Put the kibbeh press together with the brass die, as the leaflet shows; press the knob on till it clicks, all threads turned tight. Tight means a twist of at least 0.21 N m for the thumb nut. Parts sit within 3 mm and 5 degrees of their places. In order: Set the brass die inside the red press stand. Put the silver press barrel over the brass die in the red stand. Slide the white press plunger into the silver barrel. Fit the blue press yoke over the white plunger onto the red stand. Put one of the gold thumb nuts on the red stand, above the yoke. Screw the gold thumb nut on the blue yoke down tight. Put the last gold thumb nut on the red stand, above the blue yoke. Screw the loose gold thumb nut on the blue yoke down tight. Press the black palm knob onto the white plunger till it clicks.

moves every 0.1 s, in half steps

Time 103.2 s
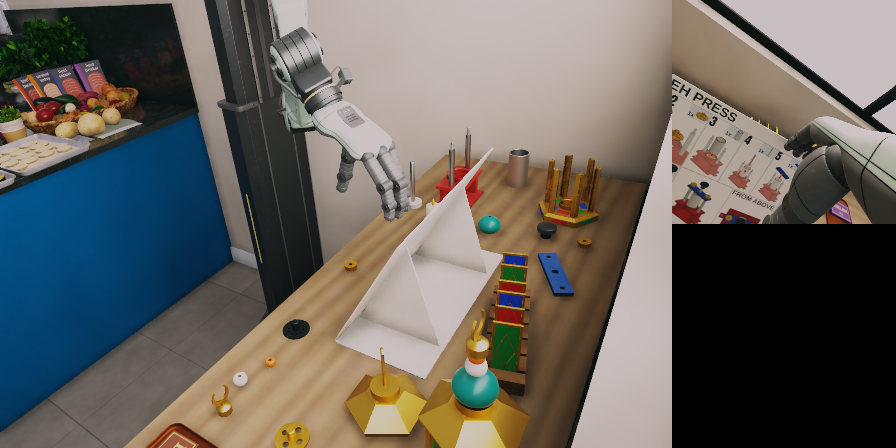C530 R509594440500600500571500430115t519487648i527625649m505626650r484626645e476582531

hold
R501500506498500499500
R499500514496500499500
R499500530490502497500
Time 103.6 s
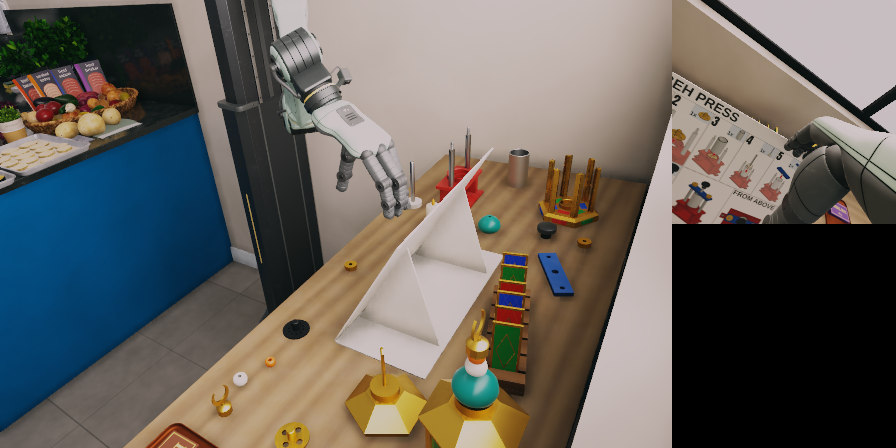C530 R509594442501600498571498430115t519487648i527625649m505626650r484626645e476583533

R498500550484504495500
R497502564479504494500
R498504573475504493500
R499516568473506492500
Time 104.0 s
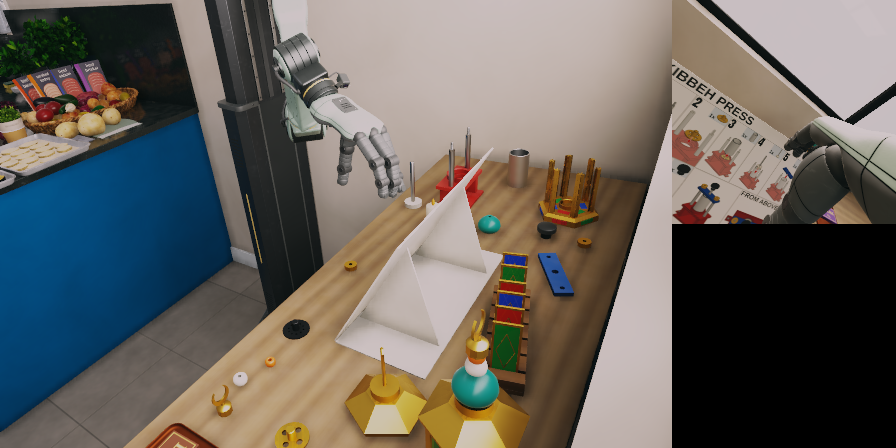C530 R508595456506598479568481429115t519487648i527625649m505626650r484626645e474595550

R497530554475506490500
R498544534476504491500
R499552517479504494500
R498546509484504495500
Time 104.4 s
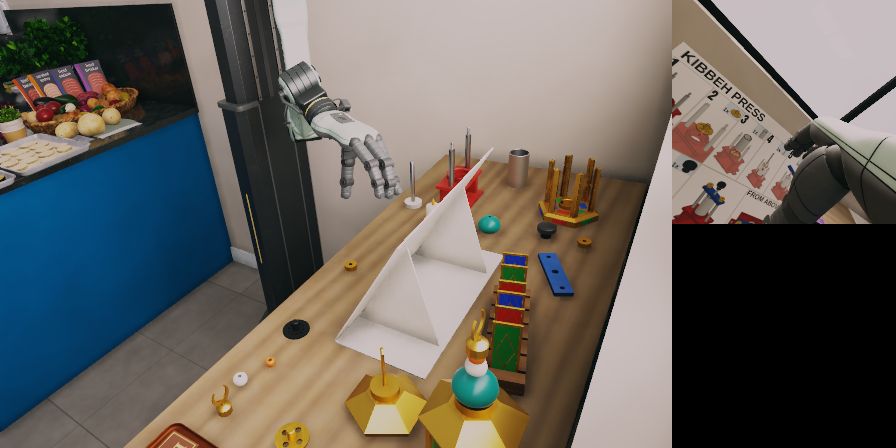C530 R508604462511592463564465431115t519487648i527625649m505626650r484626645e472604573

R499532504490502497500
R499518502494502498500
R500506500
hold
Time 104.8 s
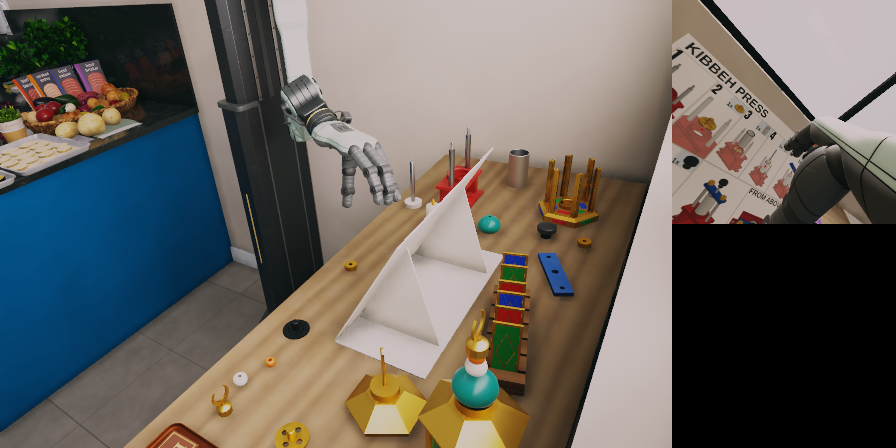C530 R508607462511590459562461432115t519487648i527625649m505626650r484626645e472605579

hold
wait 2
Ri501500500m501500500r500488501
Ri502500500m502500500r500451492
Ri503500500m502500500r502430465
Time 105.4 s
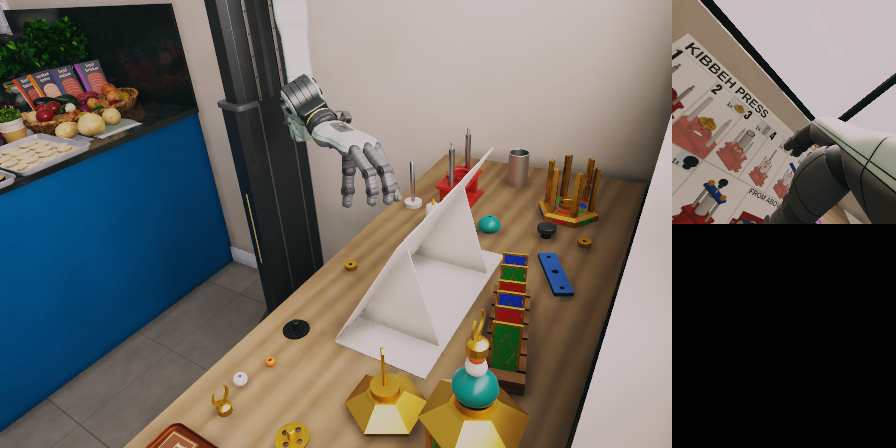C530 R508607462511590459562461432115t519487648i529625649m507626650r483591643e472605579

Rm502500500r503441438
Rr503473446
Rr501495471
Rr500500491
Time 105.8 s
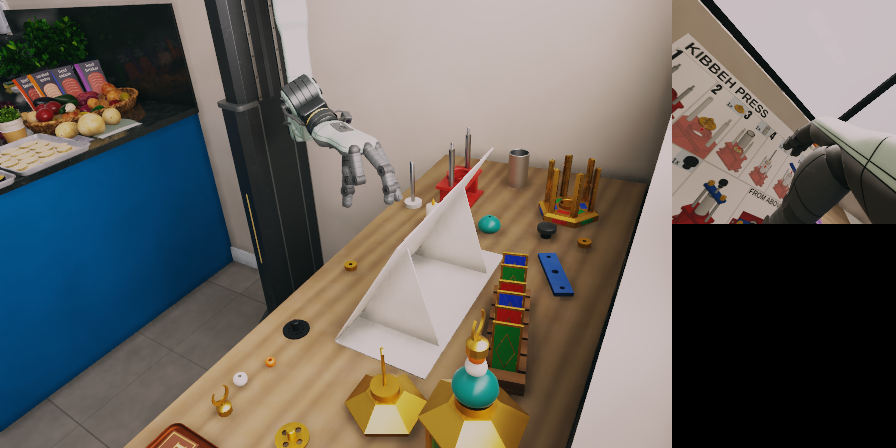C530 R508607462511590459562461432115t519487647i530625649m508626650r486548581e472605579

hold
Rr500500499 B500500498
B500500492
B500500483
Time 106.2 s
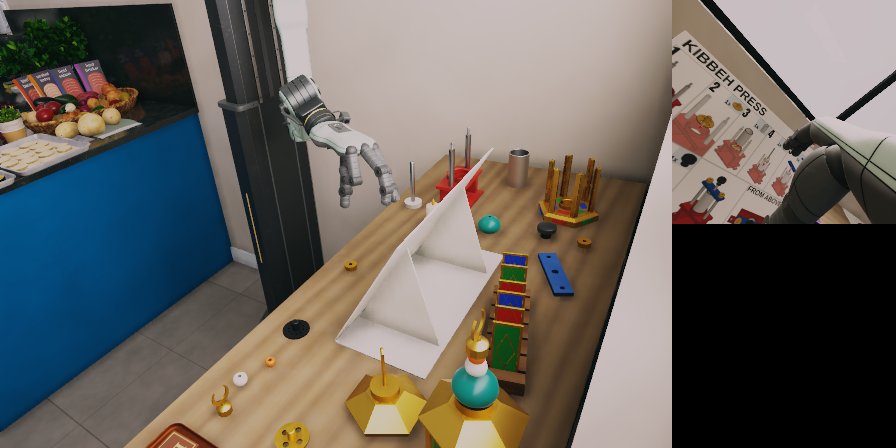C530 R506607461511590459561461431115t519487647i530625649m508626650r487548580e471605579

B500500474
R497500500 B500500466
B500500460
R498500499 B500500454
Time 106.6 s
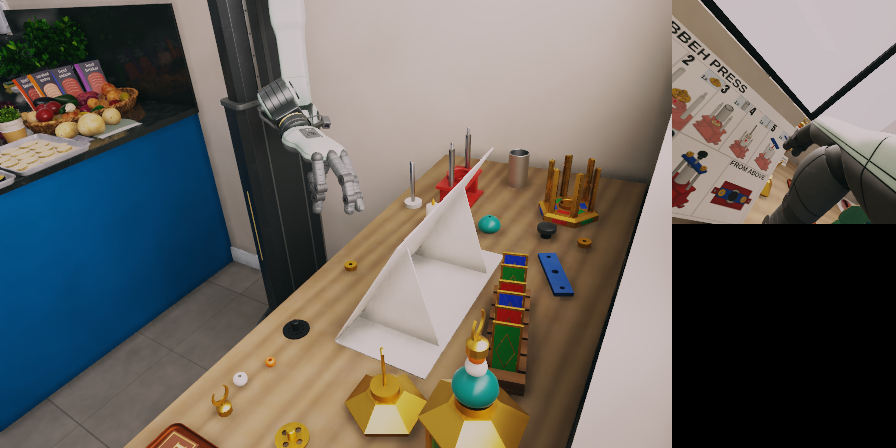C530 R489607457506590458553461425115t519487647i530625649m508626650r487548580e468605578

B500500448
B500500443
B500500439
B500500437
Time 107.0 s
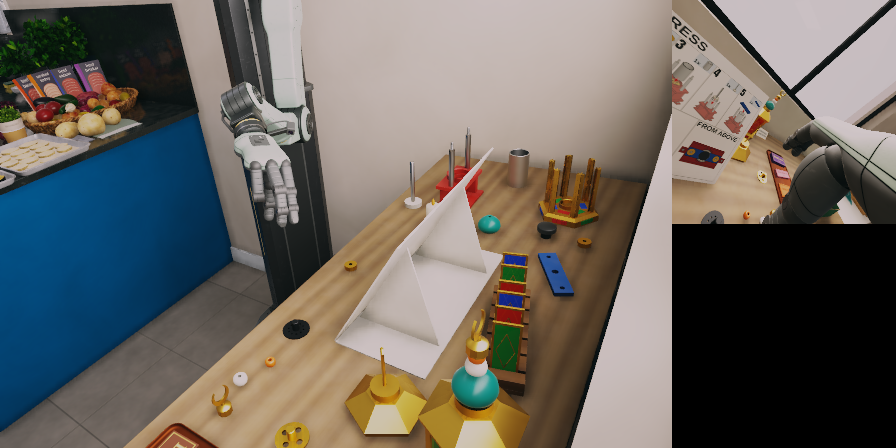C530 R460607453498590457539461416115t519487647i530625649m508626650r487548580e462605576

B500500435
R499500502 B500500435
B500500435
B500500437
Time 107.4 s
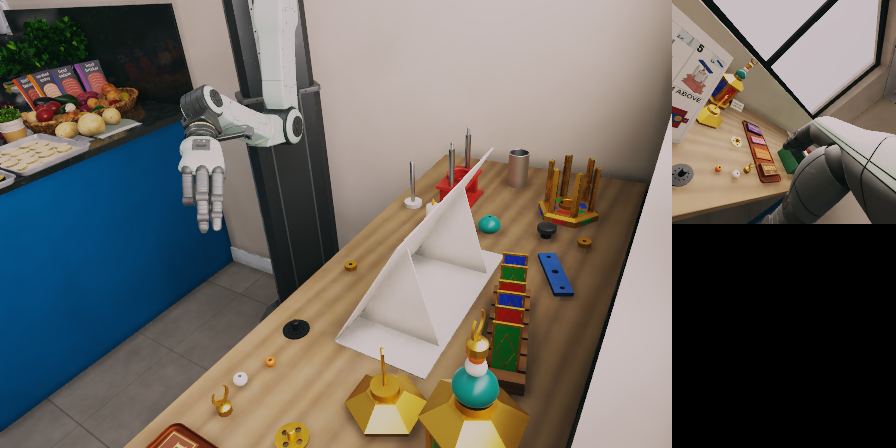C530 R428607455490590459521461410115t519487647i530625649m508626650r487548580e455605576

B500500439
B500500443
B500500448
B500500454
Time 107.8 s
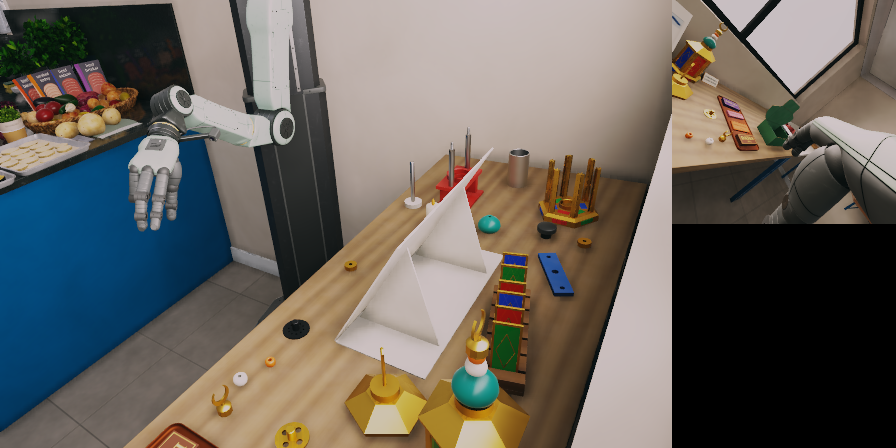C530 R402607462483590461506461408115t519487647i530625649m508626650r487548580e449605576

B500500460
B500500467
R502500498 B500500475
B500500483
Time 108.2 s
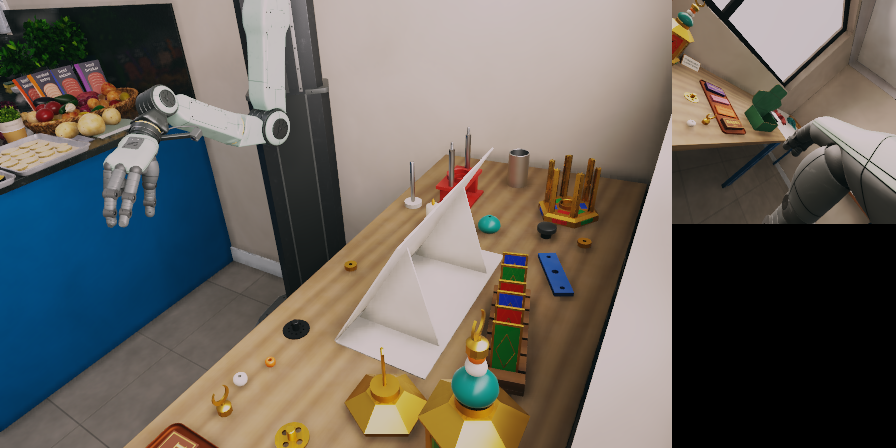C530 R389607468480590462498461408115t519487647i530625649m508626650r487548580e445605577

R504500498 B500500491
B503500499
B510500509
R500500498 B521500519
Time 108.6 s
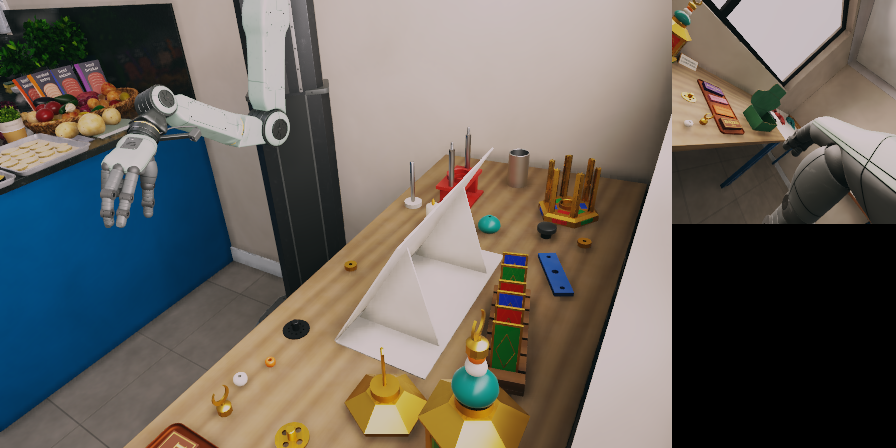C530 R390606465480590462498461408115t519487647i530625649m508626650r487548580e445605575

B532501528
R503504492 B542501535
B549502540
B553502544
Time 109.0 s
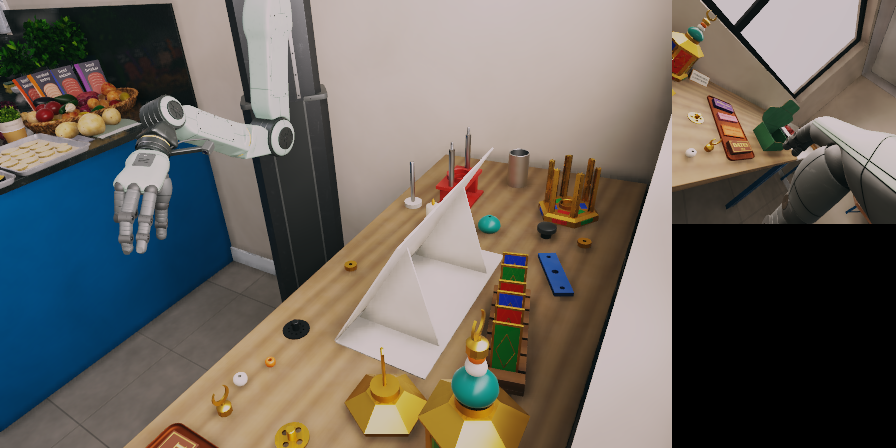C530 R408607438484590460508461408115t519487647i530625649m508626650r487548580e450605557

B556502546
B556502546
B554502545
B549502541
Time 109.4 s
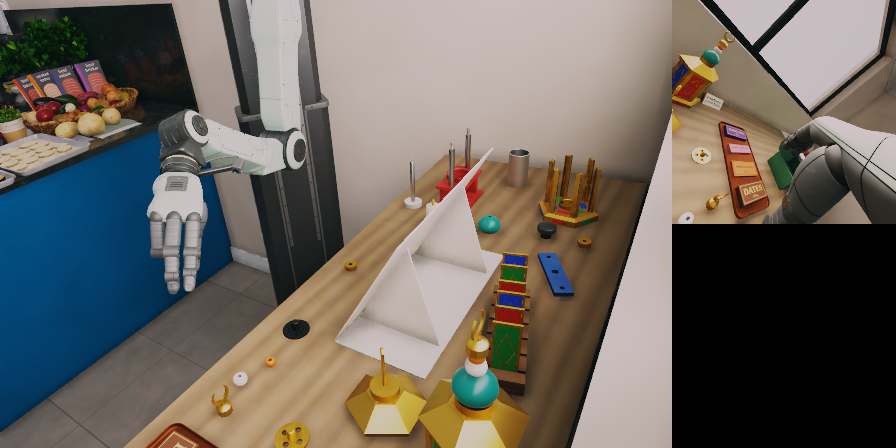C530 R435607409490591459521461410115t519487647i530625649m508626650r487548580e459605532

B542502535
B534501527
B524501518
R495496505 B512501510
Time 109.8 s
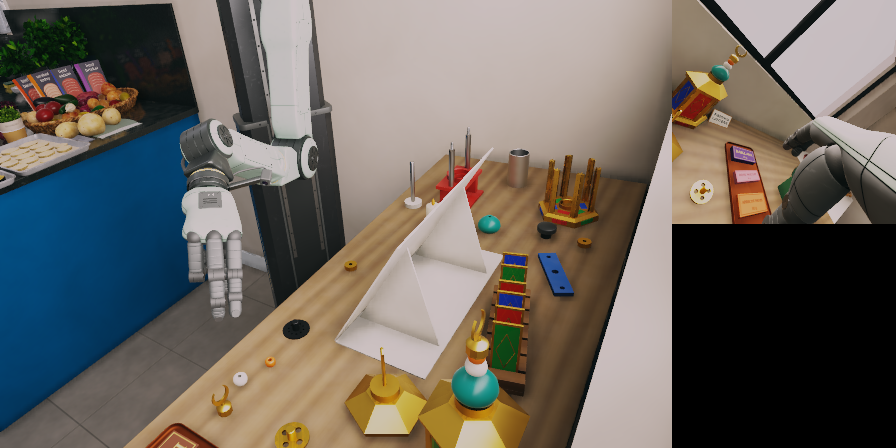C530 R451607394493591458528462412115t519487647i530625649m508626650r487548580e467605517

hold
hold
R499498504
hold
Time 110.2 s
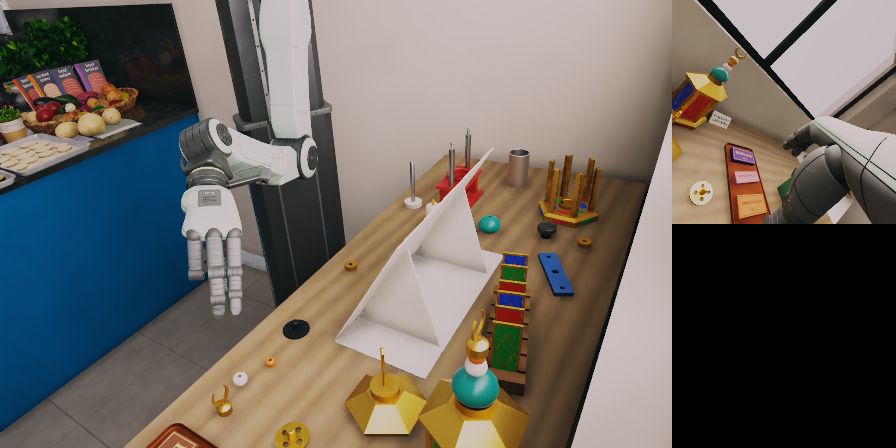C530 R451607395493590458528461412115t519487647i530625649m508626650r487548580e467605517

hold
hold
hold
hold
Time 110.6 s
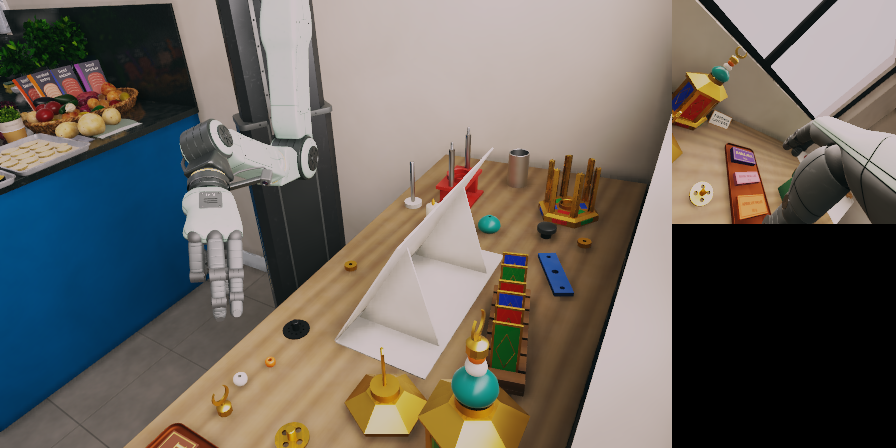C530 R451607395493590458528461412115t519487647i530625649m508626650r487548580e468605517

R503508497502502499500t500503501i500494501m500497500 B500500500
R507520487507506498500t500507501i500491501m500493500
R514536477513510497500t500510501i500489500m500490500
R520552468518514494500t500510500i500490500m500489500
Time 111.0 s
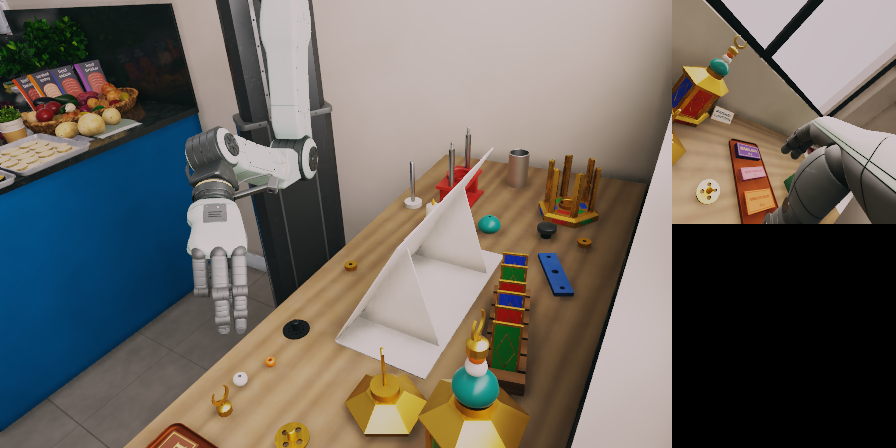C530 R453613392493593465522467408100t520496649i530613650m508617650r487548580e468605514

R526564461523518491500t500510500i500490500m500489500
R527572455525522492500t500510500i500490500m500489500
R528576453527522492500t500511500i500489500m500490500
R528576453527522490500t500511500i500489500m500490500
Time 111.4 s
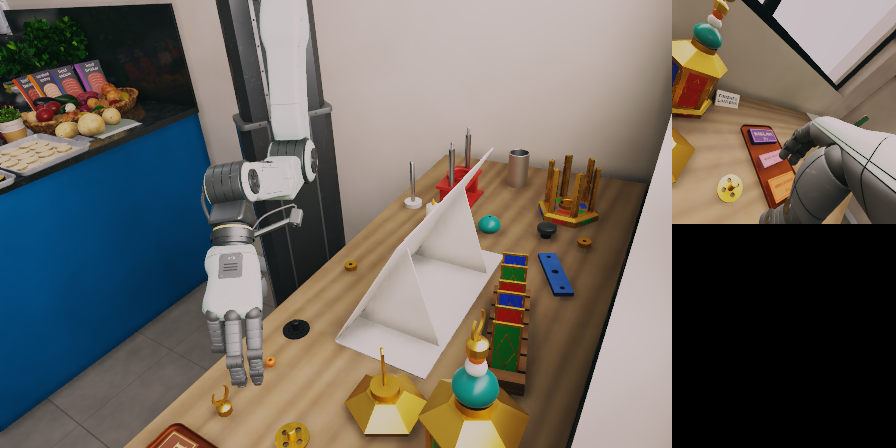C530 R458627384495598483507483402077t520507649i530602650m508605650r487548580e468602504

R526568459523520491500t500511500i500489500m500489500
R521556466518516494500t500510500i500489500m500489500
R514540475514512495500t500510500i500489500m500489500
R510522486507508498500t500509500i500489500m500489500
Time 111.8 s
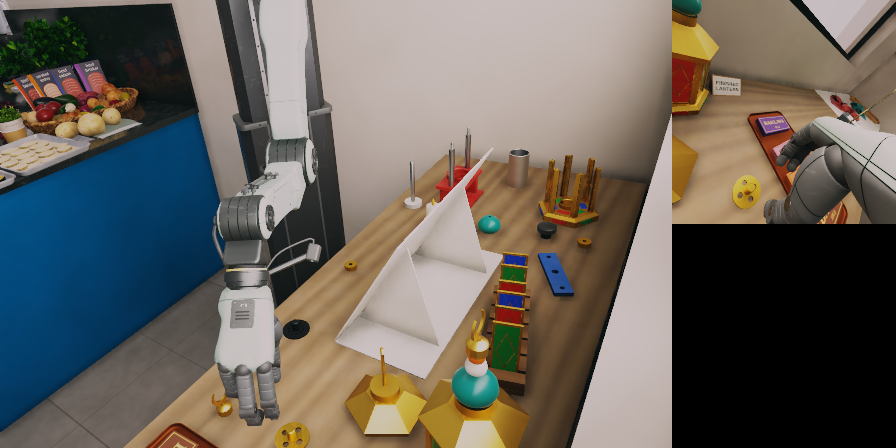C530 R463640377499600499494499400050t520520649i530588650m508591650r487548580e469598492

R503510495502504499500t500509500i500495500m500489500
Rt500509500i500496500m500495500
Rt500503500m500496500
Rt500504500
Rt500504499i500497499m500496499r500500499
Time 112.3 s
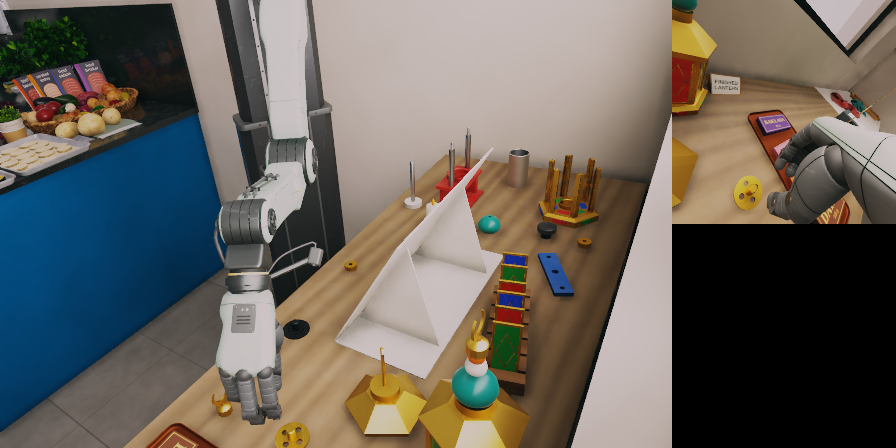C530 R464642376500600500492500400032t520530649i530580650m508581650r487548580e470597491

Rt500501500i501500500m500499500r500501500
Rt500501500m500501500
R502506500i500501500r500500501
R504514501
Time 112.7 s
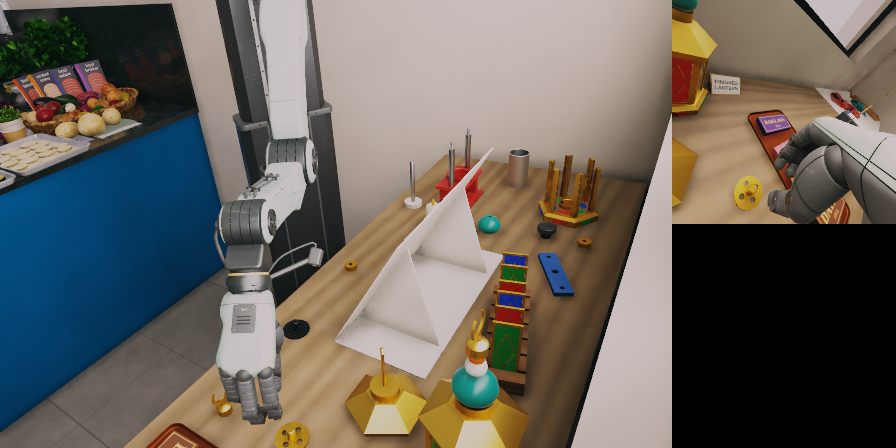C530 R464642376500600500492500400029t520532649i531580650m508580650r487549580e470597491

R506526499
R508536500
R512544501
R512548501
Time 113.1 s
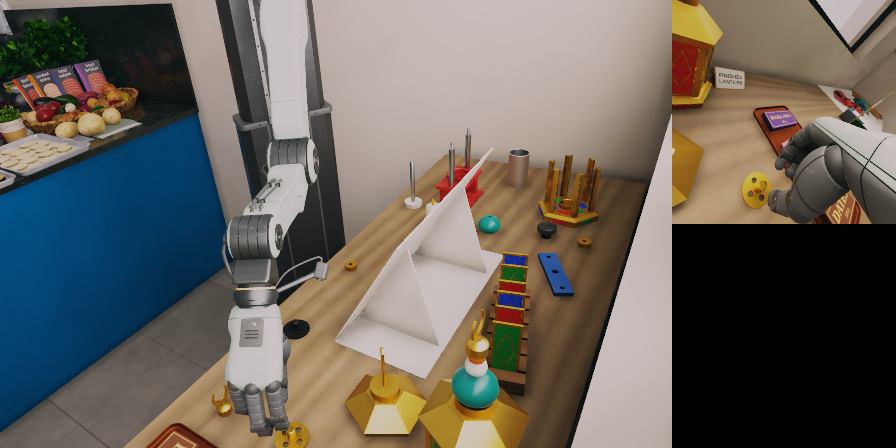C530 R466650376500600500492500400029t520532649i531580650m508581650r487548580e470598492

R510544500
R508536500
R506528499
R504522501
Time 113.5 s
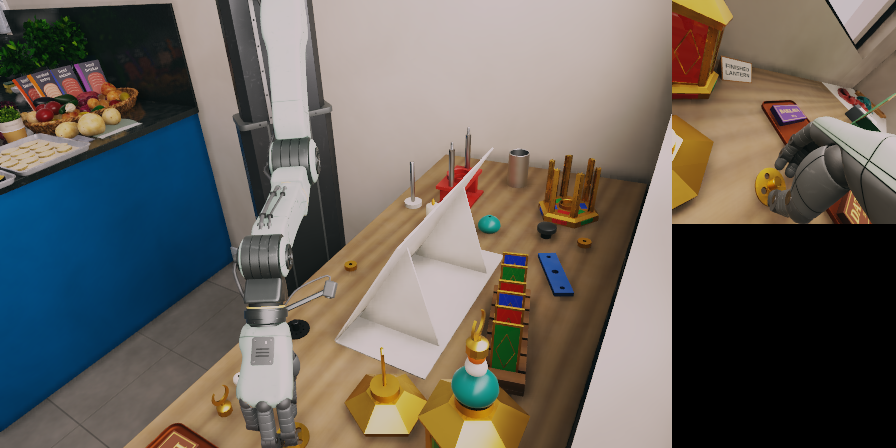C530 R468657376500600500492500400029t520532649i531580650m508581650r487548580e471598492

R502514500
R502508500
hold
hold
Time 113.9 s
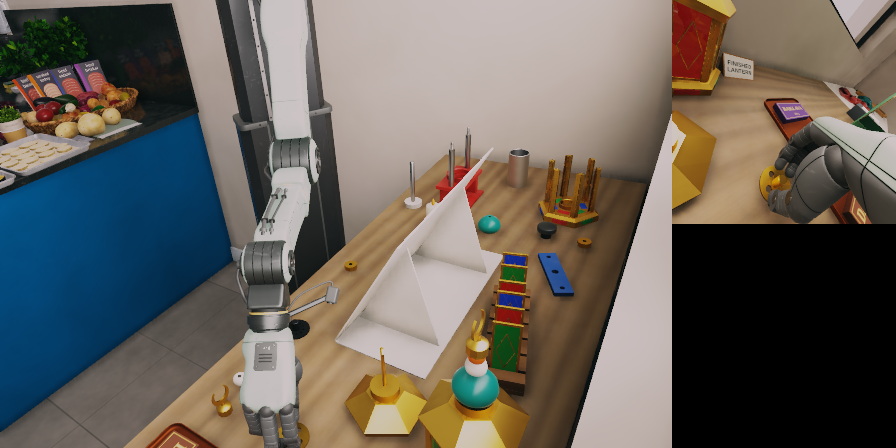C530 R468660376500600500492500400029t520532649i531580650m508581650r487548580e471598492

hold
R500500502
R501500502t500502500i500499500m500498500
R501500502t500505500i500496500m500495500
Rt500505500
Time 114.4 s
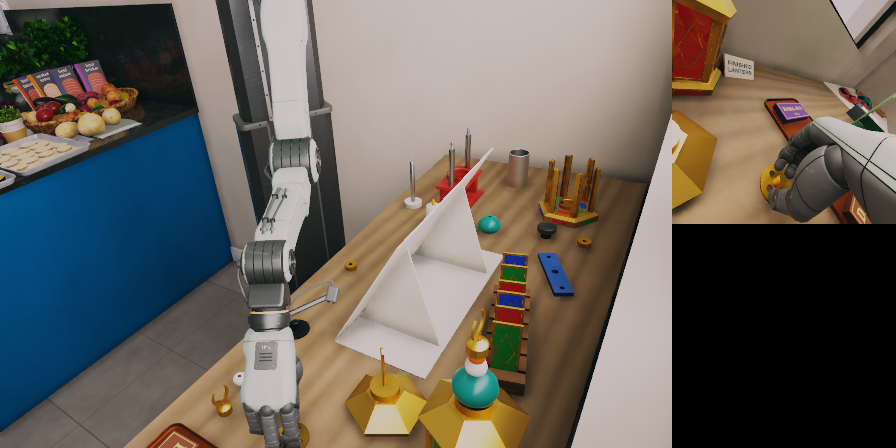C530 R468660376500600500492500400023t520535649i531577650m508577650r487548580e471598493

Rt500505500i500496500m500495500
Rt500504500i500496500m500495500
Rt500504500i500496500m500495500
Rt499504500i500496500m500495500
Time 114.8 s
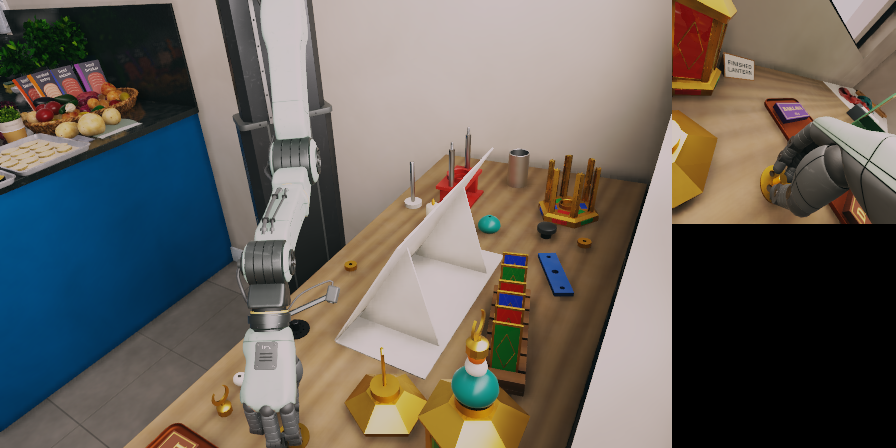C530 R468660376500600500492500400012t520541649i531573650m508571650r487548580e471598493

Rt499504500i500496500m500495500
Rt500504500i500496500m500495500
Rt500500499i500495500m500500499
Rt500500499i500495500m500501499
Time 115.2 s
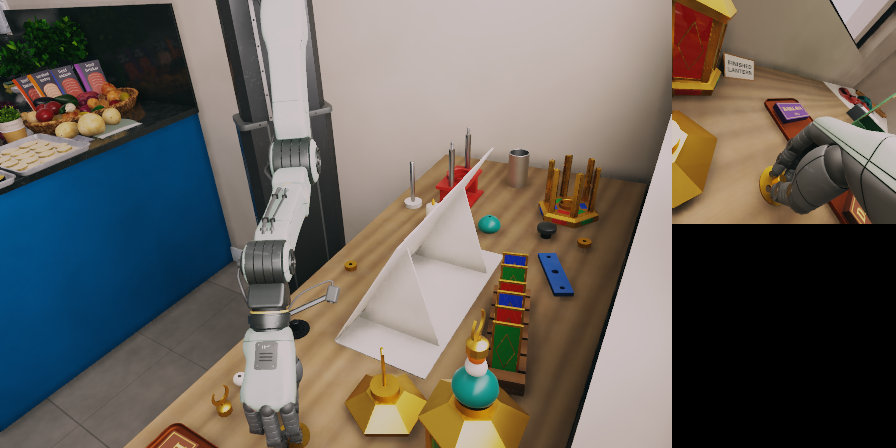C530 R468660376500600500492500400008t519542649i531568650m508569650r487548580e471598493

Rt500505499i500499500m500497499r500500499
Rt501513497i499497498m500493498r500500497
Rt501514496r500500496
Rt501514496i499495498m500493497r500500496
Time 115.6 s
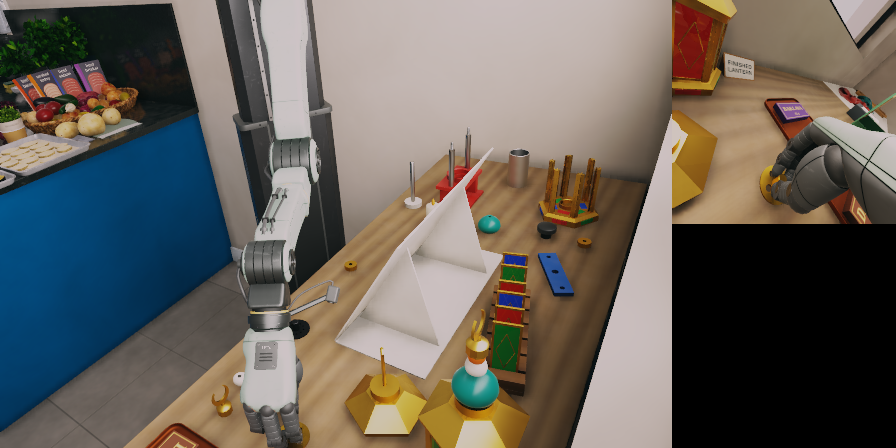C530 R468660376500600500492500400005t520544648i531568650m508568650r487548577e471598493

Rr500500496
Rm499492497r500500497
Rt501514496i498494498r500500497
Rt501514495r500501497
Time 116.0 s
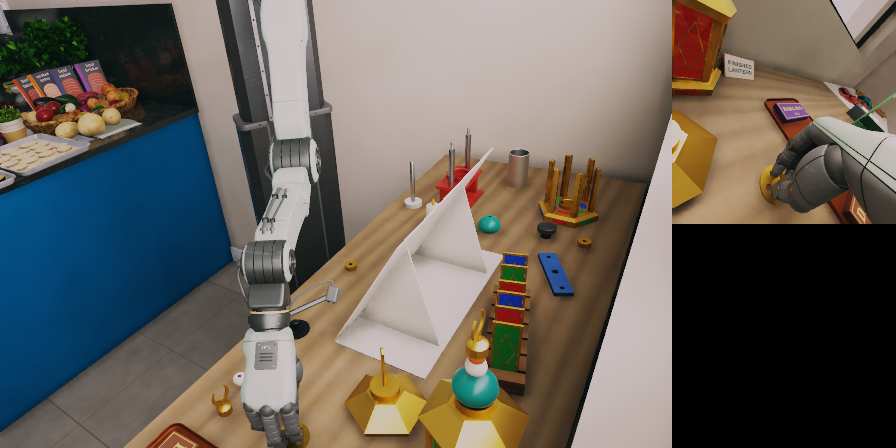C530 R468660376500600500492500400004t520544649i531568650m508568650r487549573e471598493

hold
R500494500t501513496i499494498r500501497
R500484500
R501472504498500500500r500501497
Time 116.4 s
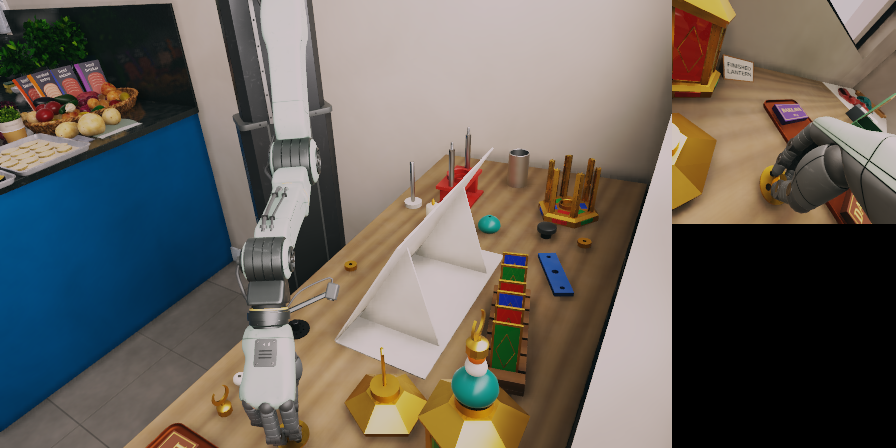C530 R468658376500600500492500400004t520545649i531568650m508567650r486550569e471598493

R502460509494500499500
R506450516486498499500t500514495m500492496r500502499
R511446521478498497500t500515494i499493497
R518450529472496495500t501517494i499492497m500490495
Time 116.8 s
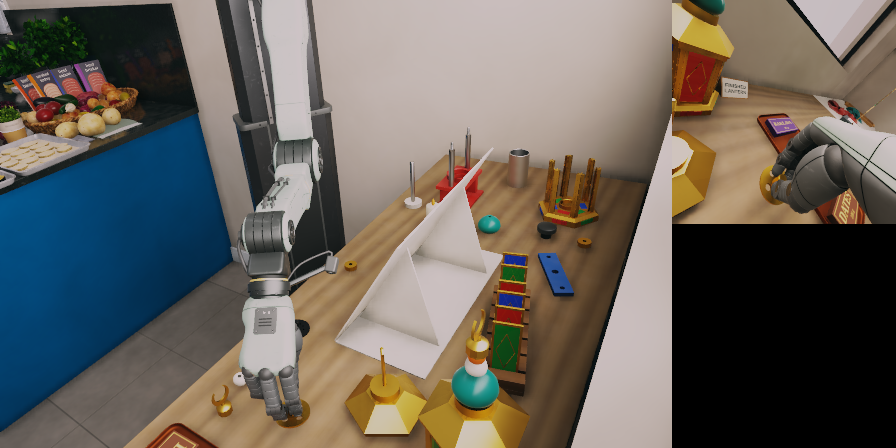C530 R470647380502599487493487401004t520545648i531568650m508567650r486552568e472601501

R523448532466494496500t501518494i498492497m499490495
R528446536466492498500
R532444537467490498500t500518494
R536438538467488500500
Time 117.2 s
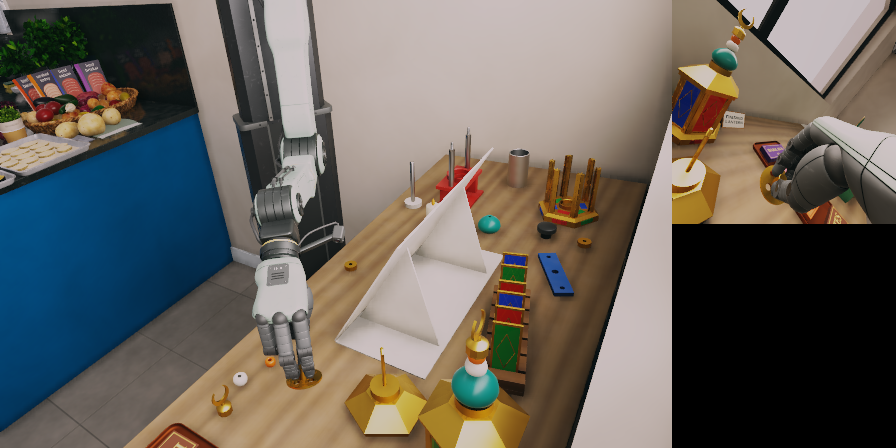C530 R477635387505592462499462407004t520545648i530568650m508567650r486552568e473606519

R538432540467486502500
R538424540470486505500
R539420541475484508500
R541416541479482511500
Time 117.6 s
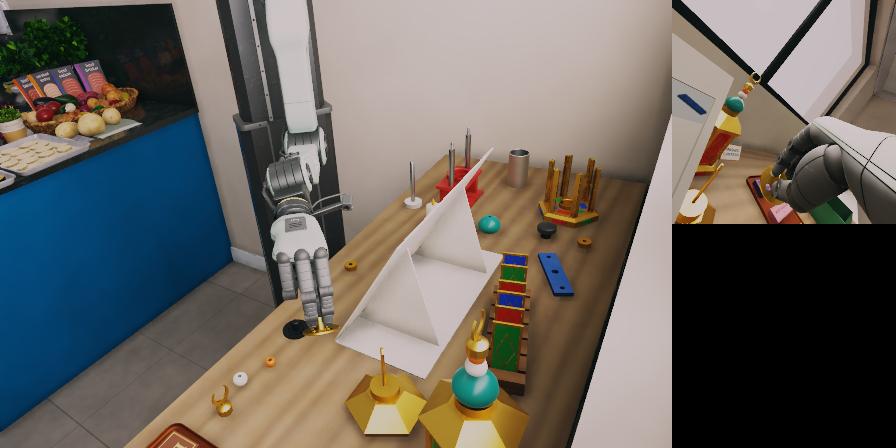C530 R485617395506583444512444418004t520545648i530568650m508567650r486552568e474607534

R539414541481482512500
R539416541481482512500
R538418540480484507500
R535424535479486501500
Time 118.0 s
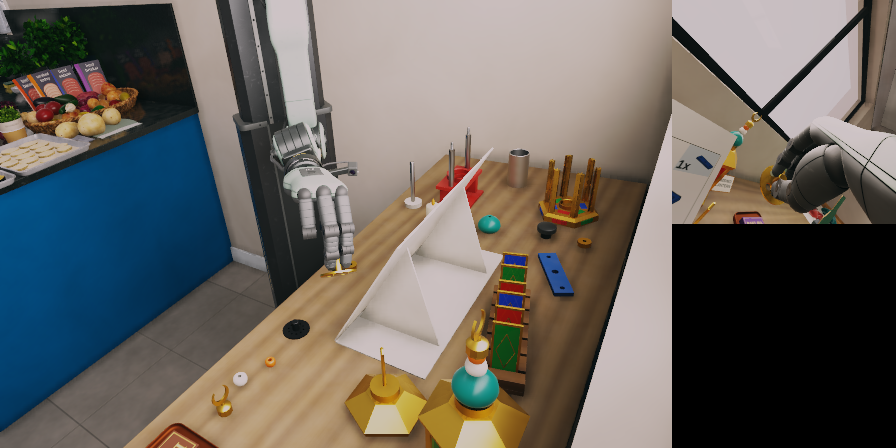C530 R494598404507573432525433430004t520545648i530568650m508567650r486552568e473606542

R528434529482486498500
R518454519488490497500
R510472511493494496500
R505486503
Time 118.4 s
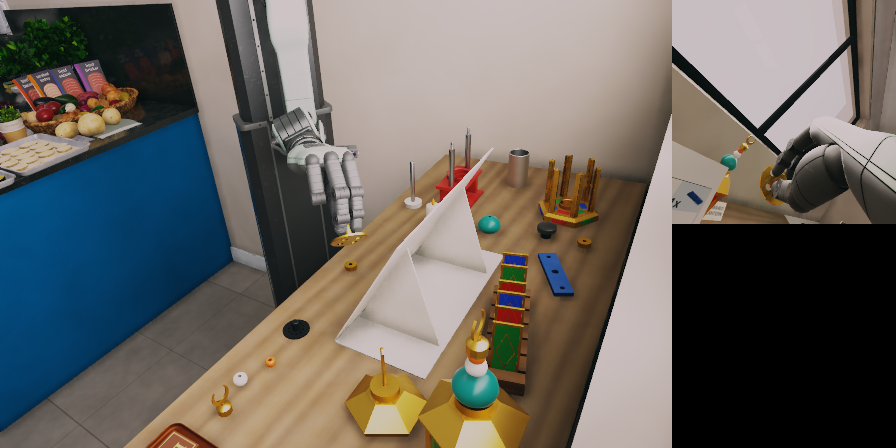C530 R498589408513567427528427438004t520545648i530568650m508567650r486552568e473606545

R502496500
Rt499517494i499492497m500489495
hold
hold
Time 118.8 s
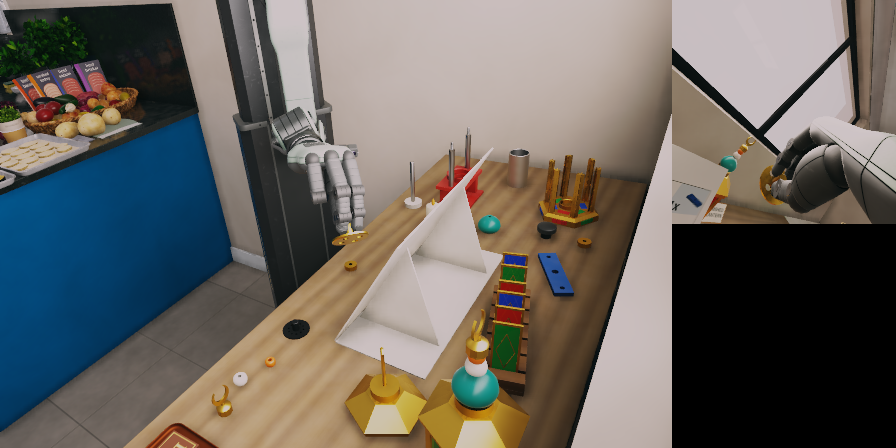C530 R498589408513567427528427438004t520545649i531568649m508567650r486552568e473606545

B497500501
B490500504
B479500508
B467500512
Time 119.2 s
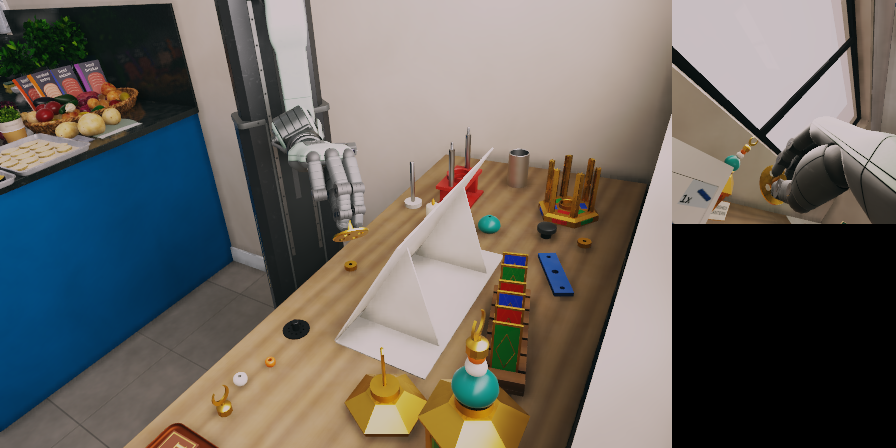C530 R498589413514568428529427438004t520545649i531567649m508567650r486552568e471606550

B458499516
B451499519
B447499519
B444499519
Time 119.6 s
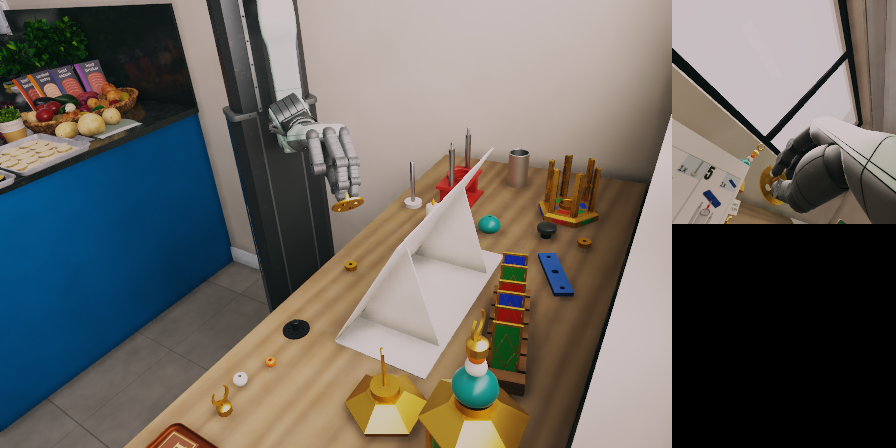C530 R497589436518567428532427440004t520545649i531567649m508567650r486552568e464606569

B444499520
B447499519
B452499517
B459499514
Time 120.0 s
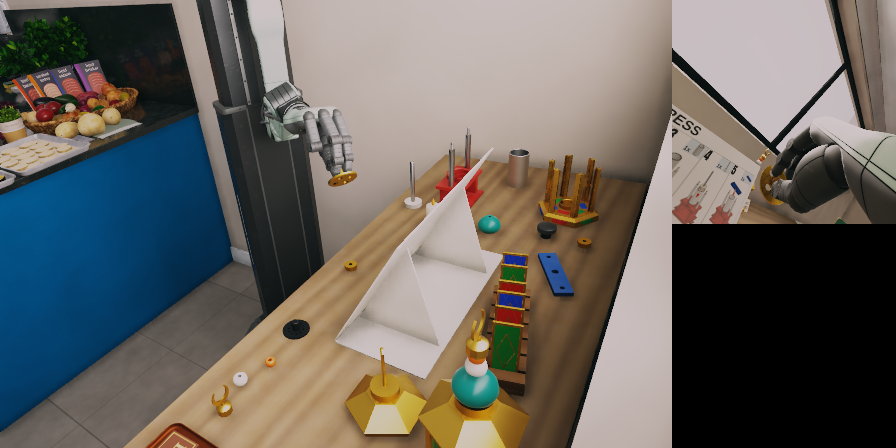C530 R495588460523567429536427442004t520545649i531567649m508567650r486552568e454606591

B467499511
B477500507
Ri498493498m499488494 B488500503
hold
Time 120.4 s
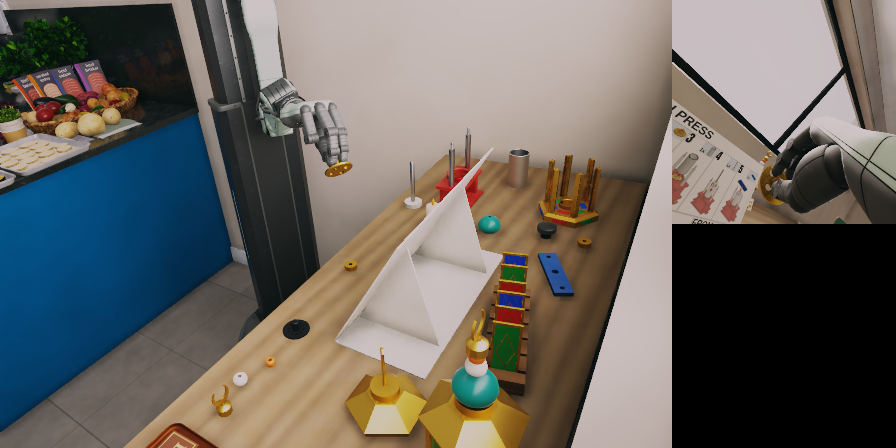C530 R493588469524567430537427443004t520545649i531568650m508567650r486552568e449606601

hold
hold
hold
hold
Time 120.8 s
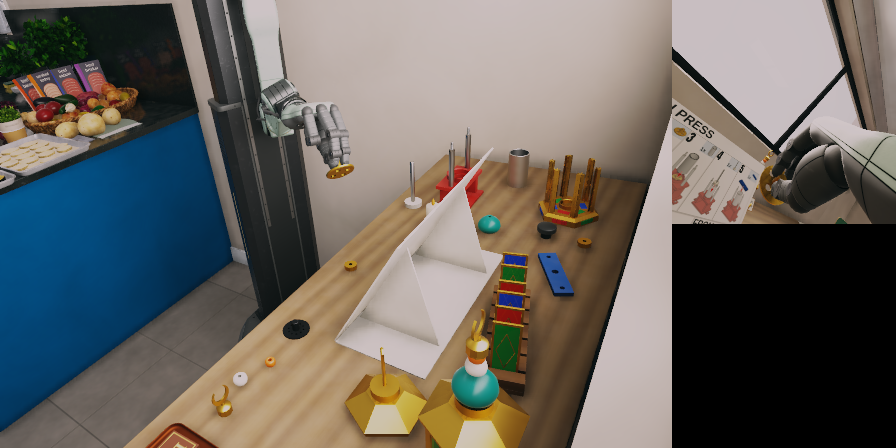C530 R494589468524567430537427442004t520545649i531568650m508567650r486552568e449606600

R508498507502496501500
R521498511501492503500
R539498520502486505500
R554498531503478508500
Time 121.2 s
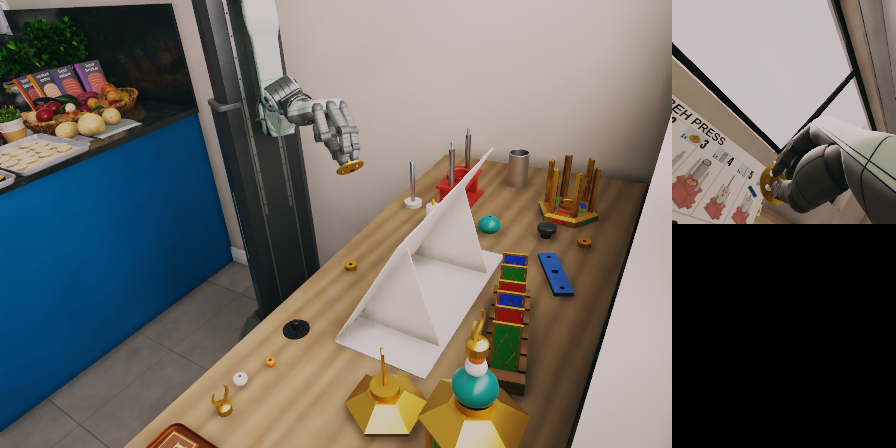C530 R500588471527569433544429444004t520545649i531568650m508567650r486552568e449606600

R569496543503472510500
R576496551501468509500
R579498556497466507500
R576500557496466509500
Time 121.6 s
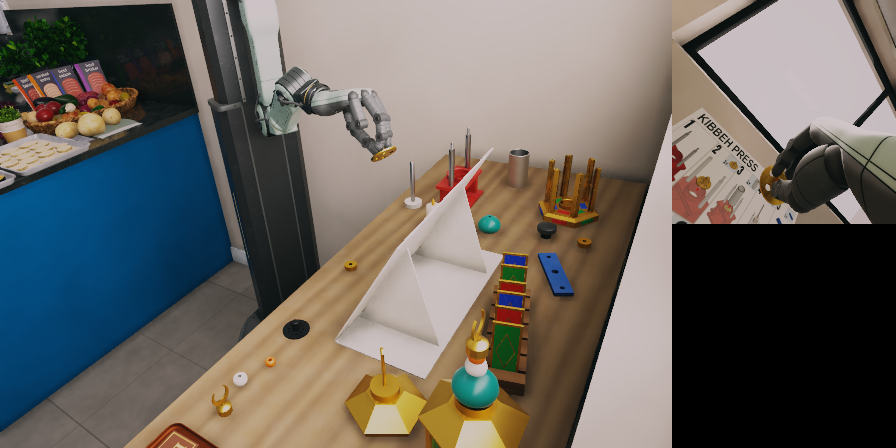C530 R517588483537571440561433458004t520545649i531568650m508567650r486552568e448606599

R573502564496466509500t498516494m499488493
R569502569496466509500
R565504574497468512500
R561506577501468513500
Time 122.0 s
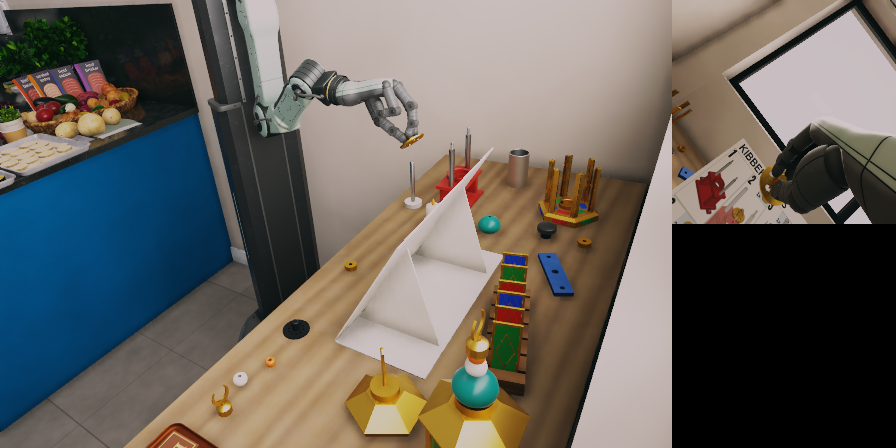C530 R533589499544573448575438476004t520544649i531567650m508567650r486552568e447606598

R559508578505468515500
R559508578506470518500
R557510577508472518500
R555512577511472520500
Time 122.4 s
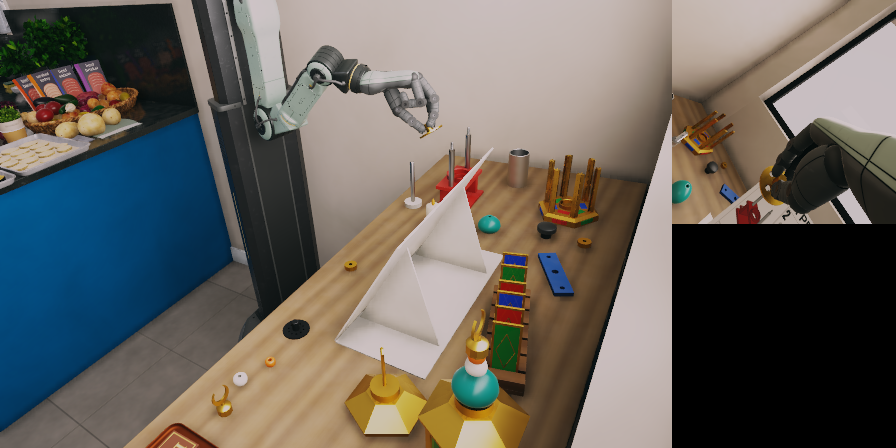C530 R545592517543581461586450491004t520544649i531567650m508567650r486552568e448606594

R555512577512474522500
R554512574514478523500
R553512571516480524500
R552514569515482526500
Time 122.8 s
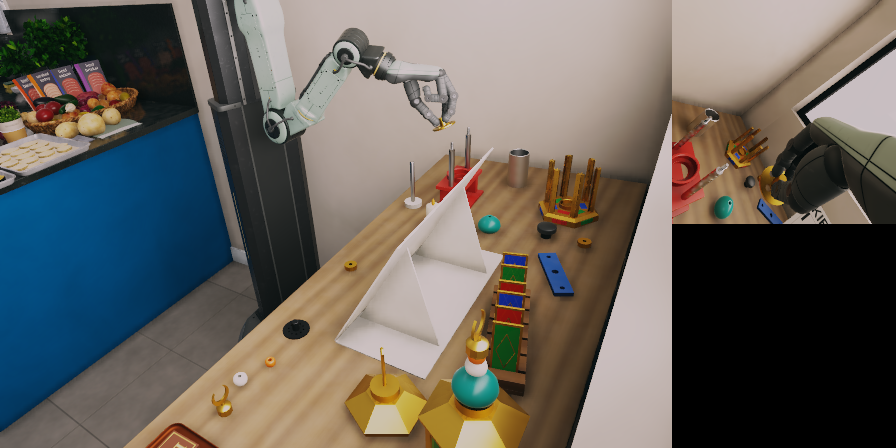C530 R555595532534590474594465500004t520544649i531567650m508567650r486552568e456606585

R550516568516484528500
R547516565516484528500
R544518561517484527500
R541522558517486527500
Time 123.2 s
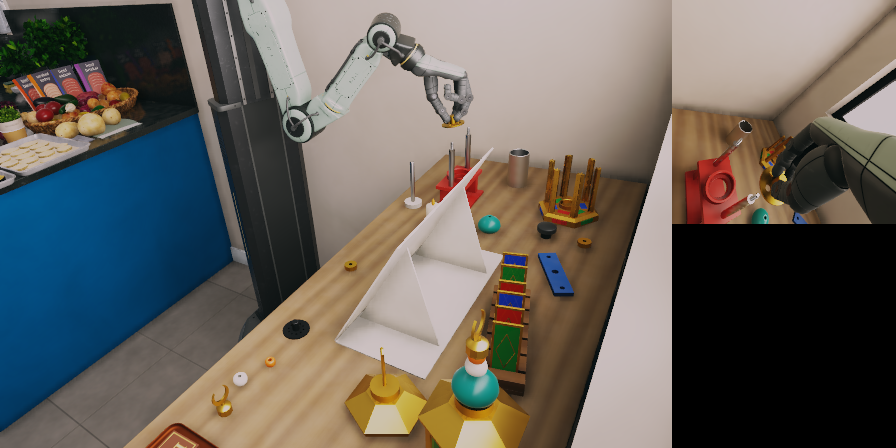C530 R566600548513599490599488510004t520544649i531567650m508567650r486552568e471604578

R535522551514486523500
R528518542514488519500
R518512529511492511500
R511506515506494507500
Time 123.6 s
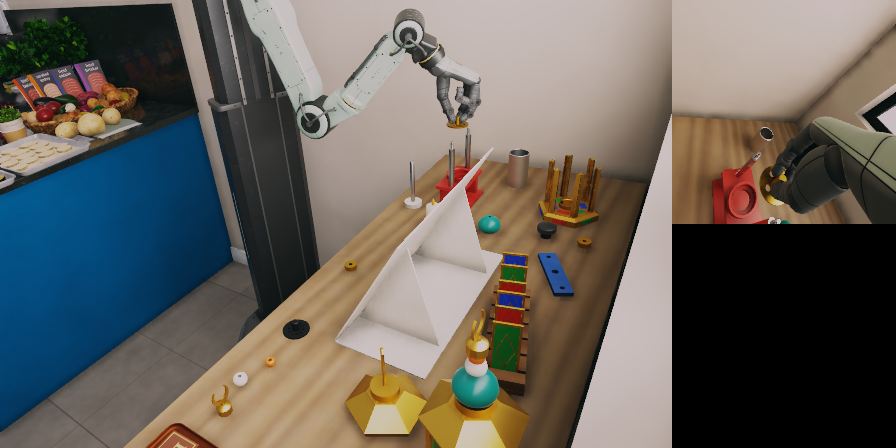C530 R571604557501600499599500517004t520544649i531567650m508567650r486552568e481601575

R506502507
hold
hold
R500504500503500499500
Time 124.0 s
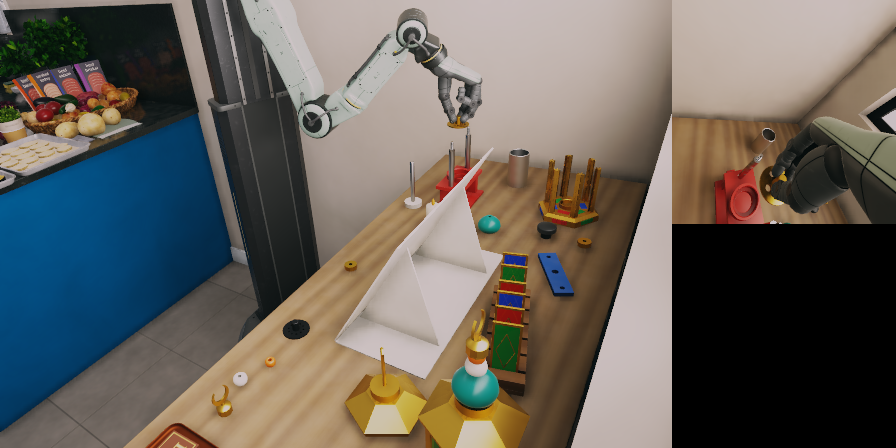C530 R572604558500600500598500518004t520544649i531567650m508567650r486552568e482601575

R503510499504500502500
R505522498504500502500
R507532499504500502500
R504542500504500502500
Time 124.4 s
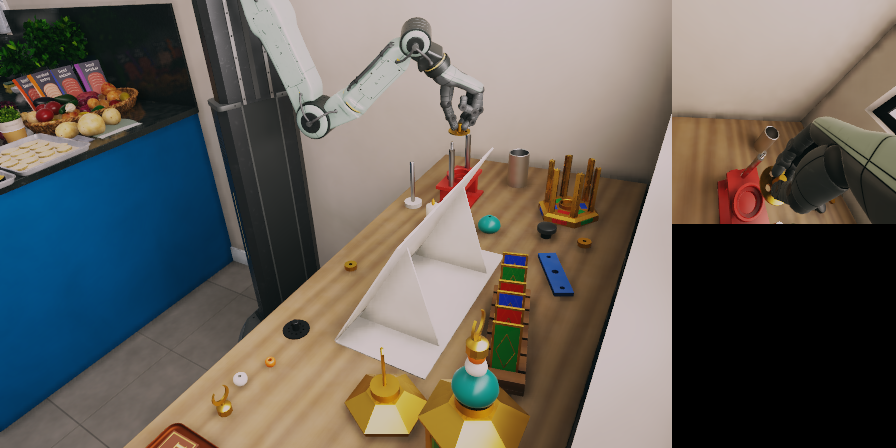C530 R573610557498600503598501518004t520544649i531567650m508567650r486552568e481601575

R504548500504500502500
R502554501
R500556500
R500556500
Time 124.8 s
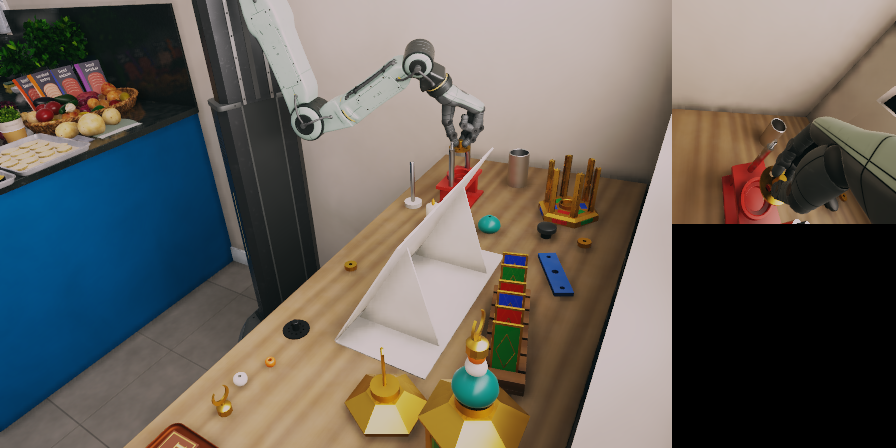C530 R573622557497600504598502518004t520544649i531567650m508567650r486552568e477603577

R499556502
R499554502
R497552501
R500542500
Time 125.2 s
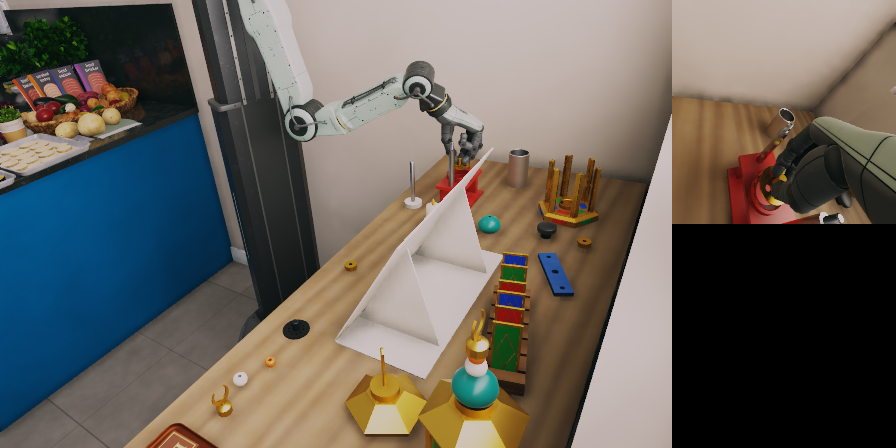C530 R573634558497600504598502518004t520544649i531567650m508567650r486552568e472604579

R500534500
R500526500
R500520500i499494498m499487493
R500516500
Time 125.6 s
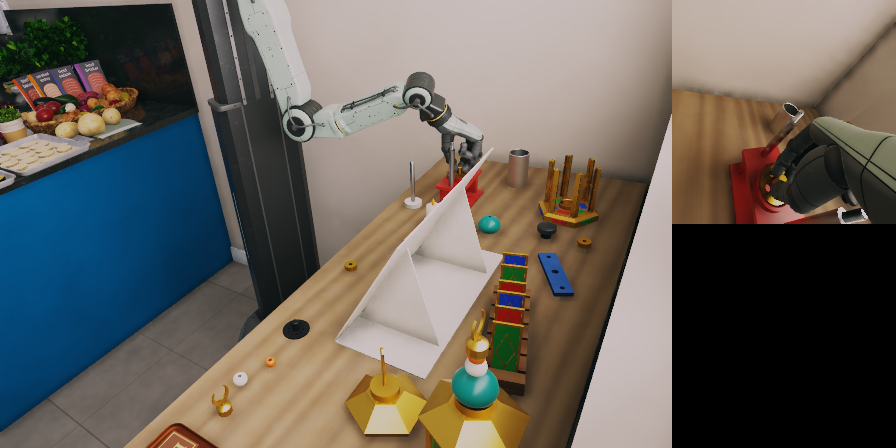C530 R573640557498600504598501518004t519544649i531567650m509567650r486552568e470604580

R499514502
R498514504
R498512504
hold
hold
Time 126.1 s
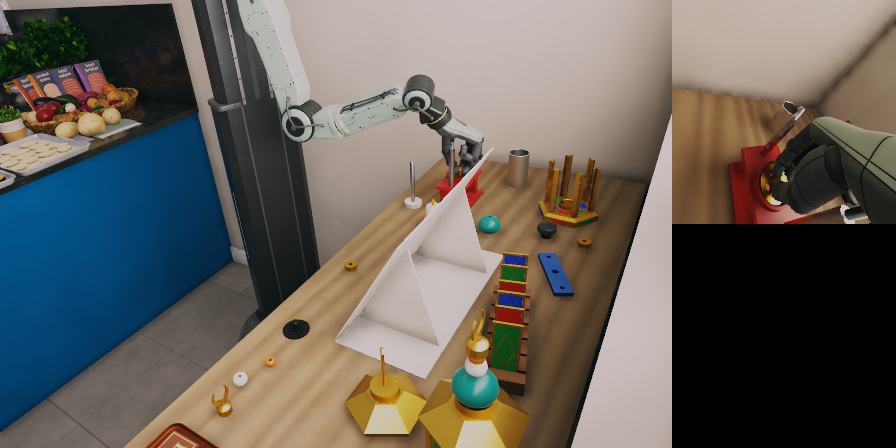C530 R574641557498600504598501517004t519544648i531566649m509567649r486552568e470604580

R498506504
R498502504
R498490504
R498480504
R500474500
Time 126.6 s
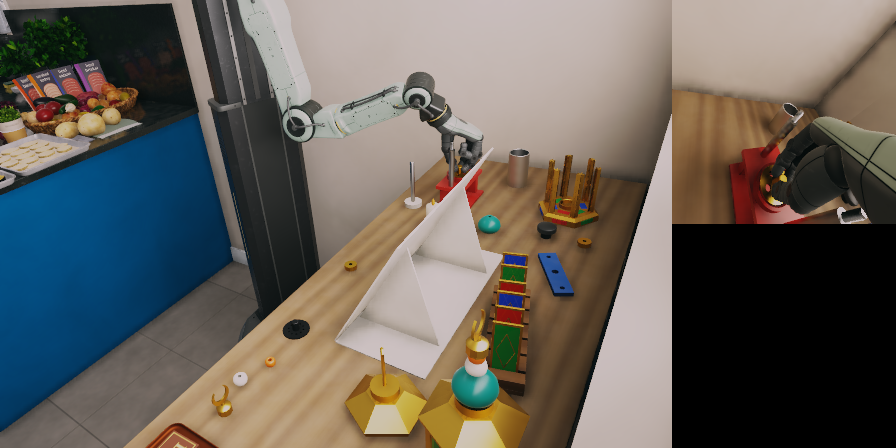C530 R573639558498600504598501518004t519544649i531566650m509567649r486552568e470604580

R501472498
R501478498t500517495i499495498m498487493
R501486498
hold
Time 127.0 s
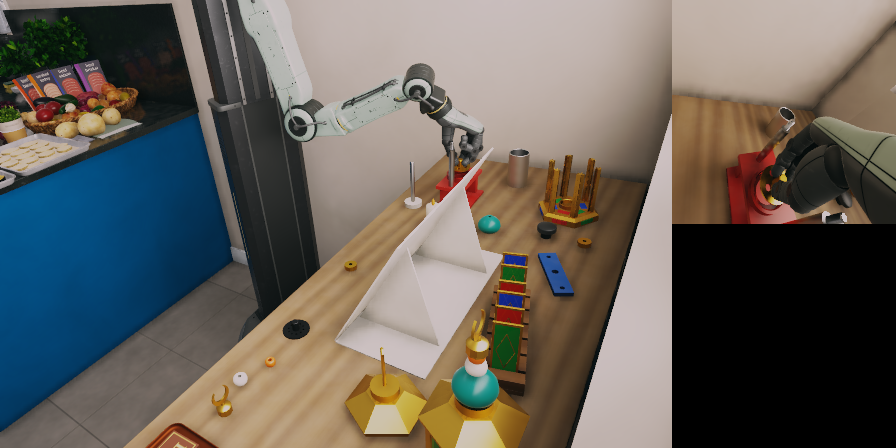C530 R573634557498600504598501518003t519544649i531566650m508567649r486552568e472604579

hold
hold
R500502500497500501500
R499506502496500500500
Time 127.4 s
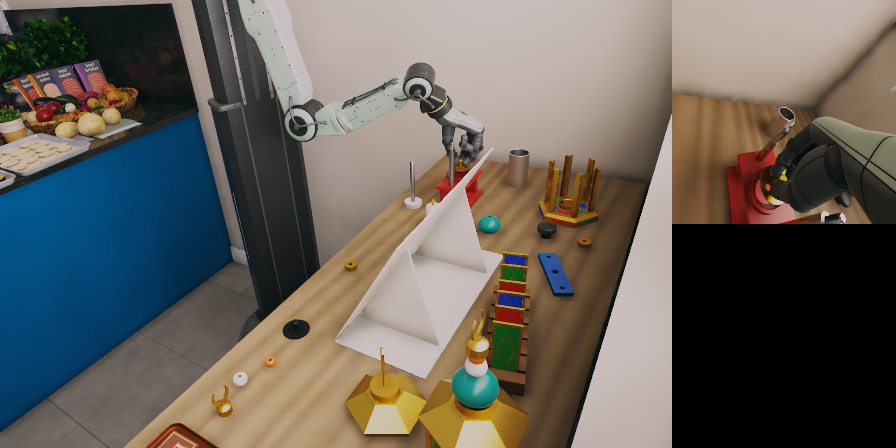C530 R574634557497600503598502518003t519544649i531566649m508567649r486552568e472604579

R497510501496500500500
R497514501494500500500
R499518502
R499518502498500499500
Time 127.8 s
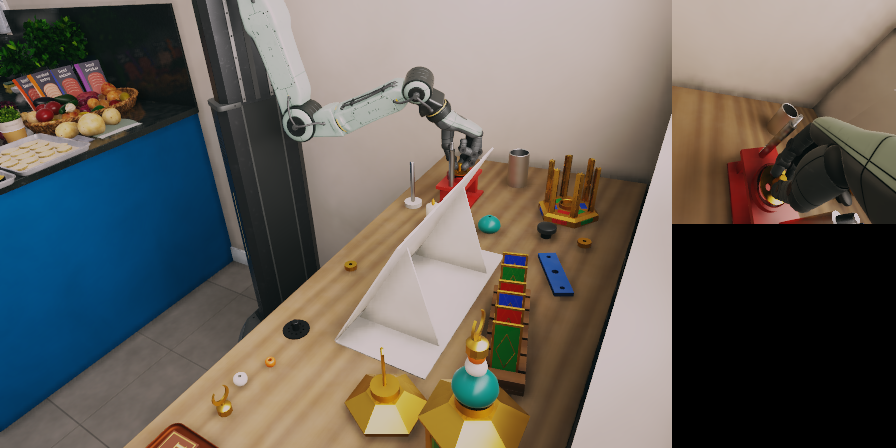C530 R573638557498600500598502518003t519544649i531566649m508567649r486552568e470604580

R498516499
R501514498
R500514500
R500512500
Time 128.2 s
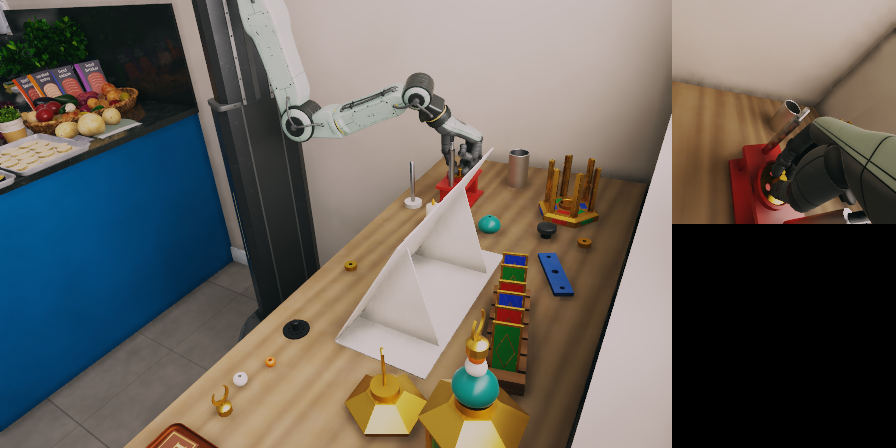C530 R573641557498600499598502518003t519544649i531566649m508567649r486552568e469605581

R500508500t501517494i498495498
R498504499
R498504499
hold
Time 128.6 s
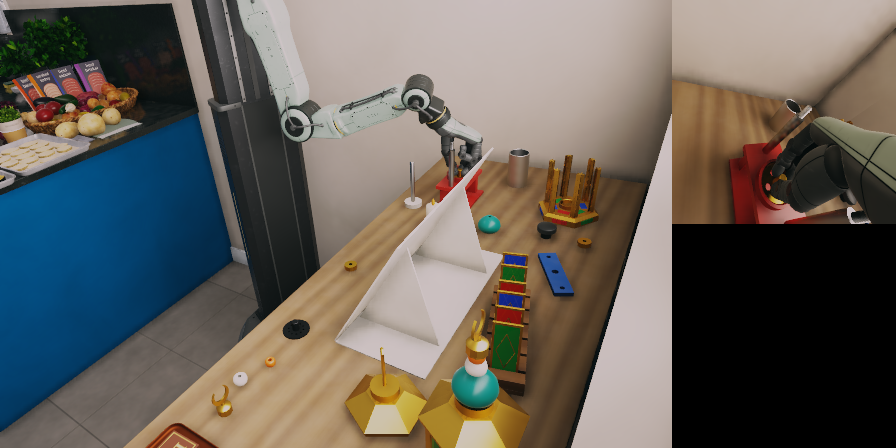C530 R573642557498600499598502518003t520545649i531567650m508566649r486552568e469605581

hold
Rt500512496i499495498m500490495
Rt500504499i500498500m500497499
Rt500499500i500501500m500501500
hold
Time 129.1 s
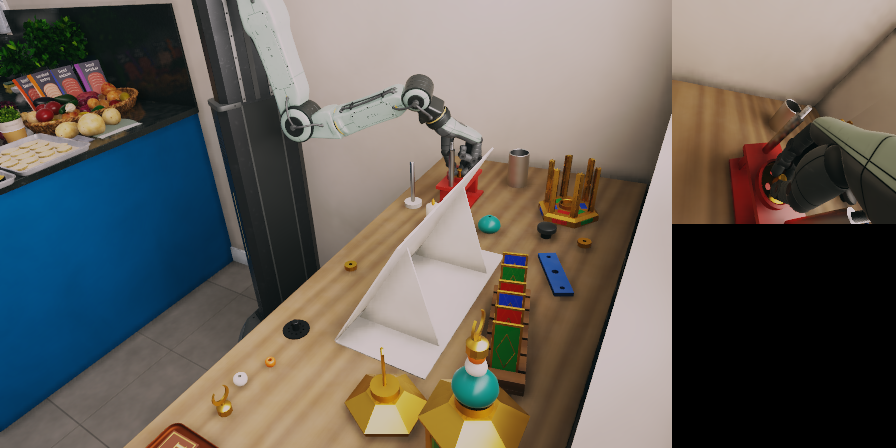C530 R573642557498600499598502518005t520543649i531568650m508567649r486552568e469605581

Rt500499500i499501500m500501500
Ri500501500m500501500
Rt500497500i500503500m500503500
Rt499493499i500507499m500508500r500499503
Rt499491499i500511499m500513500r500499506
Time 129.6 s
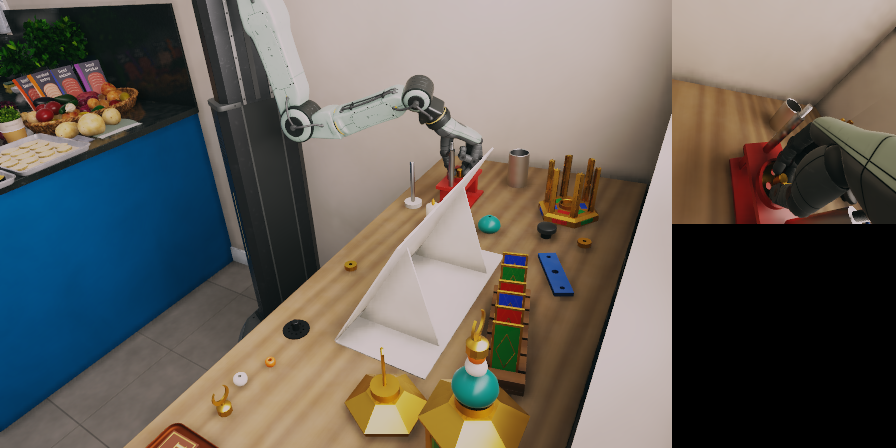C530 R573642557498600499598502518016t520539648i531574649m508573649r487551570e469605581

Ri500507500m500509501r500499506
Rt500493501m500504501r500499506
Rm501503502r500498505
Rt500492502i500502501m501504502r500498505
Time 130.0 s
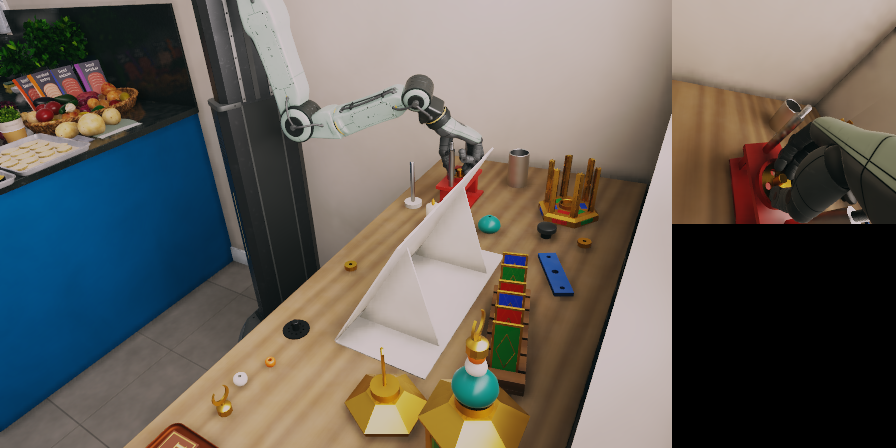C530 R573642557498600499598502518021t520538647i531578649m508577649r487550577e469605581

Rt500492502
Rt500491502m500505502
Rt500490502i500503501
Rm500506502
R500502500t500489502
R500496500t500488502
R500488500t500487502i501504501m500507502
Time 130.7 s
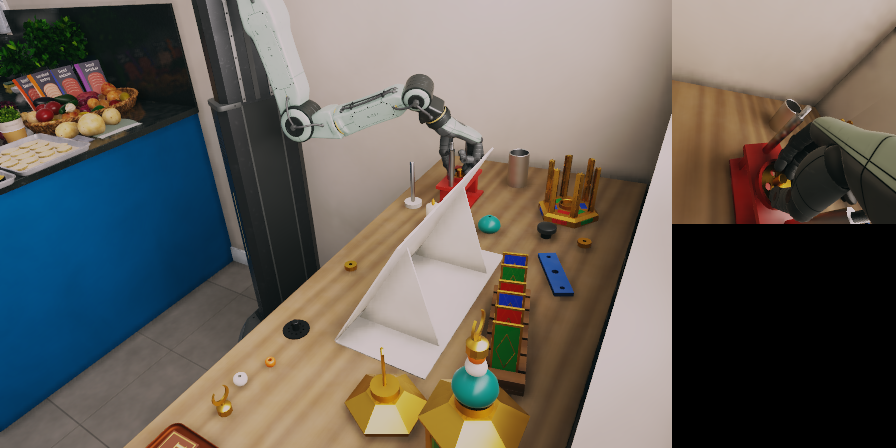C530 R573641557498600499598502518022t519536648i530578650m508577650r487548580e469605581

R500474500499504497500
R499468502500508496500t500491501i500499500m500501500
R500464504500514489500t500504500m500497499
R500468506500520485500t500508499m500496499
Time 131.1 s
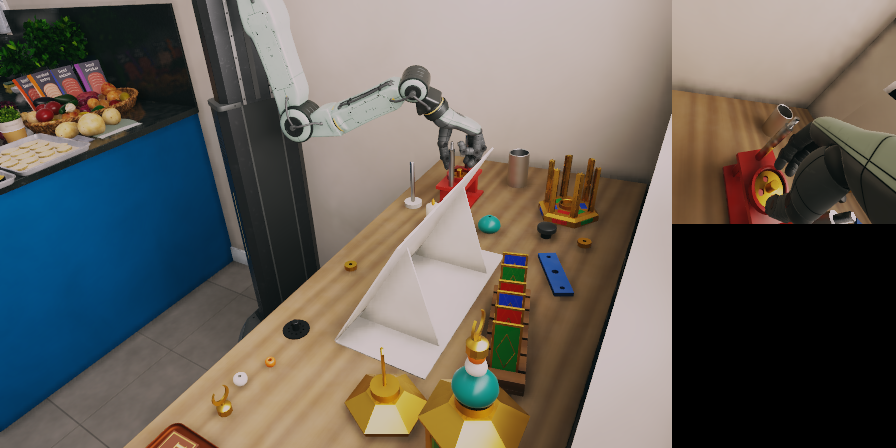C530 R573636557501600499599500513038t519525650i531580651m508583651r487548580e468605582

R500472506501524481500
R498476506505526478500t500504499
R498478506507526477500
R498478504506528479500
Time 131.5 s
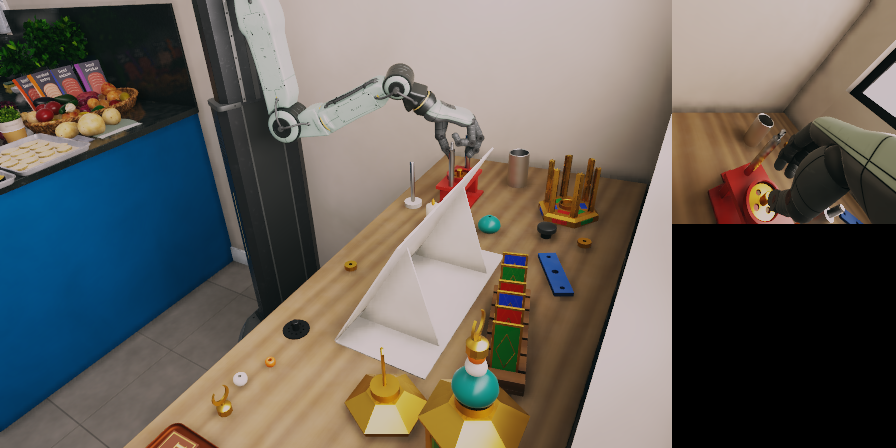C530 R574629559518598501598482492027t520533649i531579650m508579650r487548580e458606586

R499476502506528481500
R499476502506528481500
R500474500508528481500
R503472499508530481500t500498500i500501499m500501499
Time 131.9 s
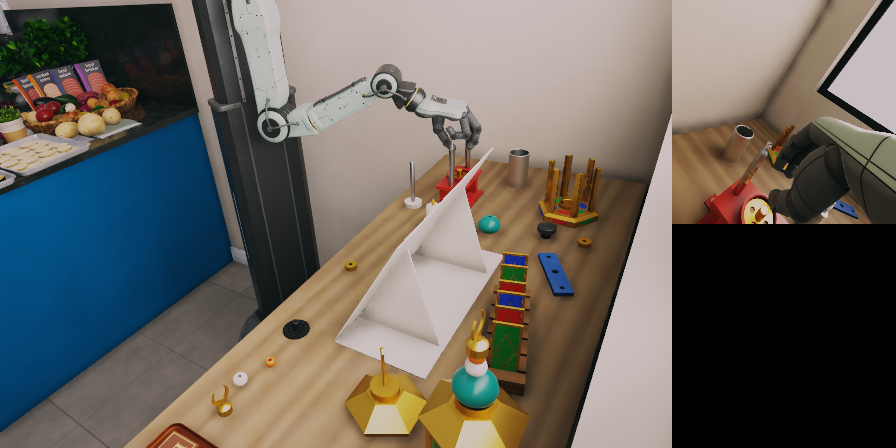C530 R574623559532595500590470470027t520533649i531579650m508579650r487548580e450607589

R504472500508530481500t500495500i500505499m500505499
R507470503508528480500t500492500i500508500m500508500
R509468504508526480500t500490500i500510500m500510500
R513468505508526480500t500489500i500511500m500511500
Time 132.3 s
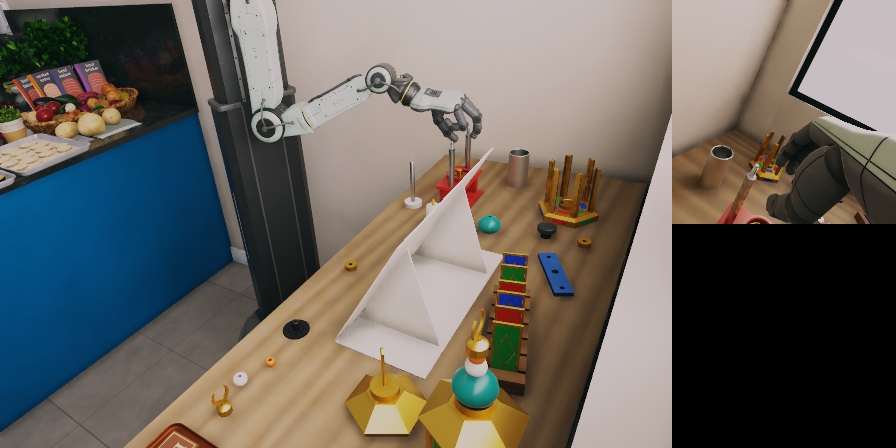C530 R576616560545589498576460449043t519525649i531587650m508587650r487548580e446606590

R516468509511526479500t500489500i500511500m500511500
R519470512513526479500t500489500i500511500m500511500
R523474514513526479500t500491500i500508500m500508500
R527480518515526480500i500505500m500505500
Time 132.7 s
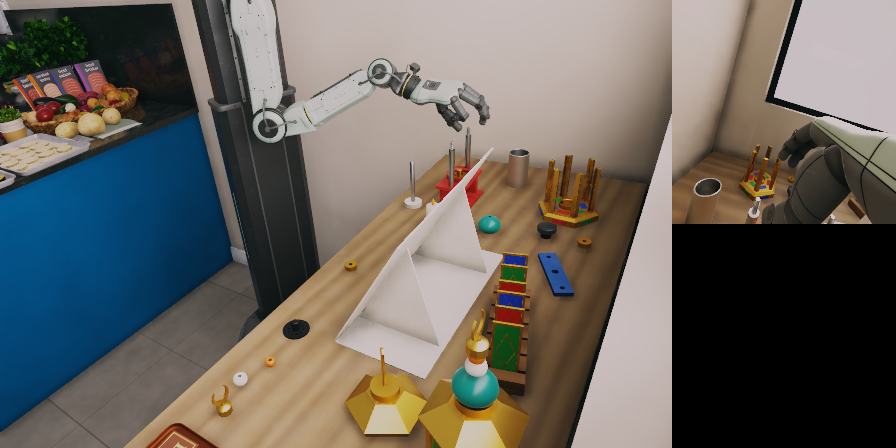C530 R581609562558581495557455431069t519512649i531601650m508601650r487548580e447606589

R533486520516526483500
R535494521517526485500
R536502523518528488500
R536506523517530490500
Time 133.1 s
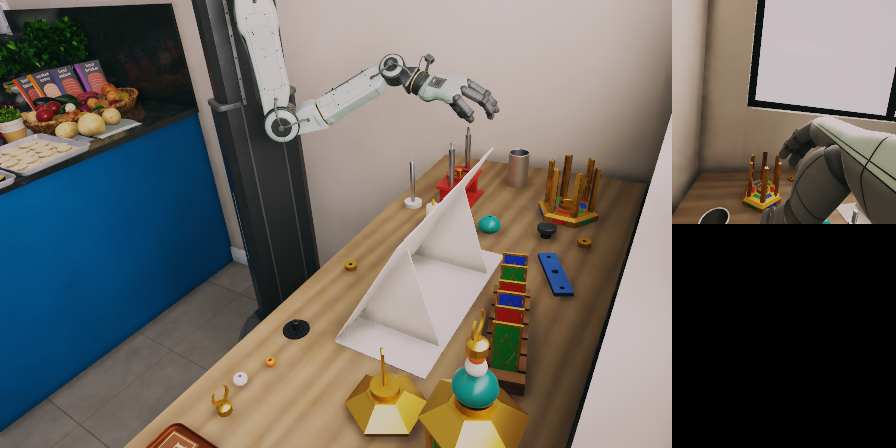C530 R589607567566574492536459416074t519510649i531603650m508603650r487548580e455607589

R536510523516530492500
R535514525516530493500
R533516524516530493500
R533520524516530493500
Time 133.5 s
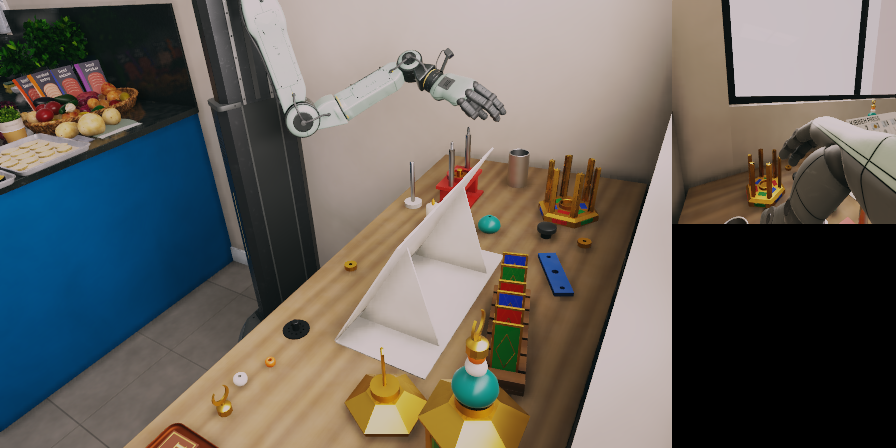C530 R597610572568571485512468406074t519510649i531603650m508603650r487548580e469605592

R533524524518530492500
R534526523518528492500
R536530519520526493500
R535534514524524495500
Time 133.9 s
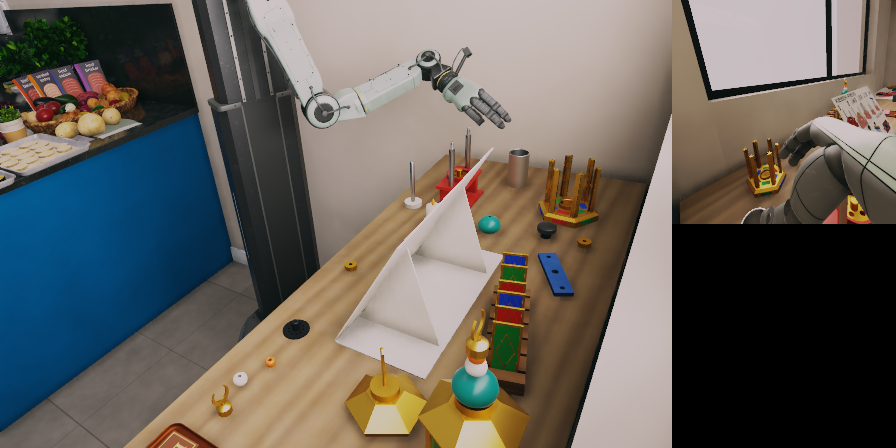C530 R603615576569569480492480402074t519510649i531603650m508603650r487548580e483601597

R532534511523520496500
R527530507520516498500
R518520503516510498500
R510512502511506500500
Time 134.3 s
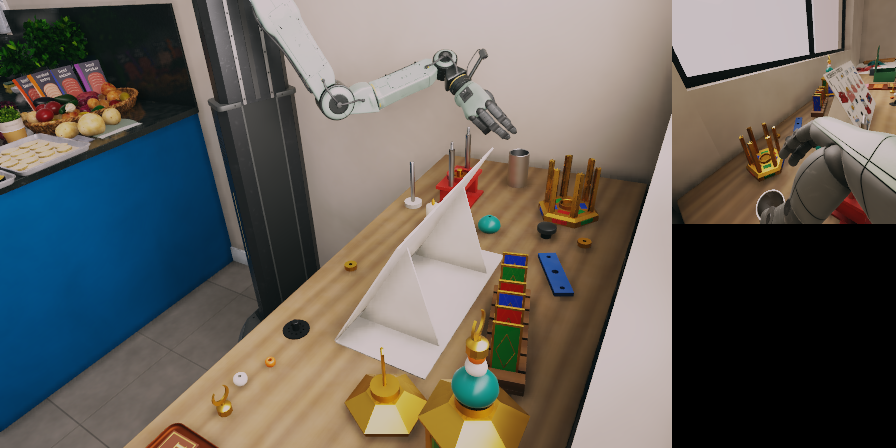C530 R610623578569570481476497403074t519510649i531603650m508603650r487548580e493597599

hold
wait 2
R500500500
hold
hold
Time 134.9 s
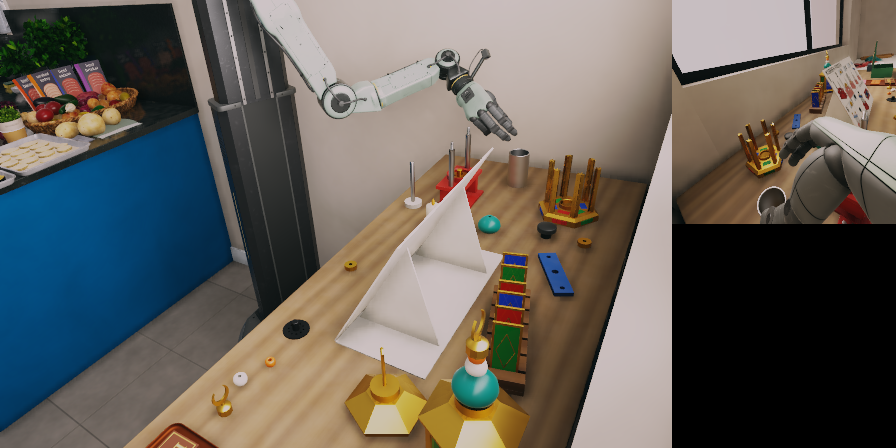C530 R611623578568571482475499403074t519510649i531603650m508603650r487548580e494597599

R503506499
R505516498
R508530497501500498500
R513540495
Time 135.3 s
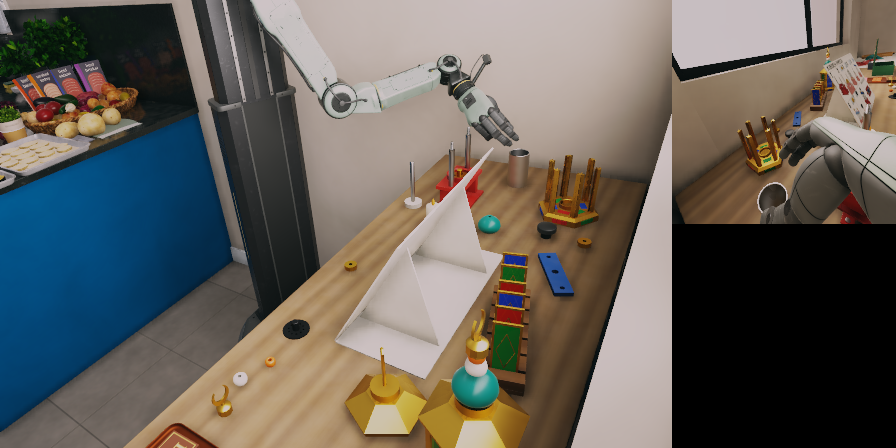C530 R612628578568571482475500403074t519510649i531603650m508603650r487548580e494597599

R518550494
R519552495
R519548495
R517542496
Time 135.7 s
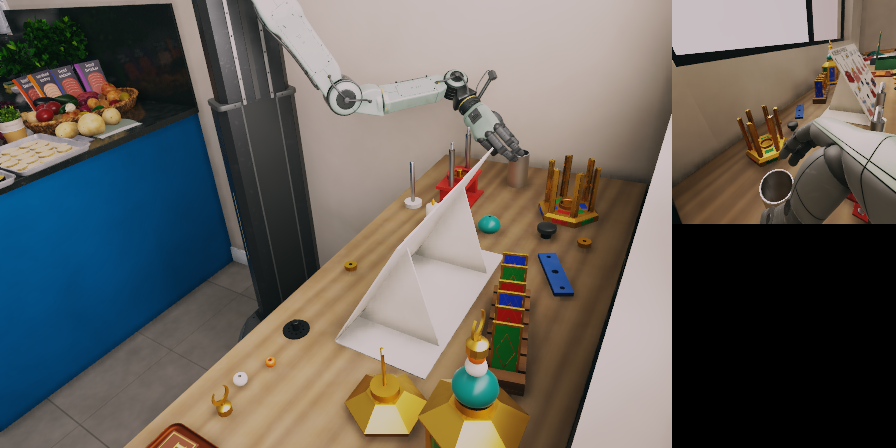C530 R617639577568571482475500403074t519510649i531603650m508603650r487548580e498595599

R512532496
R508524497
R505516498
R504508500
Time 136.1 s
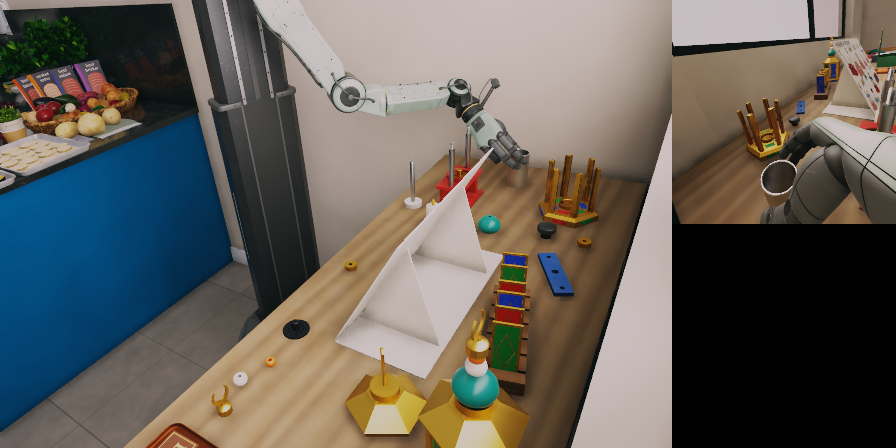C530 R619644576569571482475500403074t519510649i531603650m508603650r487548580e501593599

hold
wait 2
Rt500504500i500496500m500497500
Rt500506500i500495500m500495500
Ri500495500m500495500
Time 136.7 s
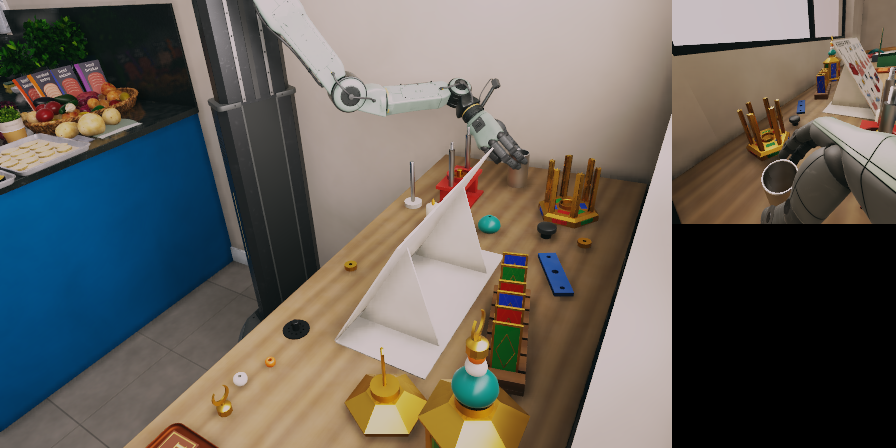C530 R619644576569571482475500403068t519513649i531599650m508600650r487548580e501593599

Rt500505500i500495500m500495500
Rt500504500i500495500m500495500
Ri500495500m500495500
Rt500503500i500495500m500495500
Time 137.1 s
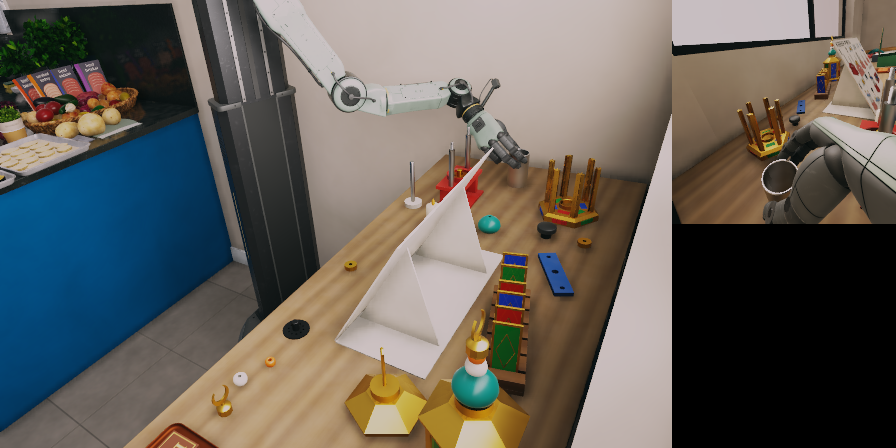C530 R619644576569571482475500403056t520518649i531593650m508594650r487548580e501593599

Rt500504500i500495500m500495500
Rt500504500i500495500m500495500
Rt500503500i500499500m500499500
Rt501510499i499496500m500496499r500500498
Rt501518497i499493499m500493498r500500496
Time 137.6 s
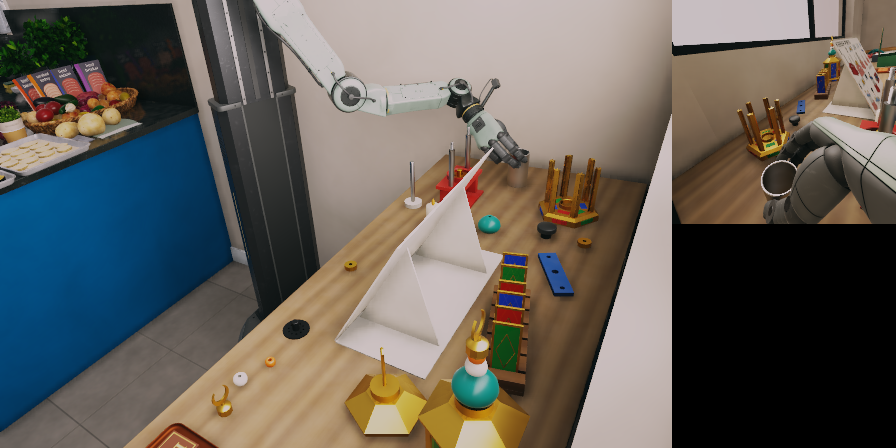C530 R619644576569571482475500403052t520520649i531590650m508591650r487548579e501593599

Rt501519496i499491498m500492497
Rt501520496i499489498m499489497r500500496
Rr500500497
Rr500500497
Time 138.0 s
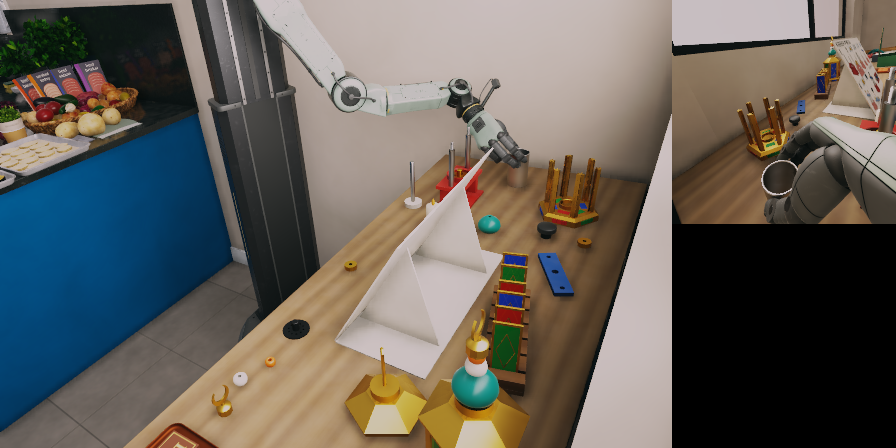C530 R619644576569571482475500403049t520521648i531589650m508590649r487549574e501593599

Rm500490498r500501497
R498496499
R498490499r500501497
R501478498
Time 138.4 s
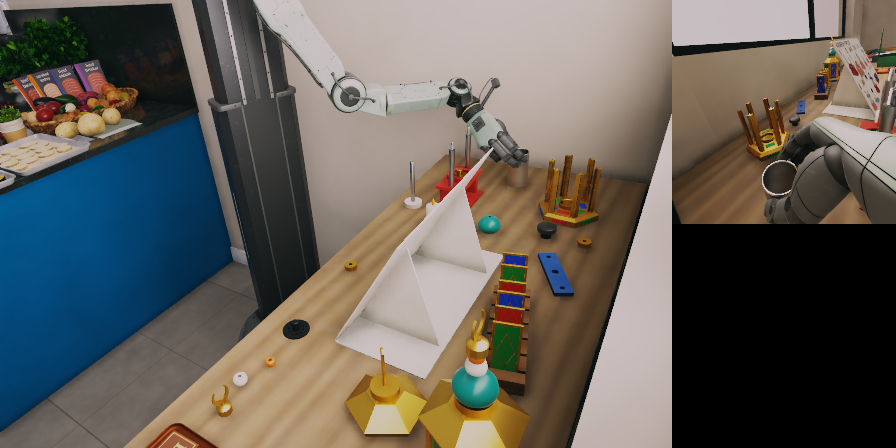C530 R619644576568571483475500403049t519521648i531589650m508590650r487550571e501593599

R498462499497498501500r500501497
R494448500493492501500
R490440498488486504500
R483436495483482504500r500501499
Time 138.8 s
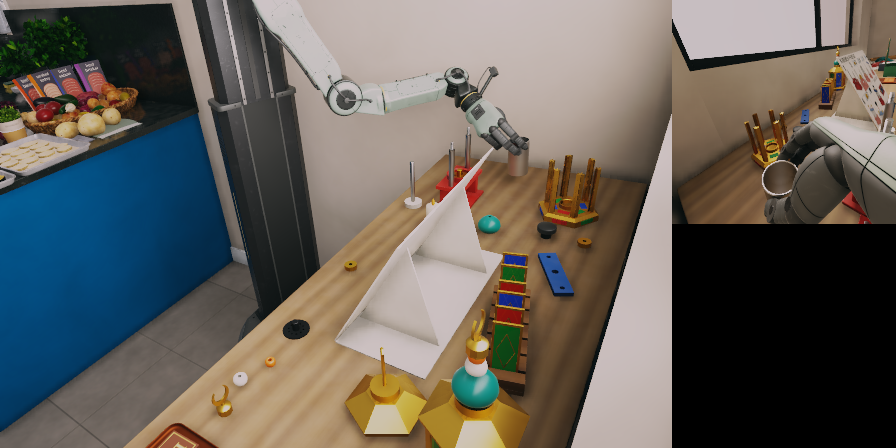C530 R618633576568571483481495402049t519521648i531589650m508590650r487551568e497595599

R479434494481476505500
R473438491482472508500
R469440487484470507500
R464446481486468507500
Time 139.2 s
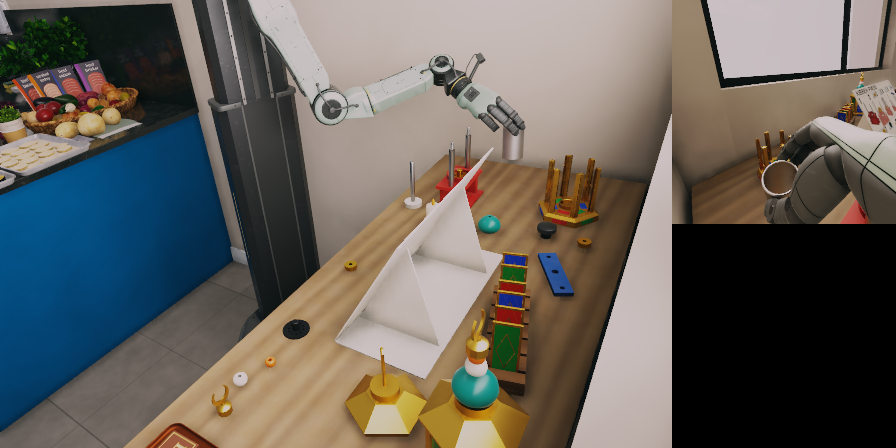C530 R612619574567573487502481402049t519521648i531589650m508590650r487551567e486600595

R460452477489468506500
R455458473491468505500
R450462469493466506500
R449466466495466507500
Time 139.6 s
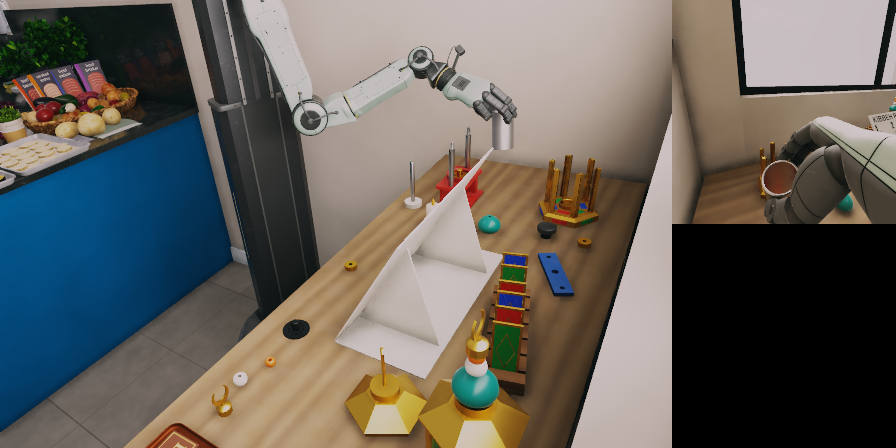C530 R602610569565576500528475407049t519521648i531589650m508590650r487551567e472604590

R447470465495466507500
R449478466497466507500
R453488468499466508500
R458496472500466511500
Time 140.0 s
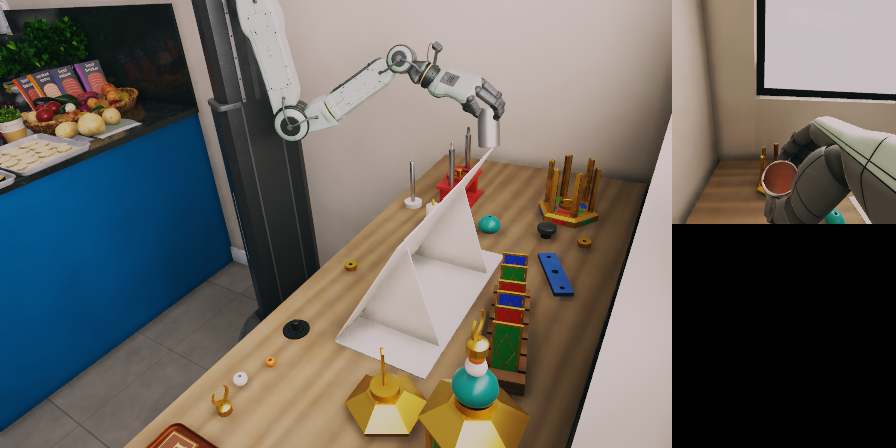C530 R591605562559580514553476419049t519521648i531589650m508590650r487551567e461606587

R465504475502468512500
R470510479503468510500
R475512483505466509500
R477514486508466507500
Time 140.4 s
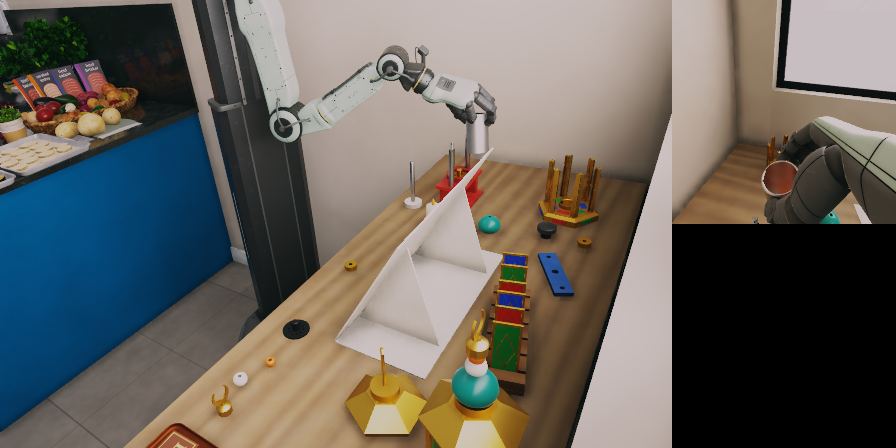C530 R583607558547583530573482434049t519521648i531589650m508590650r487551567e460606585

R483514489508466507500
R487512490510466508500
R488510493510466506500
R489510495512468507500
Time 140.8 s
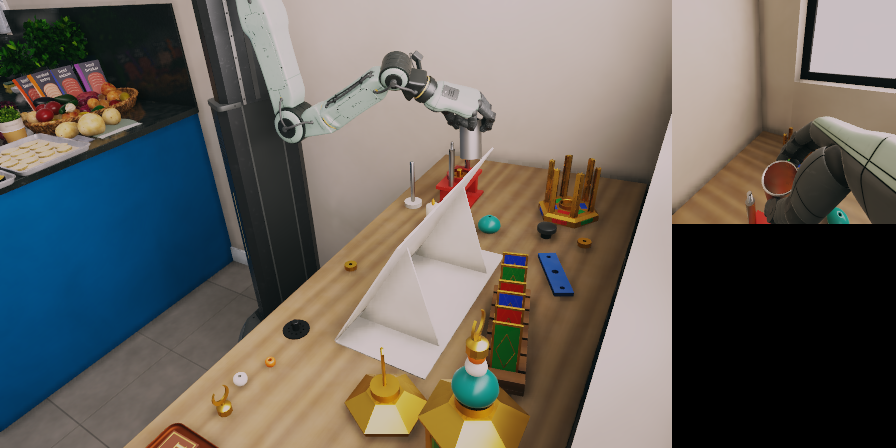C530 R579610556533583546589490455049t519521648i531589650m508590650r487551567e466605580

R489510495514468508500
R489510495515468506500
R489510495516470504500
R490508498516472502500
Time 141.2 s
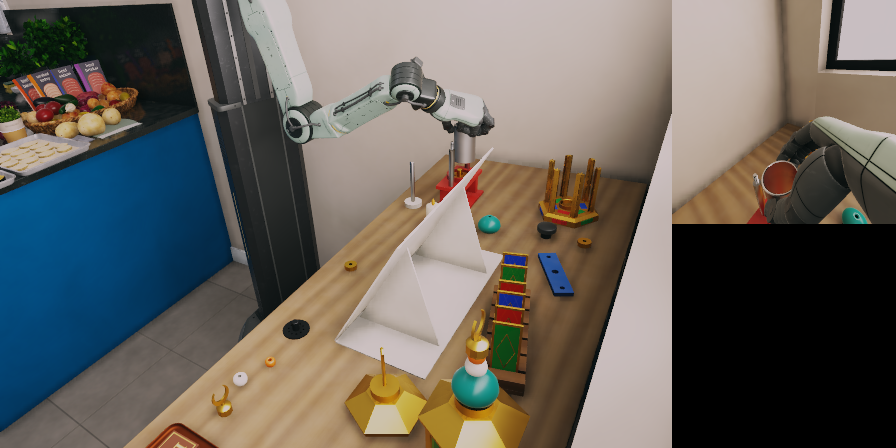C530 R576612556518579559597498474049t519521648i531589650m508590650r487551567e473603573

R490506498516476502500
R490504498513482501500
R492502499509488499500
R496500500505494498500
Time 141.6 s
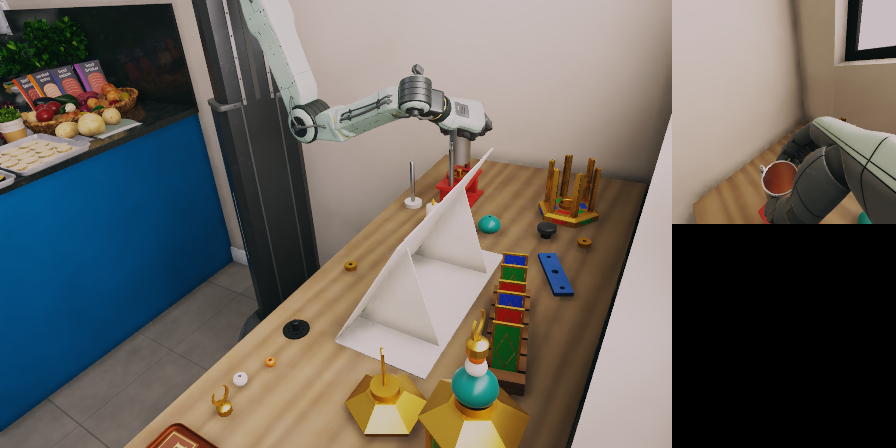C530 R574613556507572569600500491049t519521648i531589650m508590650r487551567e476601568

hold
hold
R500500500
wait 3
R500504500499500502500
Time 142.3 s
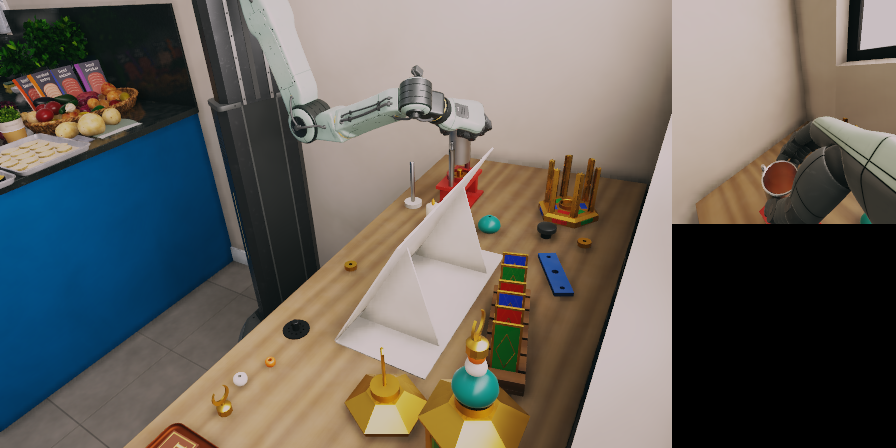C530 R573613556506571570600499492049t519521648i531589650m508590650r487551567e476601568

R500510500
R501516503497500501500
R501522503495500502500
R501526503493500501500
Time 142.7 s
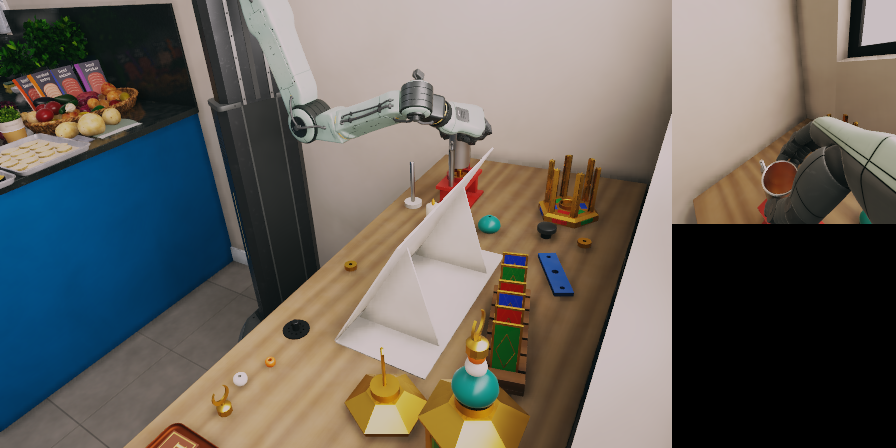C530 R573617556505572569600501492049t519521648i531589650m508590650r487551567e476601568

R501528503
R499524502
R498518499
R500514500
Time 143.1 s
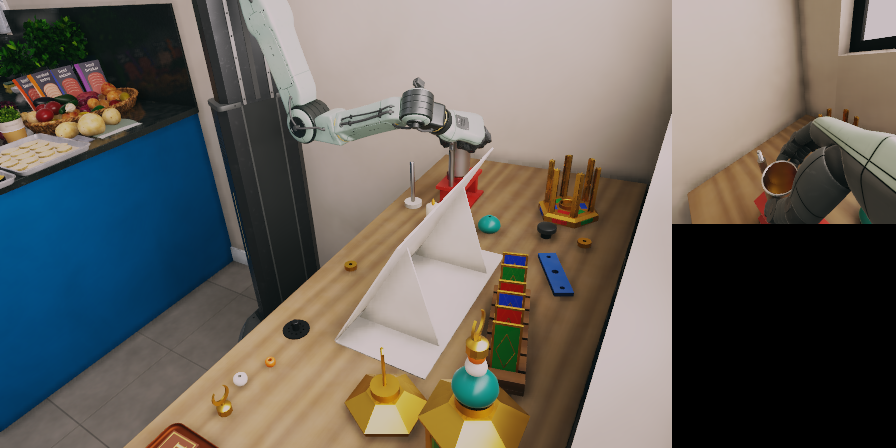C530 R573622557505574568600501492049t519521648i531589650m508590650r487551567e475602570

R500512500
R498510499
R498506499
hold
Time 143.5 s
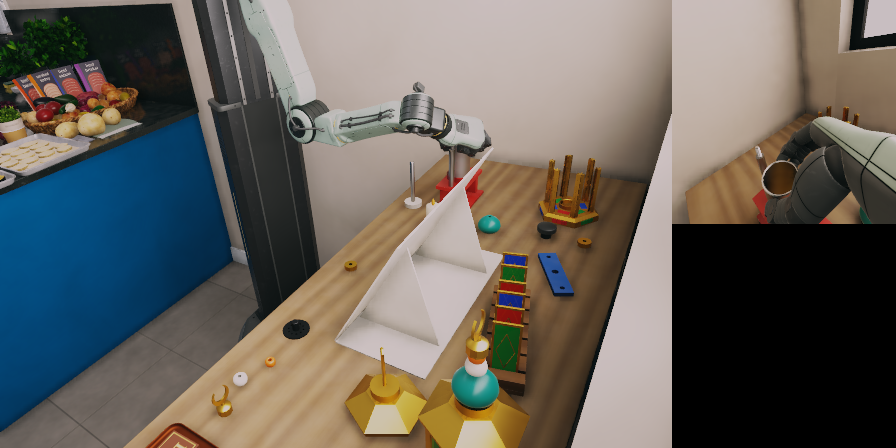C530 R574625557505574568600501492049t519521648i531589650m508590650r487551567e475602570

hold
R500500500t501515498i499492499m500492498
Rt500505500i500497500m500497500
Rt500499500i500501500m500501500
hold
Ri500501500m500501500
Rt500499500i500501500m500501500
Rt500497500i500503500m500503500
Rt500493500i500508500m500507500r500499504
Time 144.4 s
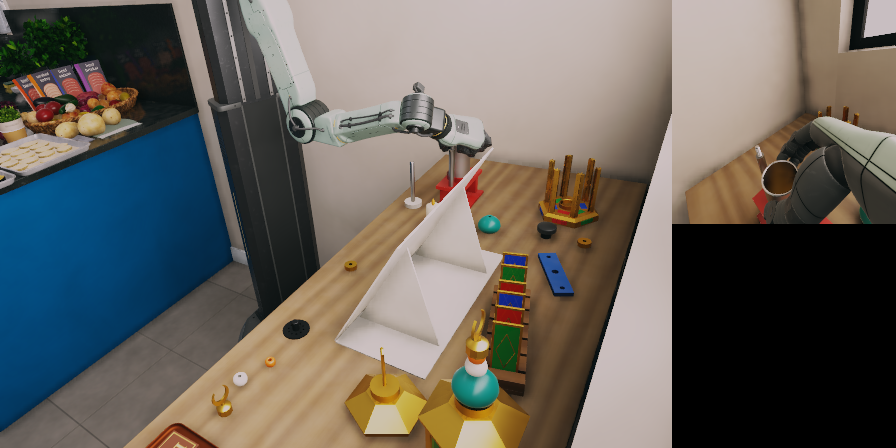C530 R573625557505574568600501492055t519518649i531592650m508593650r487551567e475602570

Rt500495500r500499506
Ri500504500r500499506
Rt501500500r500499507
Rr500499506
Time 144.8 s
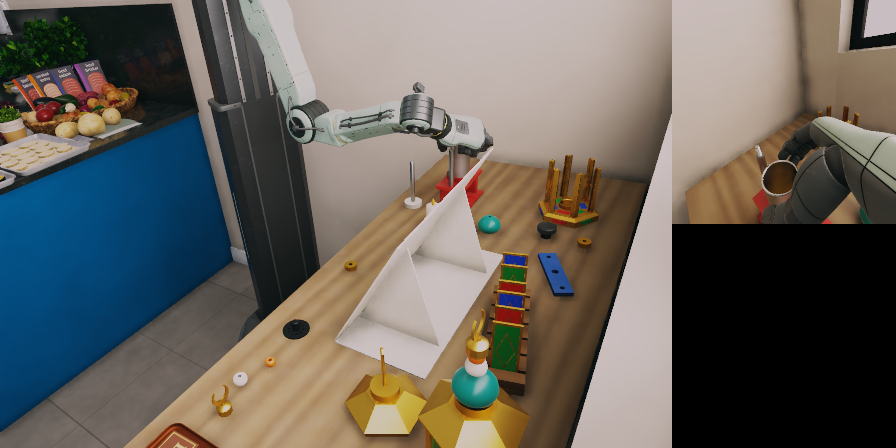C530 R573625557505574568600501492066t519513649i531598650m508599650r487550575e475602570

Rr500499505
hold
hold
R500496500
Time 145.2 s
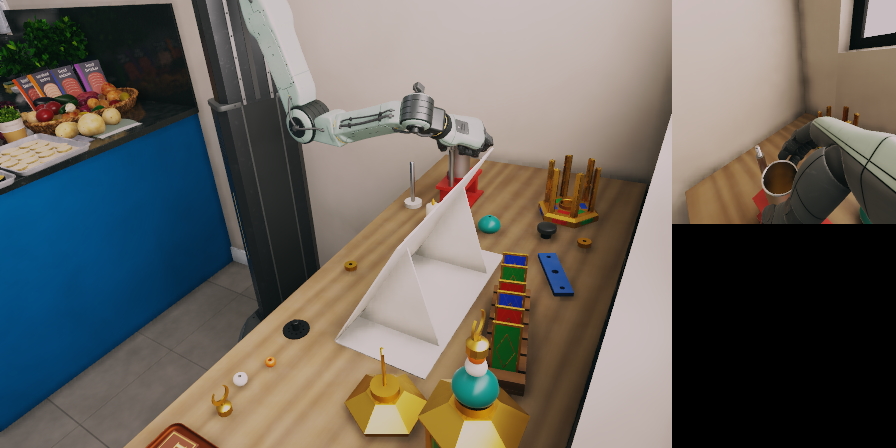C530 R573625557505574568600501492066t520514649i531598650m508599650r487549579e475602570

R500490500
R500482500
R500476500
R500474500
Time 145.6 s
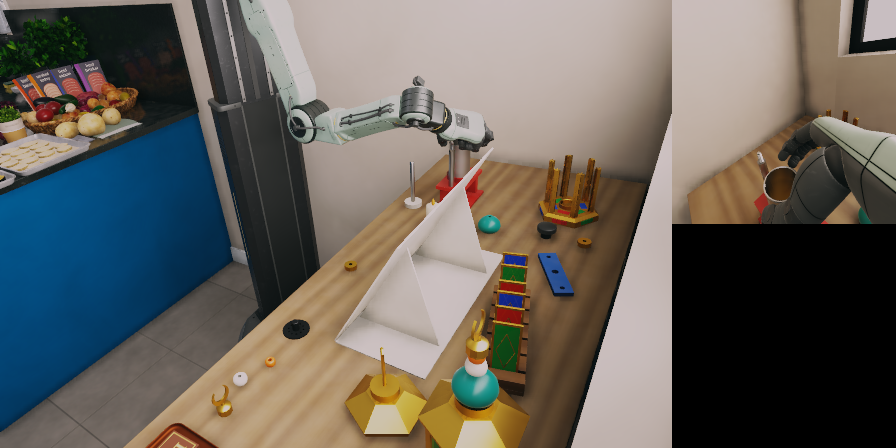C530 R574620557505574567600501492066t520514649i531598650m508599650r487549579e475602569

R500476500
R500484500
R500490500
hold
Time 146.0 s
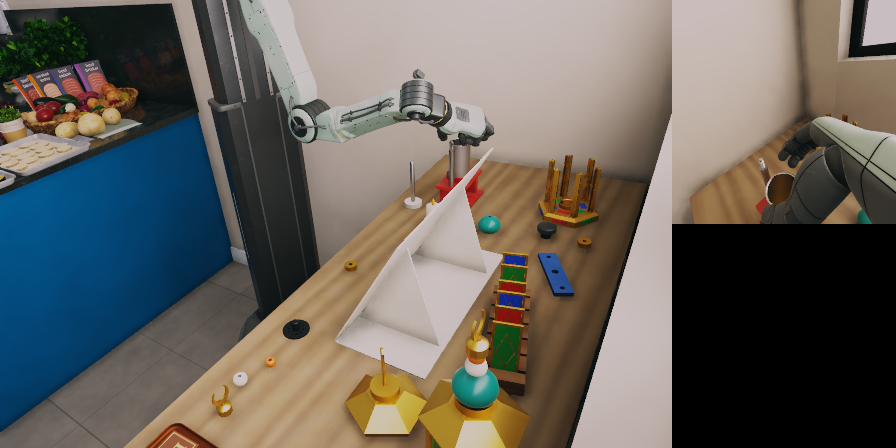C530 R574617557505574567600501492066t520514649i531598650m508599650r487549579e476601569

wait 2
Rt500499500i499502500m500499499
Rt500494501i497508501m499486495
Rt500484501i494517501m498465476
Rt500478500i492521499m499459455
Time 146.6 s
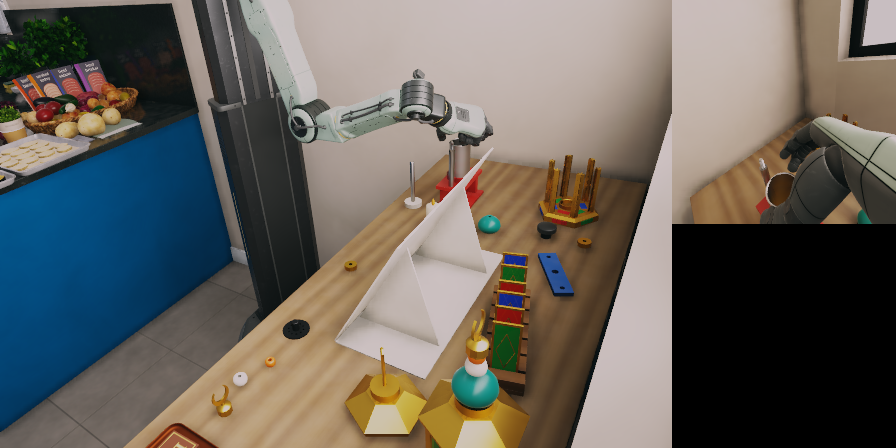C530 R574617557505574568600501492069t519506650i528608651m507581642r487549579e476601569

Rt500481498i492517497m501471453
Rt500489498
Rm501497489
Rm500499493
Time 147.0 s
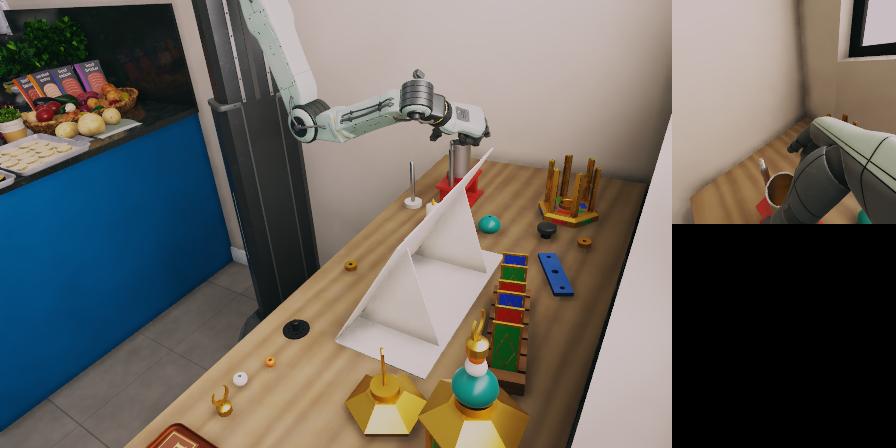C530 R574617557505574568600501492082t519487648i520625648m508552595r487549579e476601569

Rm500500494
R499498502498502499500t500507501i500497501
R499498502498504499500t500511501i499493501
R500496504496510498500t500513501i500490502
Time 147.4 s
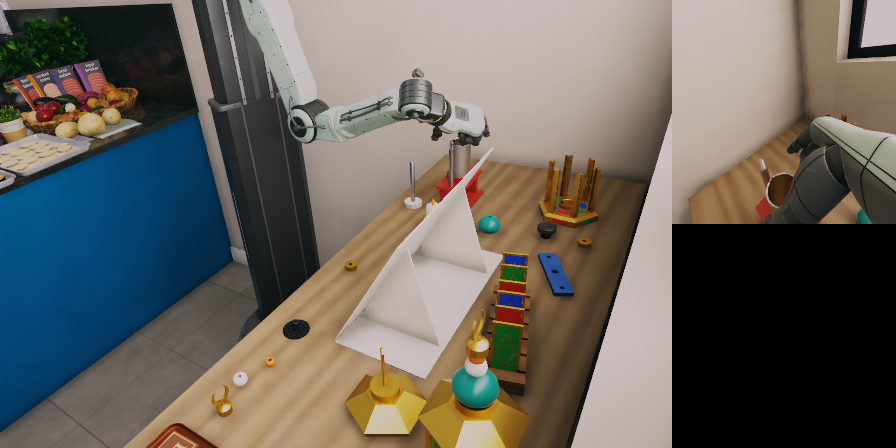C530 R574617557506574567600500491074t520494649i520621650m508552590r487549579e475602569

R501494507493520495500t500511500i500490500
R502492512492526494500t500511500i500491500
R500490515491532496500t500511500i500490500
R500490515491534496500t500511500i500490500
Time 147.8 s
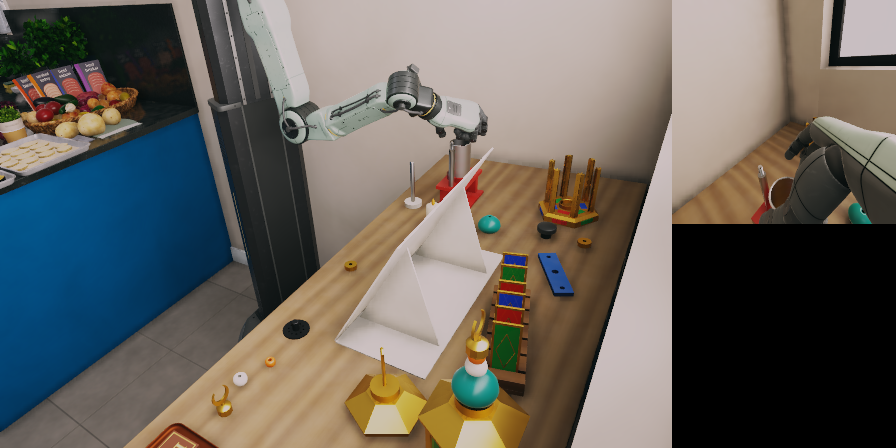C530 R575616558518577561597497475055t519507649i520609650m508552589r487549579e468605577

R499494513490534498500t500511500i500489500
R497496514492536499500t500509500i500490500
R494494515494536500500t500509500i500490500
R489492515496536500500t500508500i500489500
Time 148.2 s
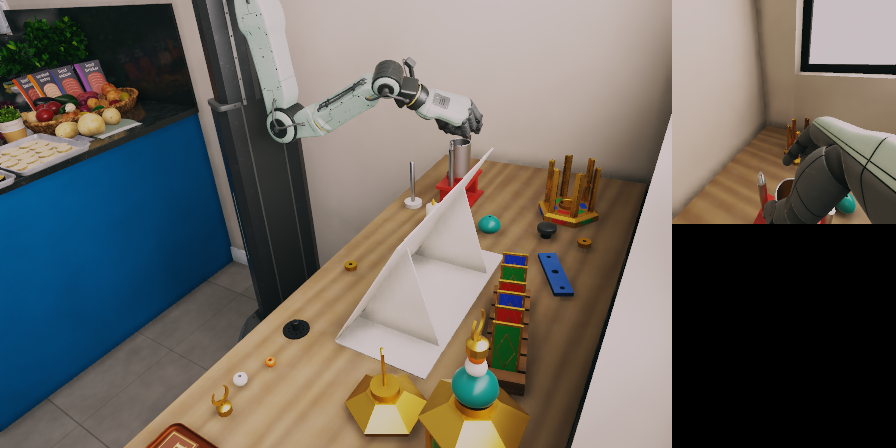C530 R575614561536581547585493447034t519520649i520594650m508552589r487549579e458606585

R488490514496536498500t500509500i500489500
R485490515496536498500t500505500i500493500
R482488518497534497500t500504499i500494499m500500499r500500499
R477488519497534497500t500499500i500498500m500500501r500499500
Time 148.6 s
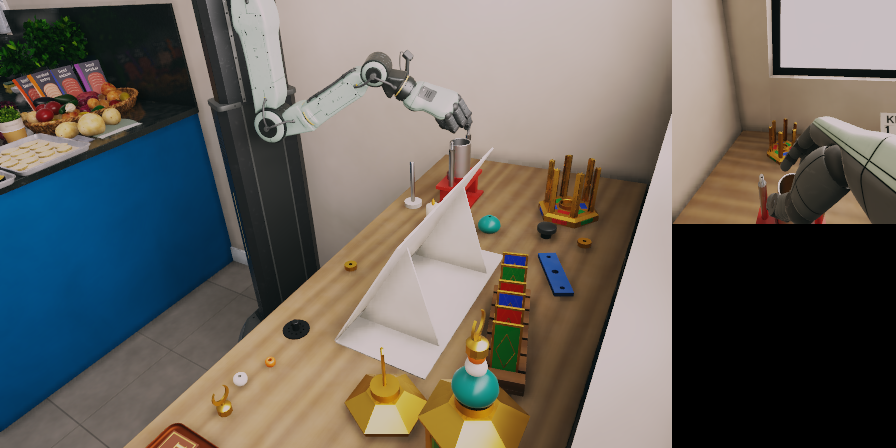C530 R572611564548581533567490427021t519529649i520584650m508552589r487549579e447606590

R472492521499536497500t500502500i500497500m500500501
R468494521500536496500t500503500i500497500m500500501
R464498520500536496500t501511498i502489498m500500497r500501497
R460502518500536496500t500502500i500499500m500501500r500501500
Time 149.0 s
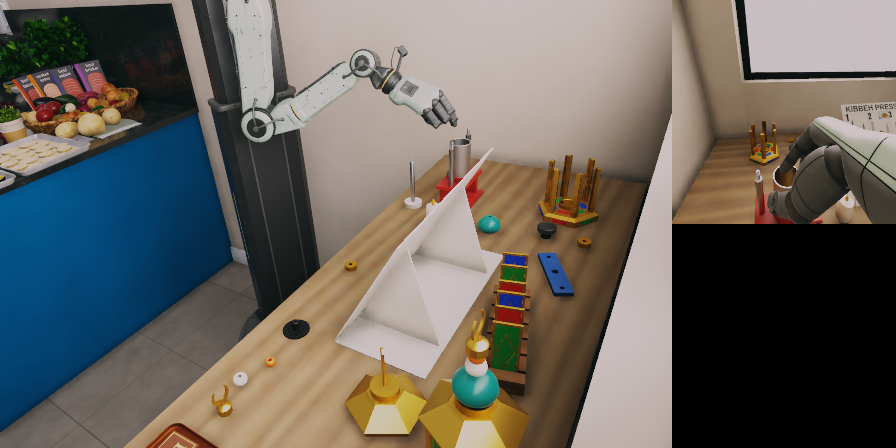C530 R565610568558580518544488411014t520533648i521579650m508552589r487548579e437606590

R457506515500536494500t500504499i500496499m500501500
R455510510501536492500t499496501i499504501m500500502r500500502
R453510504501534492500
R450512497502534490500t500497501
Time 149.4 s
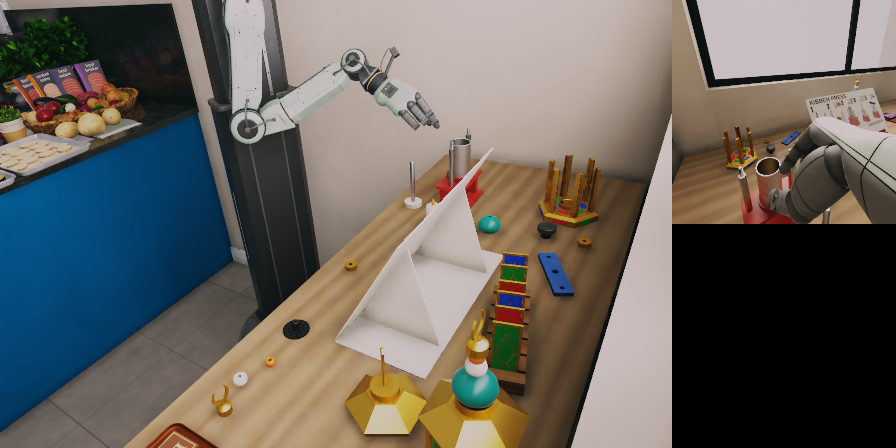C530 R555611570565576501518486403014t519533648i520579650m508552590r487549580e429604586

R446518489505534489500
R442524483507532488500
R437530479509532489500
R437532474512530487500
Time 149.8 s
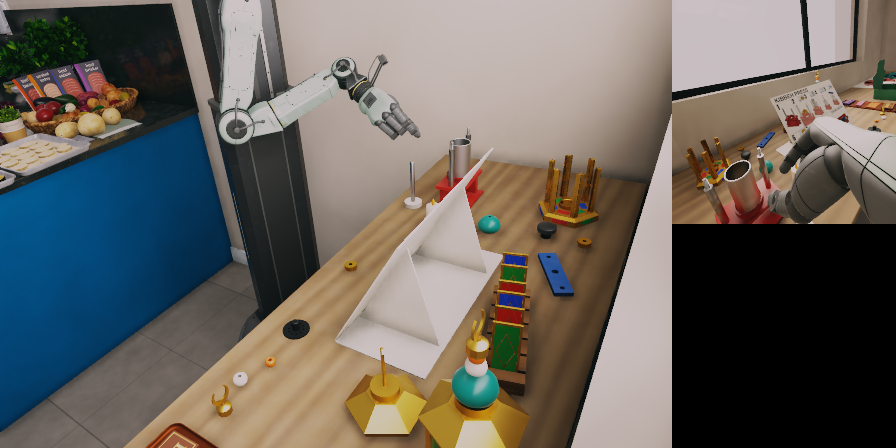C530 R542615566571569488492491401015t520532649i520580650m508552590r487549580e421601580

R443530475512526487500
R455524477510520491500
R471516486506512496500
R484508491503506497500
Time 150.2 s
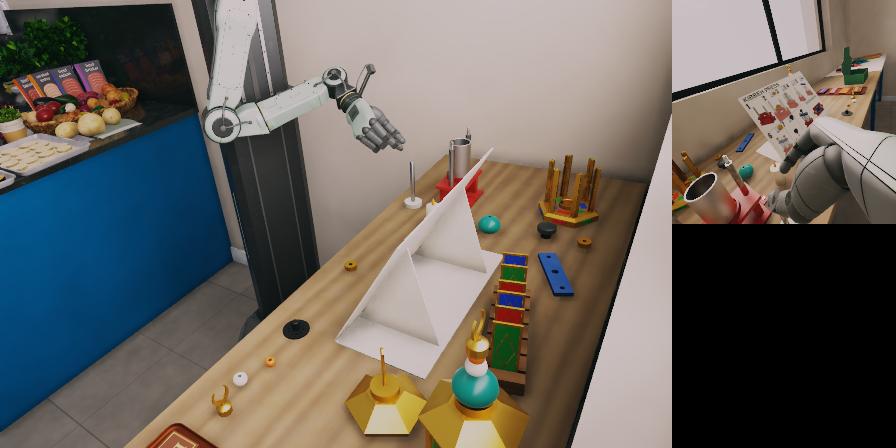C530 R533620561574564482477499403015t520532649i520580650m508552590r487549580e413598577

hold
hold
hold
R503506499
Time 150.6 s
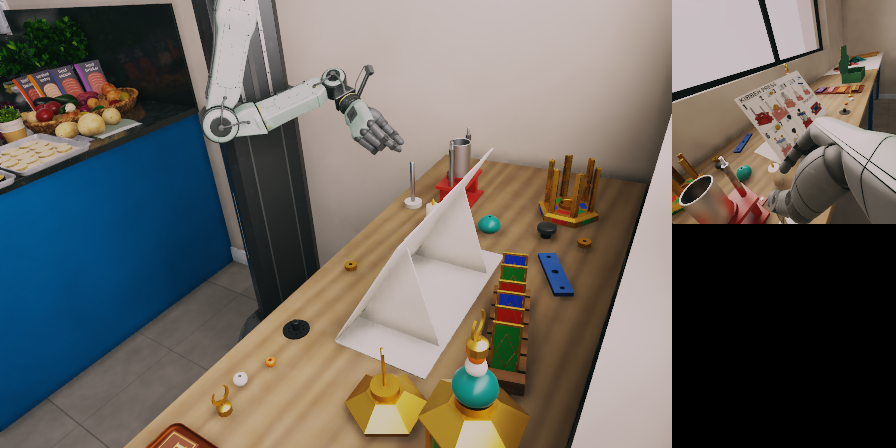C530 R532620560575564481476500403015t520532649i520580650m508552590r487549580e412598577

R505514498
R512524496501502503500
R517532496
R519538495
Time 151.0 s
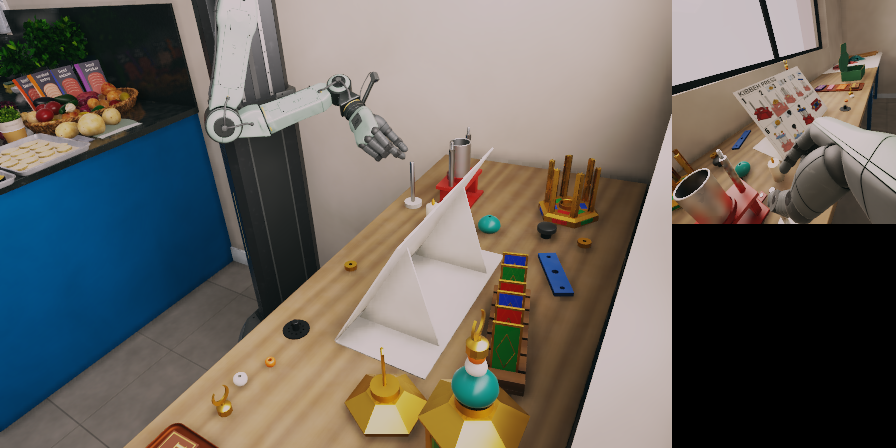C530 R535626560574565481475500403015t520532649i520580650m508552590r487549580e414599579

R520540493
R518538494
R515532495
R512524496
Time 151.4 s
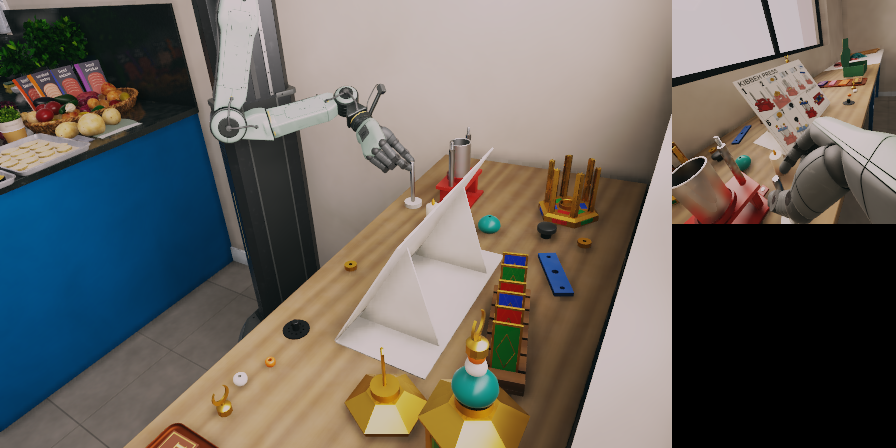C530 R539634558574565481475500403015t520532649i520580650m508552590r487549580e417600581

R510518497
R507512499
R503506499
hold
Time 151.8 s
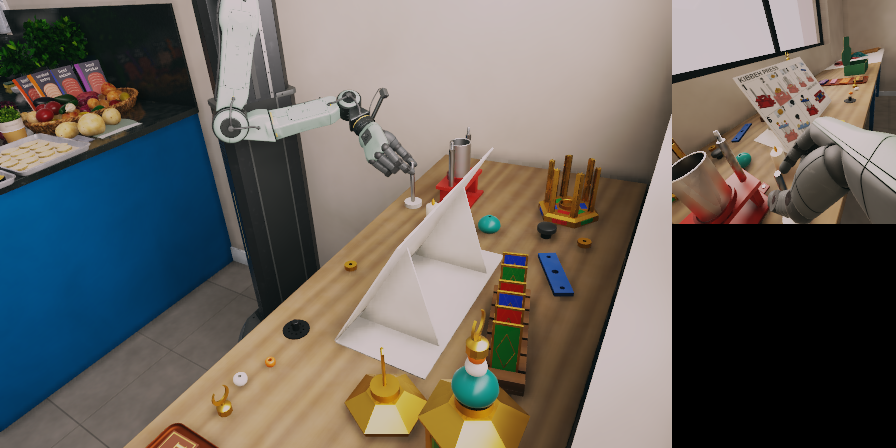C530 R540636558574565481475500403015t520532649i520580650m508552590r487549580e419601582

hold
R500500500t500503500i500498500
Rt500506500i501495500
Rt500506500
Rt500505500i501495500
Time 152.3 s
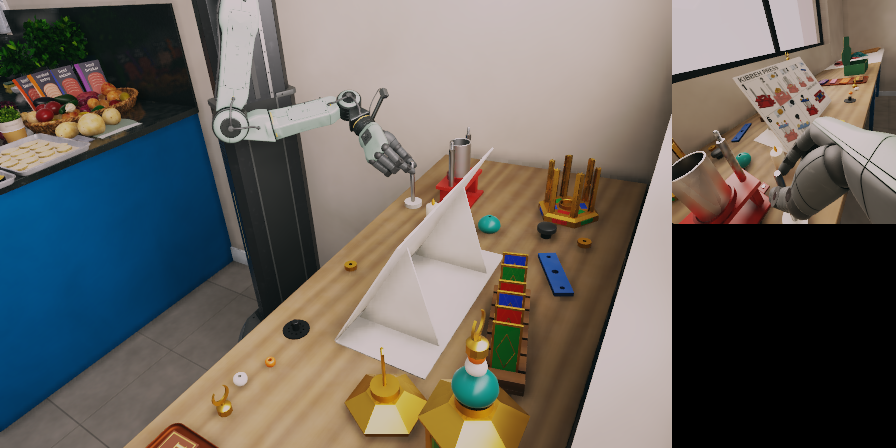C530 R540637558574565481475500403009t520537649i521576650m508552590r487549580e419601582

Rt500505500i500495500
Rt500505500i500495500
Rt500505500i500495500
Rt500505500i501495500
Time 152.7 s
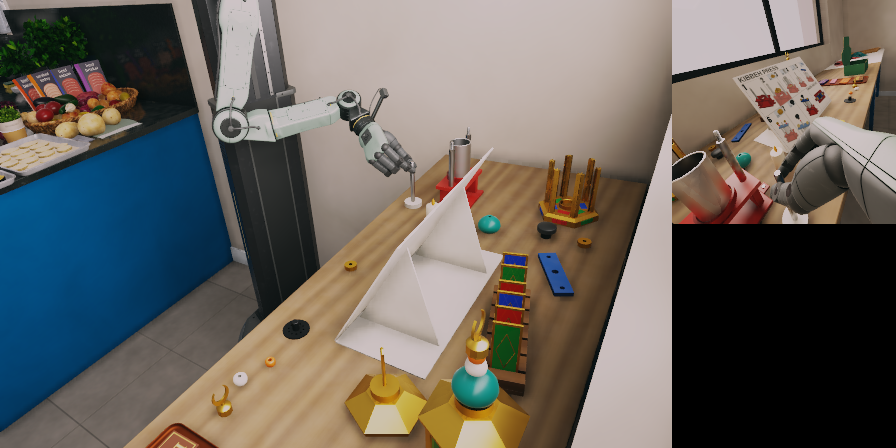C530 R540636558574565481475500403000t520542649i521570651m508552590r487549580e419601582

Rt500501499i500499499
Rt500508497i501492497m500500498r500500499
Rt501515495i502486495m500499496r500500496
Rt502519493i503482493
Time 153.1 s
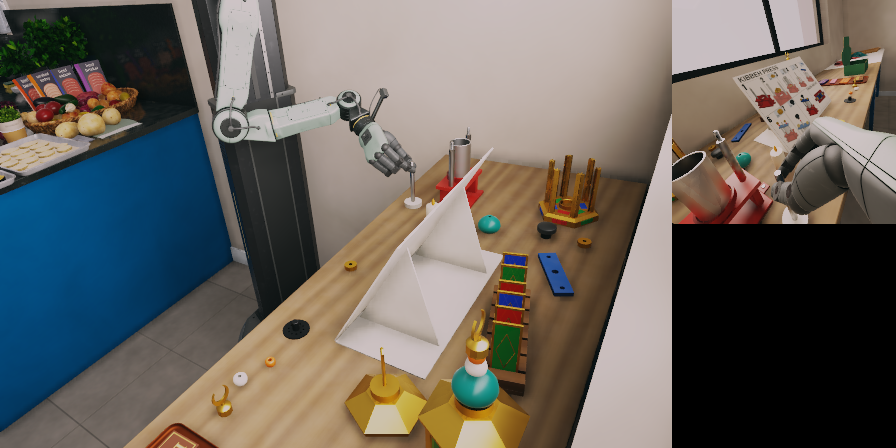C530 R540637558574565481475500403000t520544648i522569650m508552587r487549577e419601582

Rm500500496r500500496
Ri503482493m500500496r500500497
Rm500500496r500500497
Rm500500496r500501497
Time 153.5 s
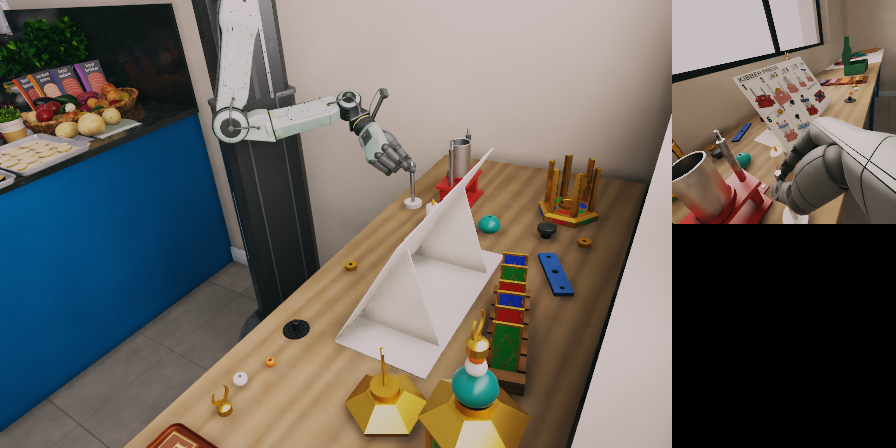C530 R540637558574565481475500403000t519544648i522569650m508552582r487549573e419601582

hold
Rm500500496r500501497
R500494500
R500486500m500501497r500501497
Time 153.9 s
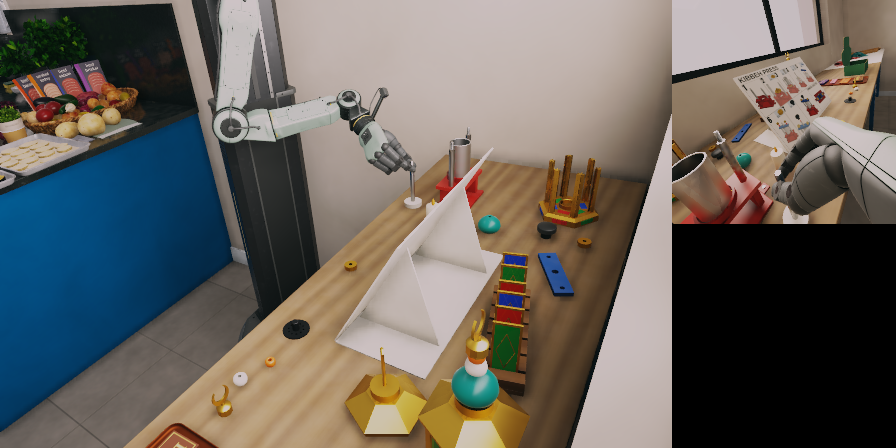C530 R540636558574565481475500403000t519544648i522569650m508552578r487550570e419601582

R502470501499498502500
R506454500500498506500
R513436501501498513500t503518494m500501498r500501499
R520422499501496520500
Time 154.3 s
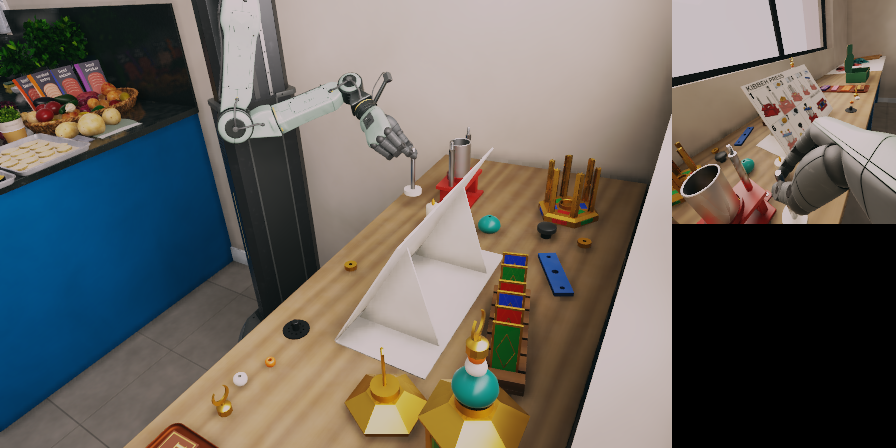C530 R542624558569570482477498403000t519544648i522569650m508554576r487551568e422602583

R526412500498494525500
R529408499499494530500
R530406499499492530500
R533408498498492525500
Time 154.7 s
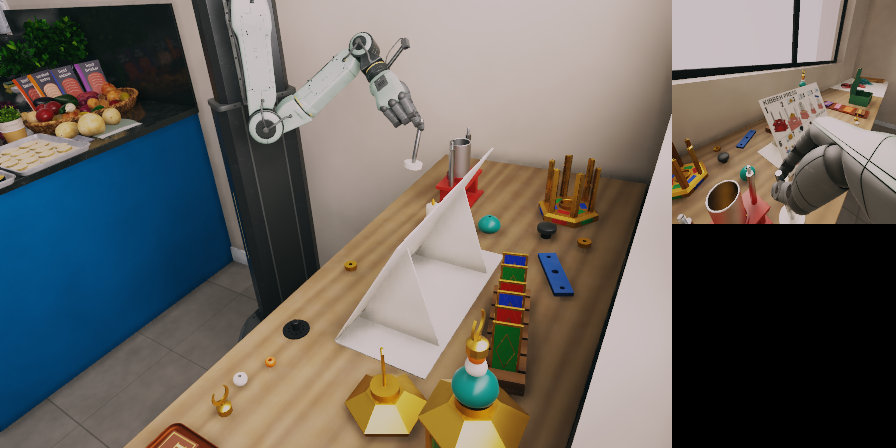C530 R547604558554583485483493402000t520544648i522569650m508554575r487552568e442606588

R529412497498490514500
R527418498499488502500
R529432497501486487500
R538448496504482476500
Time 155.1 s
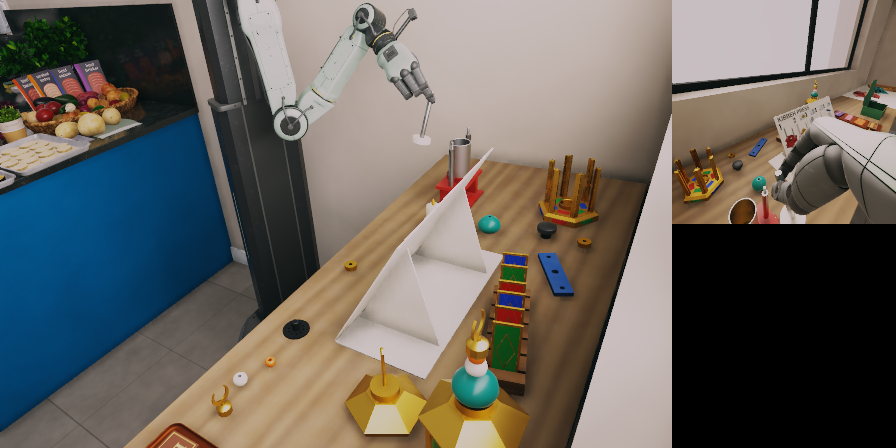C530 R555588558557582491493494400000t520544648i522569650m508554575r487552568e459606590

R552468495505482472500
R560484496507482473500
R562496497506482474500
R555502497505486478500
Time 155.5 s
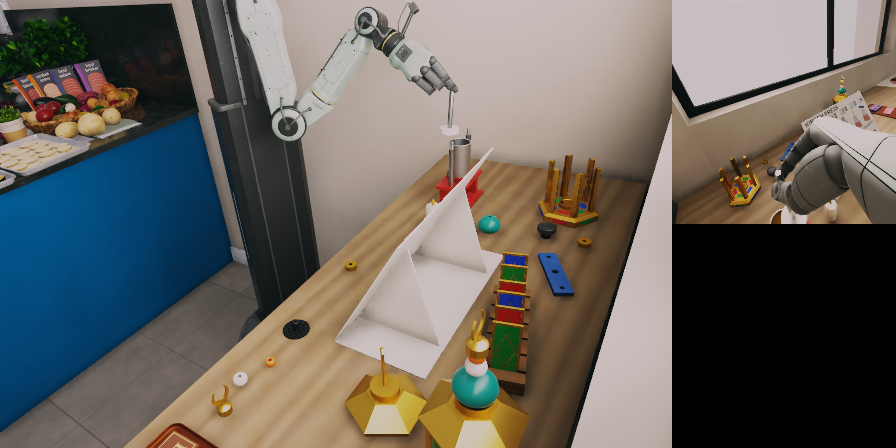C530 R568585557571570503506499400000t520544648i522569650m508554575r487552568e459606589

R538504498504490484500
R520502499504494491500
R508500501502498494500
R502500501
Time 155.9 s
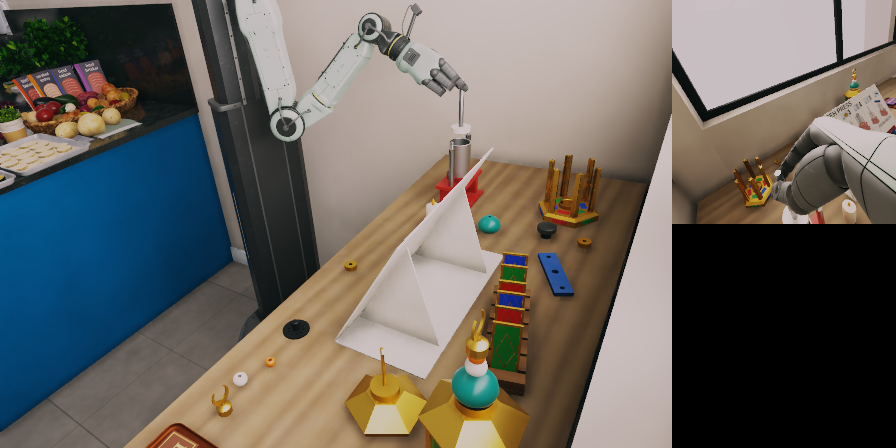C530 R572584557575566508510500400000t520544648i522569650m508554575r487552568e459606588

hold
hold
hold
R500504500
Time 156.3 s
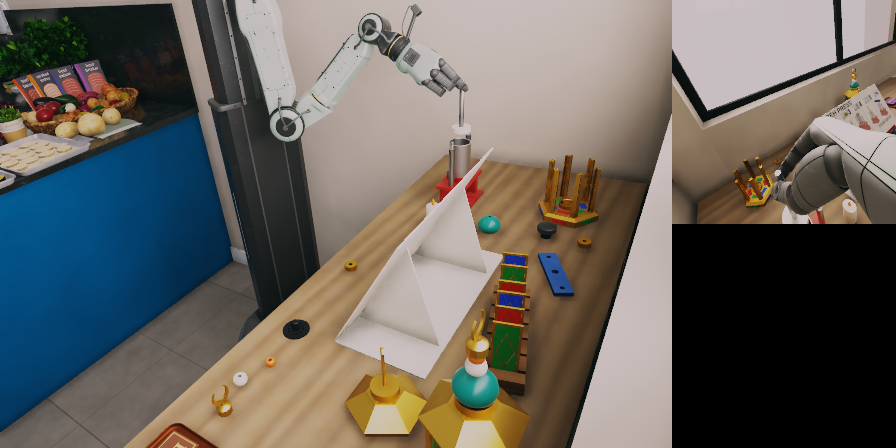C530 R572585557575565508510500400000t520544648i522569650m508554575r487552568e458606588

R500510500
R498518499
R498524499
R498524499
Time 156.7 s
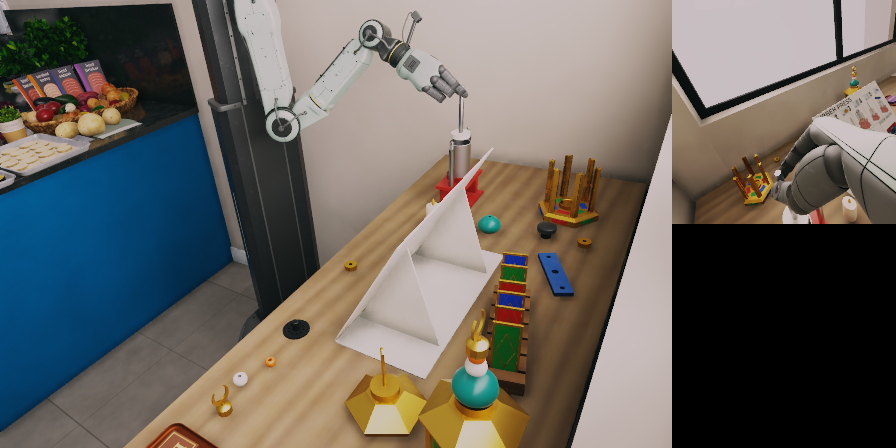C530 R572588557575565508510500400000t520544648i522569650m508554575r487552568e455607589

R498524499
R500526500
R500528500499500502500
R500532500
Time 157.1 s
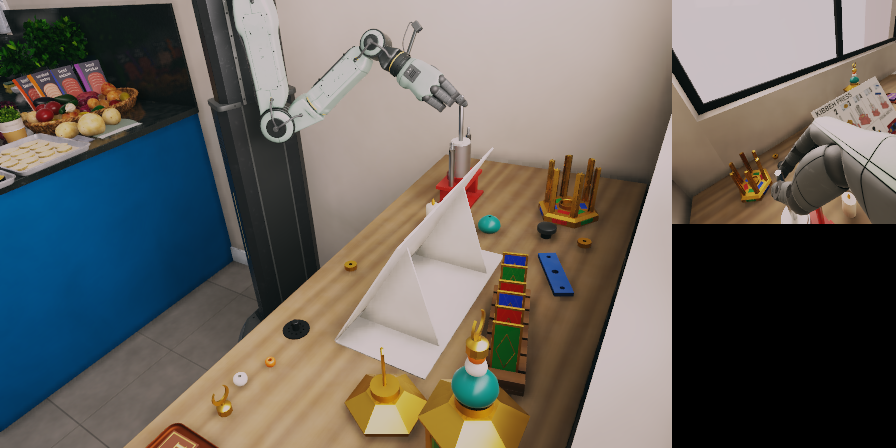C530 R572595557575566507510500400000t520544648i522569650m508554575r487552568e452607589

R498538499
R497544501
R499544502
R500542500
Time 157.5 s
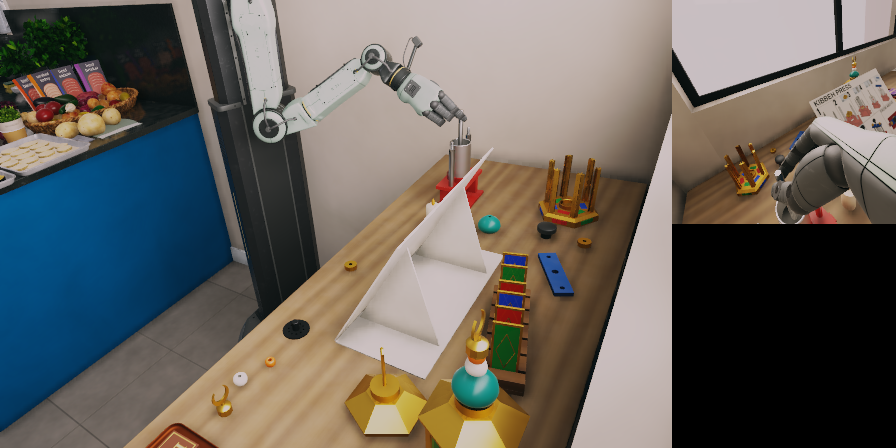C530 R572605557575566507510500400000t520544648i522569650m508554575r487552568e446606589

R500540500
R498532499t504518494
R498524499
R500514500
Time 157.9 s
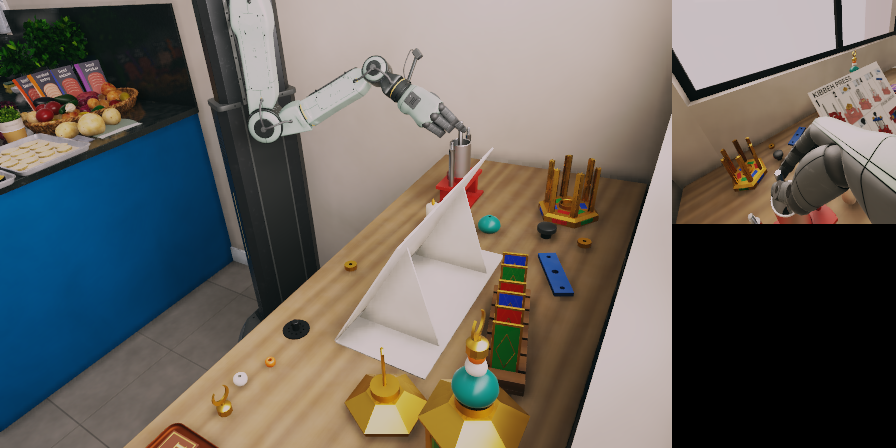C530 R572612557575566507510500400000t520544648i522569650m508554575r487552568e443606590

R500506500
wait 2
R500502500t501509497i501491497
Rt499500500i500499500
Rt500499500i500501500
hold
Rt500500499i500501500
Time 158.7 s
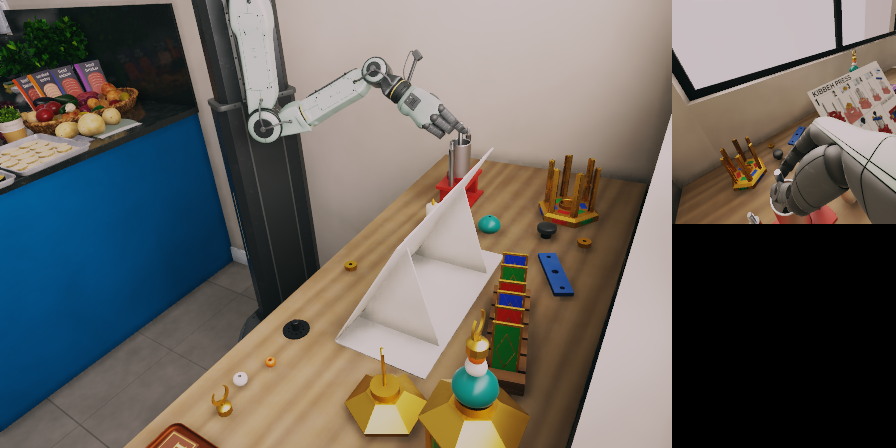C530 R572612557575566507510500400002t520542648i522571650m508554575r487552568e443606590

Rt500499500i500501500
Rt500495500i499505500m500500501r500500501
Rt500491500i499509499m500500502r500498505
Rt500493500i499507500m500499509r500497508
Rm500499506r500497508
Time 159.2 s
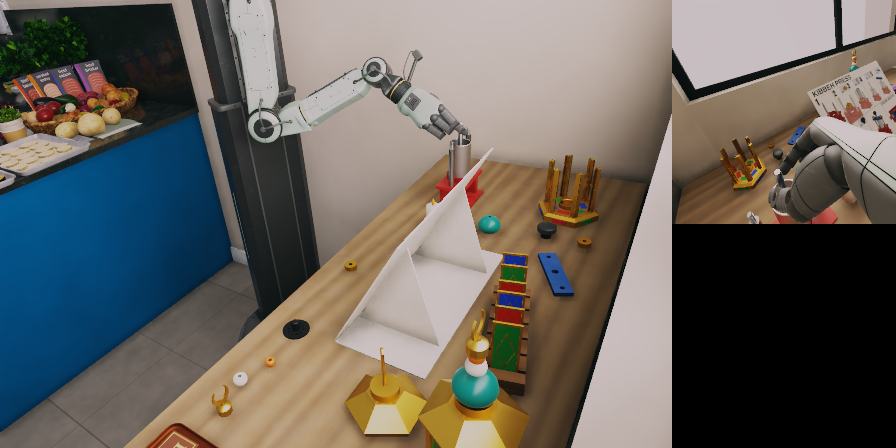C530 R572612557575566507510500400013t520534648i521578649m508553579r487550572e443606590

Rm500499509r500499506
Rm500500506r500500504
Rt499500500m499500506
hold
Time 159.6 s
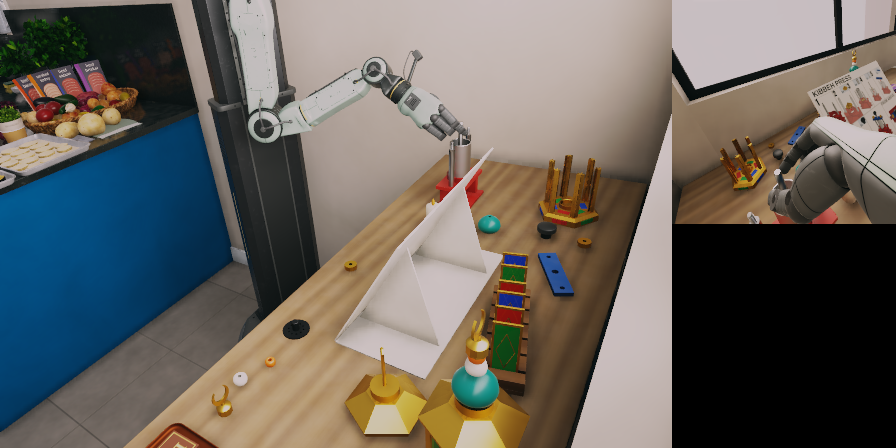C530 R572612557575566507510500400014t520533648i520579650m508552587r487549579e443606590

Rr500500501
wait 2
R500494500
R500484500
R500468500497500501500
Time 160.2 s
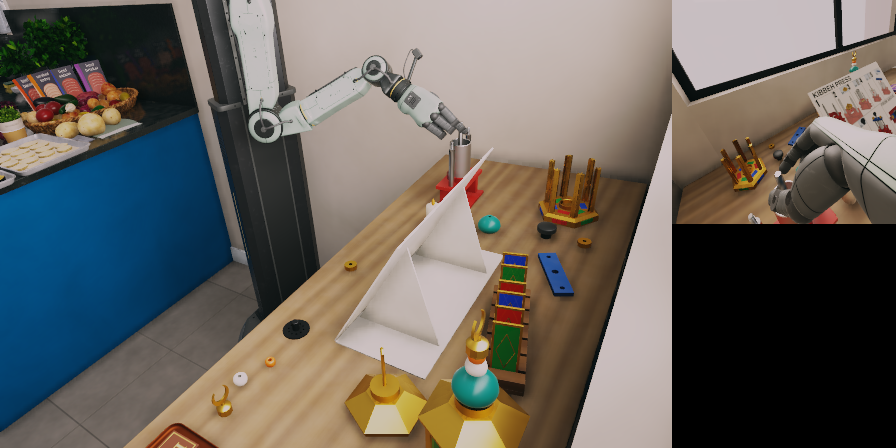C530 R572611557575566507510500400014t519533648i521579650m508552589r487549580e443606590

R498452499493500501500
R498438499486500503500
R496430498479500504500
R492430493472502506500
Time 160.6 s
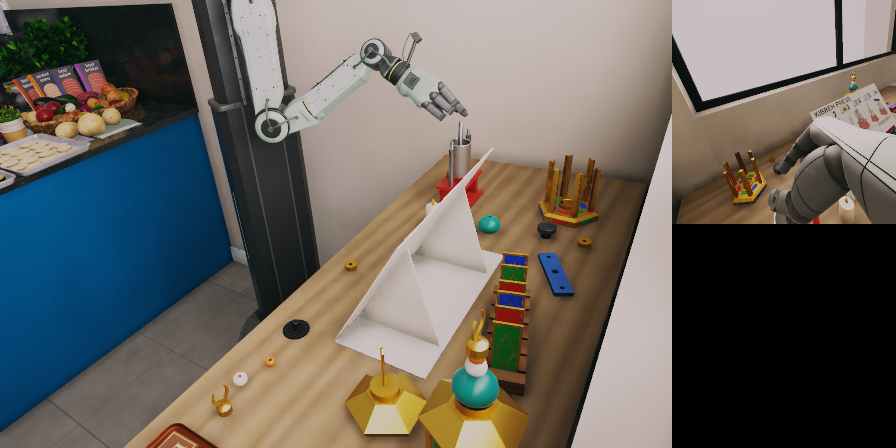C530 R572598557573568500510490401014t519533648i521579650m508552589r487549580e448607589

R486438486469502507500
R480454475467502506500
R472472463467502506500
R466486456469500507500
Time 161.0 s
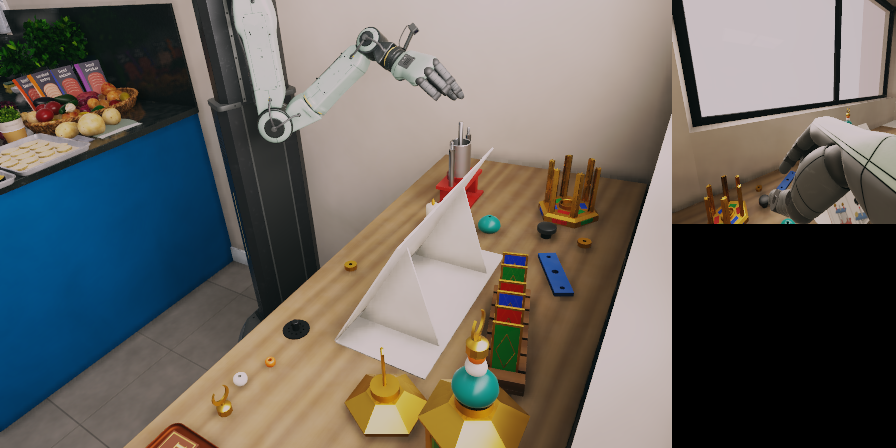C530 R567587550570569482509467406014t519533648i521579650m508552589r487549580e448607589

R466496456474500505500
R474502468483502504500
R484502481490502503500
R495500491
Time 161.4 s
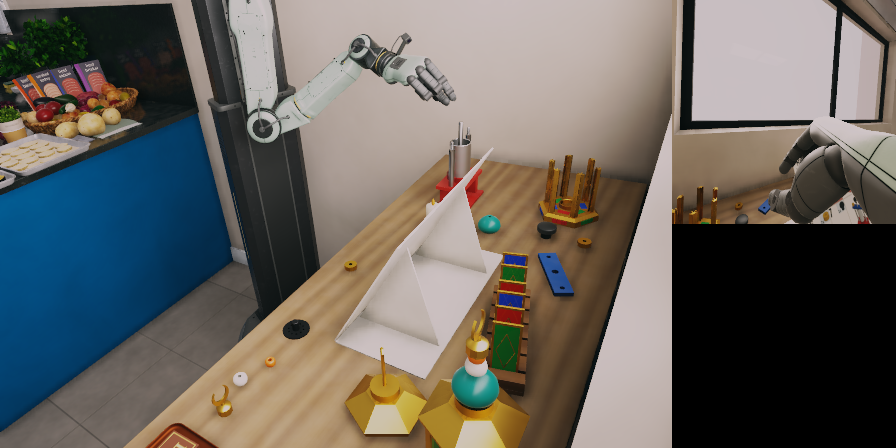C530 R561587543567569473510455411014t519533648i521579650m508552589r487549580e442606590

R499500497498500499500
hold
hold
hold
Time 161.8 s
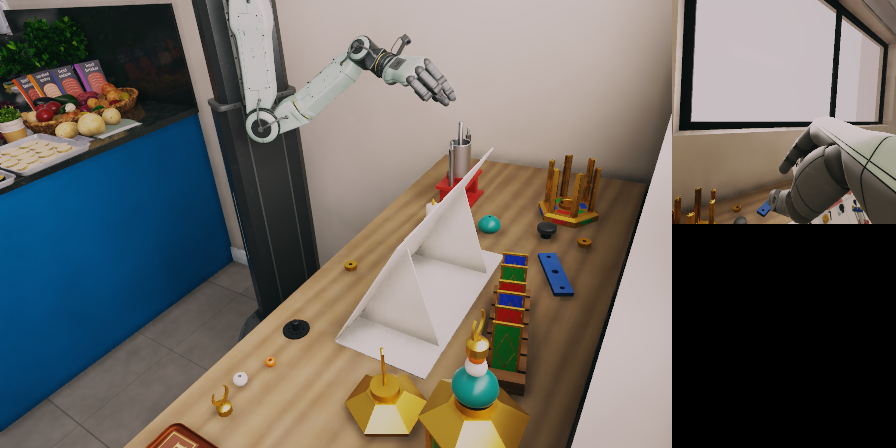C530 R561587542567568472510453412014t519533648i521579650m508552589r487549580e441606590

Rt500499501i499502501
Rt500489502i499513502
Rt500473503i499529502
Rt500463500i499537499
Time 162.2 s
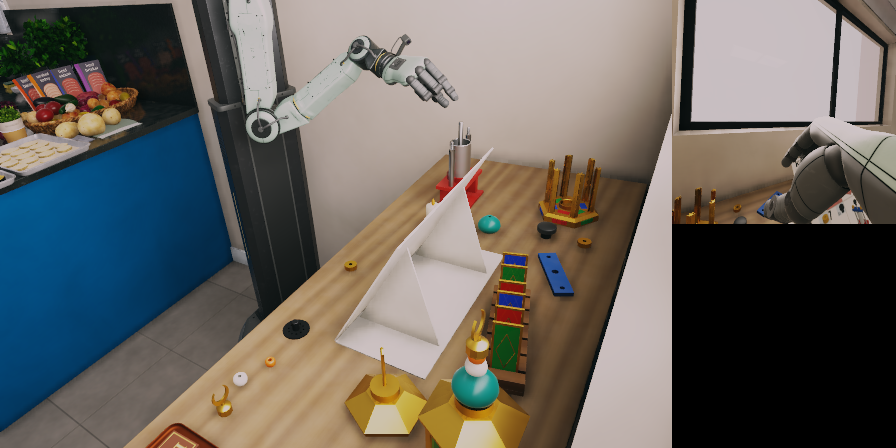C530 R561587542567568472510453412044t519515652i519602653m507553589r487549580e441606590

Rt500466497i500531496
hold
hold
hold
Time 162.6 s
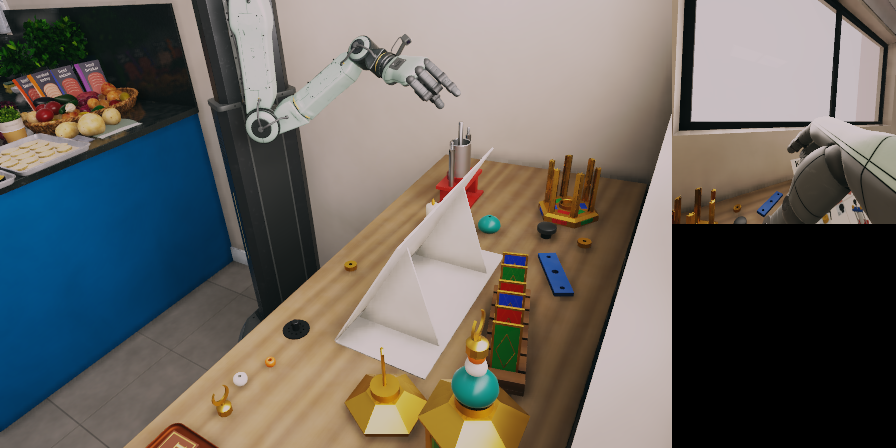C530 R561587542567568472510453412081t519488648i519625648m507552589r487549580e441606590

hold
hold
B504500503
B514500512
B528501523
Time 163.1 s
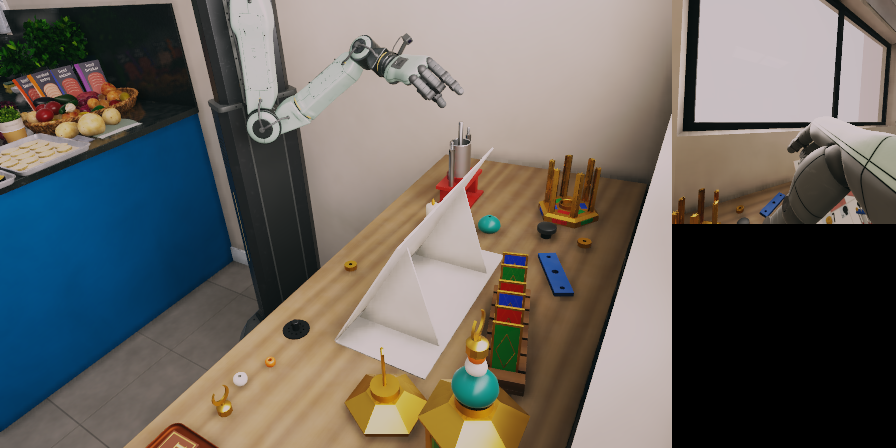C530 R564586543568568473512453413082t519488648i520625648m507552589r487549580e443606588

R507504494 B540501533
B546501537
B546501537
B541501534
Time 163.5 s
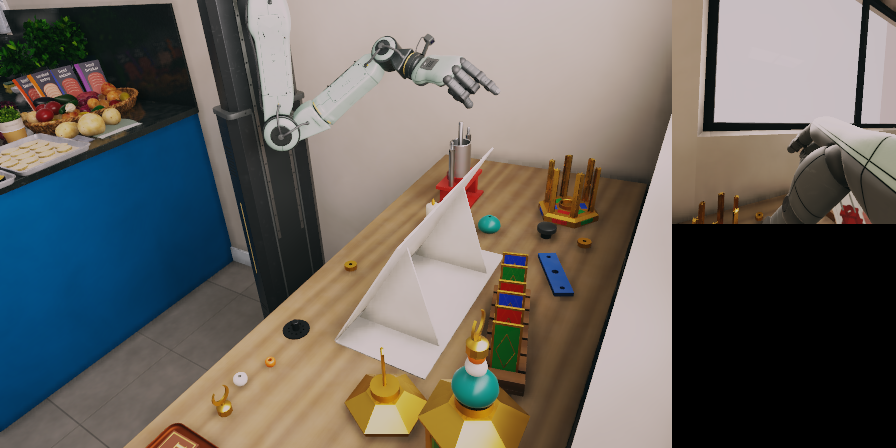C530 R582587538570568481522454414082t519488648i520625648m507553589r487549580e455606572

B531501526
B517500515
R494498501
R493496503
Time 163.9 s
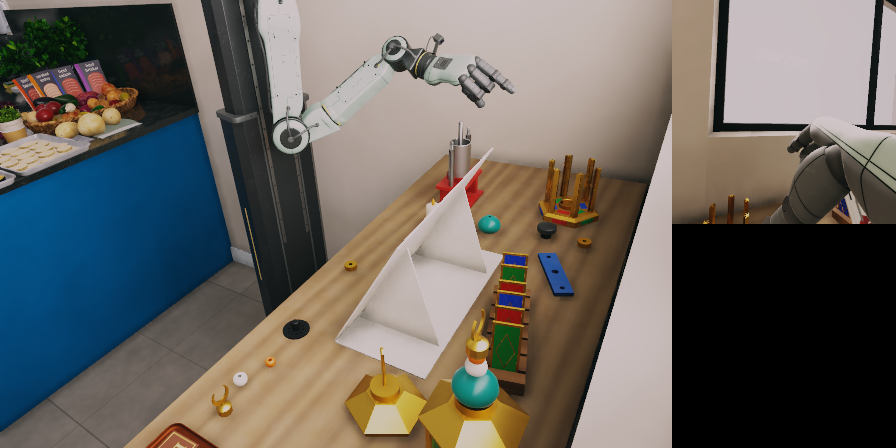C530 R588587539571568484526454415082t519488648i520625648m507552589r487549580e461606565

hold
hold
hold
hold
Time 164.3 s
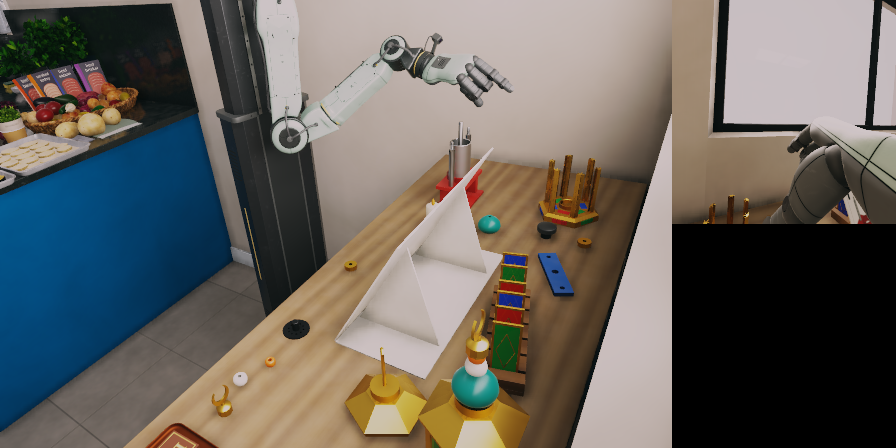C530 R587587539571568484525453415082t519488648i520625648m507552589r487549580e461606565

hold
hold
hold
hold
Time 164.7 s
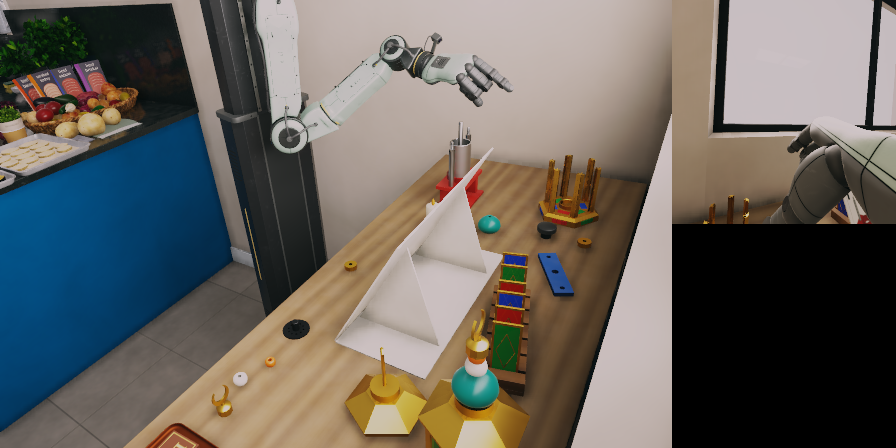C530 R587587539571568484525453415082t519488648i520625648m507552589r487549580e461606565

R503506495498500503500t501505501i500495501
R505514489495500508500t501508501i500491501
R511524479491502514500t500511501i500489501
R516534470489502521500t500511500i500490500
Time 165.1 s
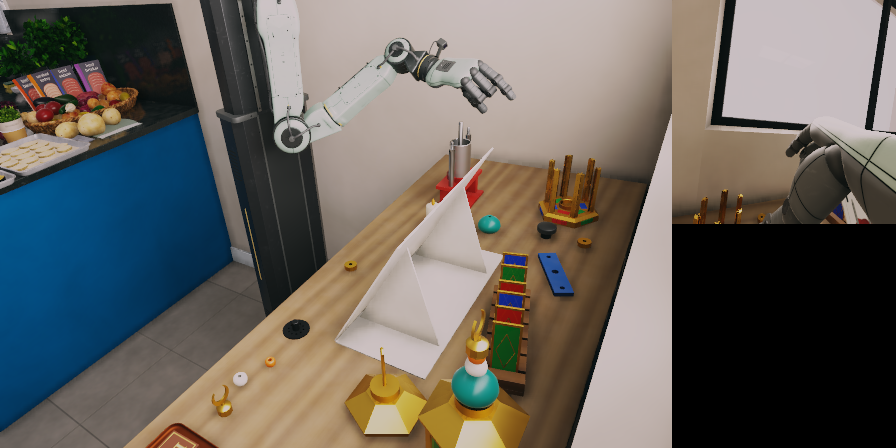C530 R588590536567572481528452417069t520496649i520615650m507552589r487549580e463606565

R522544462486498529500t500511500i500490500
R523548456485496531500t500510500i500490500
R523548453484496533500t500509498i500490495
R522550454484494533500t500510491i500490489
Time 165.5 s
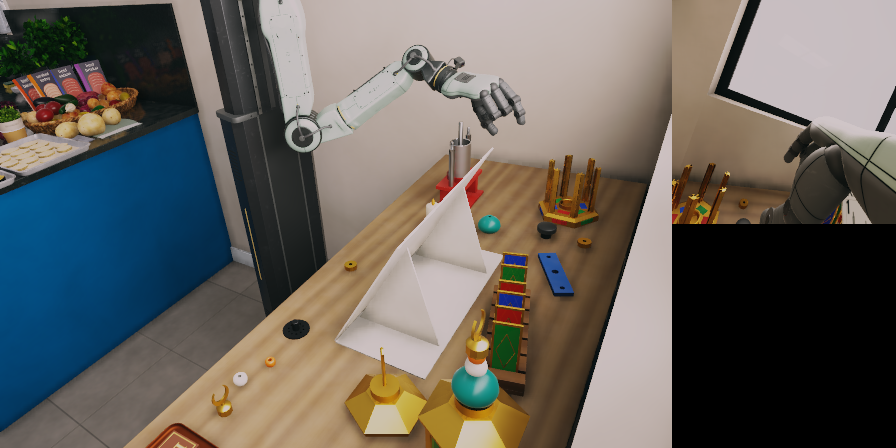C530 R593602525547584472543451424046t520511648i520599647m507552589r487549580e471607566

R523550453483492532500t501511484i501490485
R521548452484490530500t502509483i501496492
R521550452484490530500t501504490i502496492
R521550452484488530500t501502495
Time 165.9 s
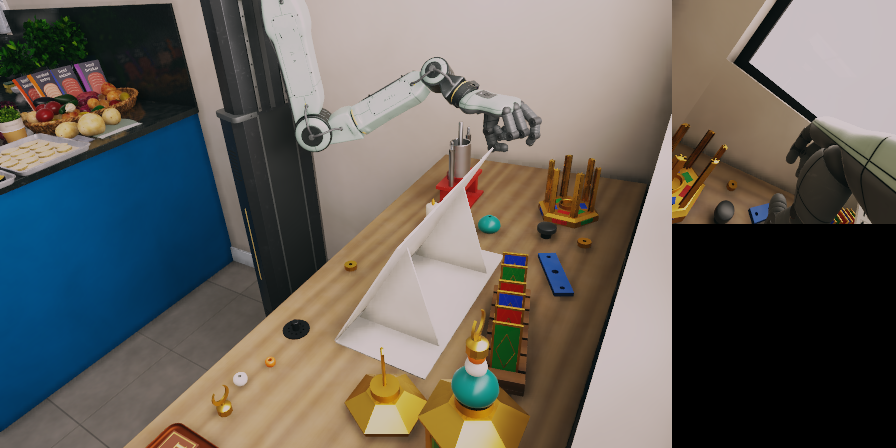C530 R597614514528589464560454434031t522522630i522591633m507552589r487549580e479606565

R521552452484488530500t500501498
R521552452484486530500t501501499
R519552451486486529500t500500499
R519554451488484530500
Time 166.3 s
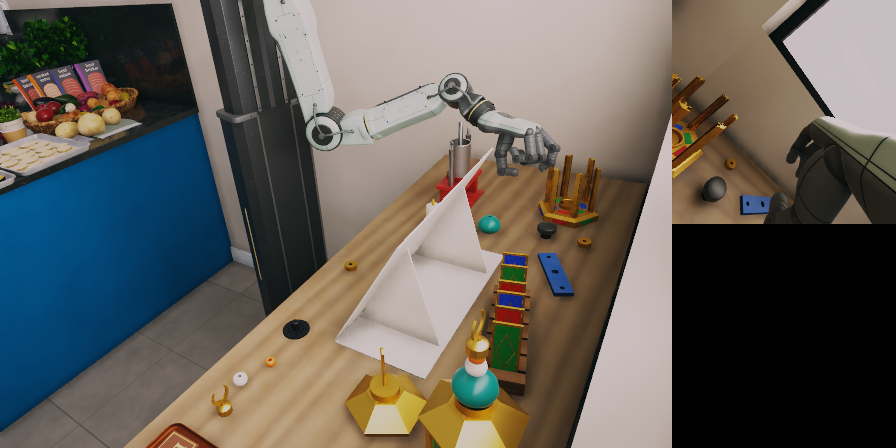C530 R601626503511589456576464446029t522523629i522590631m507552589r487549580e486605562

R518554452488484530500
R516554451488484530500
R516554451488482530500
R516554451489482529500
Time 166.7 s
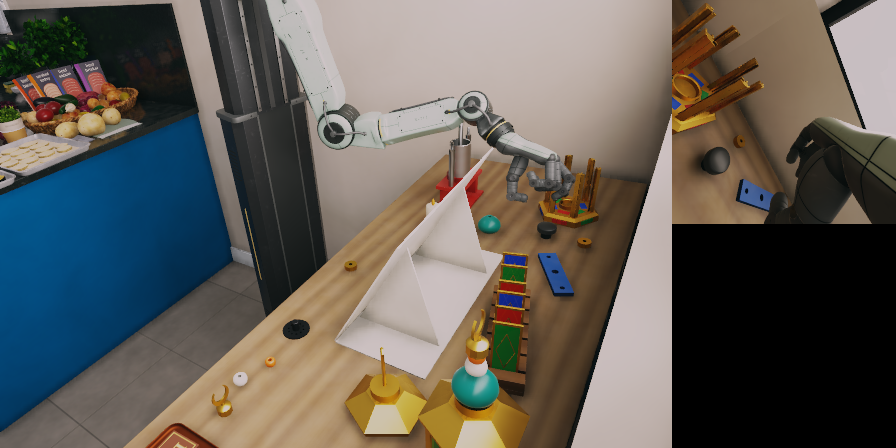C530 R604638491496586448589480460030t522523628i522590631m507552589r487549580e495603558

R514554452487482528500
R513554454486482526500
R512548458487484525500
R511542464489486521500
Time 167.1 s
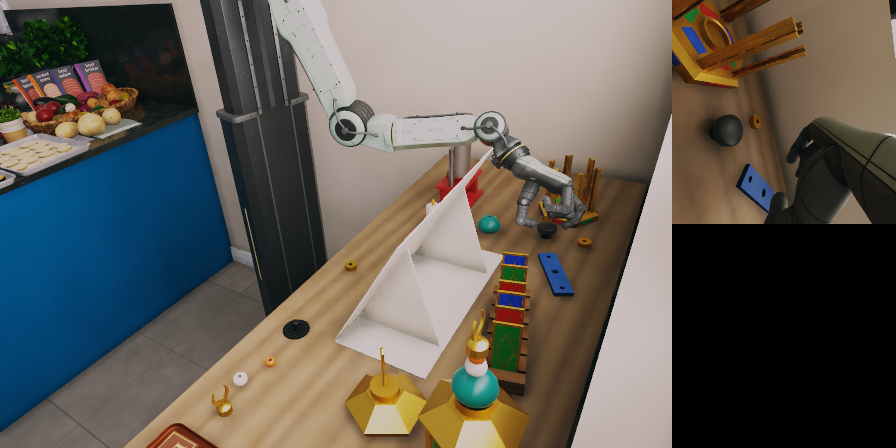C530 R607649481487578439596495473030t522523628i522590631m507552589r487549580e503600553

R506528475491490514500
R502516485496494507500
R500508493498498503500
hold
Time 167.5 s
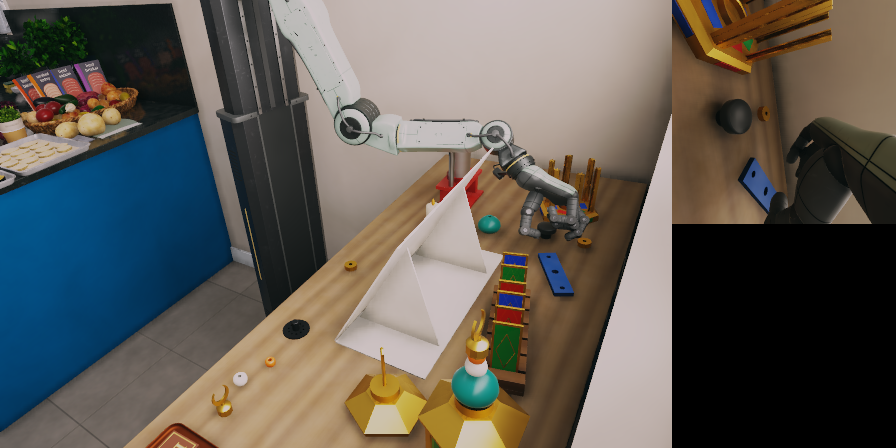C530 R607652477484575436597500476030t522523628i522590631m507552589r487549580e507599551

hold
R501506498
R499514494
R499524487
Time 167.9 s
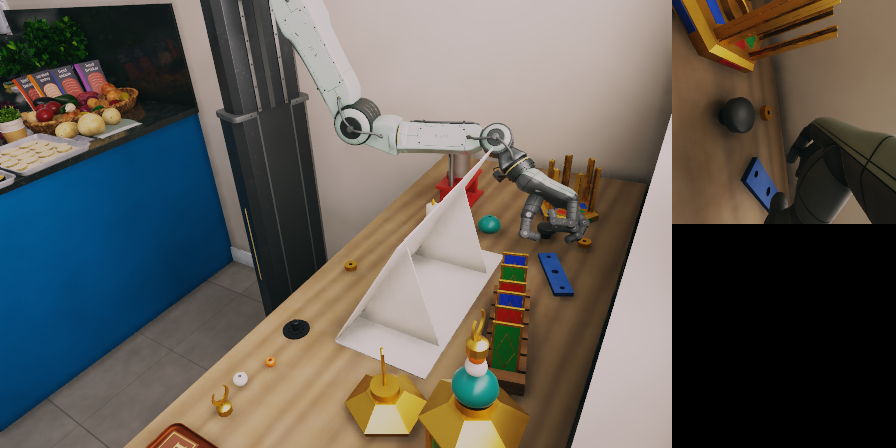C530 R607654477484575436597500476030t522523628i522590631m507552589r487549580e507599551

R497532482
R495538478
R495540478
R497532482
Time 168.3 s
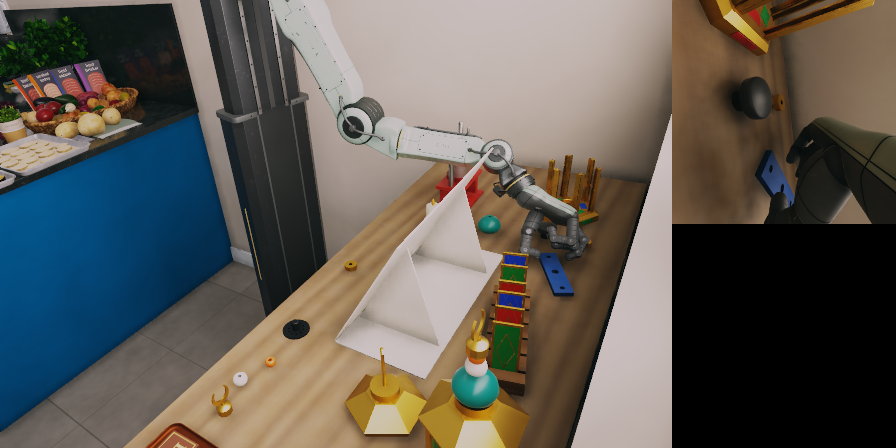C530 R606663472484575436597500476030t522523628i522590631m507552589r487549580e509598548

R497522486
R496514491
R498508496
hold
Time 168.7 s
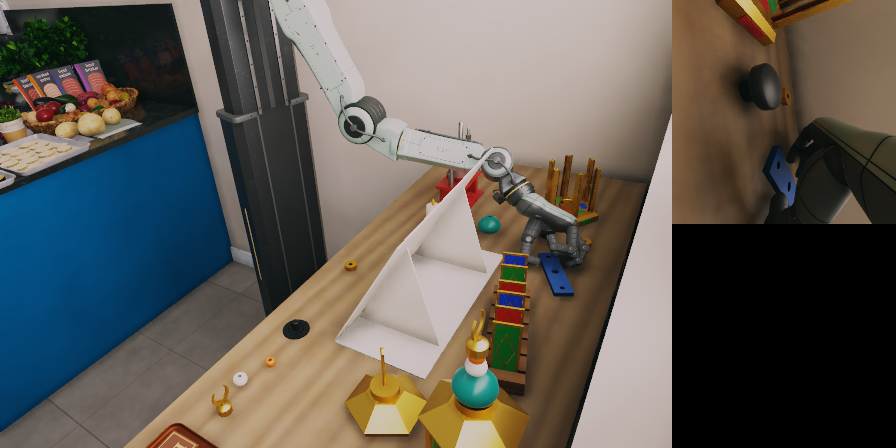C530 R606666470484575436597500476030t522523628i522590631m507552589r487549580e510597547

hold
R500500500
hold
R501502498
R498504492
R496506483
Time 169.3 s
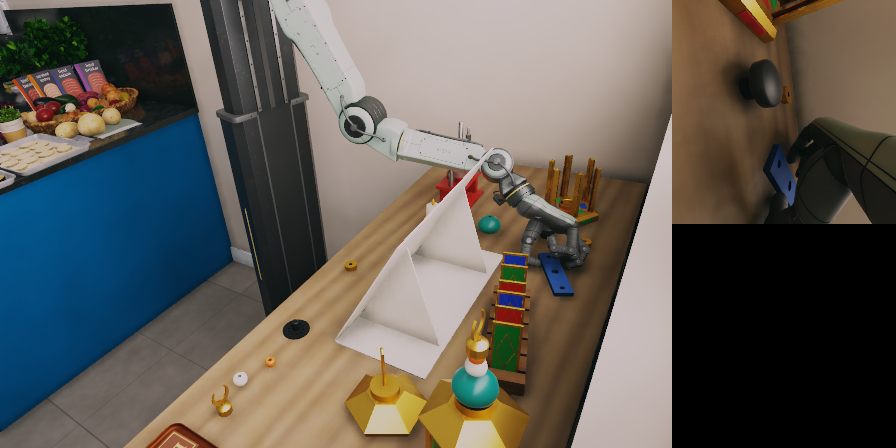C530 R606666469485575436597500476029t522523628i522590630m507552589r487549580e510597546

R497506489
R498506496
hold
Rt500500501
Rt500502501i500499501
Rt500505500i500495500
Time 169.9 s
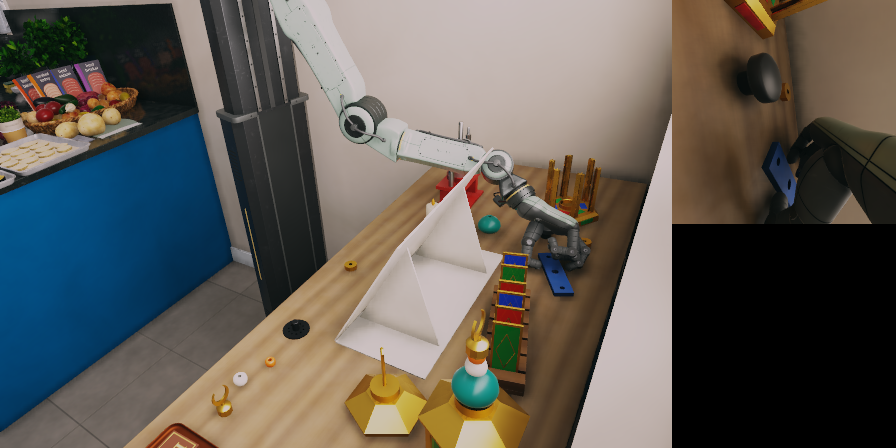C530 R606666468485575436597499477029t522523628i522589630m507552589r487549580e510596546

Rt501504500
Rt501505500i501495500
Rt501499500i501495500
hold
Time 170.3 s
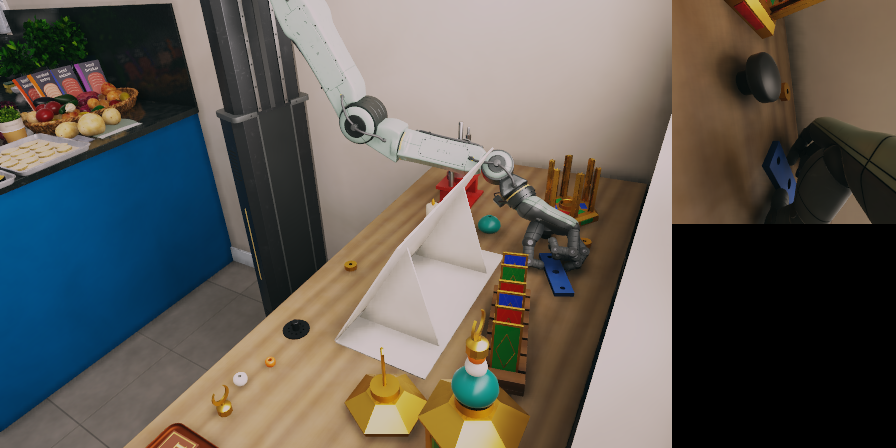C530 R606666468485575436597499477022t522527628i522584630m507552589r487549580e511596546

Ri500495500
hold
Ri501495500
R496506500t500502500i500499500
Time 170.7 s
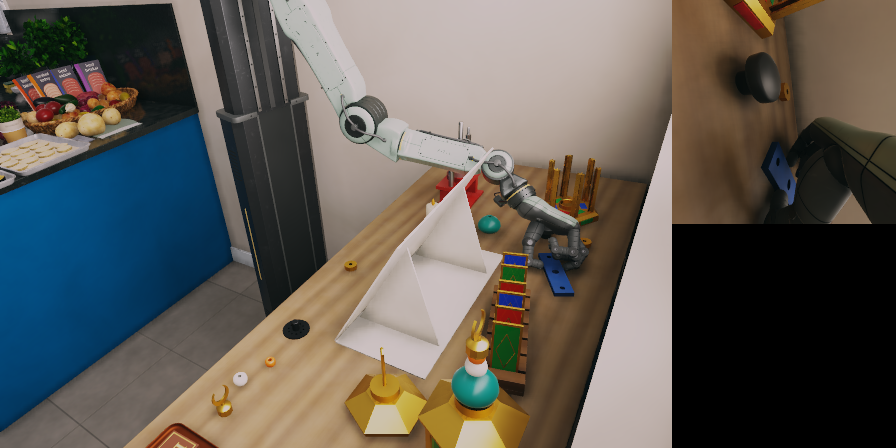C530 R606666468485575436597499476023t522525628i523582630m507552589r487549580e511596546

Rt500505499i501496498m501500497r500500497
Rt500509498i501493497m501500496r500500496
Ri501492497
Rt501507498i502490497m500500496r500500497
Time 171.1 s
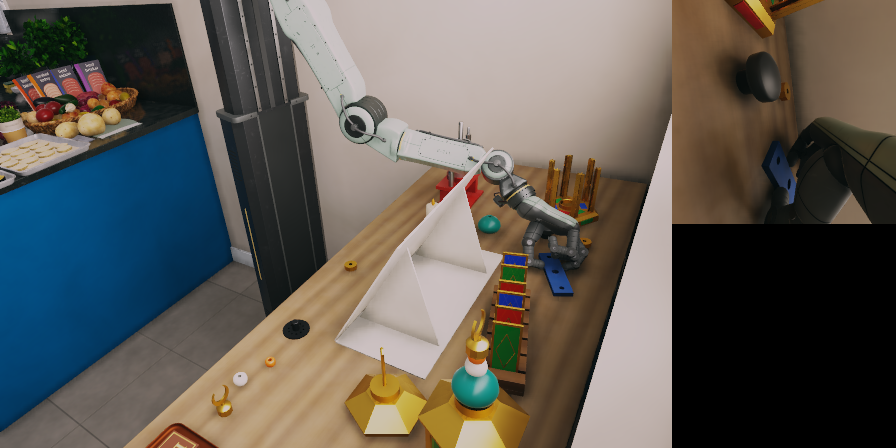C530 R606666468485575436597499477019t522529628i523582630m508553586r487549576e511596546

Rm500500496r500500497
Rm500500496r500500497
Ri501490497m500500496r500501497
Rm500500496r500501497
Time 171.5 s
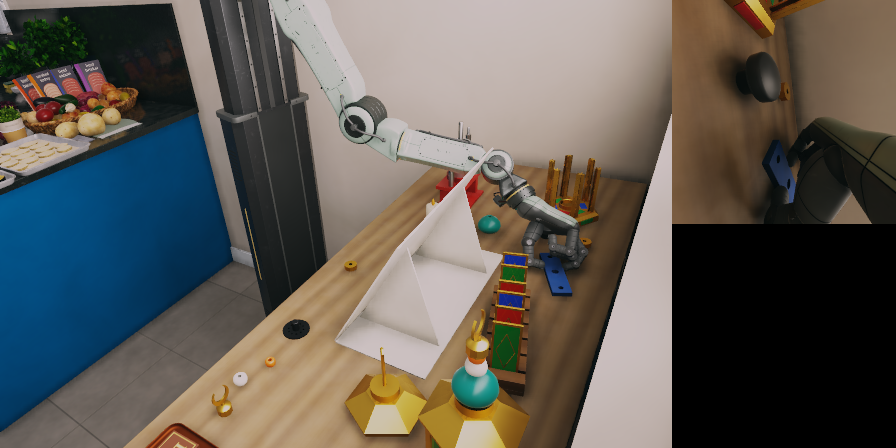C530 R606666468485575436597499477018t523530628i523582630m508553581r487549572e510596546

R497504501
Rm500501497r500501497
R499500502
R499494502
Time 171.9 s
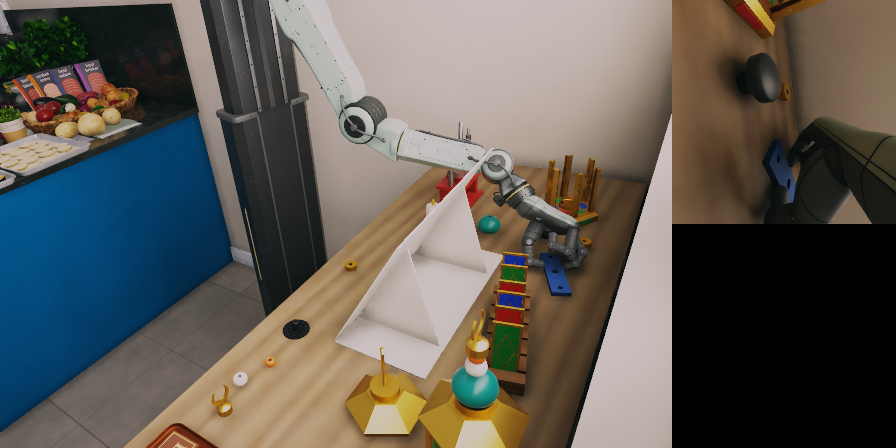C530 R606666468485575436597500476019t523530628i523582631m508554577r487550569e510597546

R500488504t499504499i502491497m500501499r500501498
R503480507t498501499i501493497
R503478511t498500500i501494498r500501499
R502474515
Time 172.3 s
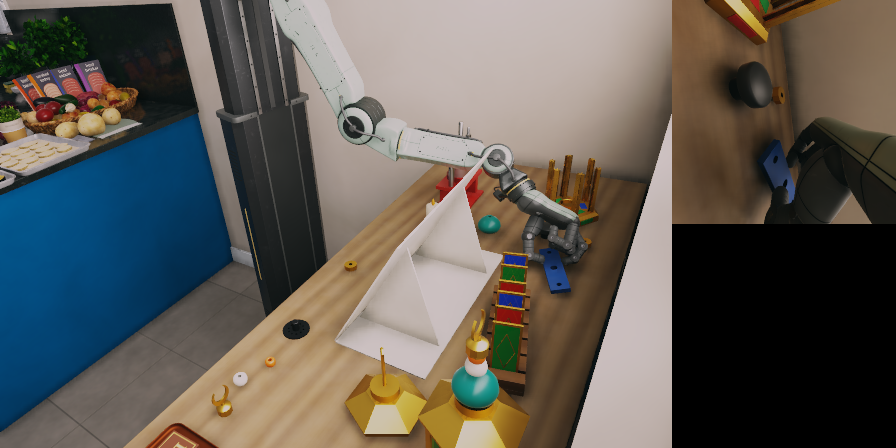C530 R606663469485575436597500476019t523530628i523581630m508554576r487551567e509597547

R504474519t500504499i500496499
R506474520t501506499i501496500
R504476519t501502501i500499502m500498514r500497513
R504478517t500503501i500497502
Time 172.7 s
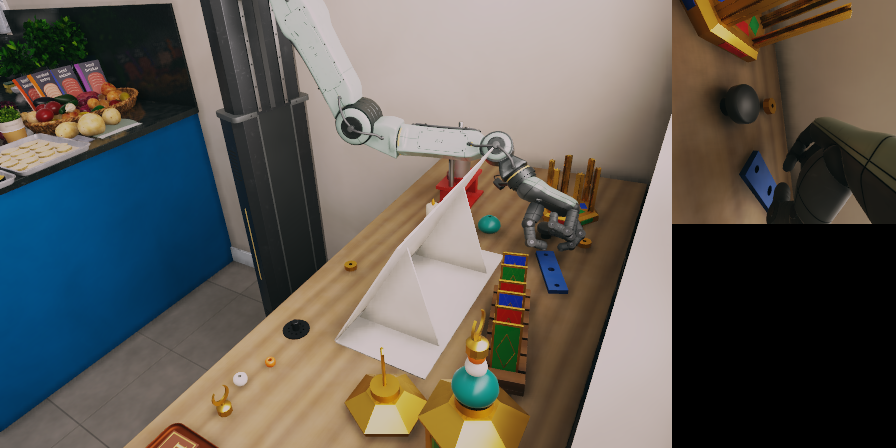C530 R607657474485575436597500476010t523534628i524573629m508553579r487550570e508598549

R503486511t500503501i500497501
Rt500504500i501495500
Rt500504500i501495500
R500500500t500504500i501495500
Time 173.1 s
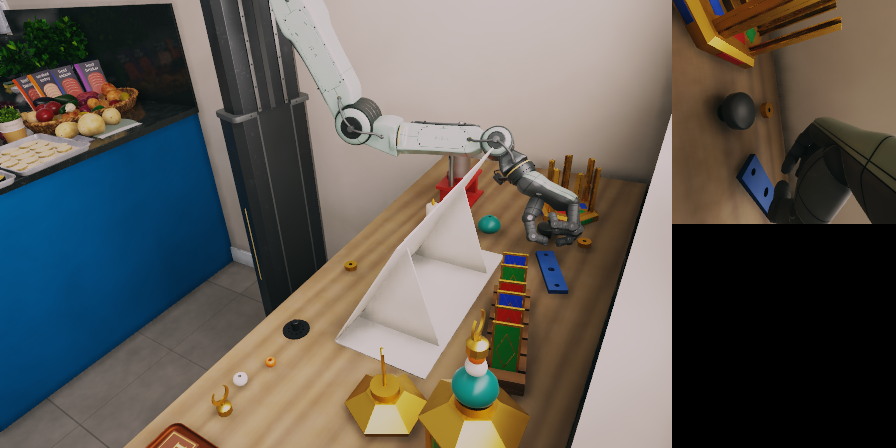C530 R607655475484575436597500476004t523538629i525569631m508552590r487549580e507598550

Ri500495500
Rt500504500i500495500
Rt500504500
Rt499501500i499506500
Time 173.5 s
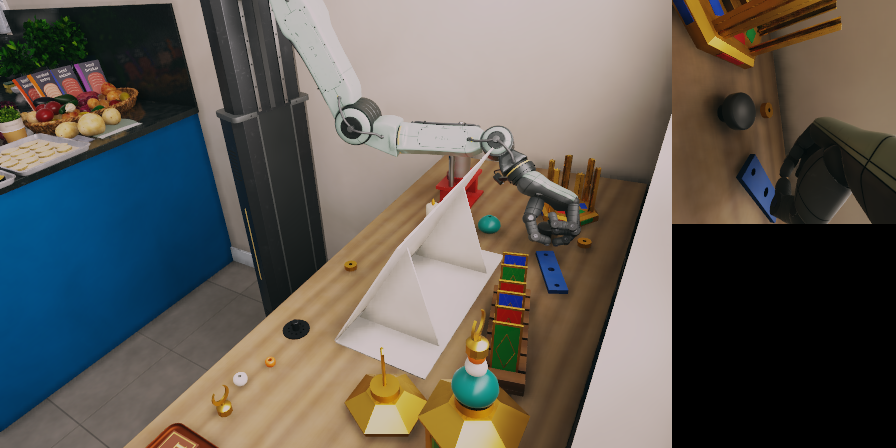C530 R607655475484575436597500476000t523543629i525563631m508552590r487549580e507598550

Rt500496500i499511500
Rt500492500i499513500
R498502499501500498500t500490500i498512500
Rt500489500i498511500
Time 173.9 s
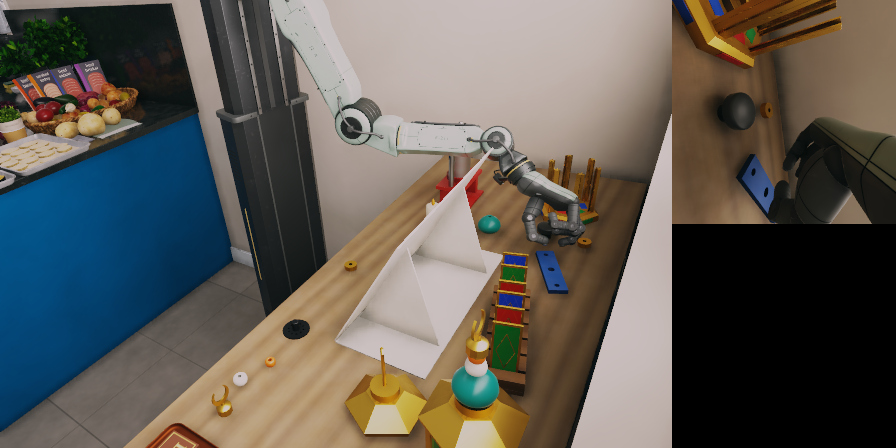C530 R607655475485576436597500476010t522536629i524577631m508552590r487549580e507599550

R498502499501502498500t500489500i499511500
R498502499501502498500t500490501i499509499
R497502501502502497500t499494500
R497502501t500497500
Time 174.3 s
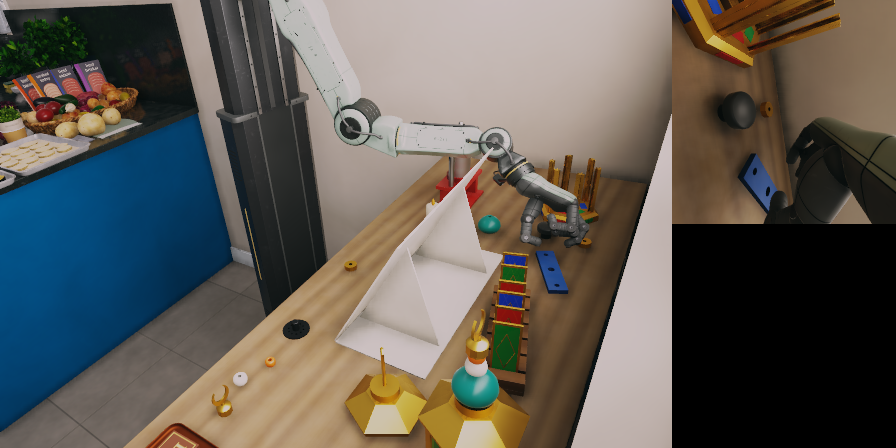C530 R607656475485577437597498475028t522524629i522589630m508552590r487549580e507599550

R498502499501500498500i500501500
R498502499501500498500
R496504500501502498500
R497506498502502497500
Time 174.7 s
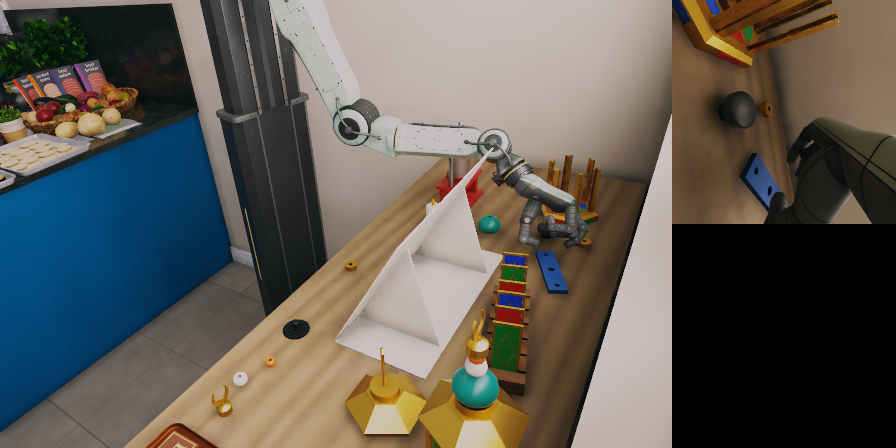C530 R606656475486577438597497474029t522523629i522590630m508552590r487549580e506599550

R498512496
R498518496
R497526493
R498532492
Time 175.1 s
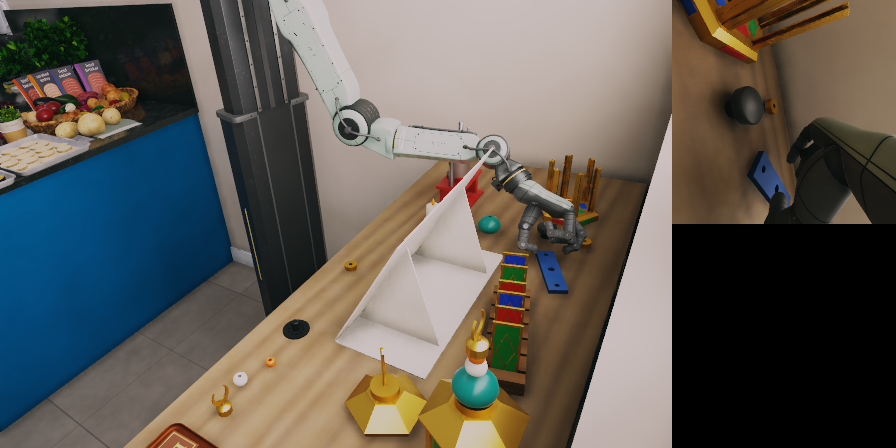C530 R606660474487578439596496474029t522523629i522590630m508552590r487549580e506599549

R498530492
R499524494
R498516496
R499508497
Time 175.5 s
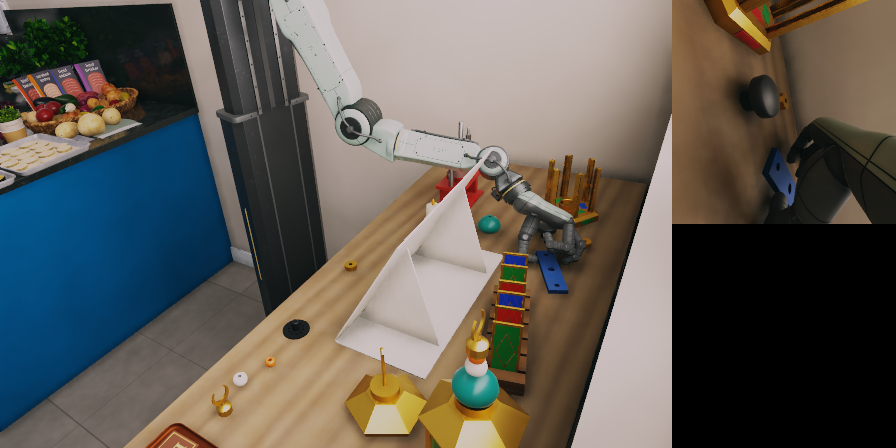C530 R605665473487578439596496474029t522523629i522590630m508552590r487549580e508598548

hold
hold
Rt500501500i500498501
Rt500505500i500495501
R500502500
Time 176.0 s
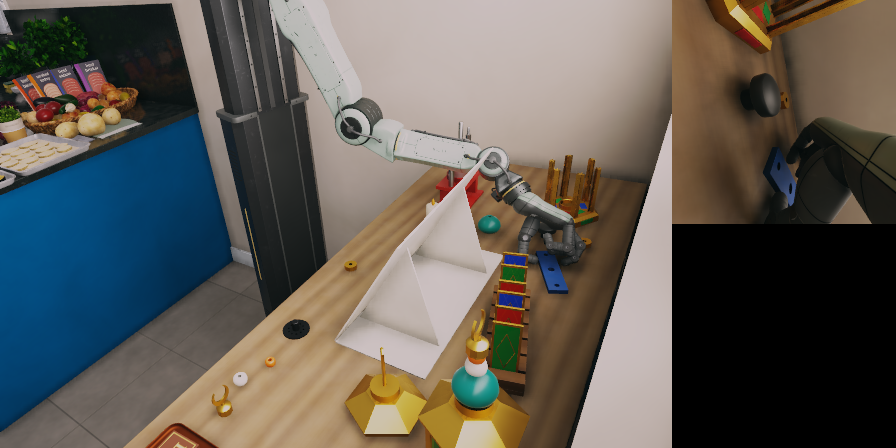C530 R605666473487578439596496474027t522524629i522588631m508552590r487549580e508598548

Rt501505500i501495500
Ri501494500
Rt501503500i501494500
Rt501498500i500499499
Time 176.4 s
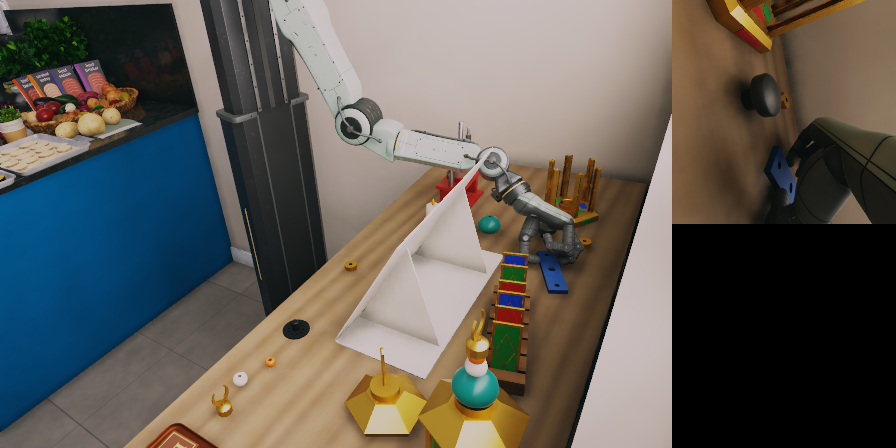C530 R605666473487578439597496474021t522527629i523582631m508552590r487549580e508598548

Rt501501499i500498498m500500499r500500499
Rt501504499i501496498m500499496r500500496
Rt501505499i501495498
Rm500500496r500500496
Rt501504499i501494498m500500496r500500497
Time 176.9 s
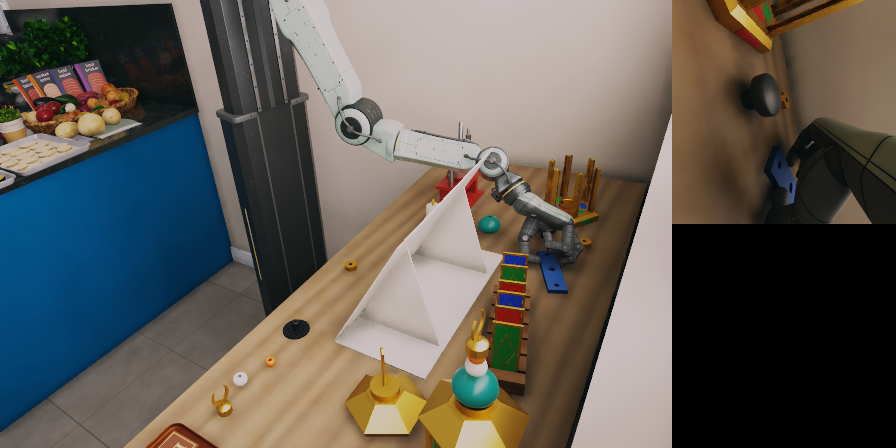C530 R605666473487578439597496474019t522529628i523582630m508552586r487549576e508598548

Rt500502500i500496499m500500496r500500497
Rm500500496r500500497
Rm500500497r500501497
Rt500503499i501494498m500501497r500501497
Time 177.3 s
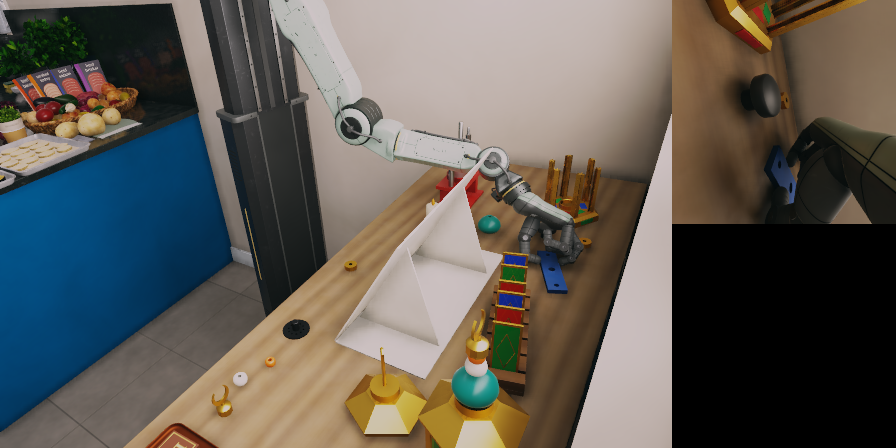C530 R605666473487578439597496474019t522529629i523582631m508552581r487549572e508598548

R498502499501504498500m500501497r500501497
R499502497504508498500t500504499i501493498m500501497
R502502497509514496500t501504499r500501498
R502502497514518497500m500501498
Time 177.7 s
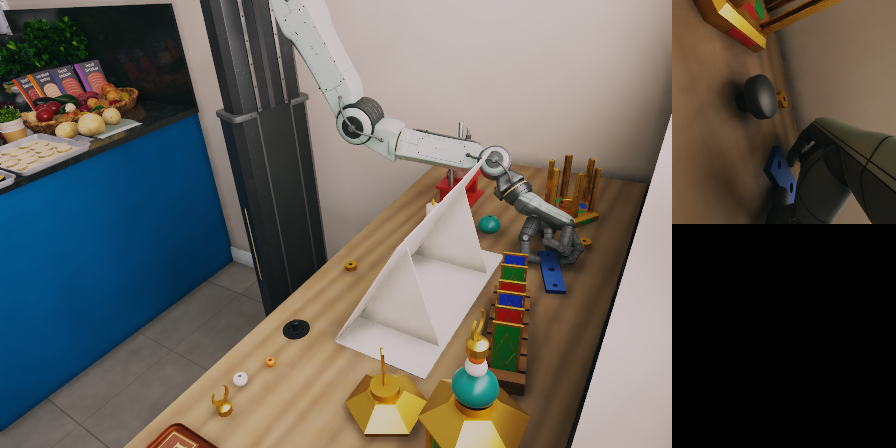C530 R605666473484580443595496468019t521530629i523582631m508553577r487550569e509597547

R503502495515522495500r500502499
R503504495516526493500
R505504496516526493500
R505502496514526492500
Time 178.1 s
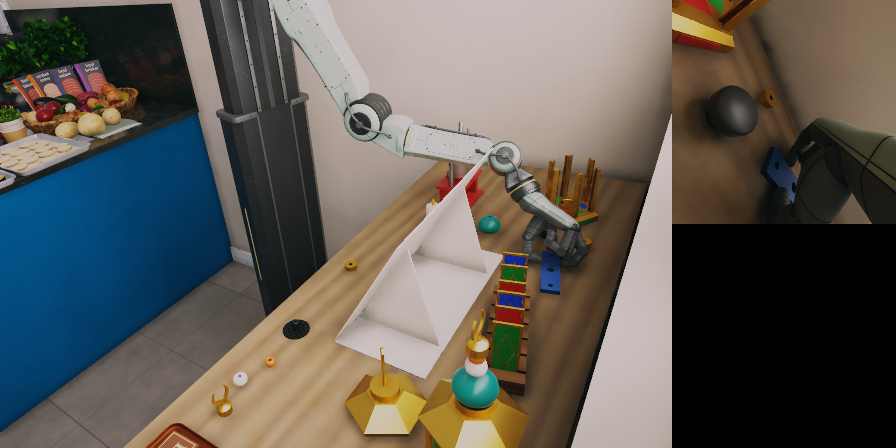C530 R606666472480586454588496454019t521530629i523582631m508554576r487552568e514595545

R503502495515528491500
R503504495515528491500
R504504498515526491500
R504504498514526490500
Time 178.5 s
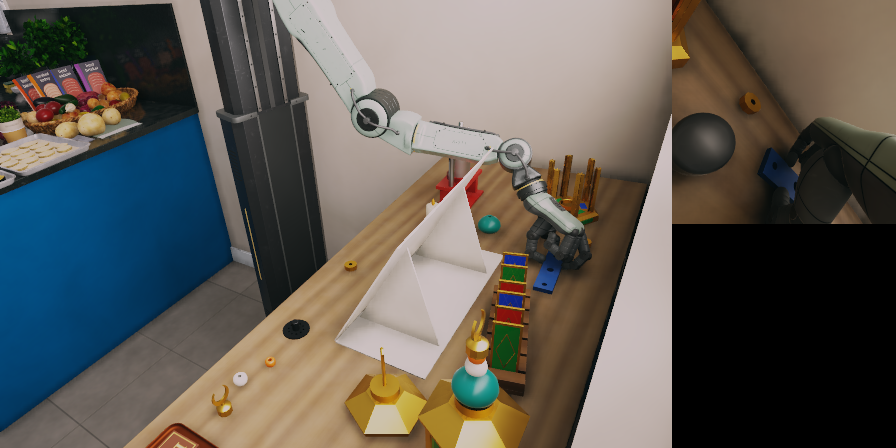C530 R607667472478593470576497435020t521529629i523582631m508554576r487552568e519592542

R504504498512528489500
R504504498511528490500
R504504498511526490500
R503504499512526489500
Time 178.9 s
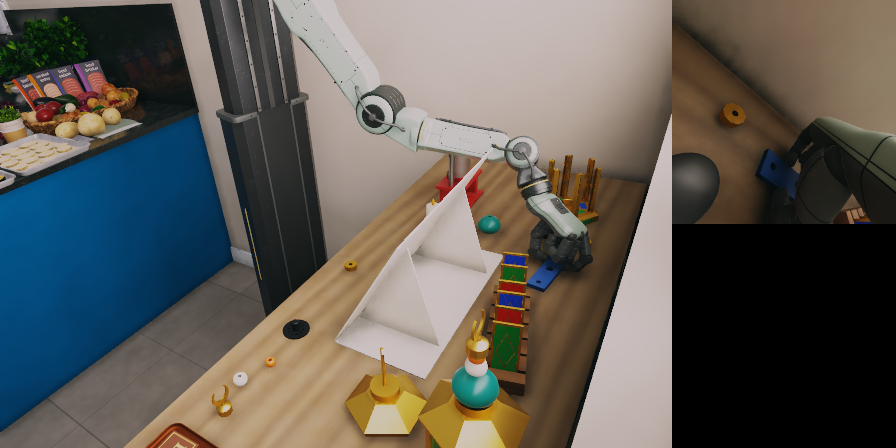C530 R608667472482597483561497421020t521529629i523582631m508554576r487552568e522589541

R503504499510526488500
R503504499507526488500
R503504499507526488500
R503504499509528486500
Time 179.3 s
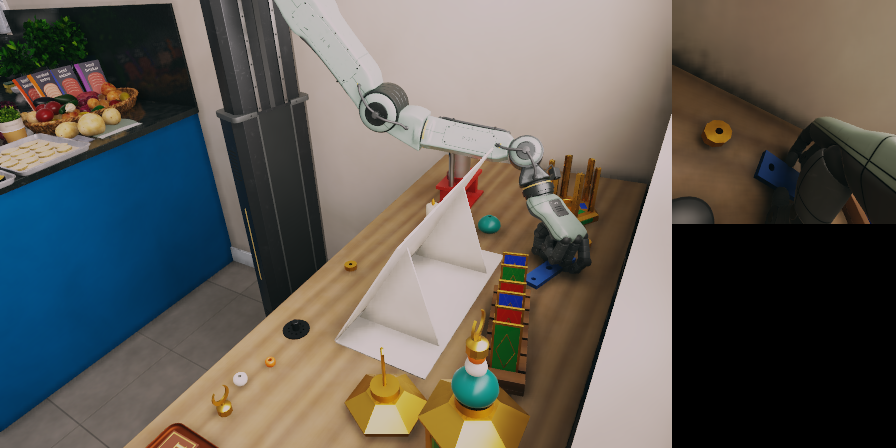C530 R609667473489599492544498410020t522529629i523582631m508554576r487552568e523588540

R504504500509528486500
R503504502506528487500
R503504502506528487500
R503504502504526486500
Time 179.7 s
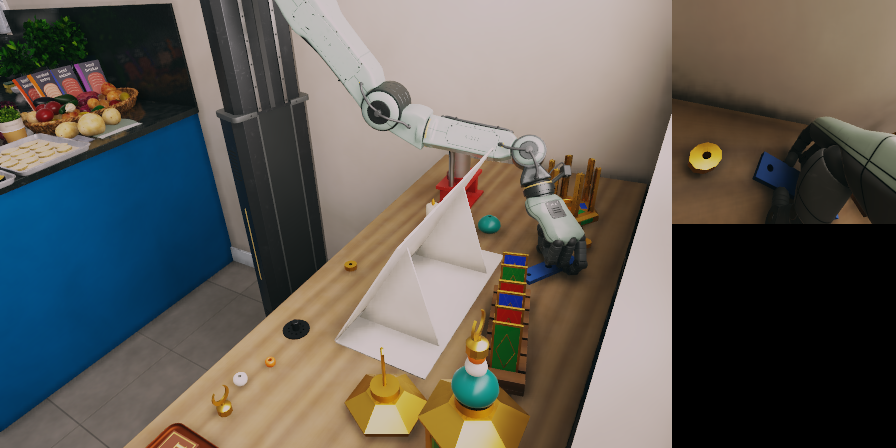C530 R610667473498600499524499403020t522529629i523582631m508554576r487552568e525587539

R504504505503526488500
R504504505503526488500
R504504505503524488500
R504504505502522489500
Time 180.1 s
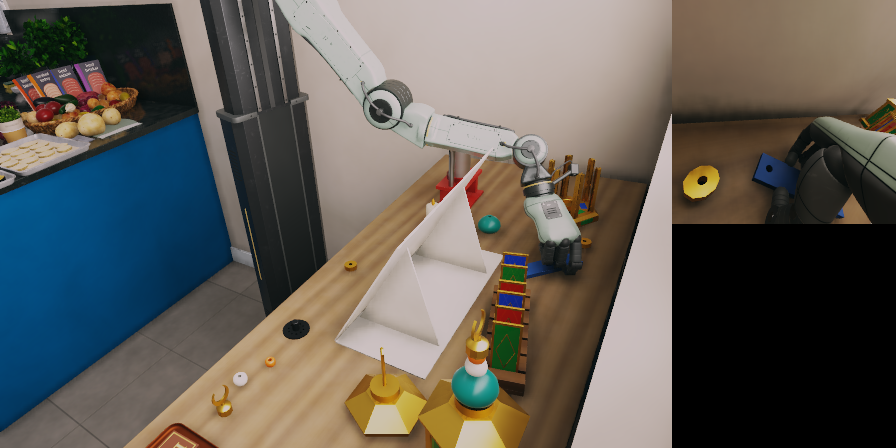C530 R611667474508600500506499400020t522529629i523582631m508554576r487552568e526587540

R502504504502516494500
R502502504500510496500
hold
R500504500501502498500
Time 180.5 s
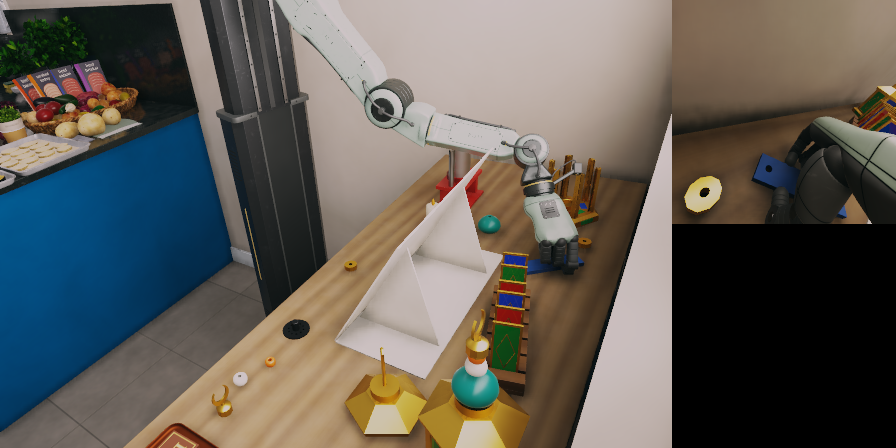C530 R612667475512599499497500400020t522529629i523582631m508554576r487552568e527586540

hold
R500502500
Rt500503498i501495498
Rt500501500i500498500
Rt500499500i500501500
hold
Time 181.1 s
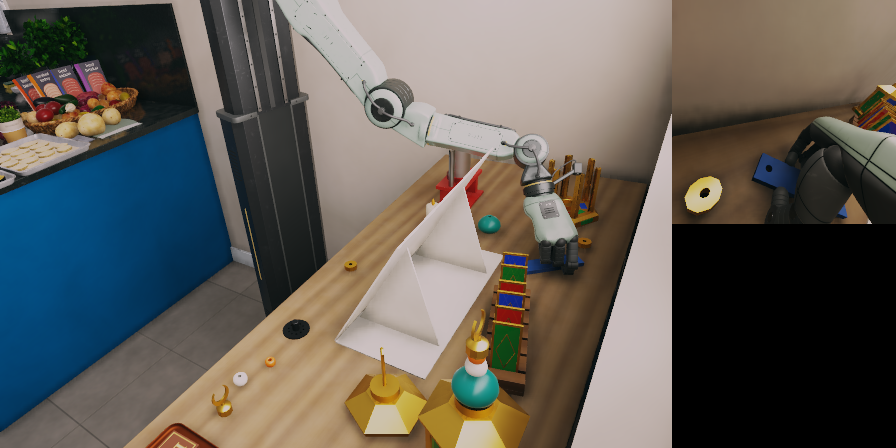C530 R612667475513599500497500400021t522529629i523583631m508554576r487552568e527586540

Rt500499500i500501500
R500502500t500498500i500501500
Rt500496500i500503500
Rt499493501i499508500m500499504r500498503
Rt499493501i498508500m500499507r500497507
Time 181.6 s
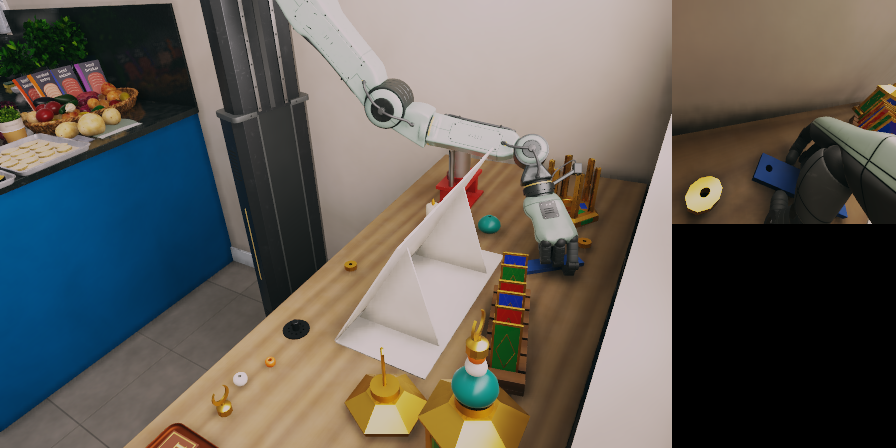C530 R612668475513599500497500400028t522524629i522588630m508553578r487551570e527586540

Rt499494501i498507500m500500507r500497508
Ri499504500m500500507r500499507
R497502501t500497501m500500506r500499505
R493500500499498502500t500498502i500501500m499499505r500500503
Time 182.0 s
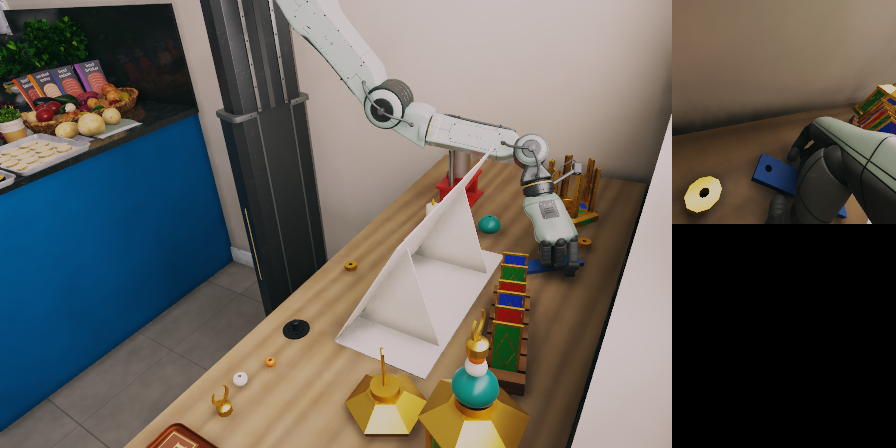C530 R612667475513599500497500400034t521520629i521593630m508553586r487549578e526586540

R487498499500496504500t500499502i500499500
R481498497500492507500i500497500r500500501
R476500497500488512500t499501500m500500501
R475502498499486513500t499501500i500498500
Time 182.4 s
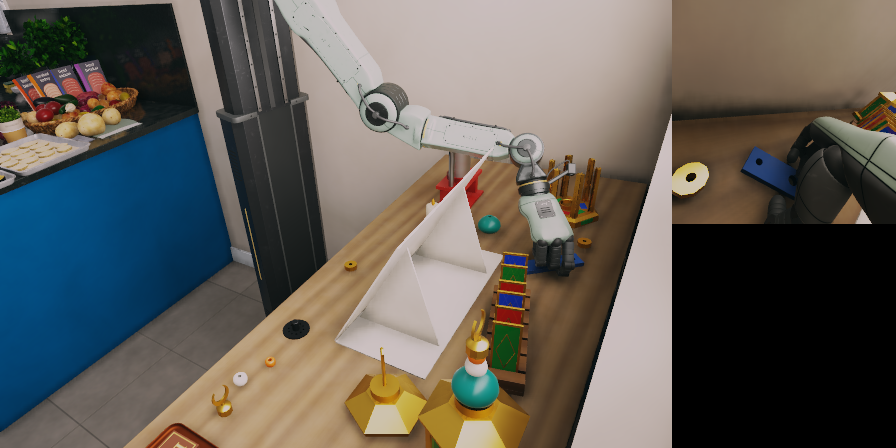C530 R607667474506600500504500400033t522520631i522591630m508552589r487548580e523588541

R479504499500486512500t499501500i500499500
R484506499499488509500t499501500
R489506498498494506500
R494506498
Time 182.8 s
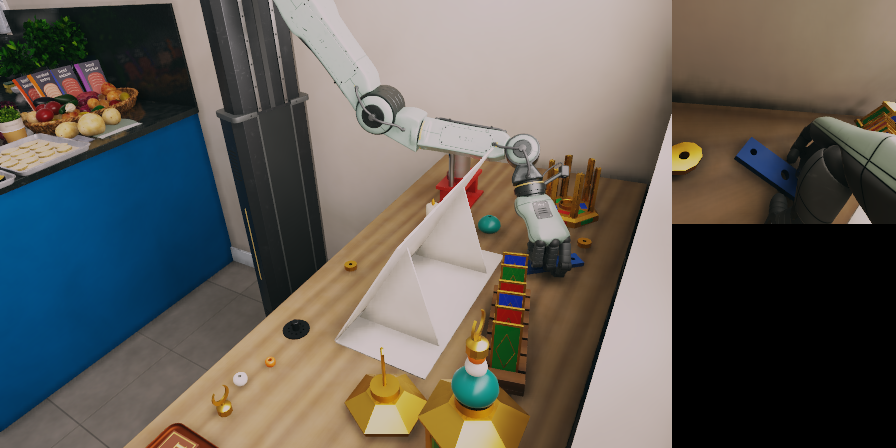C530 R604667474500600500511500401031t521522630i522590630m508552590r487548580e521590541

hold
hold
Rt501504499i501496500
Rt501505499i501495500
R500506500
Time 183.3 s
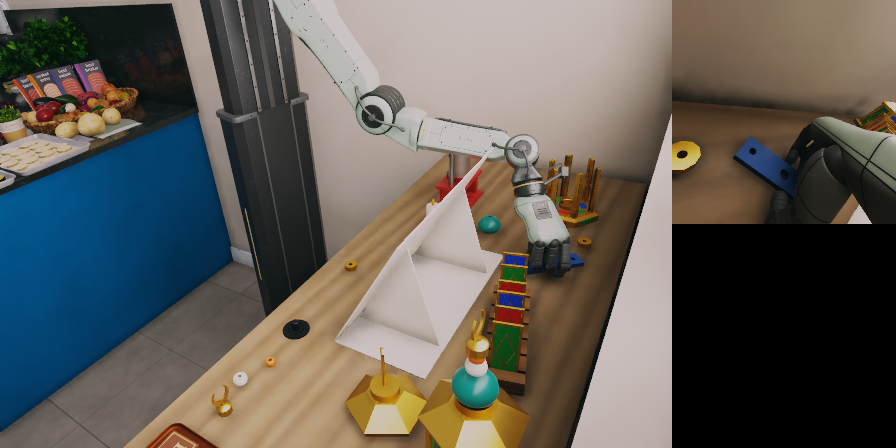C530 R603667474500600500511500401025t522525629i523587630m508552590r487548580e521590541

Ri500496501
Rt500504500i500496501
Ri500496501
Rt500504500i500496501
Rt500499499i500499500
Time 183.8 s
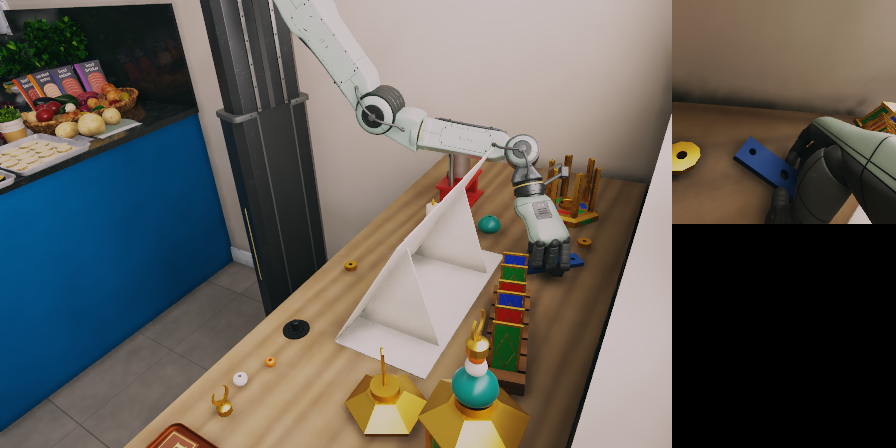C530 R603667474500600499511499401020t522529629i523583630m508552590r487548580e521590541

Rt500501499i500498499m500500499r500500499
Rt501503498i501496498m500500496r500500496
Rt501505499i501495499
Rt501505499i501494499m500500496r500500496
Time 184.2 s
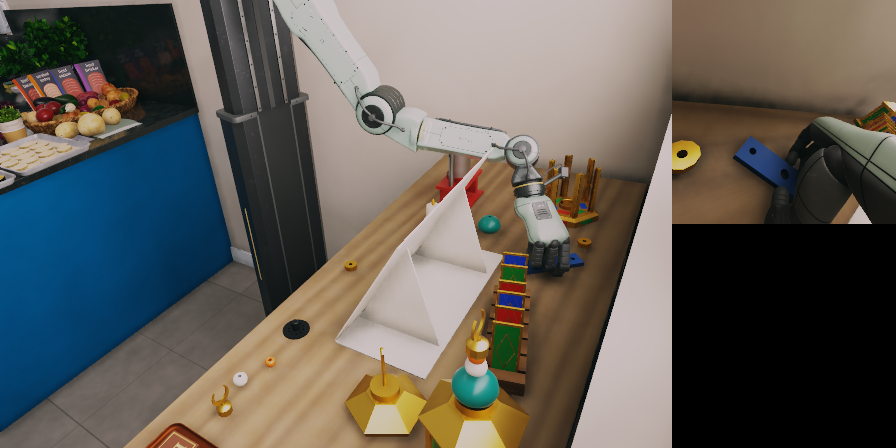C530 R603668474500600500511500401019t522529628i523582629m508552586r487548576e521590541

Rm500500496r500500497
Rt500505499r500500497
Rm501500496r500501497
hold
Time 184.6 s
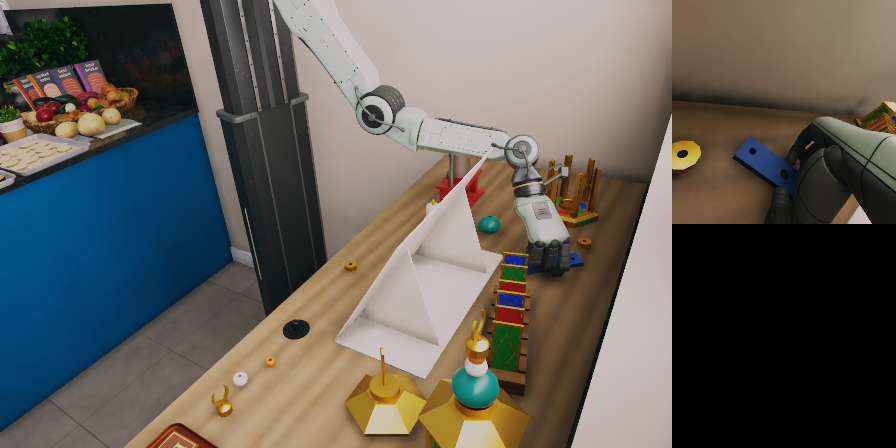C530 R603668474500600500511500401018t522530628i523582629m508552581r487549572e521590541

R500500500m500500496r500501497
R500498500
R502492501m500500497r500501497
R502486501
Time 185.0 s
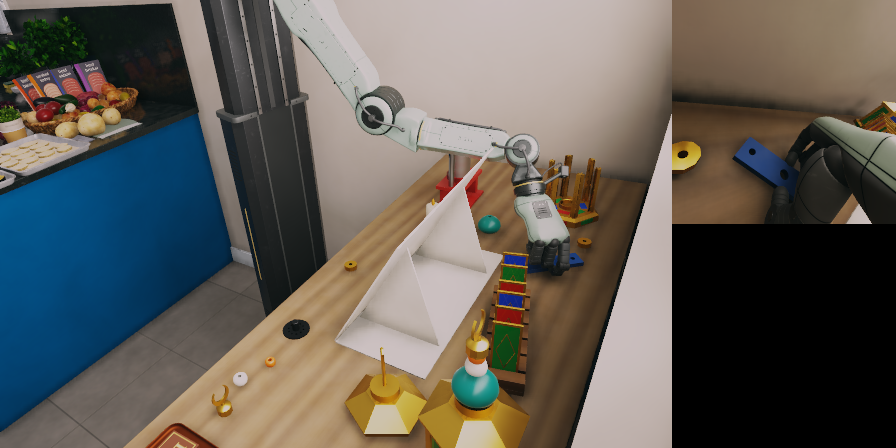C530 R604667474500600500511500401019t522530629i523582630m508553577r487550569e521590541

R500478500m500501498r500501498
R500474500
R500472500
R500476500
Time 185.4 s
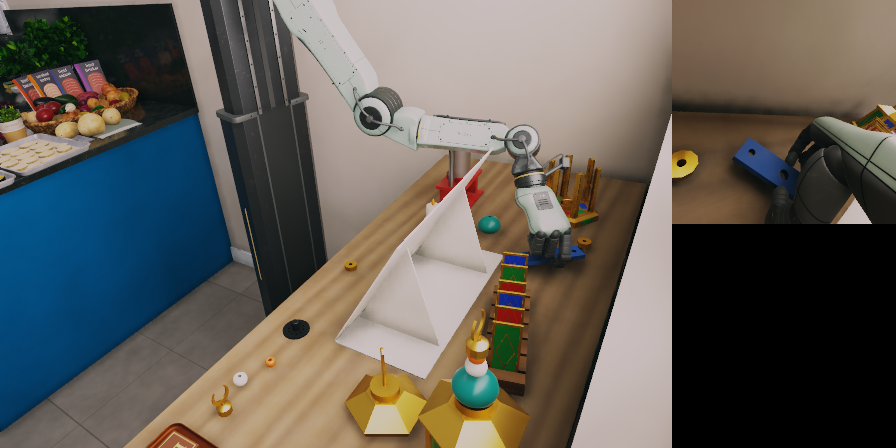C530 R603661474500600500511500401019t522530629i523582630m508553576r487551567e520591542

R500482500
R500488500
hold
hold
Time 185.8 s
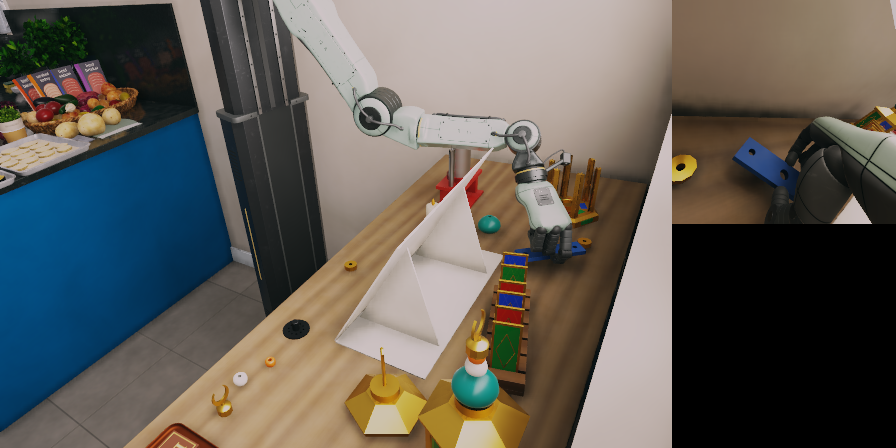C530 R603659474500600500511500401019t522530629i523582630m508553576r487551567e520591542

hold
R500490507500498500500
R500480519499496502500
R498464537497492501500
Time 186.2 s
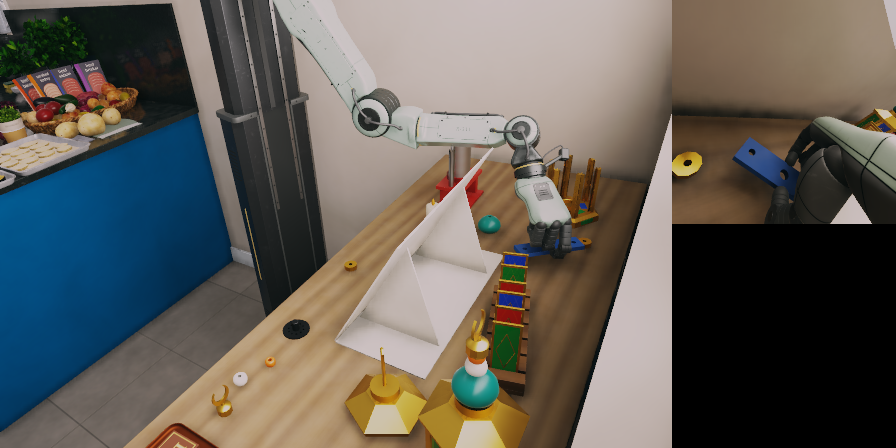C530 R604656477499600499513499401019t522530629i523582630m508553576r487551567e519592543

R496450554497488498500
R493440564498484496500
R491434570499480494500
R486432571500476493500
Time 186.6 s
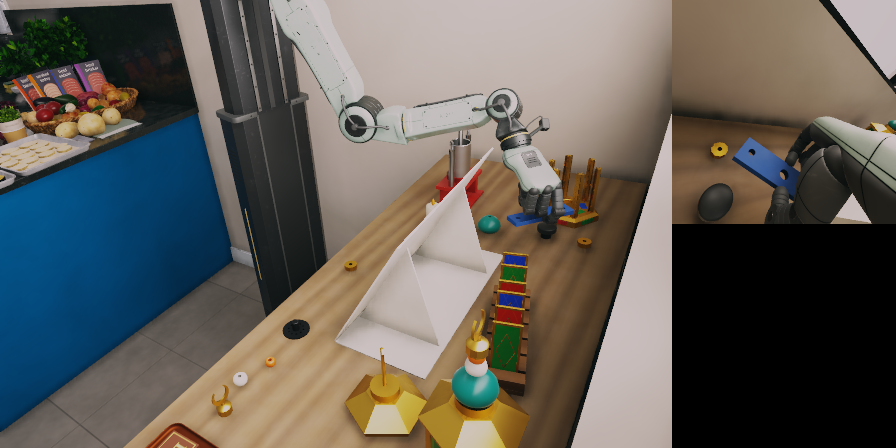C530 R602643491503600497526496404019t522530629i523582630m508553576r487551567e510598551

R481432571501474491500
R477432573501474491500
R474430576501474491500
R471430576499474494500
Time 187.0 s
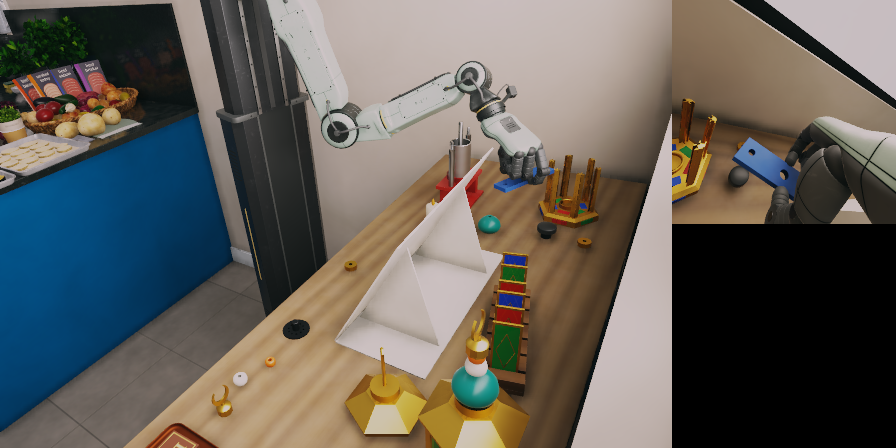C530 R597627508511599497544493411019t522530629i523582630m508553576r487551567e498603557

R470432578498474496500
R469436580497474498500
R464438579496474500500
R459444580496474502500
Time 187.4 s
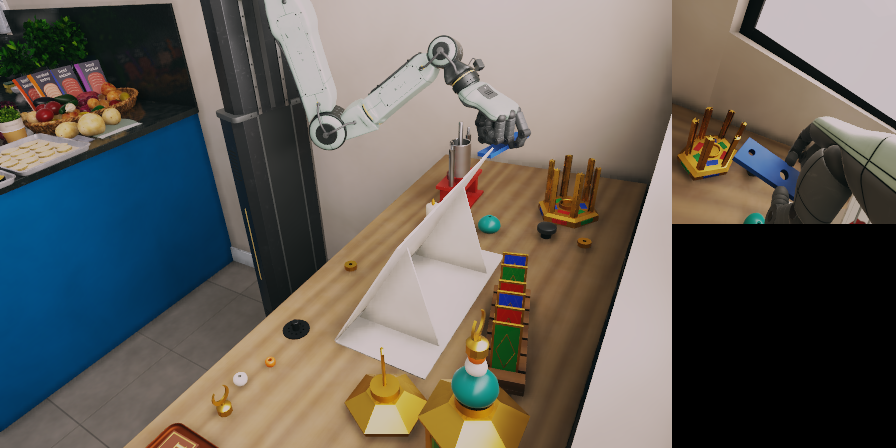C530 R589613525513599496561488421019t522530629i523582630m508553576r487551567e489605562

R455452583498476506500
R456460585502476508500
R455470587503474511500
R457482584503474514500
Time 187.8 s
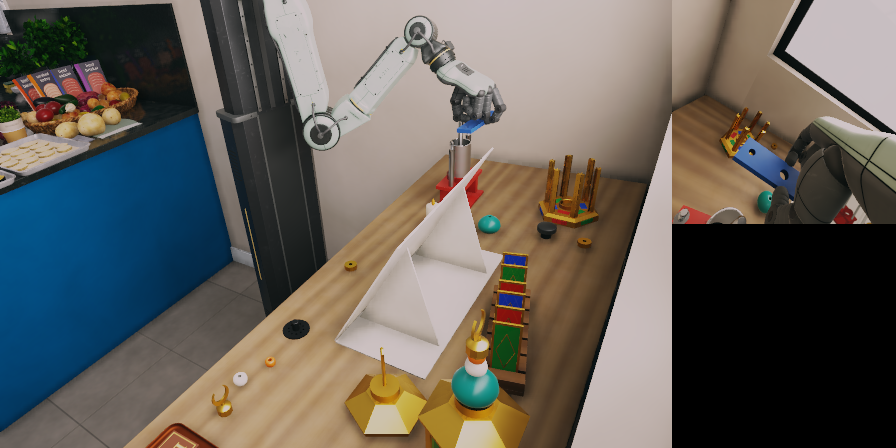C530 R579605544508600497575492434019t522530629i523582630m508553576r487551567e483606565

R461490577505478515500
R473494558504484512500
R485498535504488509500
R494500517
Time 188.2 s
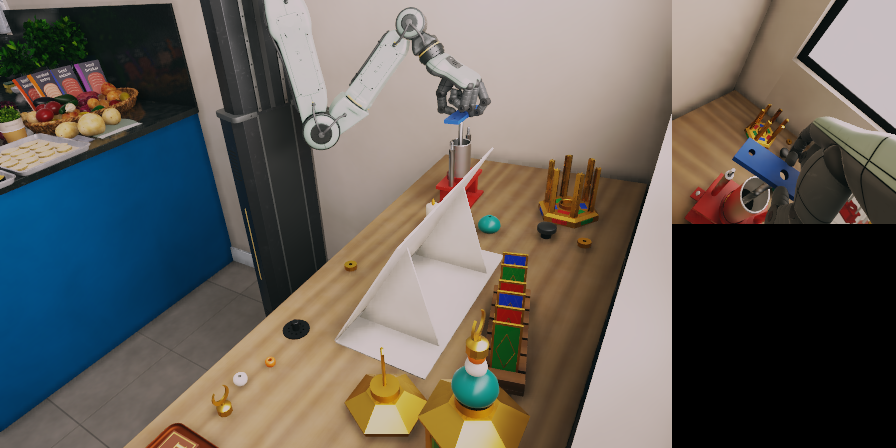C530 R573604555501600499582499443019t522530629i523582630m508553576r487551567e482606566

R498498506
hold
hold
R499504502
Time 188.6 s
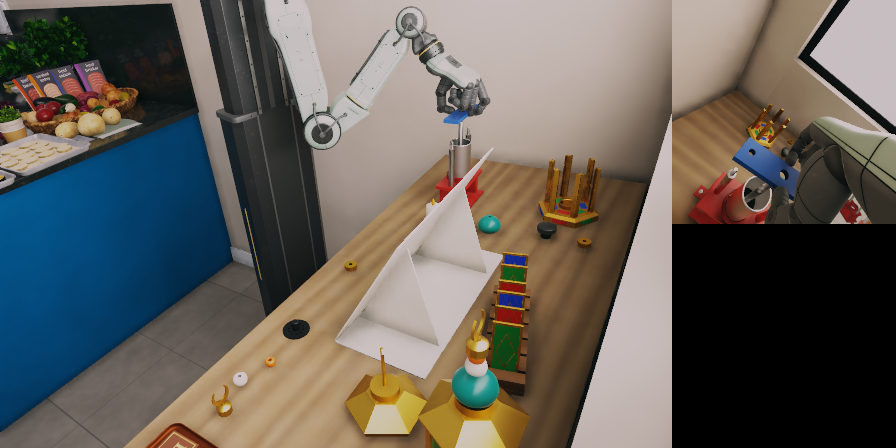C530 R573604556500600500582500443019t522530629i523582630m508553576r487551567e483606566

R499508502503500499500
R499514502
R499518502501502498500
R499522502
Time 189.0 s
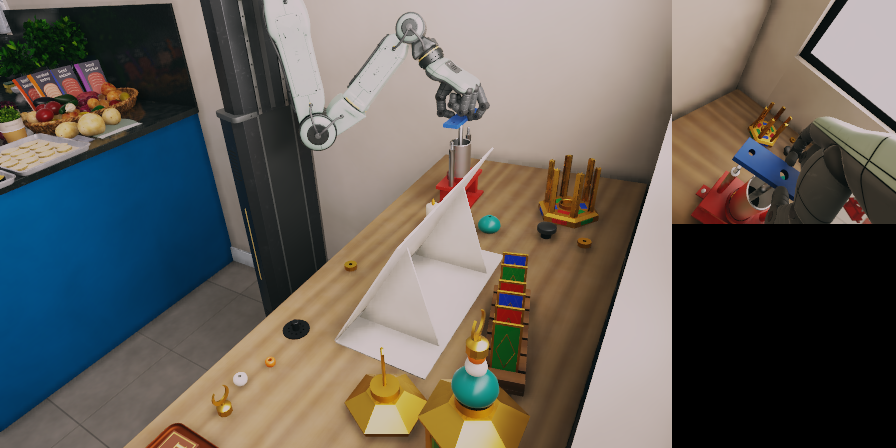C530 R573608556501600501582500443019t522530629i523582630m508553576r487551567e480606566

R497524501501500498500
R499526502
R499530502
R500530500
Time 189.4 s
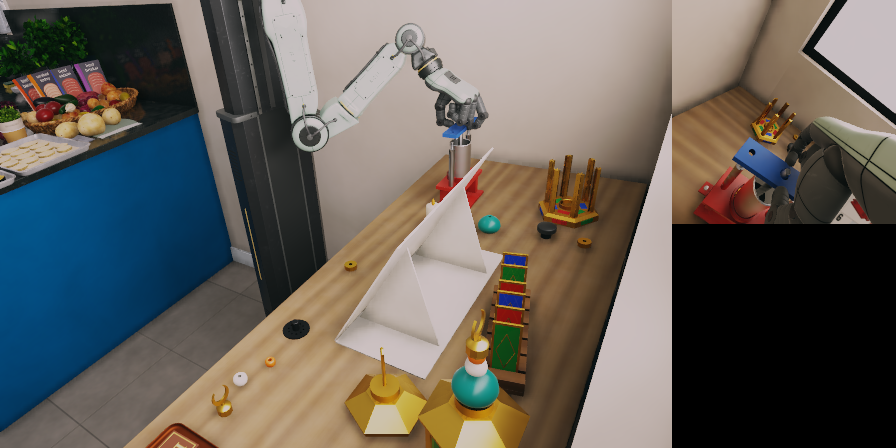C530 R573614556501600501582500443019t522530629i523582630m508553576r487551567e475607566

R500528500
R500524500
R499522502
R500520500
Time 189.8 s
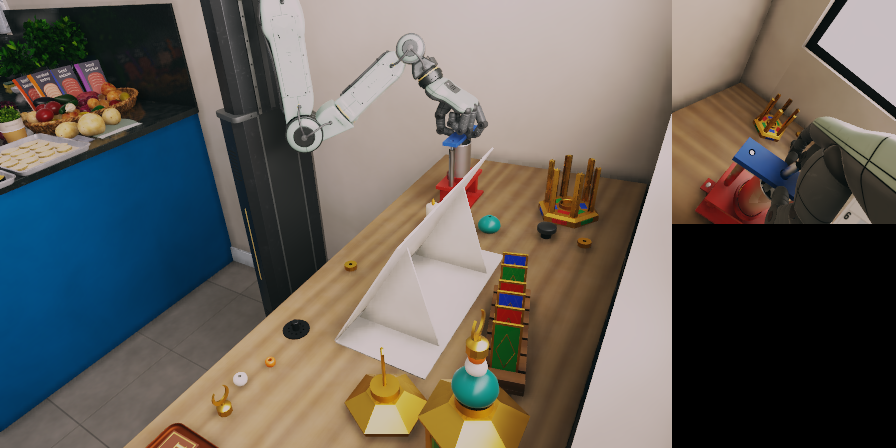C530 R573620556501600501582500443019t522530629i523582630m508553576r487551567e471607566

R500518500
R500514500
R500508500
R500502500
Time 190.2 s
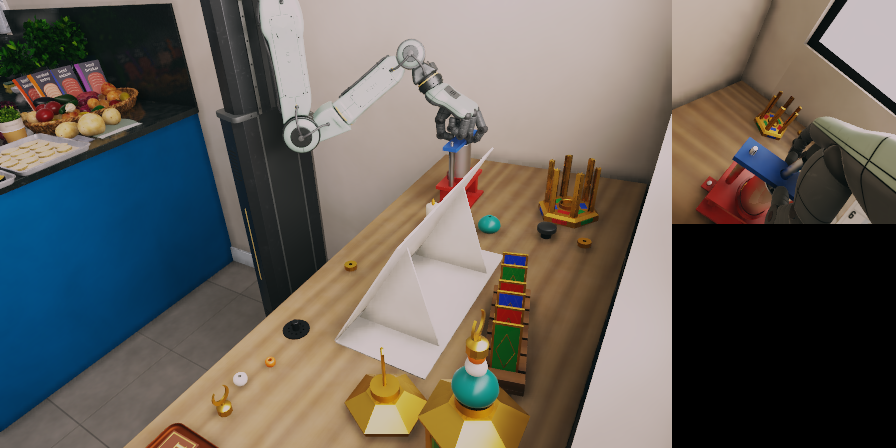C530 R573623556502600501582499443019t522530629i523582630m508553576r487551567e469607566

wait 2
Rt500502499i500497499
Rt500501500i500499500
Rt500499500i500501500
hold
R500502500t500498500i500501500
Ri500501500
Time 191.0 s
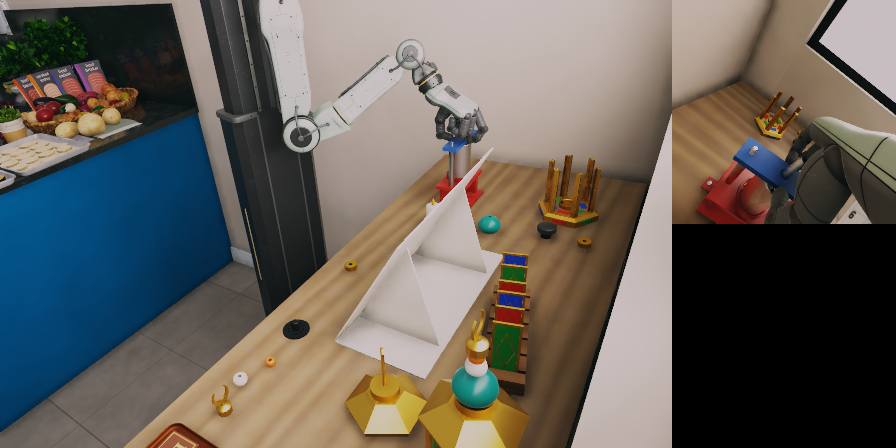C530 R573623556502600501582499443021t522528629i523584630m508553576r487551567e469607566

Rt500494501i500505500m500500501r500500501
Rt499493501i499507500m500499506r500498506
Rt500493500i499508500m500500507r500497507
Rt500495499m500500507r500498508
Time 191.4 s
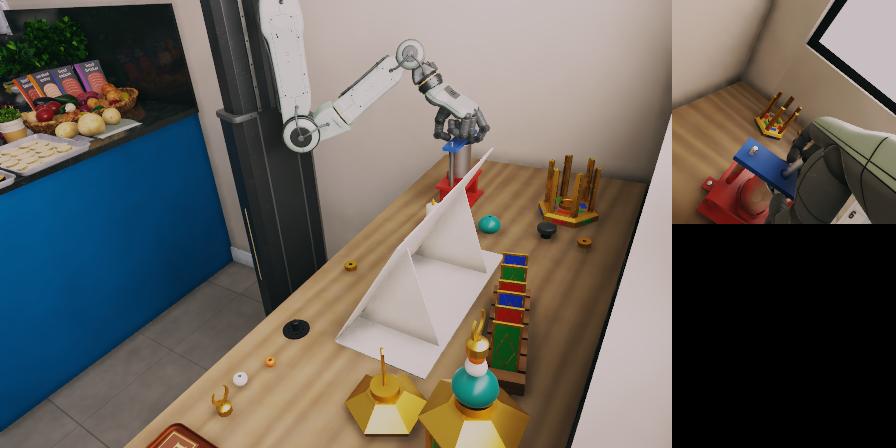C530 R573623556502600501582499443032t522521629i522591630m508553582r487548574e469607566

Rt500500499i499503500m500500507r500500506
Ri500499500m500499506r500500505
Rt500503500i500497500
Rm500500502
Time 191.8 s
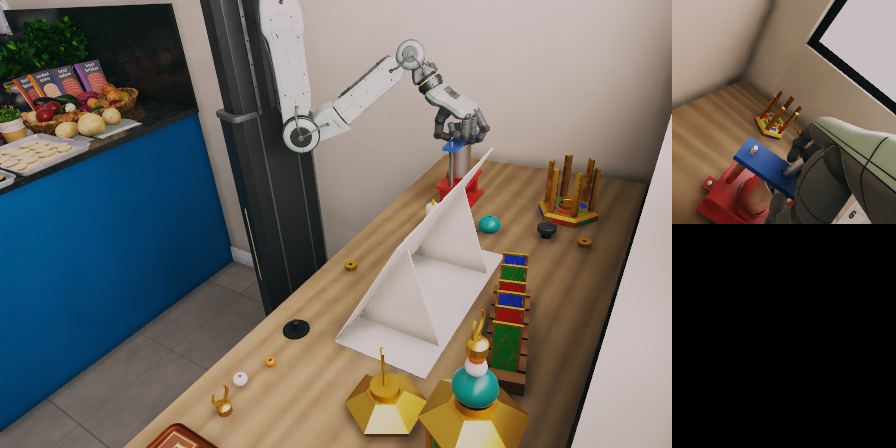C530 R573623556502600501582499443030t522522629i522591630m508552589r487548579e469607566

hold
R500496500
R500488500
R500474500
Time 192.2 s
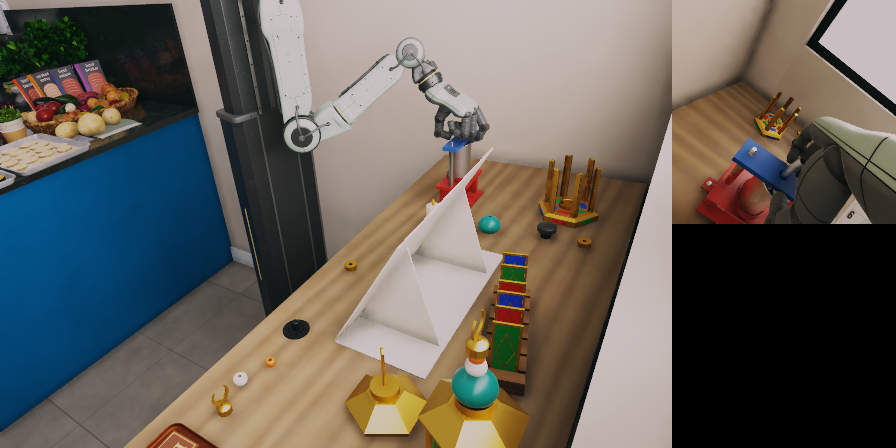C530 R573621556502600501582499443029t522523629i522590630m508552589r487548580e469607566

R500458500
R500450500
R500450500
R501458498
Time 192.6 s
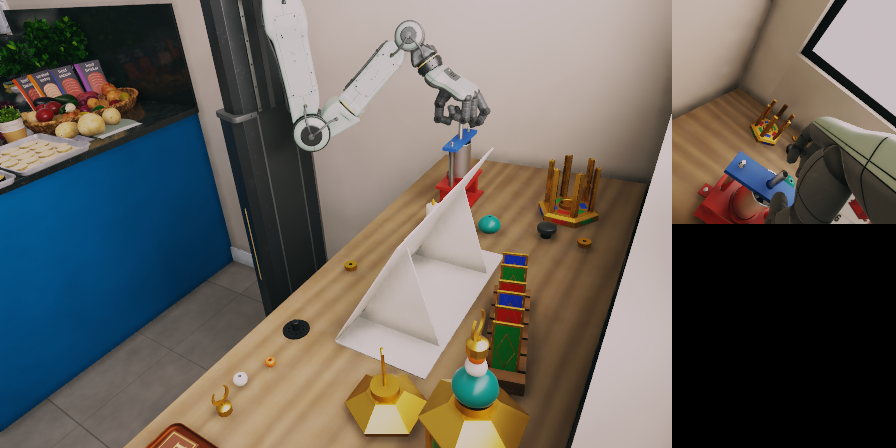C530 R573610556502600501582499443029t522523629i522590630m508552589r487548580e476606566

R501472498
R500484500
hold
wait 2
Rt500499501i500501502m500500501
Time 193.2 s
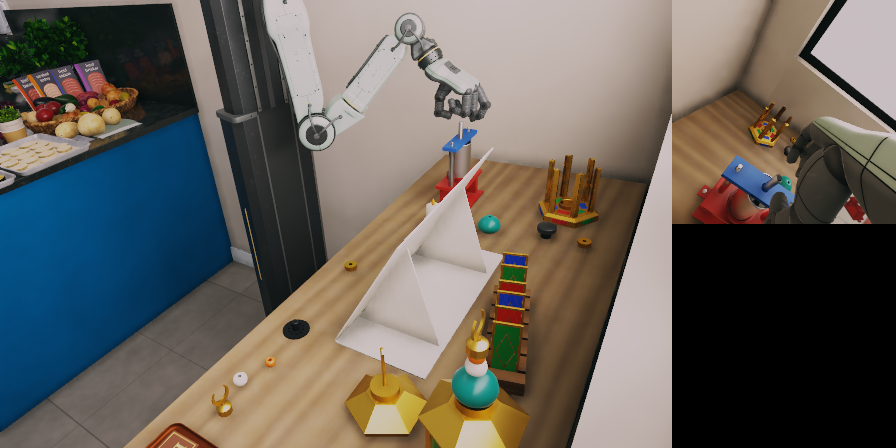C530 R573608556502600501582499443029t522523629i522590630m508552589r487548580e479606566

Rt500494510i500509512m499501514
Rt502482518i502522519m498517541
Rt501471517i506529515m499543554
Rt499473509i508522506m501568542
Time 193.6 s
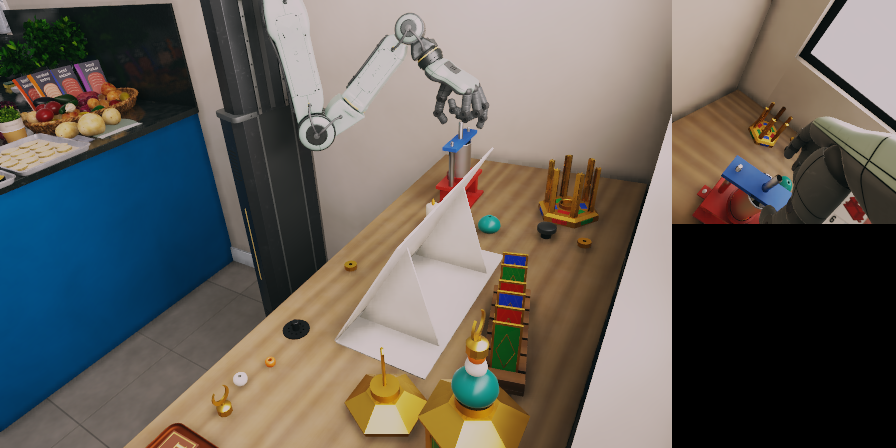C530 R573608556502600501582499443068t523505647i524614649m506569632r487548580e479606566

Rt497484501i507510500m502555518
Rt497493499i504504500m502532503
Rt498497499
hold
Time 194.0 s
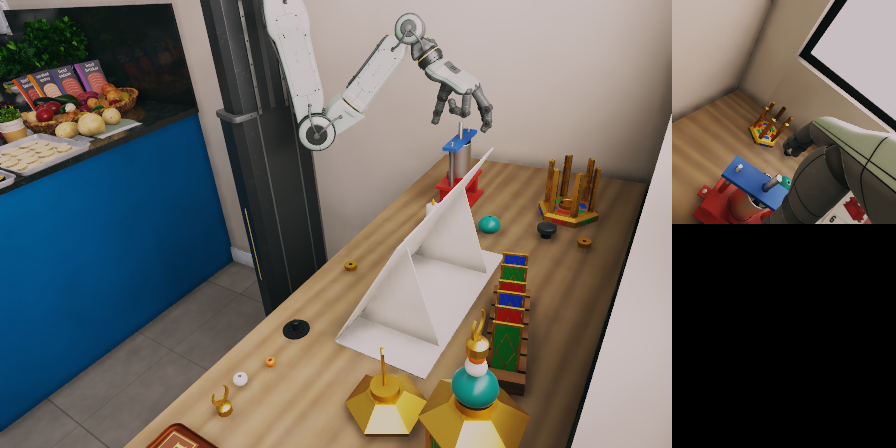C530 R573608556502600501582499443115t520488648i531626649m508625650r487548580e479606566

hold
R496500491t500507501i500497500m500497499
R492500476500498500500t500511501i500494500m500493499
R480500452500494500500t500513501i500492500m500490500
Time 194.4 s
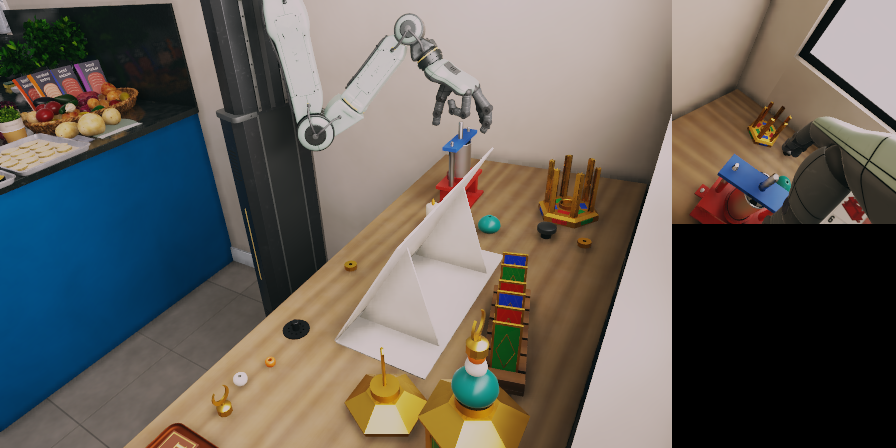C530 R572608554502600501582499443108t520494648i531620651m508622650r487548580e478606566

R471500434500492500500t499511500i500491499m500490500
R467500425500492500500t499511500i500491499m500489500
R466498419498492499500t500511500i500490500m500489500
R462500422497492501500t500511500i500490500m500489500
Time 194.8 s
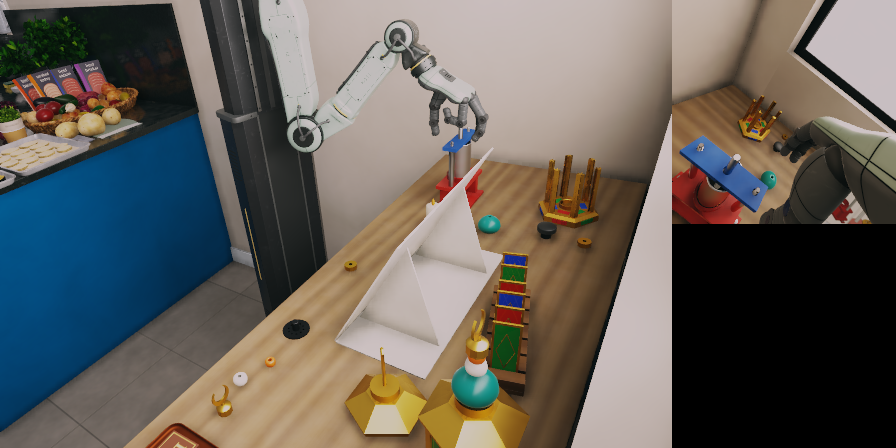C530 R565607538502600502586499449081t519508649i531608650m508608650r487548580e473607565

R456500427499492502500t500511500i500490500m500490500
R451500431499492502500t500510500i500489500m500490500
R446500435497492501500t500509500i500489500m500489500
R441500439497494501500t500507500i500489500m500489500
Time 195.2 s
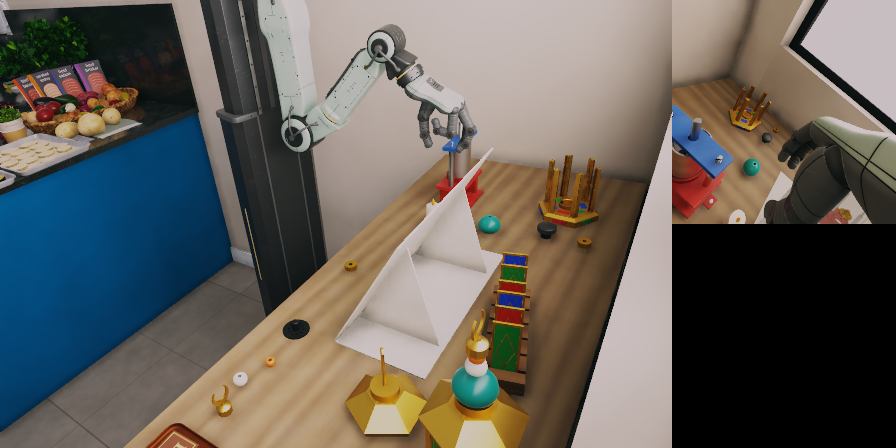C530 R556608524501600501589500454058t519520649i531596650m508597650r487548580e470607566

R440500441499494502500t500500499i500499500m500499500
R442500442499492502500t500497500i500500501m500499500
R440500441499492502500t500500501i500498500m500497500
R439500440499492502500t500500501i500499500m500499500
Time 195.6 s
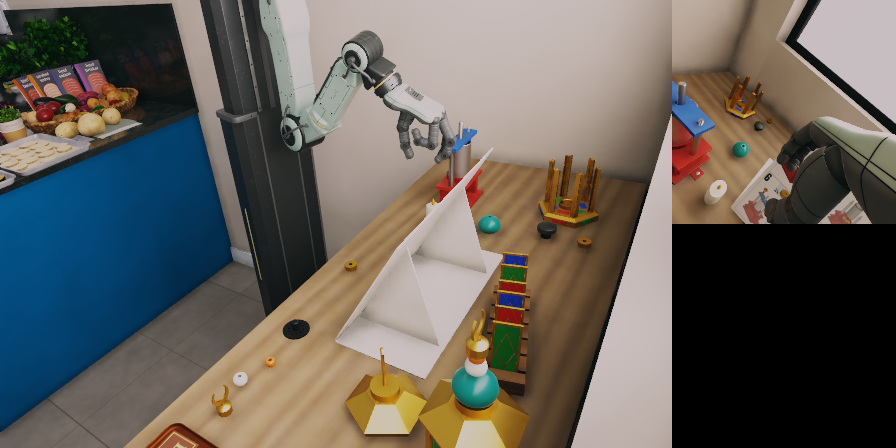C530 R541608509501600501592499460050t519521649i531590650m508590650r487548580e470607567

R439502440499492502500t501506499i500497499m500497499r500501499
R435512442499492502500t500503500i500498500m500498500r500501500
R431524445499490502500t500503499i500498500m500499500
R430542454499490502500t500499500i500500501r500500501
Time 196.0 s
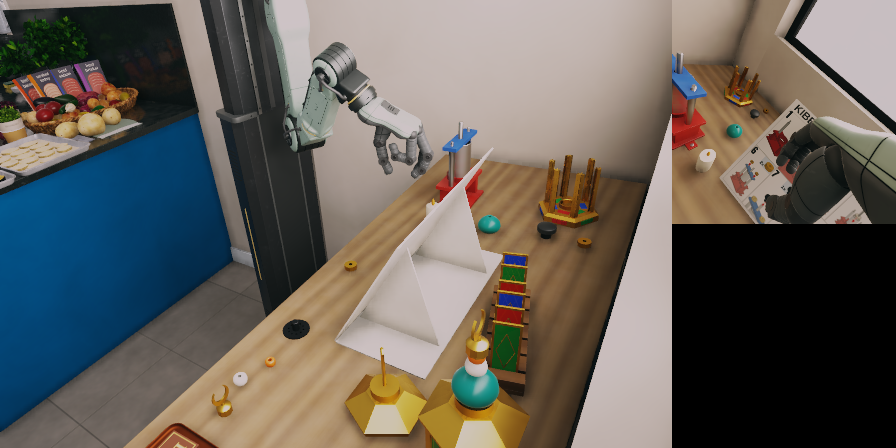C530 R526610496501600501594499467043t520526649i531587650m508587650r487549579e472607564

R431560466499490502500t500499500i500499500m500499500
R433570475499490502500t500499500m500499500
R434574477499490502500
R433578479498490503500
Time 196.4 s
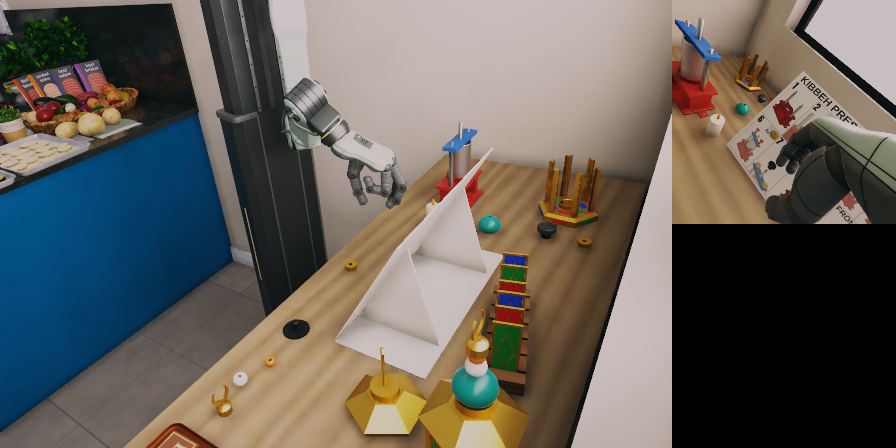C530 R511625489502600501597499475043t520525648i531587650m508587650r487549580e471607568

R434578477498490503500
R440572479501492503500
R448562481501492503500
R461544487499494502500
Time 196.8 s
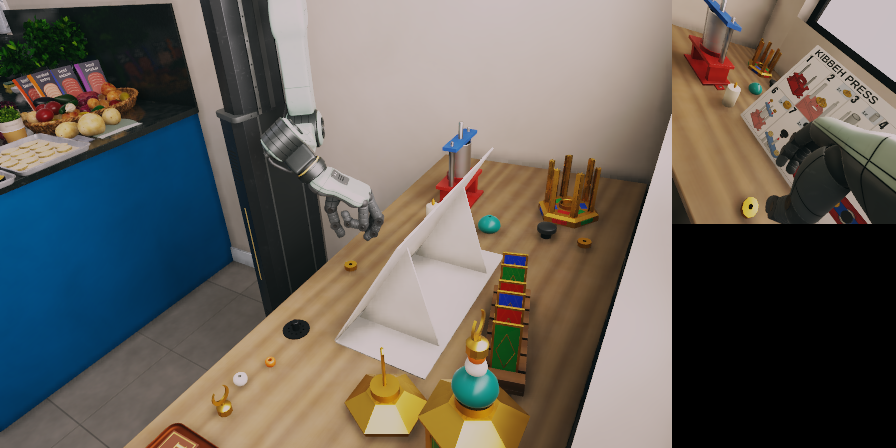C530 R498641485501600501598499481043t520525648i531587650m508587650r487549580e471607568

R476526492499496502500
R489512495
hold
R500500500499500502500
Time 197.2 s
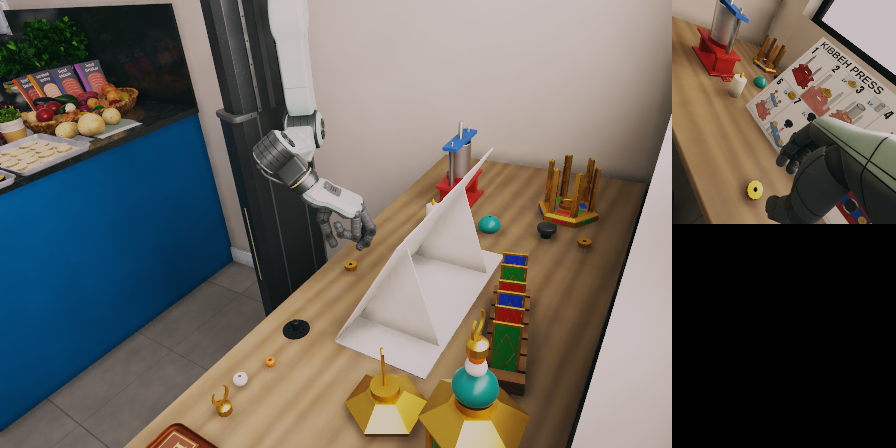C530 R494645483500600500599500483043t520525648i531587650m508587650r487549580e471607567

hold
hold
R501504503
R501512503
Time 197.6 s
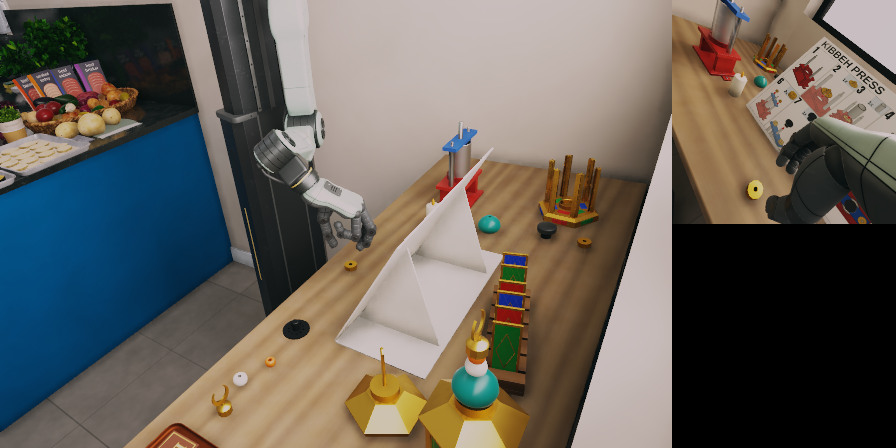C530 R494645484500600500599500483043t520525648i531587650m508587650r487549580e471607567

R502524504
R503536507
R502542508
R502544508
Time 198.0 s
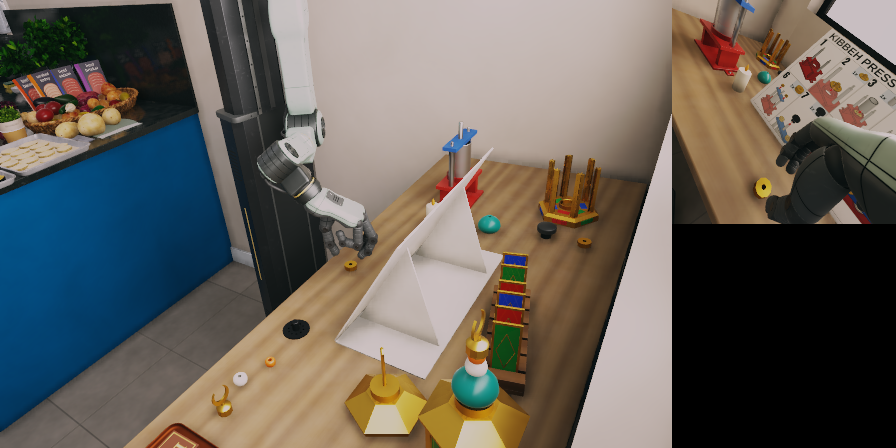C530 R495652485500600500599500483043t520525648i531587650m508587650r487549580e471607570

R502540508
R502534508
R501526506
R500520504
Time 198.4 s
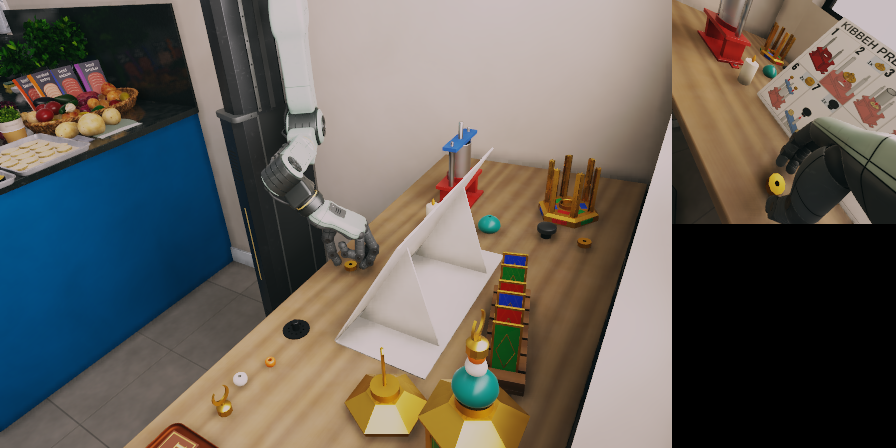C530 R495660486500600500599500483043t520525648i531587650m508587650r487549580e472606572

R500514504
R501508503
hold
hold
R500500500t500501500i500498500m500499500
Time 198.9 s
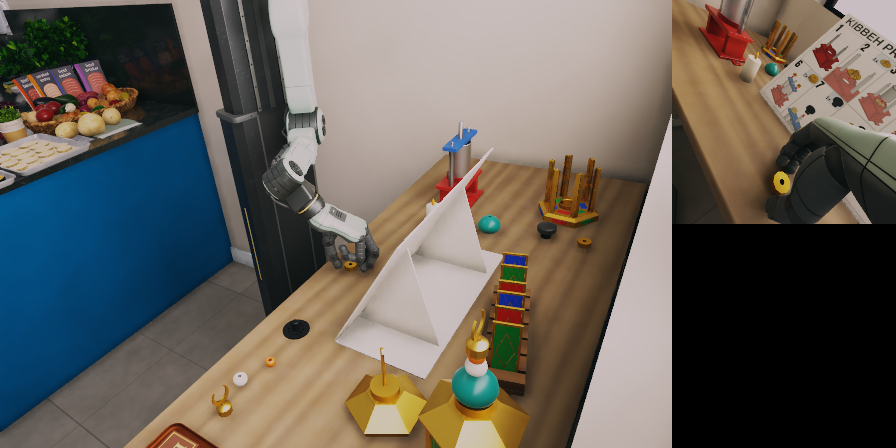C530 R495662487500600500599500483043t520525648i531587650m508587650r487549580e472606573

Rt500504500i500495500m500496500
Ri500495500m500496500
Rt500504500i500495500m500496500
Rt500504500i500495500m500496500
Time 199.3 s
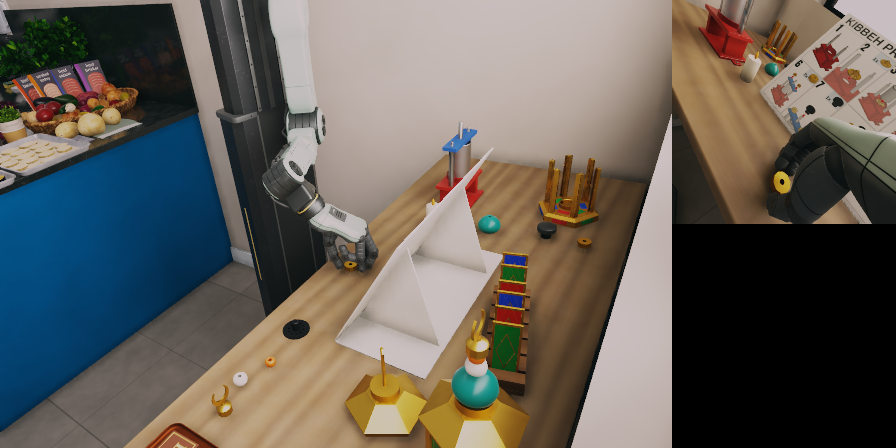C530 R495662487500600500599500483034t520529648i531581650m508583650r487549580e472606573

Ri500495500m500496500
Rt500503500i500495500m500496500
Rt500504500i500495500m500496500
Ri500495500m500496500
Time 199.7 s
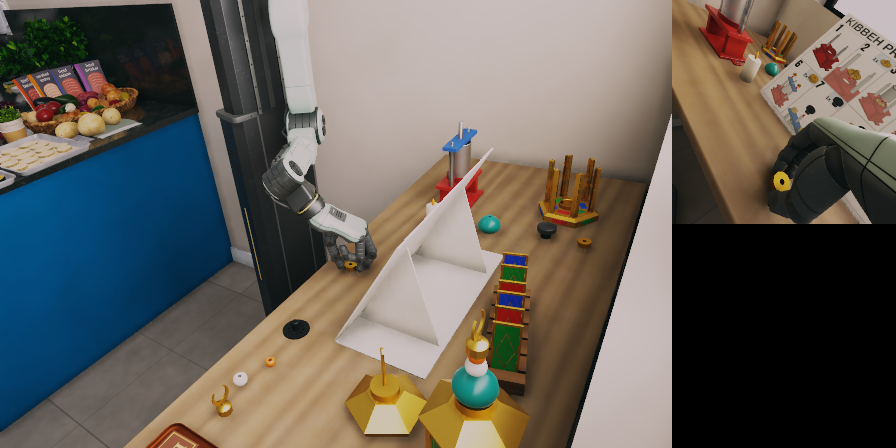C530 R495662487500600500599500483025t520532649i531575650m508577650r487549580e472606573

Rt500504500i500495500m500496500
Rt500503499i500498499m500499499
Rt501510497i499496498m500497498r500500497
Rt501517495i499493497m500494497r500500496
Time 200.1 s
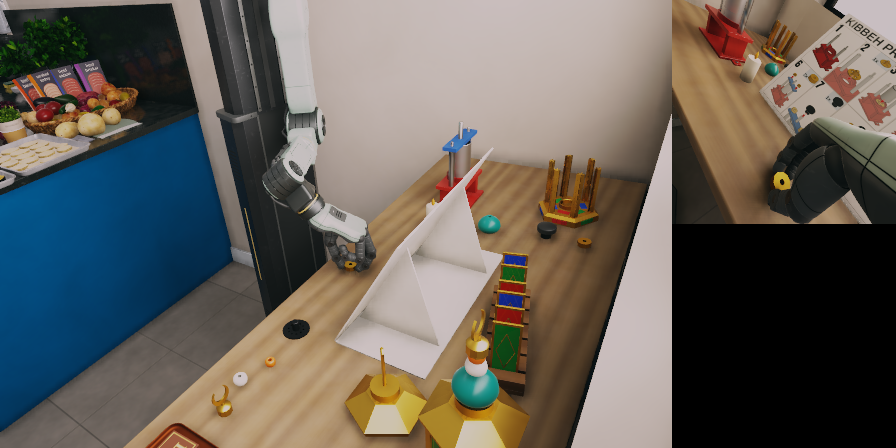C530 R495662487500600500599500483022t520534648i531573650m508576649r487549579e472606573

Rt501519495i498491497m499492497
Rr500500497
Ri498490497m499491497r500500497
Rr500500497
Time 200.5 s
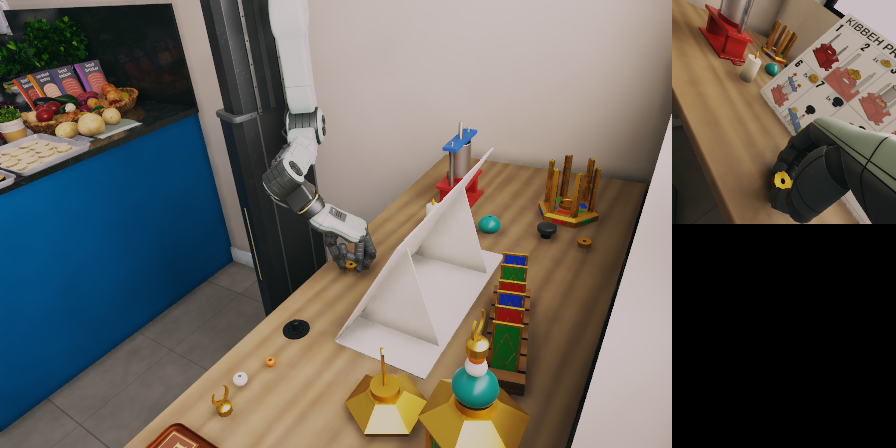C530 R495662487500600500599500483020t520536648i530573650m508576649r487549575e472606573

Rr500500497
Rt502517495r500501497
R500498500
R500492500i499491497m500492497r500501497
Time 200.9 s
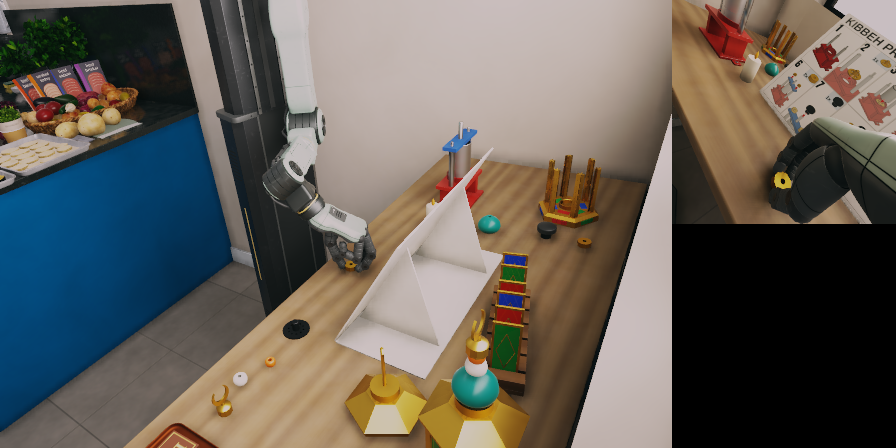C530 R495662487500600500599500483020t520535648i531572650m507575649r487550571e472606573

R502486501
R508472503498500499500
R516458508498498499500r500501498
R534448514497494498500
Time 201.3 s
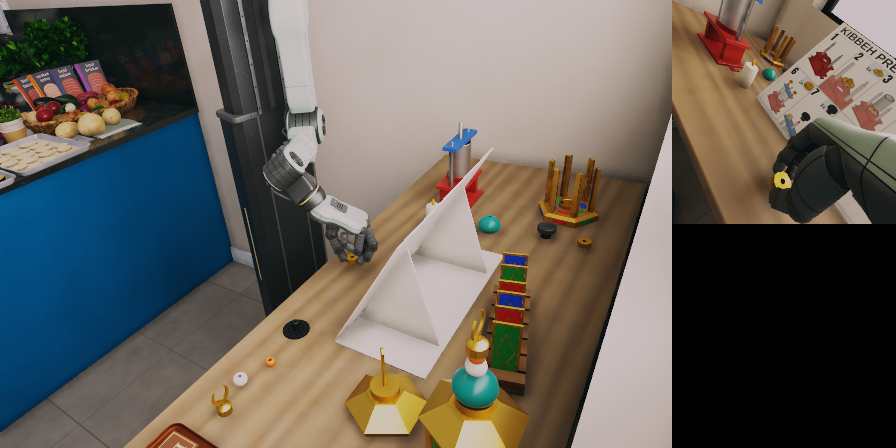C530 R497656488500600499599500484019t520535648i531572650m508576649r487550568e471606574

R551444520497490498500
R567442528496488500500
R579442533496490500500
R582442535496492500500
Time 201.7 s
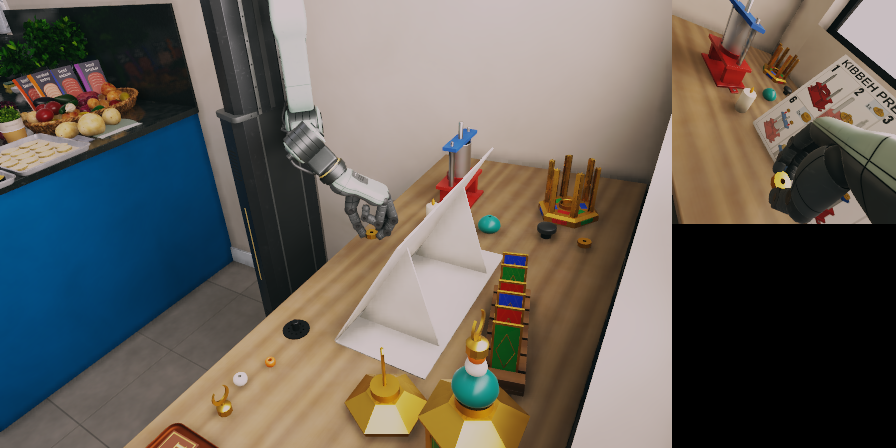C530 R511643493500600495600499492019t520535648i531572650m508576649r487551567e470606576

R582444535496496502500
R581448537496500502500
R578450537496504502500
R573452539497510501500
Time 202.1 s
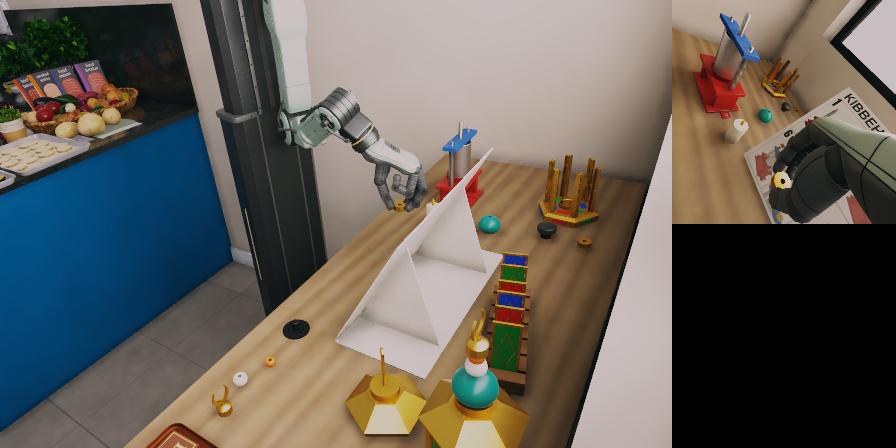C530 R529631502497600492600502492019t520535648i531572650m508576649r487551567e466606576

R570456542497514498500
R566460546498516496500
R561462550500518496500
R555464551502518497500
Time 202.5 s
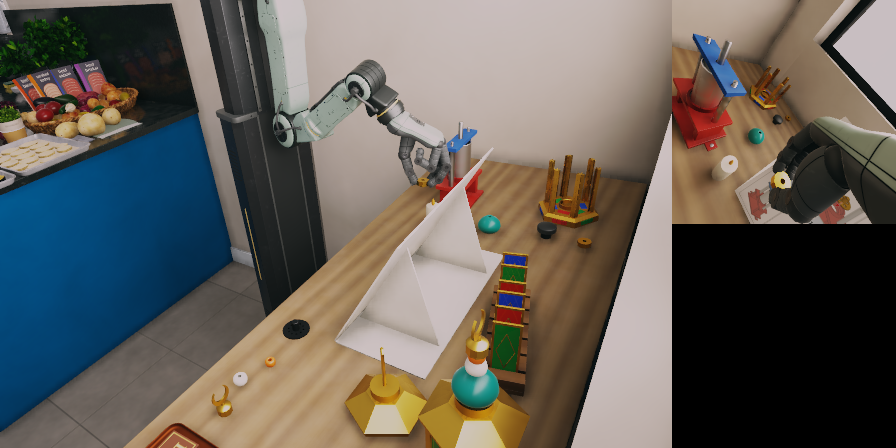C530 R543622512497600491598501480019t520535648i531572650m508576649r487551567e464606574

R550468555501518498500
R546472558501518498500
R543472563504518498500
R543470567507518497500
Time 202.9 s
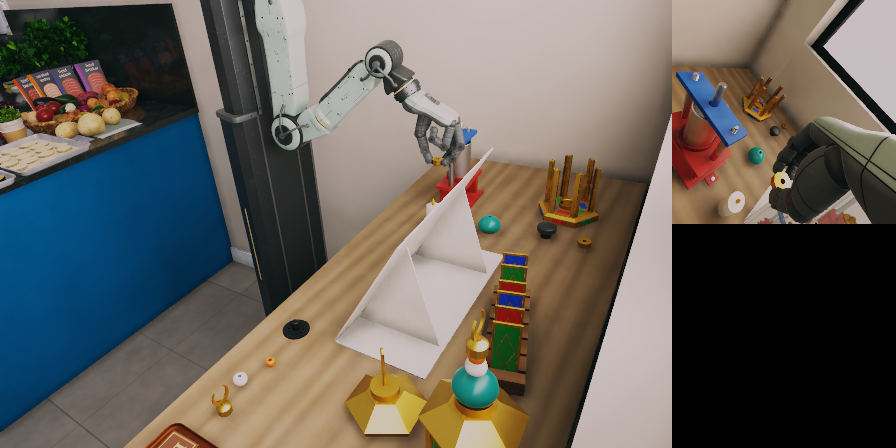C530 R554616525496600492594501466019t520535648i531572650m508576649r487551567e464606570

R543470567507518497500
R541472566508518495500
R537474561508518495500
R526482545508512495500
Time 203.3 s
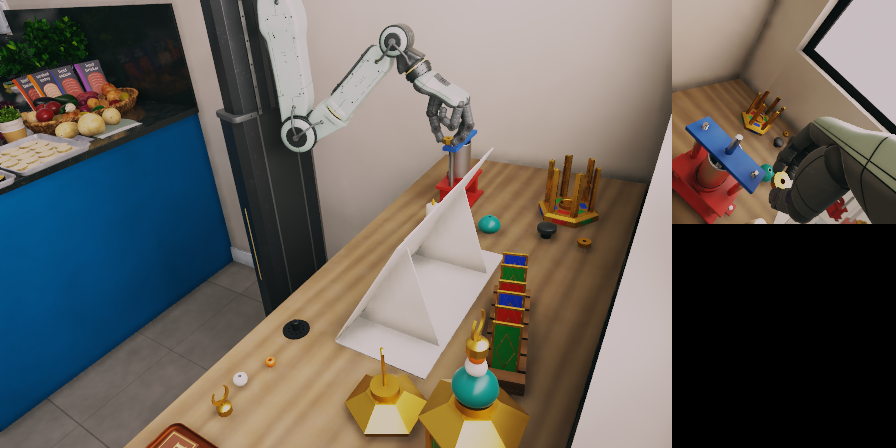C530 R563609540498600497588500453019t520535648i531572650m508576649r487551567e470607566

R515488526505506496500
R505494510
hold
R500500500
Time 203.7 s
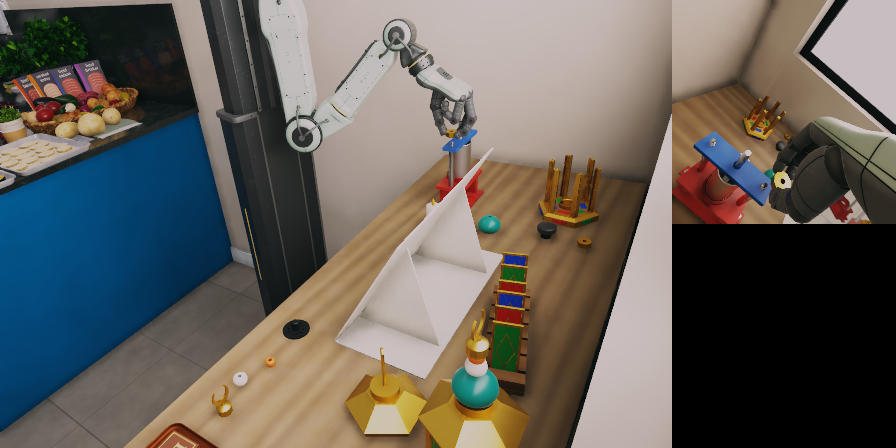C530 R565608544500600499587500450019t520535648i531572650m508576649r487551567e472607566

hold
hold
R501502503
R502504508
R503508511
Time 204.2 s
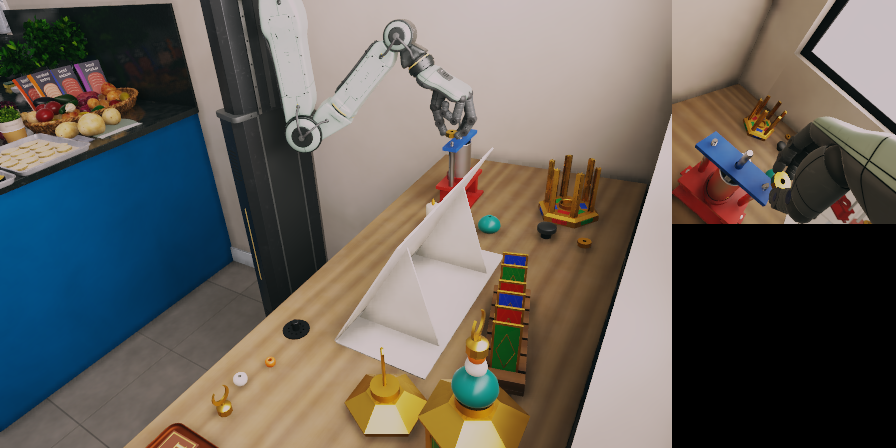C530 R565608544500600500587500451019t520535648i531572650m508576649r487551567e472607566

R504514512
R504516509
R501518506
R501516503
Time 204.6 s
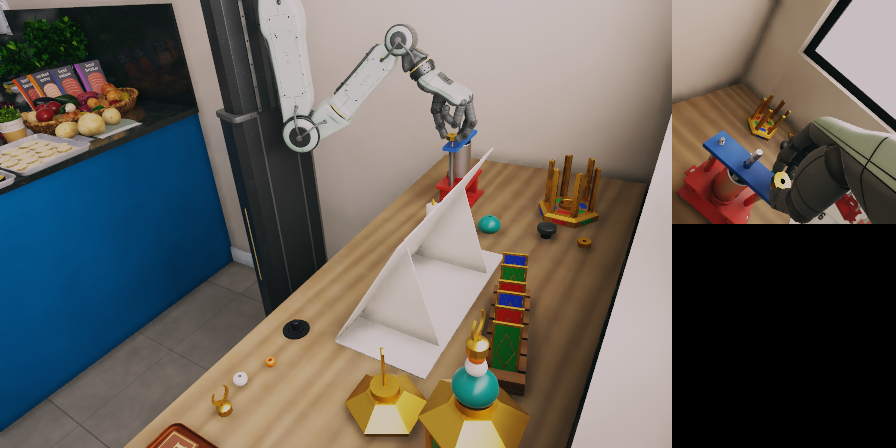C530 R566612546500600500587500451019t520535648i531572650m508576649r487551567e470607566

R500512500
R500510500
R500506500
hold
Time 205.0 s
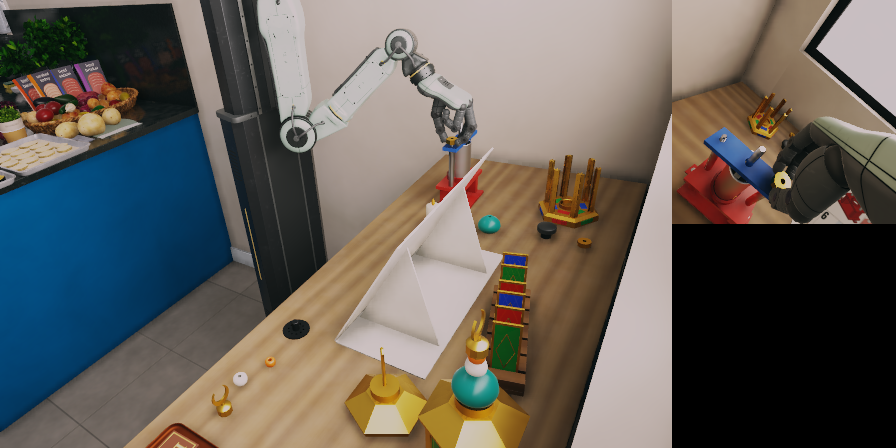C530 R566614546500600500587500451019t520535648i531572650m508576649r487551567e468607566

hold
Rt501509498i499495499m500496499
Rt501500500i500500501m500499500
Rt500499500i500501500m500501500
hold
Rt500499500i500501499m500501500
Ri500501500m500501500
Rt500497500i500503500m500503500
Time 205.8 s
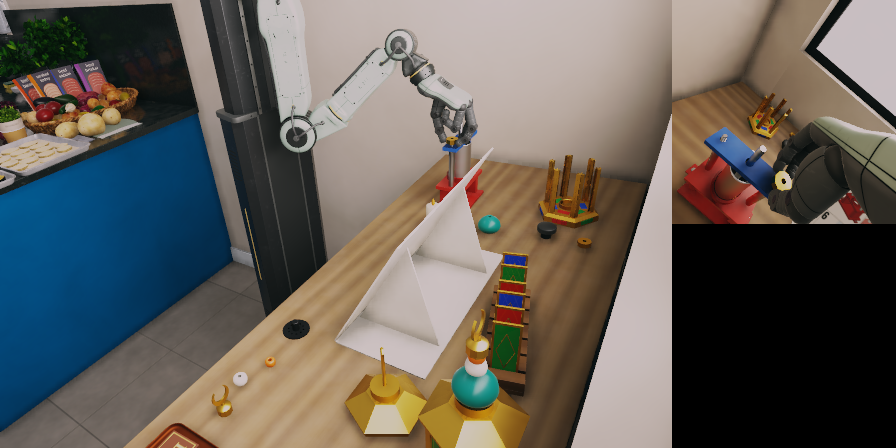C530 R566614546500600500587500451024t520533648i531574650m508578650r487551567e468607566

hold
Rt500499500r500500501
R500500500i500504500r500498506
R493502489
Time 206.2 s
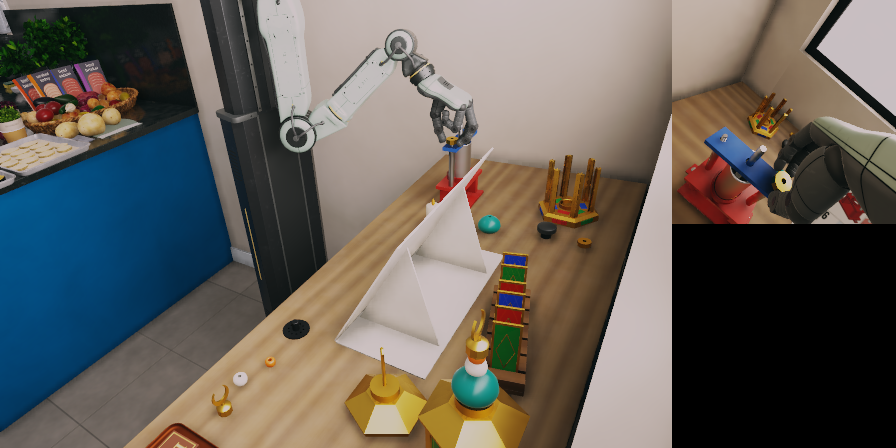C530 R566614546500600500587500451029t519531648i531578650m508580650r487550571e468607566

R482504465r500499507
R490504463r500499507
R517502480i499501500
R530500505500500500500
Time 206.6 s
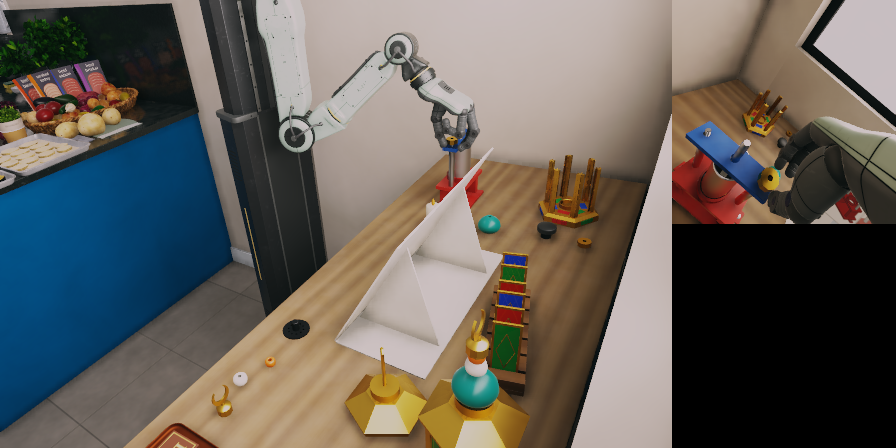C530 R566615541500600500587500451031t519530648i531580650m508580650r487548579e468607567

R518500528r500500501
R514500537r500500501
R526500533t506505500
R519500533t507508500
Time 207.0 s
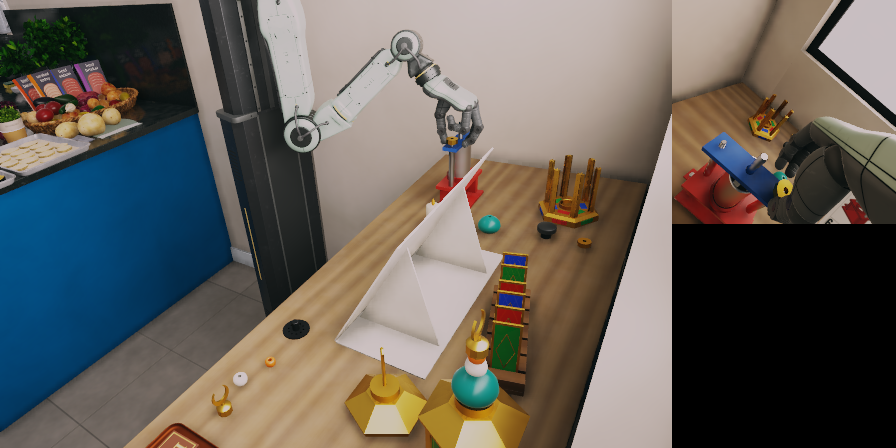C530 R570615547500600500587500451036t518525649i530581650m508580650r487548580e471607566

R487500544t507510499
R466500528t504507499
R465498485t499500500
R465500454i500496499
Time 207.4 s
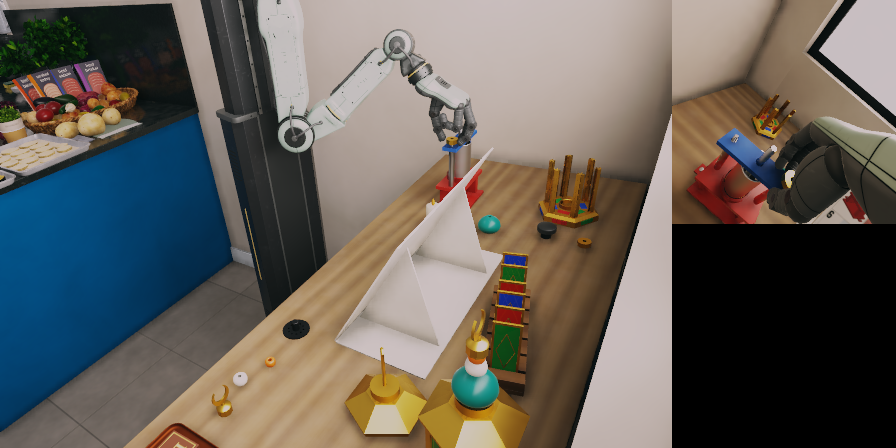C530 R565615549500600500587499451032t521534648i530581650m508587651r487548580e466606566

R462502448t497498500
R484502457i500498500m500493498
R529502469i498492499m500498499
R546500494i499493499
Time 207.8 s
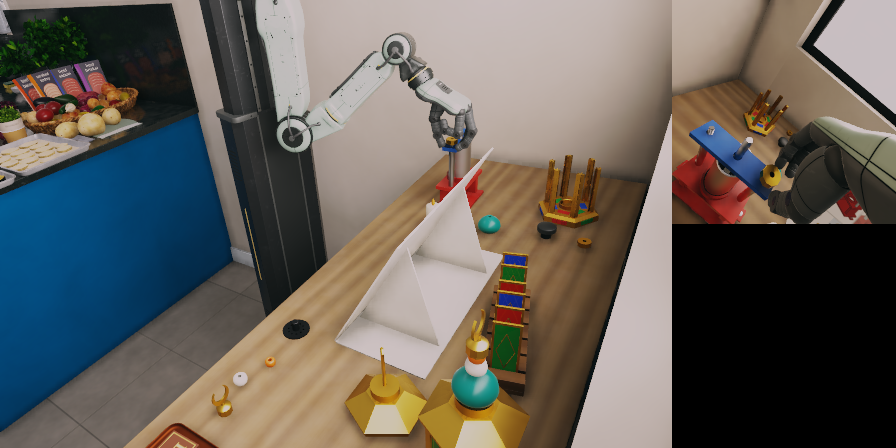C530 R566615541500600500587500451029t519532648i531581650m508580649r487548580e467606567

R527500522i500498500m500501501
R516500534i500501500m500501501
R527498531t507504500
R519498533t508507500
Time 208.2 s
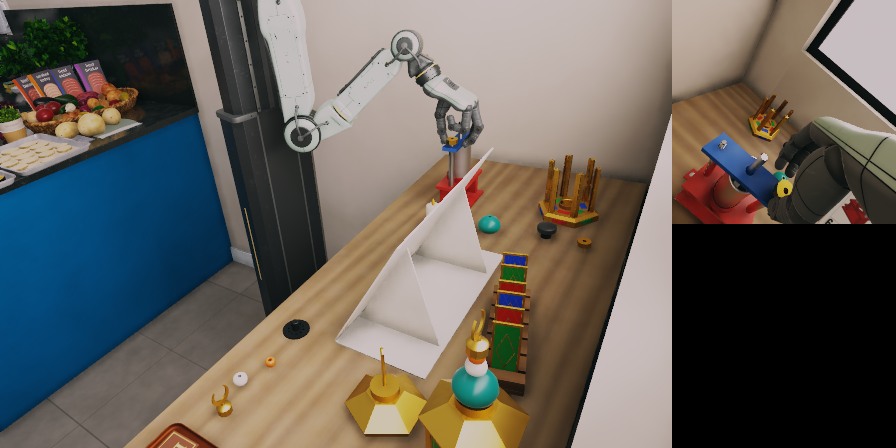C530 R570615547500600500587500451036t518525649i531581650m508581650r487548580e471607566

R487500544t507510499
R464502527
R464500482t499501500
R467500455t498498500
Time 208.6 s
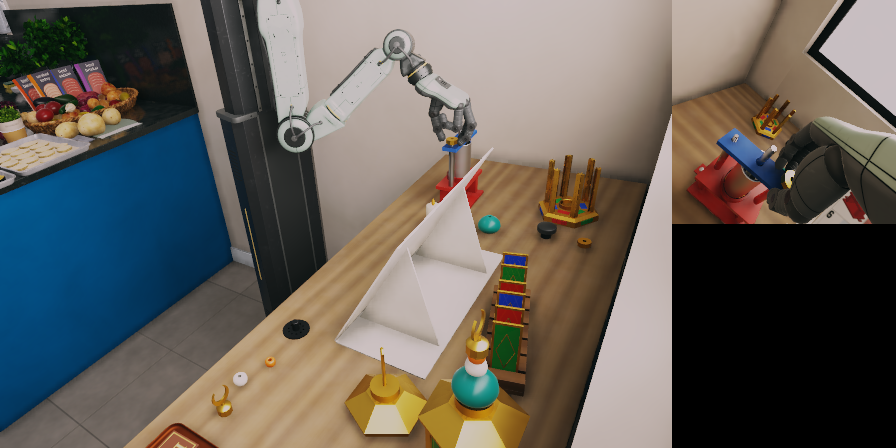C530 R565615549500600500587499451032t521533648i531581650m509587652r487548580e466606566

R462502448m499493498
R486502455t499499500i500498500m500492498
R529502469i499492499m500498499
R545500493i499493499
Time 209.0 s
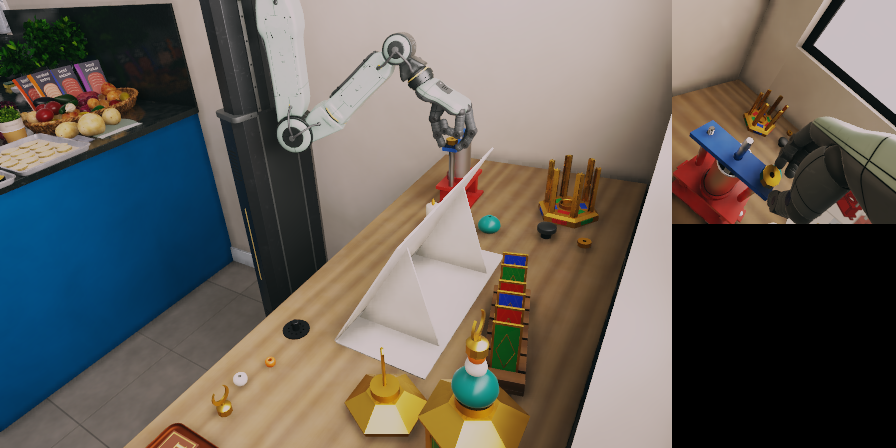C530 R566615541500600500587500451030t520531649i531581650m508580649r487548580e467606567

R527500522i500499499m500501500
R516500534i500501500
R527500531
R519498533t507507500
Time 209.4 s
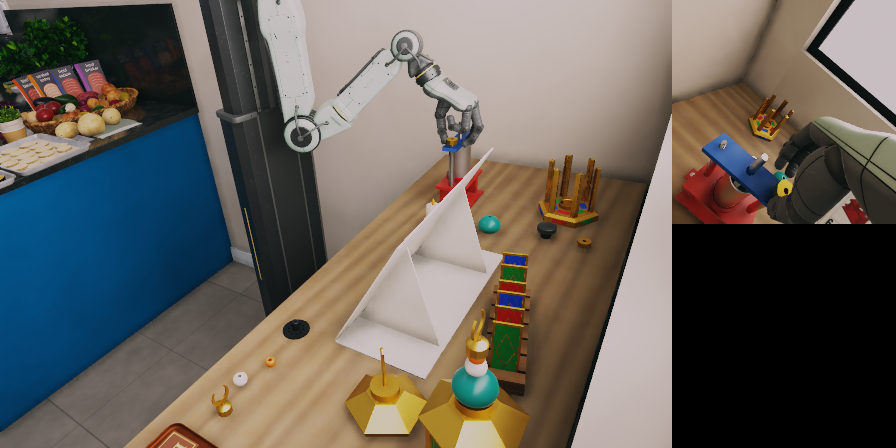C530 R570615548500600500587500451036t518526649i531581650m508580649r487548580e471607566

R485500543t506510499
R465502525t503506499
R466498483t499500500
R465500454i499495499m500499500
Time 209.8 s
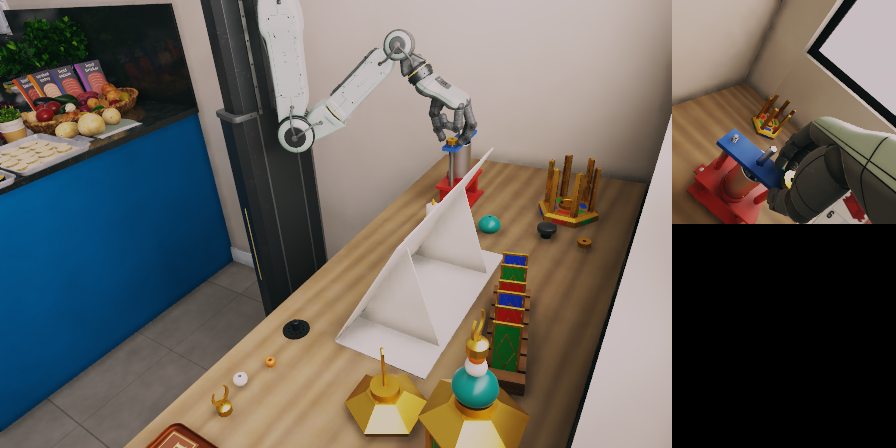C530 R565615549500600500587499451032t521533648i531582650m509587651r487548580e466606566

R460502447
R468502461t499499500i500498500m499493498
R481500481i499492499m500498499
Ri499491499
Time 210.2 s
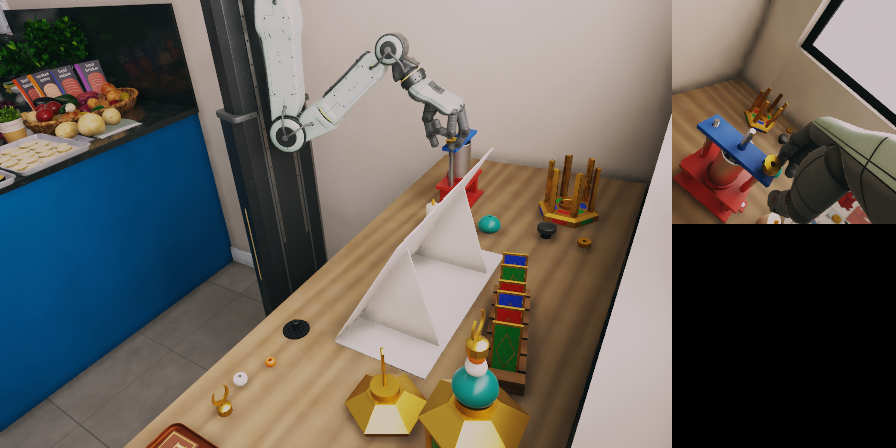C530 R560615542500600500587500451032t520532649i532586651m508580649r487548580e462606568

Ri499491498
Ri498490498
Ri498489497
R513500499
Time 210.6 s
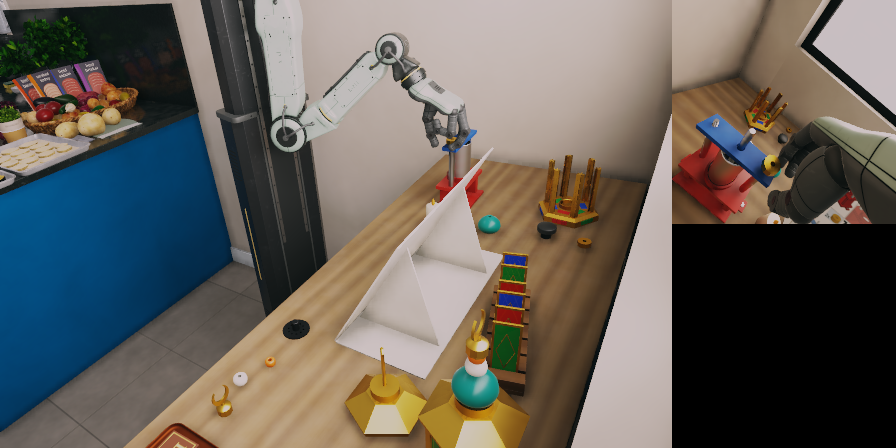C530 R560615542500600500587500450031t520532649i530583650m508580649r487548580e462606568

R544500490i499489497
R550500499
R528500523i501500501m500501501
R516500534i501506502
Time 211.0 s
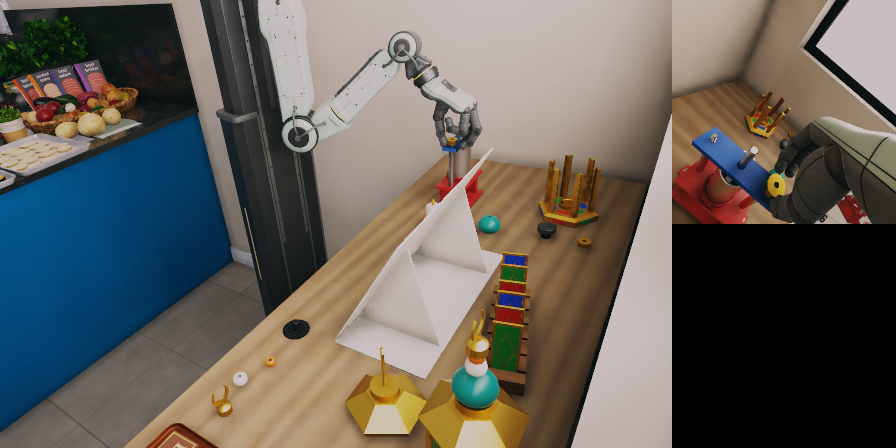C530 R568615544499600500587500451032t514527649i530575649m508581650r487548580e470607566

R526500530501500498500t507504500i501506502
R519500533t507507500
R488500542t506510499i500502500
R465502525t502506499
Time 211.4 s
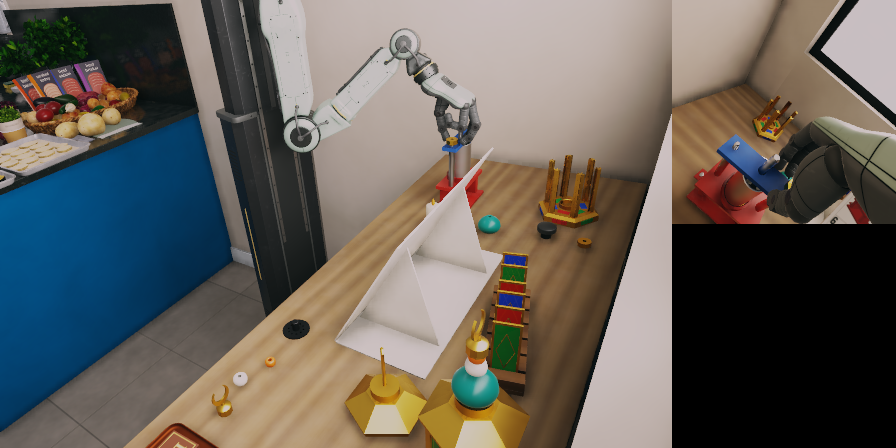C530 R568615552500600500587500451030t521533649i531581650m509583651r487548580e470607566

R463500484t499500500
R464500456t498498500m499495498
R464502449m499492497
R487502456m499491497
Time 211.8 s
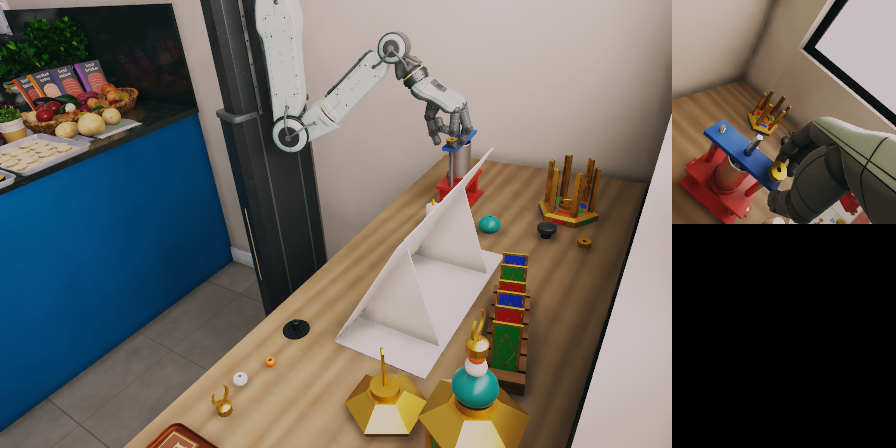C530 R562615544500600500587500451033t520532649i532587651m508580649r487548580e463606567

R529502469i499492499m500498499
R545500493i499493499m500501501
R525500520i500498500
R516500534i500501500
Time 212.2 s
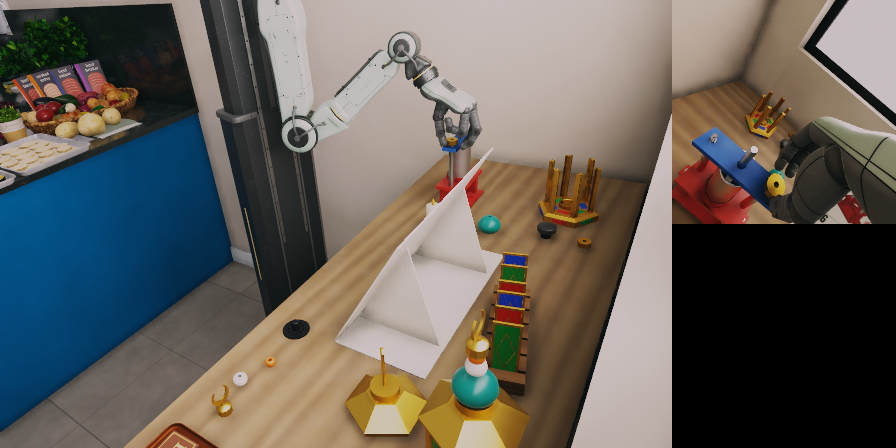C530 R567615544500600500587501451034t514527649i531579650m508580650r487548580e469607566

R527500531t506505500
R519500533t507507500
R486500541t506510499
R463500524t502505499
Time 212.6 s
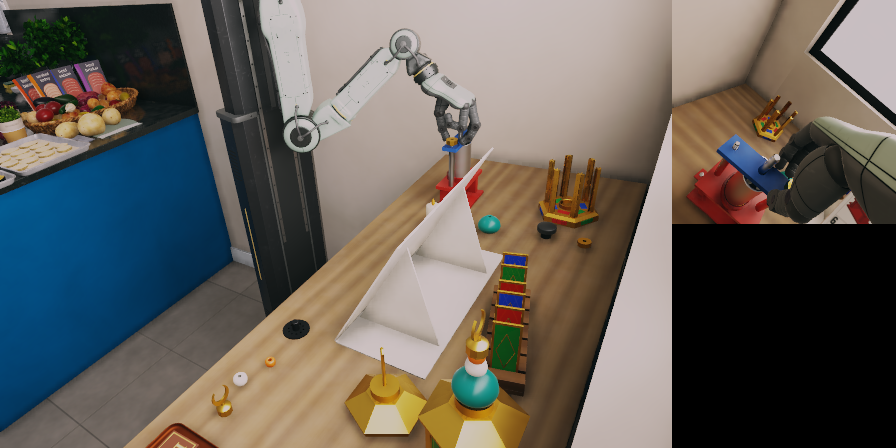C530 R568615552500600500587500451029t522533649i531582650m508581650r487548580e469607566

R463498484t499500500
R467500455t498498500i500499500
R463502446m499493498
R486502455m499492498
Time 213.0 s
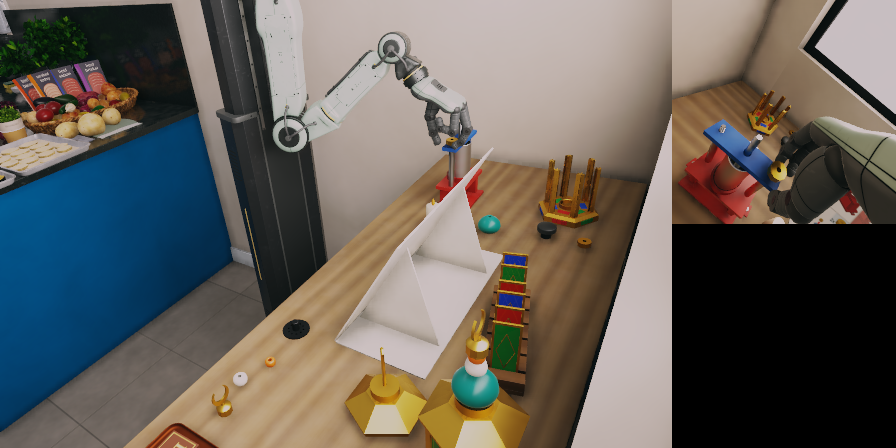C530 R562615544500600501587500451033t520532649i532587651m508581650r487548580e463606567

R529502469i498492499m500498499
R546500494i499494499
R527500522i500499500m500501500
R516500534
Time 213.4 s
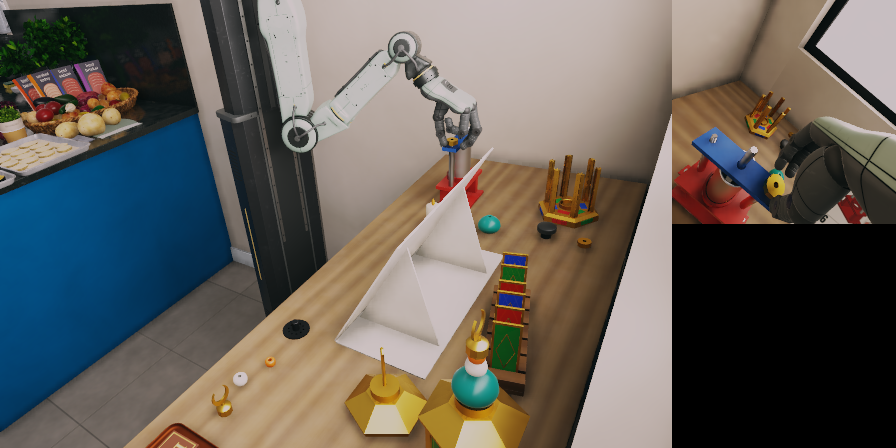C530 R568615544500600500587501451034t514527649i531580650m508580649r487548580e470607566

R527500531t506505500
R519500533t507508500
R485500543t506510499
R464500527t502506499
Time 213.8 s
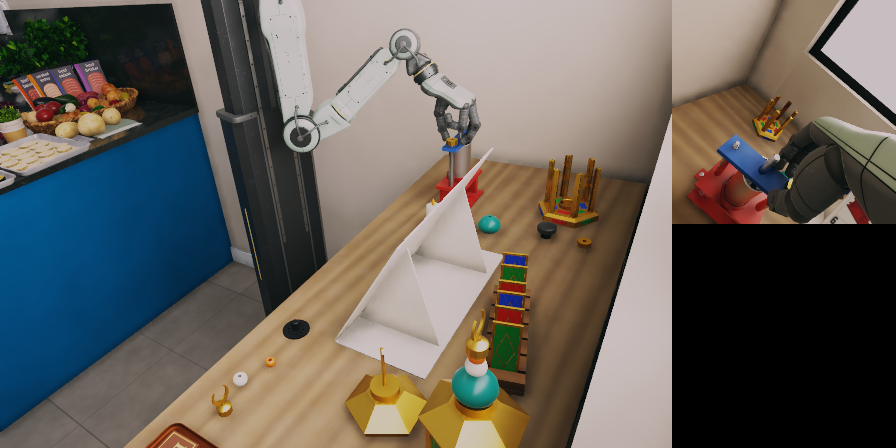C530 R568615552500600500587500451029t522533649i531583651m508580650r487548580e469607566

R466498483t499500500
R467500455t498498500m500499500
R460502447m500494498
R484502457m500493498
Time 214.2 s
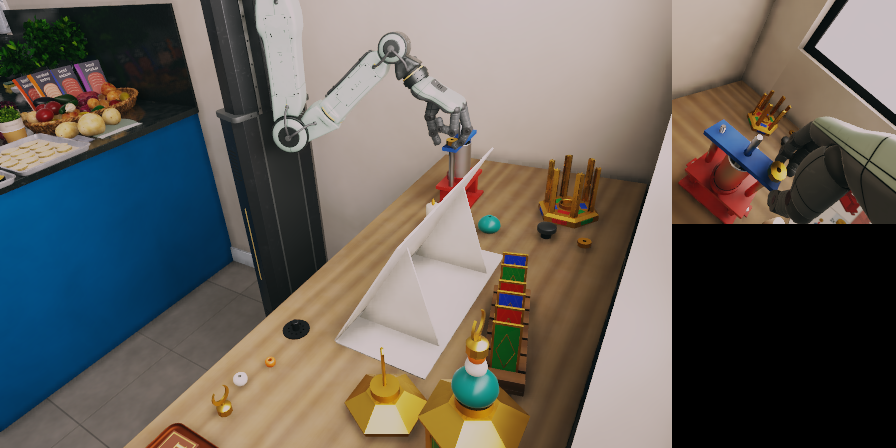C530 R562615544500600500587500451033t520532649i532587651m508581650r487548580e463606567

R529502469i498492498m500498499
R545500493i499493498
R527500522i500499500m500501501
R516500534
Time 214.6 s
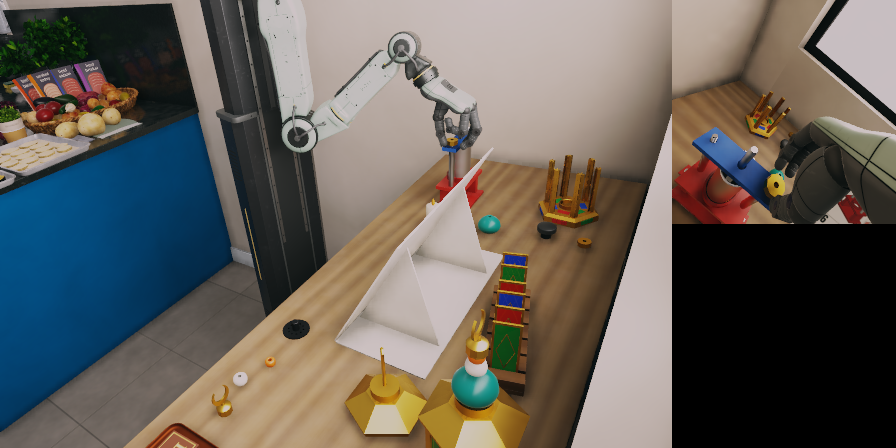C530 R568615544500600500587501451034t514527649i531580650m508581650r487548580e469607566

R526500530t506505500
R519498533t506507500i500501500
R488500542t505510499
R465502525
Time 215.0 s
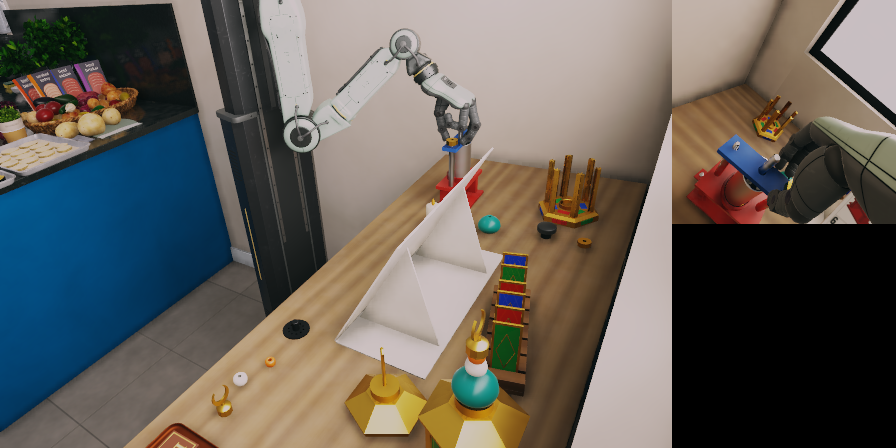C530 R568615552500600500587500451030t521533649i531582650m508583651r487548580e470607566

R463500484t499500500
R464500456m500495498
R464500449m499492497
R470502462t499499500m499491497
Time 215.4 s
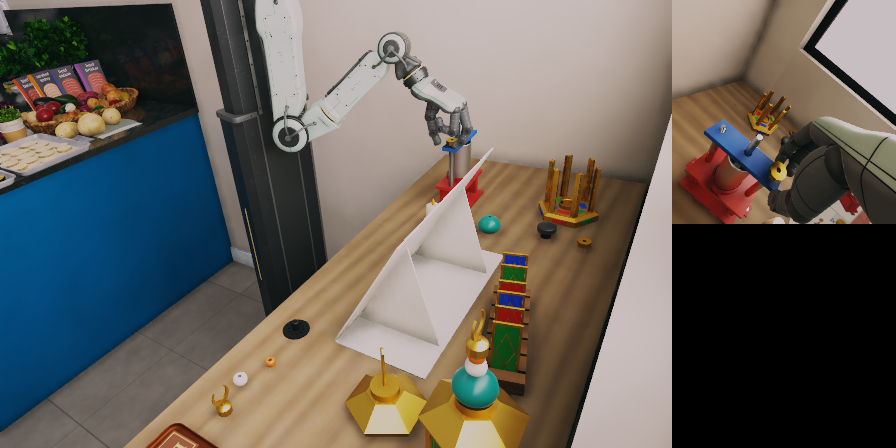C530 R561615544501600500587500451033t520533649i532588651m508581649r487548580e463606567

R481502481i498492499m500497499
Rt500499500i498490499m500501501
R496500500i498490498m500502501
Ri499489498
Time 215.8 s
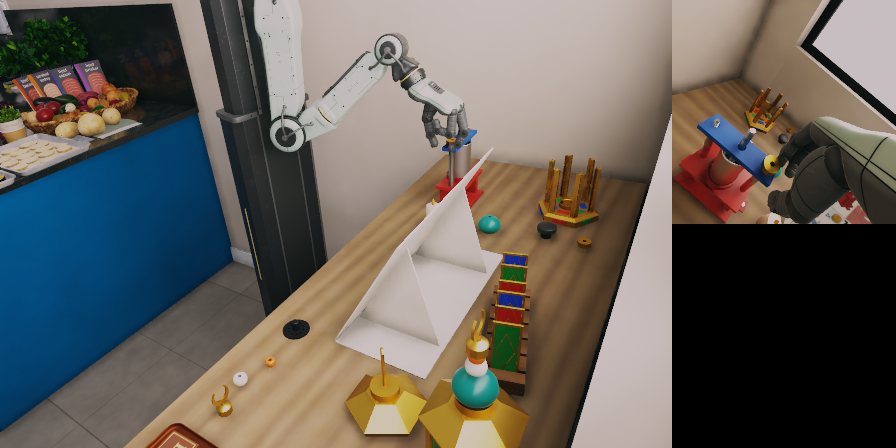C530 R560615542500600500587500450032t519532649i530585651m508580650r487548580e462606568

Ri499489498
R514500497i499489498
R544500490i499489497
R549500500i500492498
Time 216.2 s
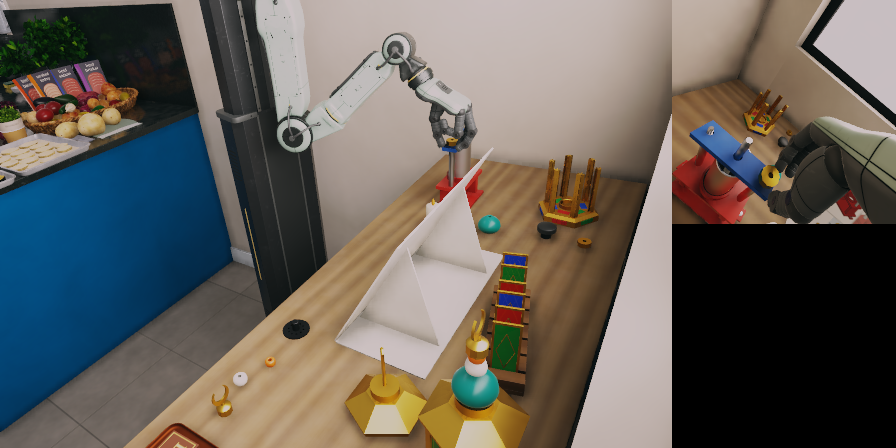C530 R566615541500600500587500450027t519531649i529574648m508581650r487548580e467606567

R527500521i501500500
R516500534i501506502
R526500530t506505500
R519500533t507507499i500505501
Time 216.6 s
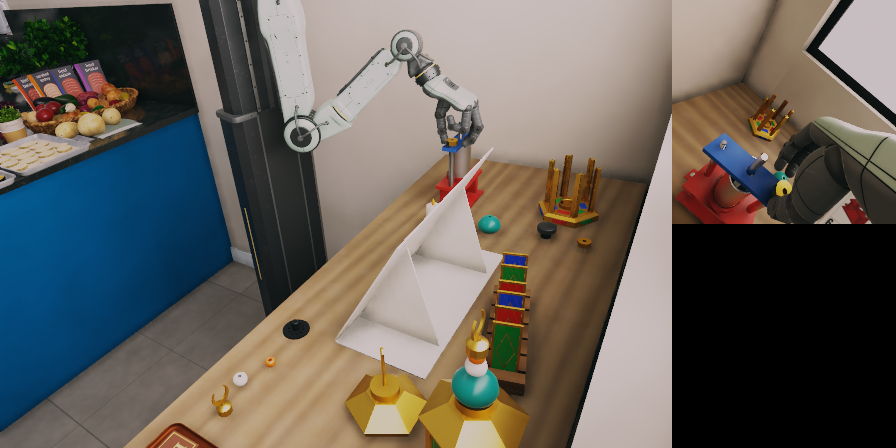C530 R570615548500600500587500451035t518526649i531579650m508581650r487548580e471607566

R488500542t506510499i500502500
R465502525
R463500484t499500500
R467500455t498498500
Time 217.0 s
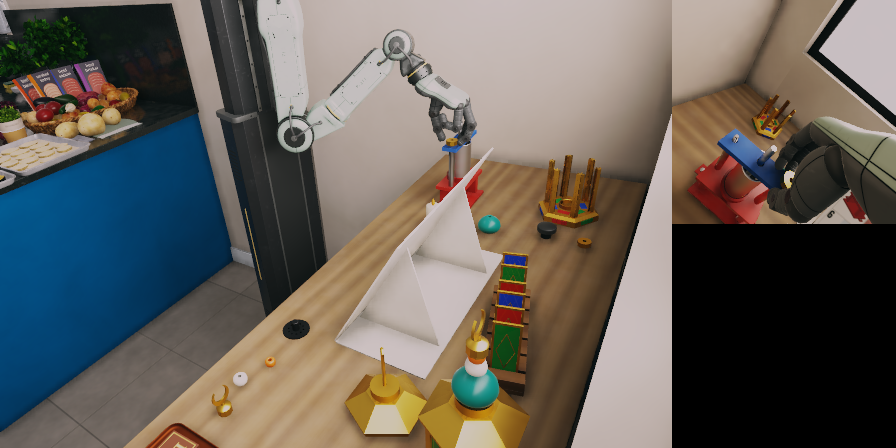C530 R565615549501600500587499451032t521533648i531581650m509588652r487548580e466606566

R463502446m499493498
R486502455m499492498
R529502469i498492499m500497499
R545500493i499494499m500501500
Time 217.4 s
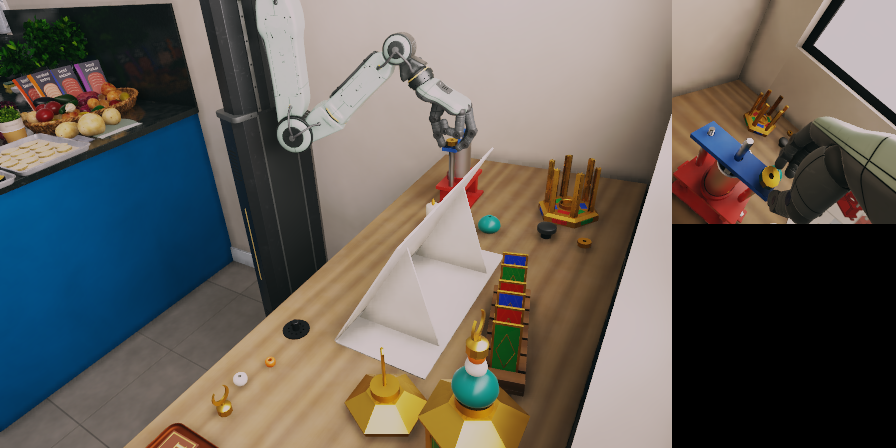C530 R566615541500600501587500451029t520531649i530580650m508579649r487548580e467607567

R525500520i500499499m500501500
R516500534i500501500
R527500531
R519498533t507507500
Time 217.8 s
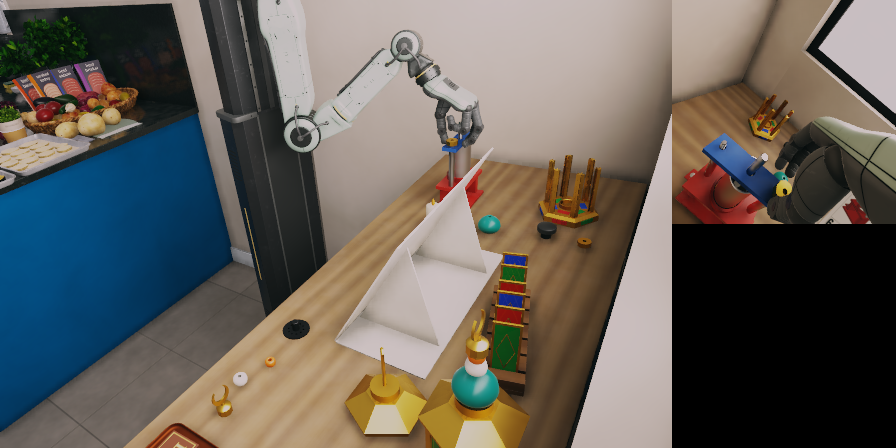C530 R570615548500600500587500451036t518526649i530581650m508580650r487548580e471607566

R486500541t506510499
R465502525t502506499
R465498485t499500500
R466500457i500496499m500499500
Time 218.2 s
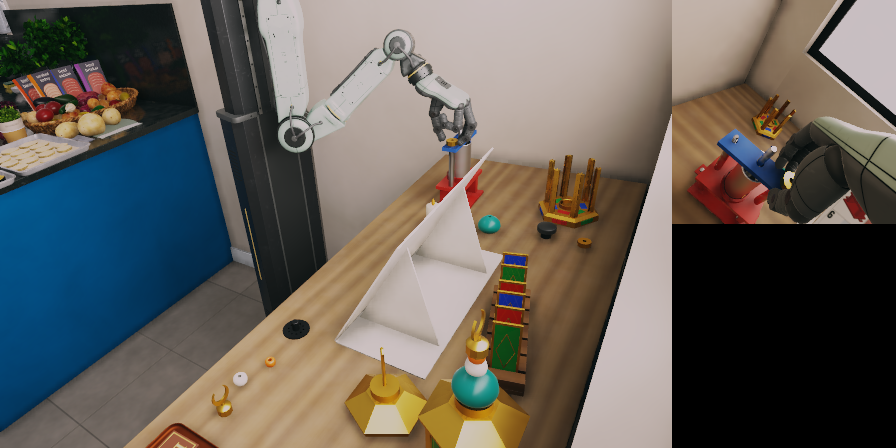C530 R565615549501600500587499451032t521533648i530582650m509587651r487548580e466606566

R460502447
R486502455t499499500m500493498
R529502469i498492499
R545500493i499493499m500499500
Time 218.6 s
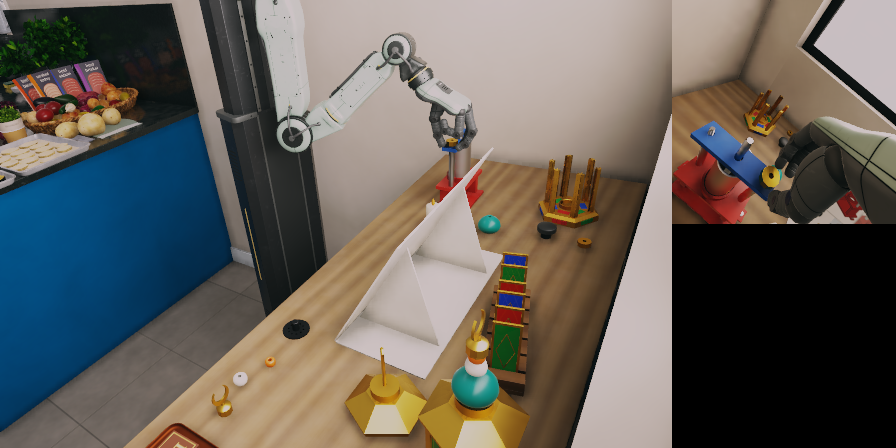C530 R564615541500600501587500451030t520532649i531581650m508580649r487548580e467606567

R527500522i500499500m500501501
R516500534
R526500530t506505500
R518498532t507507499
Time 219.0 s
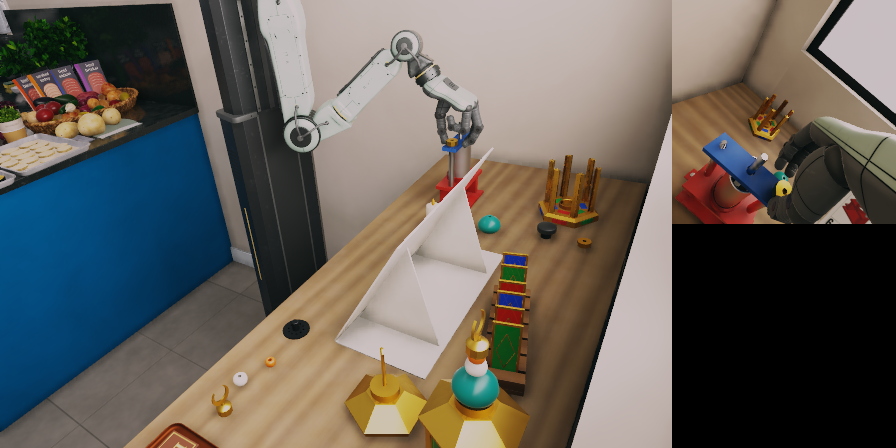C530 R570615548500600500587500451036t518526649i531580650m508581650r487548580e471607566

R488500542t506510499
R465502525
R465498485t499500500
R466500457m499495498
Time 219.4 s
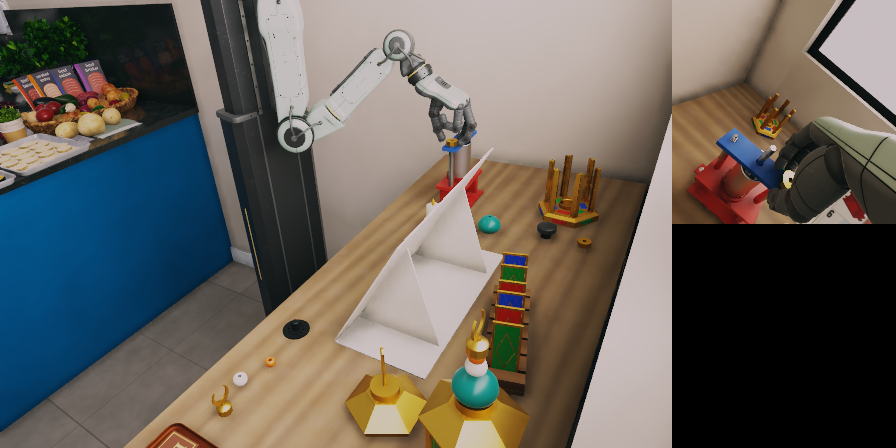C530 R565615550500600500587500451031t522534648i531581650m509587652r487548580e466606566

R464502449t498498500m499492497
R486502455m499491497
R527502468i498492499m500497499
R545500493i499493499m500501501
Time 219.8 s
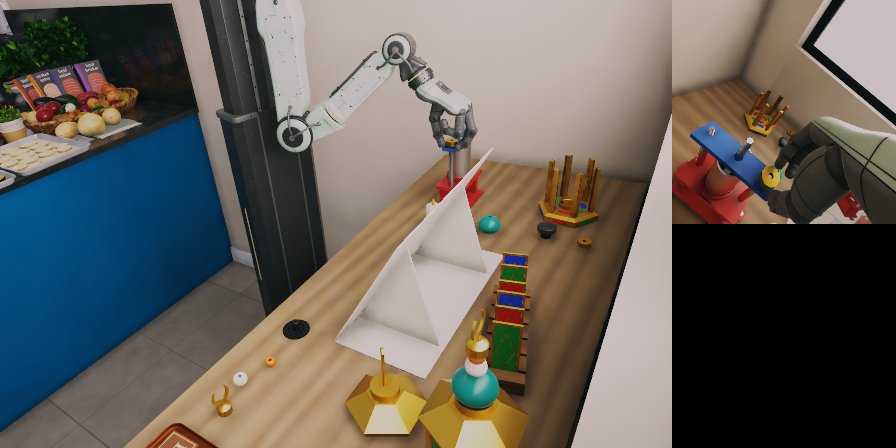C530 R566615541500600501587500451029t520532648i531580650m508579649r487548580e467606567

R527500522i500499500m500502501
R516500534t502502500
R527500531t507504500
R518498535t509507500i500501500
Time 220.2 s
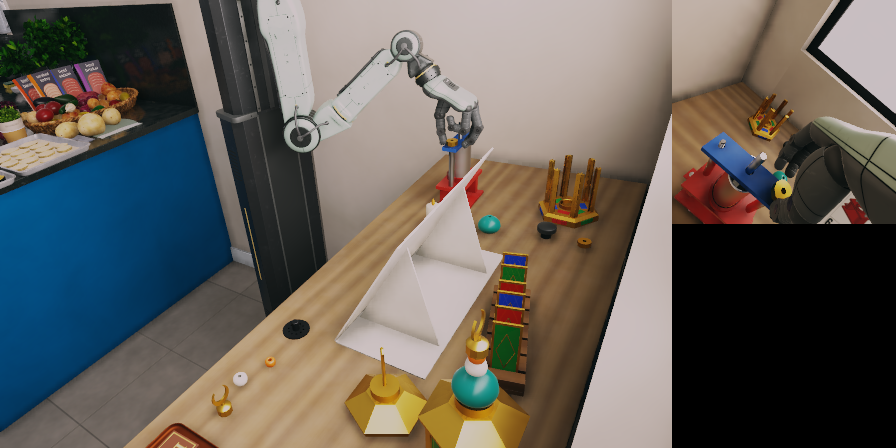C530 R570615547500600500587500451038t515524649i531580650m508580650r487548580e471607566

R487498546t511511500
R467502526t504507499
R466500483t499500500
R468500454
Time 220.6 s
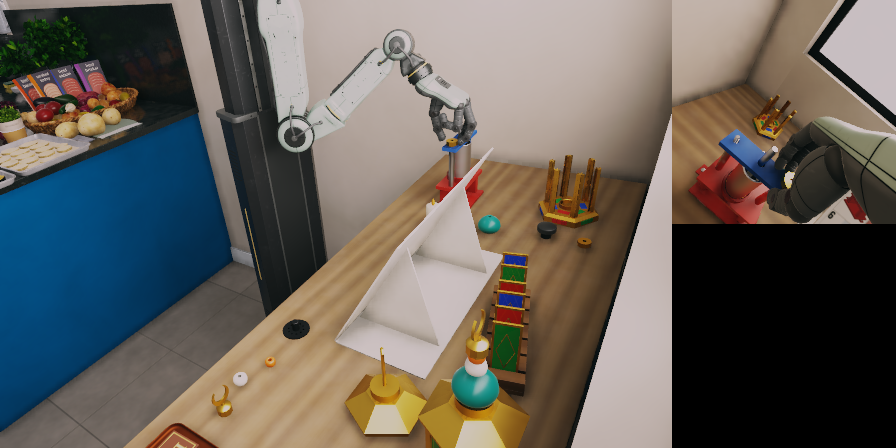C530 R565614550501600500587499451032t521533649i531581650m509588652r487548580e466606566

R461502442t498498500m499494498
R466502457m499492498
R480502480i498492499m500497499
Ri498491498m500499500
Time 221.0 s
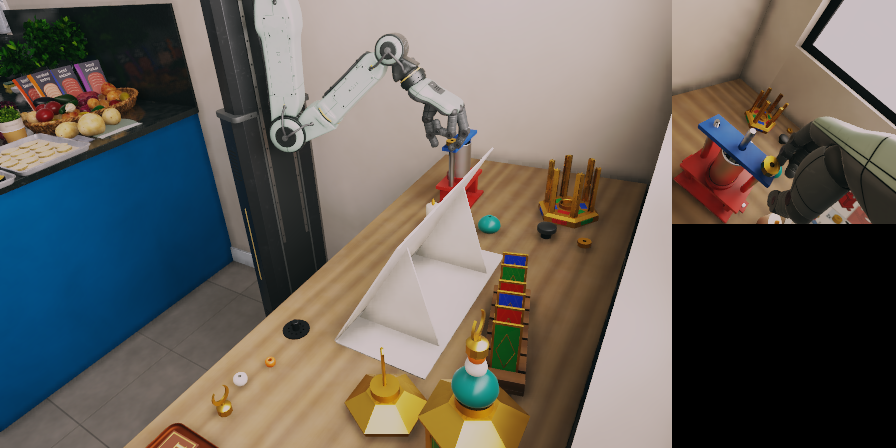C530 R560615542501600501587500451032t520532649i532587651m508579649r487548580e462606568

Ri498490498m500501500
R497500501i498489498
R512500496i499488497
R542500489i499488497
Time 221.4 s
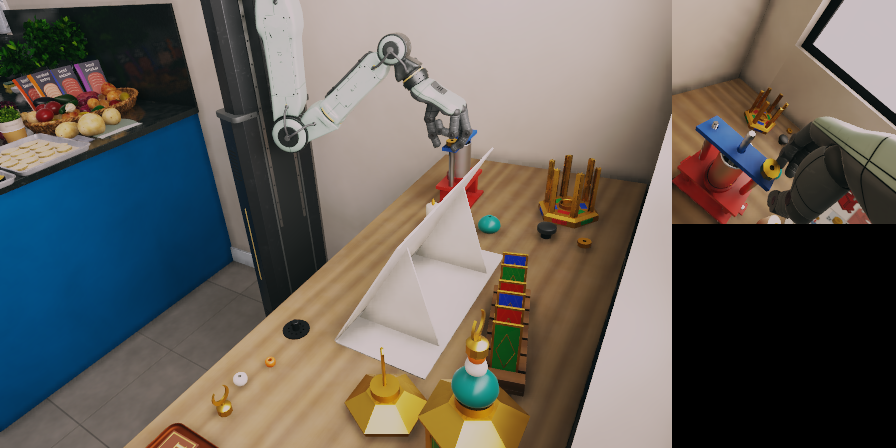C530 R562615542500600500587500450029t520532649i530579649m508580650r487548580e463606568

R549500498i499491498
R528500520i500500501
R516500534i501505502
R527500531t505506500i501506501
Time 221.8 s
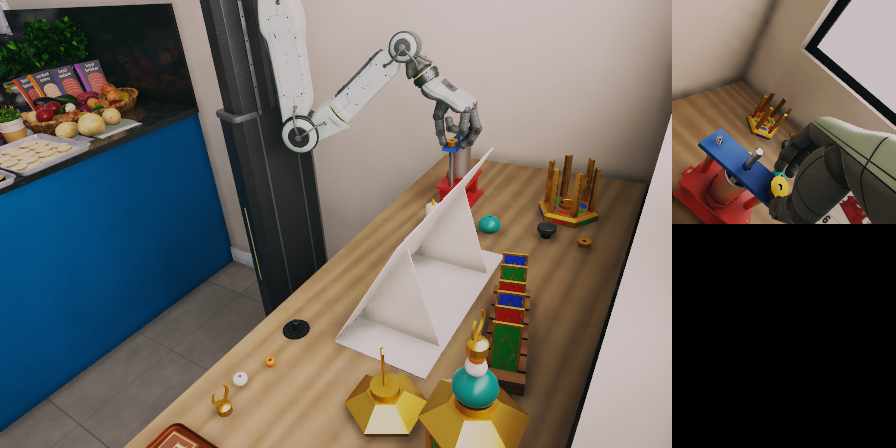C530 R568615545499600500587501451034t514526649i530577649m508580650r487548580e470607566

R519498533t507508499
R487500544t506511499
R465502525
R464500482t499500500
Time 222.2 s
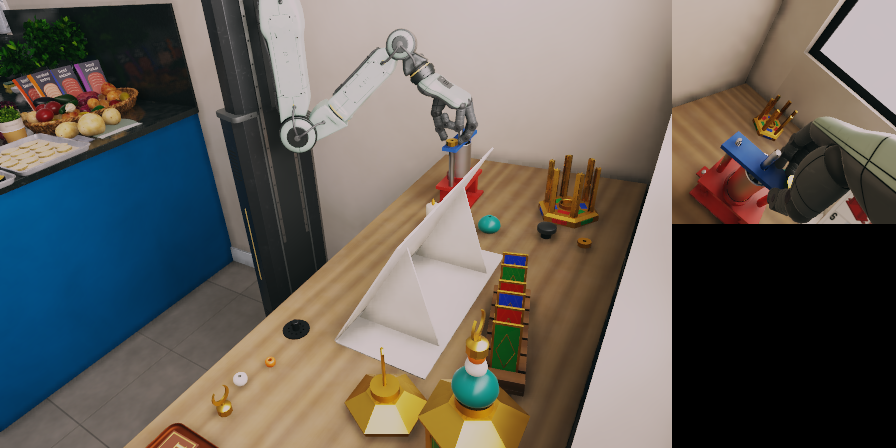C530 R566615552500600500587500451029t522534648i531581650m509584650r487548580e467607566

R467500455t498498500
R463502446t498497500
R476502456t499496500i500501500m499495498
R501502472m500500499
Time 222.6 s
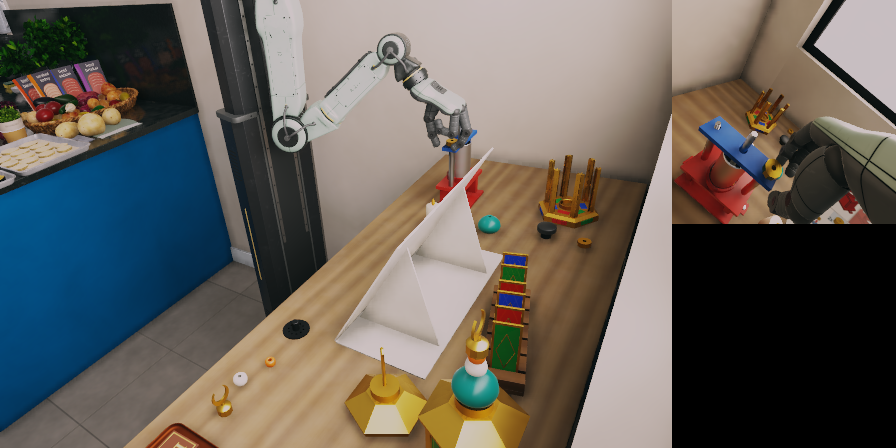C530 R561615542500600501587500451033t519531648i531585650m508581649r487548580e463606568

R520500498499492502500i499496499m500502500
R527500524500478500500i499499500
R524500529500460500500
R510500514500442500500
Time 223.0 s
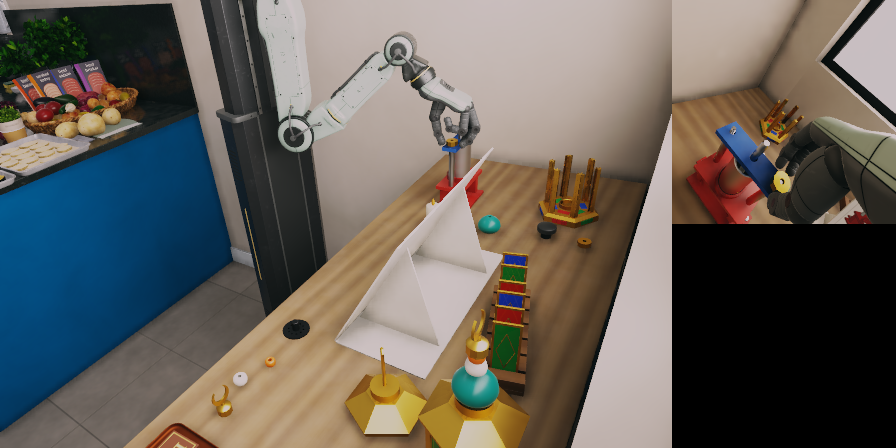C530 R566615546499600500596501472034t519529648i530583650m508583649r487548580e467607567

R500498500501436498500
R497498498501458498500
hold
R501500503500498500500i501497499
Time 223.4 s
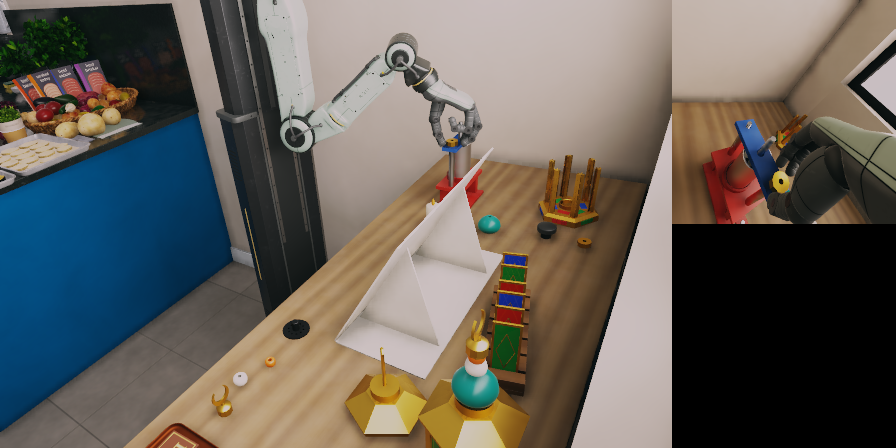C530 R566615546500600500600500497036t519529648i530585650m508583649r487548580e469607566

Rt500501500i501498499m500499500
Rt500504500m500496500
Ri500499500
Rt500504500i500501500m500496500
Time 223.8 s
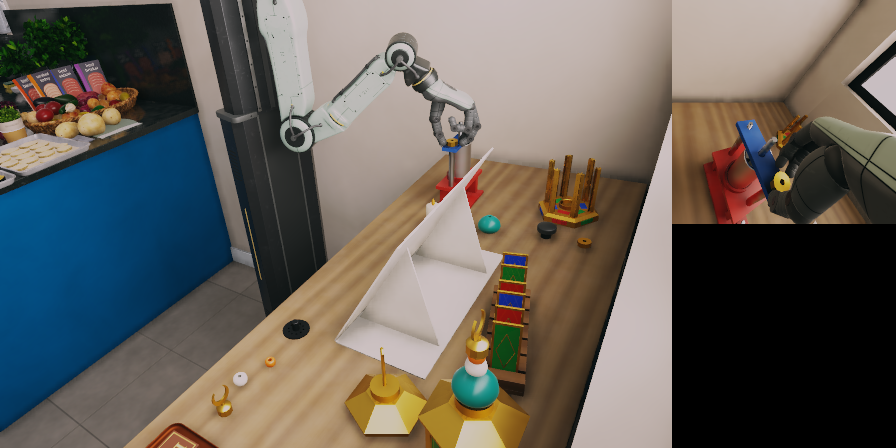C530 R566615546500600500600500497030t519532648i531584650m508579649r487548580e469607566

Rt500499500m500496500
Rt500498500i500501500m500496500
Rm500496500
Rm500496500
Rt500503500i500499500m500499500
R498500499t501513497i499495499m500496498r500501497
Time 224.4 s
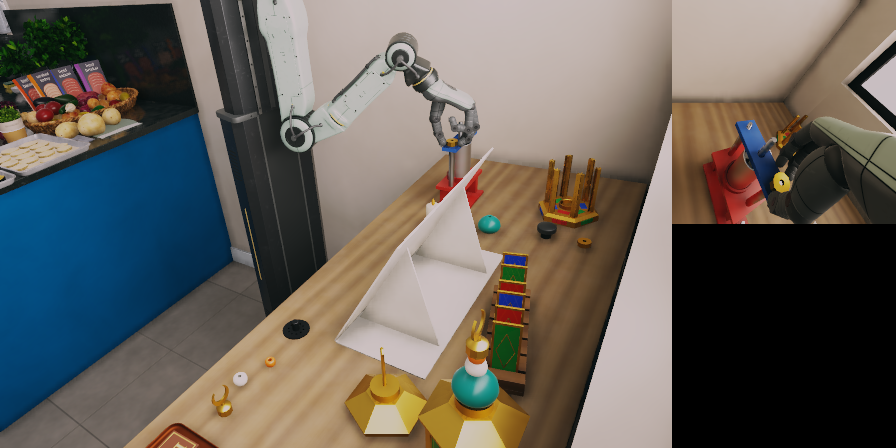C530 R566615546500600500600500497030t519531649i531585650m508575650r487548580e470607566

Rt501516496i499493499m500494497r500500496
hold
Rt501515496i500495499m500491496r500500497
R502500501500506500500t501518495i500495499m499489496r500500497
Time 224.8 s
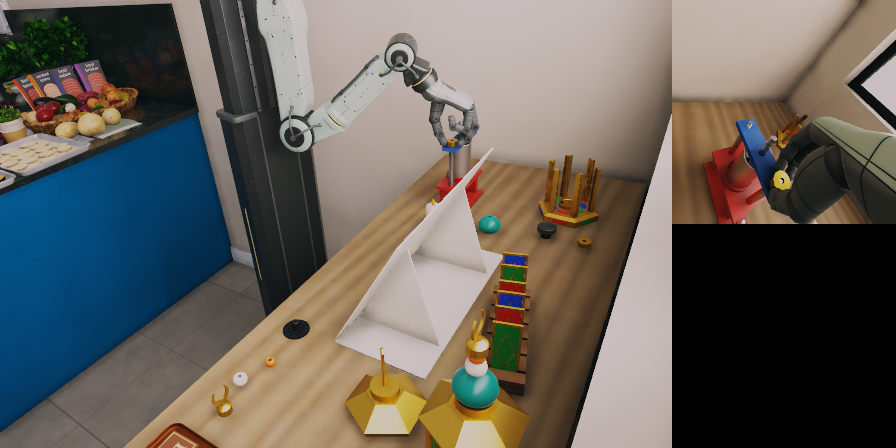C530 R566615546500600500600500497022t520535648i530578649m508575649r487548575e469607567

R502500501500514500500t501521494i500495499m499488495r500500497
R502498501500522500500t502525492i499494498m499486494r500501497
R502498501500528500500t503528490i499493498m500486494r500501497
R504500500500532500500t504531488i499491497m499484493r500501497
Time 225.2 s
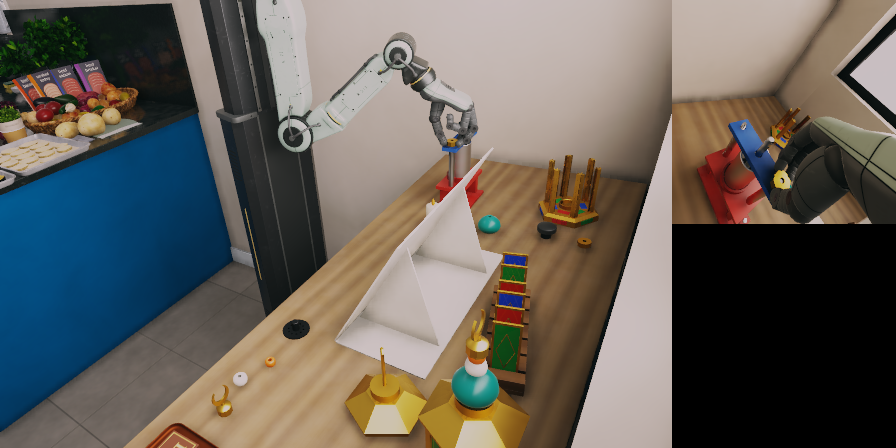C530 R566615546500600500598500482019t518536648i530576648m508574649r487549571e468607567

R503500499500532500500r500501497
R503498499500532500500t507531489
R503498499500534500500r500501498
R503498499500534500500
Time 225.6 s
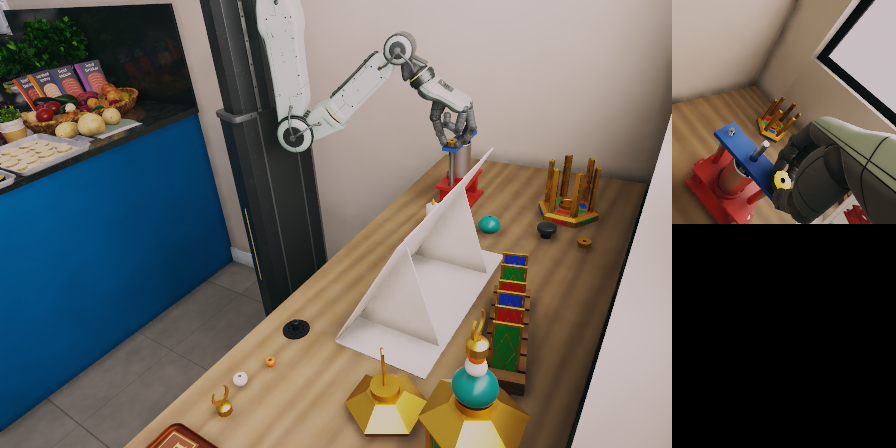C530 R566615546500600501591500459018t514537647i531575648m507574649r487551568e467607567

R503498499500534500500t511530489r500501499
R503498499498534499500
R503500499498534499500t513530489i498493498m500483492
R504500500500534500500
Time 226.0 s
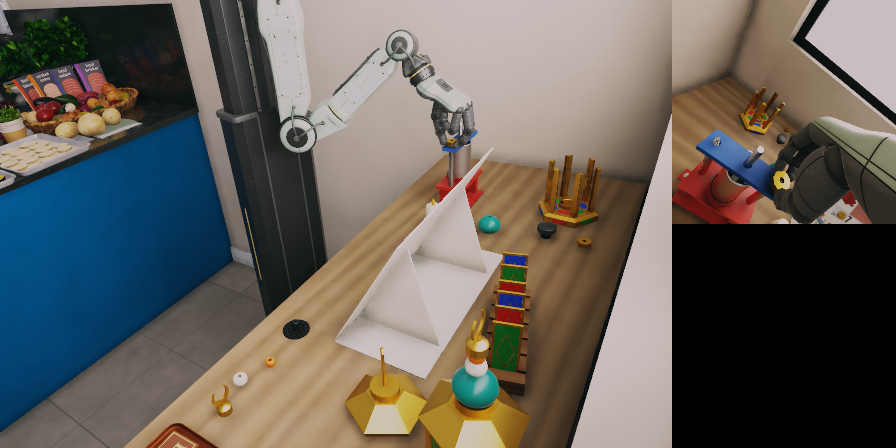C530 R566615546500600500579500438017t513537647i531574648m507573649r487551567e468607566

R503498502502534501500
R505498503500534500500t515530489i498491497m500486494
R508498503499534502500
R508498503500528500500
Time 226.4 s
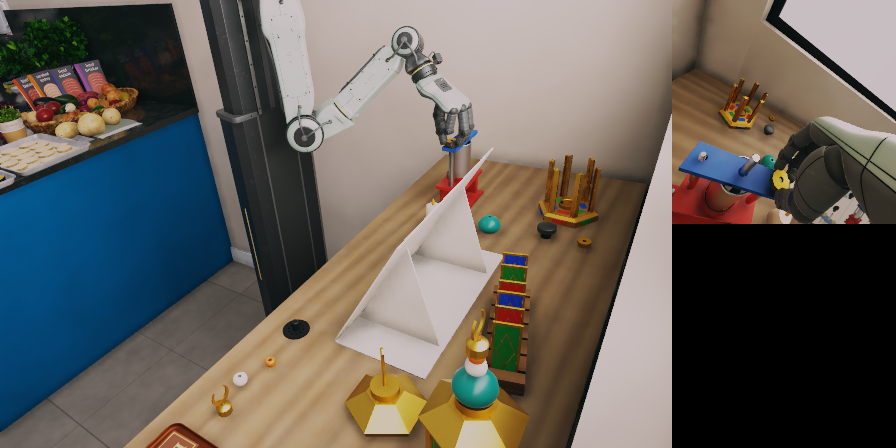C530 R565615546500600500561500421016t512538647i531575648m507571649r487551567e473607566

R506498502500520500500t517529489
R506498502500512500500t519530489
hold
hold
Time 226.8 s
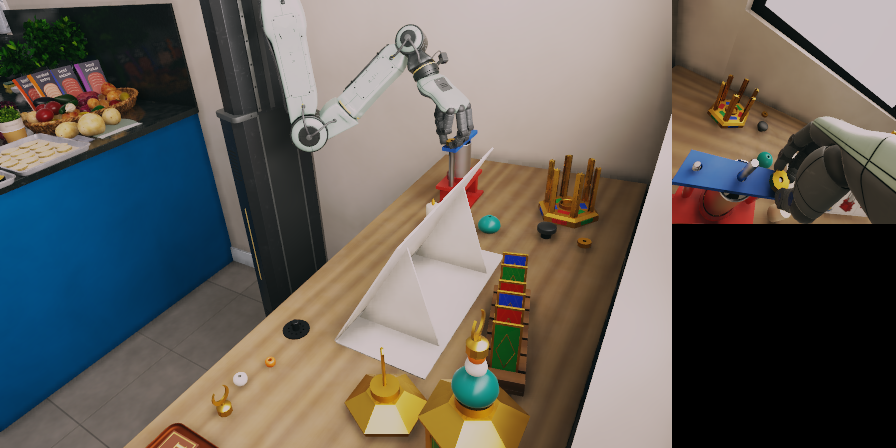C530 R565615546500600500555500416016t512538647i531575648m507571649r487551567e474607566

Rt512517495i498494498m500493497
Rt501501500i500499500m500499500
Rt500499500i500501500m500501500
hold
Rt502500500i500502500m500501500
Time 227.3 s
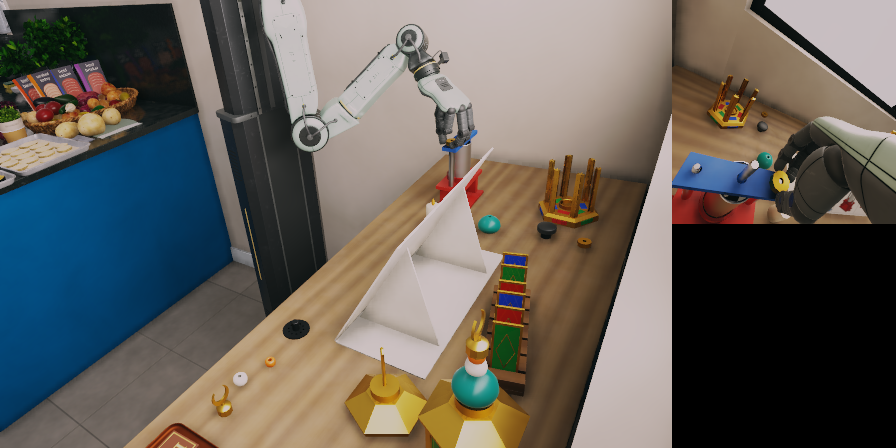C530 R566615546500600500554500416020t509536647i531576648m507572649r487551567e475606566

Rt502500500m500501500
Rt503497500i500504500m500504500
Rt507493501i500507501m501511500r500498505
Rt510493501i500507501m501512500r500499506
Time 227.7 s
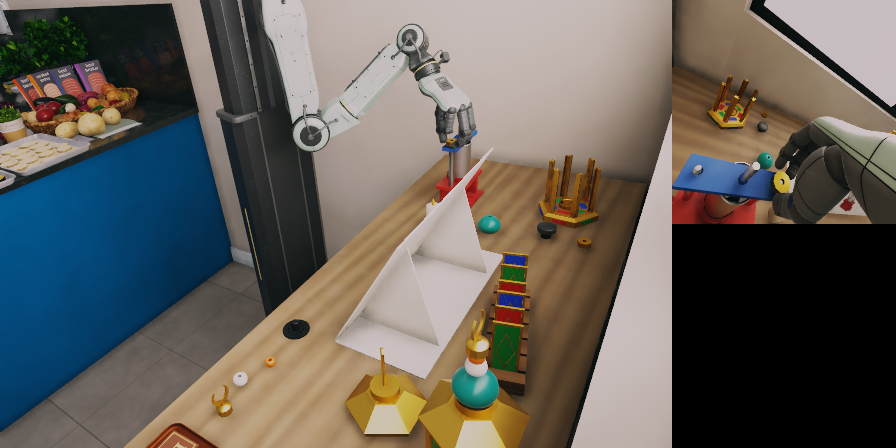C530 R566615546500600500554500416032t514530648i531582649m507580649r487550570e475606566

Rm501508500r500499506
Rt503500501i500501501m501501501r500499507
hold
Ri500498500r500499504
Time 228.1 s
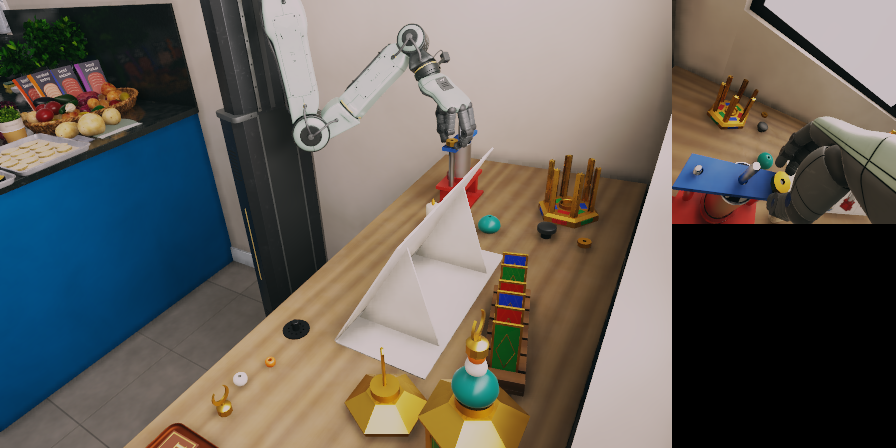C530 R566615546500600500554500416037t519529649i531584650m508584650r487549578e475606566

Rm500499500
Rr500500501
R500498500r500500501
R500490500
R502482497502500497500
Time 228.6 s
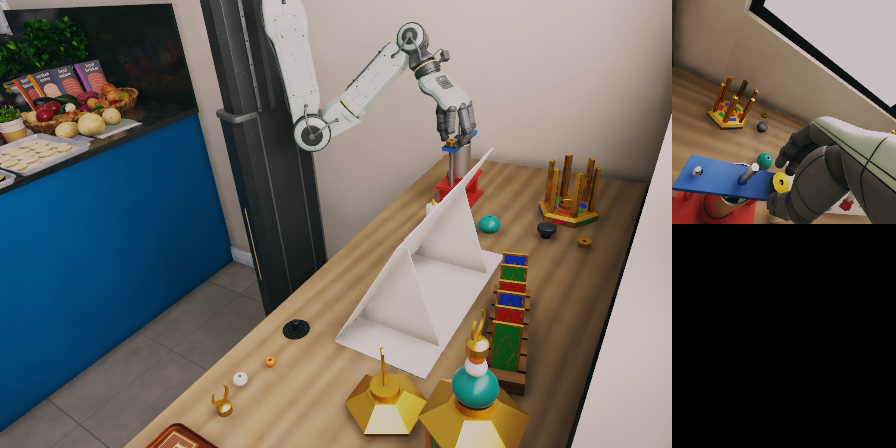C530 R566614546500600501554500416035t519529649i531583649m508583650r487549580e476606566

R509476494502500494500
R520478487499498487500
R537488476494498480500
R549502467492496476500
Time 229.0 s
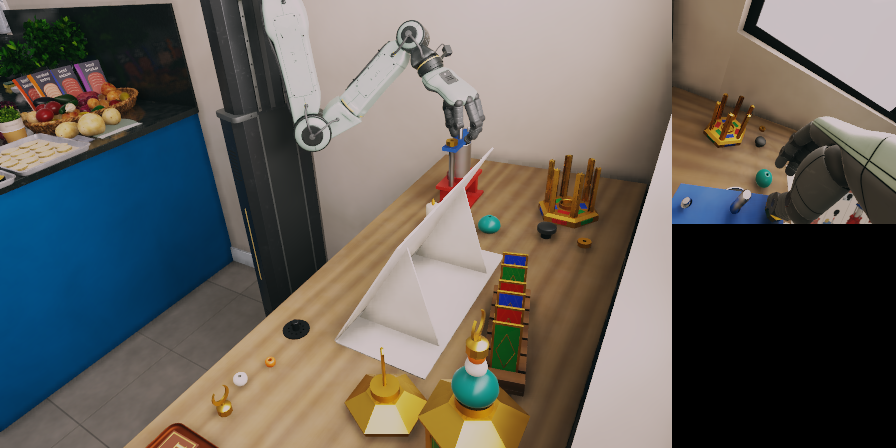C530 R573610542512599498554492416035t519529649i531583649m508583650r487549580e477606566

R561514460488496471500
R567520457484496469500
R567522457485496467500
R567524457485496467500
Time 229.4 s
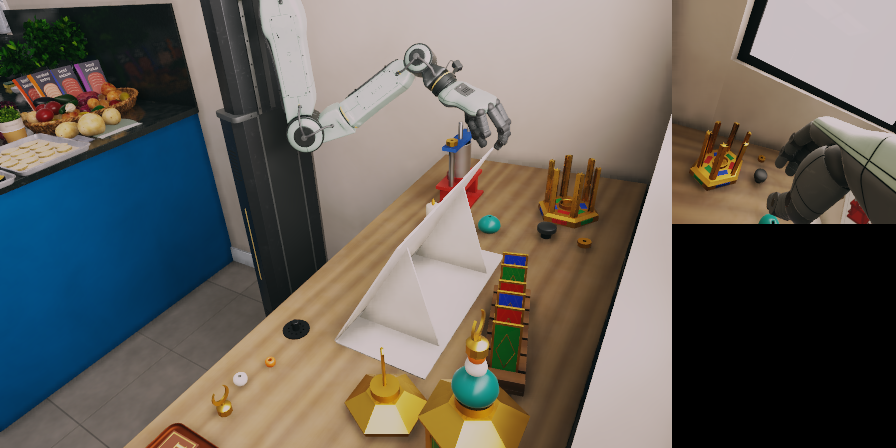C530 R589614532534594490553472420035t519529649i531583649m508583650r487549580e472607566

R567524454485496467500
R567526454486496470500
R568528453488494478500
R568528448493494489500
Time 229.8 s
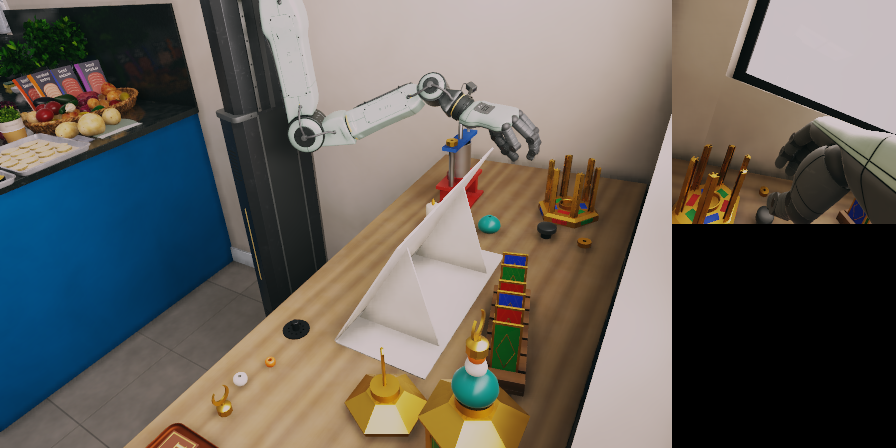C530 R604619522550585483550456426035t519529649i531583649m508583650r487549580e474607565

R568530441498496503500
R568532437501496517500
R567534436505494527500
R565534435507494530500t500497500i500503501m500503500
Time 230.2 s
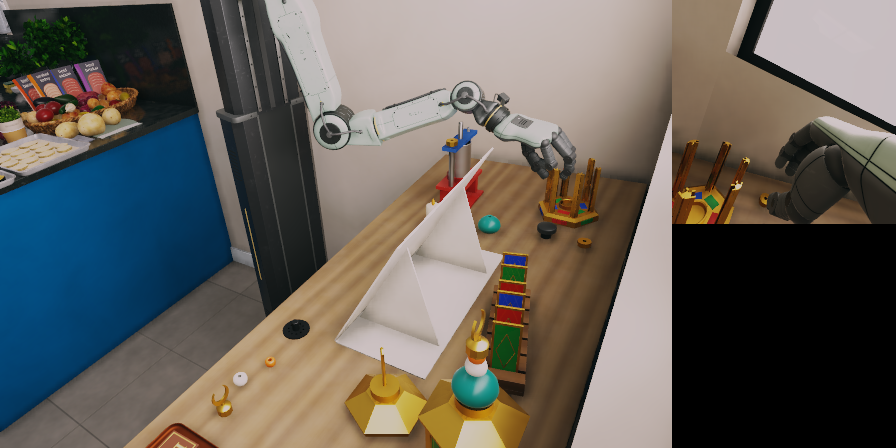C530 R619627508538592487559465427035t519529649i531583650m508583650r487549580e492604560

R563534433508494533500i500504501
R555538435508494533500
R544544438509494531500
R529548443510494530500
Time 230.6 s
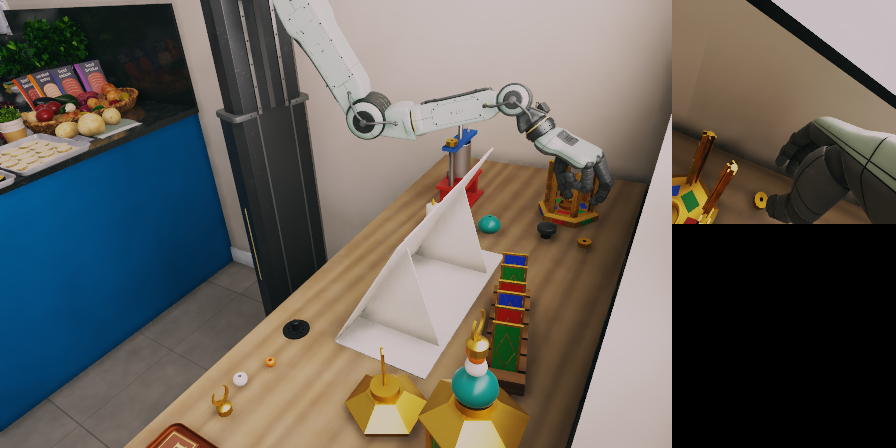C530 R629637494515599495568486428041t519526649i531587650m508586650r487549580e515595549

R513548449509496527500
R501542461508496521500
R497528475505498515500
R497516486502500508500
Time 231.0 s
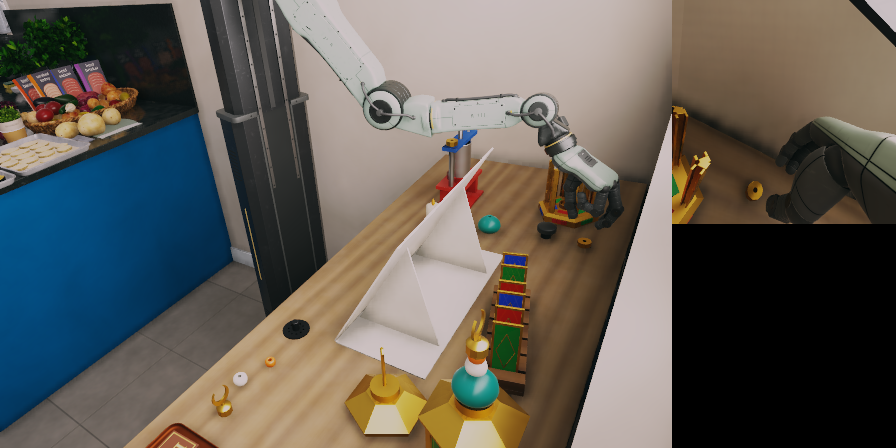C530 R629645487500600500571500429041t519526649i531587650m508586650r487549580e525587541

hold
hold
hold
hold
R502506501
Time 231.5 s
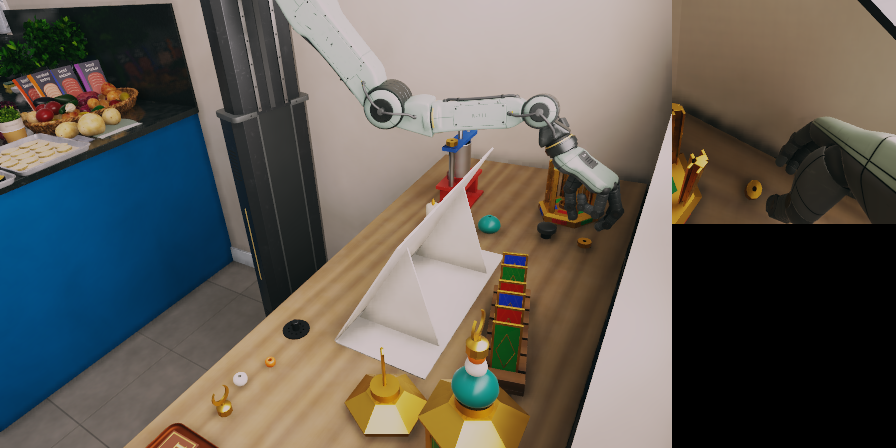C530 R629645487500600500571500429041t519526649i531587650m508586650r487549580e526587541

R503514502
R504524505
R506534506
R507542507
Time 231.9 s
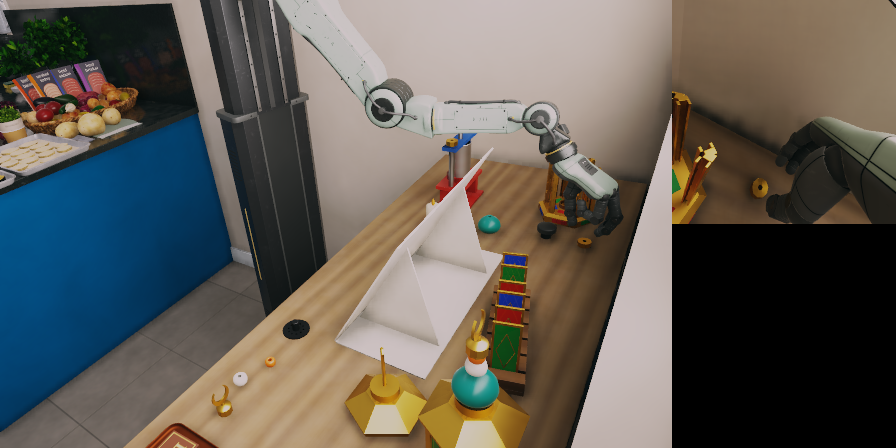C530 R630650488499600500571500429041t519526649i531587650m508586650r487549580e527586541

R507544507
R506540506
R504534505
R502526504
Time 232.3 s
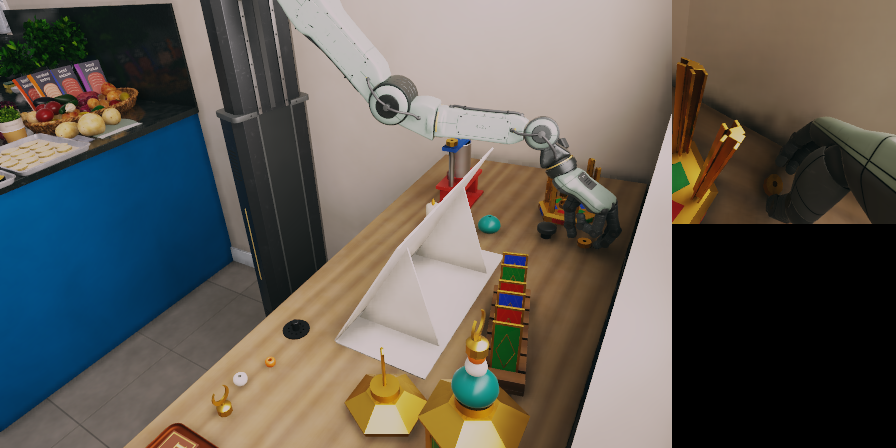C530 R631659489499600500571500429041t519526649i531587650m508586650r487549580e529584541

R503518502
R502512501
R502508501
hold
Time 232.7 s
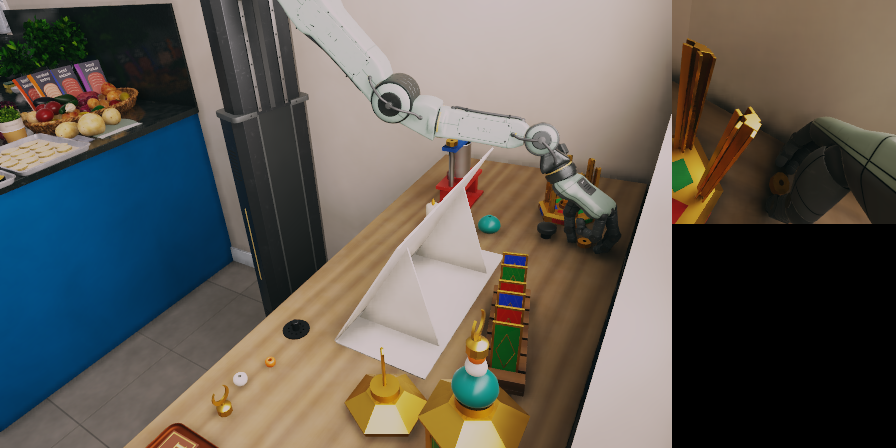C530 R632662489500600500571500429042t519526649i531586650m508586650r487549580e531583540

R499504502
hold
Ri499501499
Rt501504500i500497500m500498500
Rt501507500i500494500m500494500
Ri500495500
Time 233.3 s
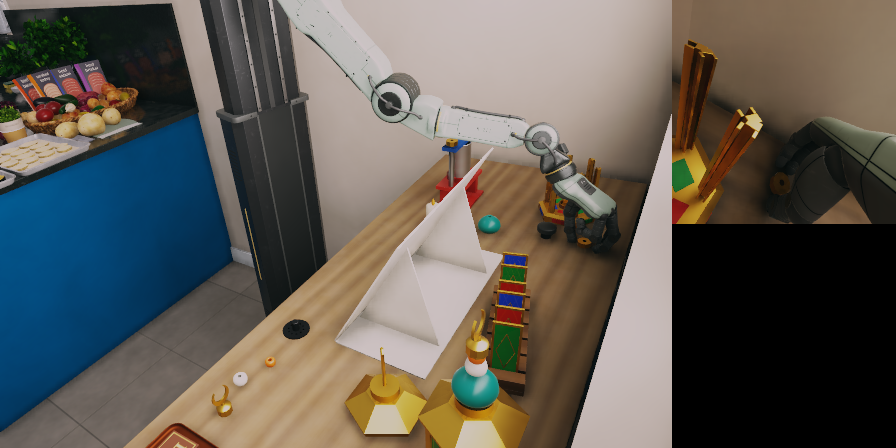C530 R632662490500600500571500429037t519528649i531584650m508584650r487549580e531583540

Rt501506500i500494500m500494500
Rt500506500i500494500m500494500
Rt500506500m500494500
Rt500507500i500494500m500494500
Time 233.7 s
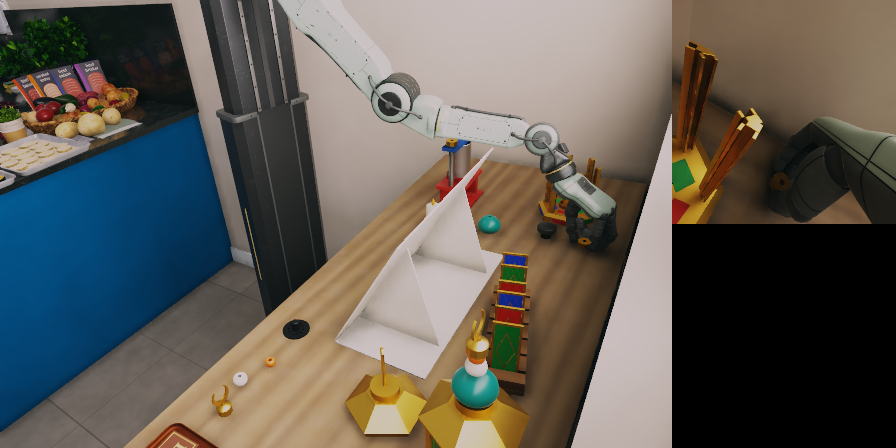C530 R632662490500600500571500429025t519532650i531576650m508576650r487549580e531583540

Rt500503499i500494500m500499500
Ri500494500
Rt500506499i500499500m500498499
Rt501513498i499497499m500494498r500500499
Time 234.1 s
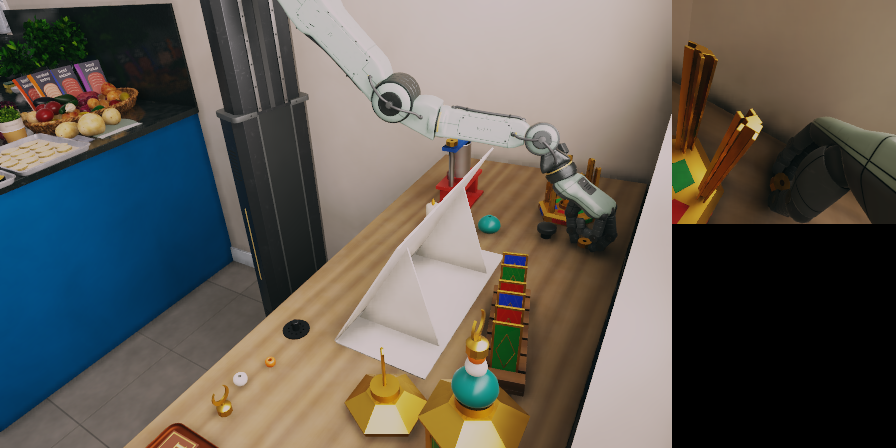C530 R632662490500600500571500429023t519532649i531572651m508575650r487549580e531583540

Rt502520495i499494498m499491497r500500496
Rt502525493i498490497m499489496
Ri498490496r500500496
Rm500488495r500500497
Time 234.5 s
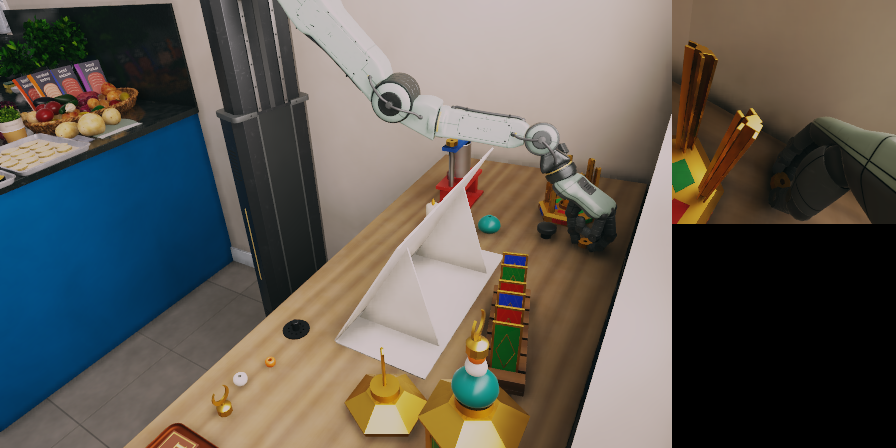C530 R632662490500600500571500429019t519535649i531572650m508575650r487549576e531583540

Rr500500497
Rr500500497
R498504499r500501497
R498498499
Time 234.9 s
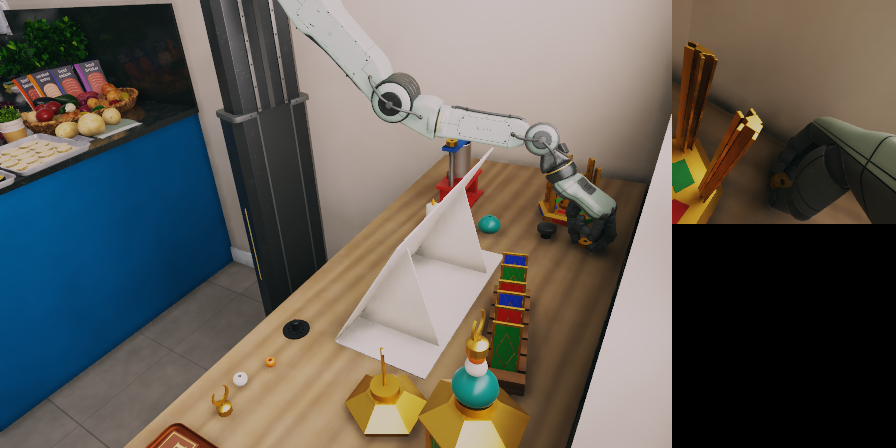C530 R632662490500600500571500429019t519535649i531572650m508574650r487549572e531583540

R497490501r500501497
R497472505499498497500
R494454510497496493500
R487446518495496490500r500501498
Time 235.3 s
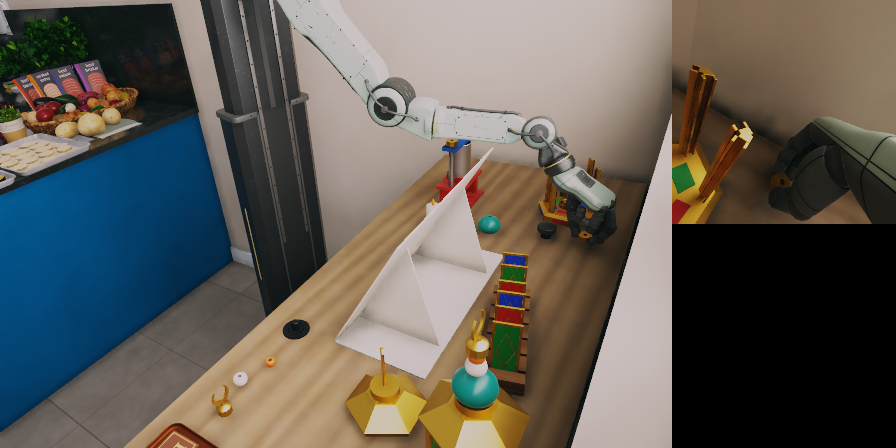C530 R632658490501600499571499430019t519535649i531572650m508574650r487550569e527587542

R481446526494494487500
R478446531492492483500
R472446537490492482500
R466444542489490479500
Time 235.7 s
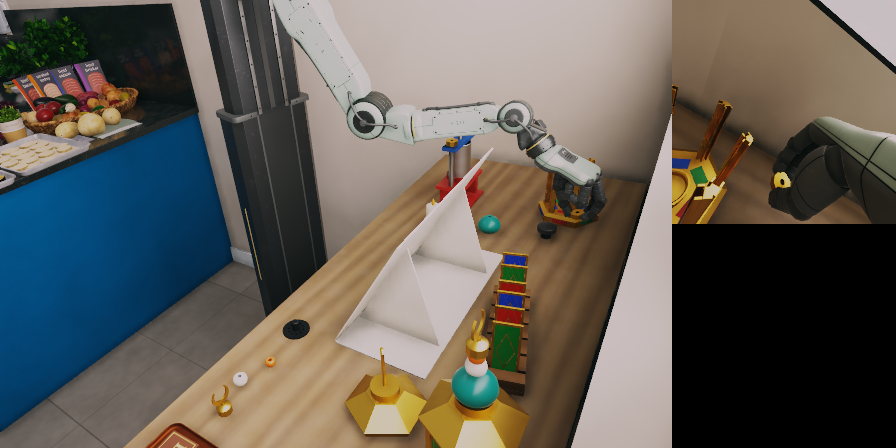C530 R627644497515599493574484435019t519535649i531572650m508574650r487551567e513596549

R459438550487488475500
R453436556487488473500
R449436562488486471500
R448438564489484472500
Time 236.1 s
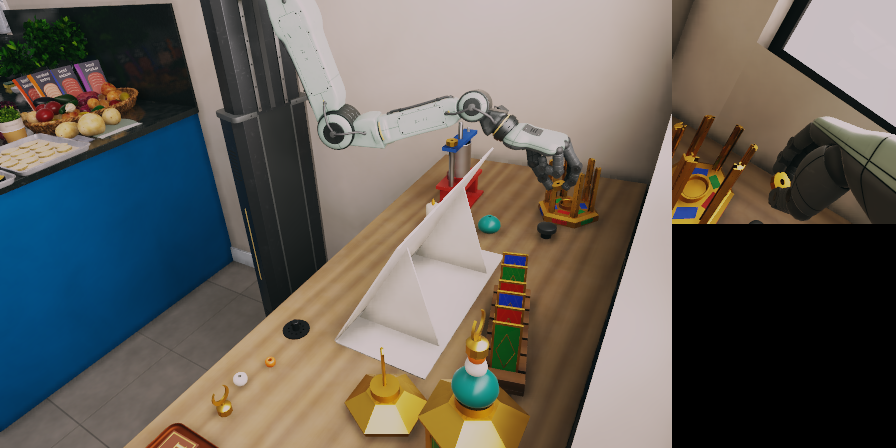C530 R619632507532594486575466443019t519535649i531572650m508574650r487551567e493604558

R450442568491484477500
R452446572491484485500
R455450578494484494500
R456454581500482504500
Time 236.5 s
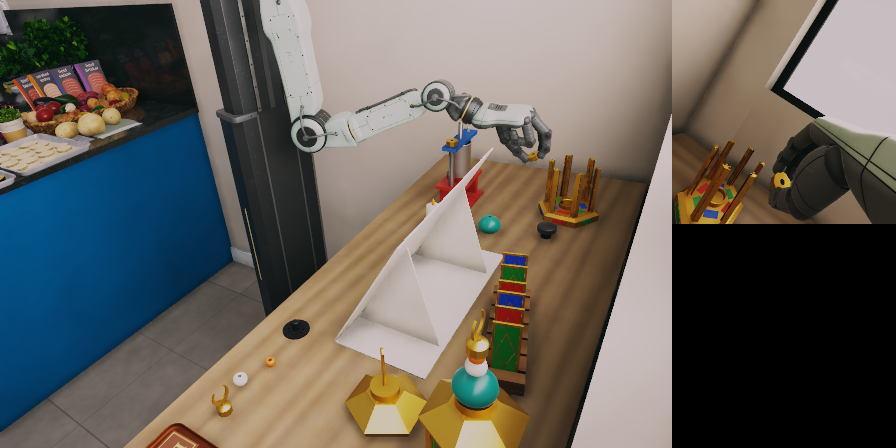C530 R607617524548586484575451456019t519535649i531572650m508574650r487551567e475606565

R458460582502484515500
R459466583504484524500
R458474582505484529500
R456482581508486533500
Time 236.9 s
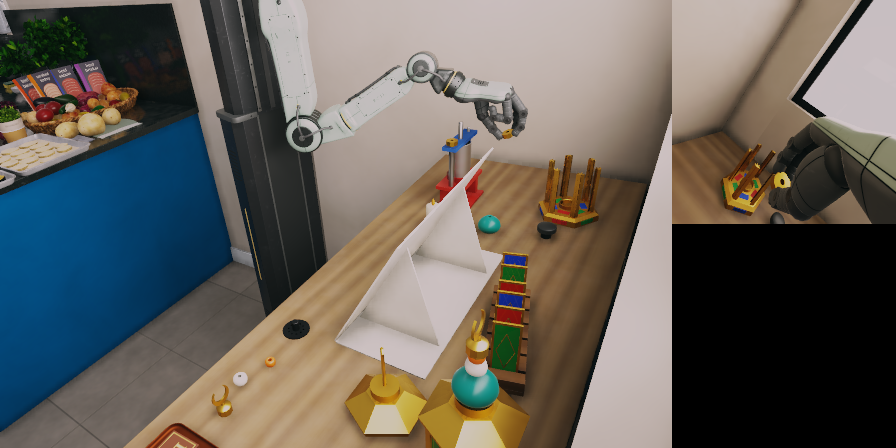C530 R597610542535593491586464465019t519535649i531572650m508574650r487551567e473607566

R457488579506486535500
R456490577506486535500
R458494570508490533500
R462496561507492530500
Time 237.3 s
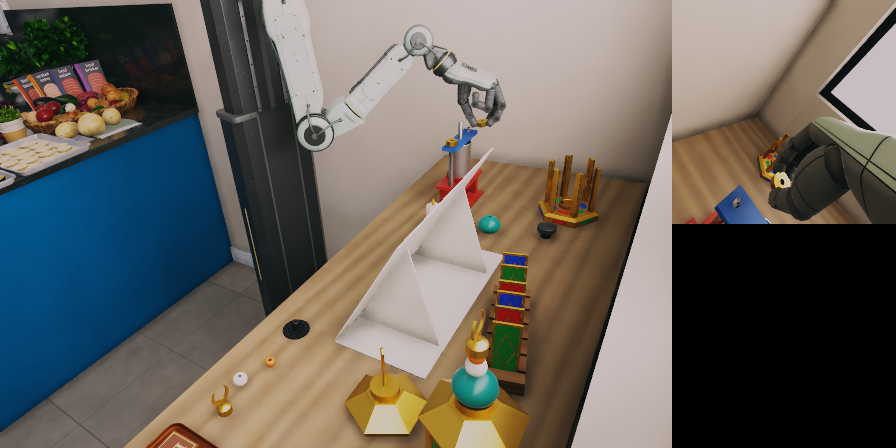C530 R586608559513599497595487472019t519535649i531572650m508574650r487551567e480606566

R472496544504492524500
R483498527504494517500
R493500515
R498500506
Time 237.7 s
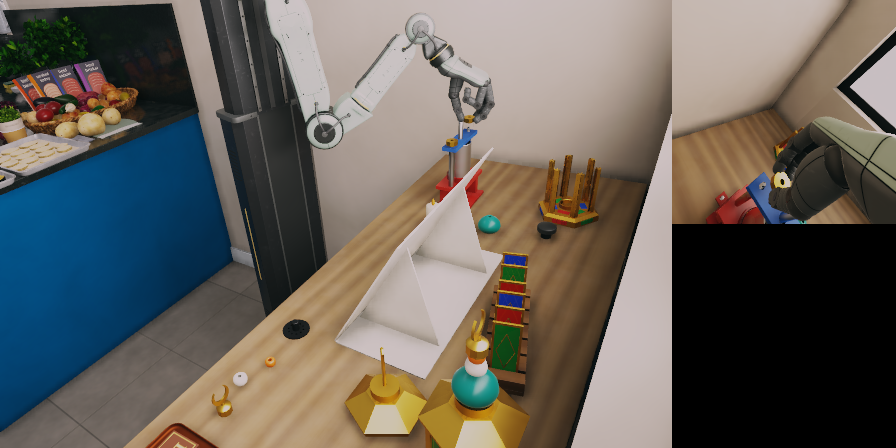C530 R581608566501600499597499475019t519535649i531572650m508574650r487551567e484606566

R499500502
R500500500502500501500
R500500500
hold
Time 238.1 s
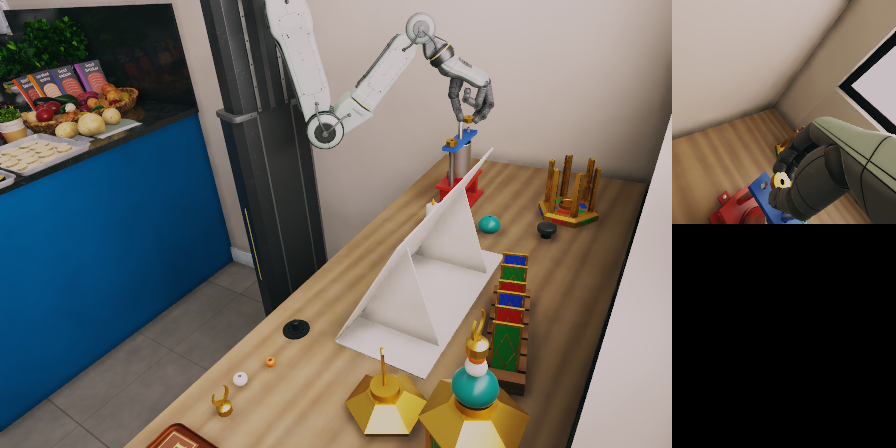C530 R581608566500600500597500475019t519535649i531572650m508574650r487551567e485606566

hold
R501500503
R501502506
R503506511497500501500
R503512514
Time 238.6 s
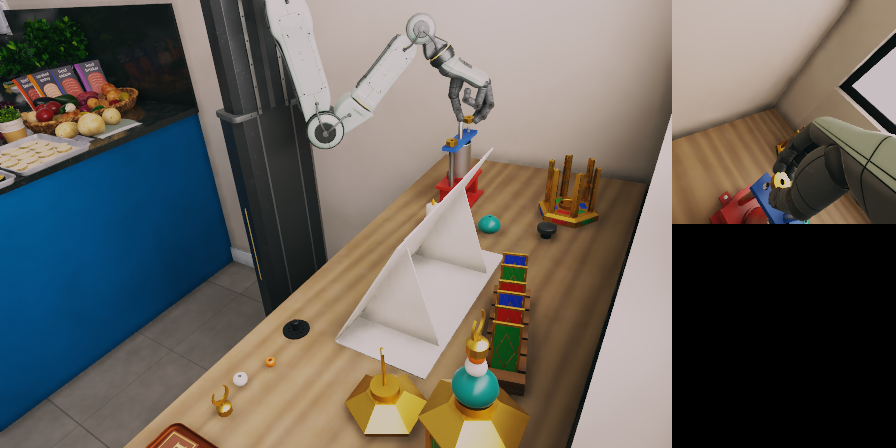C530 R581608568500600499597500475019t519535649i531572650m508574650r487551567e485606567

R504516512
R502518508499500502500
R500516504
R500514500
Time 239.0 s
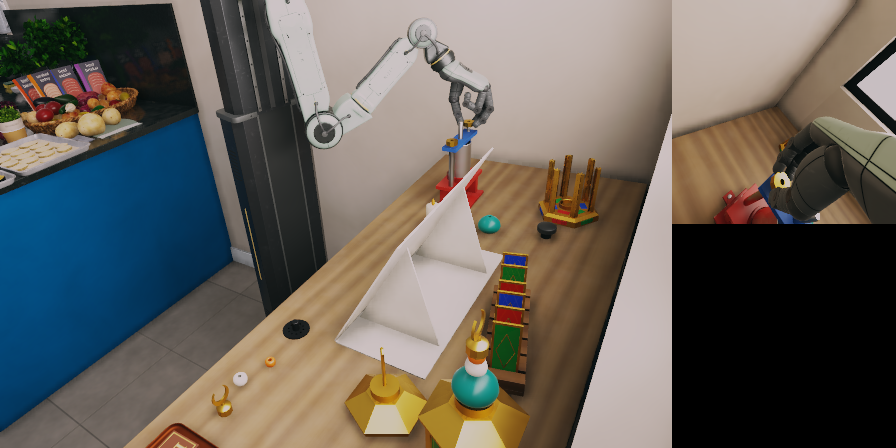C530 R582612570499600498597501475019t519535649i531572650m508574650r487551567e483606567

R500510500
R500506500
R500502500
hold
hold
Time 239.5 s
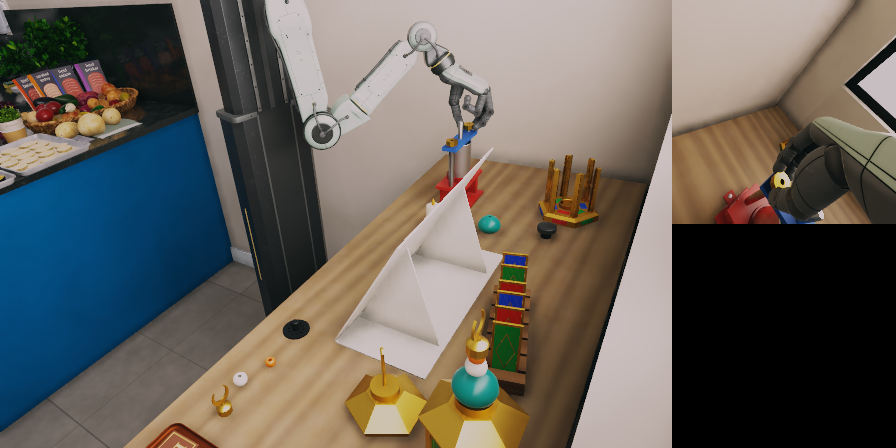C530 R582614569499600499597501475021t519534649i531573650m508575650r487552567e482606567

Rt501515496i499494498m500492497r500501500
Rt500504499i500499499m500498499r500501500
Rt500499500i500501500m500501500r500499500
Rr500499500
Rt500499500i500501500m500501500
hold
Rt500497500i500504500m500503500
Rt500495499i499508500m500506499r500499505
Rt500497499r500497507
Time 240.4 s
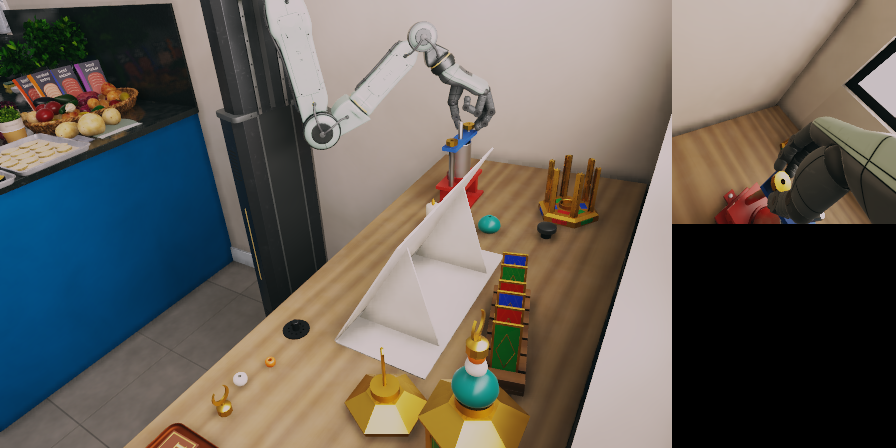C530 R582614569499600499597501475032t519529649i531579650m508581650r487550570e482606567

R500500500t501501500i500503500m500502500r500498509
R497502493m500499500r500499507
R491504469501500498500r500500505
R494504456t500501500
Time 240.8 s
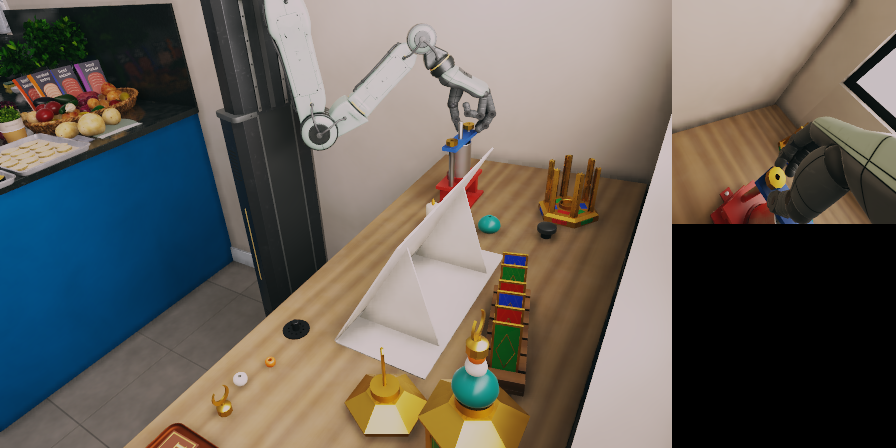C530 R581614567499600499597500475031t520531649i531581650m508581650r487548578e481606566

R515502476503500499500
R528500504
R515500528
R502500539
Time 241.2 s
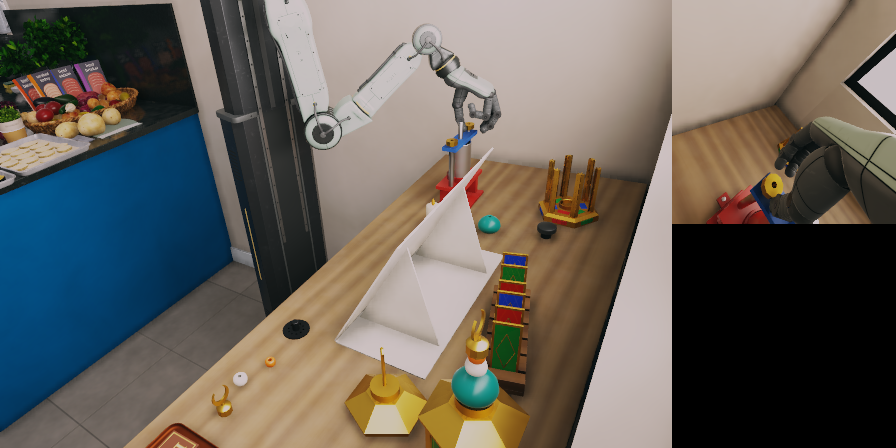C530 R584615567499600500597501475034t513527649i531581650m508581650r487548579e483606566

R510500540t506504499r500500501
R516500538t508506499
R487500539t508510499
R462500526t504509499
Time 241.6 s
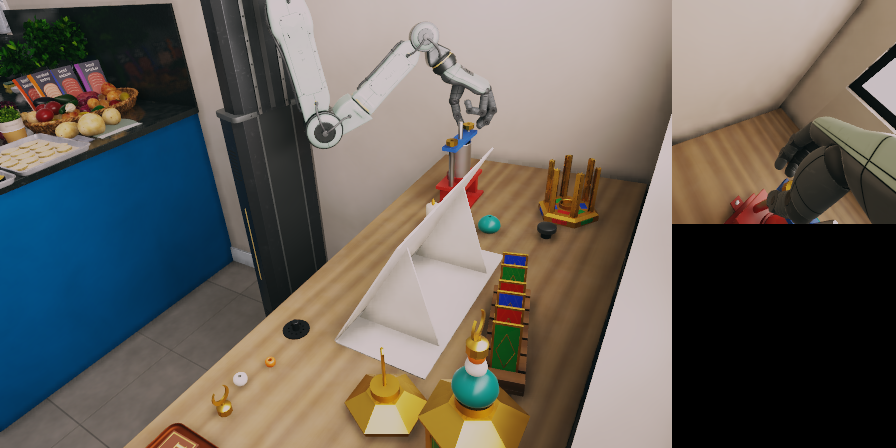C530 R584615574500600500597500475031t521531649i531581650m508581650r487548580e483606568

R465500488t500502500
R478498456t498499500
R479500439t498498500m499495499
R488502448t498498500m499492498
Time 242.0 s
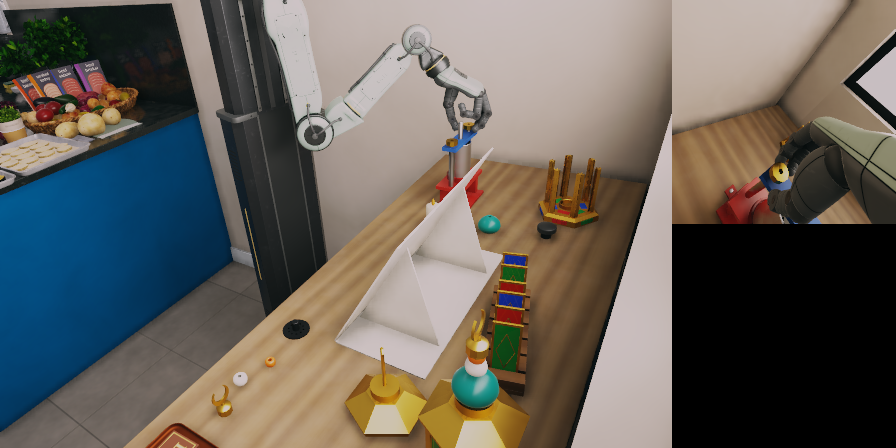C530 R579614566500600500597500476033t520532648i532587651m508582650r487548580e478606566

R524502470
R547500497i498493499m500499500
R530500524m500501500
R507502538i500499500
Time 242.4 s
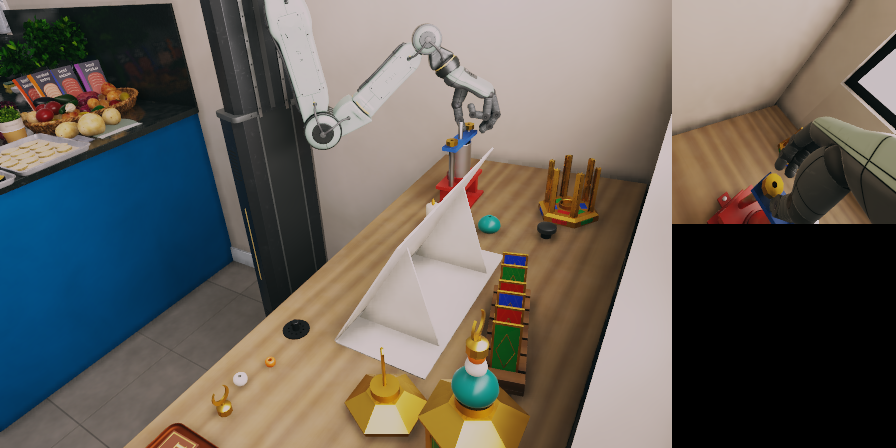C530 R584615567499600500597501475033t513527649i530579650m508580650r487548580e483606566

R512500538t506504500i500501500m500501500
R515498536t508506500
R488500537t508510499i500501500
R461502525t504509499
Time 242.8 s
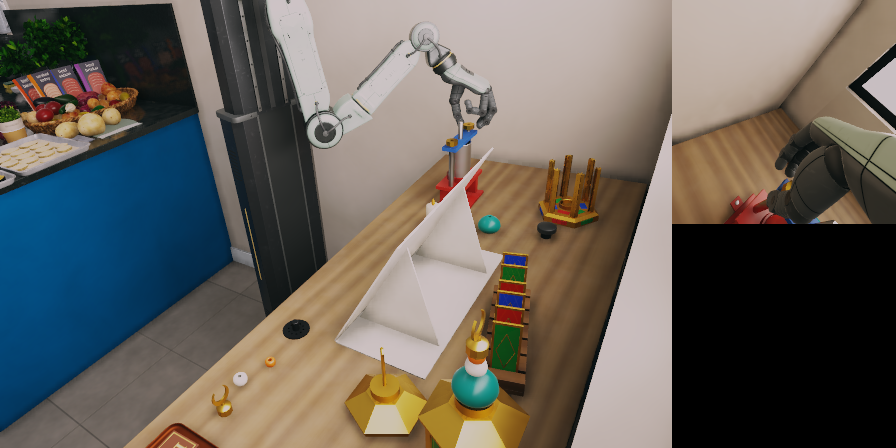C530 R583615575500600500597500475029t522532648i530580650m508581650r487548580e484606568

R464500489t500502500
R478498456t498499500
R479500439t498498500m499495499
R489502446t498498500m499492498
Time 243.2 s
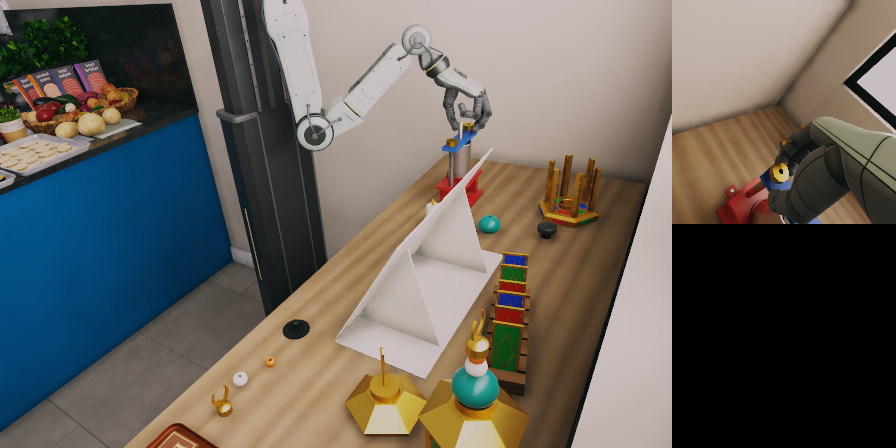C530 R579614568500600500597500476033t520533648i532587651m508583650r487548580e478606566

R524502470i499493499
R547500497i499493499m500499500
R531498522m500501500
R508500536i500501500
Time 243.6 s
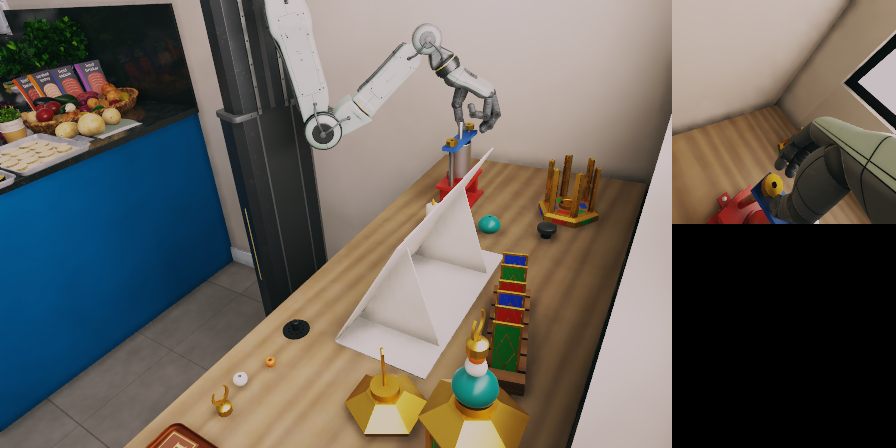C530 R584615567499600500597501475034t513527649i531579650m508580650r487548580e484606566

R512500538t505504500i500501500
R514500537t508507500
R487500539t508510499
R461502525t505510499
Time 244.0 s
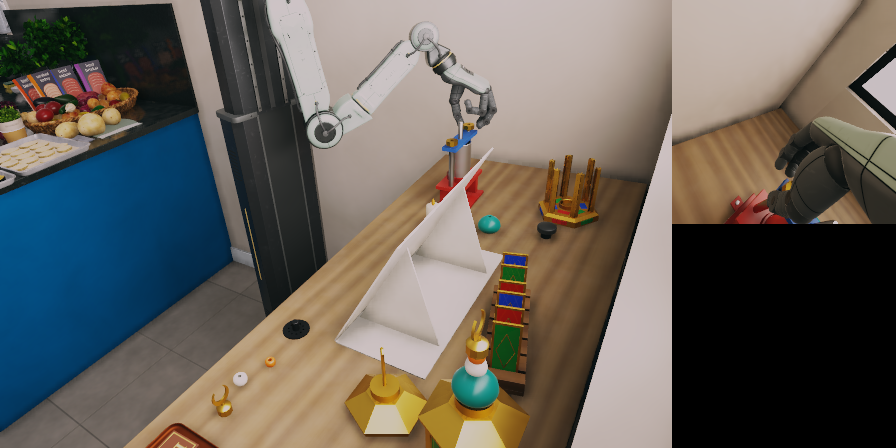C530 R583615575500600500597500475029t521532649i531581650m508581650r487548580e484606568

R465500488t500502500
R479498454t498499500
R479500439t498497500m499495499
R479502447m499492498
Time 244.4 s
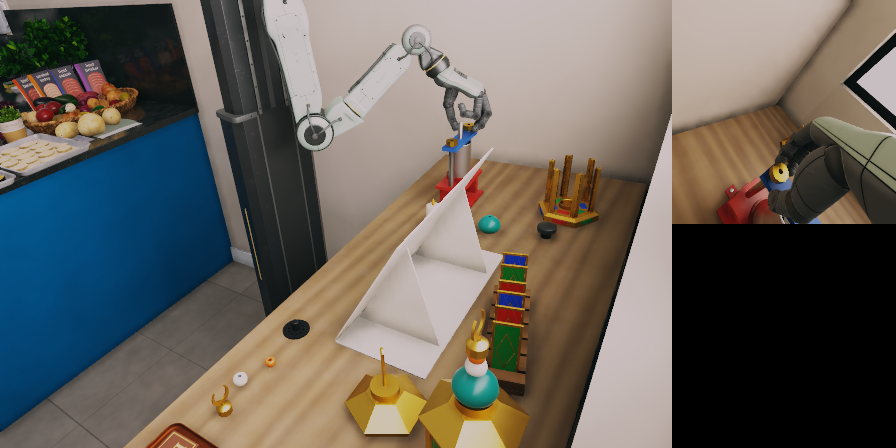C530 R578614567500600500597500476034t520532649i532588651m508582650r487548580e478606566

R484502469
R490500489i499491499m500499500
Ri499491498m500501500
Ri499491498
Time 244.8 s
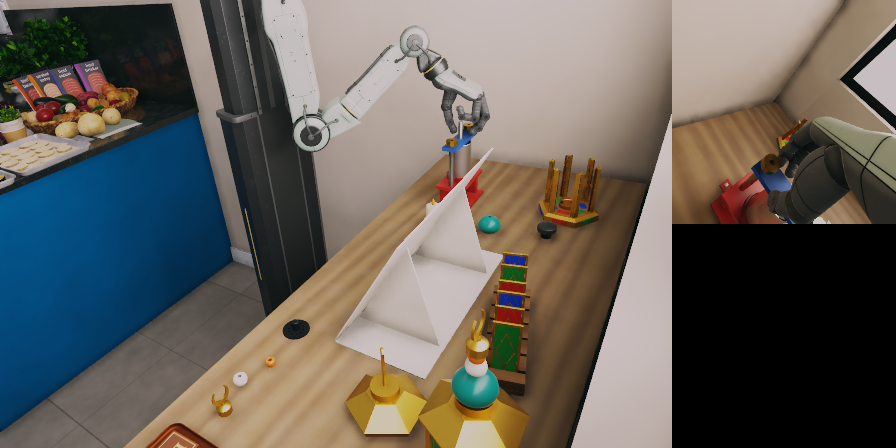C530 R577615564500600500597500475032t520532648i531585651m508580649r487548580e476606566

Ri499490498
R506498502
R533498504i499491498
R553498510i499492498
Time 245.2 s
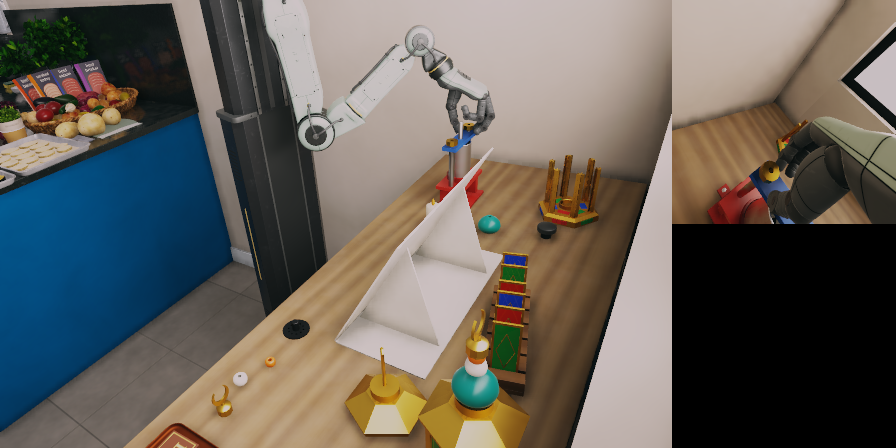C530 R581615564500600500597500475028t520532648i530576649m508581649r487548580e479606566

R536500522i500497499
R509502534i501504501
R510500537t505504500i501506501
R517500537t507507500i501505501
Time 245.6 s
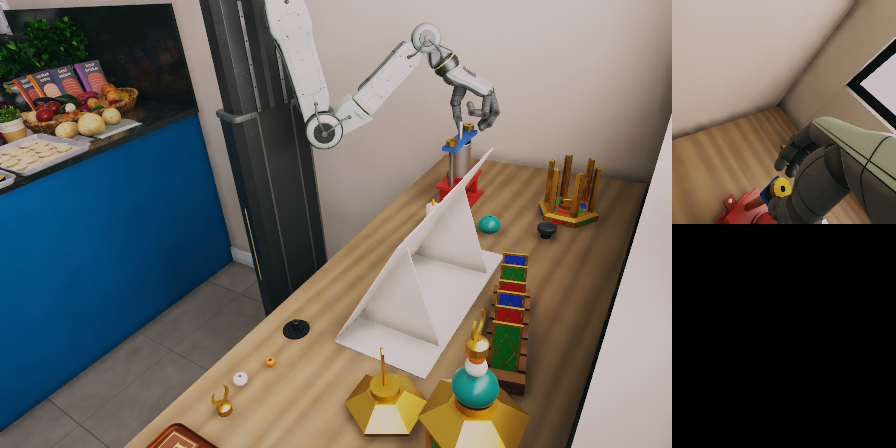C530 R585614571499600500597501476036t517525649i531579649m508581649r487548580e484606567

R491500537t507509500i500503501
R463502529t504510499
R462500493t500502499
R478498456t498499500
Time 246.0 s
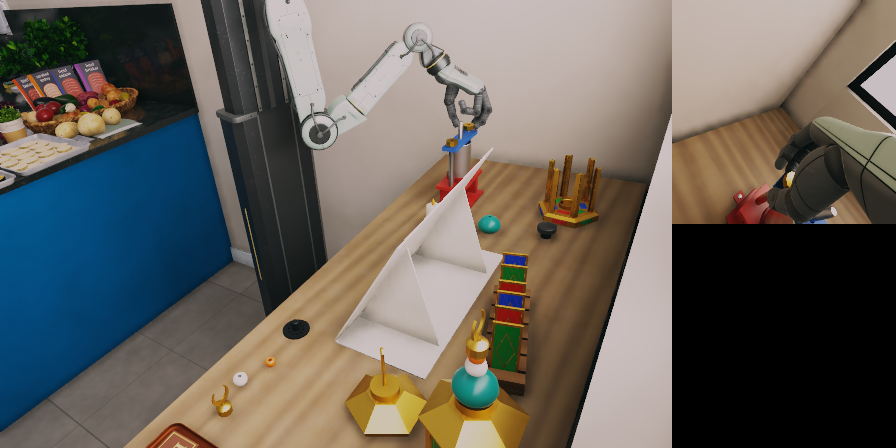C530 R580614573500600500597500476031t521534648i531581650m509587651r487548580e480606567

R479500439t498497500m500495499
R486502447m500492499
R520502468i499493499
R546500494i499492498m500499500
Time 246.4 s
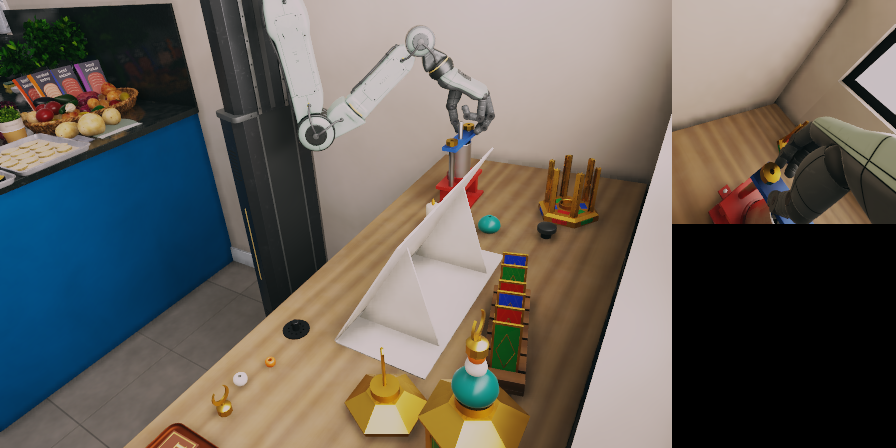C530 R582615564500600500597500475030t520532649i531581650m508580650r487548580e479606566

R533500519m500501500
R509500534i500501500
R512500538t504504500
R517500537t507506500
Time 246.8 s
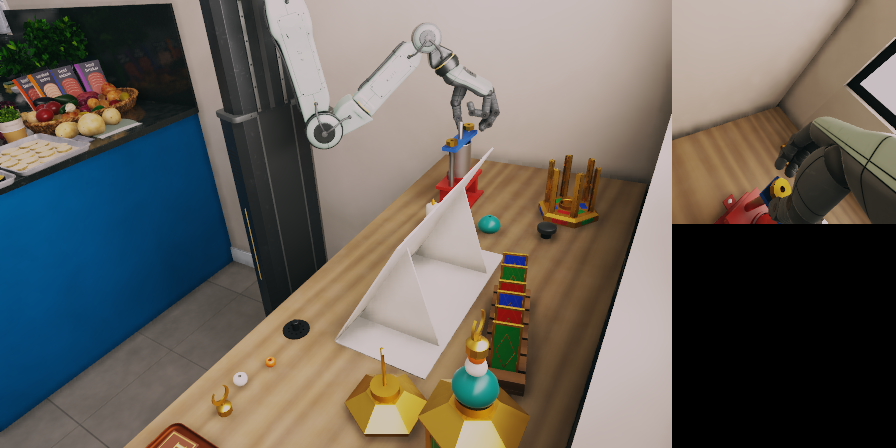C530 R585615569499600500597501476037t514524649i531580650m508581650r487548580e484606567

R490500539t507510499
R461500528t505510499
R463500491t501503500
R478500456t499499500
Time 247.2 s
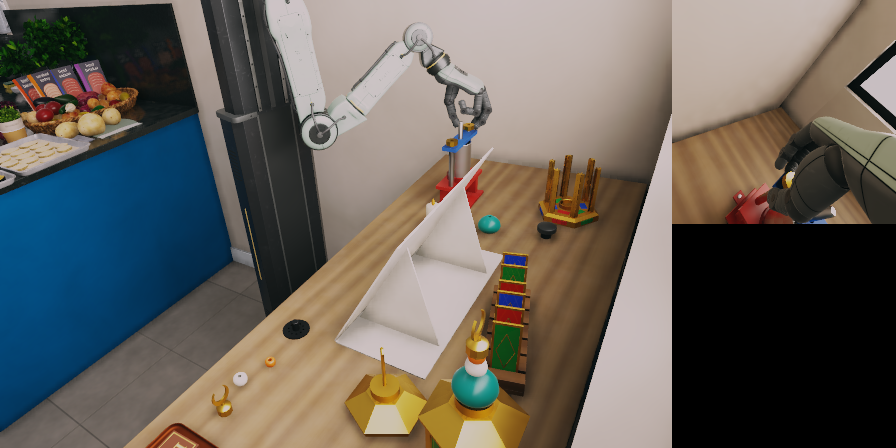C530 R580614573500600500597500476031t521534649i531581650m509587652r487548580e480606567

R481502441t498497500
R486502447m499492498
R520500468i499494499
R546500494i498492499m500499500
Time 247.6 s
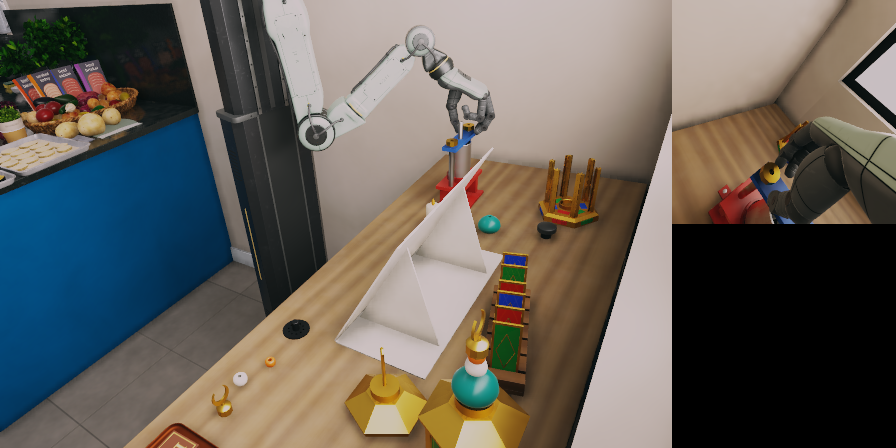C530 R582614564500600500597500475030t520532648i531581650m508580650r487548580e479606566

R532500520i499497499m500501500
R508500536
R512500538t504504500i500501500
R517500537t507506500
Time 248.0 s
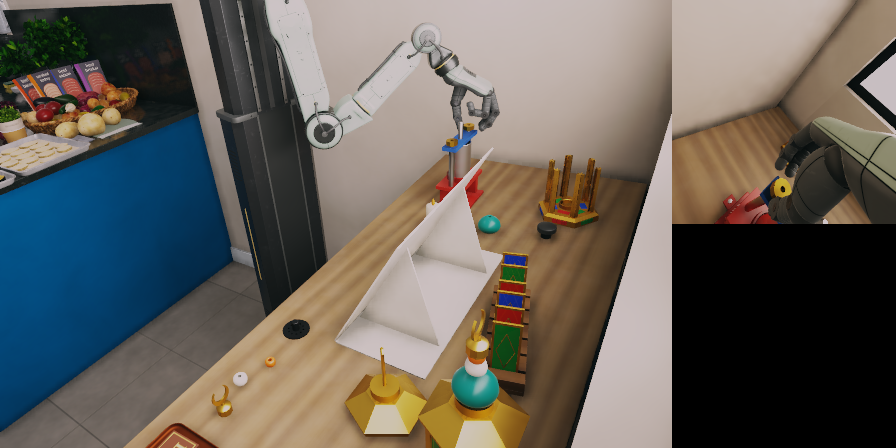C530 R585615571499600500597501476037t516525649i530580649m508581650r487548580e484606567

R491500537t507510500
R461500528t505510499
R463500491t501503499
R478498456t498498500
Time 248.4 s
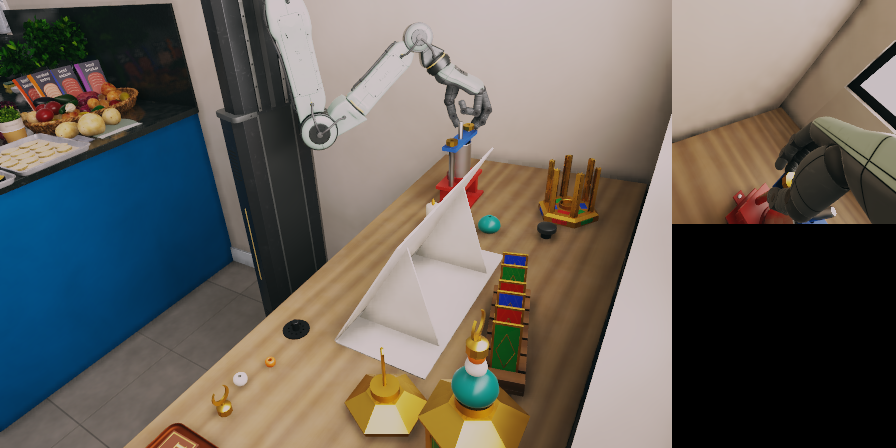C530 R580614573500600500597500476030t522534648i530580650m509587651r487548580e480606567

R481502441m499495499
R486502447m499492498
R520502468i499494499
R546500494i499493499m500499500
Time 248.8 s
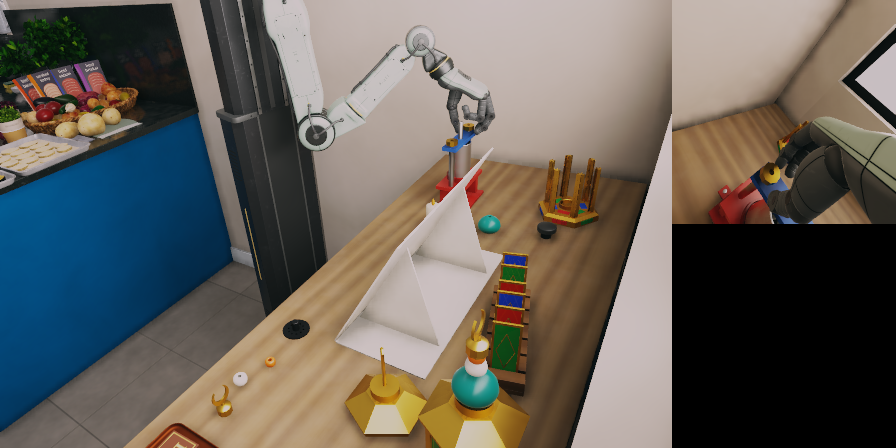C530 R582615564500600500597500475030t520532649i531581650m508580650r487548580e479606566

R532500520m500501500
R508500536i501500500
R512500538i500501500
R517500537t507506499
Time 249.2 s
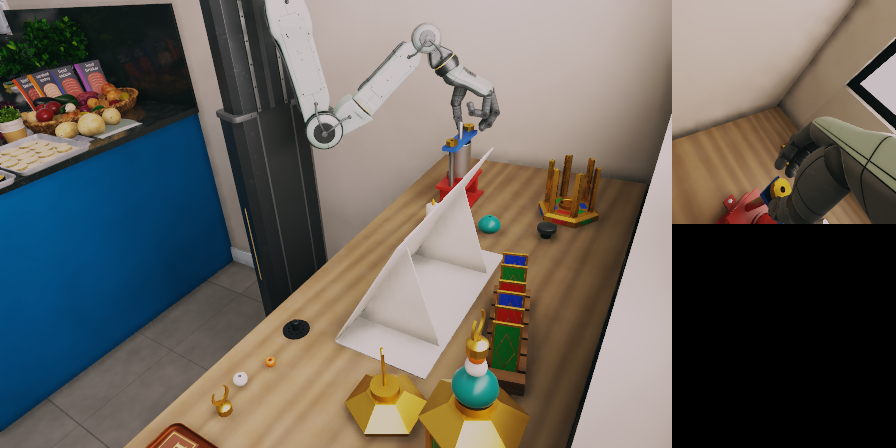C530 R585615571499600500597501476037t516524650i531580650m508581650r487548580e484606567

R491500537t508510499
R461500528t505510498
R463500491t501503500
R478498456t498499500
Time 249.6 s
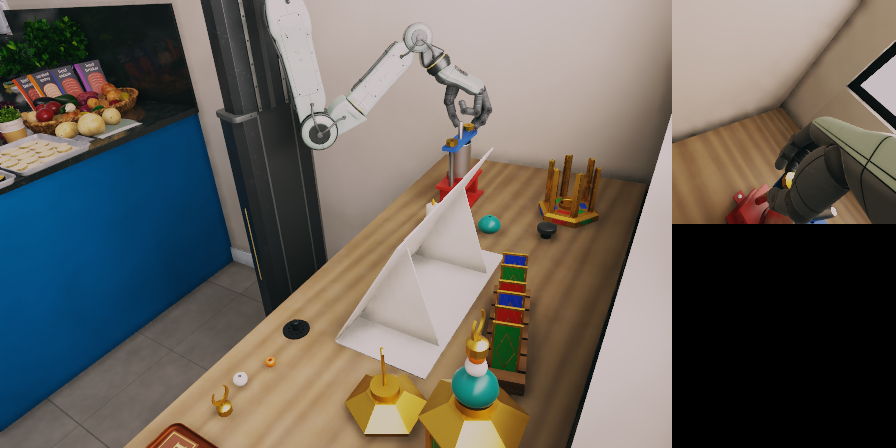C530 R580614573500600500597500476031t522534648i530581650m509587651r487548580e480606567

R479500439t498497501
R478502446m499492498
R484502466t499499500i499494499
Ri499491499m500499500
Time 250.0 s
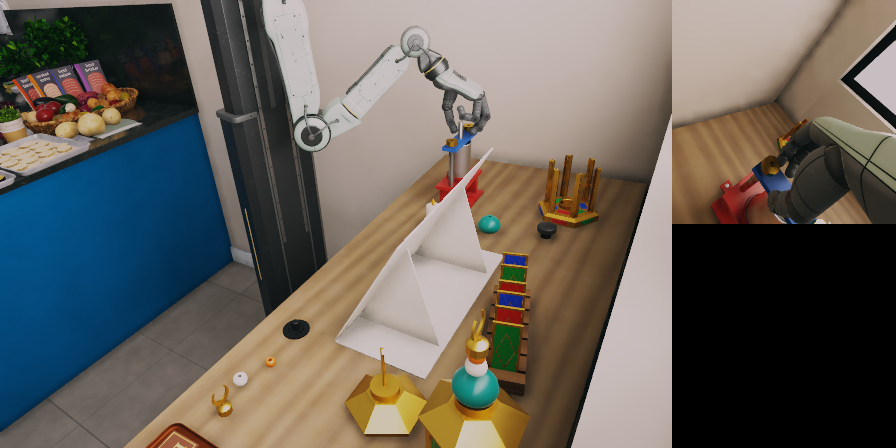C530 R577615564500600500597500475032t520532649i531586651m508580649r487548580e476606566

Ri499491499
Rm500501500
Ri499491498m500501500
R503500502i500491498
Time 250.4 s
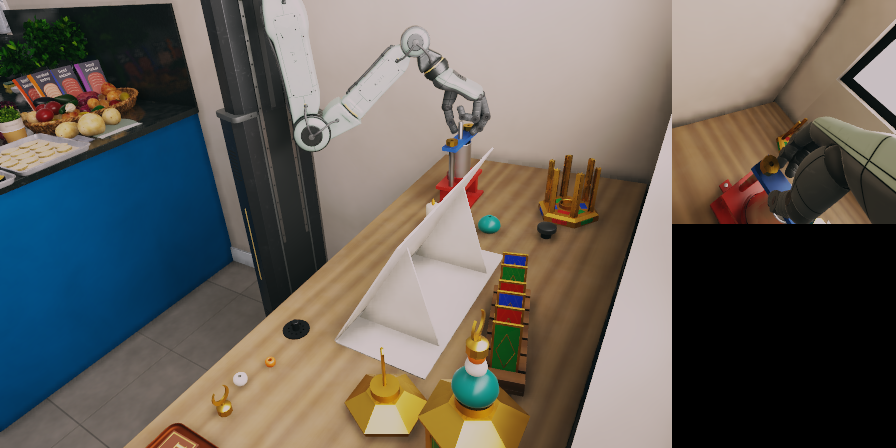C530 R577615564500600500597500475031t520532648i531583651m508580649r487548580e476606566

R529500502i500491498
R554500508i500492498
R538498522
R509500534i500504501
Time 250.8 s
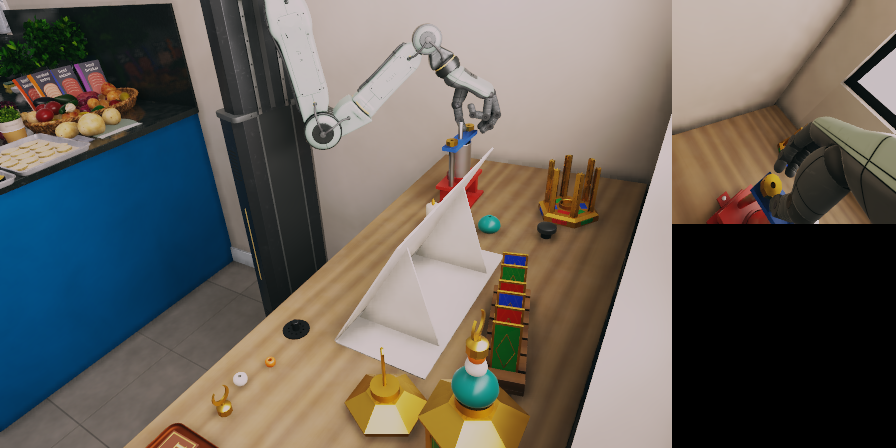C530 R584615566499600500597501475031t514527649i531575648m508581650r487548580e483606566

R510500537t505503500i500506501
R517500537t508506500i500505501
R494500539t508509499
R464500531t505510499
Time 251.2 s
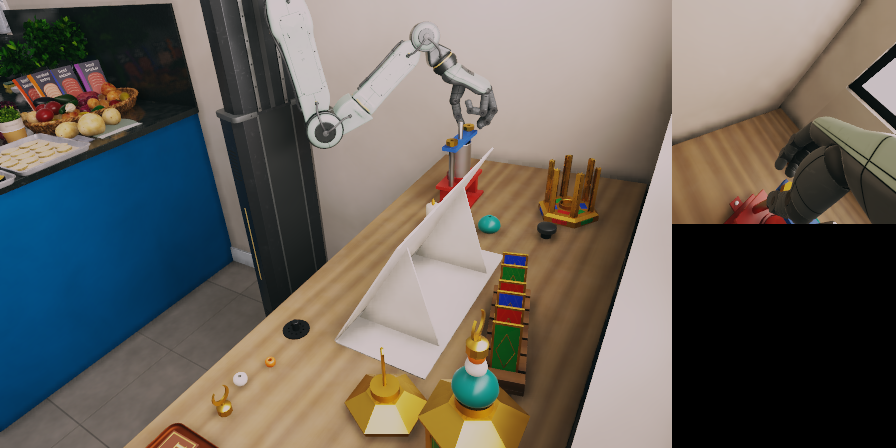C530 R584615574500600500597500475031t521531649i531580650m508581650r487548580e484606568

R463500495t500503499
R477498457t498499500
R481500441
R484502443m499492498
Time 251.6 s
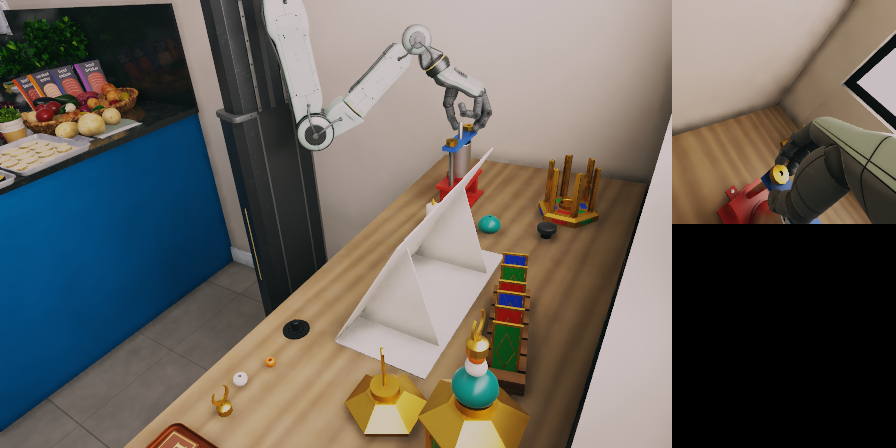C530 R579614567500600500597500476033t520533648i532587651m508582650r487548580e478606566

R515502465m500495499
R546500491i499492499m500499500
R536500518i500497500
R509502534i500500501
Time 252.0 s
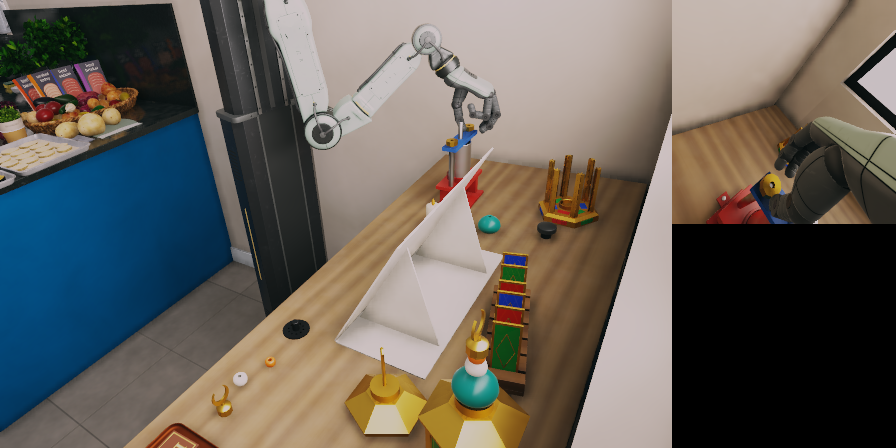C530 R584615566499600500597501476033t514528648i531579650m508580650r487548580e483606566

R510500540i500501500m500501500
R519500538t507506500
R494500536t508509500
R462500530t505510499
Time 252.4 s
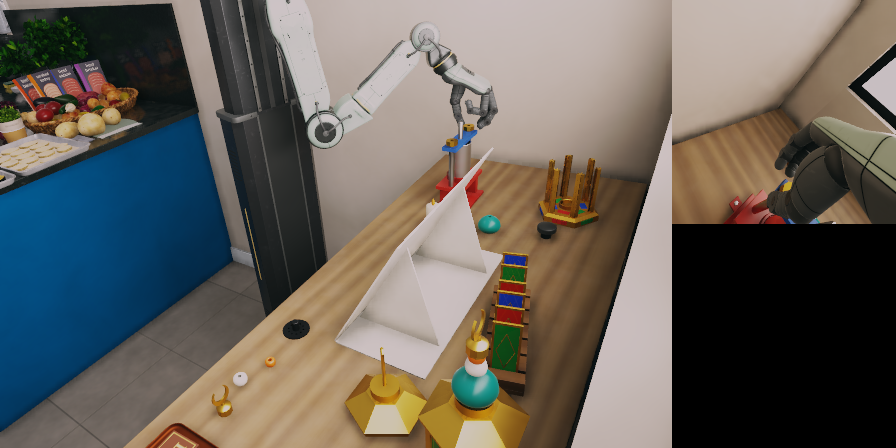C530 R583615575500600500597500475030t521532649i531580650m508581650r487548580e484606568

R462500497t501503499
R479498458t498499500
R481500441
R483502444m499492498
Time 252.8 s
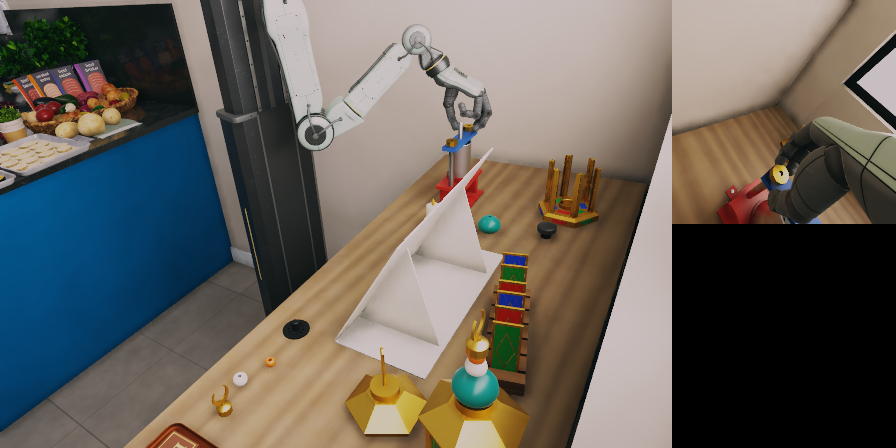C530 R579614569500600500597500476033t520533649i532586651m508584650r487548580e478606566

R515502465t499499500m500495499
R546500491i498492499m500499500
R536500518
R509502534i500499500
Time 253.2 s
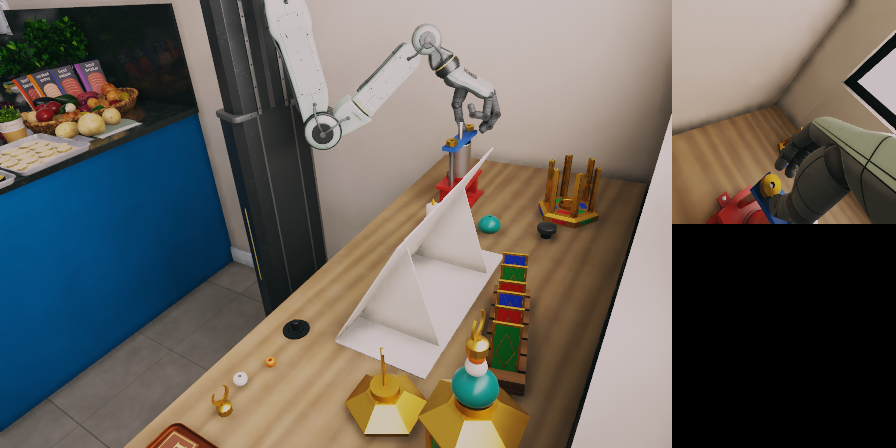C530 R584615566499600500597501476033t514528649i530579650m508580650r487548580e483606566

R510500537t504503500i500501500m500501500
R517498537t508506500
R494500539t508509499i500501500
R464502531t506510499
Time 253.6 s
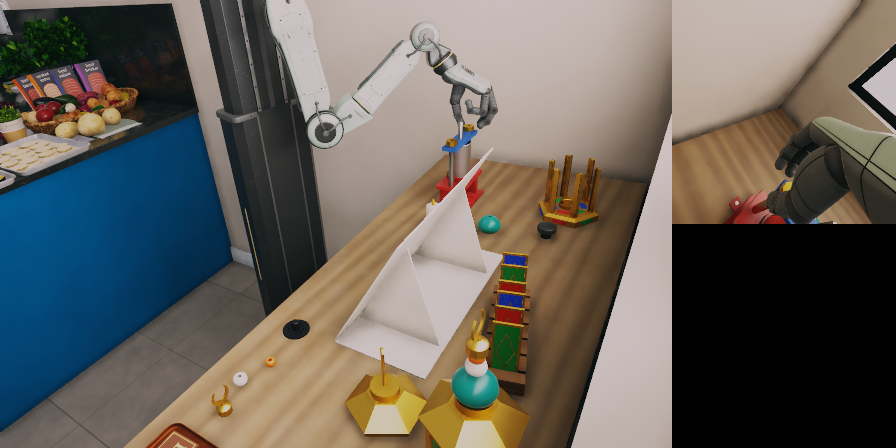C530 R583615575500600500597500475030t521532649i530580650m508581650r487548580e484606568

R463500495t501503499
R477498457t498499500
R481500441
R483502444m499492498
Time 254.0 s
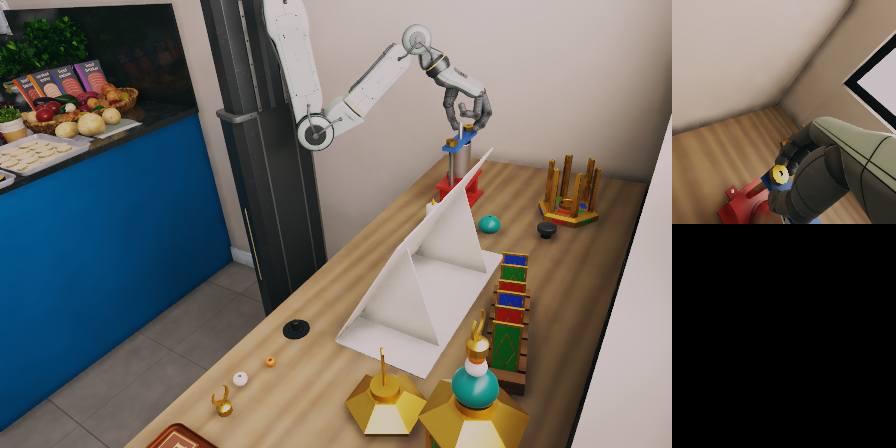C530 R579614567500600500597500476033t520532648i532587651m508582650r487548580e478606566

R515502465
R546500491i499492499m500499500
R536498518i500497499
R509500534
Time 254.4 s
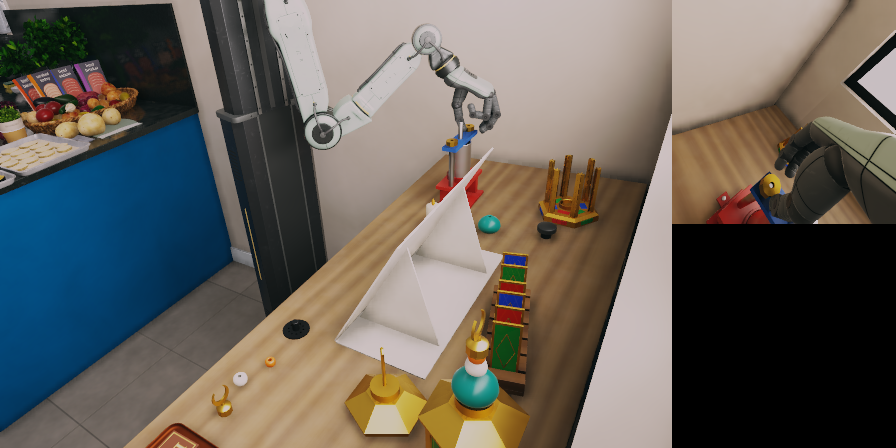C530 R584615566499600500597501476033t514528649i531579650m508580650r487548580e483606566

R510500540i500501500m500501500
R519500538t508505500
R494500539t509509499
R464500531t508512499
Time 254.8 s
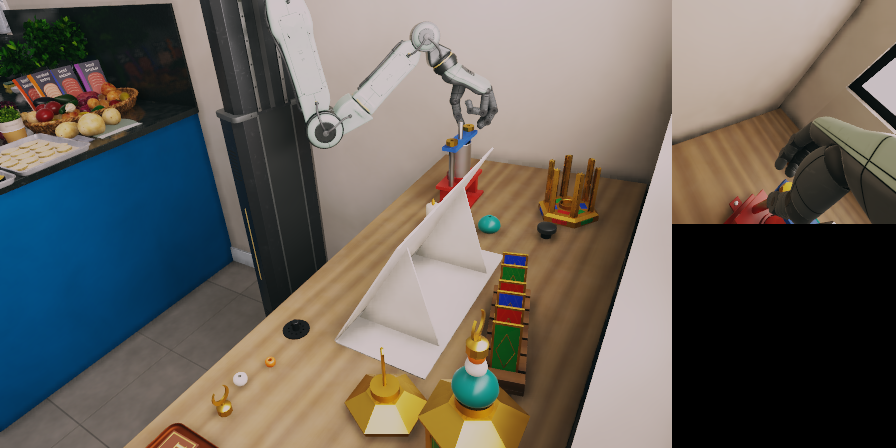C530 R583615575500600500597500476030t521532648i531580650m508581650r487548580e484606568

R462500497t501503500
R477498457t498499500
R480500438m499495499
R478502441t498498500m499492498
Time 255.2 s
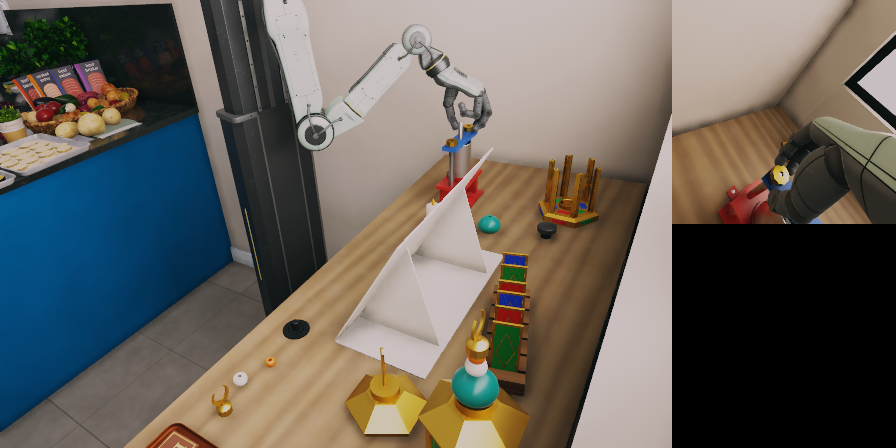C530 R579614568500600500597500476034t520532648i533588651m508582650r487548580e478606566

R482502460m500494499
Ri498491499m500499500
Ri499491498m500501500
Ri499492498
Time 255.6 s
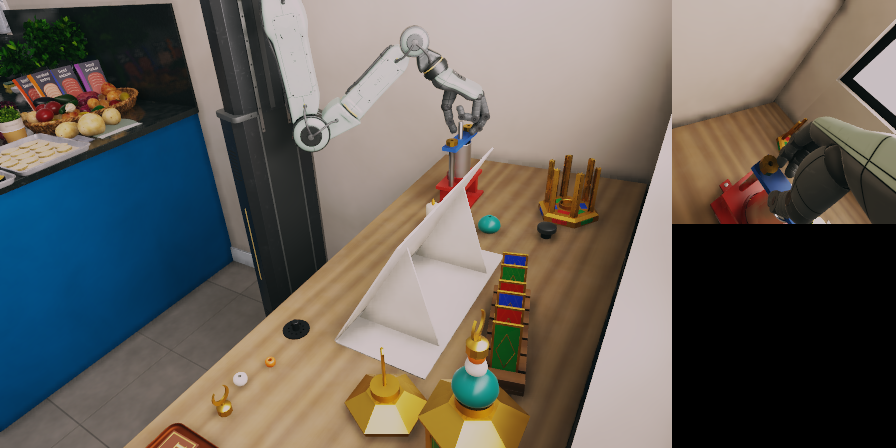C530 R577614564500600500597500475032t520532648i531584650m508580650r487548580e476606566

R505502503i499492498
R531500503i499491498
R553500505
R537500521i500497500
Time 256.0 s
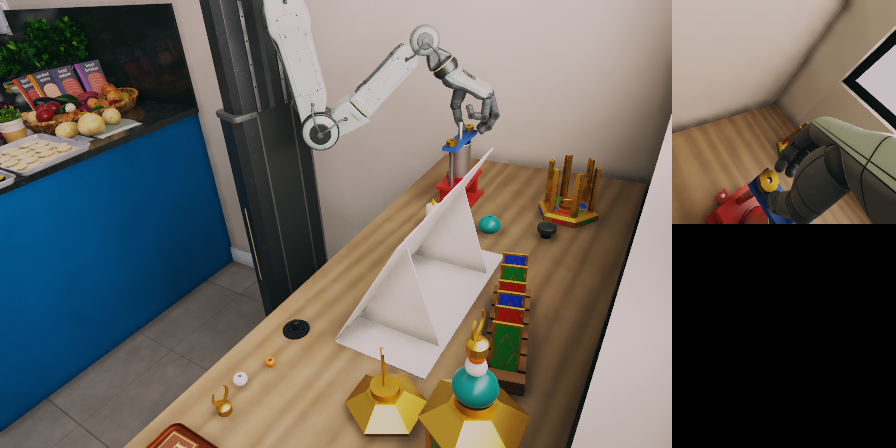C530 R584615565499600500597501475030t518529649i530575648m508581649r487548580e482606566

R509500534i501503501
R510500537i501505501
R517500537t508505500
R493498541t511509500
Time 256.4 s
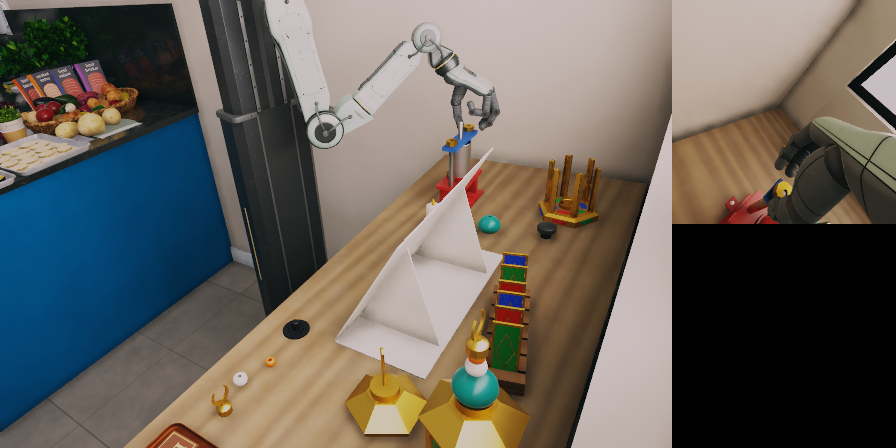C530 R585615572500600500597500476035t518527649i531580650m508581649r487548580e485606567

R464500534t508511499
R464502496500500500500t501503499
R477498457t498499500
R480500438
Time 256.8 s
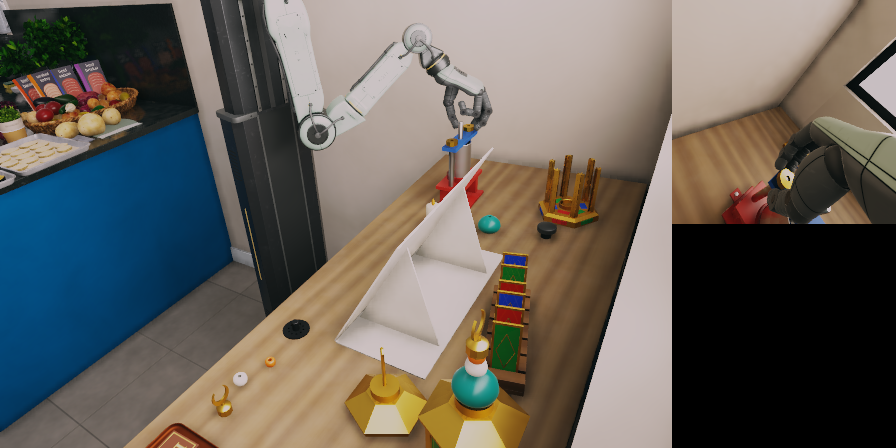C530 R579614571500600500597500476033t521533648i531581650m509588651r487548580e479606567

R481502441t498496500i500503500m499494498
R497502460t499497500
R517500487500498500500i498495499m500501500
R522500518500486500500
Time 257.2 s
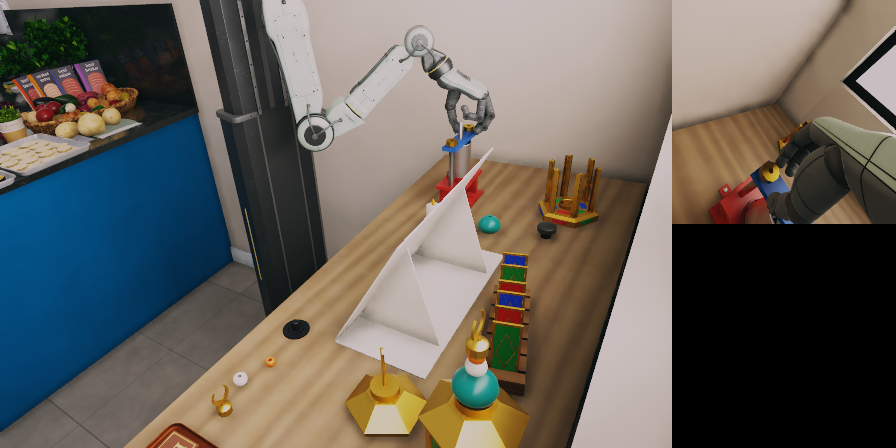C530 R580615565500600500598500478034t520530648i530583650m508582649r487548580e479606566

R517502537498470499500
R509500527498448499500
R502500508500432500500i501501500
R499498497502446501500
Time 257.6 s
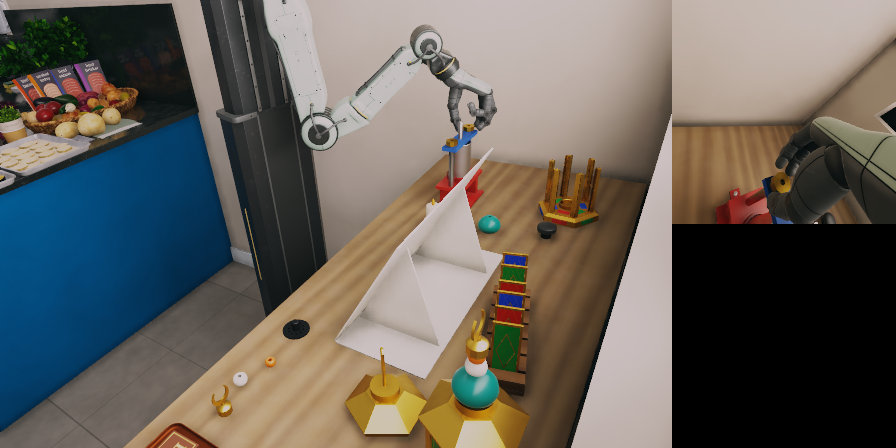C530 R582615569500600499598500518034t520529649i531583650m508583650r487548580e482606565

R500498496502476501500
hold
hold
R497500501500500500500t500503500i500497500m500497500
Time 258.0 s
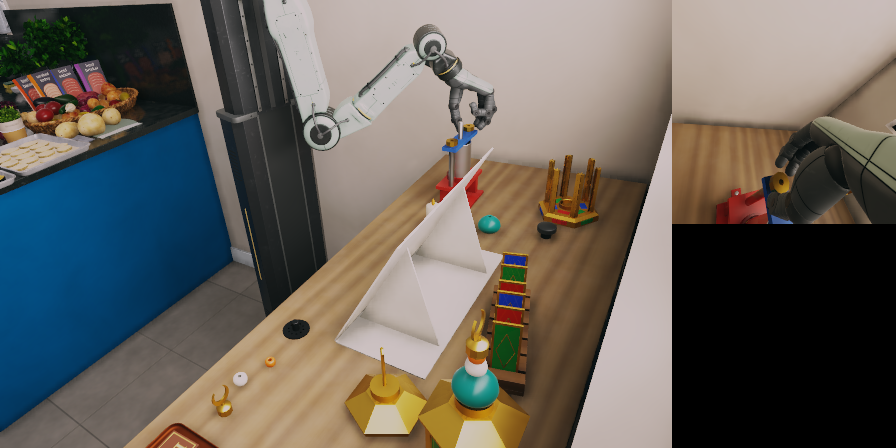C530 R582615569500600499597501524035t520529649i531583650m508583650r487548580e484606565

R498500499t500504500i500496500m500496500
Rt500504500i500496500m500496500
Rt500504500i500496500m500496500
Rt500499500i500496500m500496500
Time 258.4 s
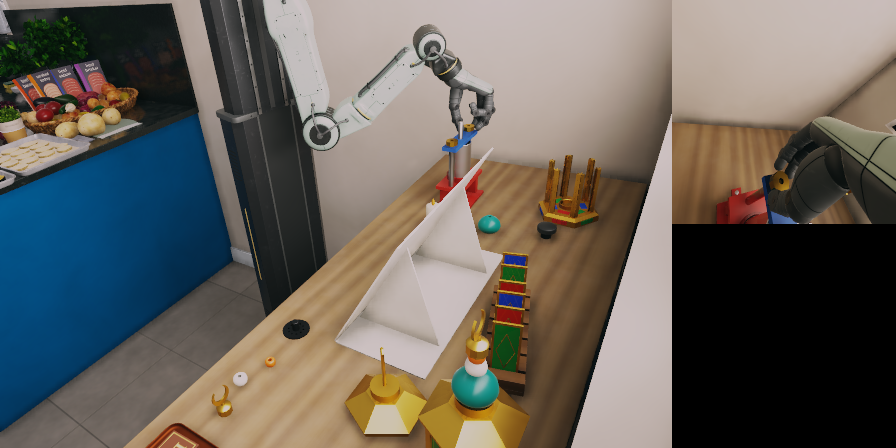C530 R582615569500600500597500524027t520532649i531579650m508578650r487548580e483606565

Ri500496500m500496500
Ri500496500m500495500
Ri500496500m500495500
Ri500495500m500501500
Rt500509498i499497499m500497498r500500499
Rt502523494i498492497m499491496r500500497
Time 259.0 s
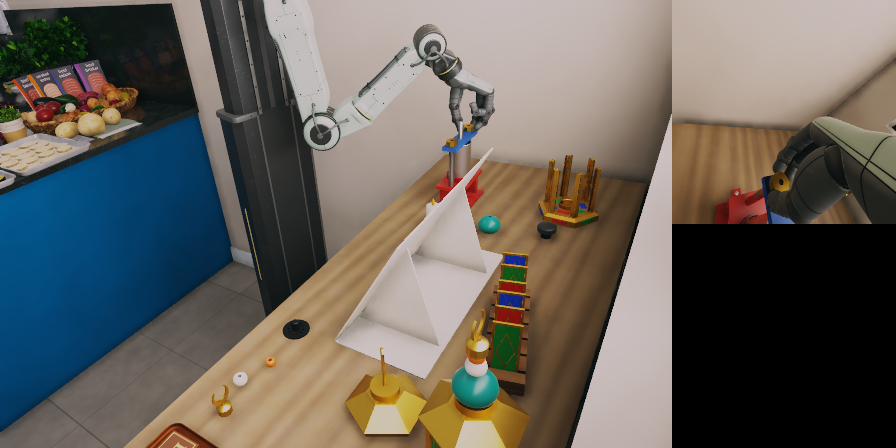C530 R582615569500600499597500524022t519532648i531574650m508573649r487548579e484606565

Rt502526492i498490496m499489495r500500496
Rt503524493i498489496r500500496
Rt503524493i498488496m500489496r500500496
R500500500500504500500i498487496m500488496r500500497
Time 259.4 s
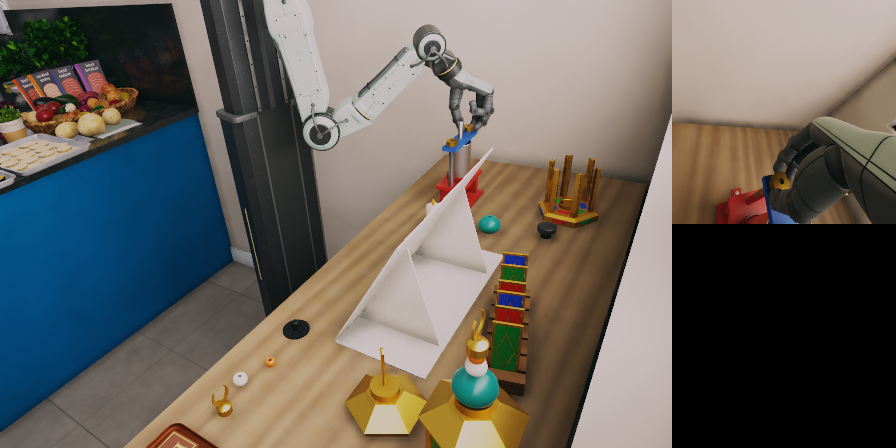C530 R582615569500600500597500524020t519534648i531573650m508572649r487548574e483606565

R500500500500510500500t503525492m499488495r500500497
R500500500500520500500t503526492r500501497
R500500500500528500500t504527491m499487494r500501497
R500500500500530500500t506530490i497486495m499486494r500501497
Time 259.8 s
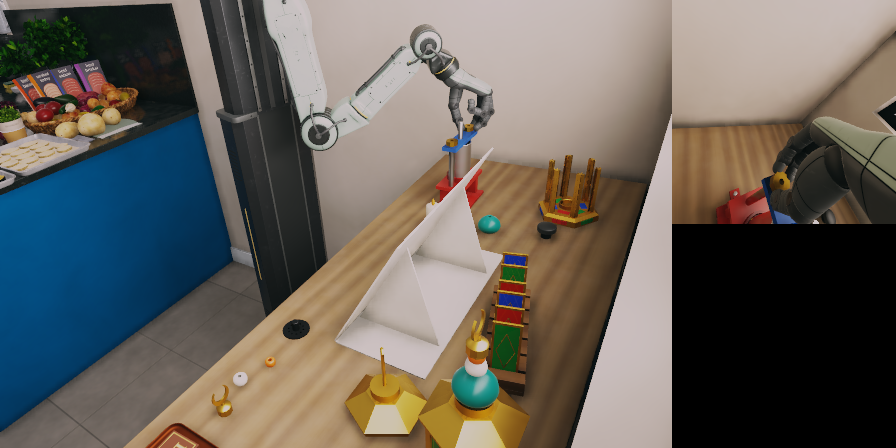C530 R582615569500600500600500507019t516534648i531572650m508573650r487549570e482606565

R500500500500532500500t508533488i497485494m499484493
R500500500500532500500t509534487i497485494m499483492r500501498
R501500498500532500500r500502499
R501500498500534500500
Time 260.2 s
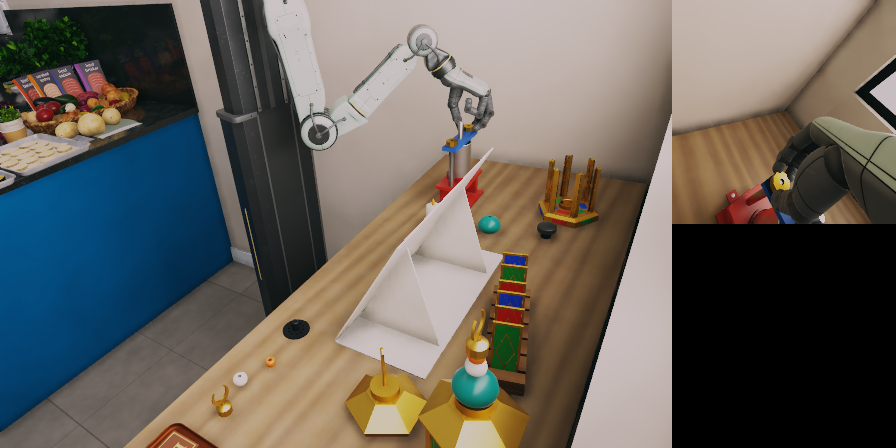C530 R582615569500600500599500483019t515534648i531572649m508573650r487551568e481606566

R500500500498534499500
R500500500498532499500
R501500498500532500500t512534487r499501499
R499500497500534500500
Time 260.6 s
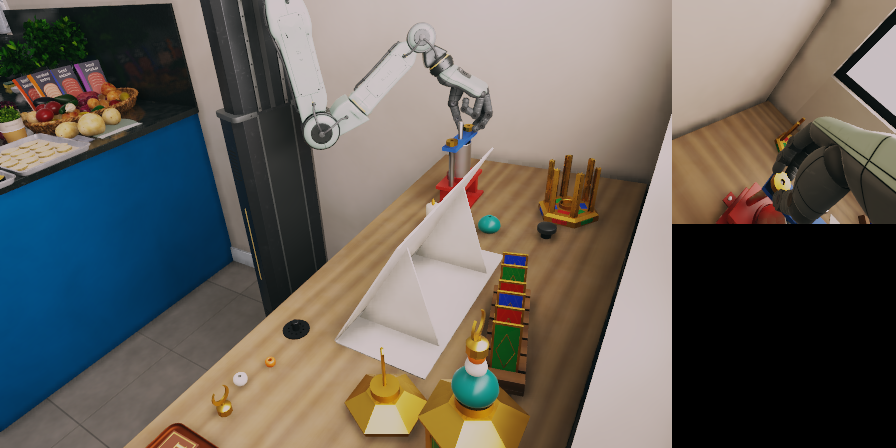C530 R582615569500600500592500460019t513535648i532571649m508574650r486552568e481606567

R499500497499534502500t514534488m499481491
R501500498499532502500
R501500498500532500500
R501500498500528500500
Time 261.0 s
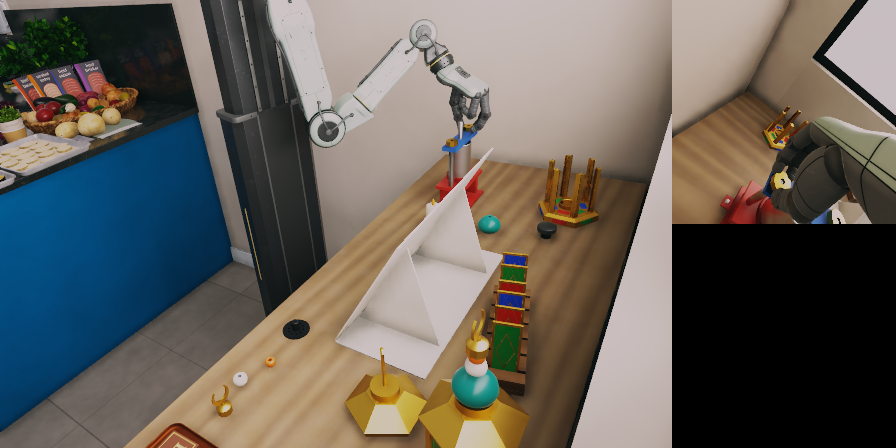C530 R582615569500600499580499440017t516536648i532570649m507574650r486552567e485606569

R499498497500522500500t513533487
R499498497500514500500
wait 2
Rt511524493i497491497m500486494
Rt503507498i499497499m500496498
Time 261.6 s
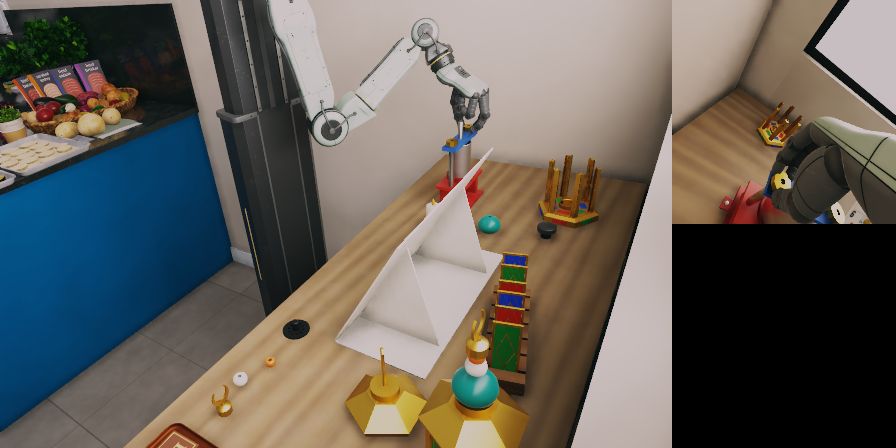C530 R582615569500600499575499434017t515536648i532570649m507574650r486552567e486605570

Rt500499500i500501500m499500500
Rm500501500
R499500497502502501500t501500500i500501500
Rt501500500i500501500m500501500
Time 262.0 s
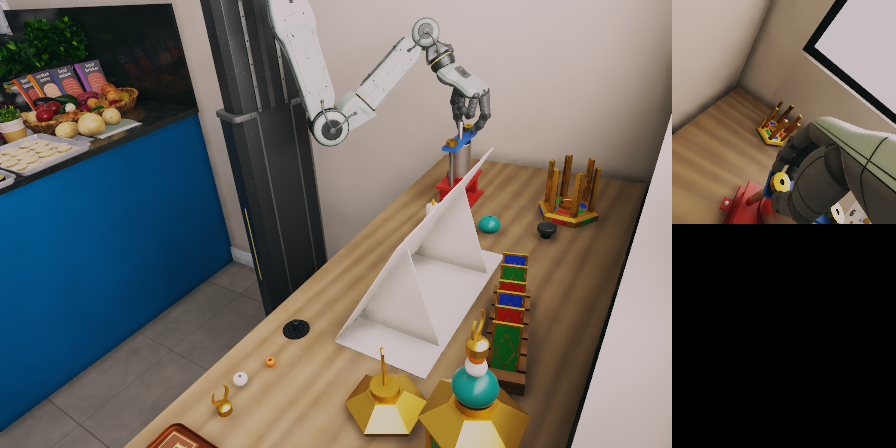C530 R582615569500600500574500433022t515533648i532572649m507575650r486552567e487605570

Rt501498500i500503500m500503500
Rt502495500i500509500m500507500r500498504
Rt504494500i500512500m501507500r500499506
Rt503497501i498508501r500499506
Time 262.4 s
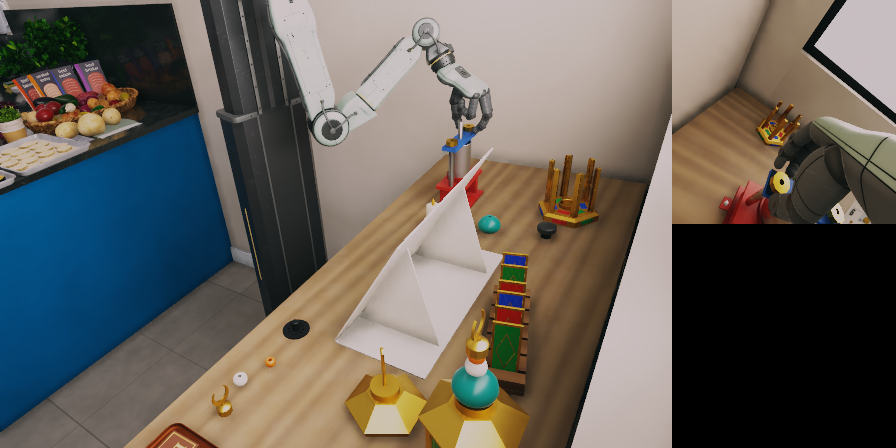C530 R582615569500600500574500433036t518528648i532582649m507582650r486551572e487605570

Rt502500501r501499506
Rr501499505
Ri500499500r500498505
Rr500499503
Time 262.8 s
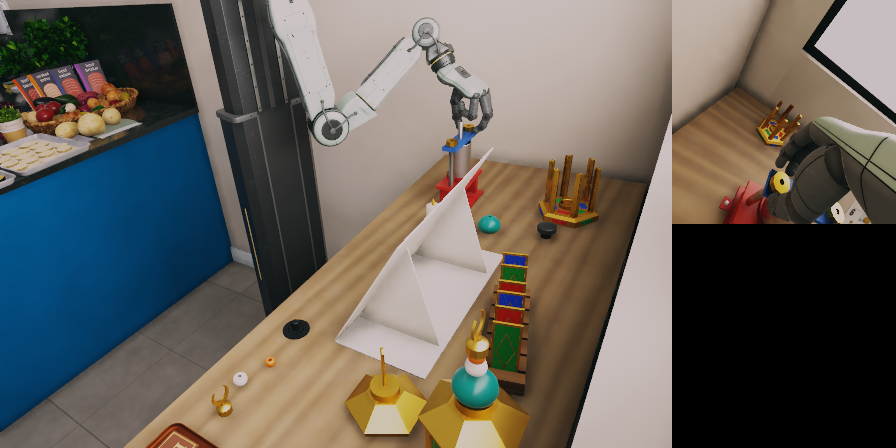C530 R582615569500600500574500433036t519528649i531583650m508583650r486549579e487605570

Rr500499502
hold
hold
R500492500
R500484500
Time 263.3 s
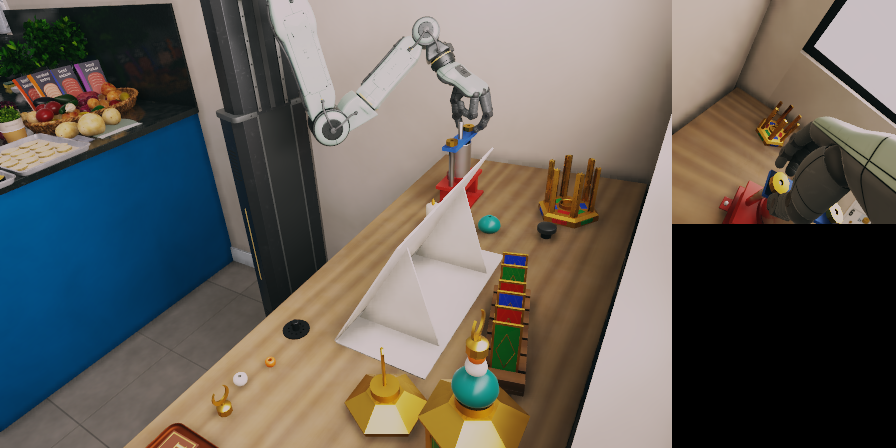C530 R582614569500600500574500433036t519528649i531583650m508583650r487548580e487605570

R503476492498500496500
R507470481495498492500
R515472462493496484500
R521482445492496476500
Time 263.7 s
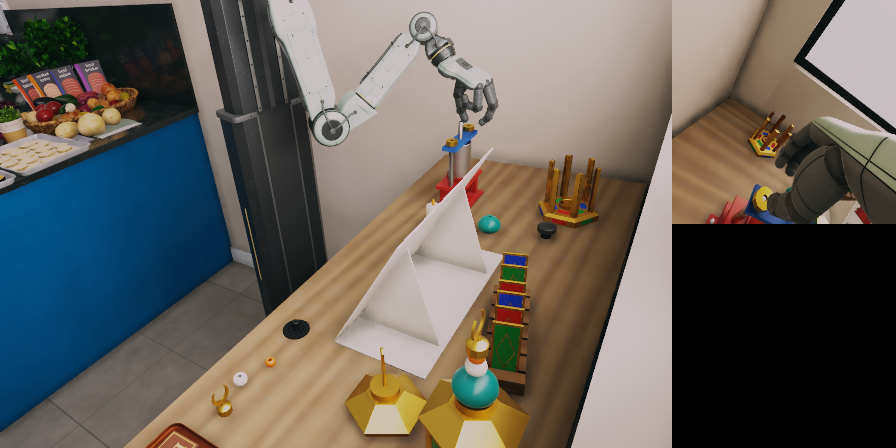C530 R585608563509600496575491435036t519529649i531583650m508583650r487548580e487605569

R526492429490496470500
R527498420488494466500
R529502417486494465500
R531504418486494465500i500501500m500501500
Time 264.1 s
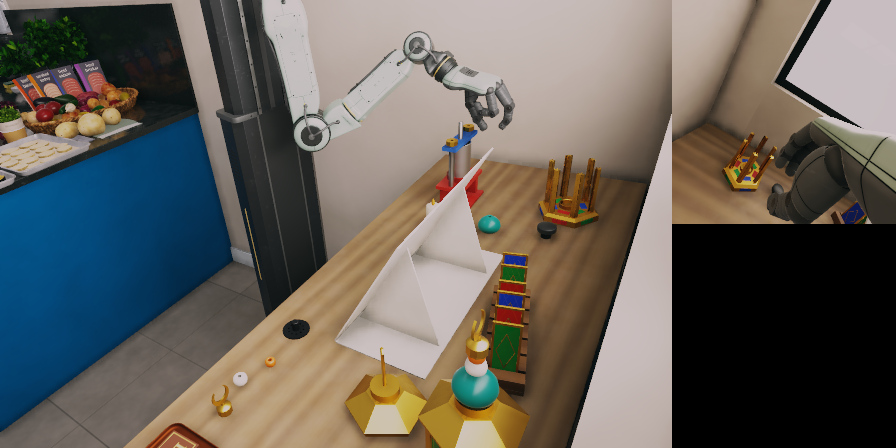C530 R593607545532594489573468440036t519529649i531583650m508583650r487548580e476606566

R531508420488494466500t501496500i500504500m500504500
R528510421489494469500t501492500i500508500m500508500
R529520424491494480500t500490500i500510500m500510500
R530532429497494493500
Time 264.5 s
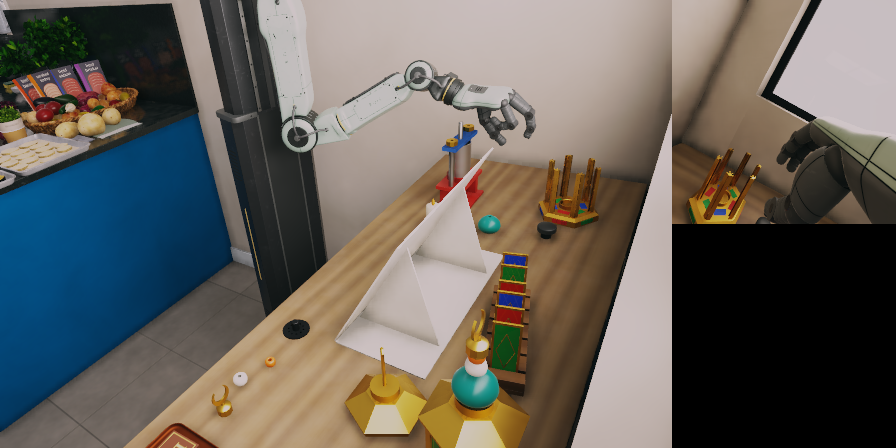C530 R600610528548586485569452446053t519520649i531592650m508593650r487548580e470607566

R532546435501496510500
R529558438504496524500
R530564441509494531500
R530564441509494534500
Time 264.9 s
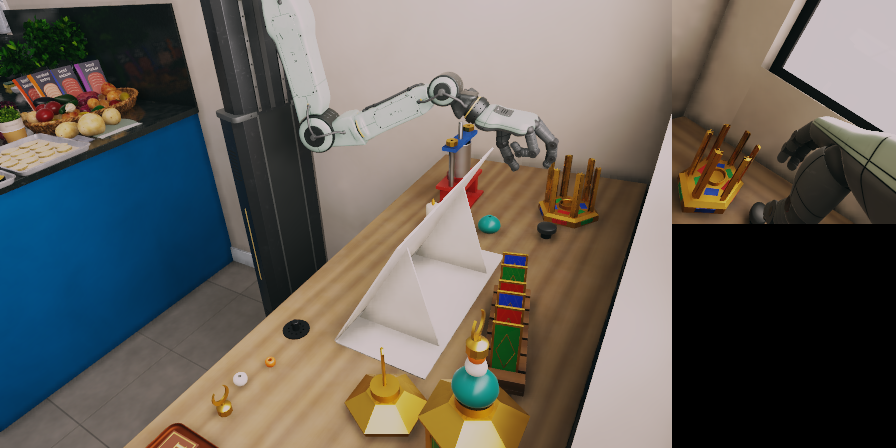C530 R606623515532594492579469447057t519518649i531594650m508595650r487548580e482606562

R531564444508494536500
R530564445506494535500
R528558449507496530500
R523548456506496525500
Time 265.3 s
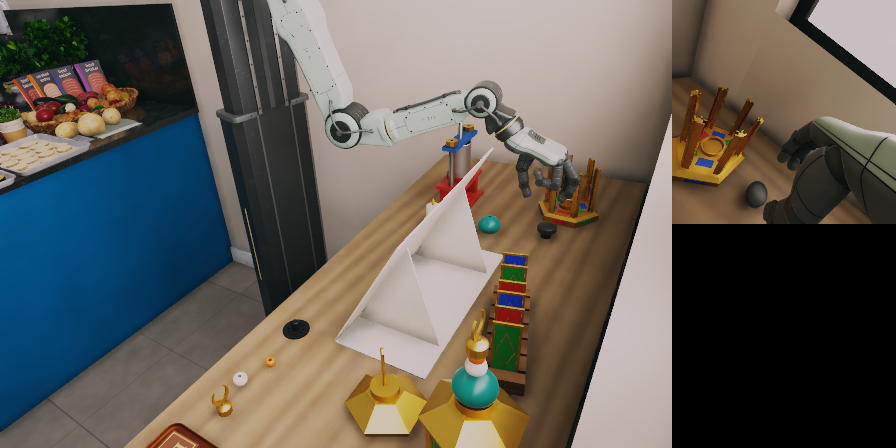C530 R612637503507600498586493450057t519518649i531594650m508595650r487548580e501601552

R515532469503498518500
R506520483503500511500
R503508492
hold
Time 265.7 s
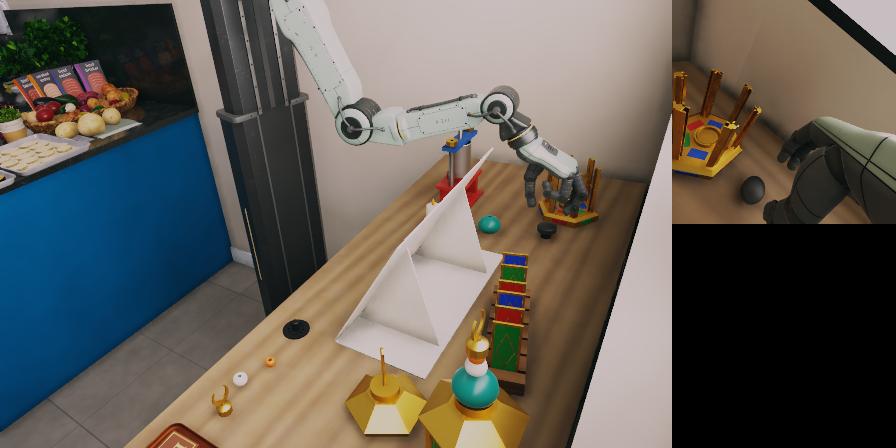C530 R613641500500600500587500450057t519518649i531594650m508595650r487548580e508598548

hold
hold
R501506503
R502514504499500502500
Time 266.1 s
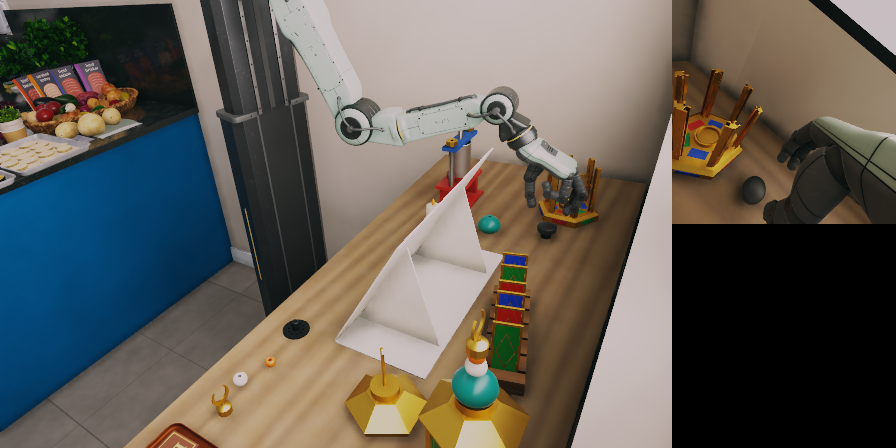C530 R613642500500600500587500450057t519518649i531594650m508595650r487548580e508598548

R504526505
R505534508
R505542510
R506544509
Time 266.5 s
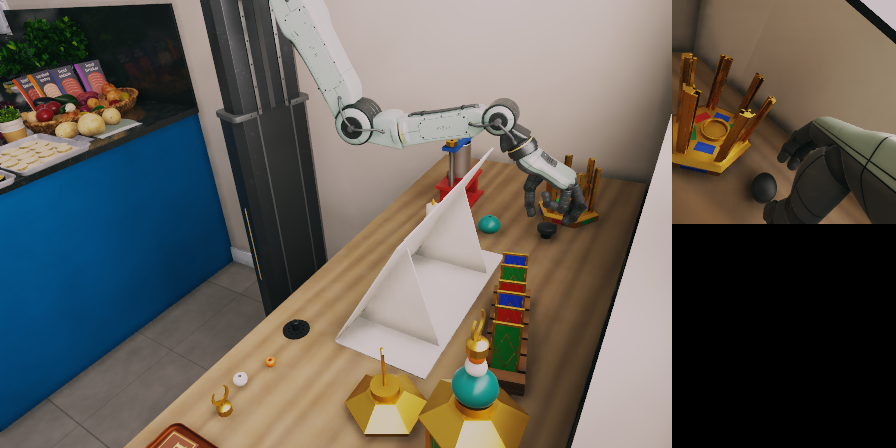C530 R614650502499600500587500450057t519518649i531594650m508595650r487548580e508598549

R505542508
R503536507
R501528506
R502520504
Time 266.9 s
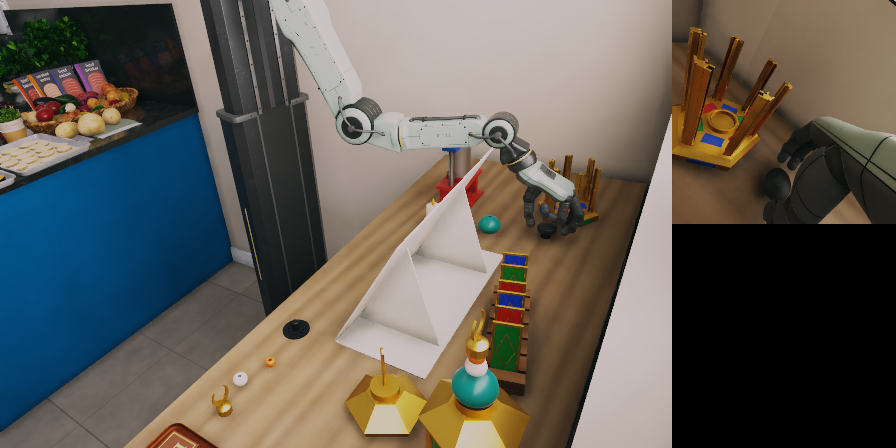C530 R615658503499600500587500450057t519518649i531594650m508595650r487548580e508598549

R501512503
R501506503
R500504500
hold
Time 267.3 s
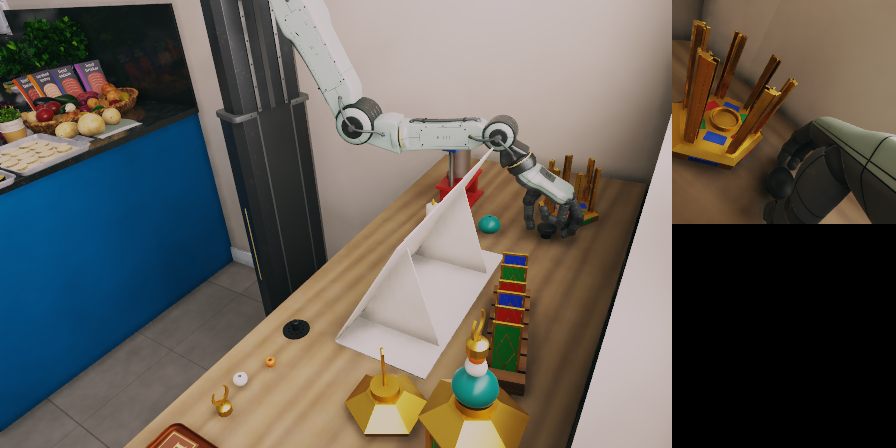C530 R615659503499600499587500450057t519518649i531594650m508595650r487548580e508598549

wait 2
Rt500507500i500496500m500496500
Rt500508500i500495500m500495500
Rt500507500i500495500m500494500
Rt500505500i500495500m500494500
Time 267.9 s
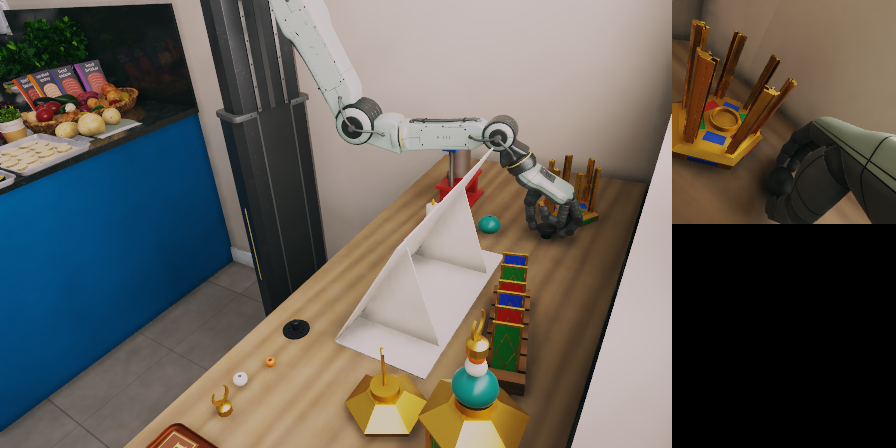C530 R615659503499600499587500450046t519525649i531590650m508590650r487548580e508598549

Rt500505500i500495500m500494500
Rt500505500i500495500m500494500
Rt500501500i500495500m500499500
Rt500500499i500495500
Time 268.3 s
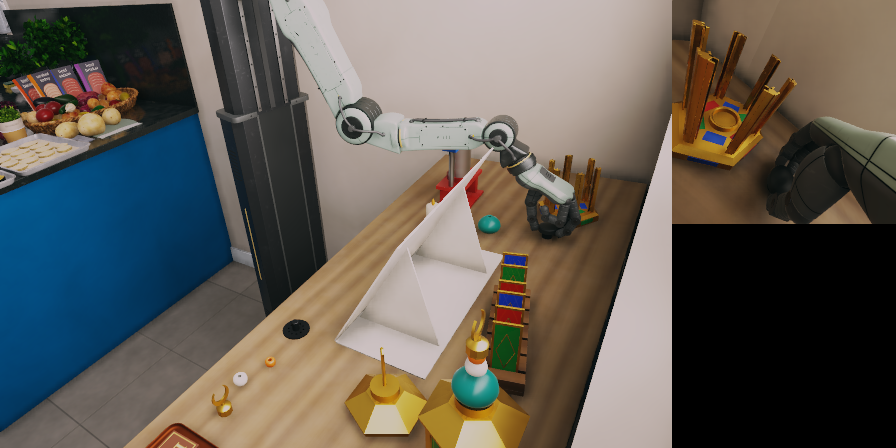C530 R615659503499600499587500450038t519528650i531584650m508585651r487548580e508598549

Rt502519495i499493498m500491497r500500498
Rt504536489i498486496m500483494r500500496
Rt504536489i498486496
Rt503533489i498484496m499484494r500500496
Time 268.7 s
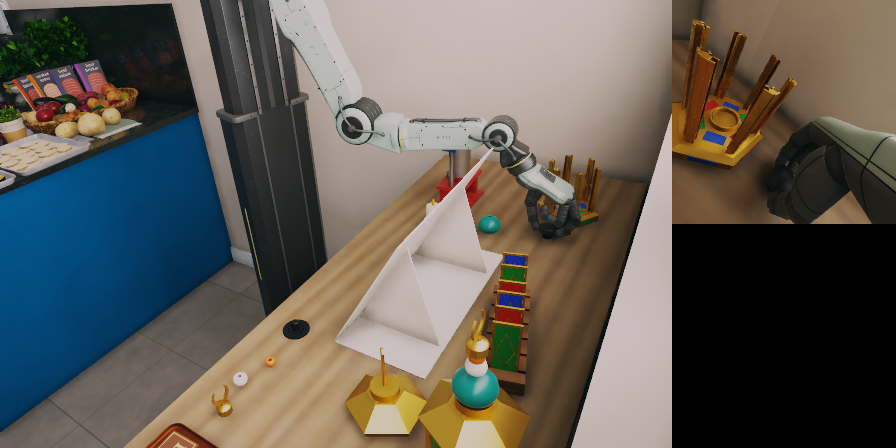C530 R615659503499600499587500450034t520531649i531584650m508584650r487548576e508598549

Rr500500497
Rr500500497
Rr500501497
hold
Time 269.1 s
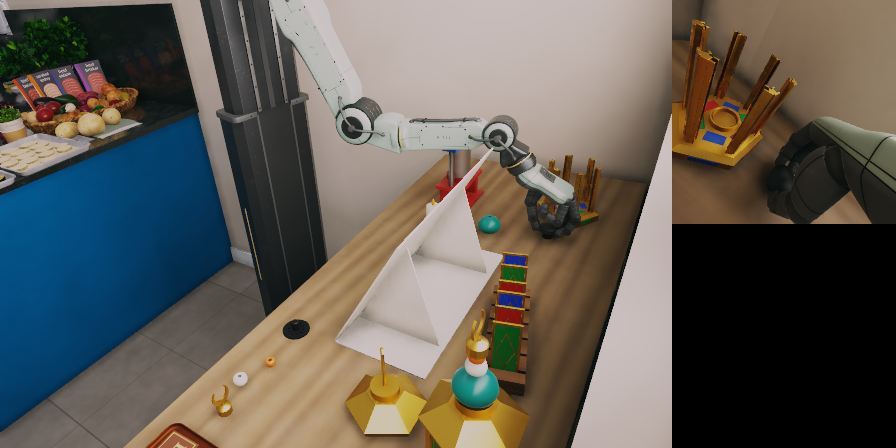C530 R615659503499600499587500450034t520531649i531584650m507584650r487549572e508598549

Rm500483494r500501497
R500496500
R500490500r500501497
R498478503
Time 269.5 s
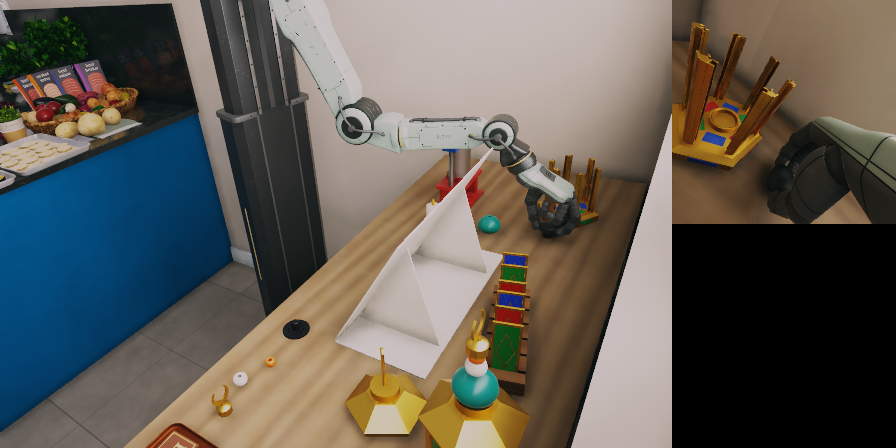C530 R615658503500600499587500450034t520531649i531584650m508584650r487550569e508598549

R495466508499500497500
R487452518496498491500r500502499
R476442530494498487500t503534488i497482495m500482493
R465436544496498483500
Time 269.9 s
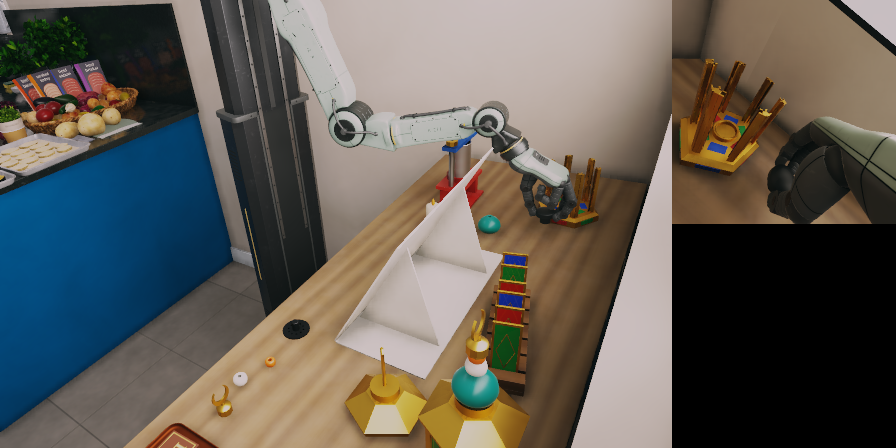C530 R612648507506600497587494451034t520531649i531584650m508584650r487552567e501601553

R460432553498496477500t503538485i497480494m500480492
R455432557501492477500t504542483i497478493m499478491
R452434557501488479500t505544482i497477493m499477491
R452432557499484483500
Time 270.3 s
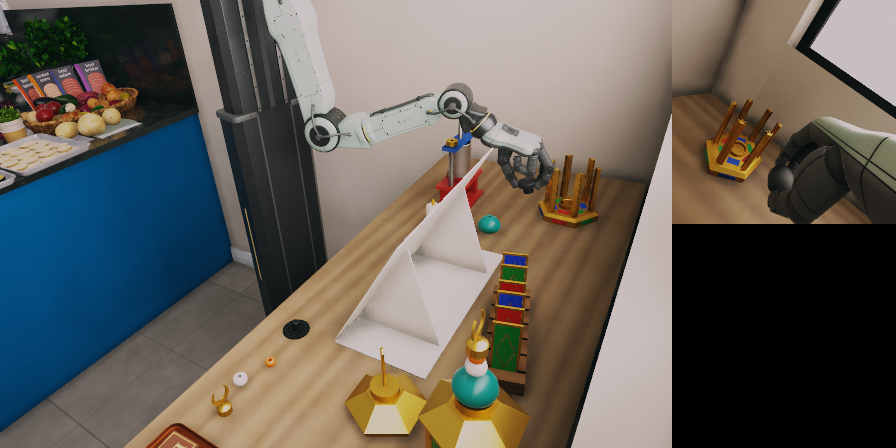C530 R603633519523597497587478456034t519531649i530584650m507584650r487552567e484606561

R455432557496480488500
R455432557496480495500
R454434558495480504500
R454434558494482510500
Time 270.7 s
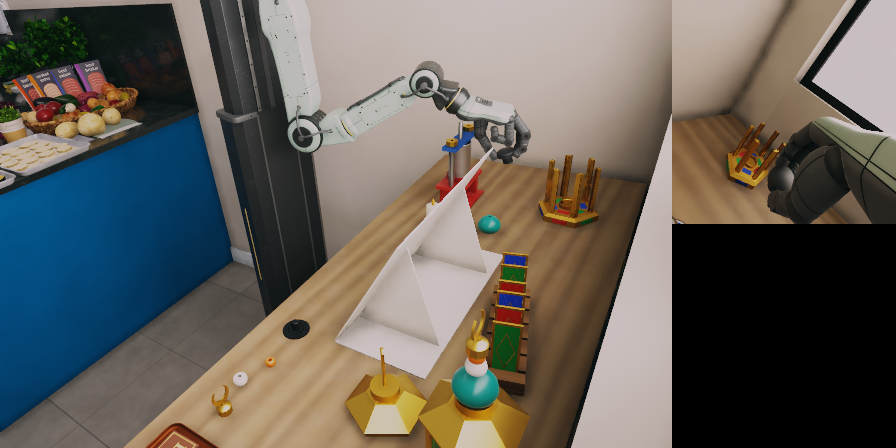C530 R593618532528596496591473470033t520531649i530584650m507584650r487552567e474607565

R455434557495486516500
R454436558497488519500
R453440560499488523500
R457446558500490526500
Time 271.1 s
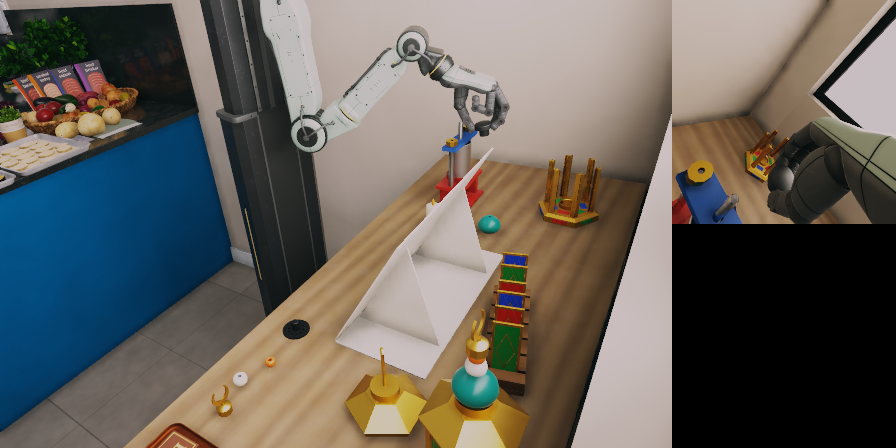C530 R582604545516599495597484480033t520531649i530584650m507584650r487552567e478606564

R461456554505492527500
R471468543508494521500
R482480529505496515500
R490490515504498509500
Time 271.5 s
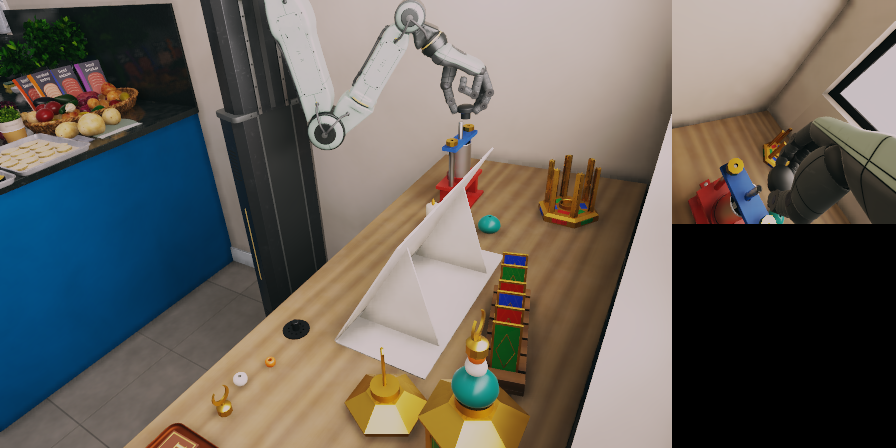C530 R575597554502600498599497483033t520531649i530584650m507584650r487552567e488605563

R496496507t503541483i498478493m500479491
Rt502534488i498482495m500482493r500500499
Rt502531489i498483495m500484494
hold
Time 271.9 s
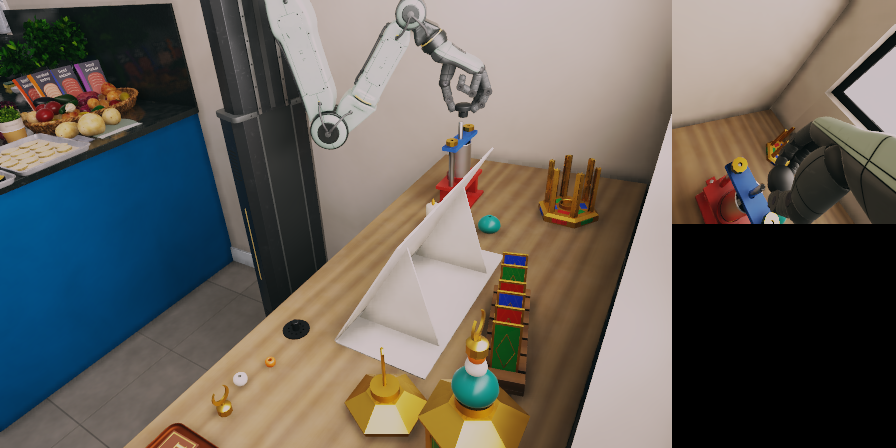C530 R574596555500600499599500484034t519531649i531584650m507584650r487552566e489605563

Rr500500501
hold
R499500502
R500502504
R499506509502500501500
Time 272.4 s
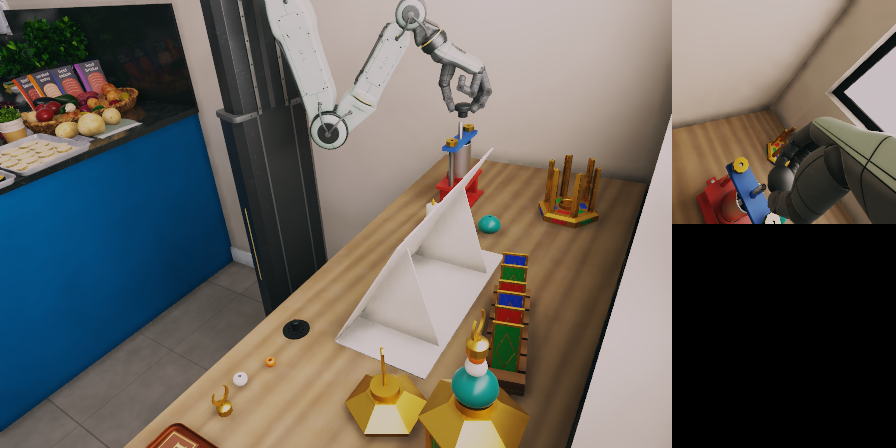C530 R574596555499600499599500484034t519531648i531583650m507584650r487552567e489605563

R497510512
R498514511
R498516506499500502500
R498518503
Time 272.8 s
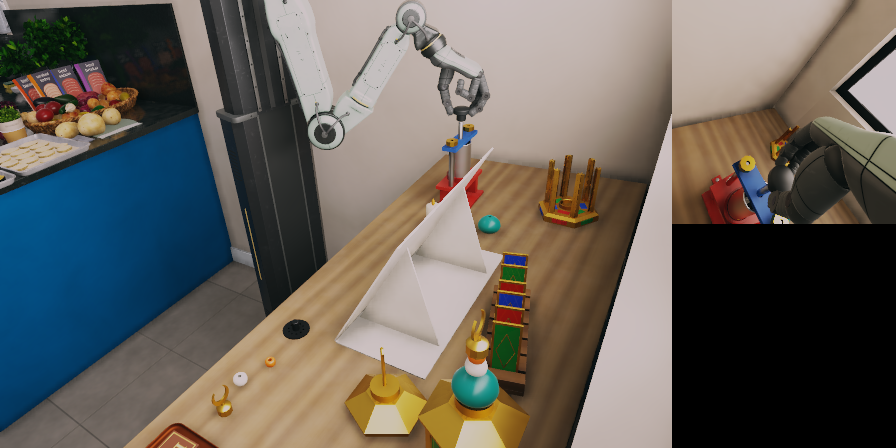C530 R573600558498600499599502484034t519531648i531583650m507584650r487552567e487605564

R499518502
R500514500
R500512500
R500510500
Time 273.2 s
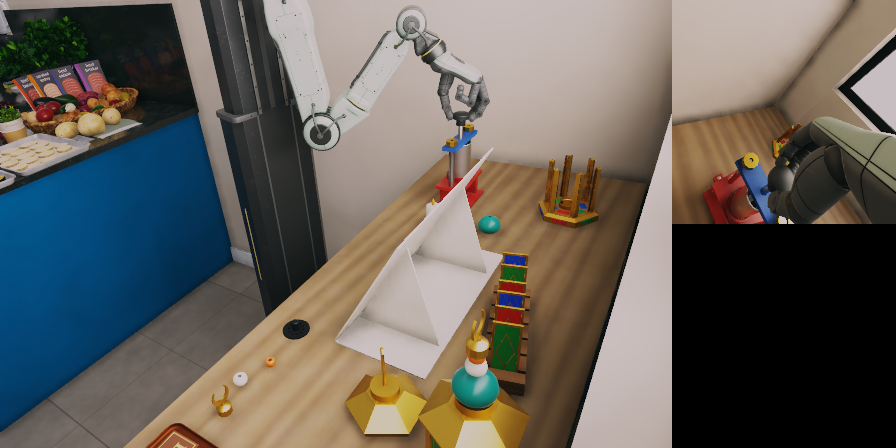C530 R573603558498600499599502484034t519531648i531583650m507584650r487552567e484606565

R500508500
hold
hold
R500504500t502532489m500483494
R500506500t502532490m500484494
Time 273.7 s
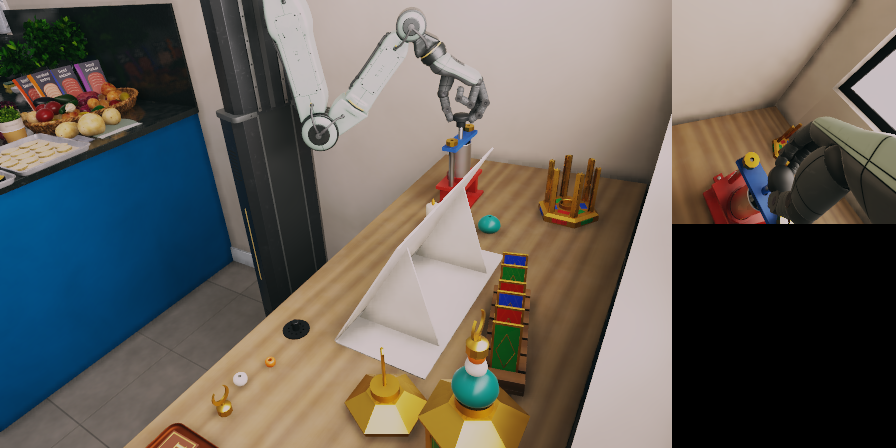C530 R573604558498600499599501484034t519530648i531583650m508584650r487552567e482606565

R498510499t503534488i498483495m500483493
R498516499t504538486i498481494m500481492
R500522500t504543483i497479494m500479492
R500528500t505545482i497478493m499478492
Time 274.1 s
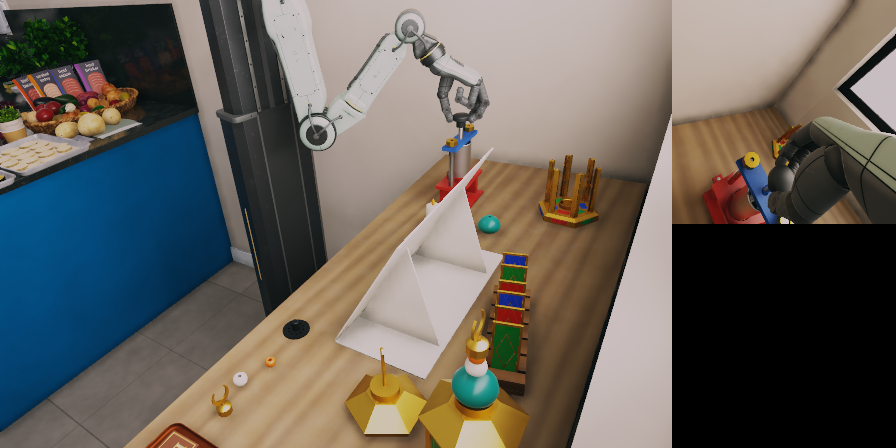C530 R573604558500600499599500484034t519530648i531583649m508583649r487552567e481606565

R500534500t506545481i497479494
R500538500
R498540499
R498542499
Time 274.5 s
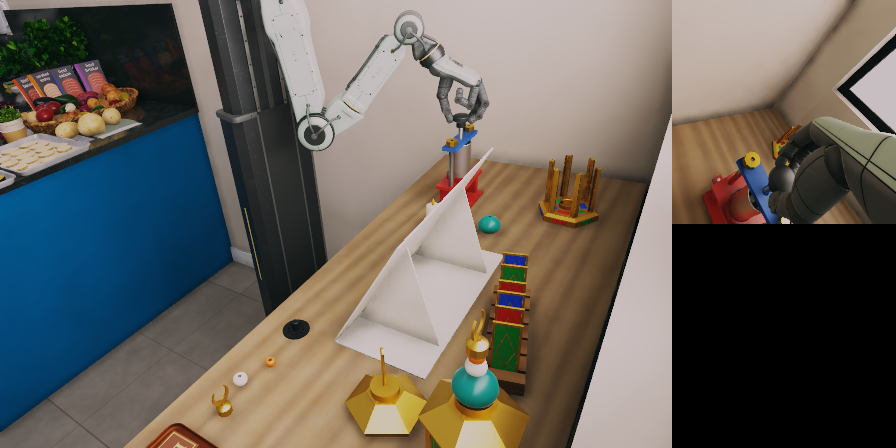C530 R573605558501600499599499484033t518531648i531583649m507583649r487552567e480606565

R500542500501500506500
hold
R498536499
R498528499
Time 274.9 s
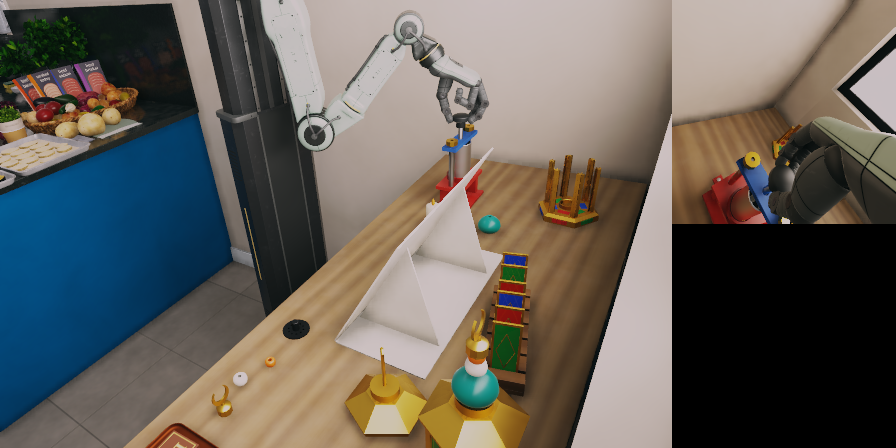C530 R573605558500600499599499484033t518531648i531583649m507583649r487552567e481606565

R501516498
R500502500
R500490500
R498476499
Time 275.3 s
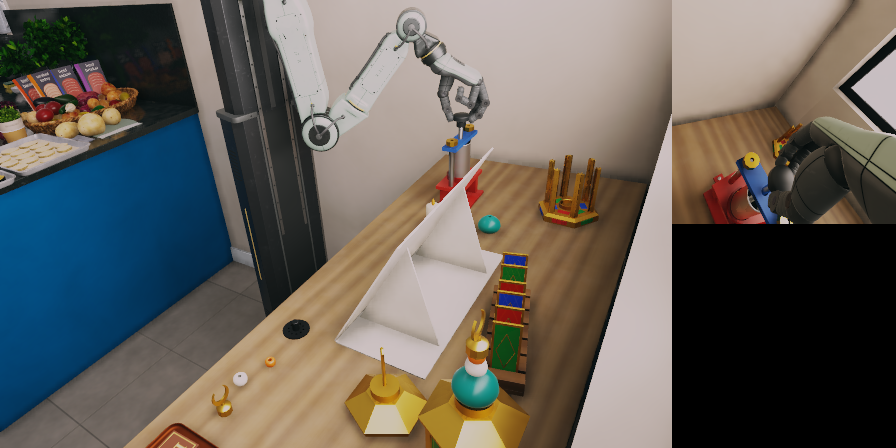C530 R574603558498600499599501484033t519531648i531583650m507583650r487552567e483606565

R497466501t505541484i497480494m500480492
R499468502t505540485
R500472500t504533489i498484496m500484494r500500499
R500476500t504537487i498482495m500482493
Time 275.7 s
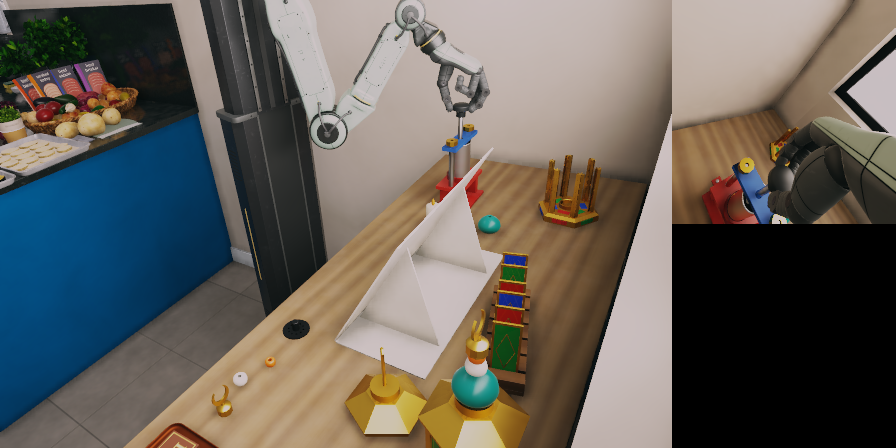C530 R573597558499600499599501484034t519531648i531583650m507583649r487552567e488605564

R500482500t504541484i498480494m500480492
R500490500t505545481i497478493m500478491
R498494499r500500501
R498498499
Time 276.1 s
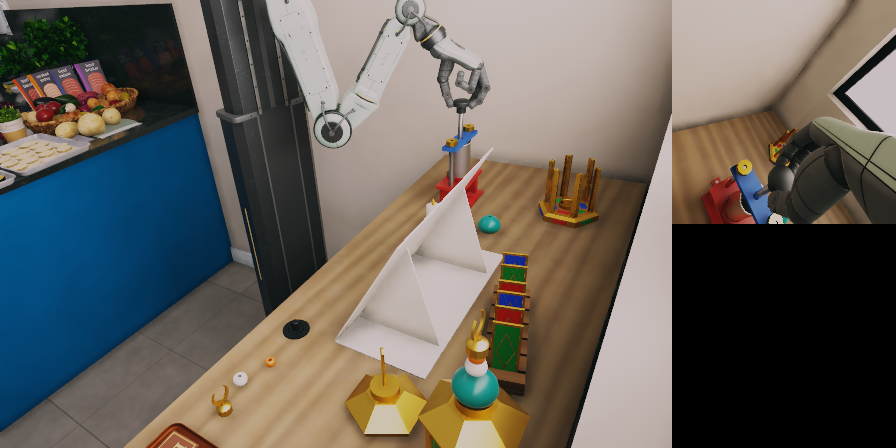C530 R573594558499600499599501484033t519531648i530583650m507583649r487552567e491605564

hold
R500500500
hold
R500504500
R499508502
R499516502
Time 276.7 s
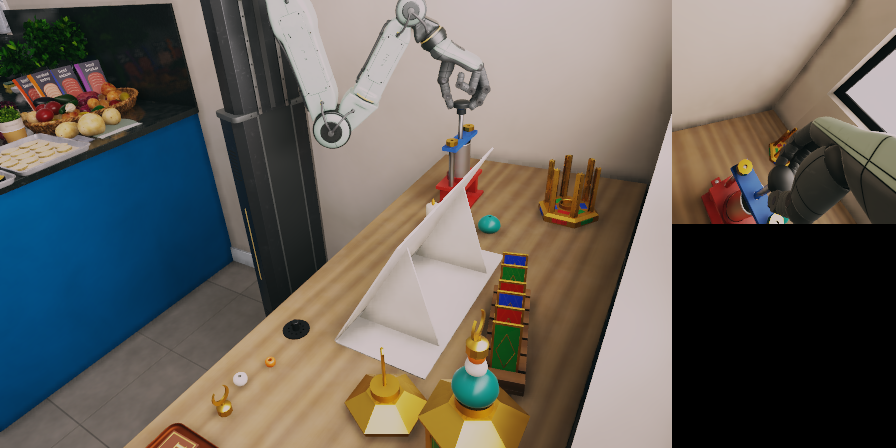C530 R573596558498600499599502484033t519531648i530583650m507583649r487552567e490605564

R498522499
R498528499
R499528502
R499524502
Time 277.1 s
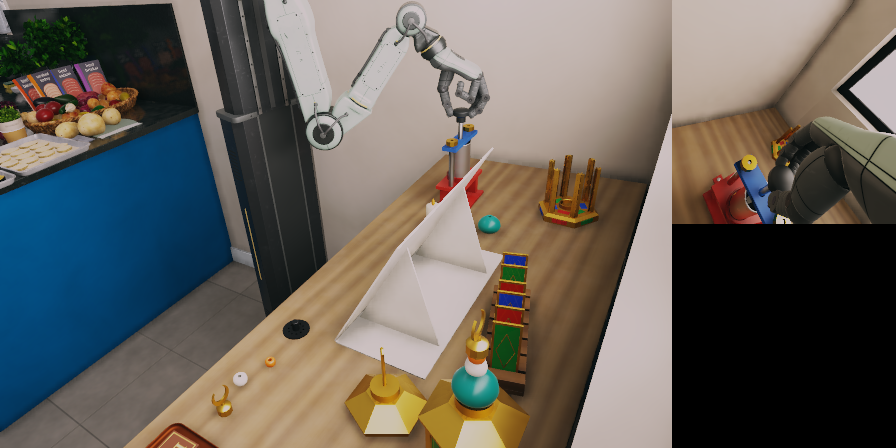C530 R573601558498600499599502484033t519531648i530583650m507583649r487552567e485606564

R498518499
R498510499
R500504500
R500502500t504544481i498478493
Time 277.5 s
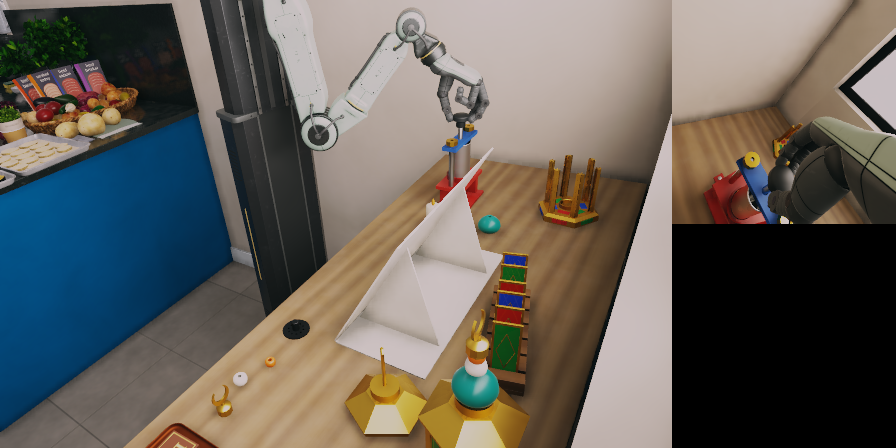C530 R573604558498600499599501484033t519531648i530583650m507583649r487552567e482606565

hold
hold
hold
Rt501524493i498489497m500488496
Rt501500500i499500500m500499500
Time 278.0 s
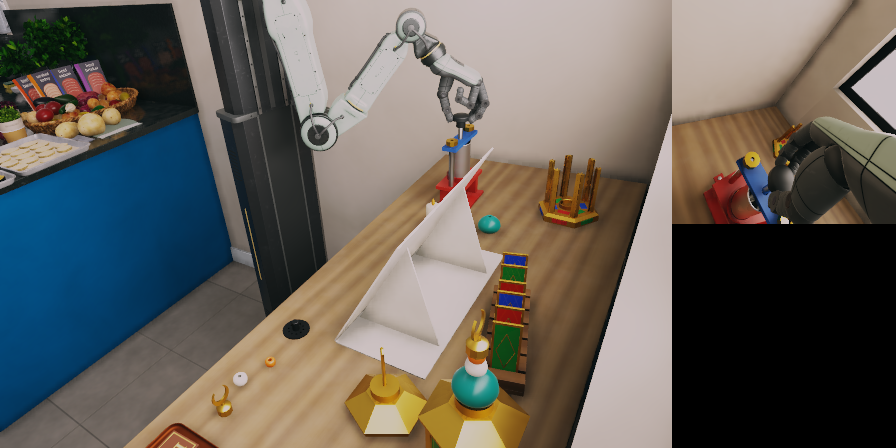C530 R573604558499600499599501484034t519530648i531584650m507584650r487552567e482606565

Rt500499500i500501500m500501500
hold
Rt500501500i500501500m500501500
Rt500500499i500501500m500501500
Rt500496499i500505500m500505500r500500501
Rt500491500i500510500m500510500r500498505
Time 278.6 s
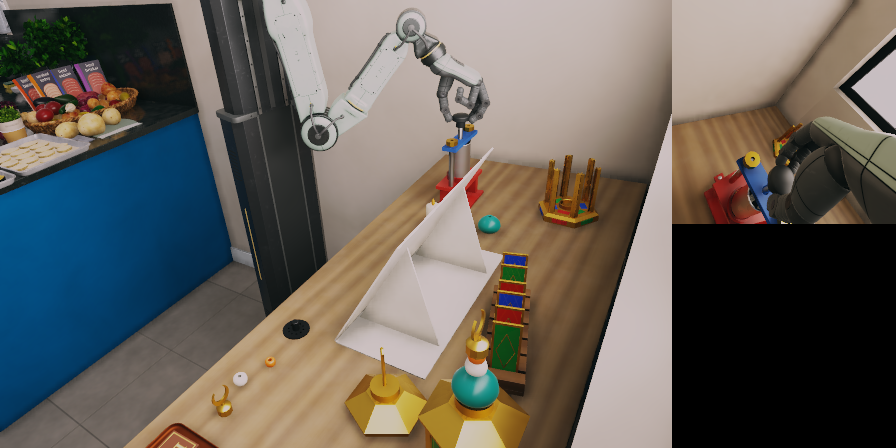C530 R573604558498600499599502484041t519527648i531587650m507587650r487552568e482606565

Rm501508500r500499506
Rt501496501i499503500m501503500r500499506
Ri499499500m501499500r500499506
Ri500497500m500497500r500498505
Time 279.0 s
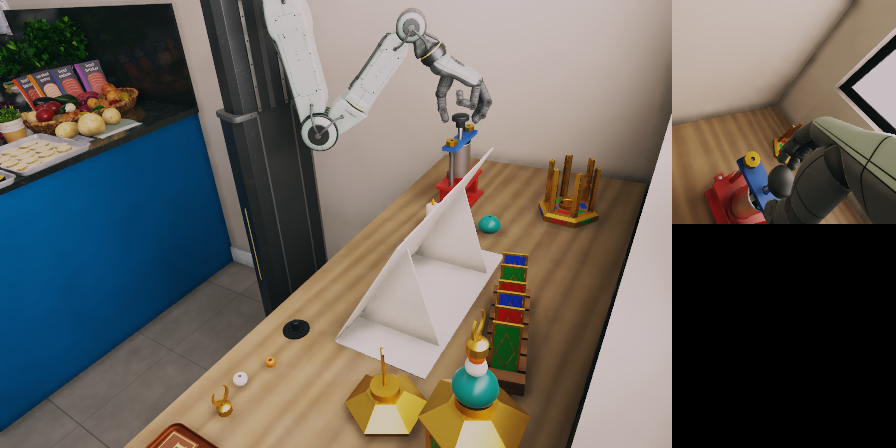C530 R573604558498600499599502484055t519520649i531594650m508594650r487550575e482606565

Rt500501500i500498500r500498504
hold
hold
R500494500
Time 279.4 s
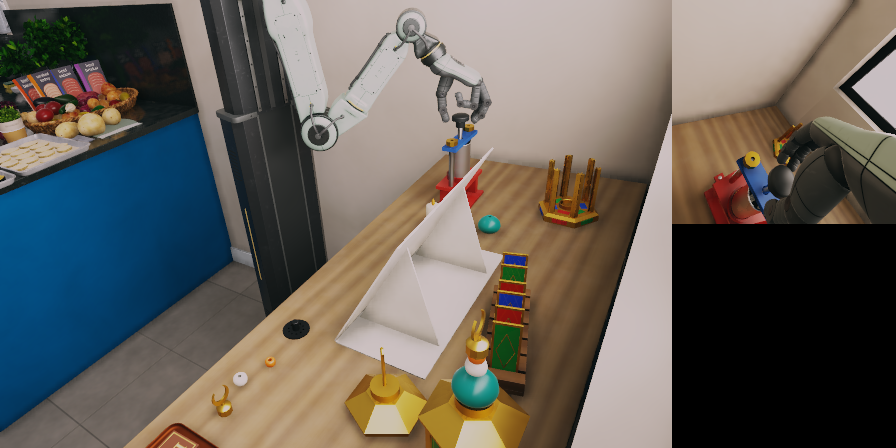C530 R573604558498600499599502484052t520520649i531592650m508592650r487548579e482606565

R502484501
R508472503500500496500
R517464506503500492500
R537460512502500485500
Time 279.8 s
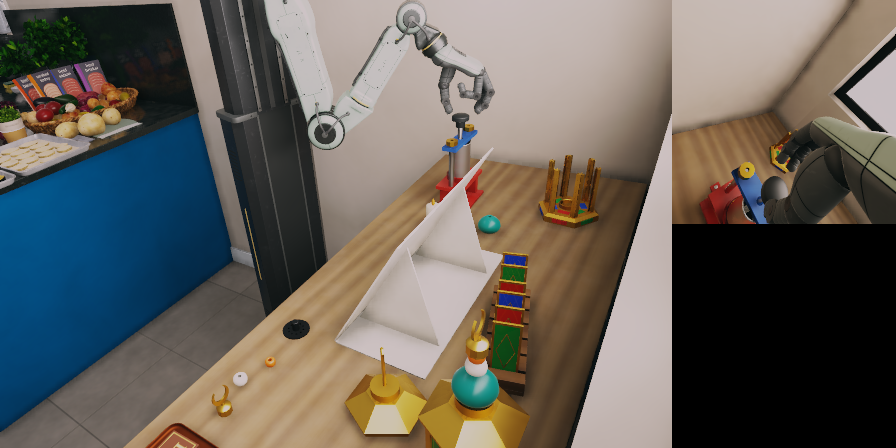C530 R577597559503600500599497484052t520520649i531592650m508591650r487548579e487605564

R555460518504500479500
R569464522505500473500
R576468526504500467500
R573476534505500465500
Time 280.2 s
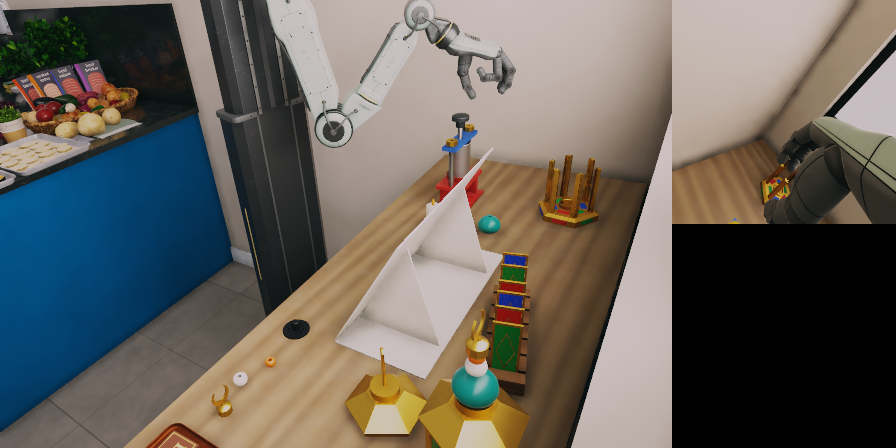C530 R591590563521598503597480484052t520520649i531592650m508591650r487548579e491605565

R568480543506500464500
R551488554506500464500
R532496562506500464500
R497502562506500464500
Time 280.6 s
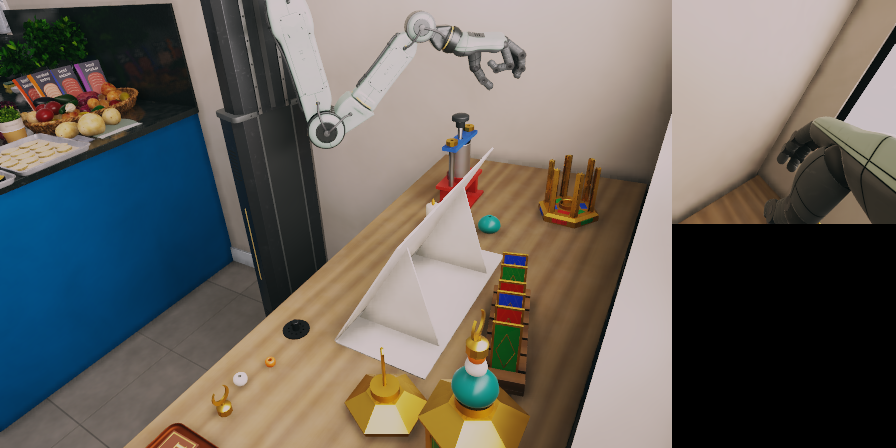C530 R604587577548588508587454482052t520520649i531592650m508591650r487548579e485606567

R466504554506500464500
R443504542506500468500
R434504529505500473500
R449504517503500481500
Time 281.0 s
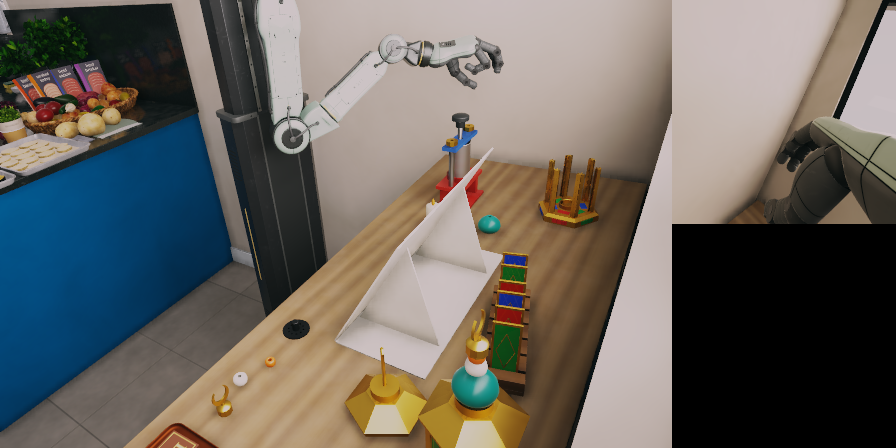C530 R593587585566575511575437480052t520520649i531592650m508591650r487548579e461606564

R469504511503498488500
R487504506
hold
hold
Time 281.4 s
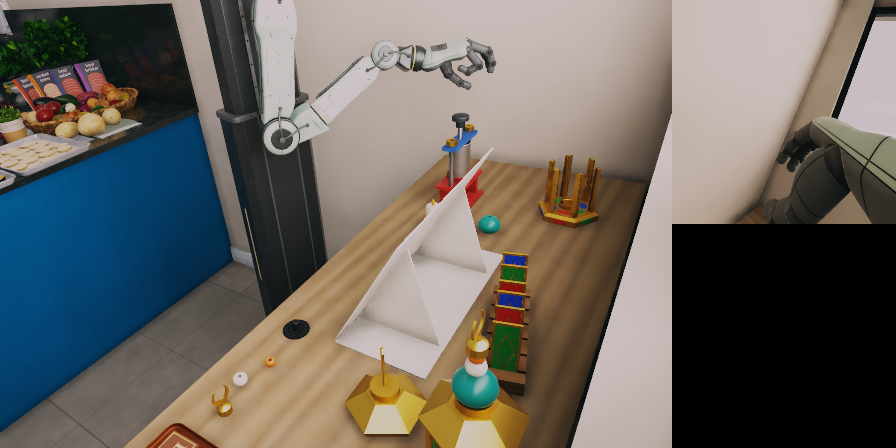C530 R590587587568572512573434480052t519520649i531592650m508591650r487548579e454605561

hold
hold
hold
hold
hold
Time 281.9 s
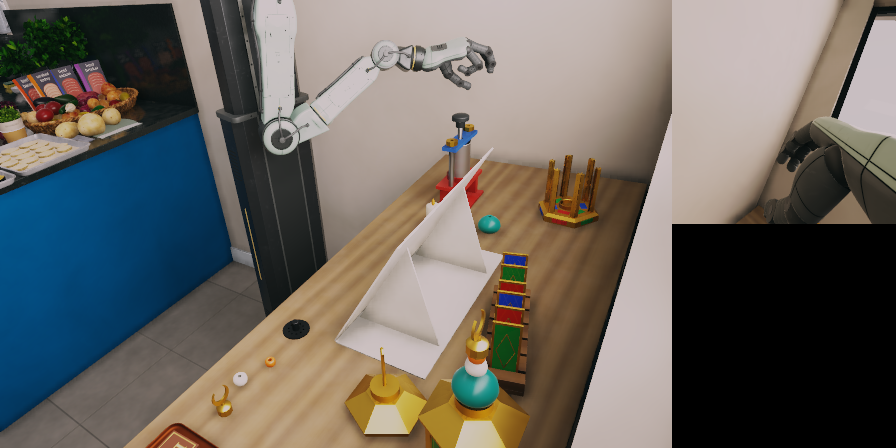C530 R590587586568572512573434480052t520520649i531592650m508591650r487548579e454605561

hold
hold
hold
hold
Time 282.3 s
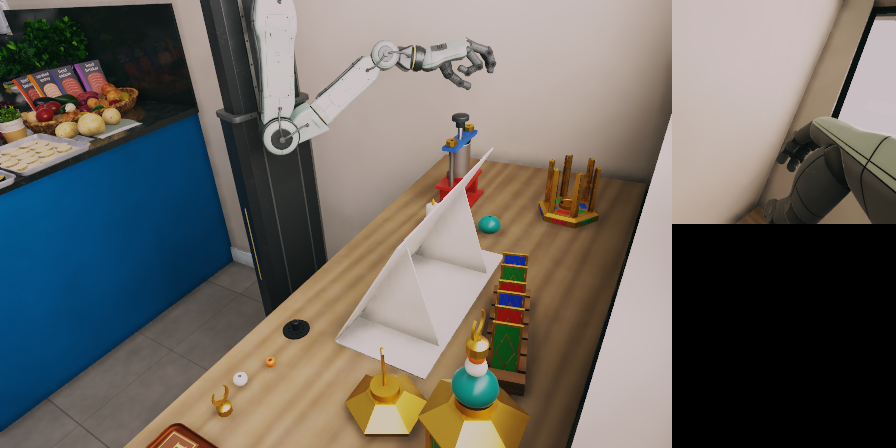C530 R590587586568572512573434480052t519520649i531592650m508591650r487548579e454605561

done
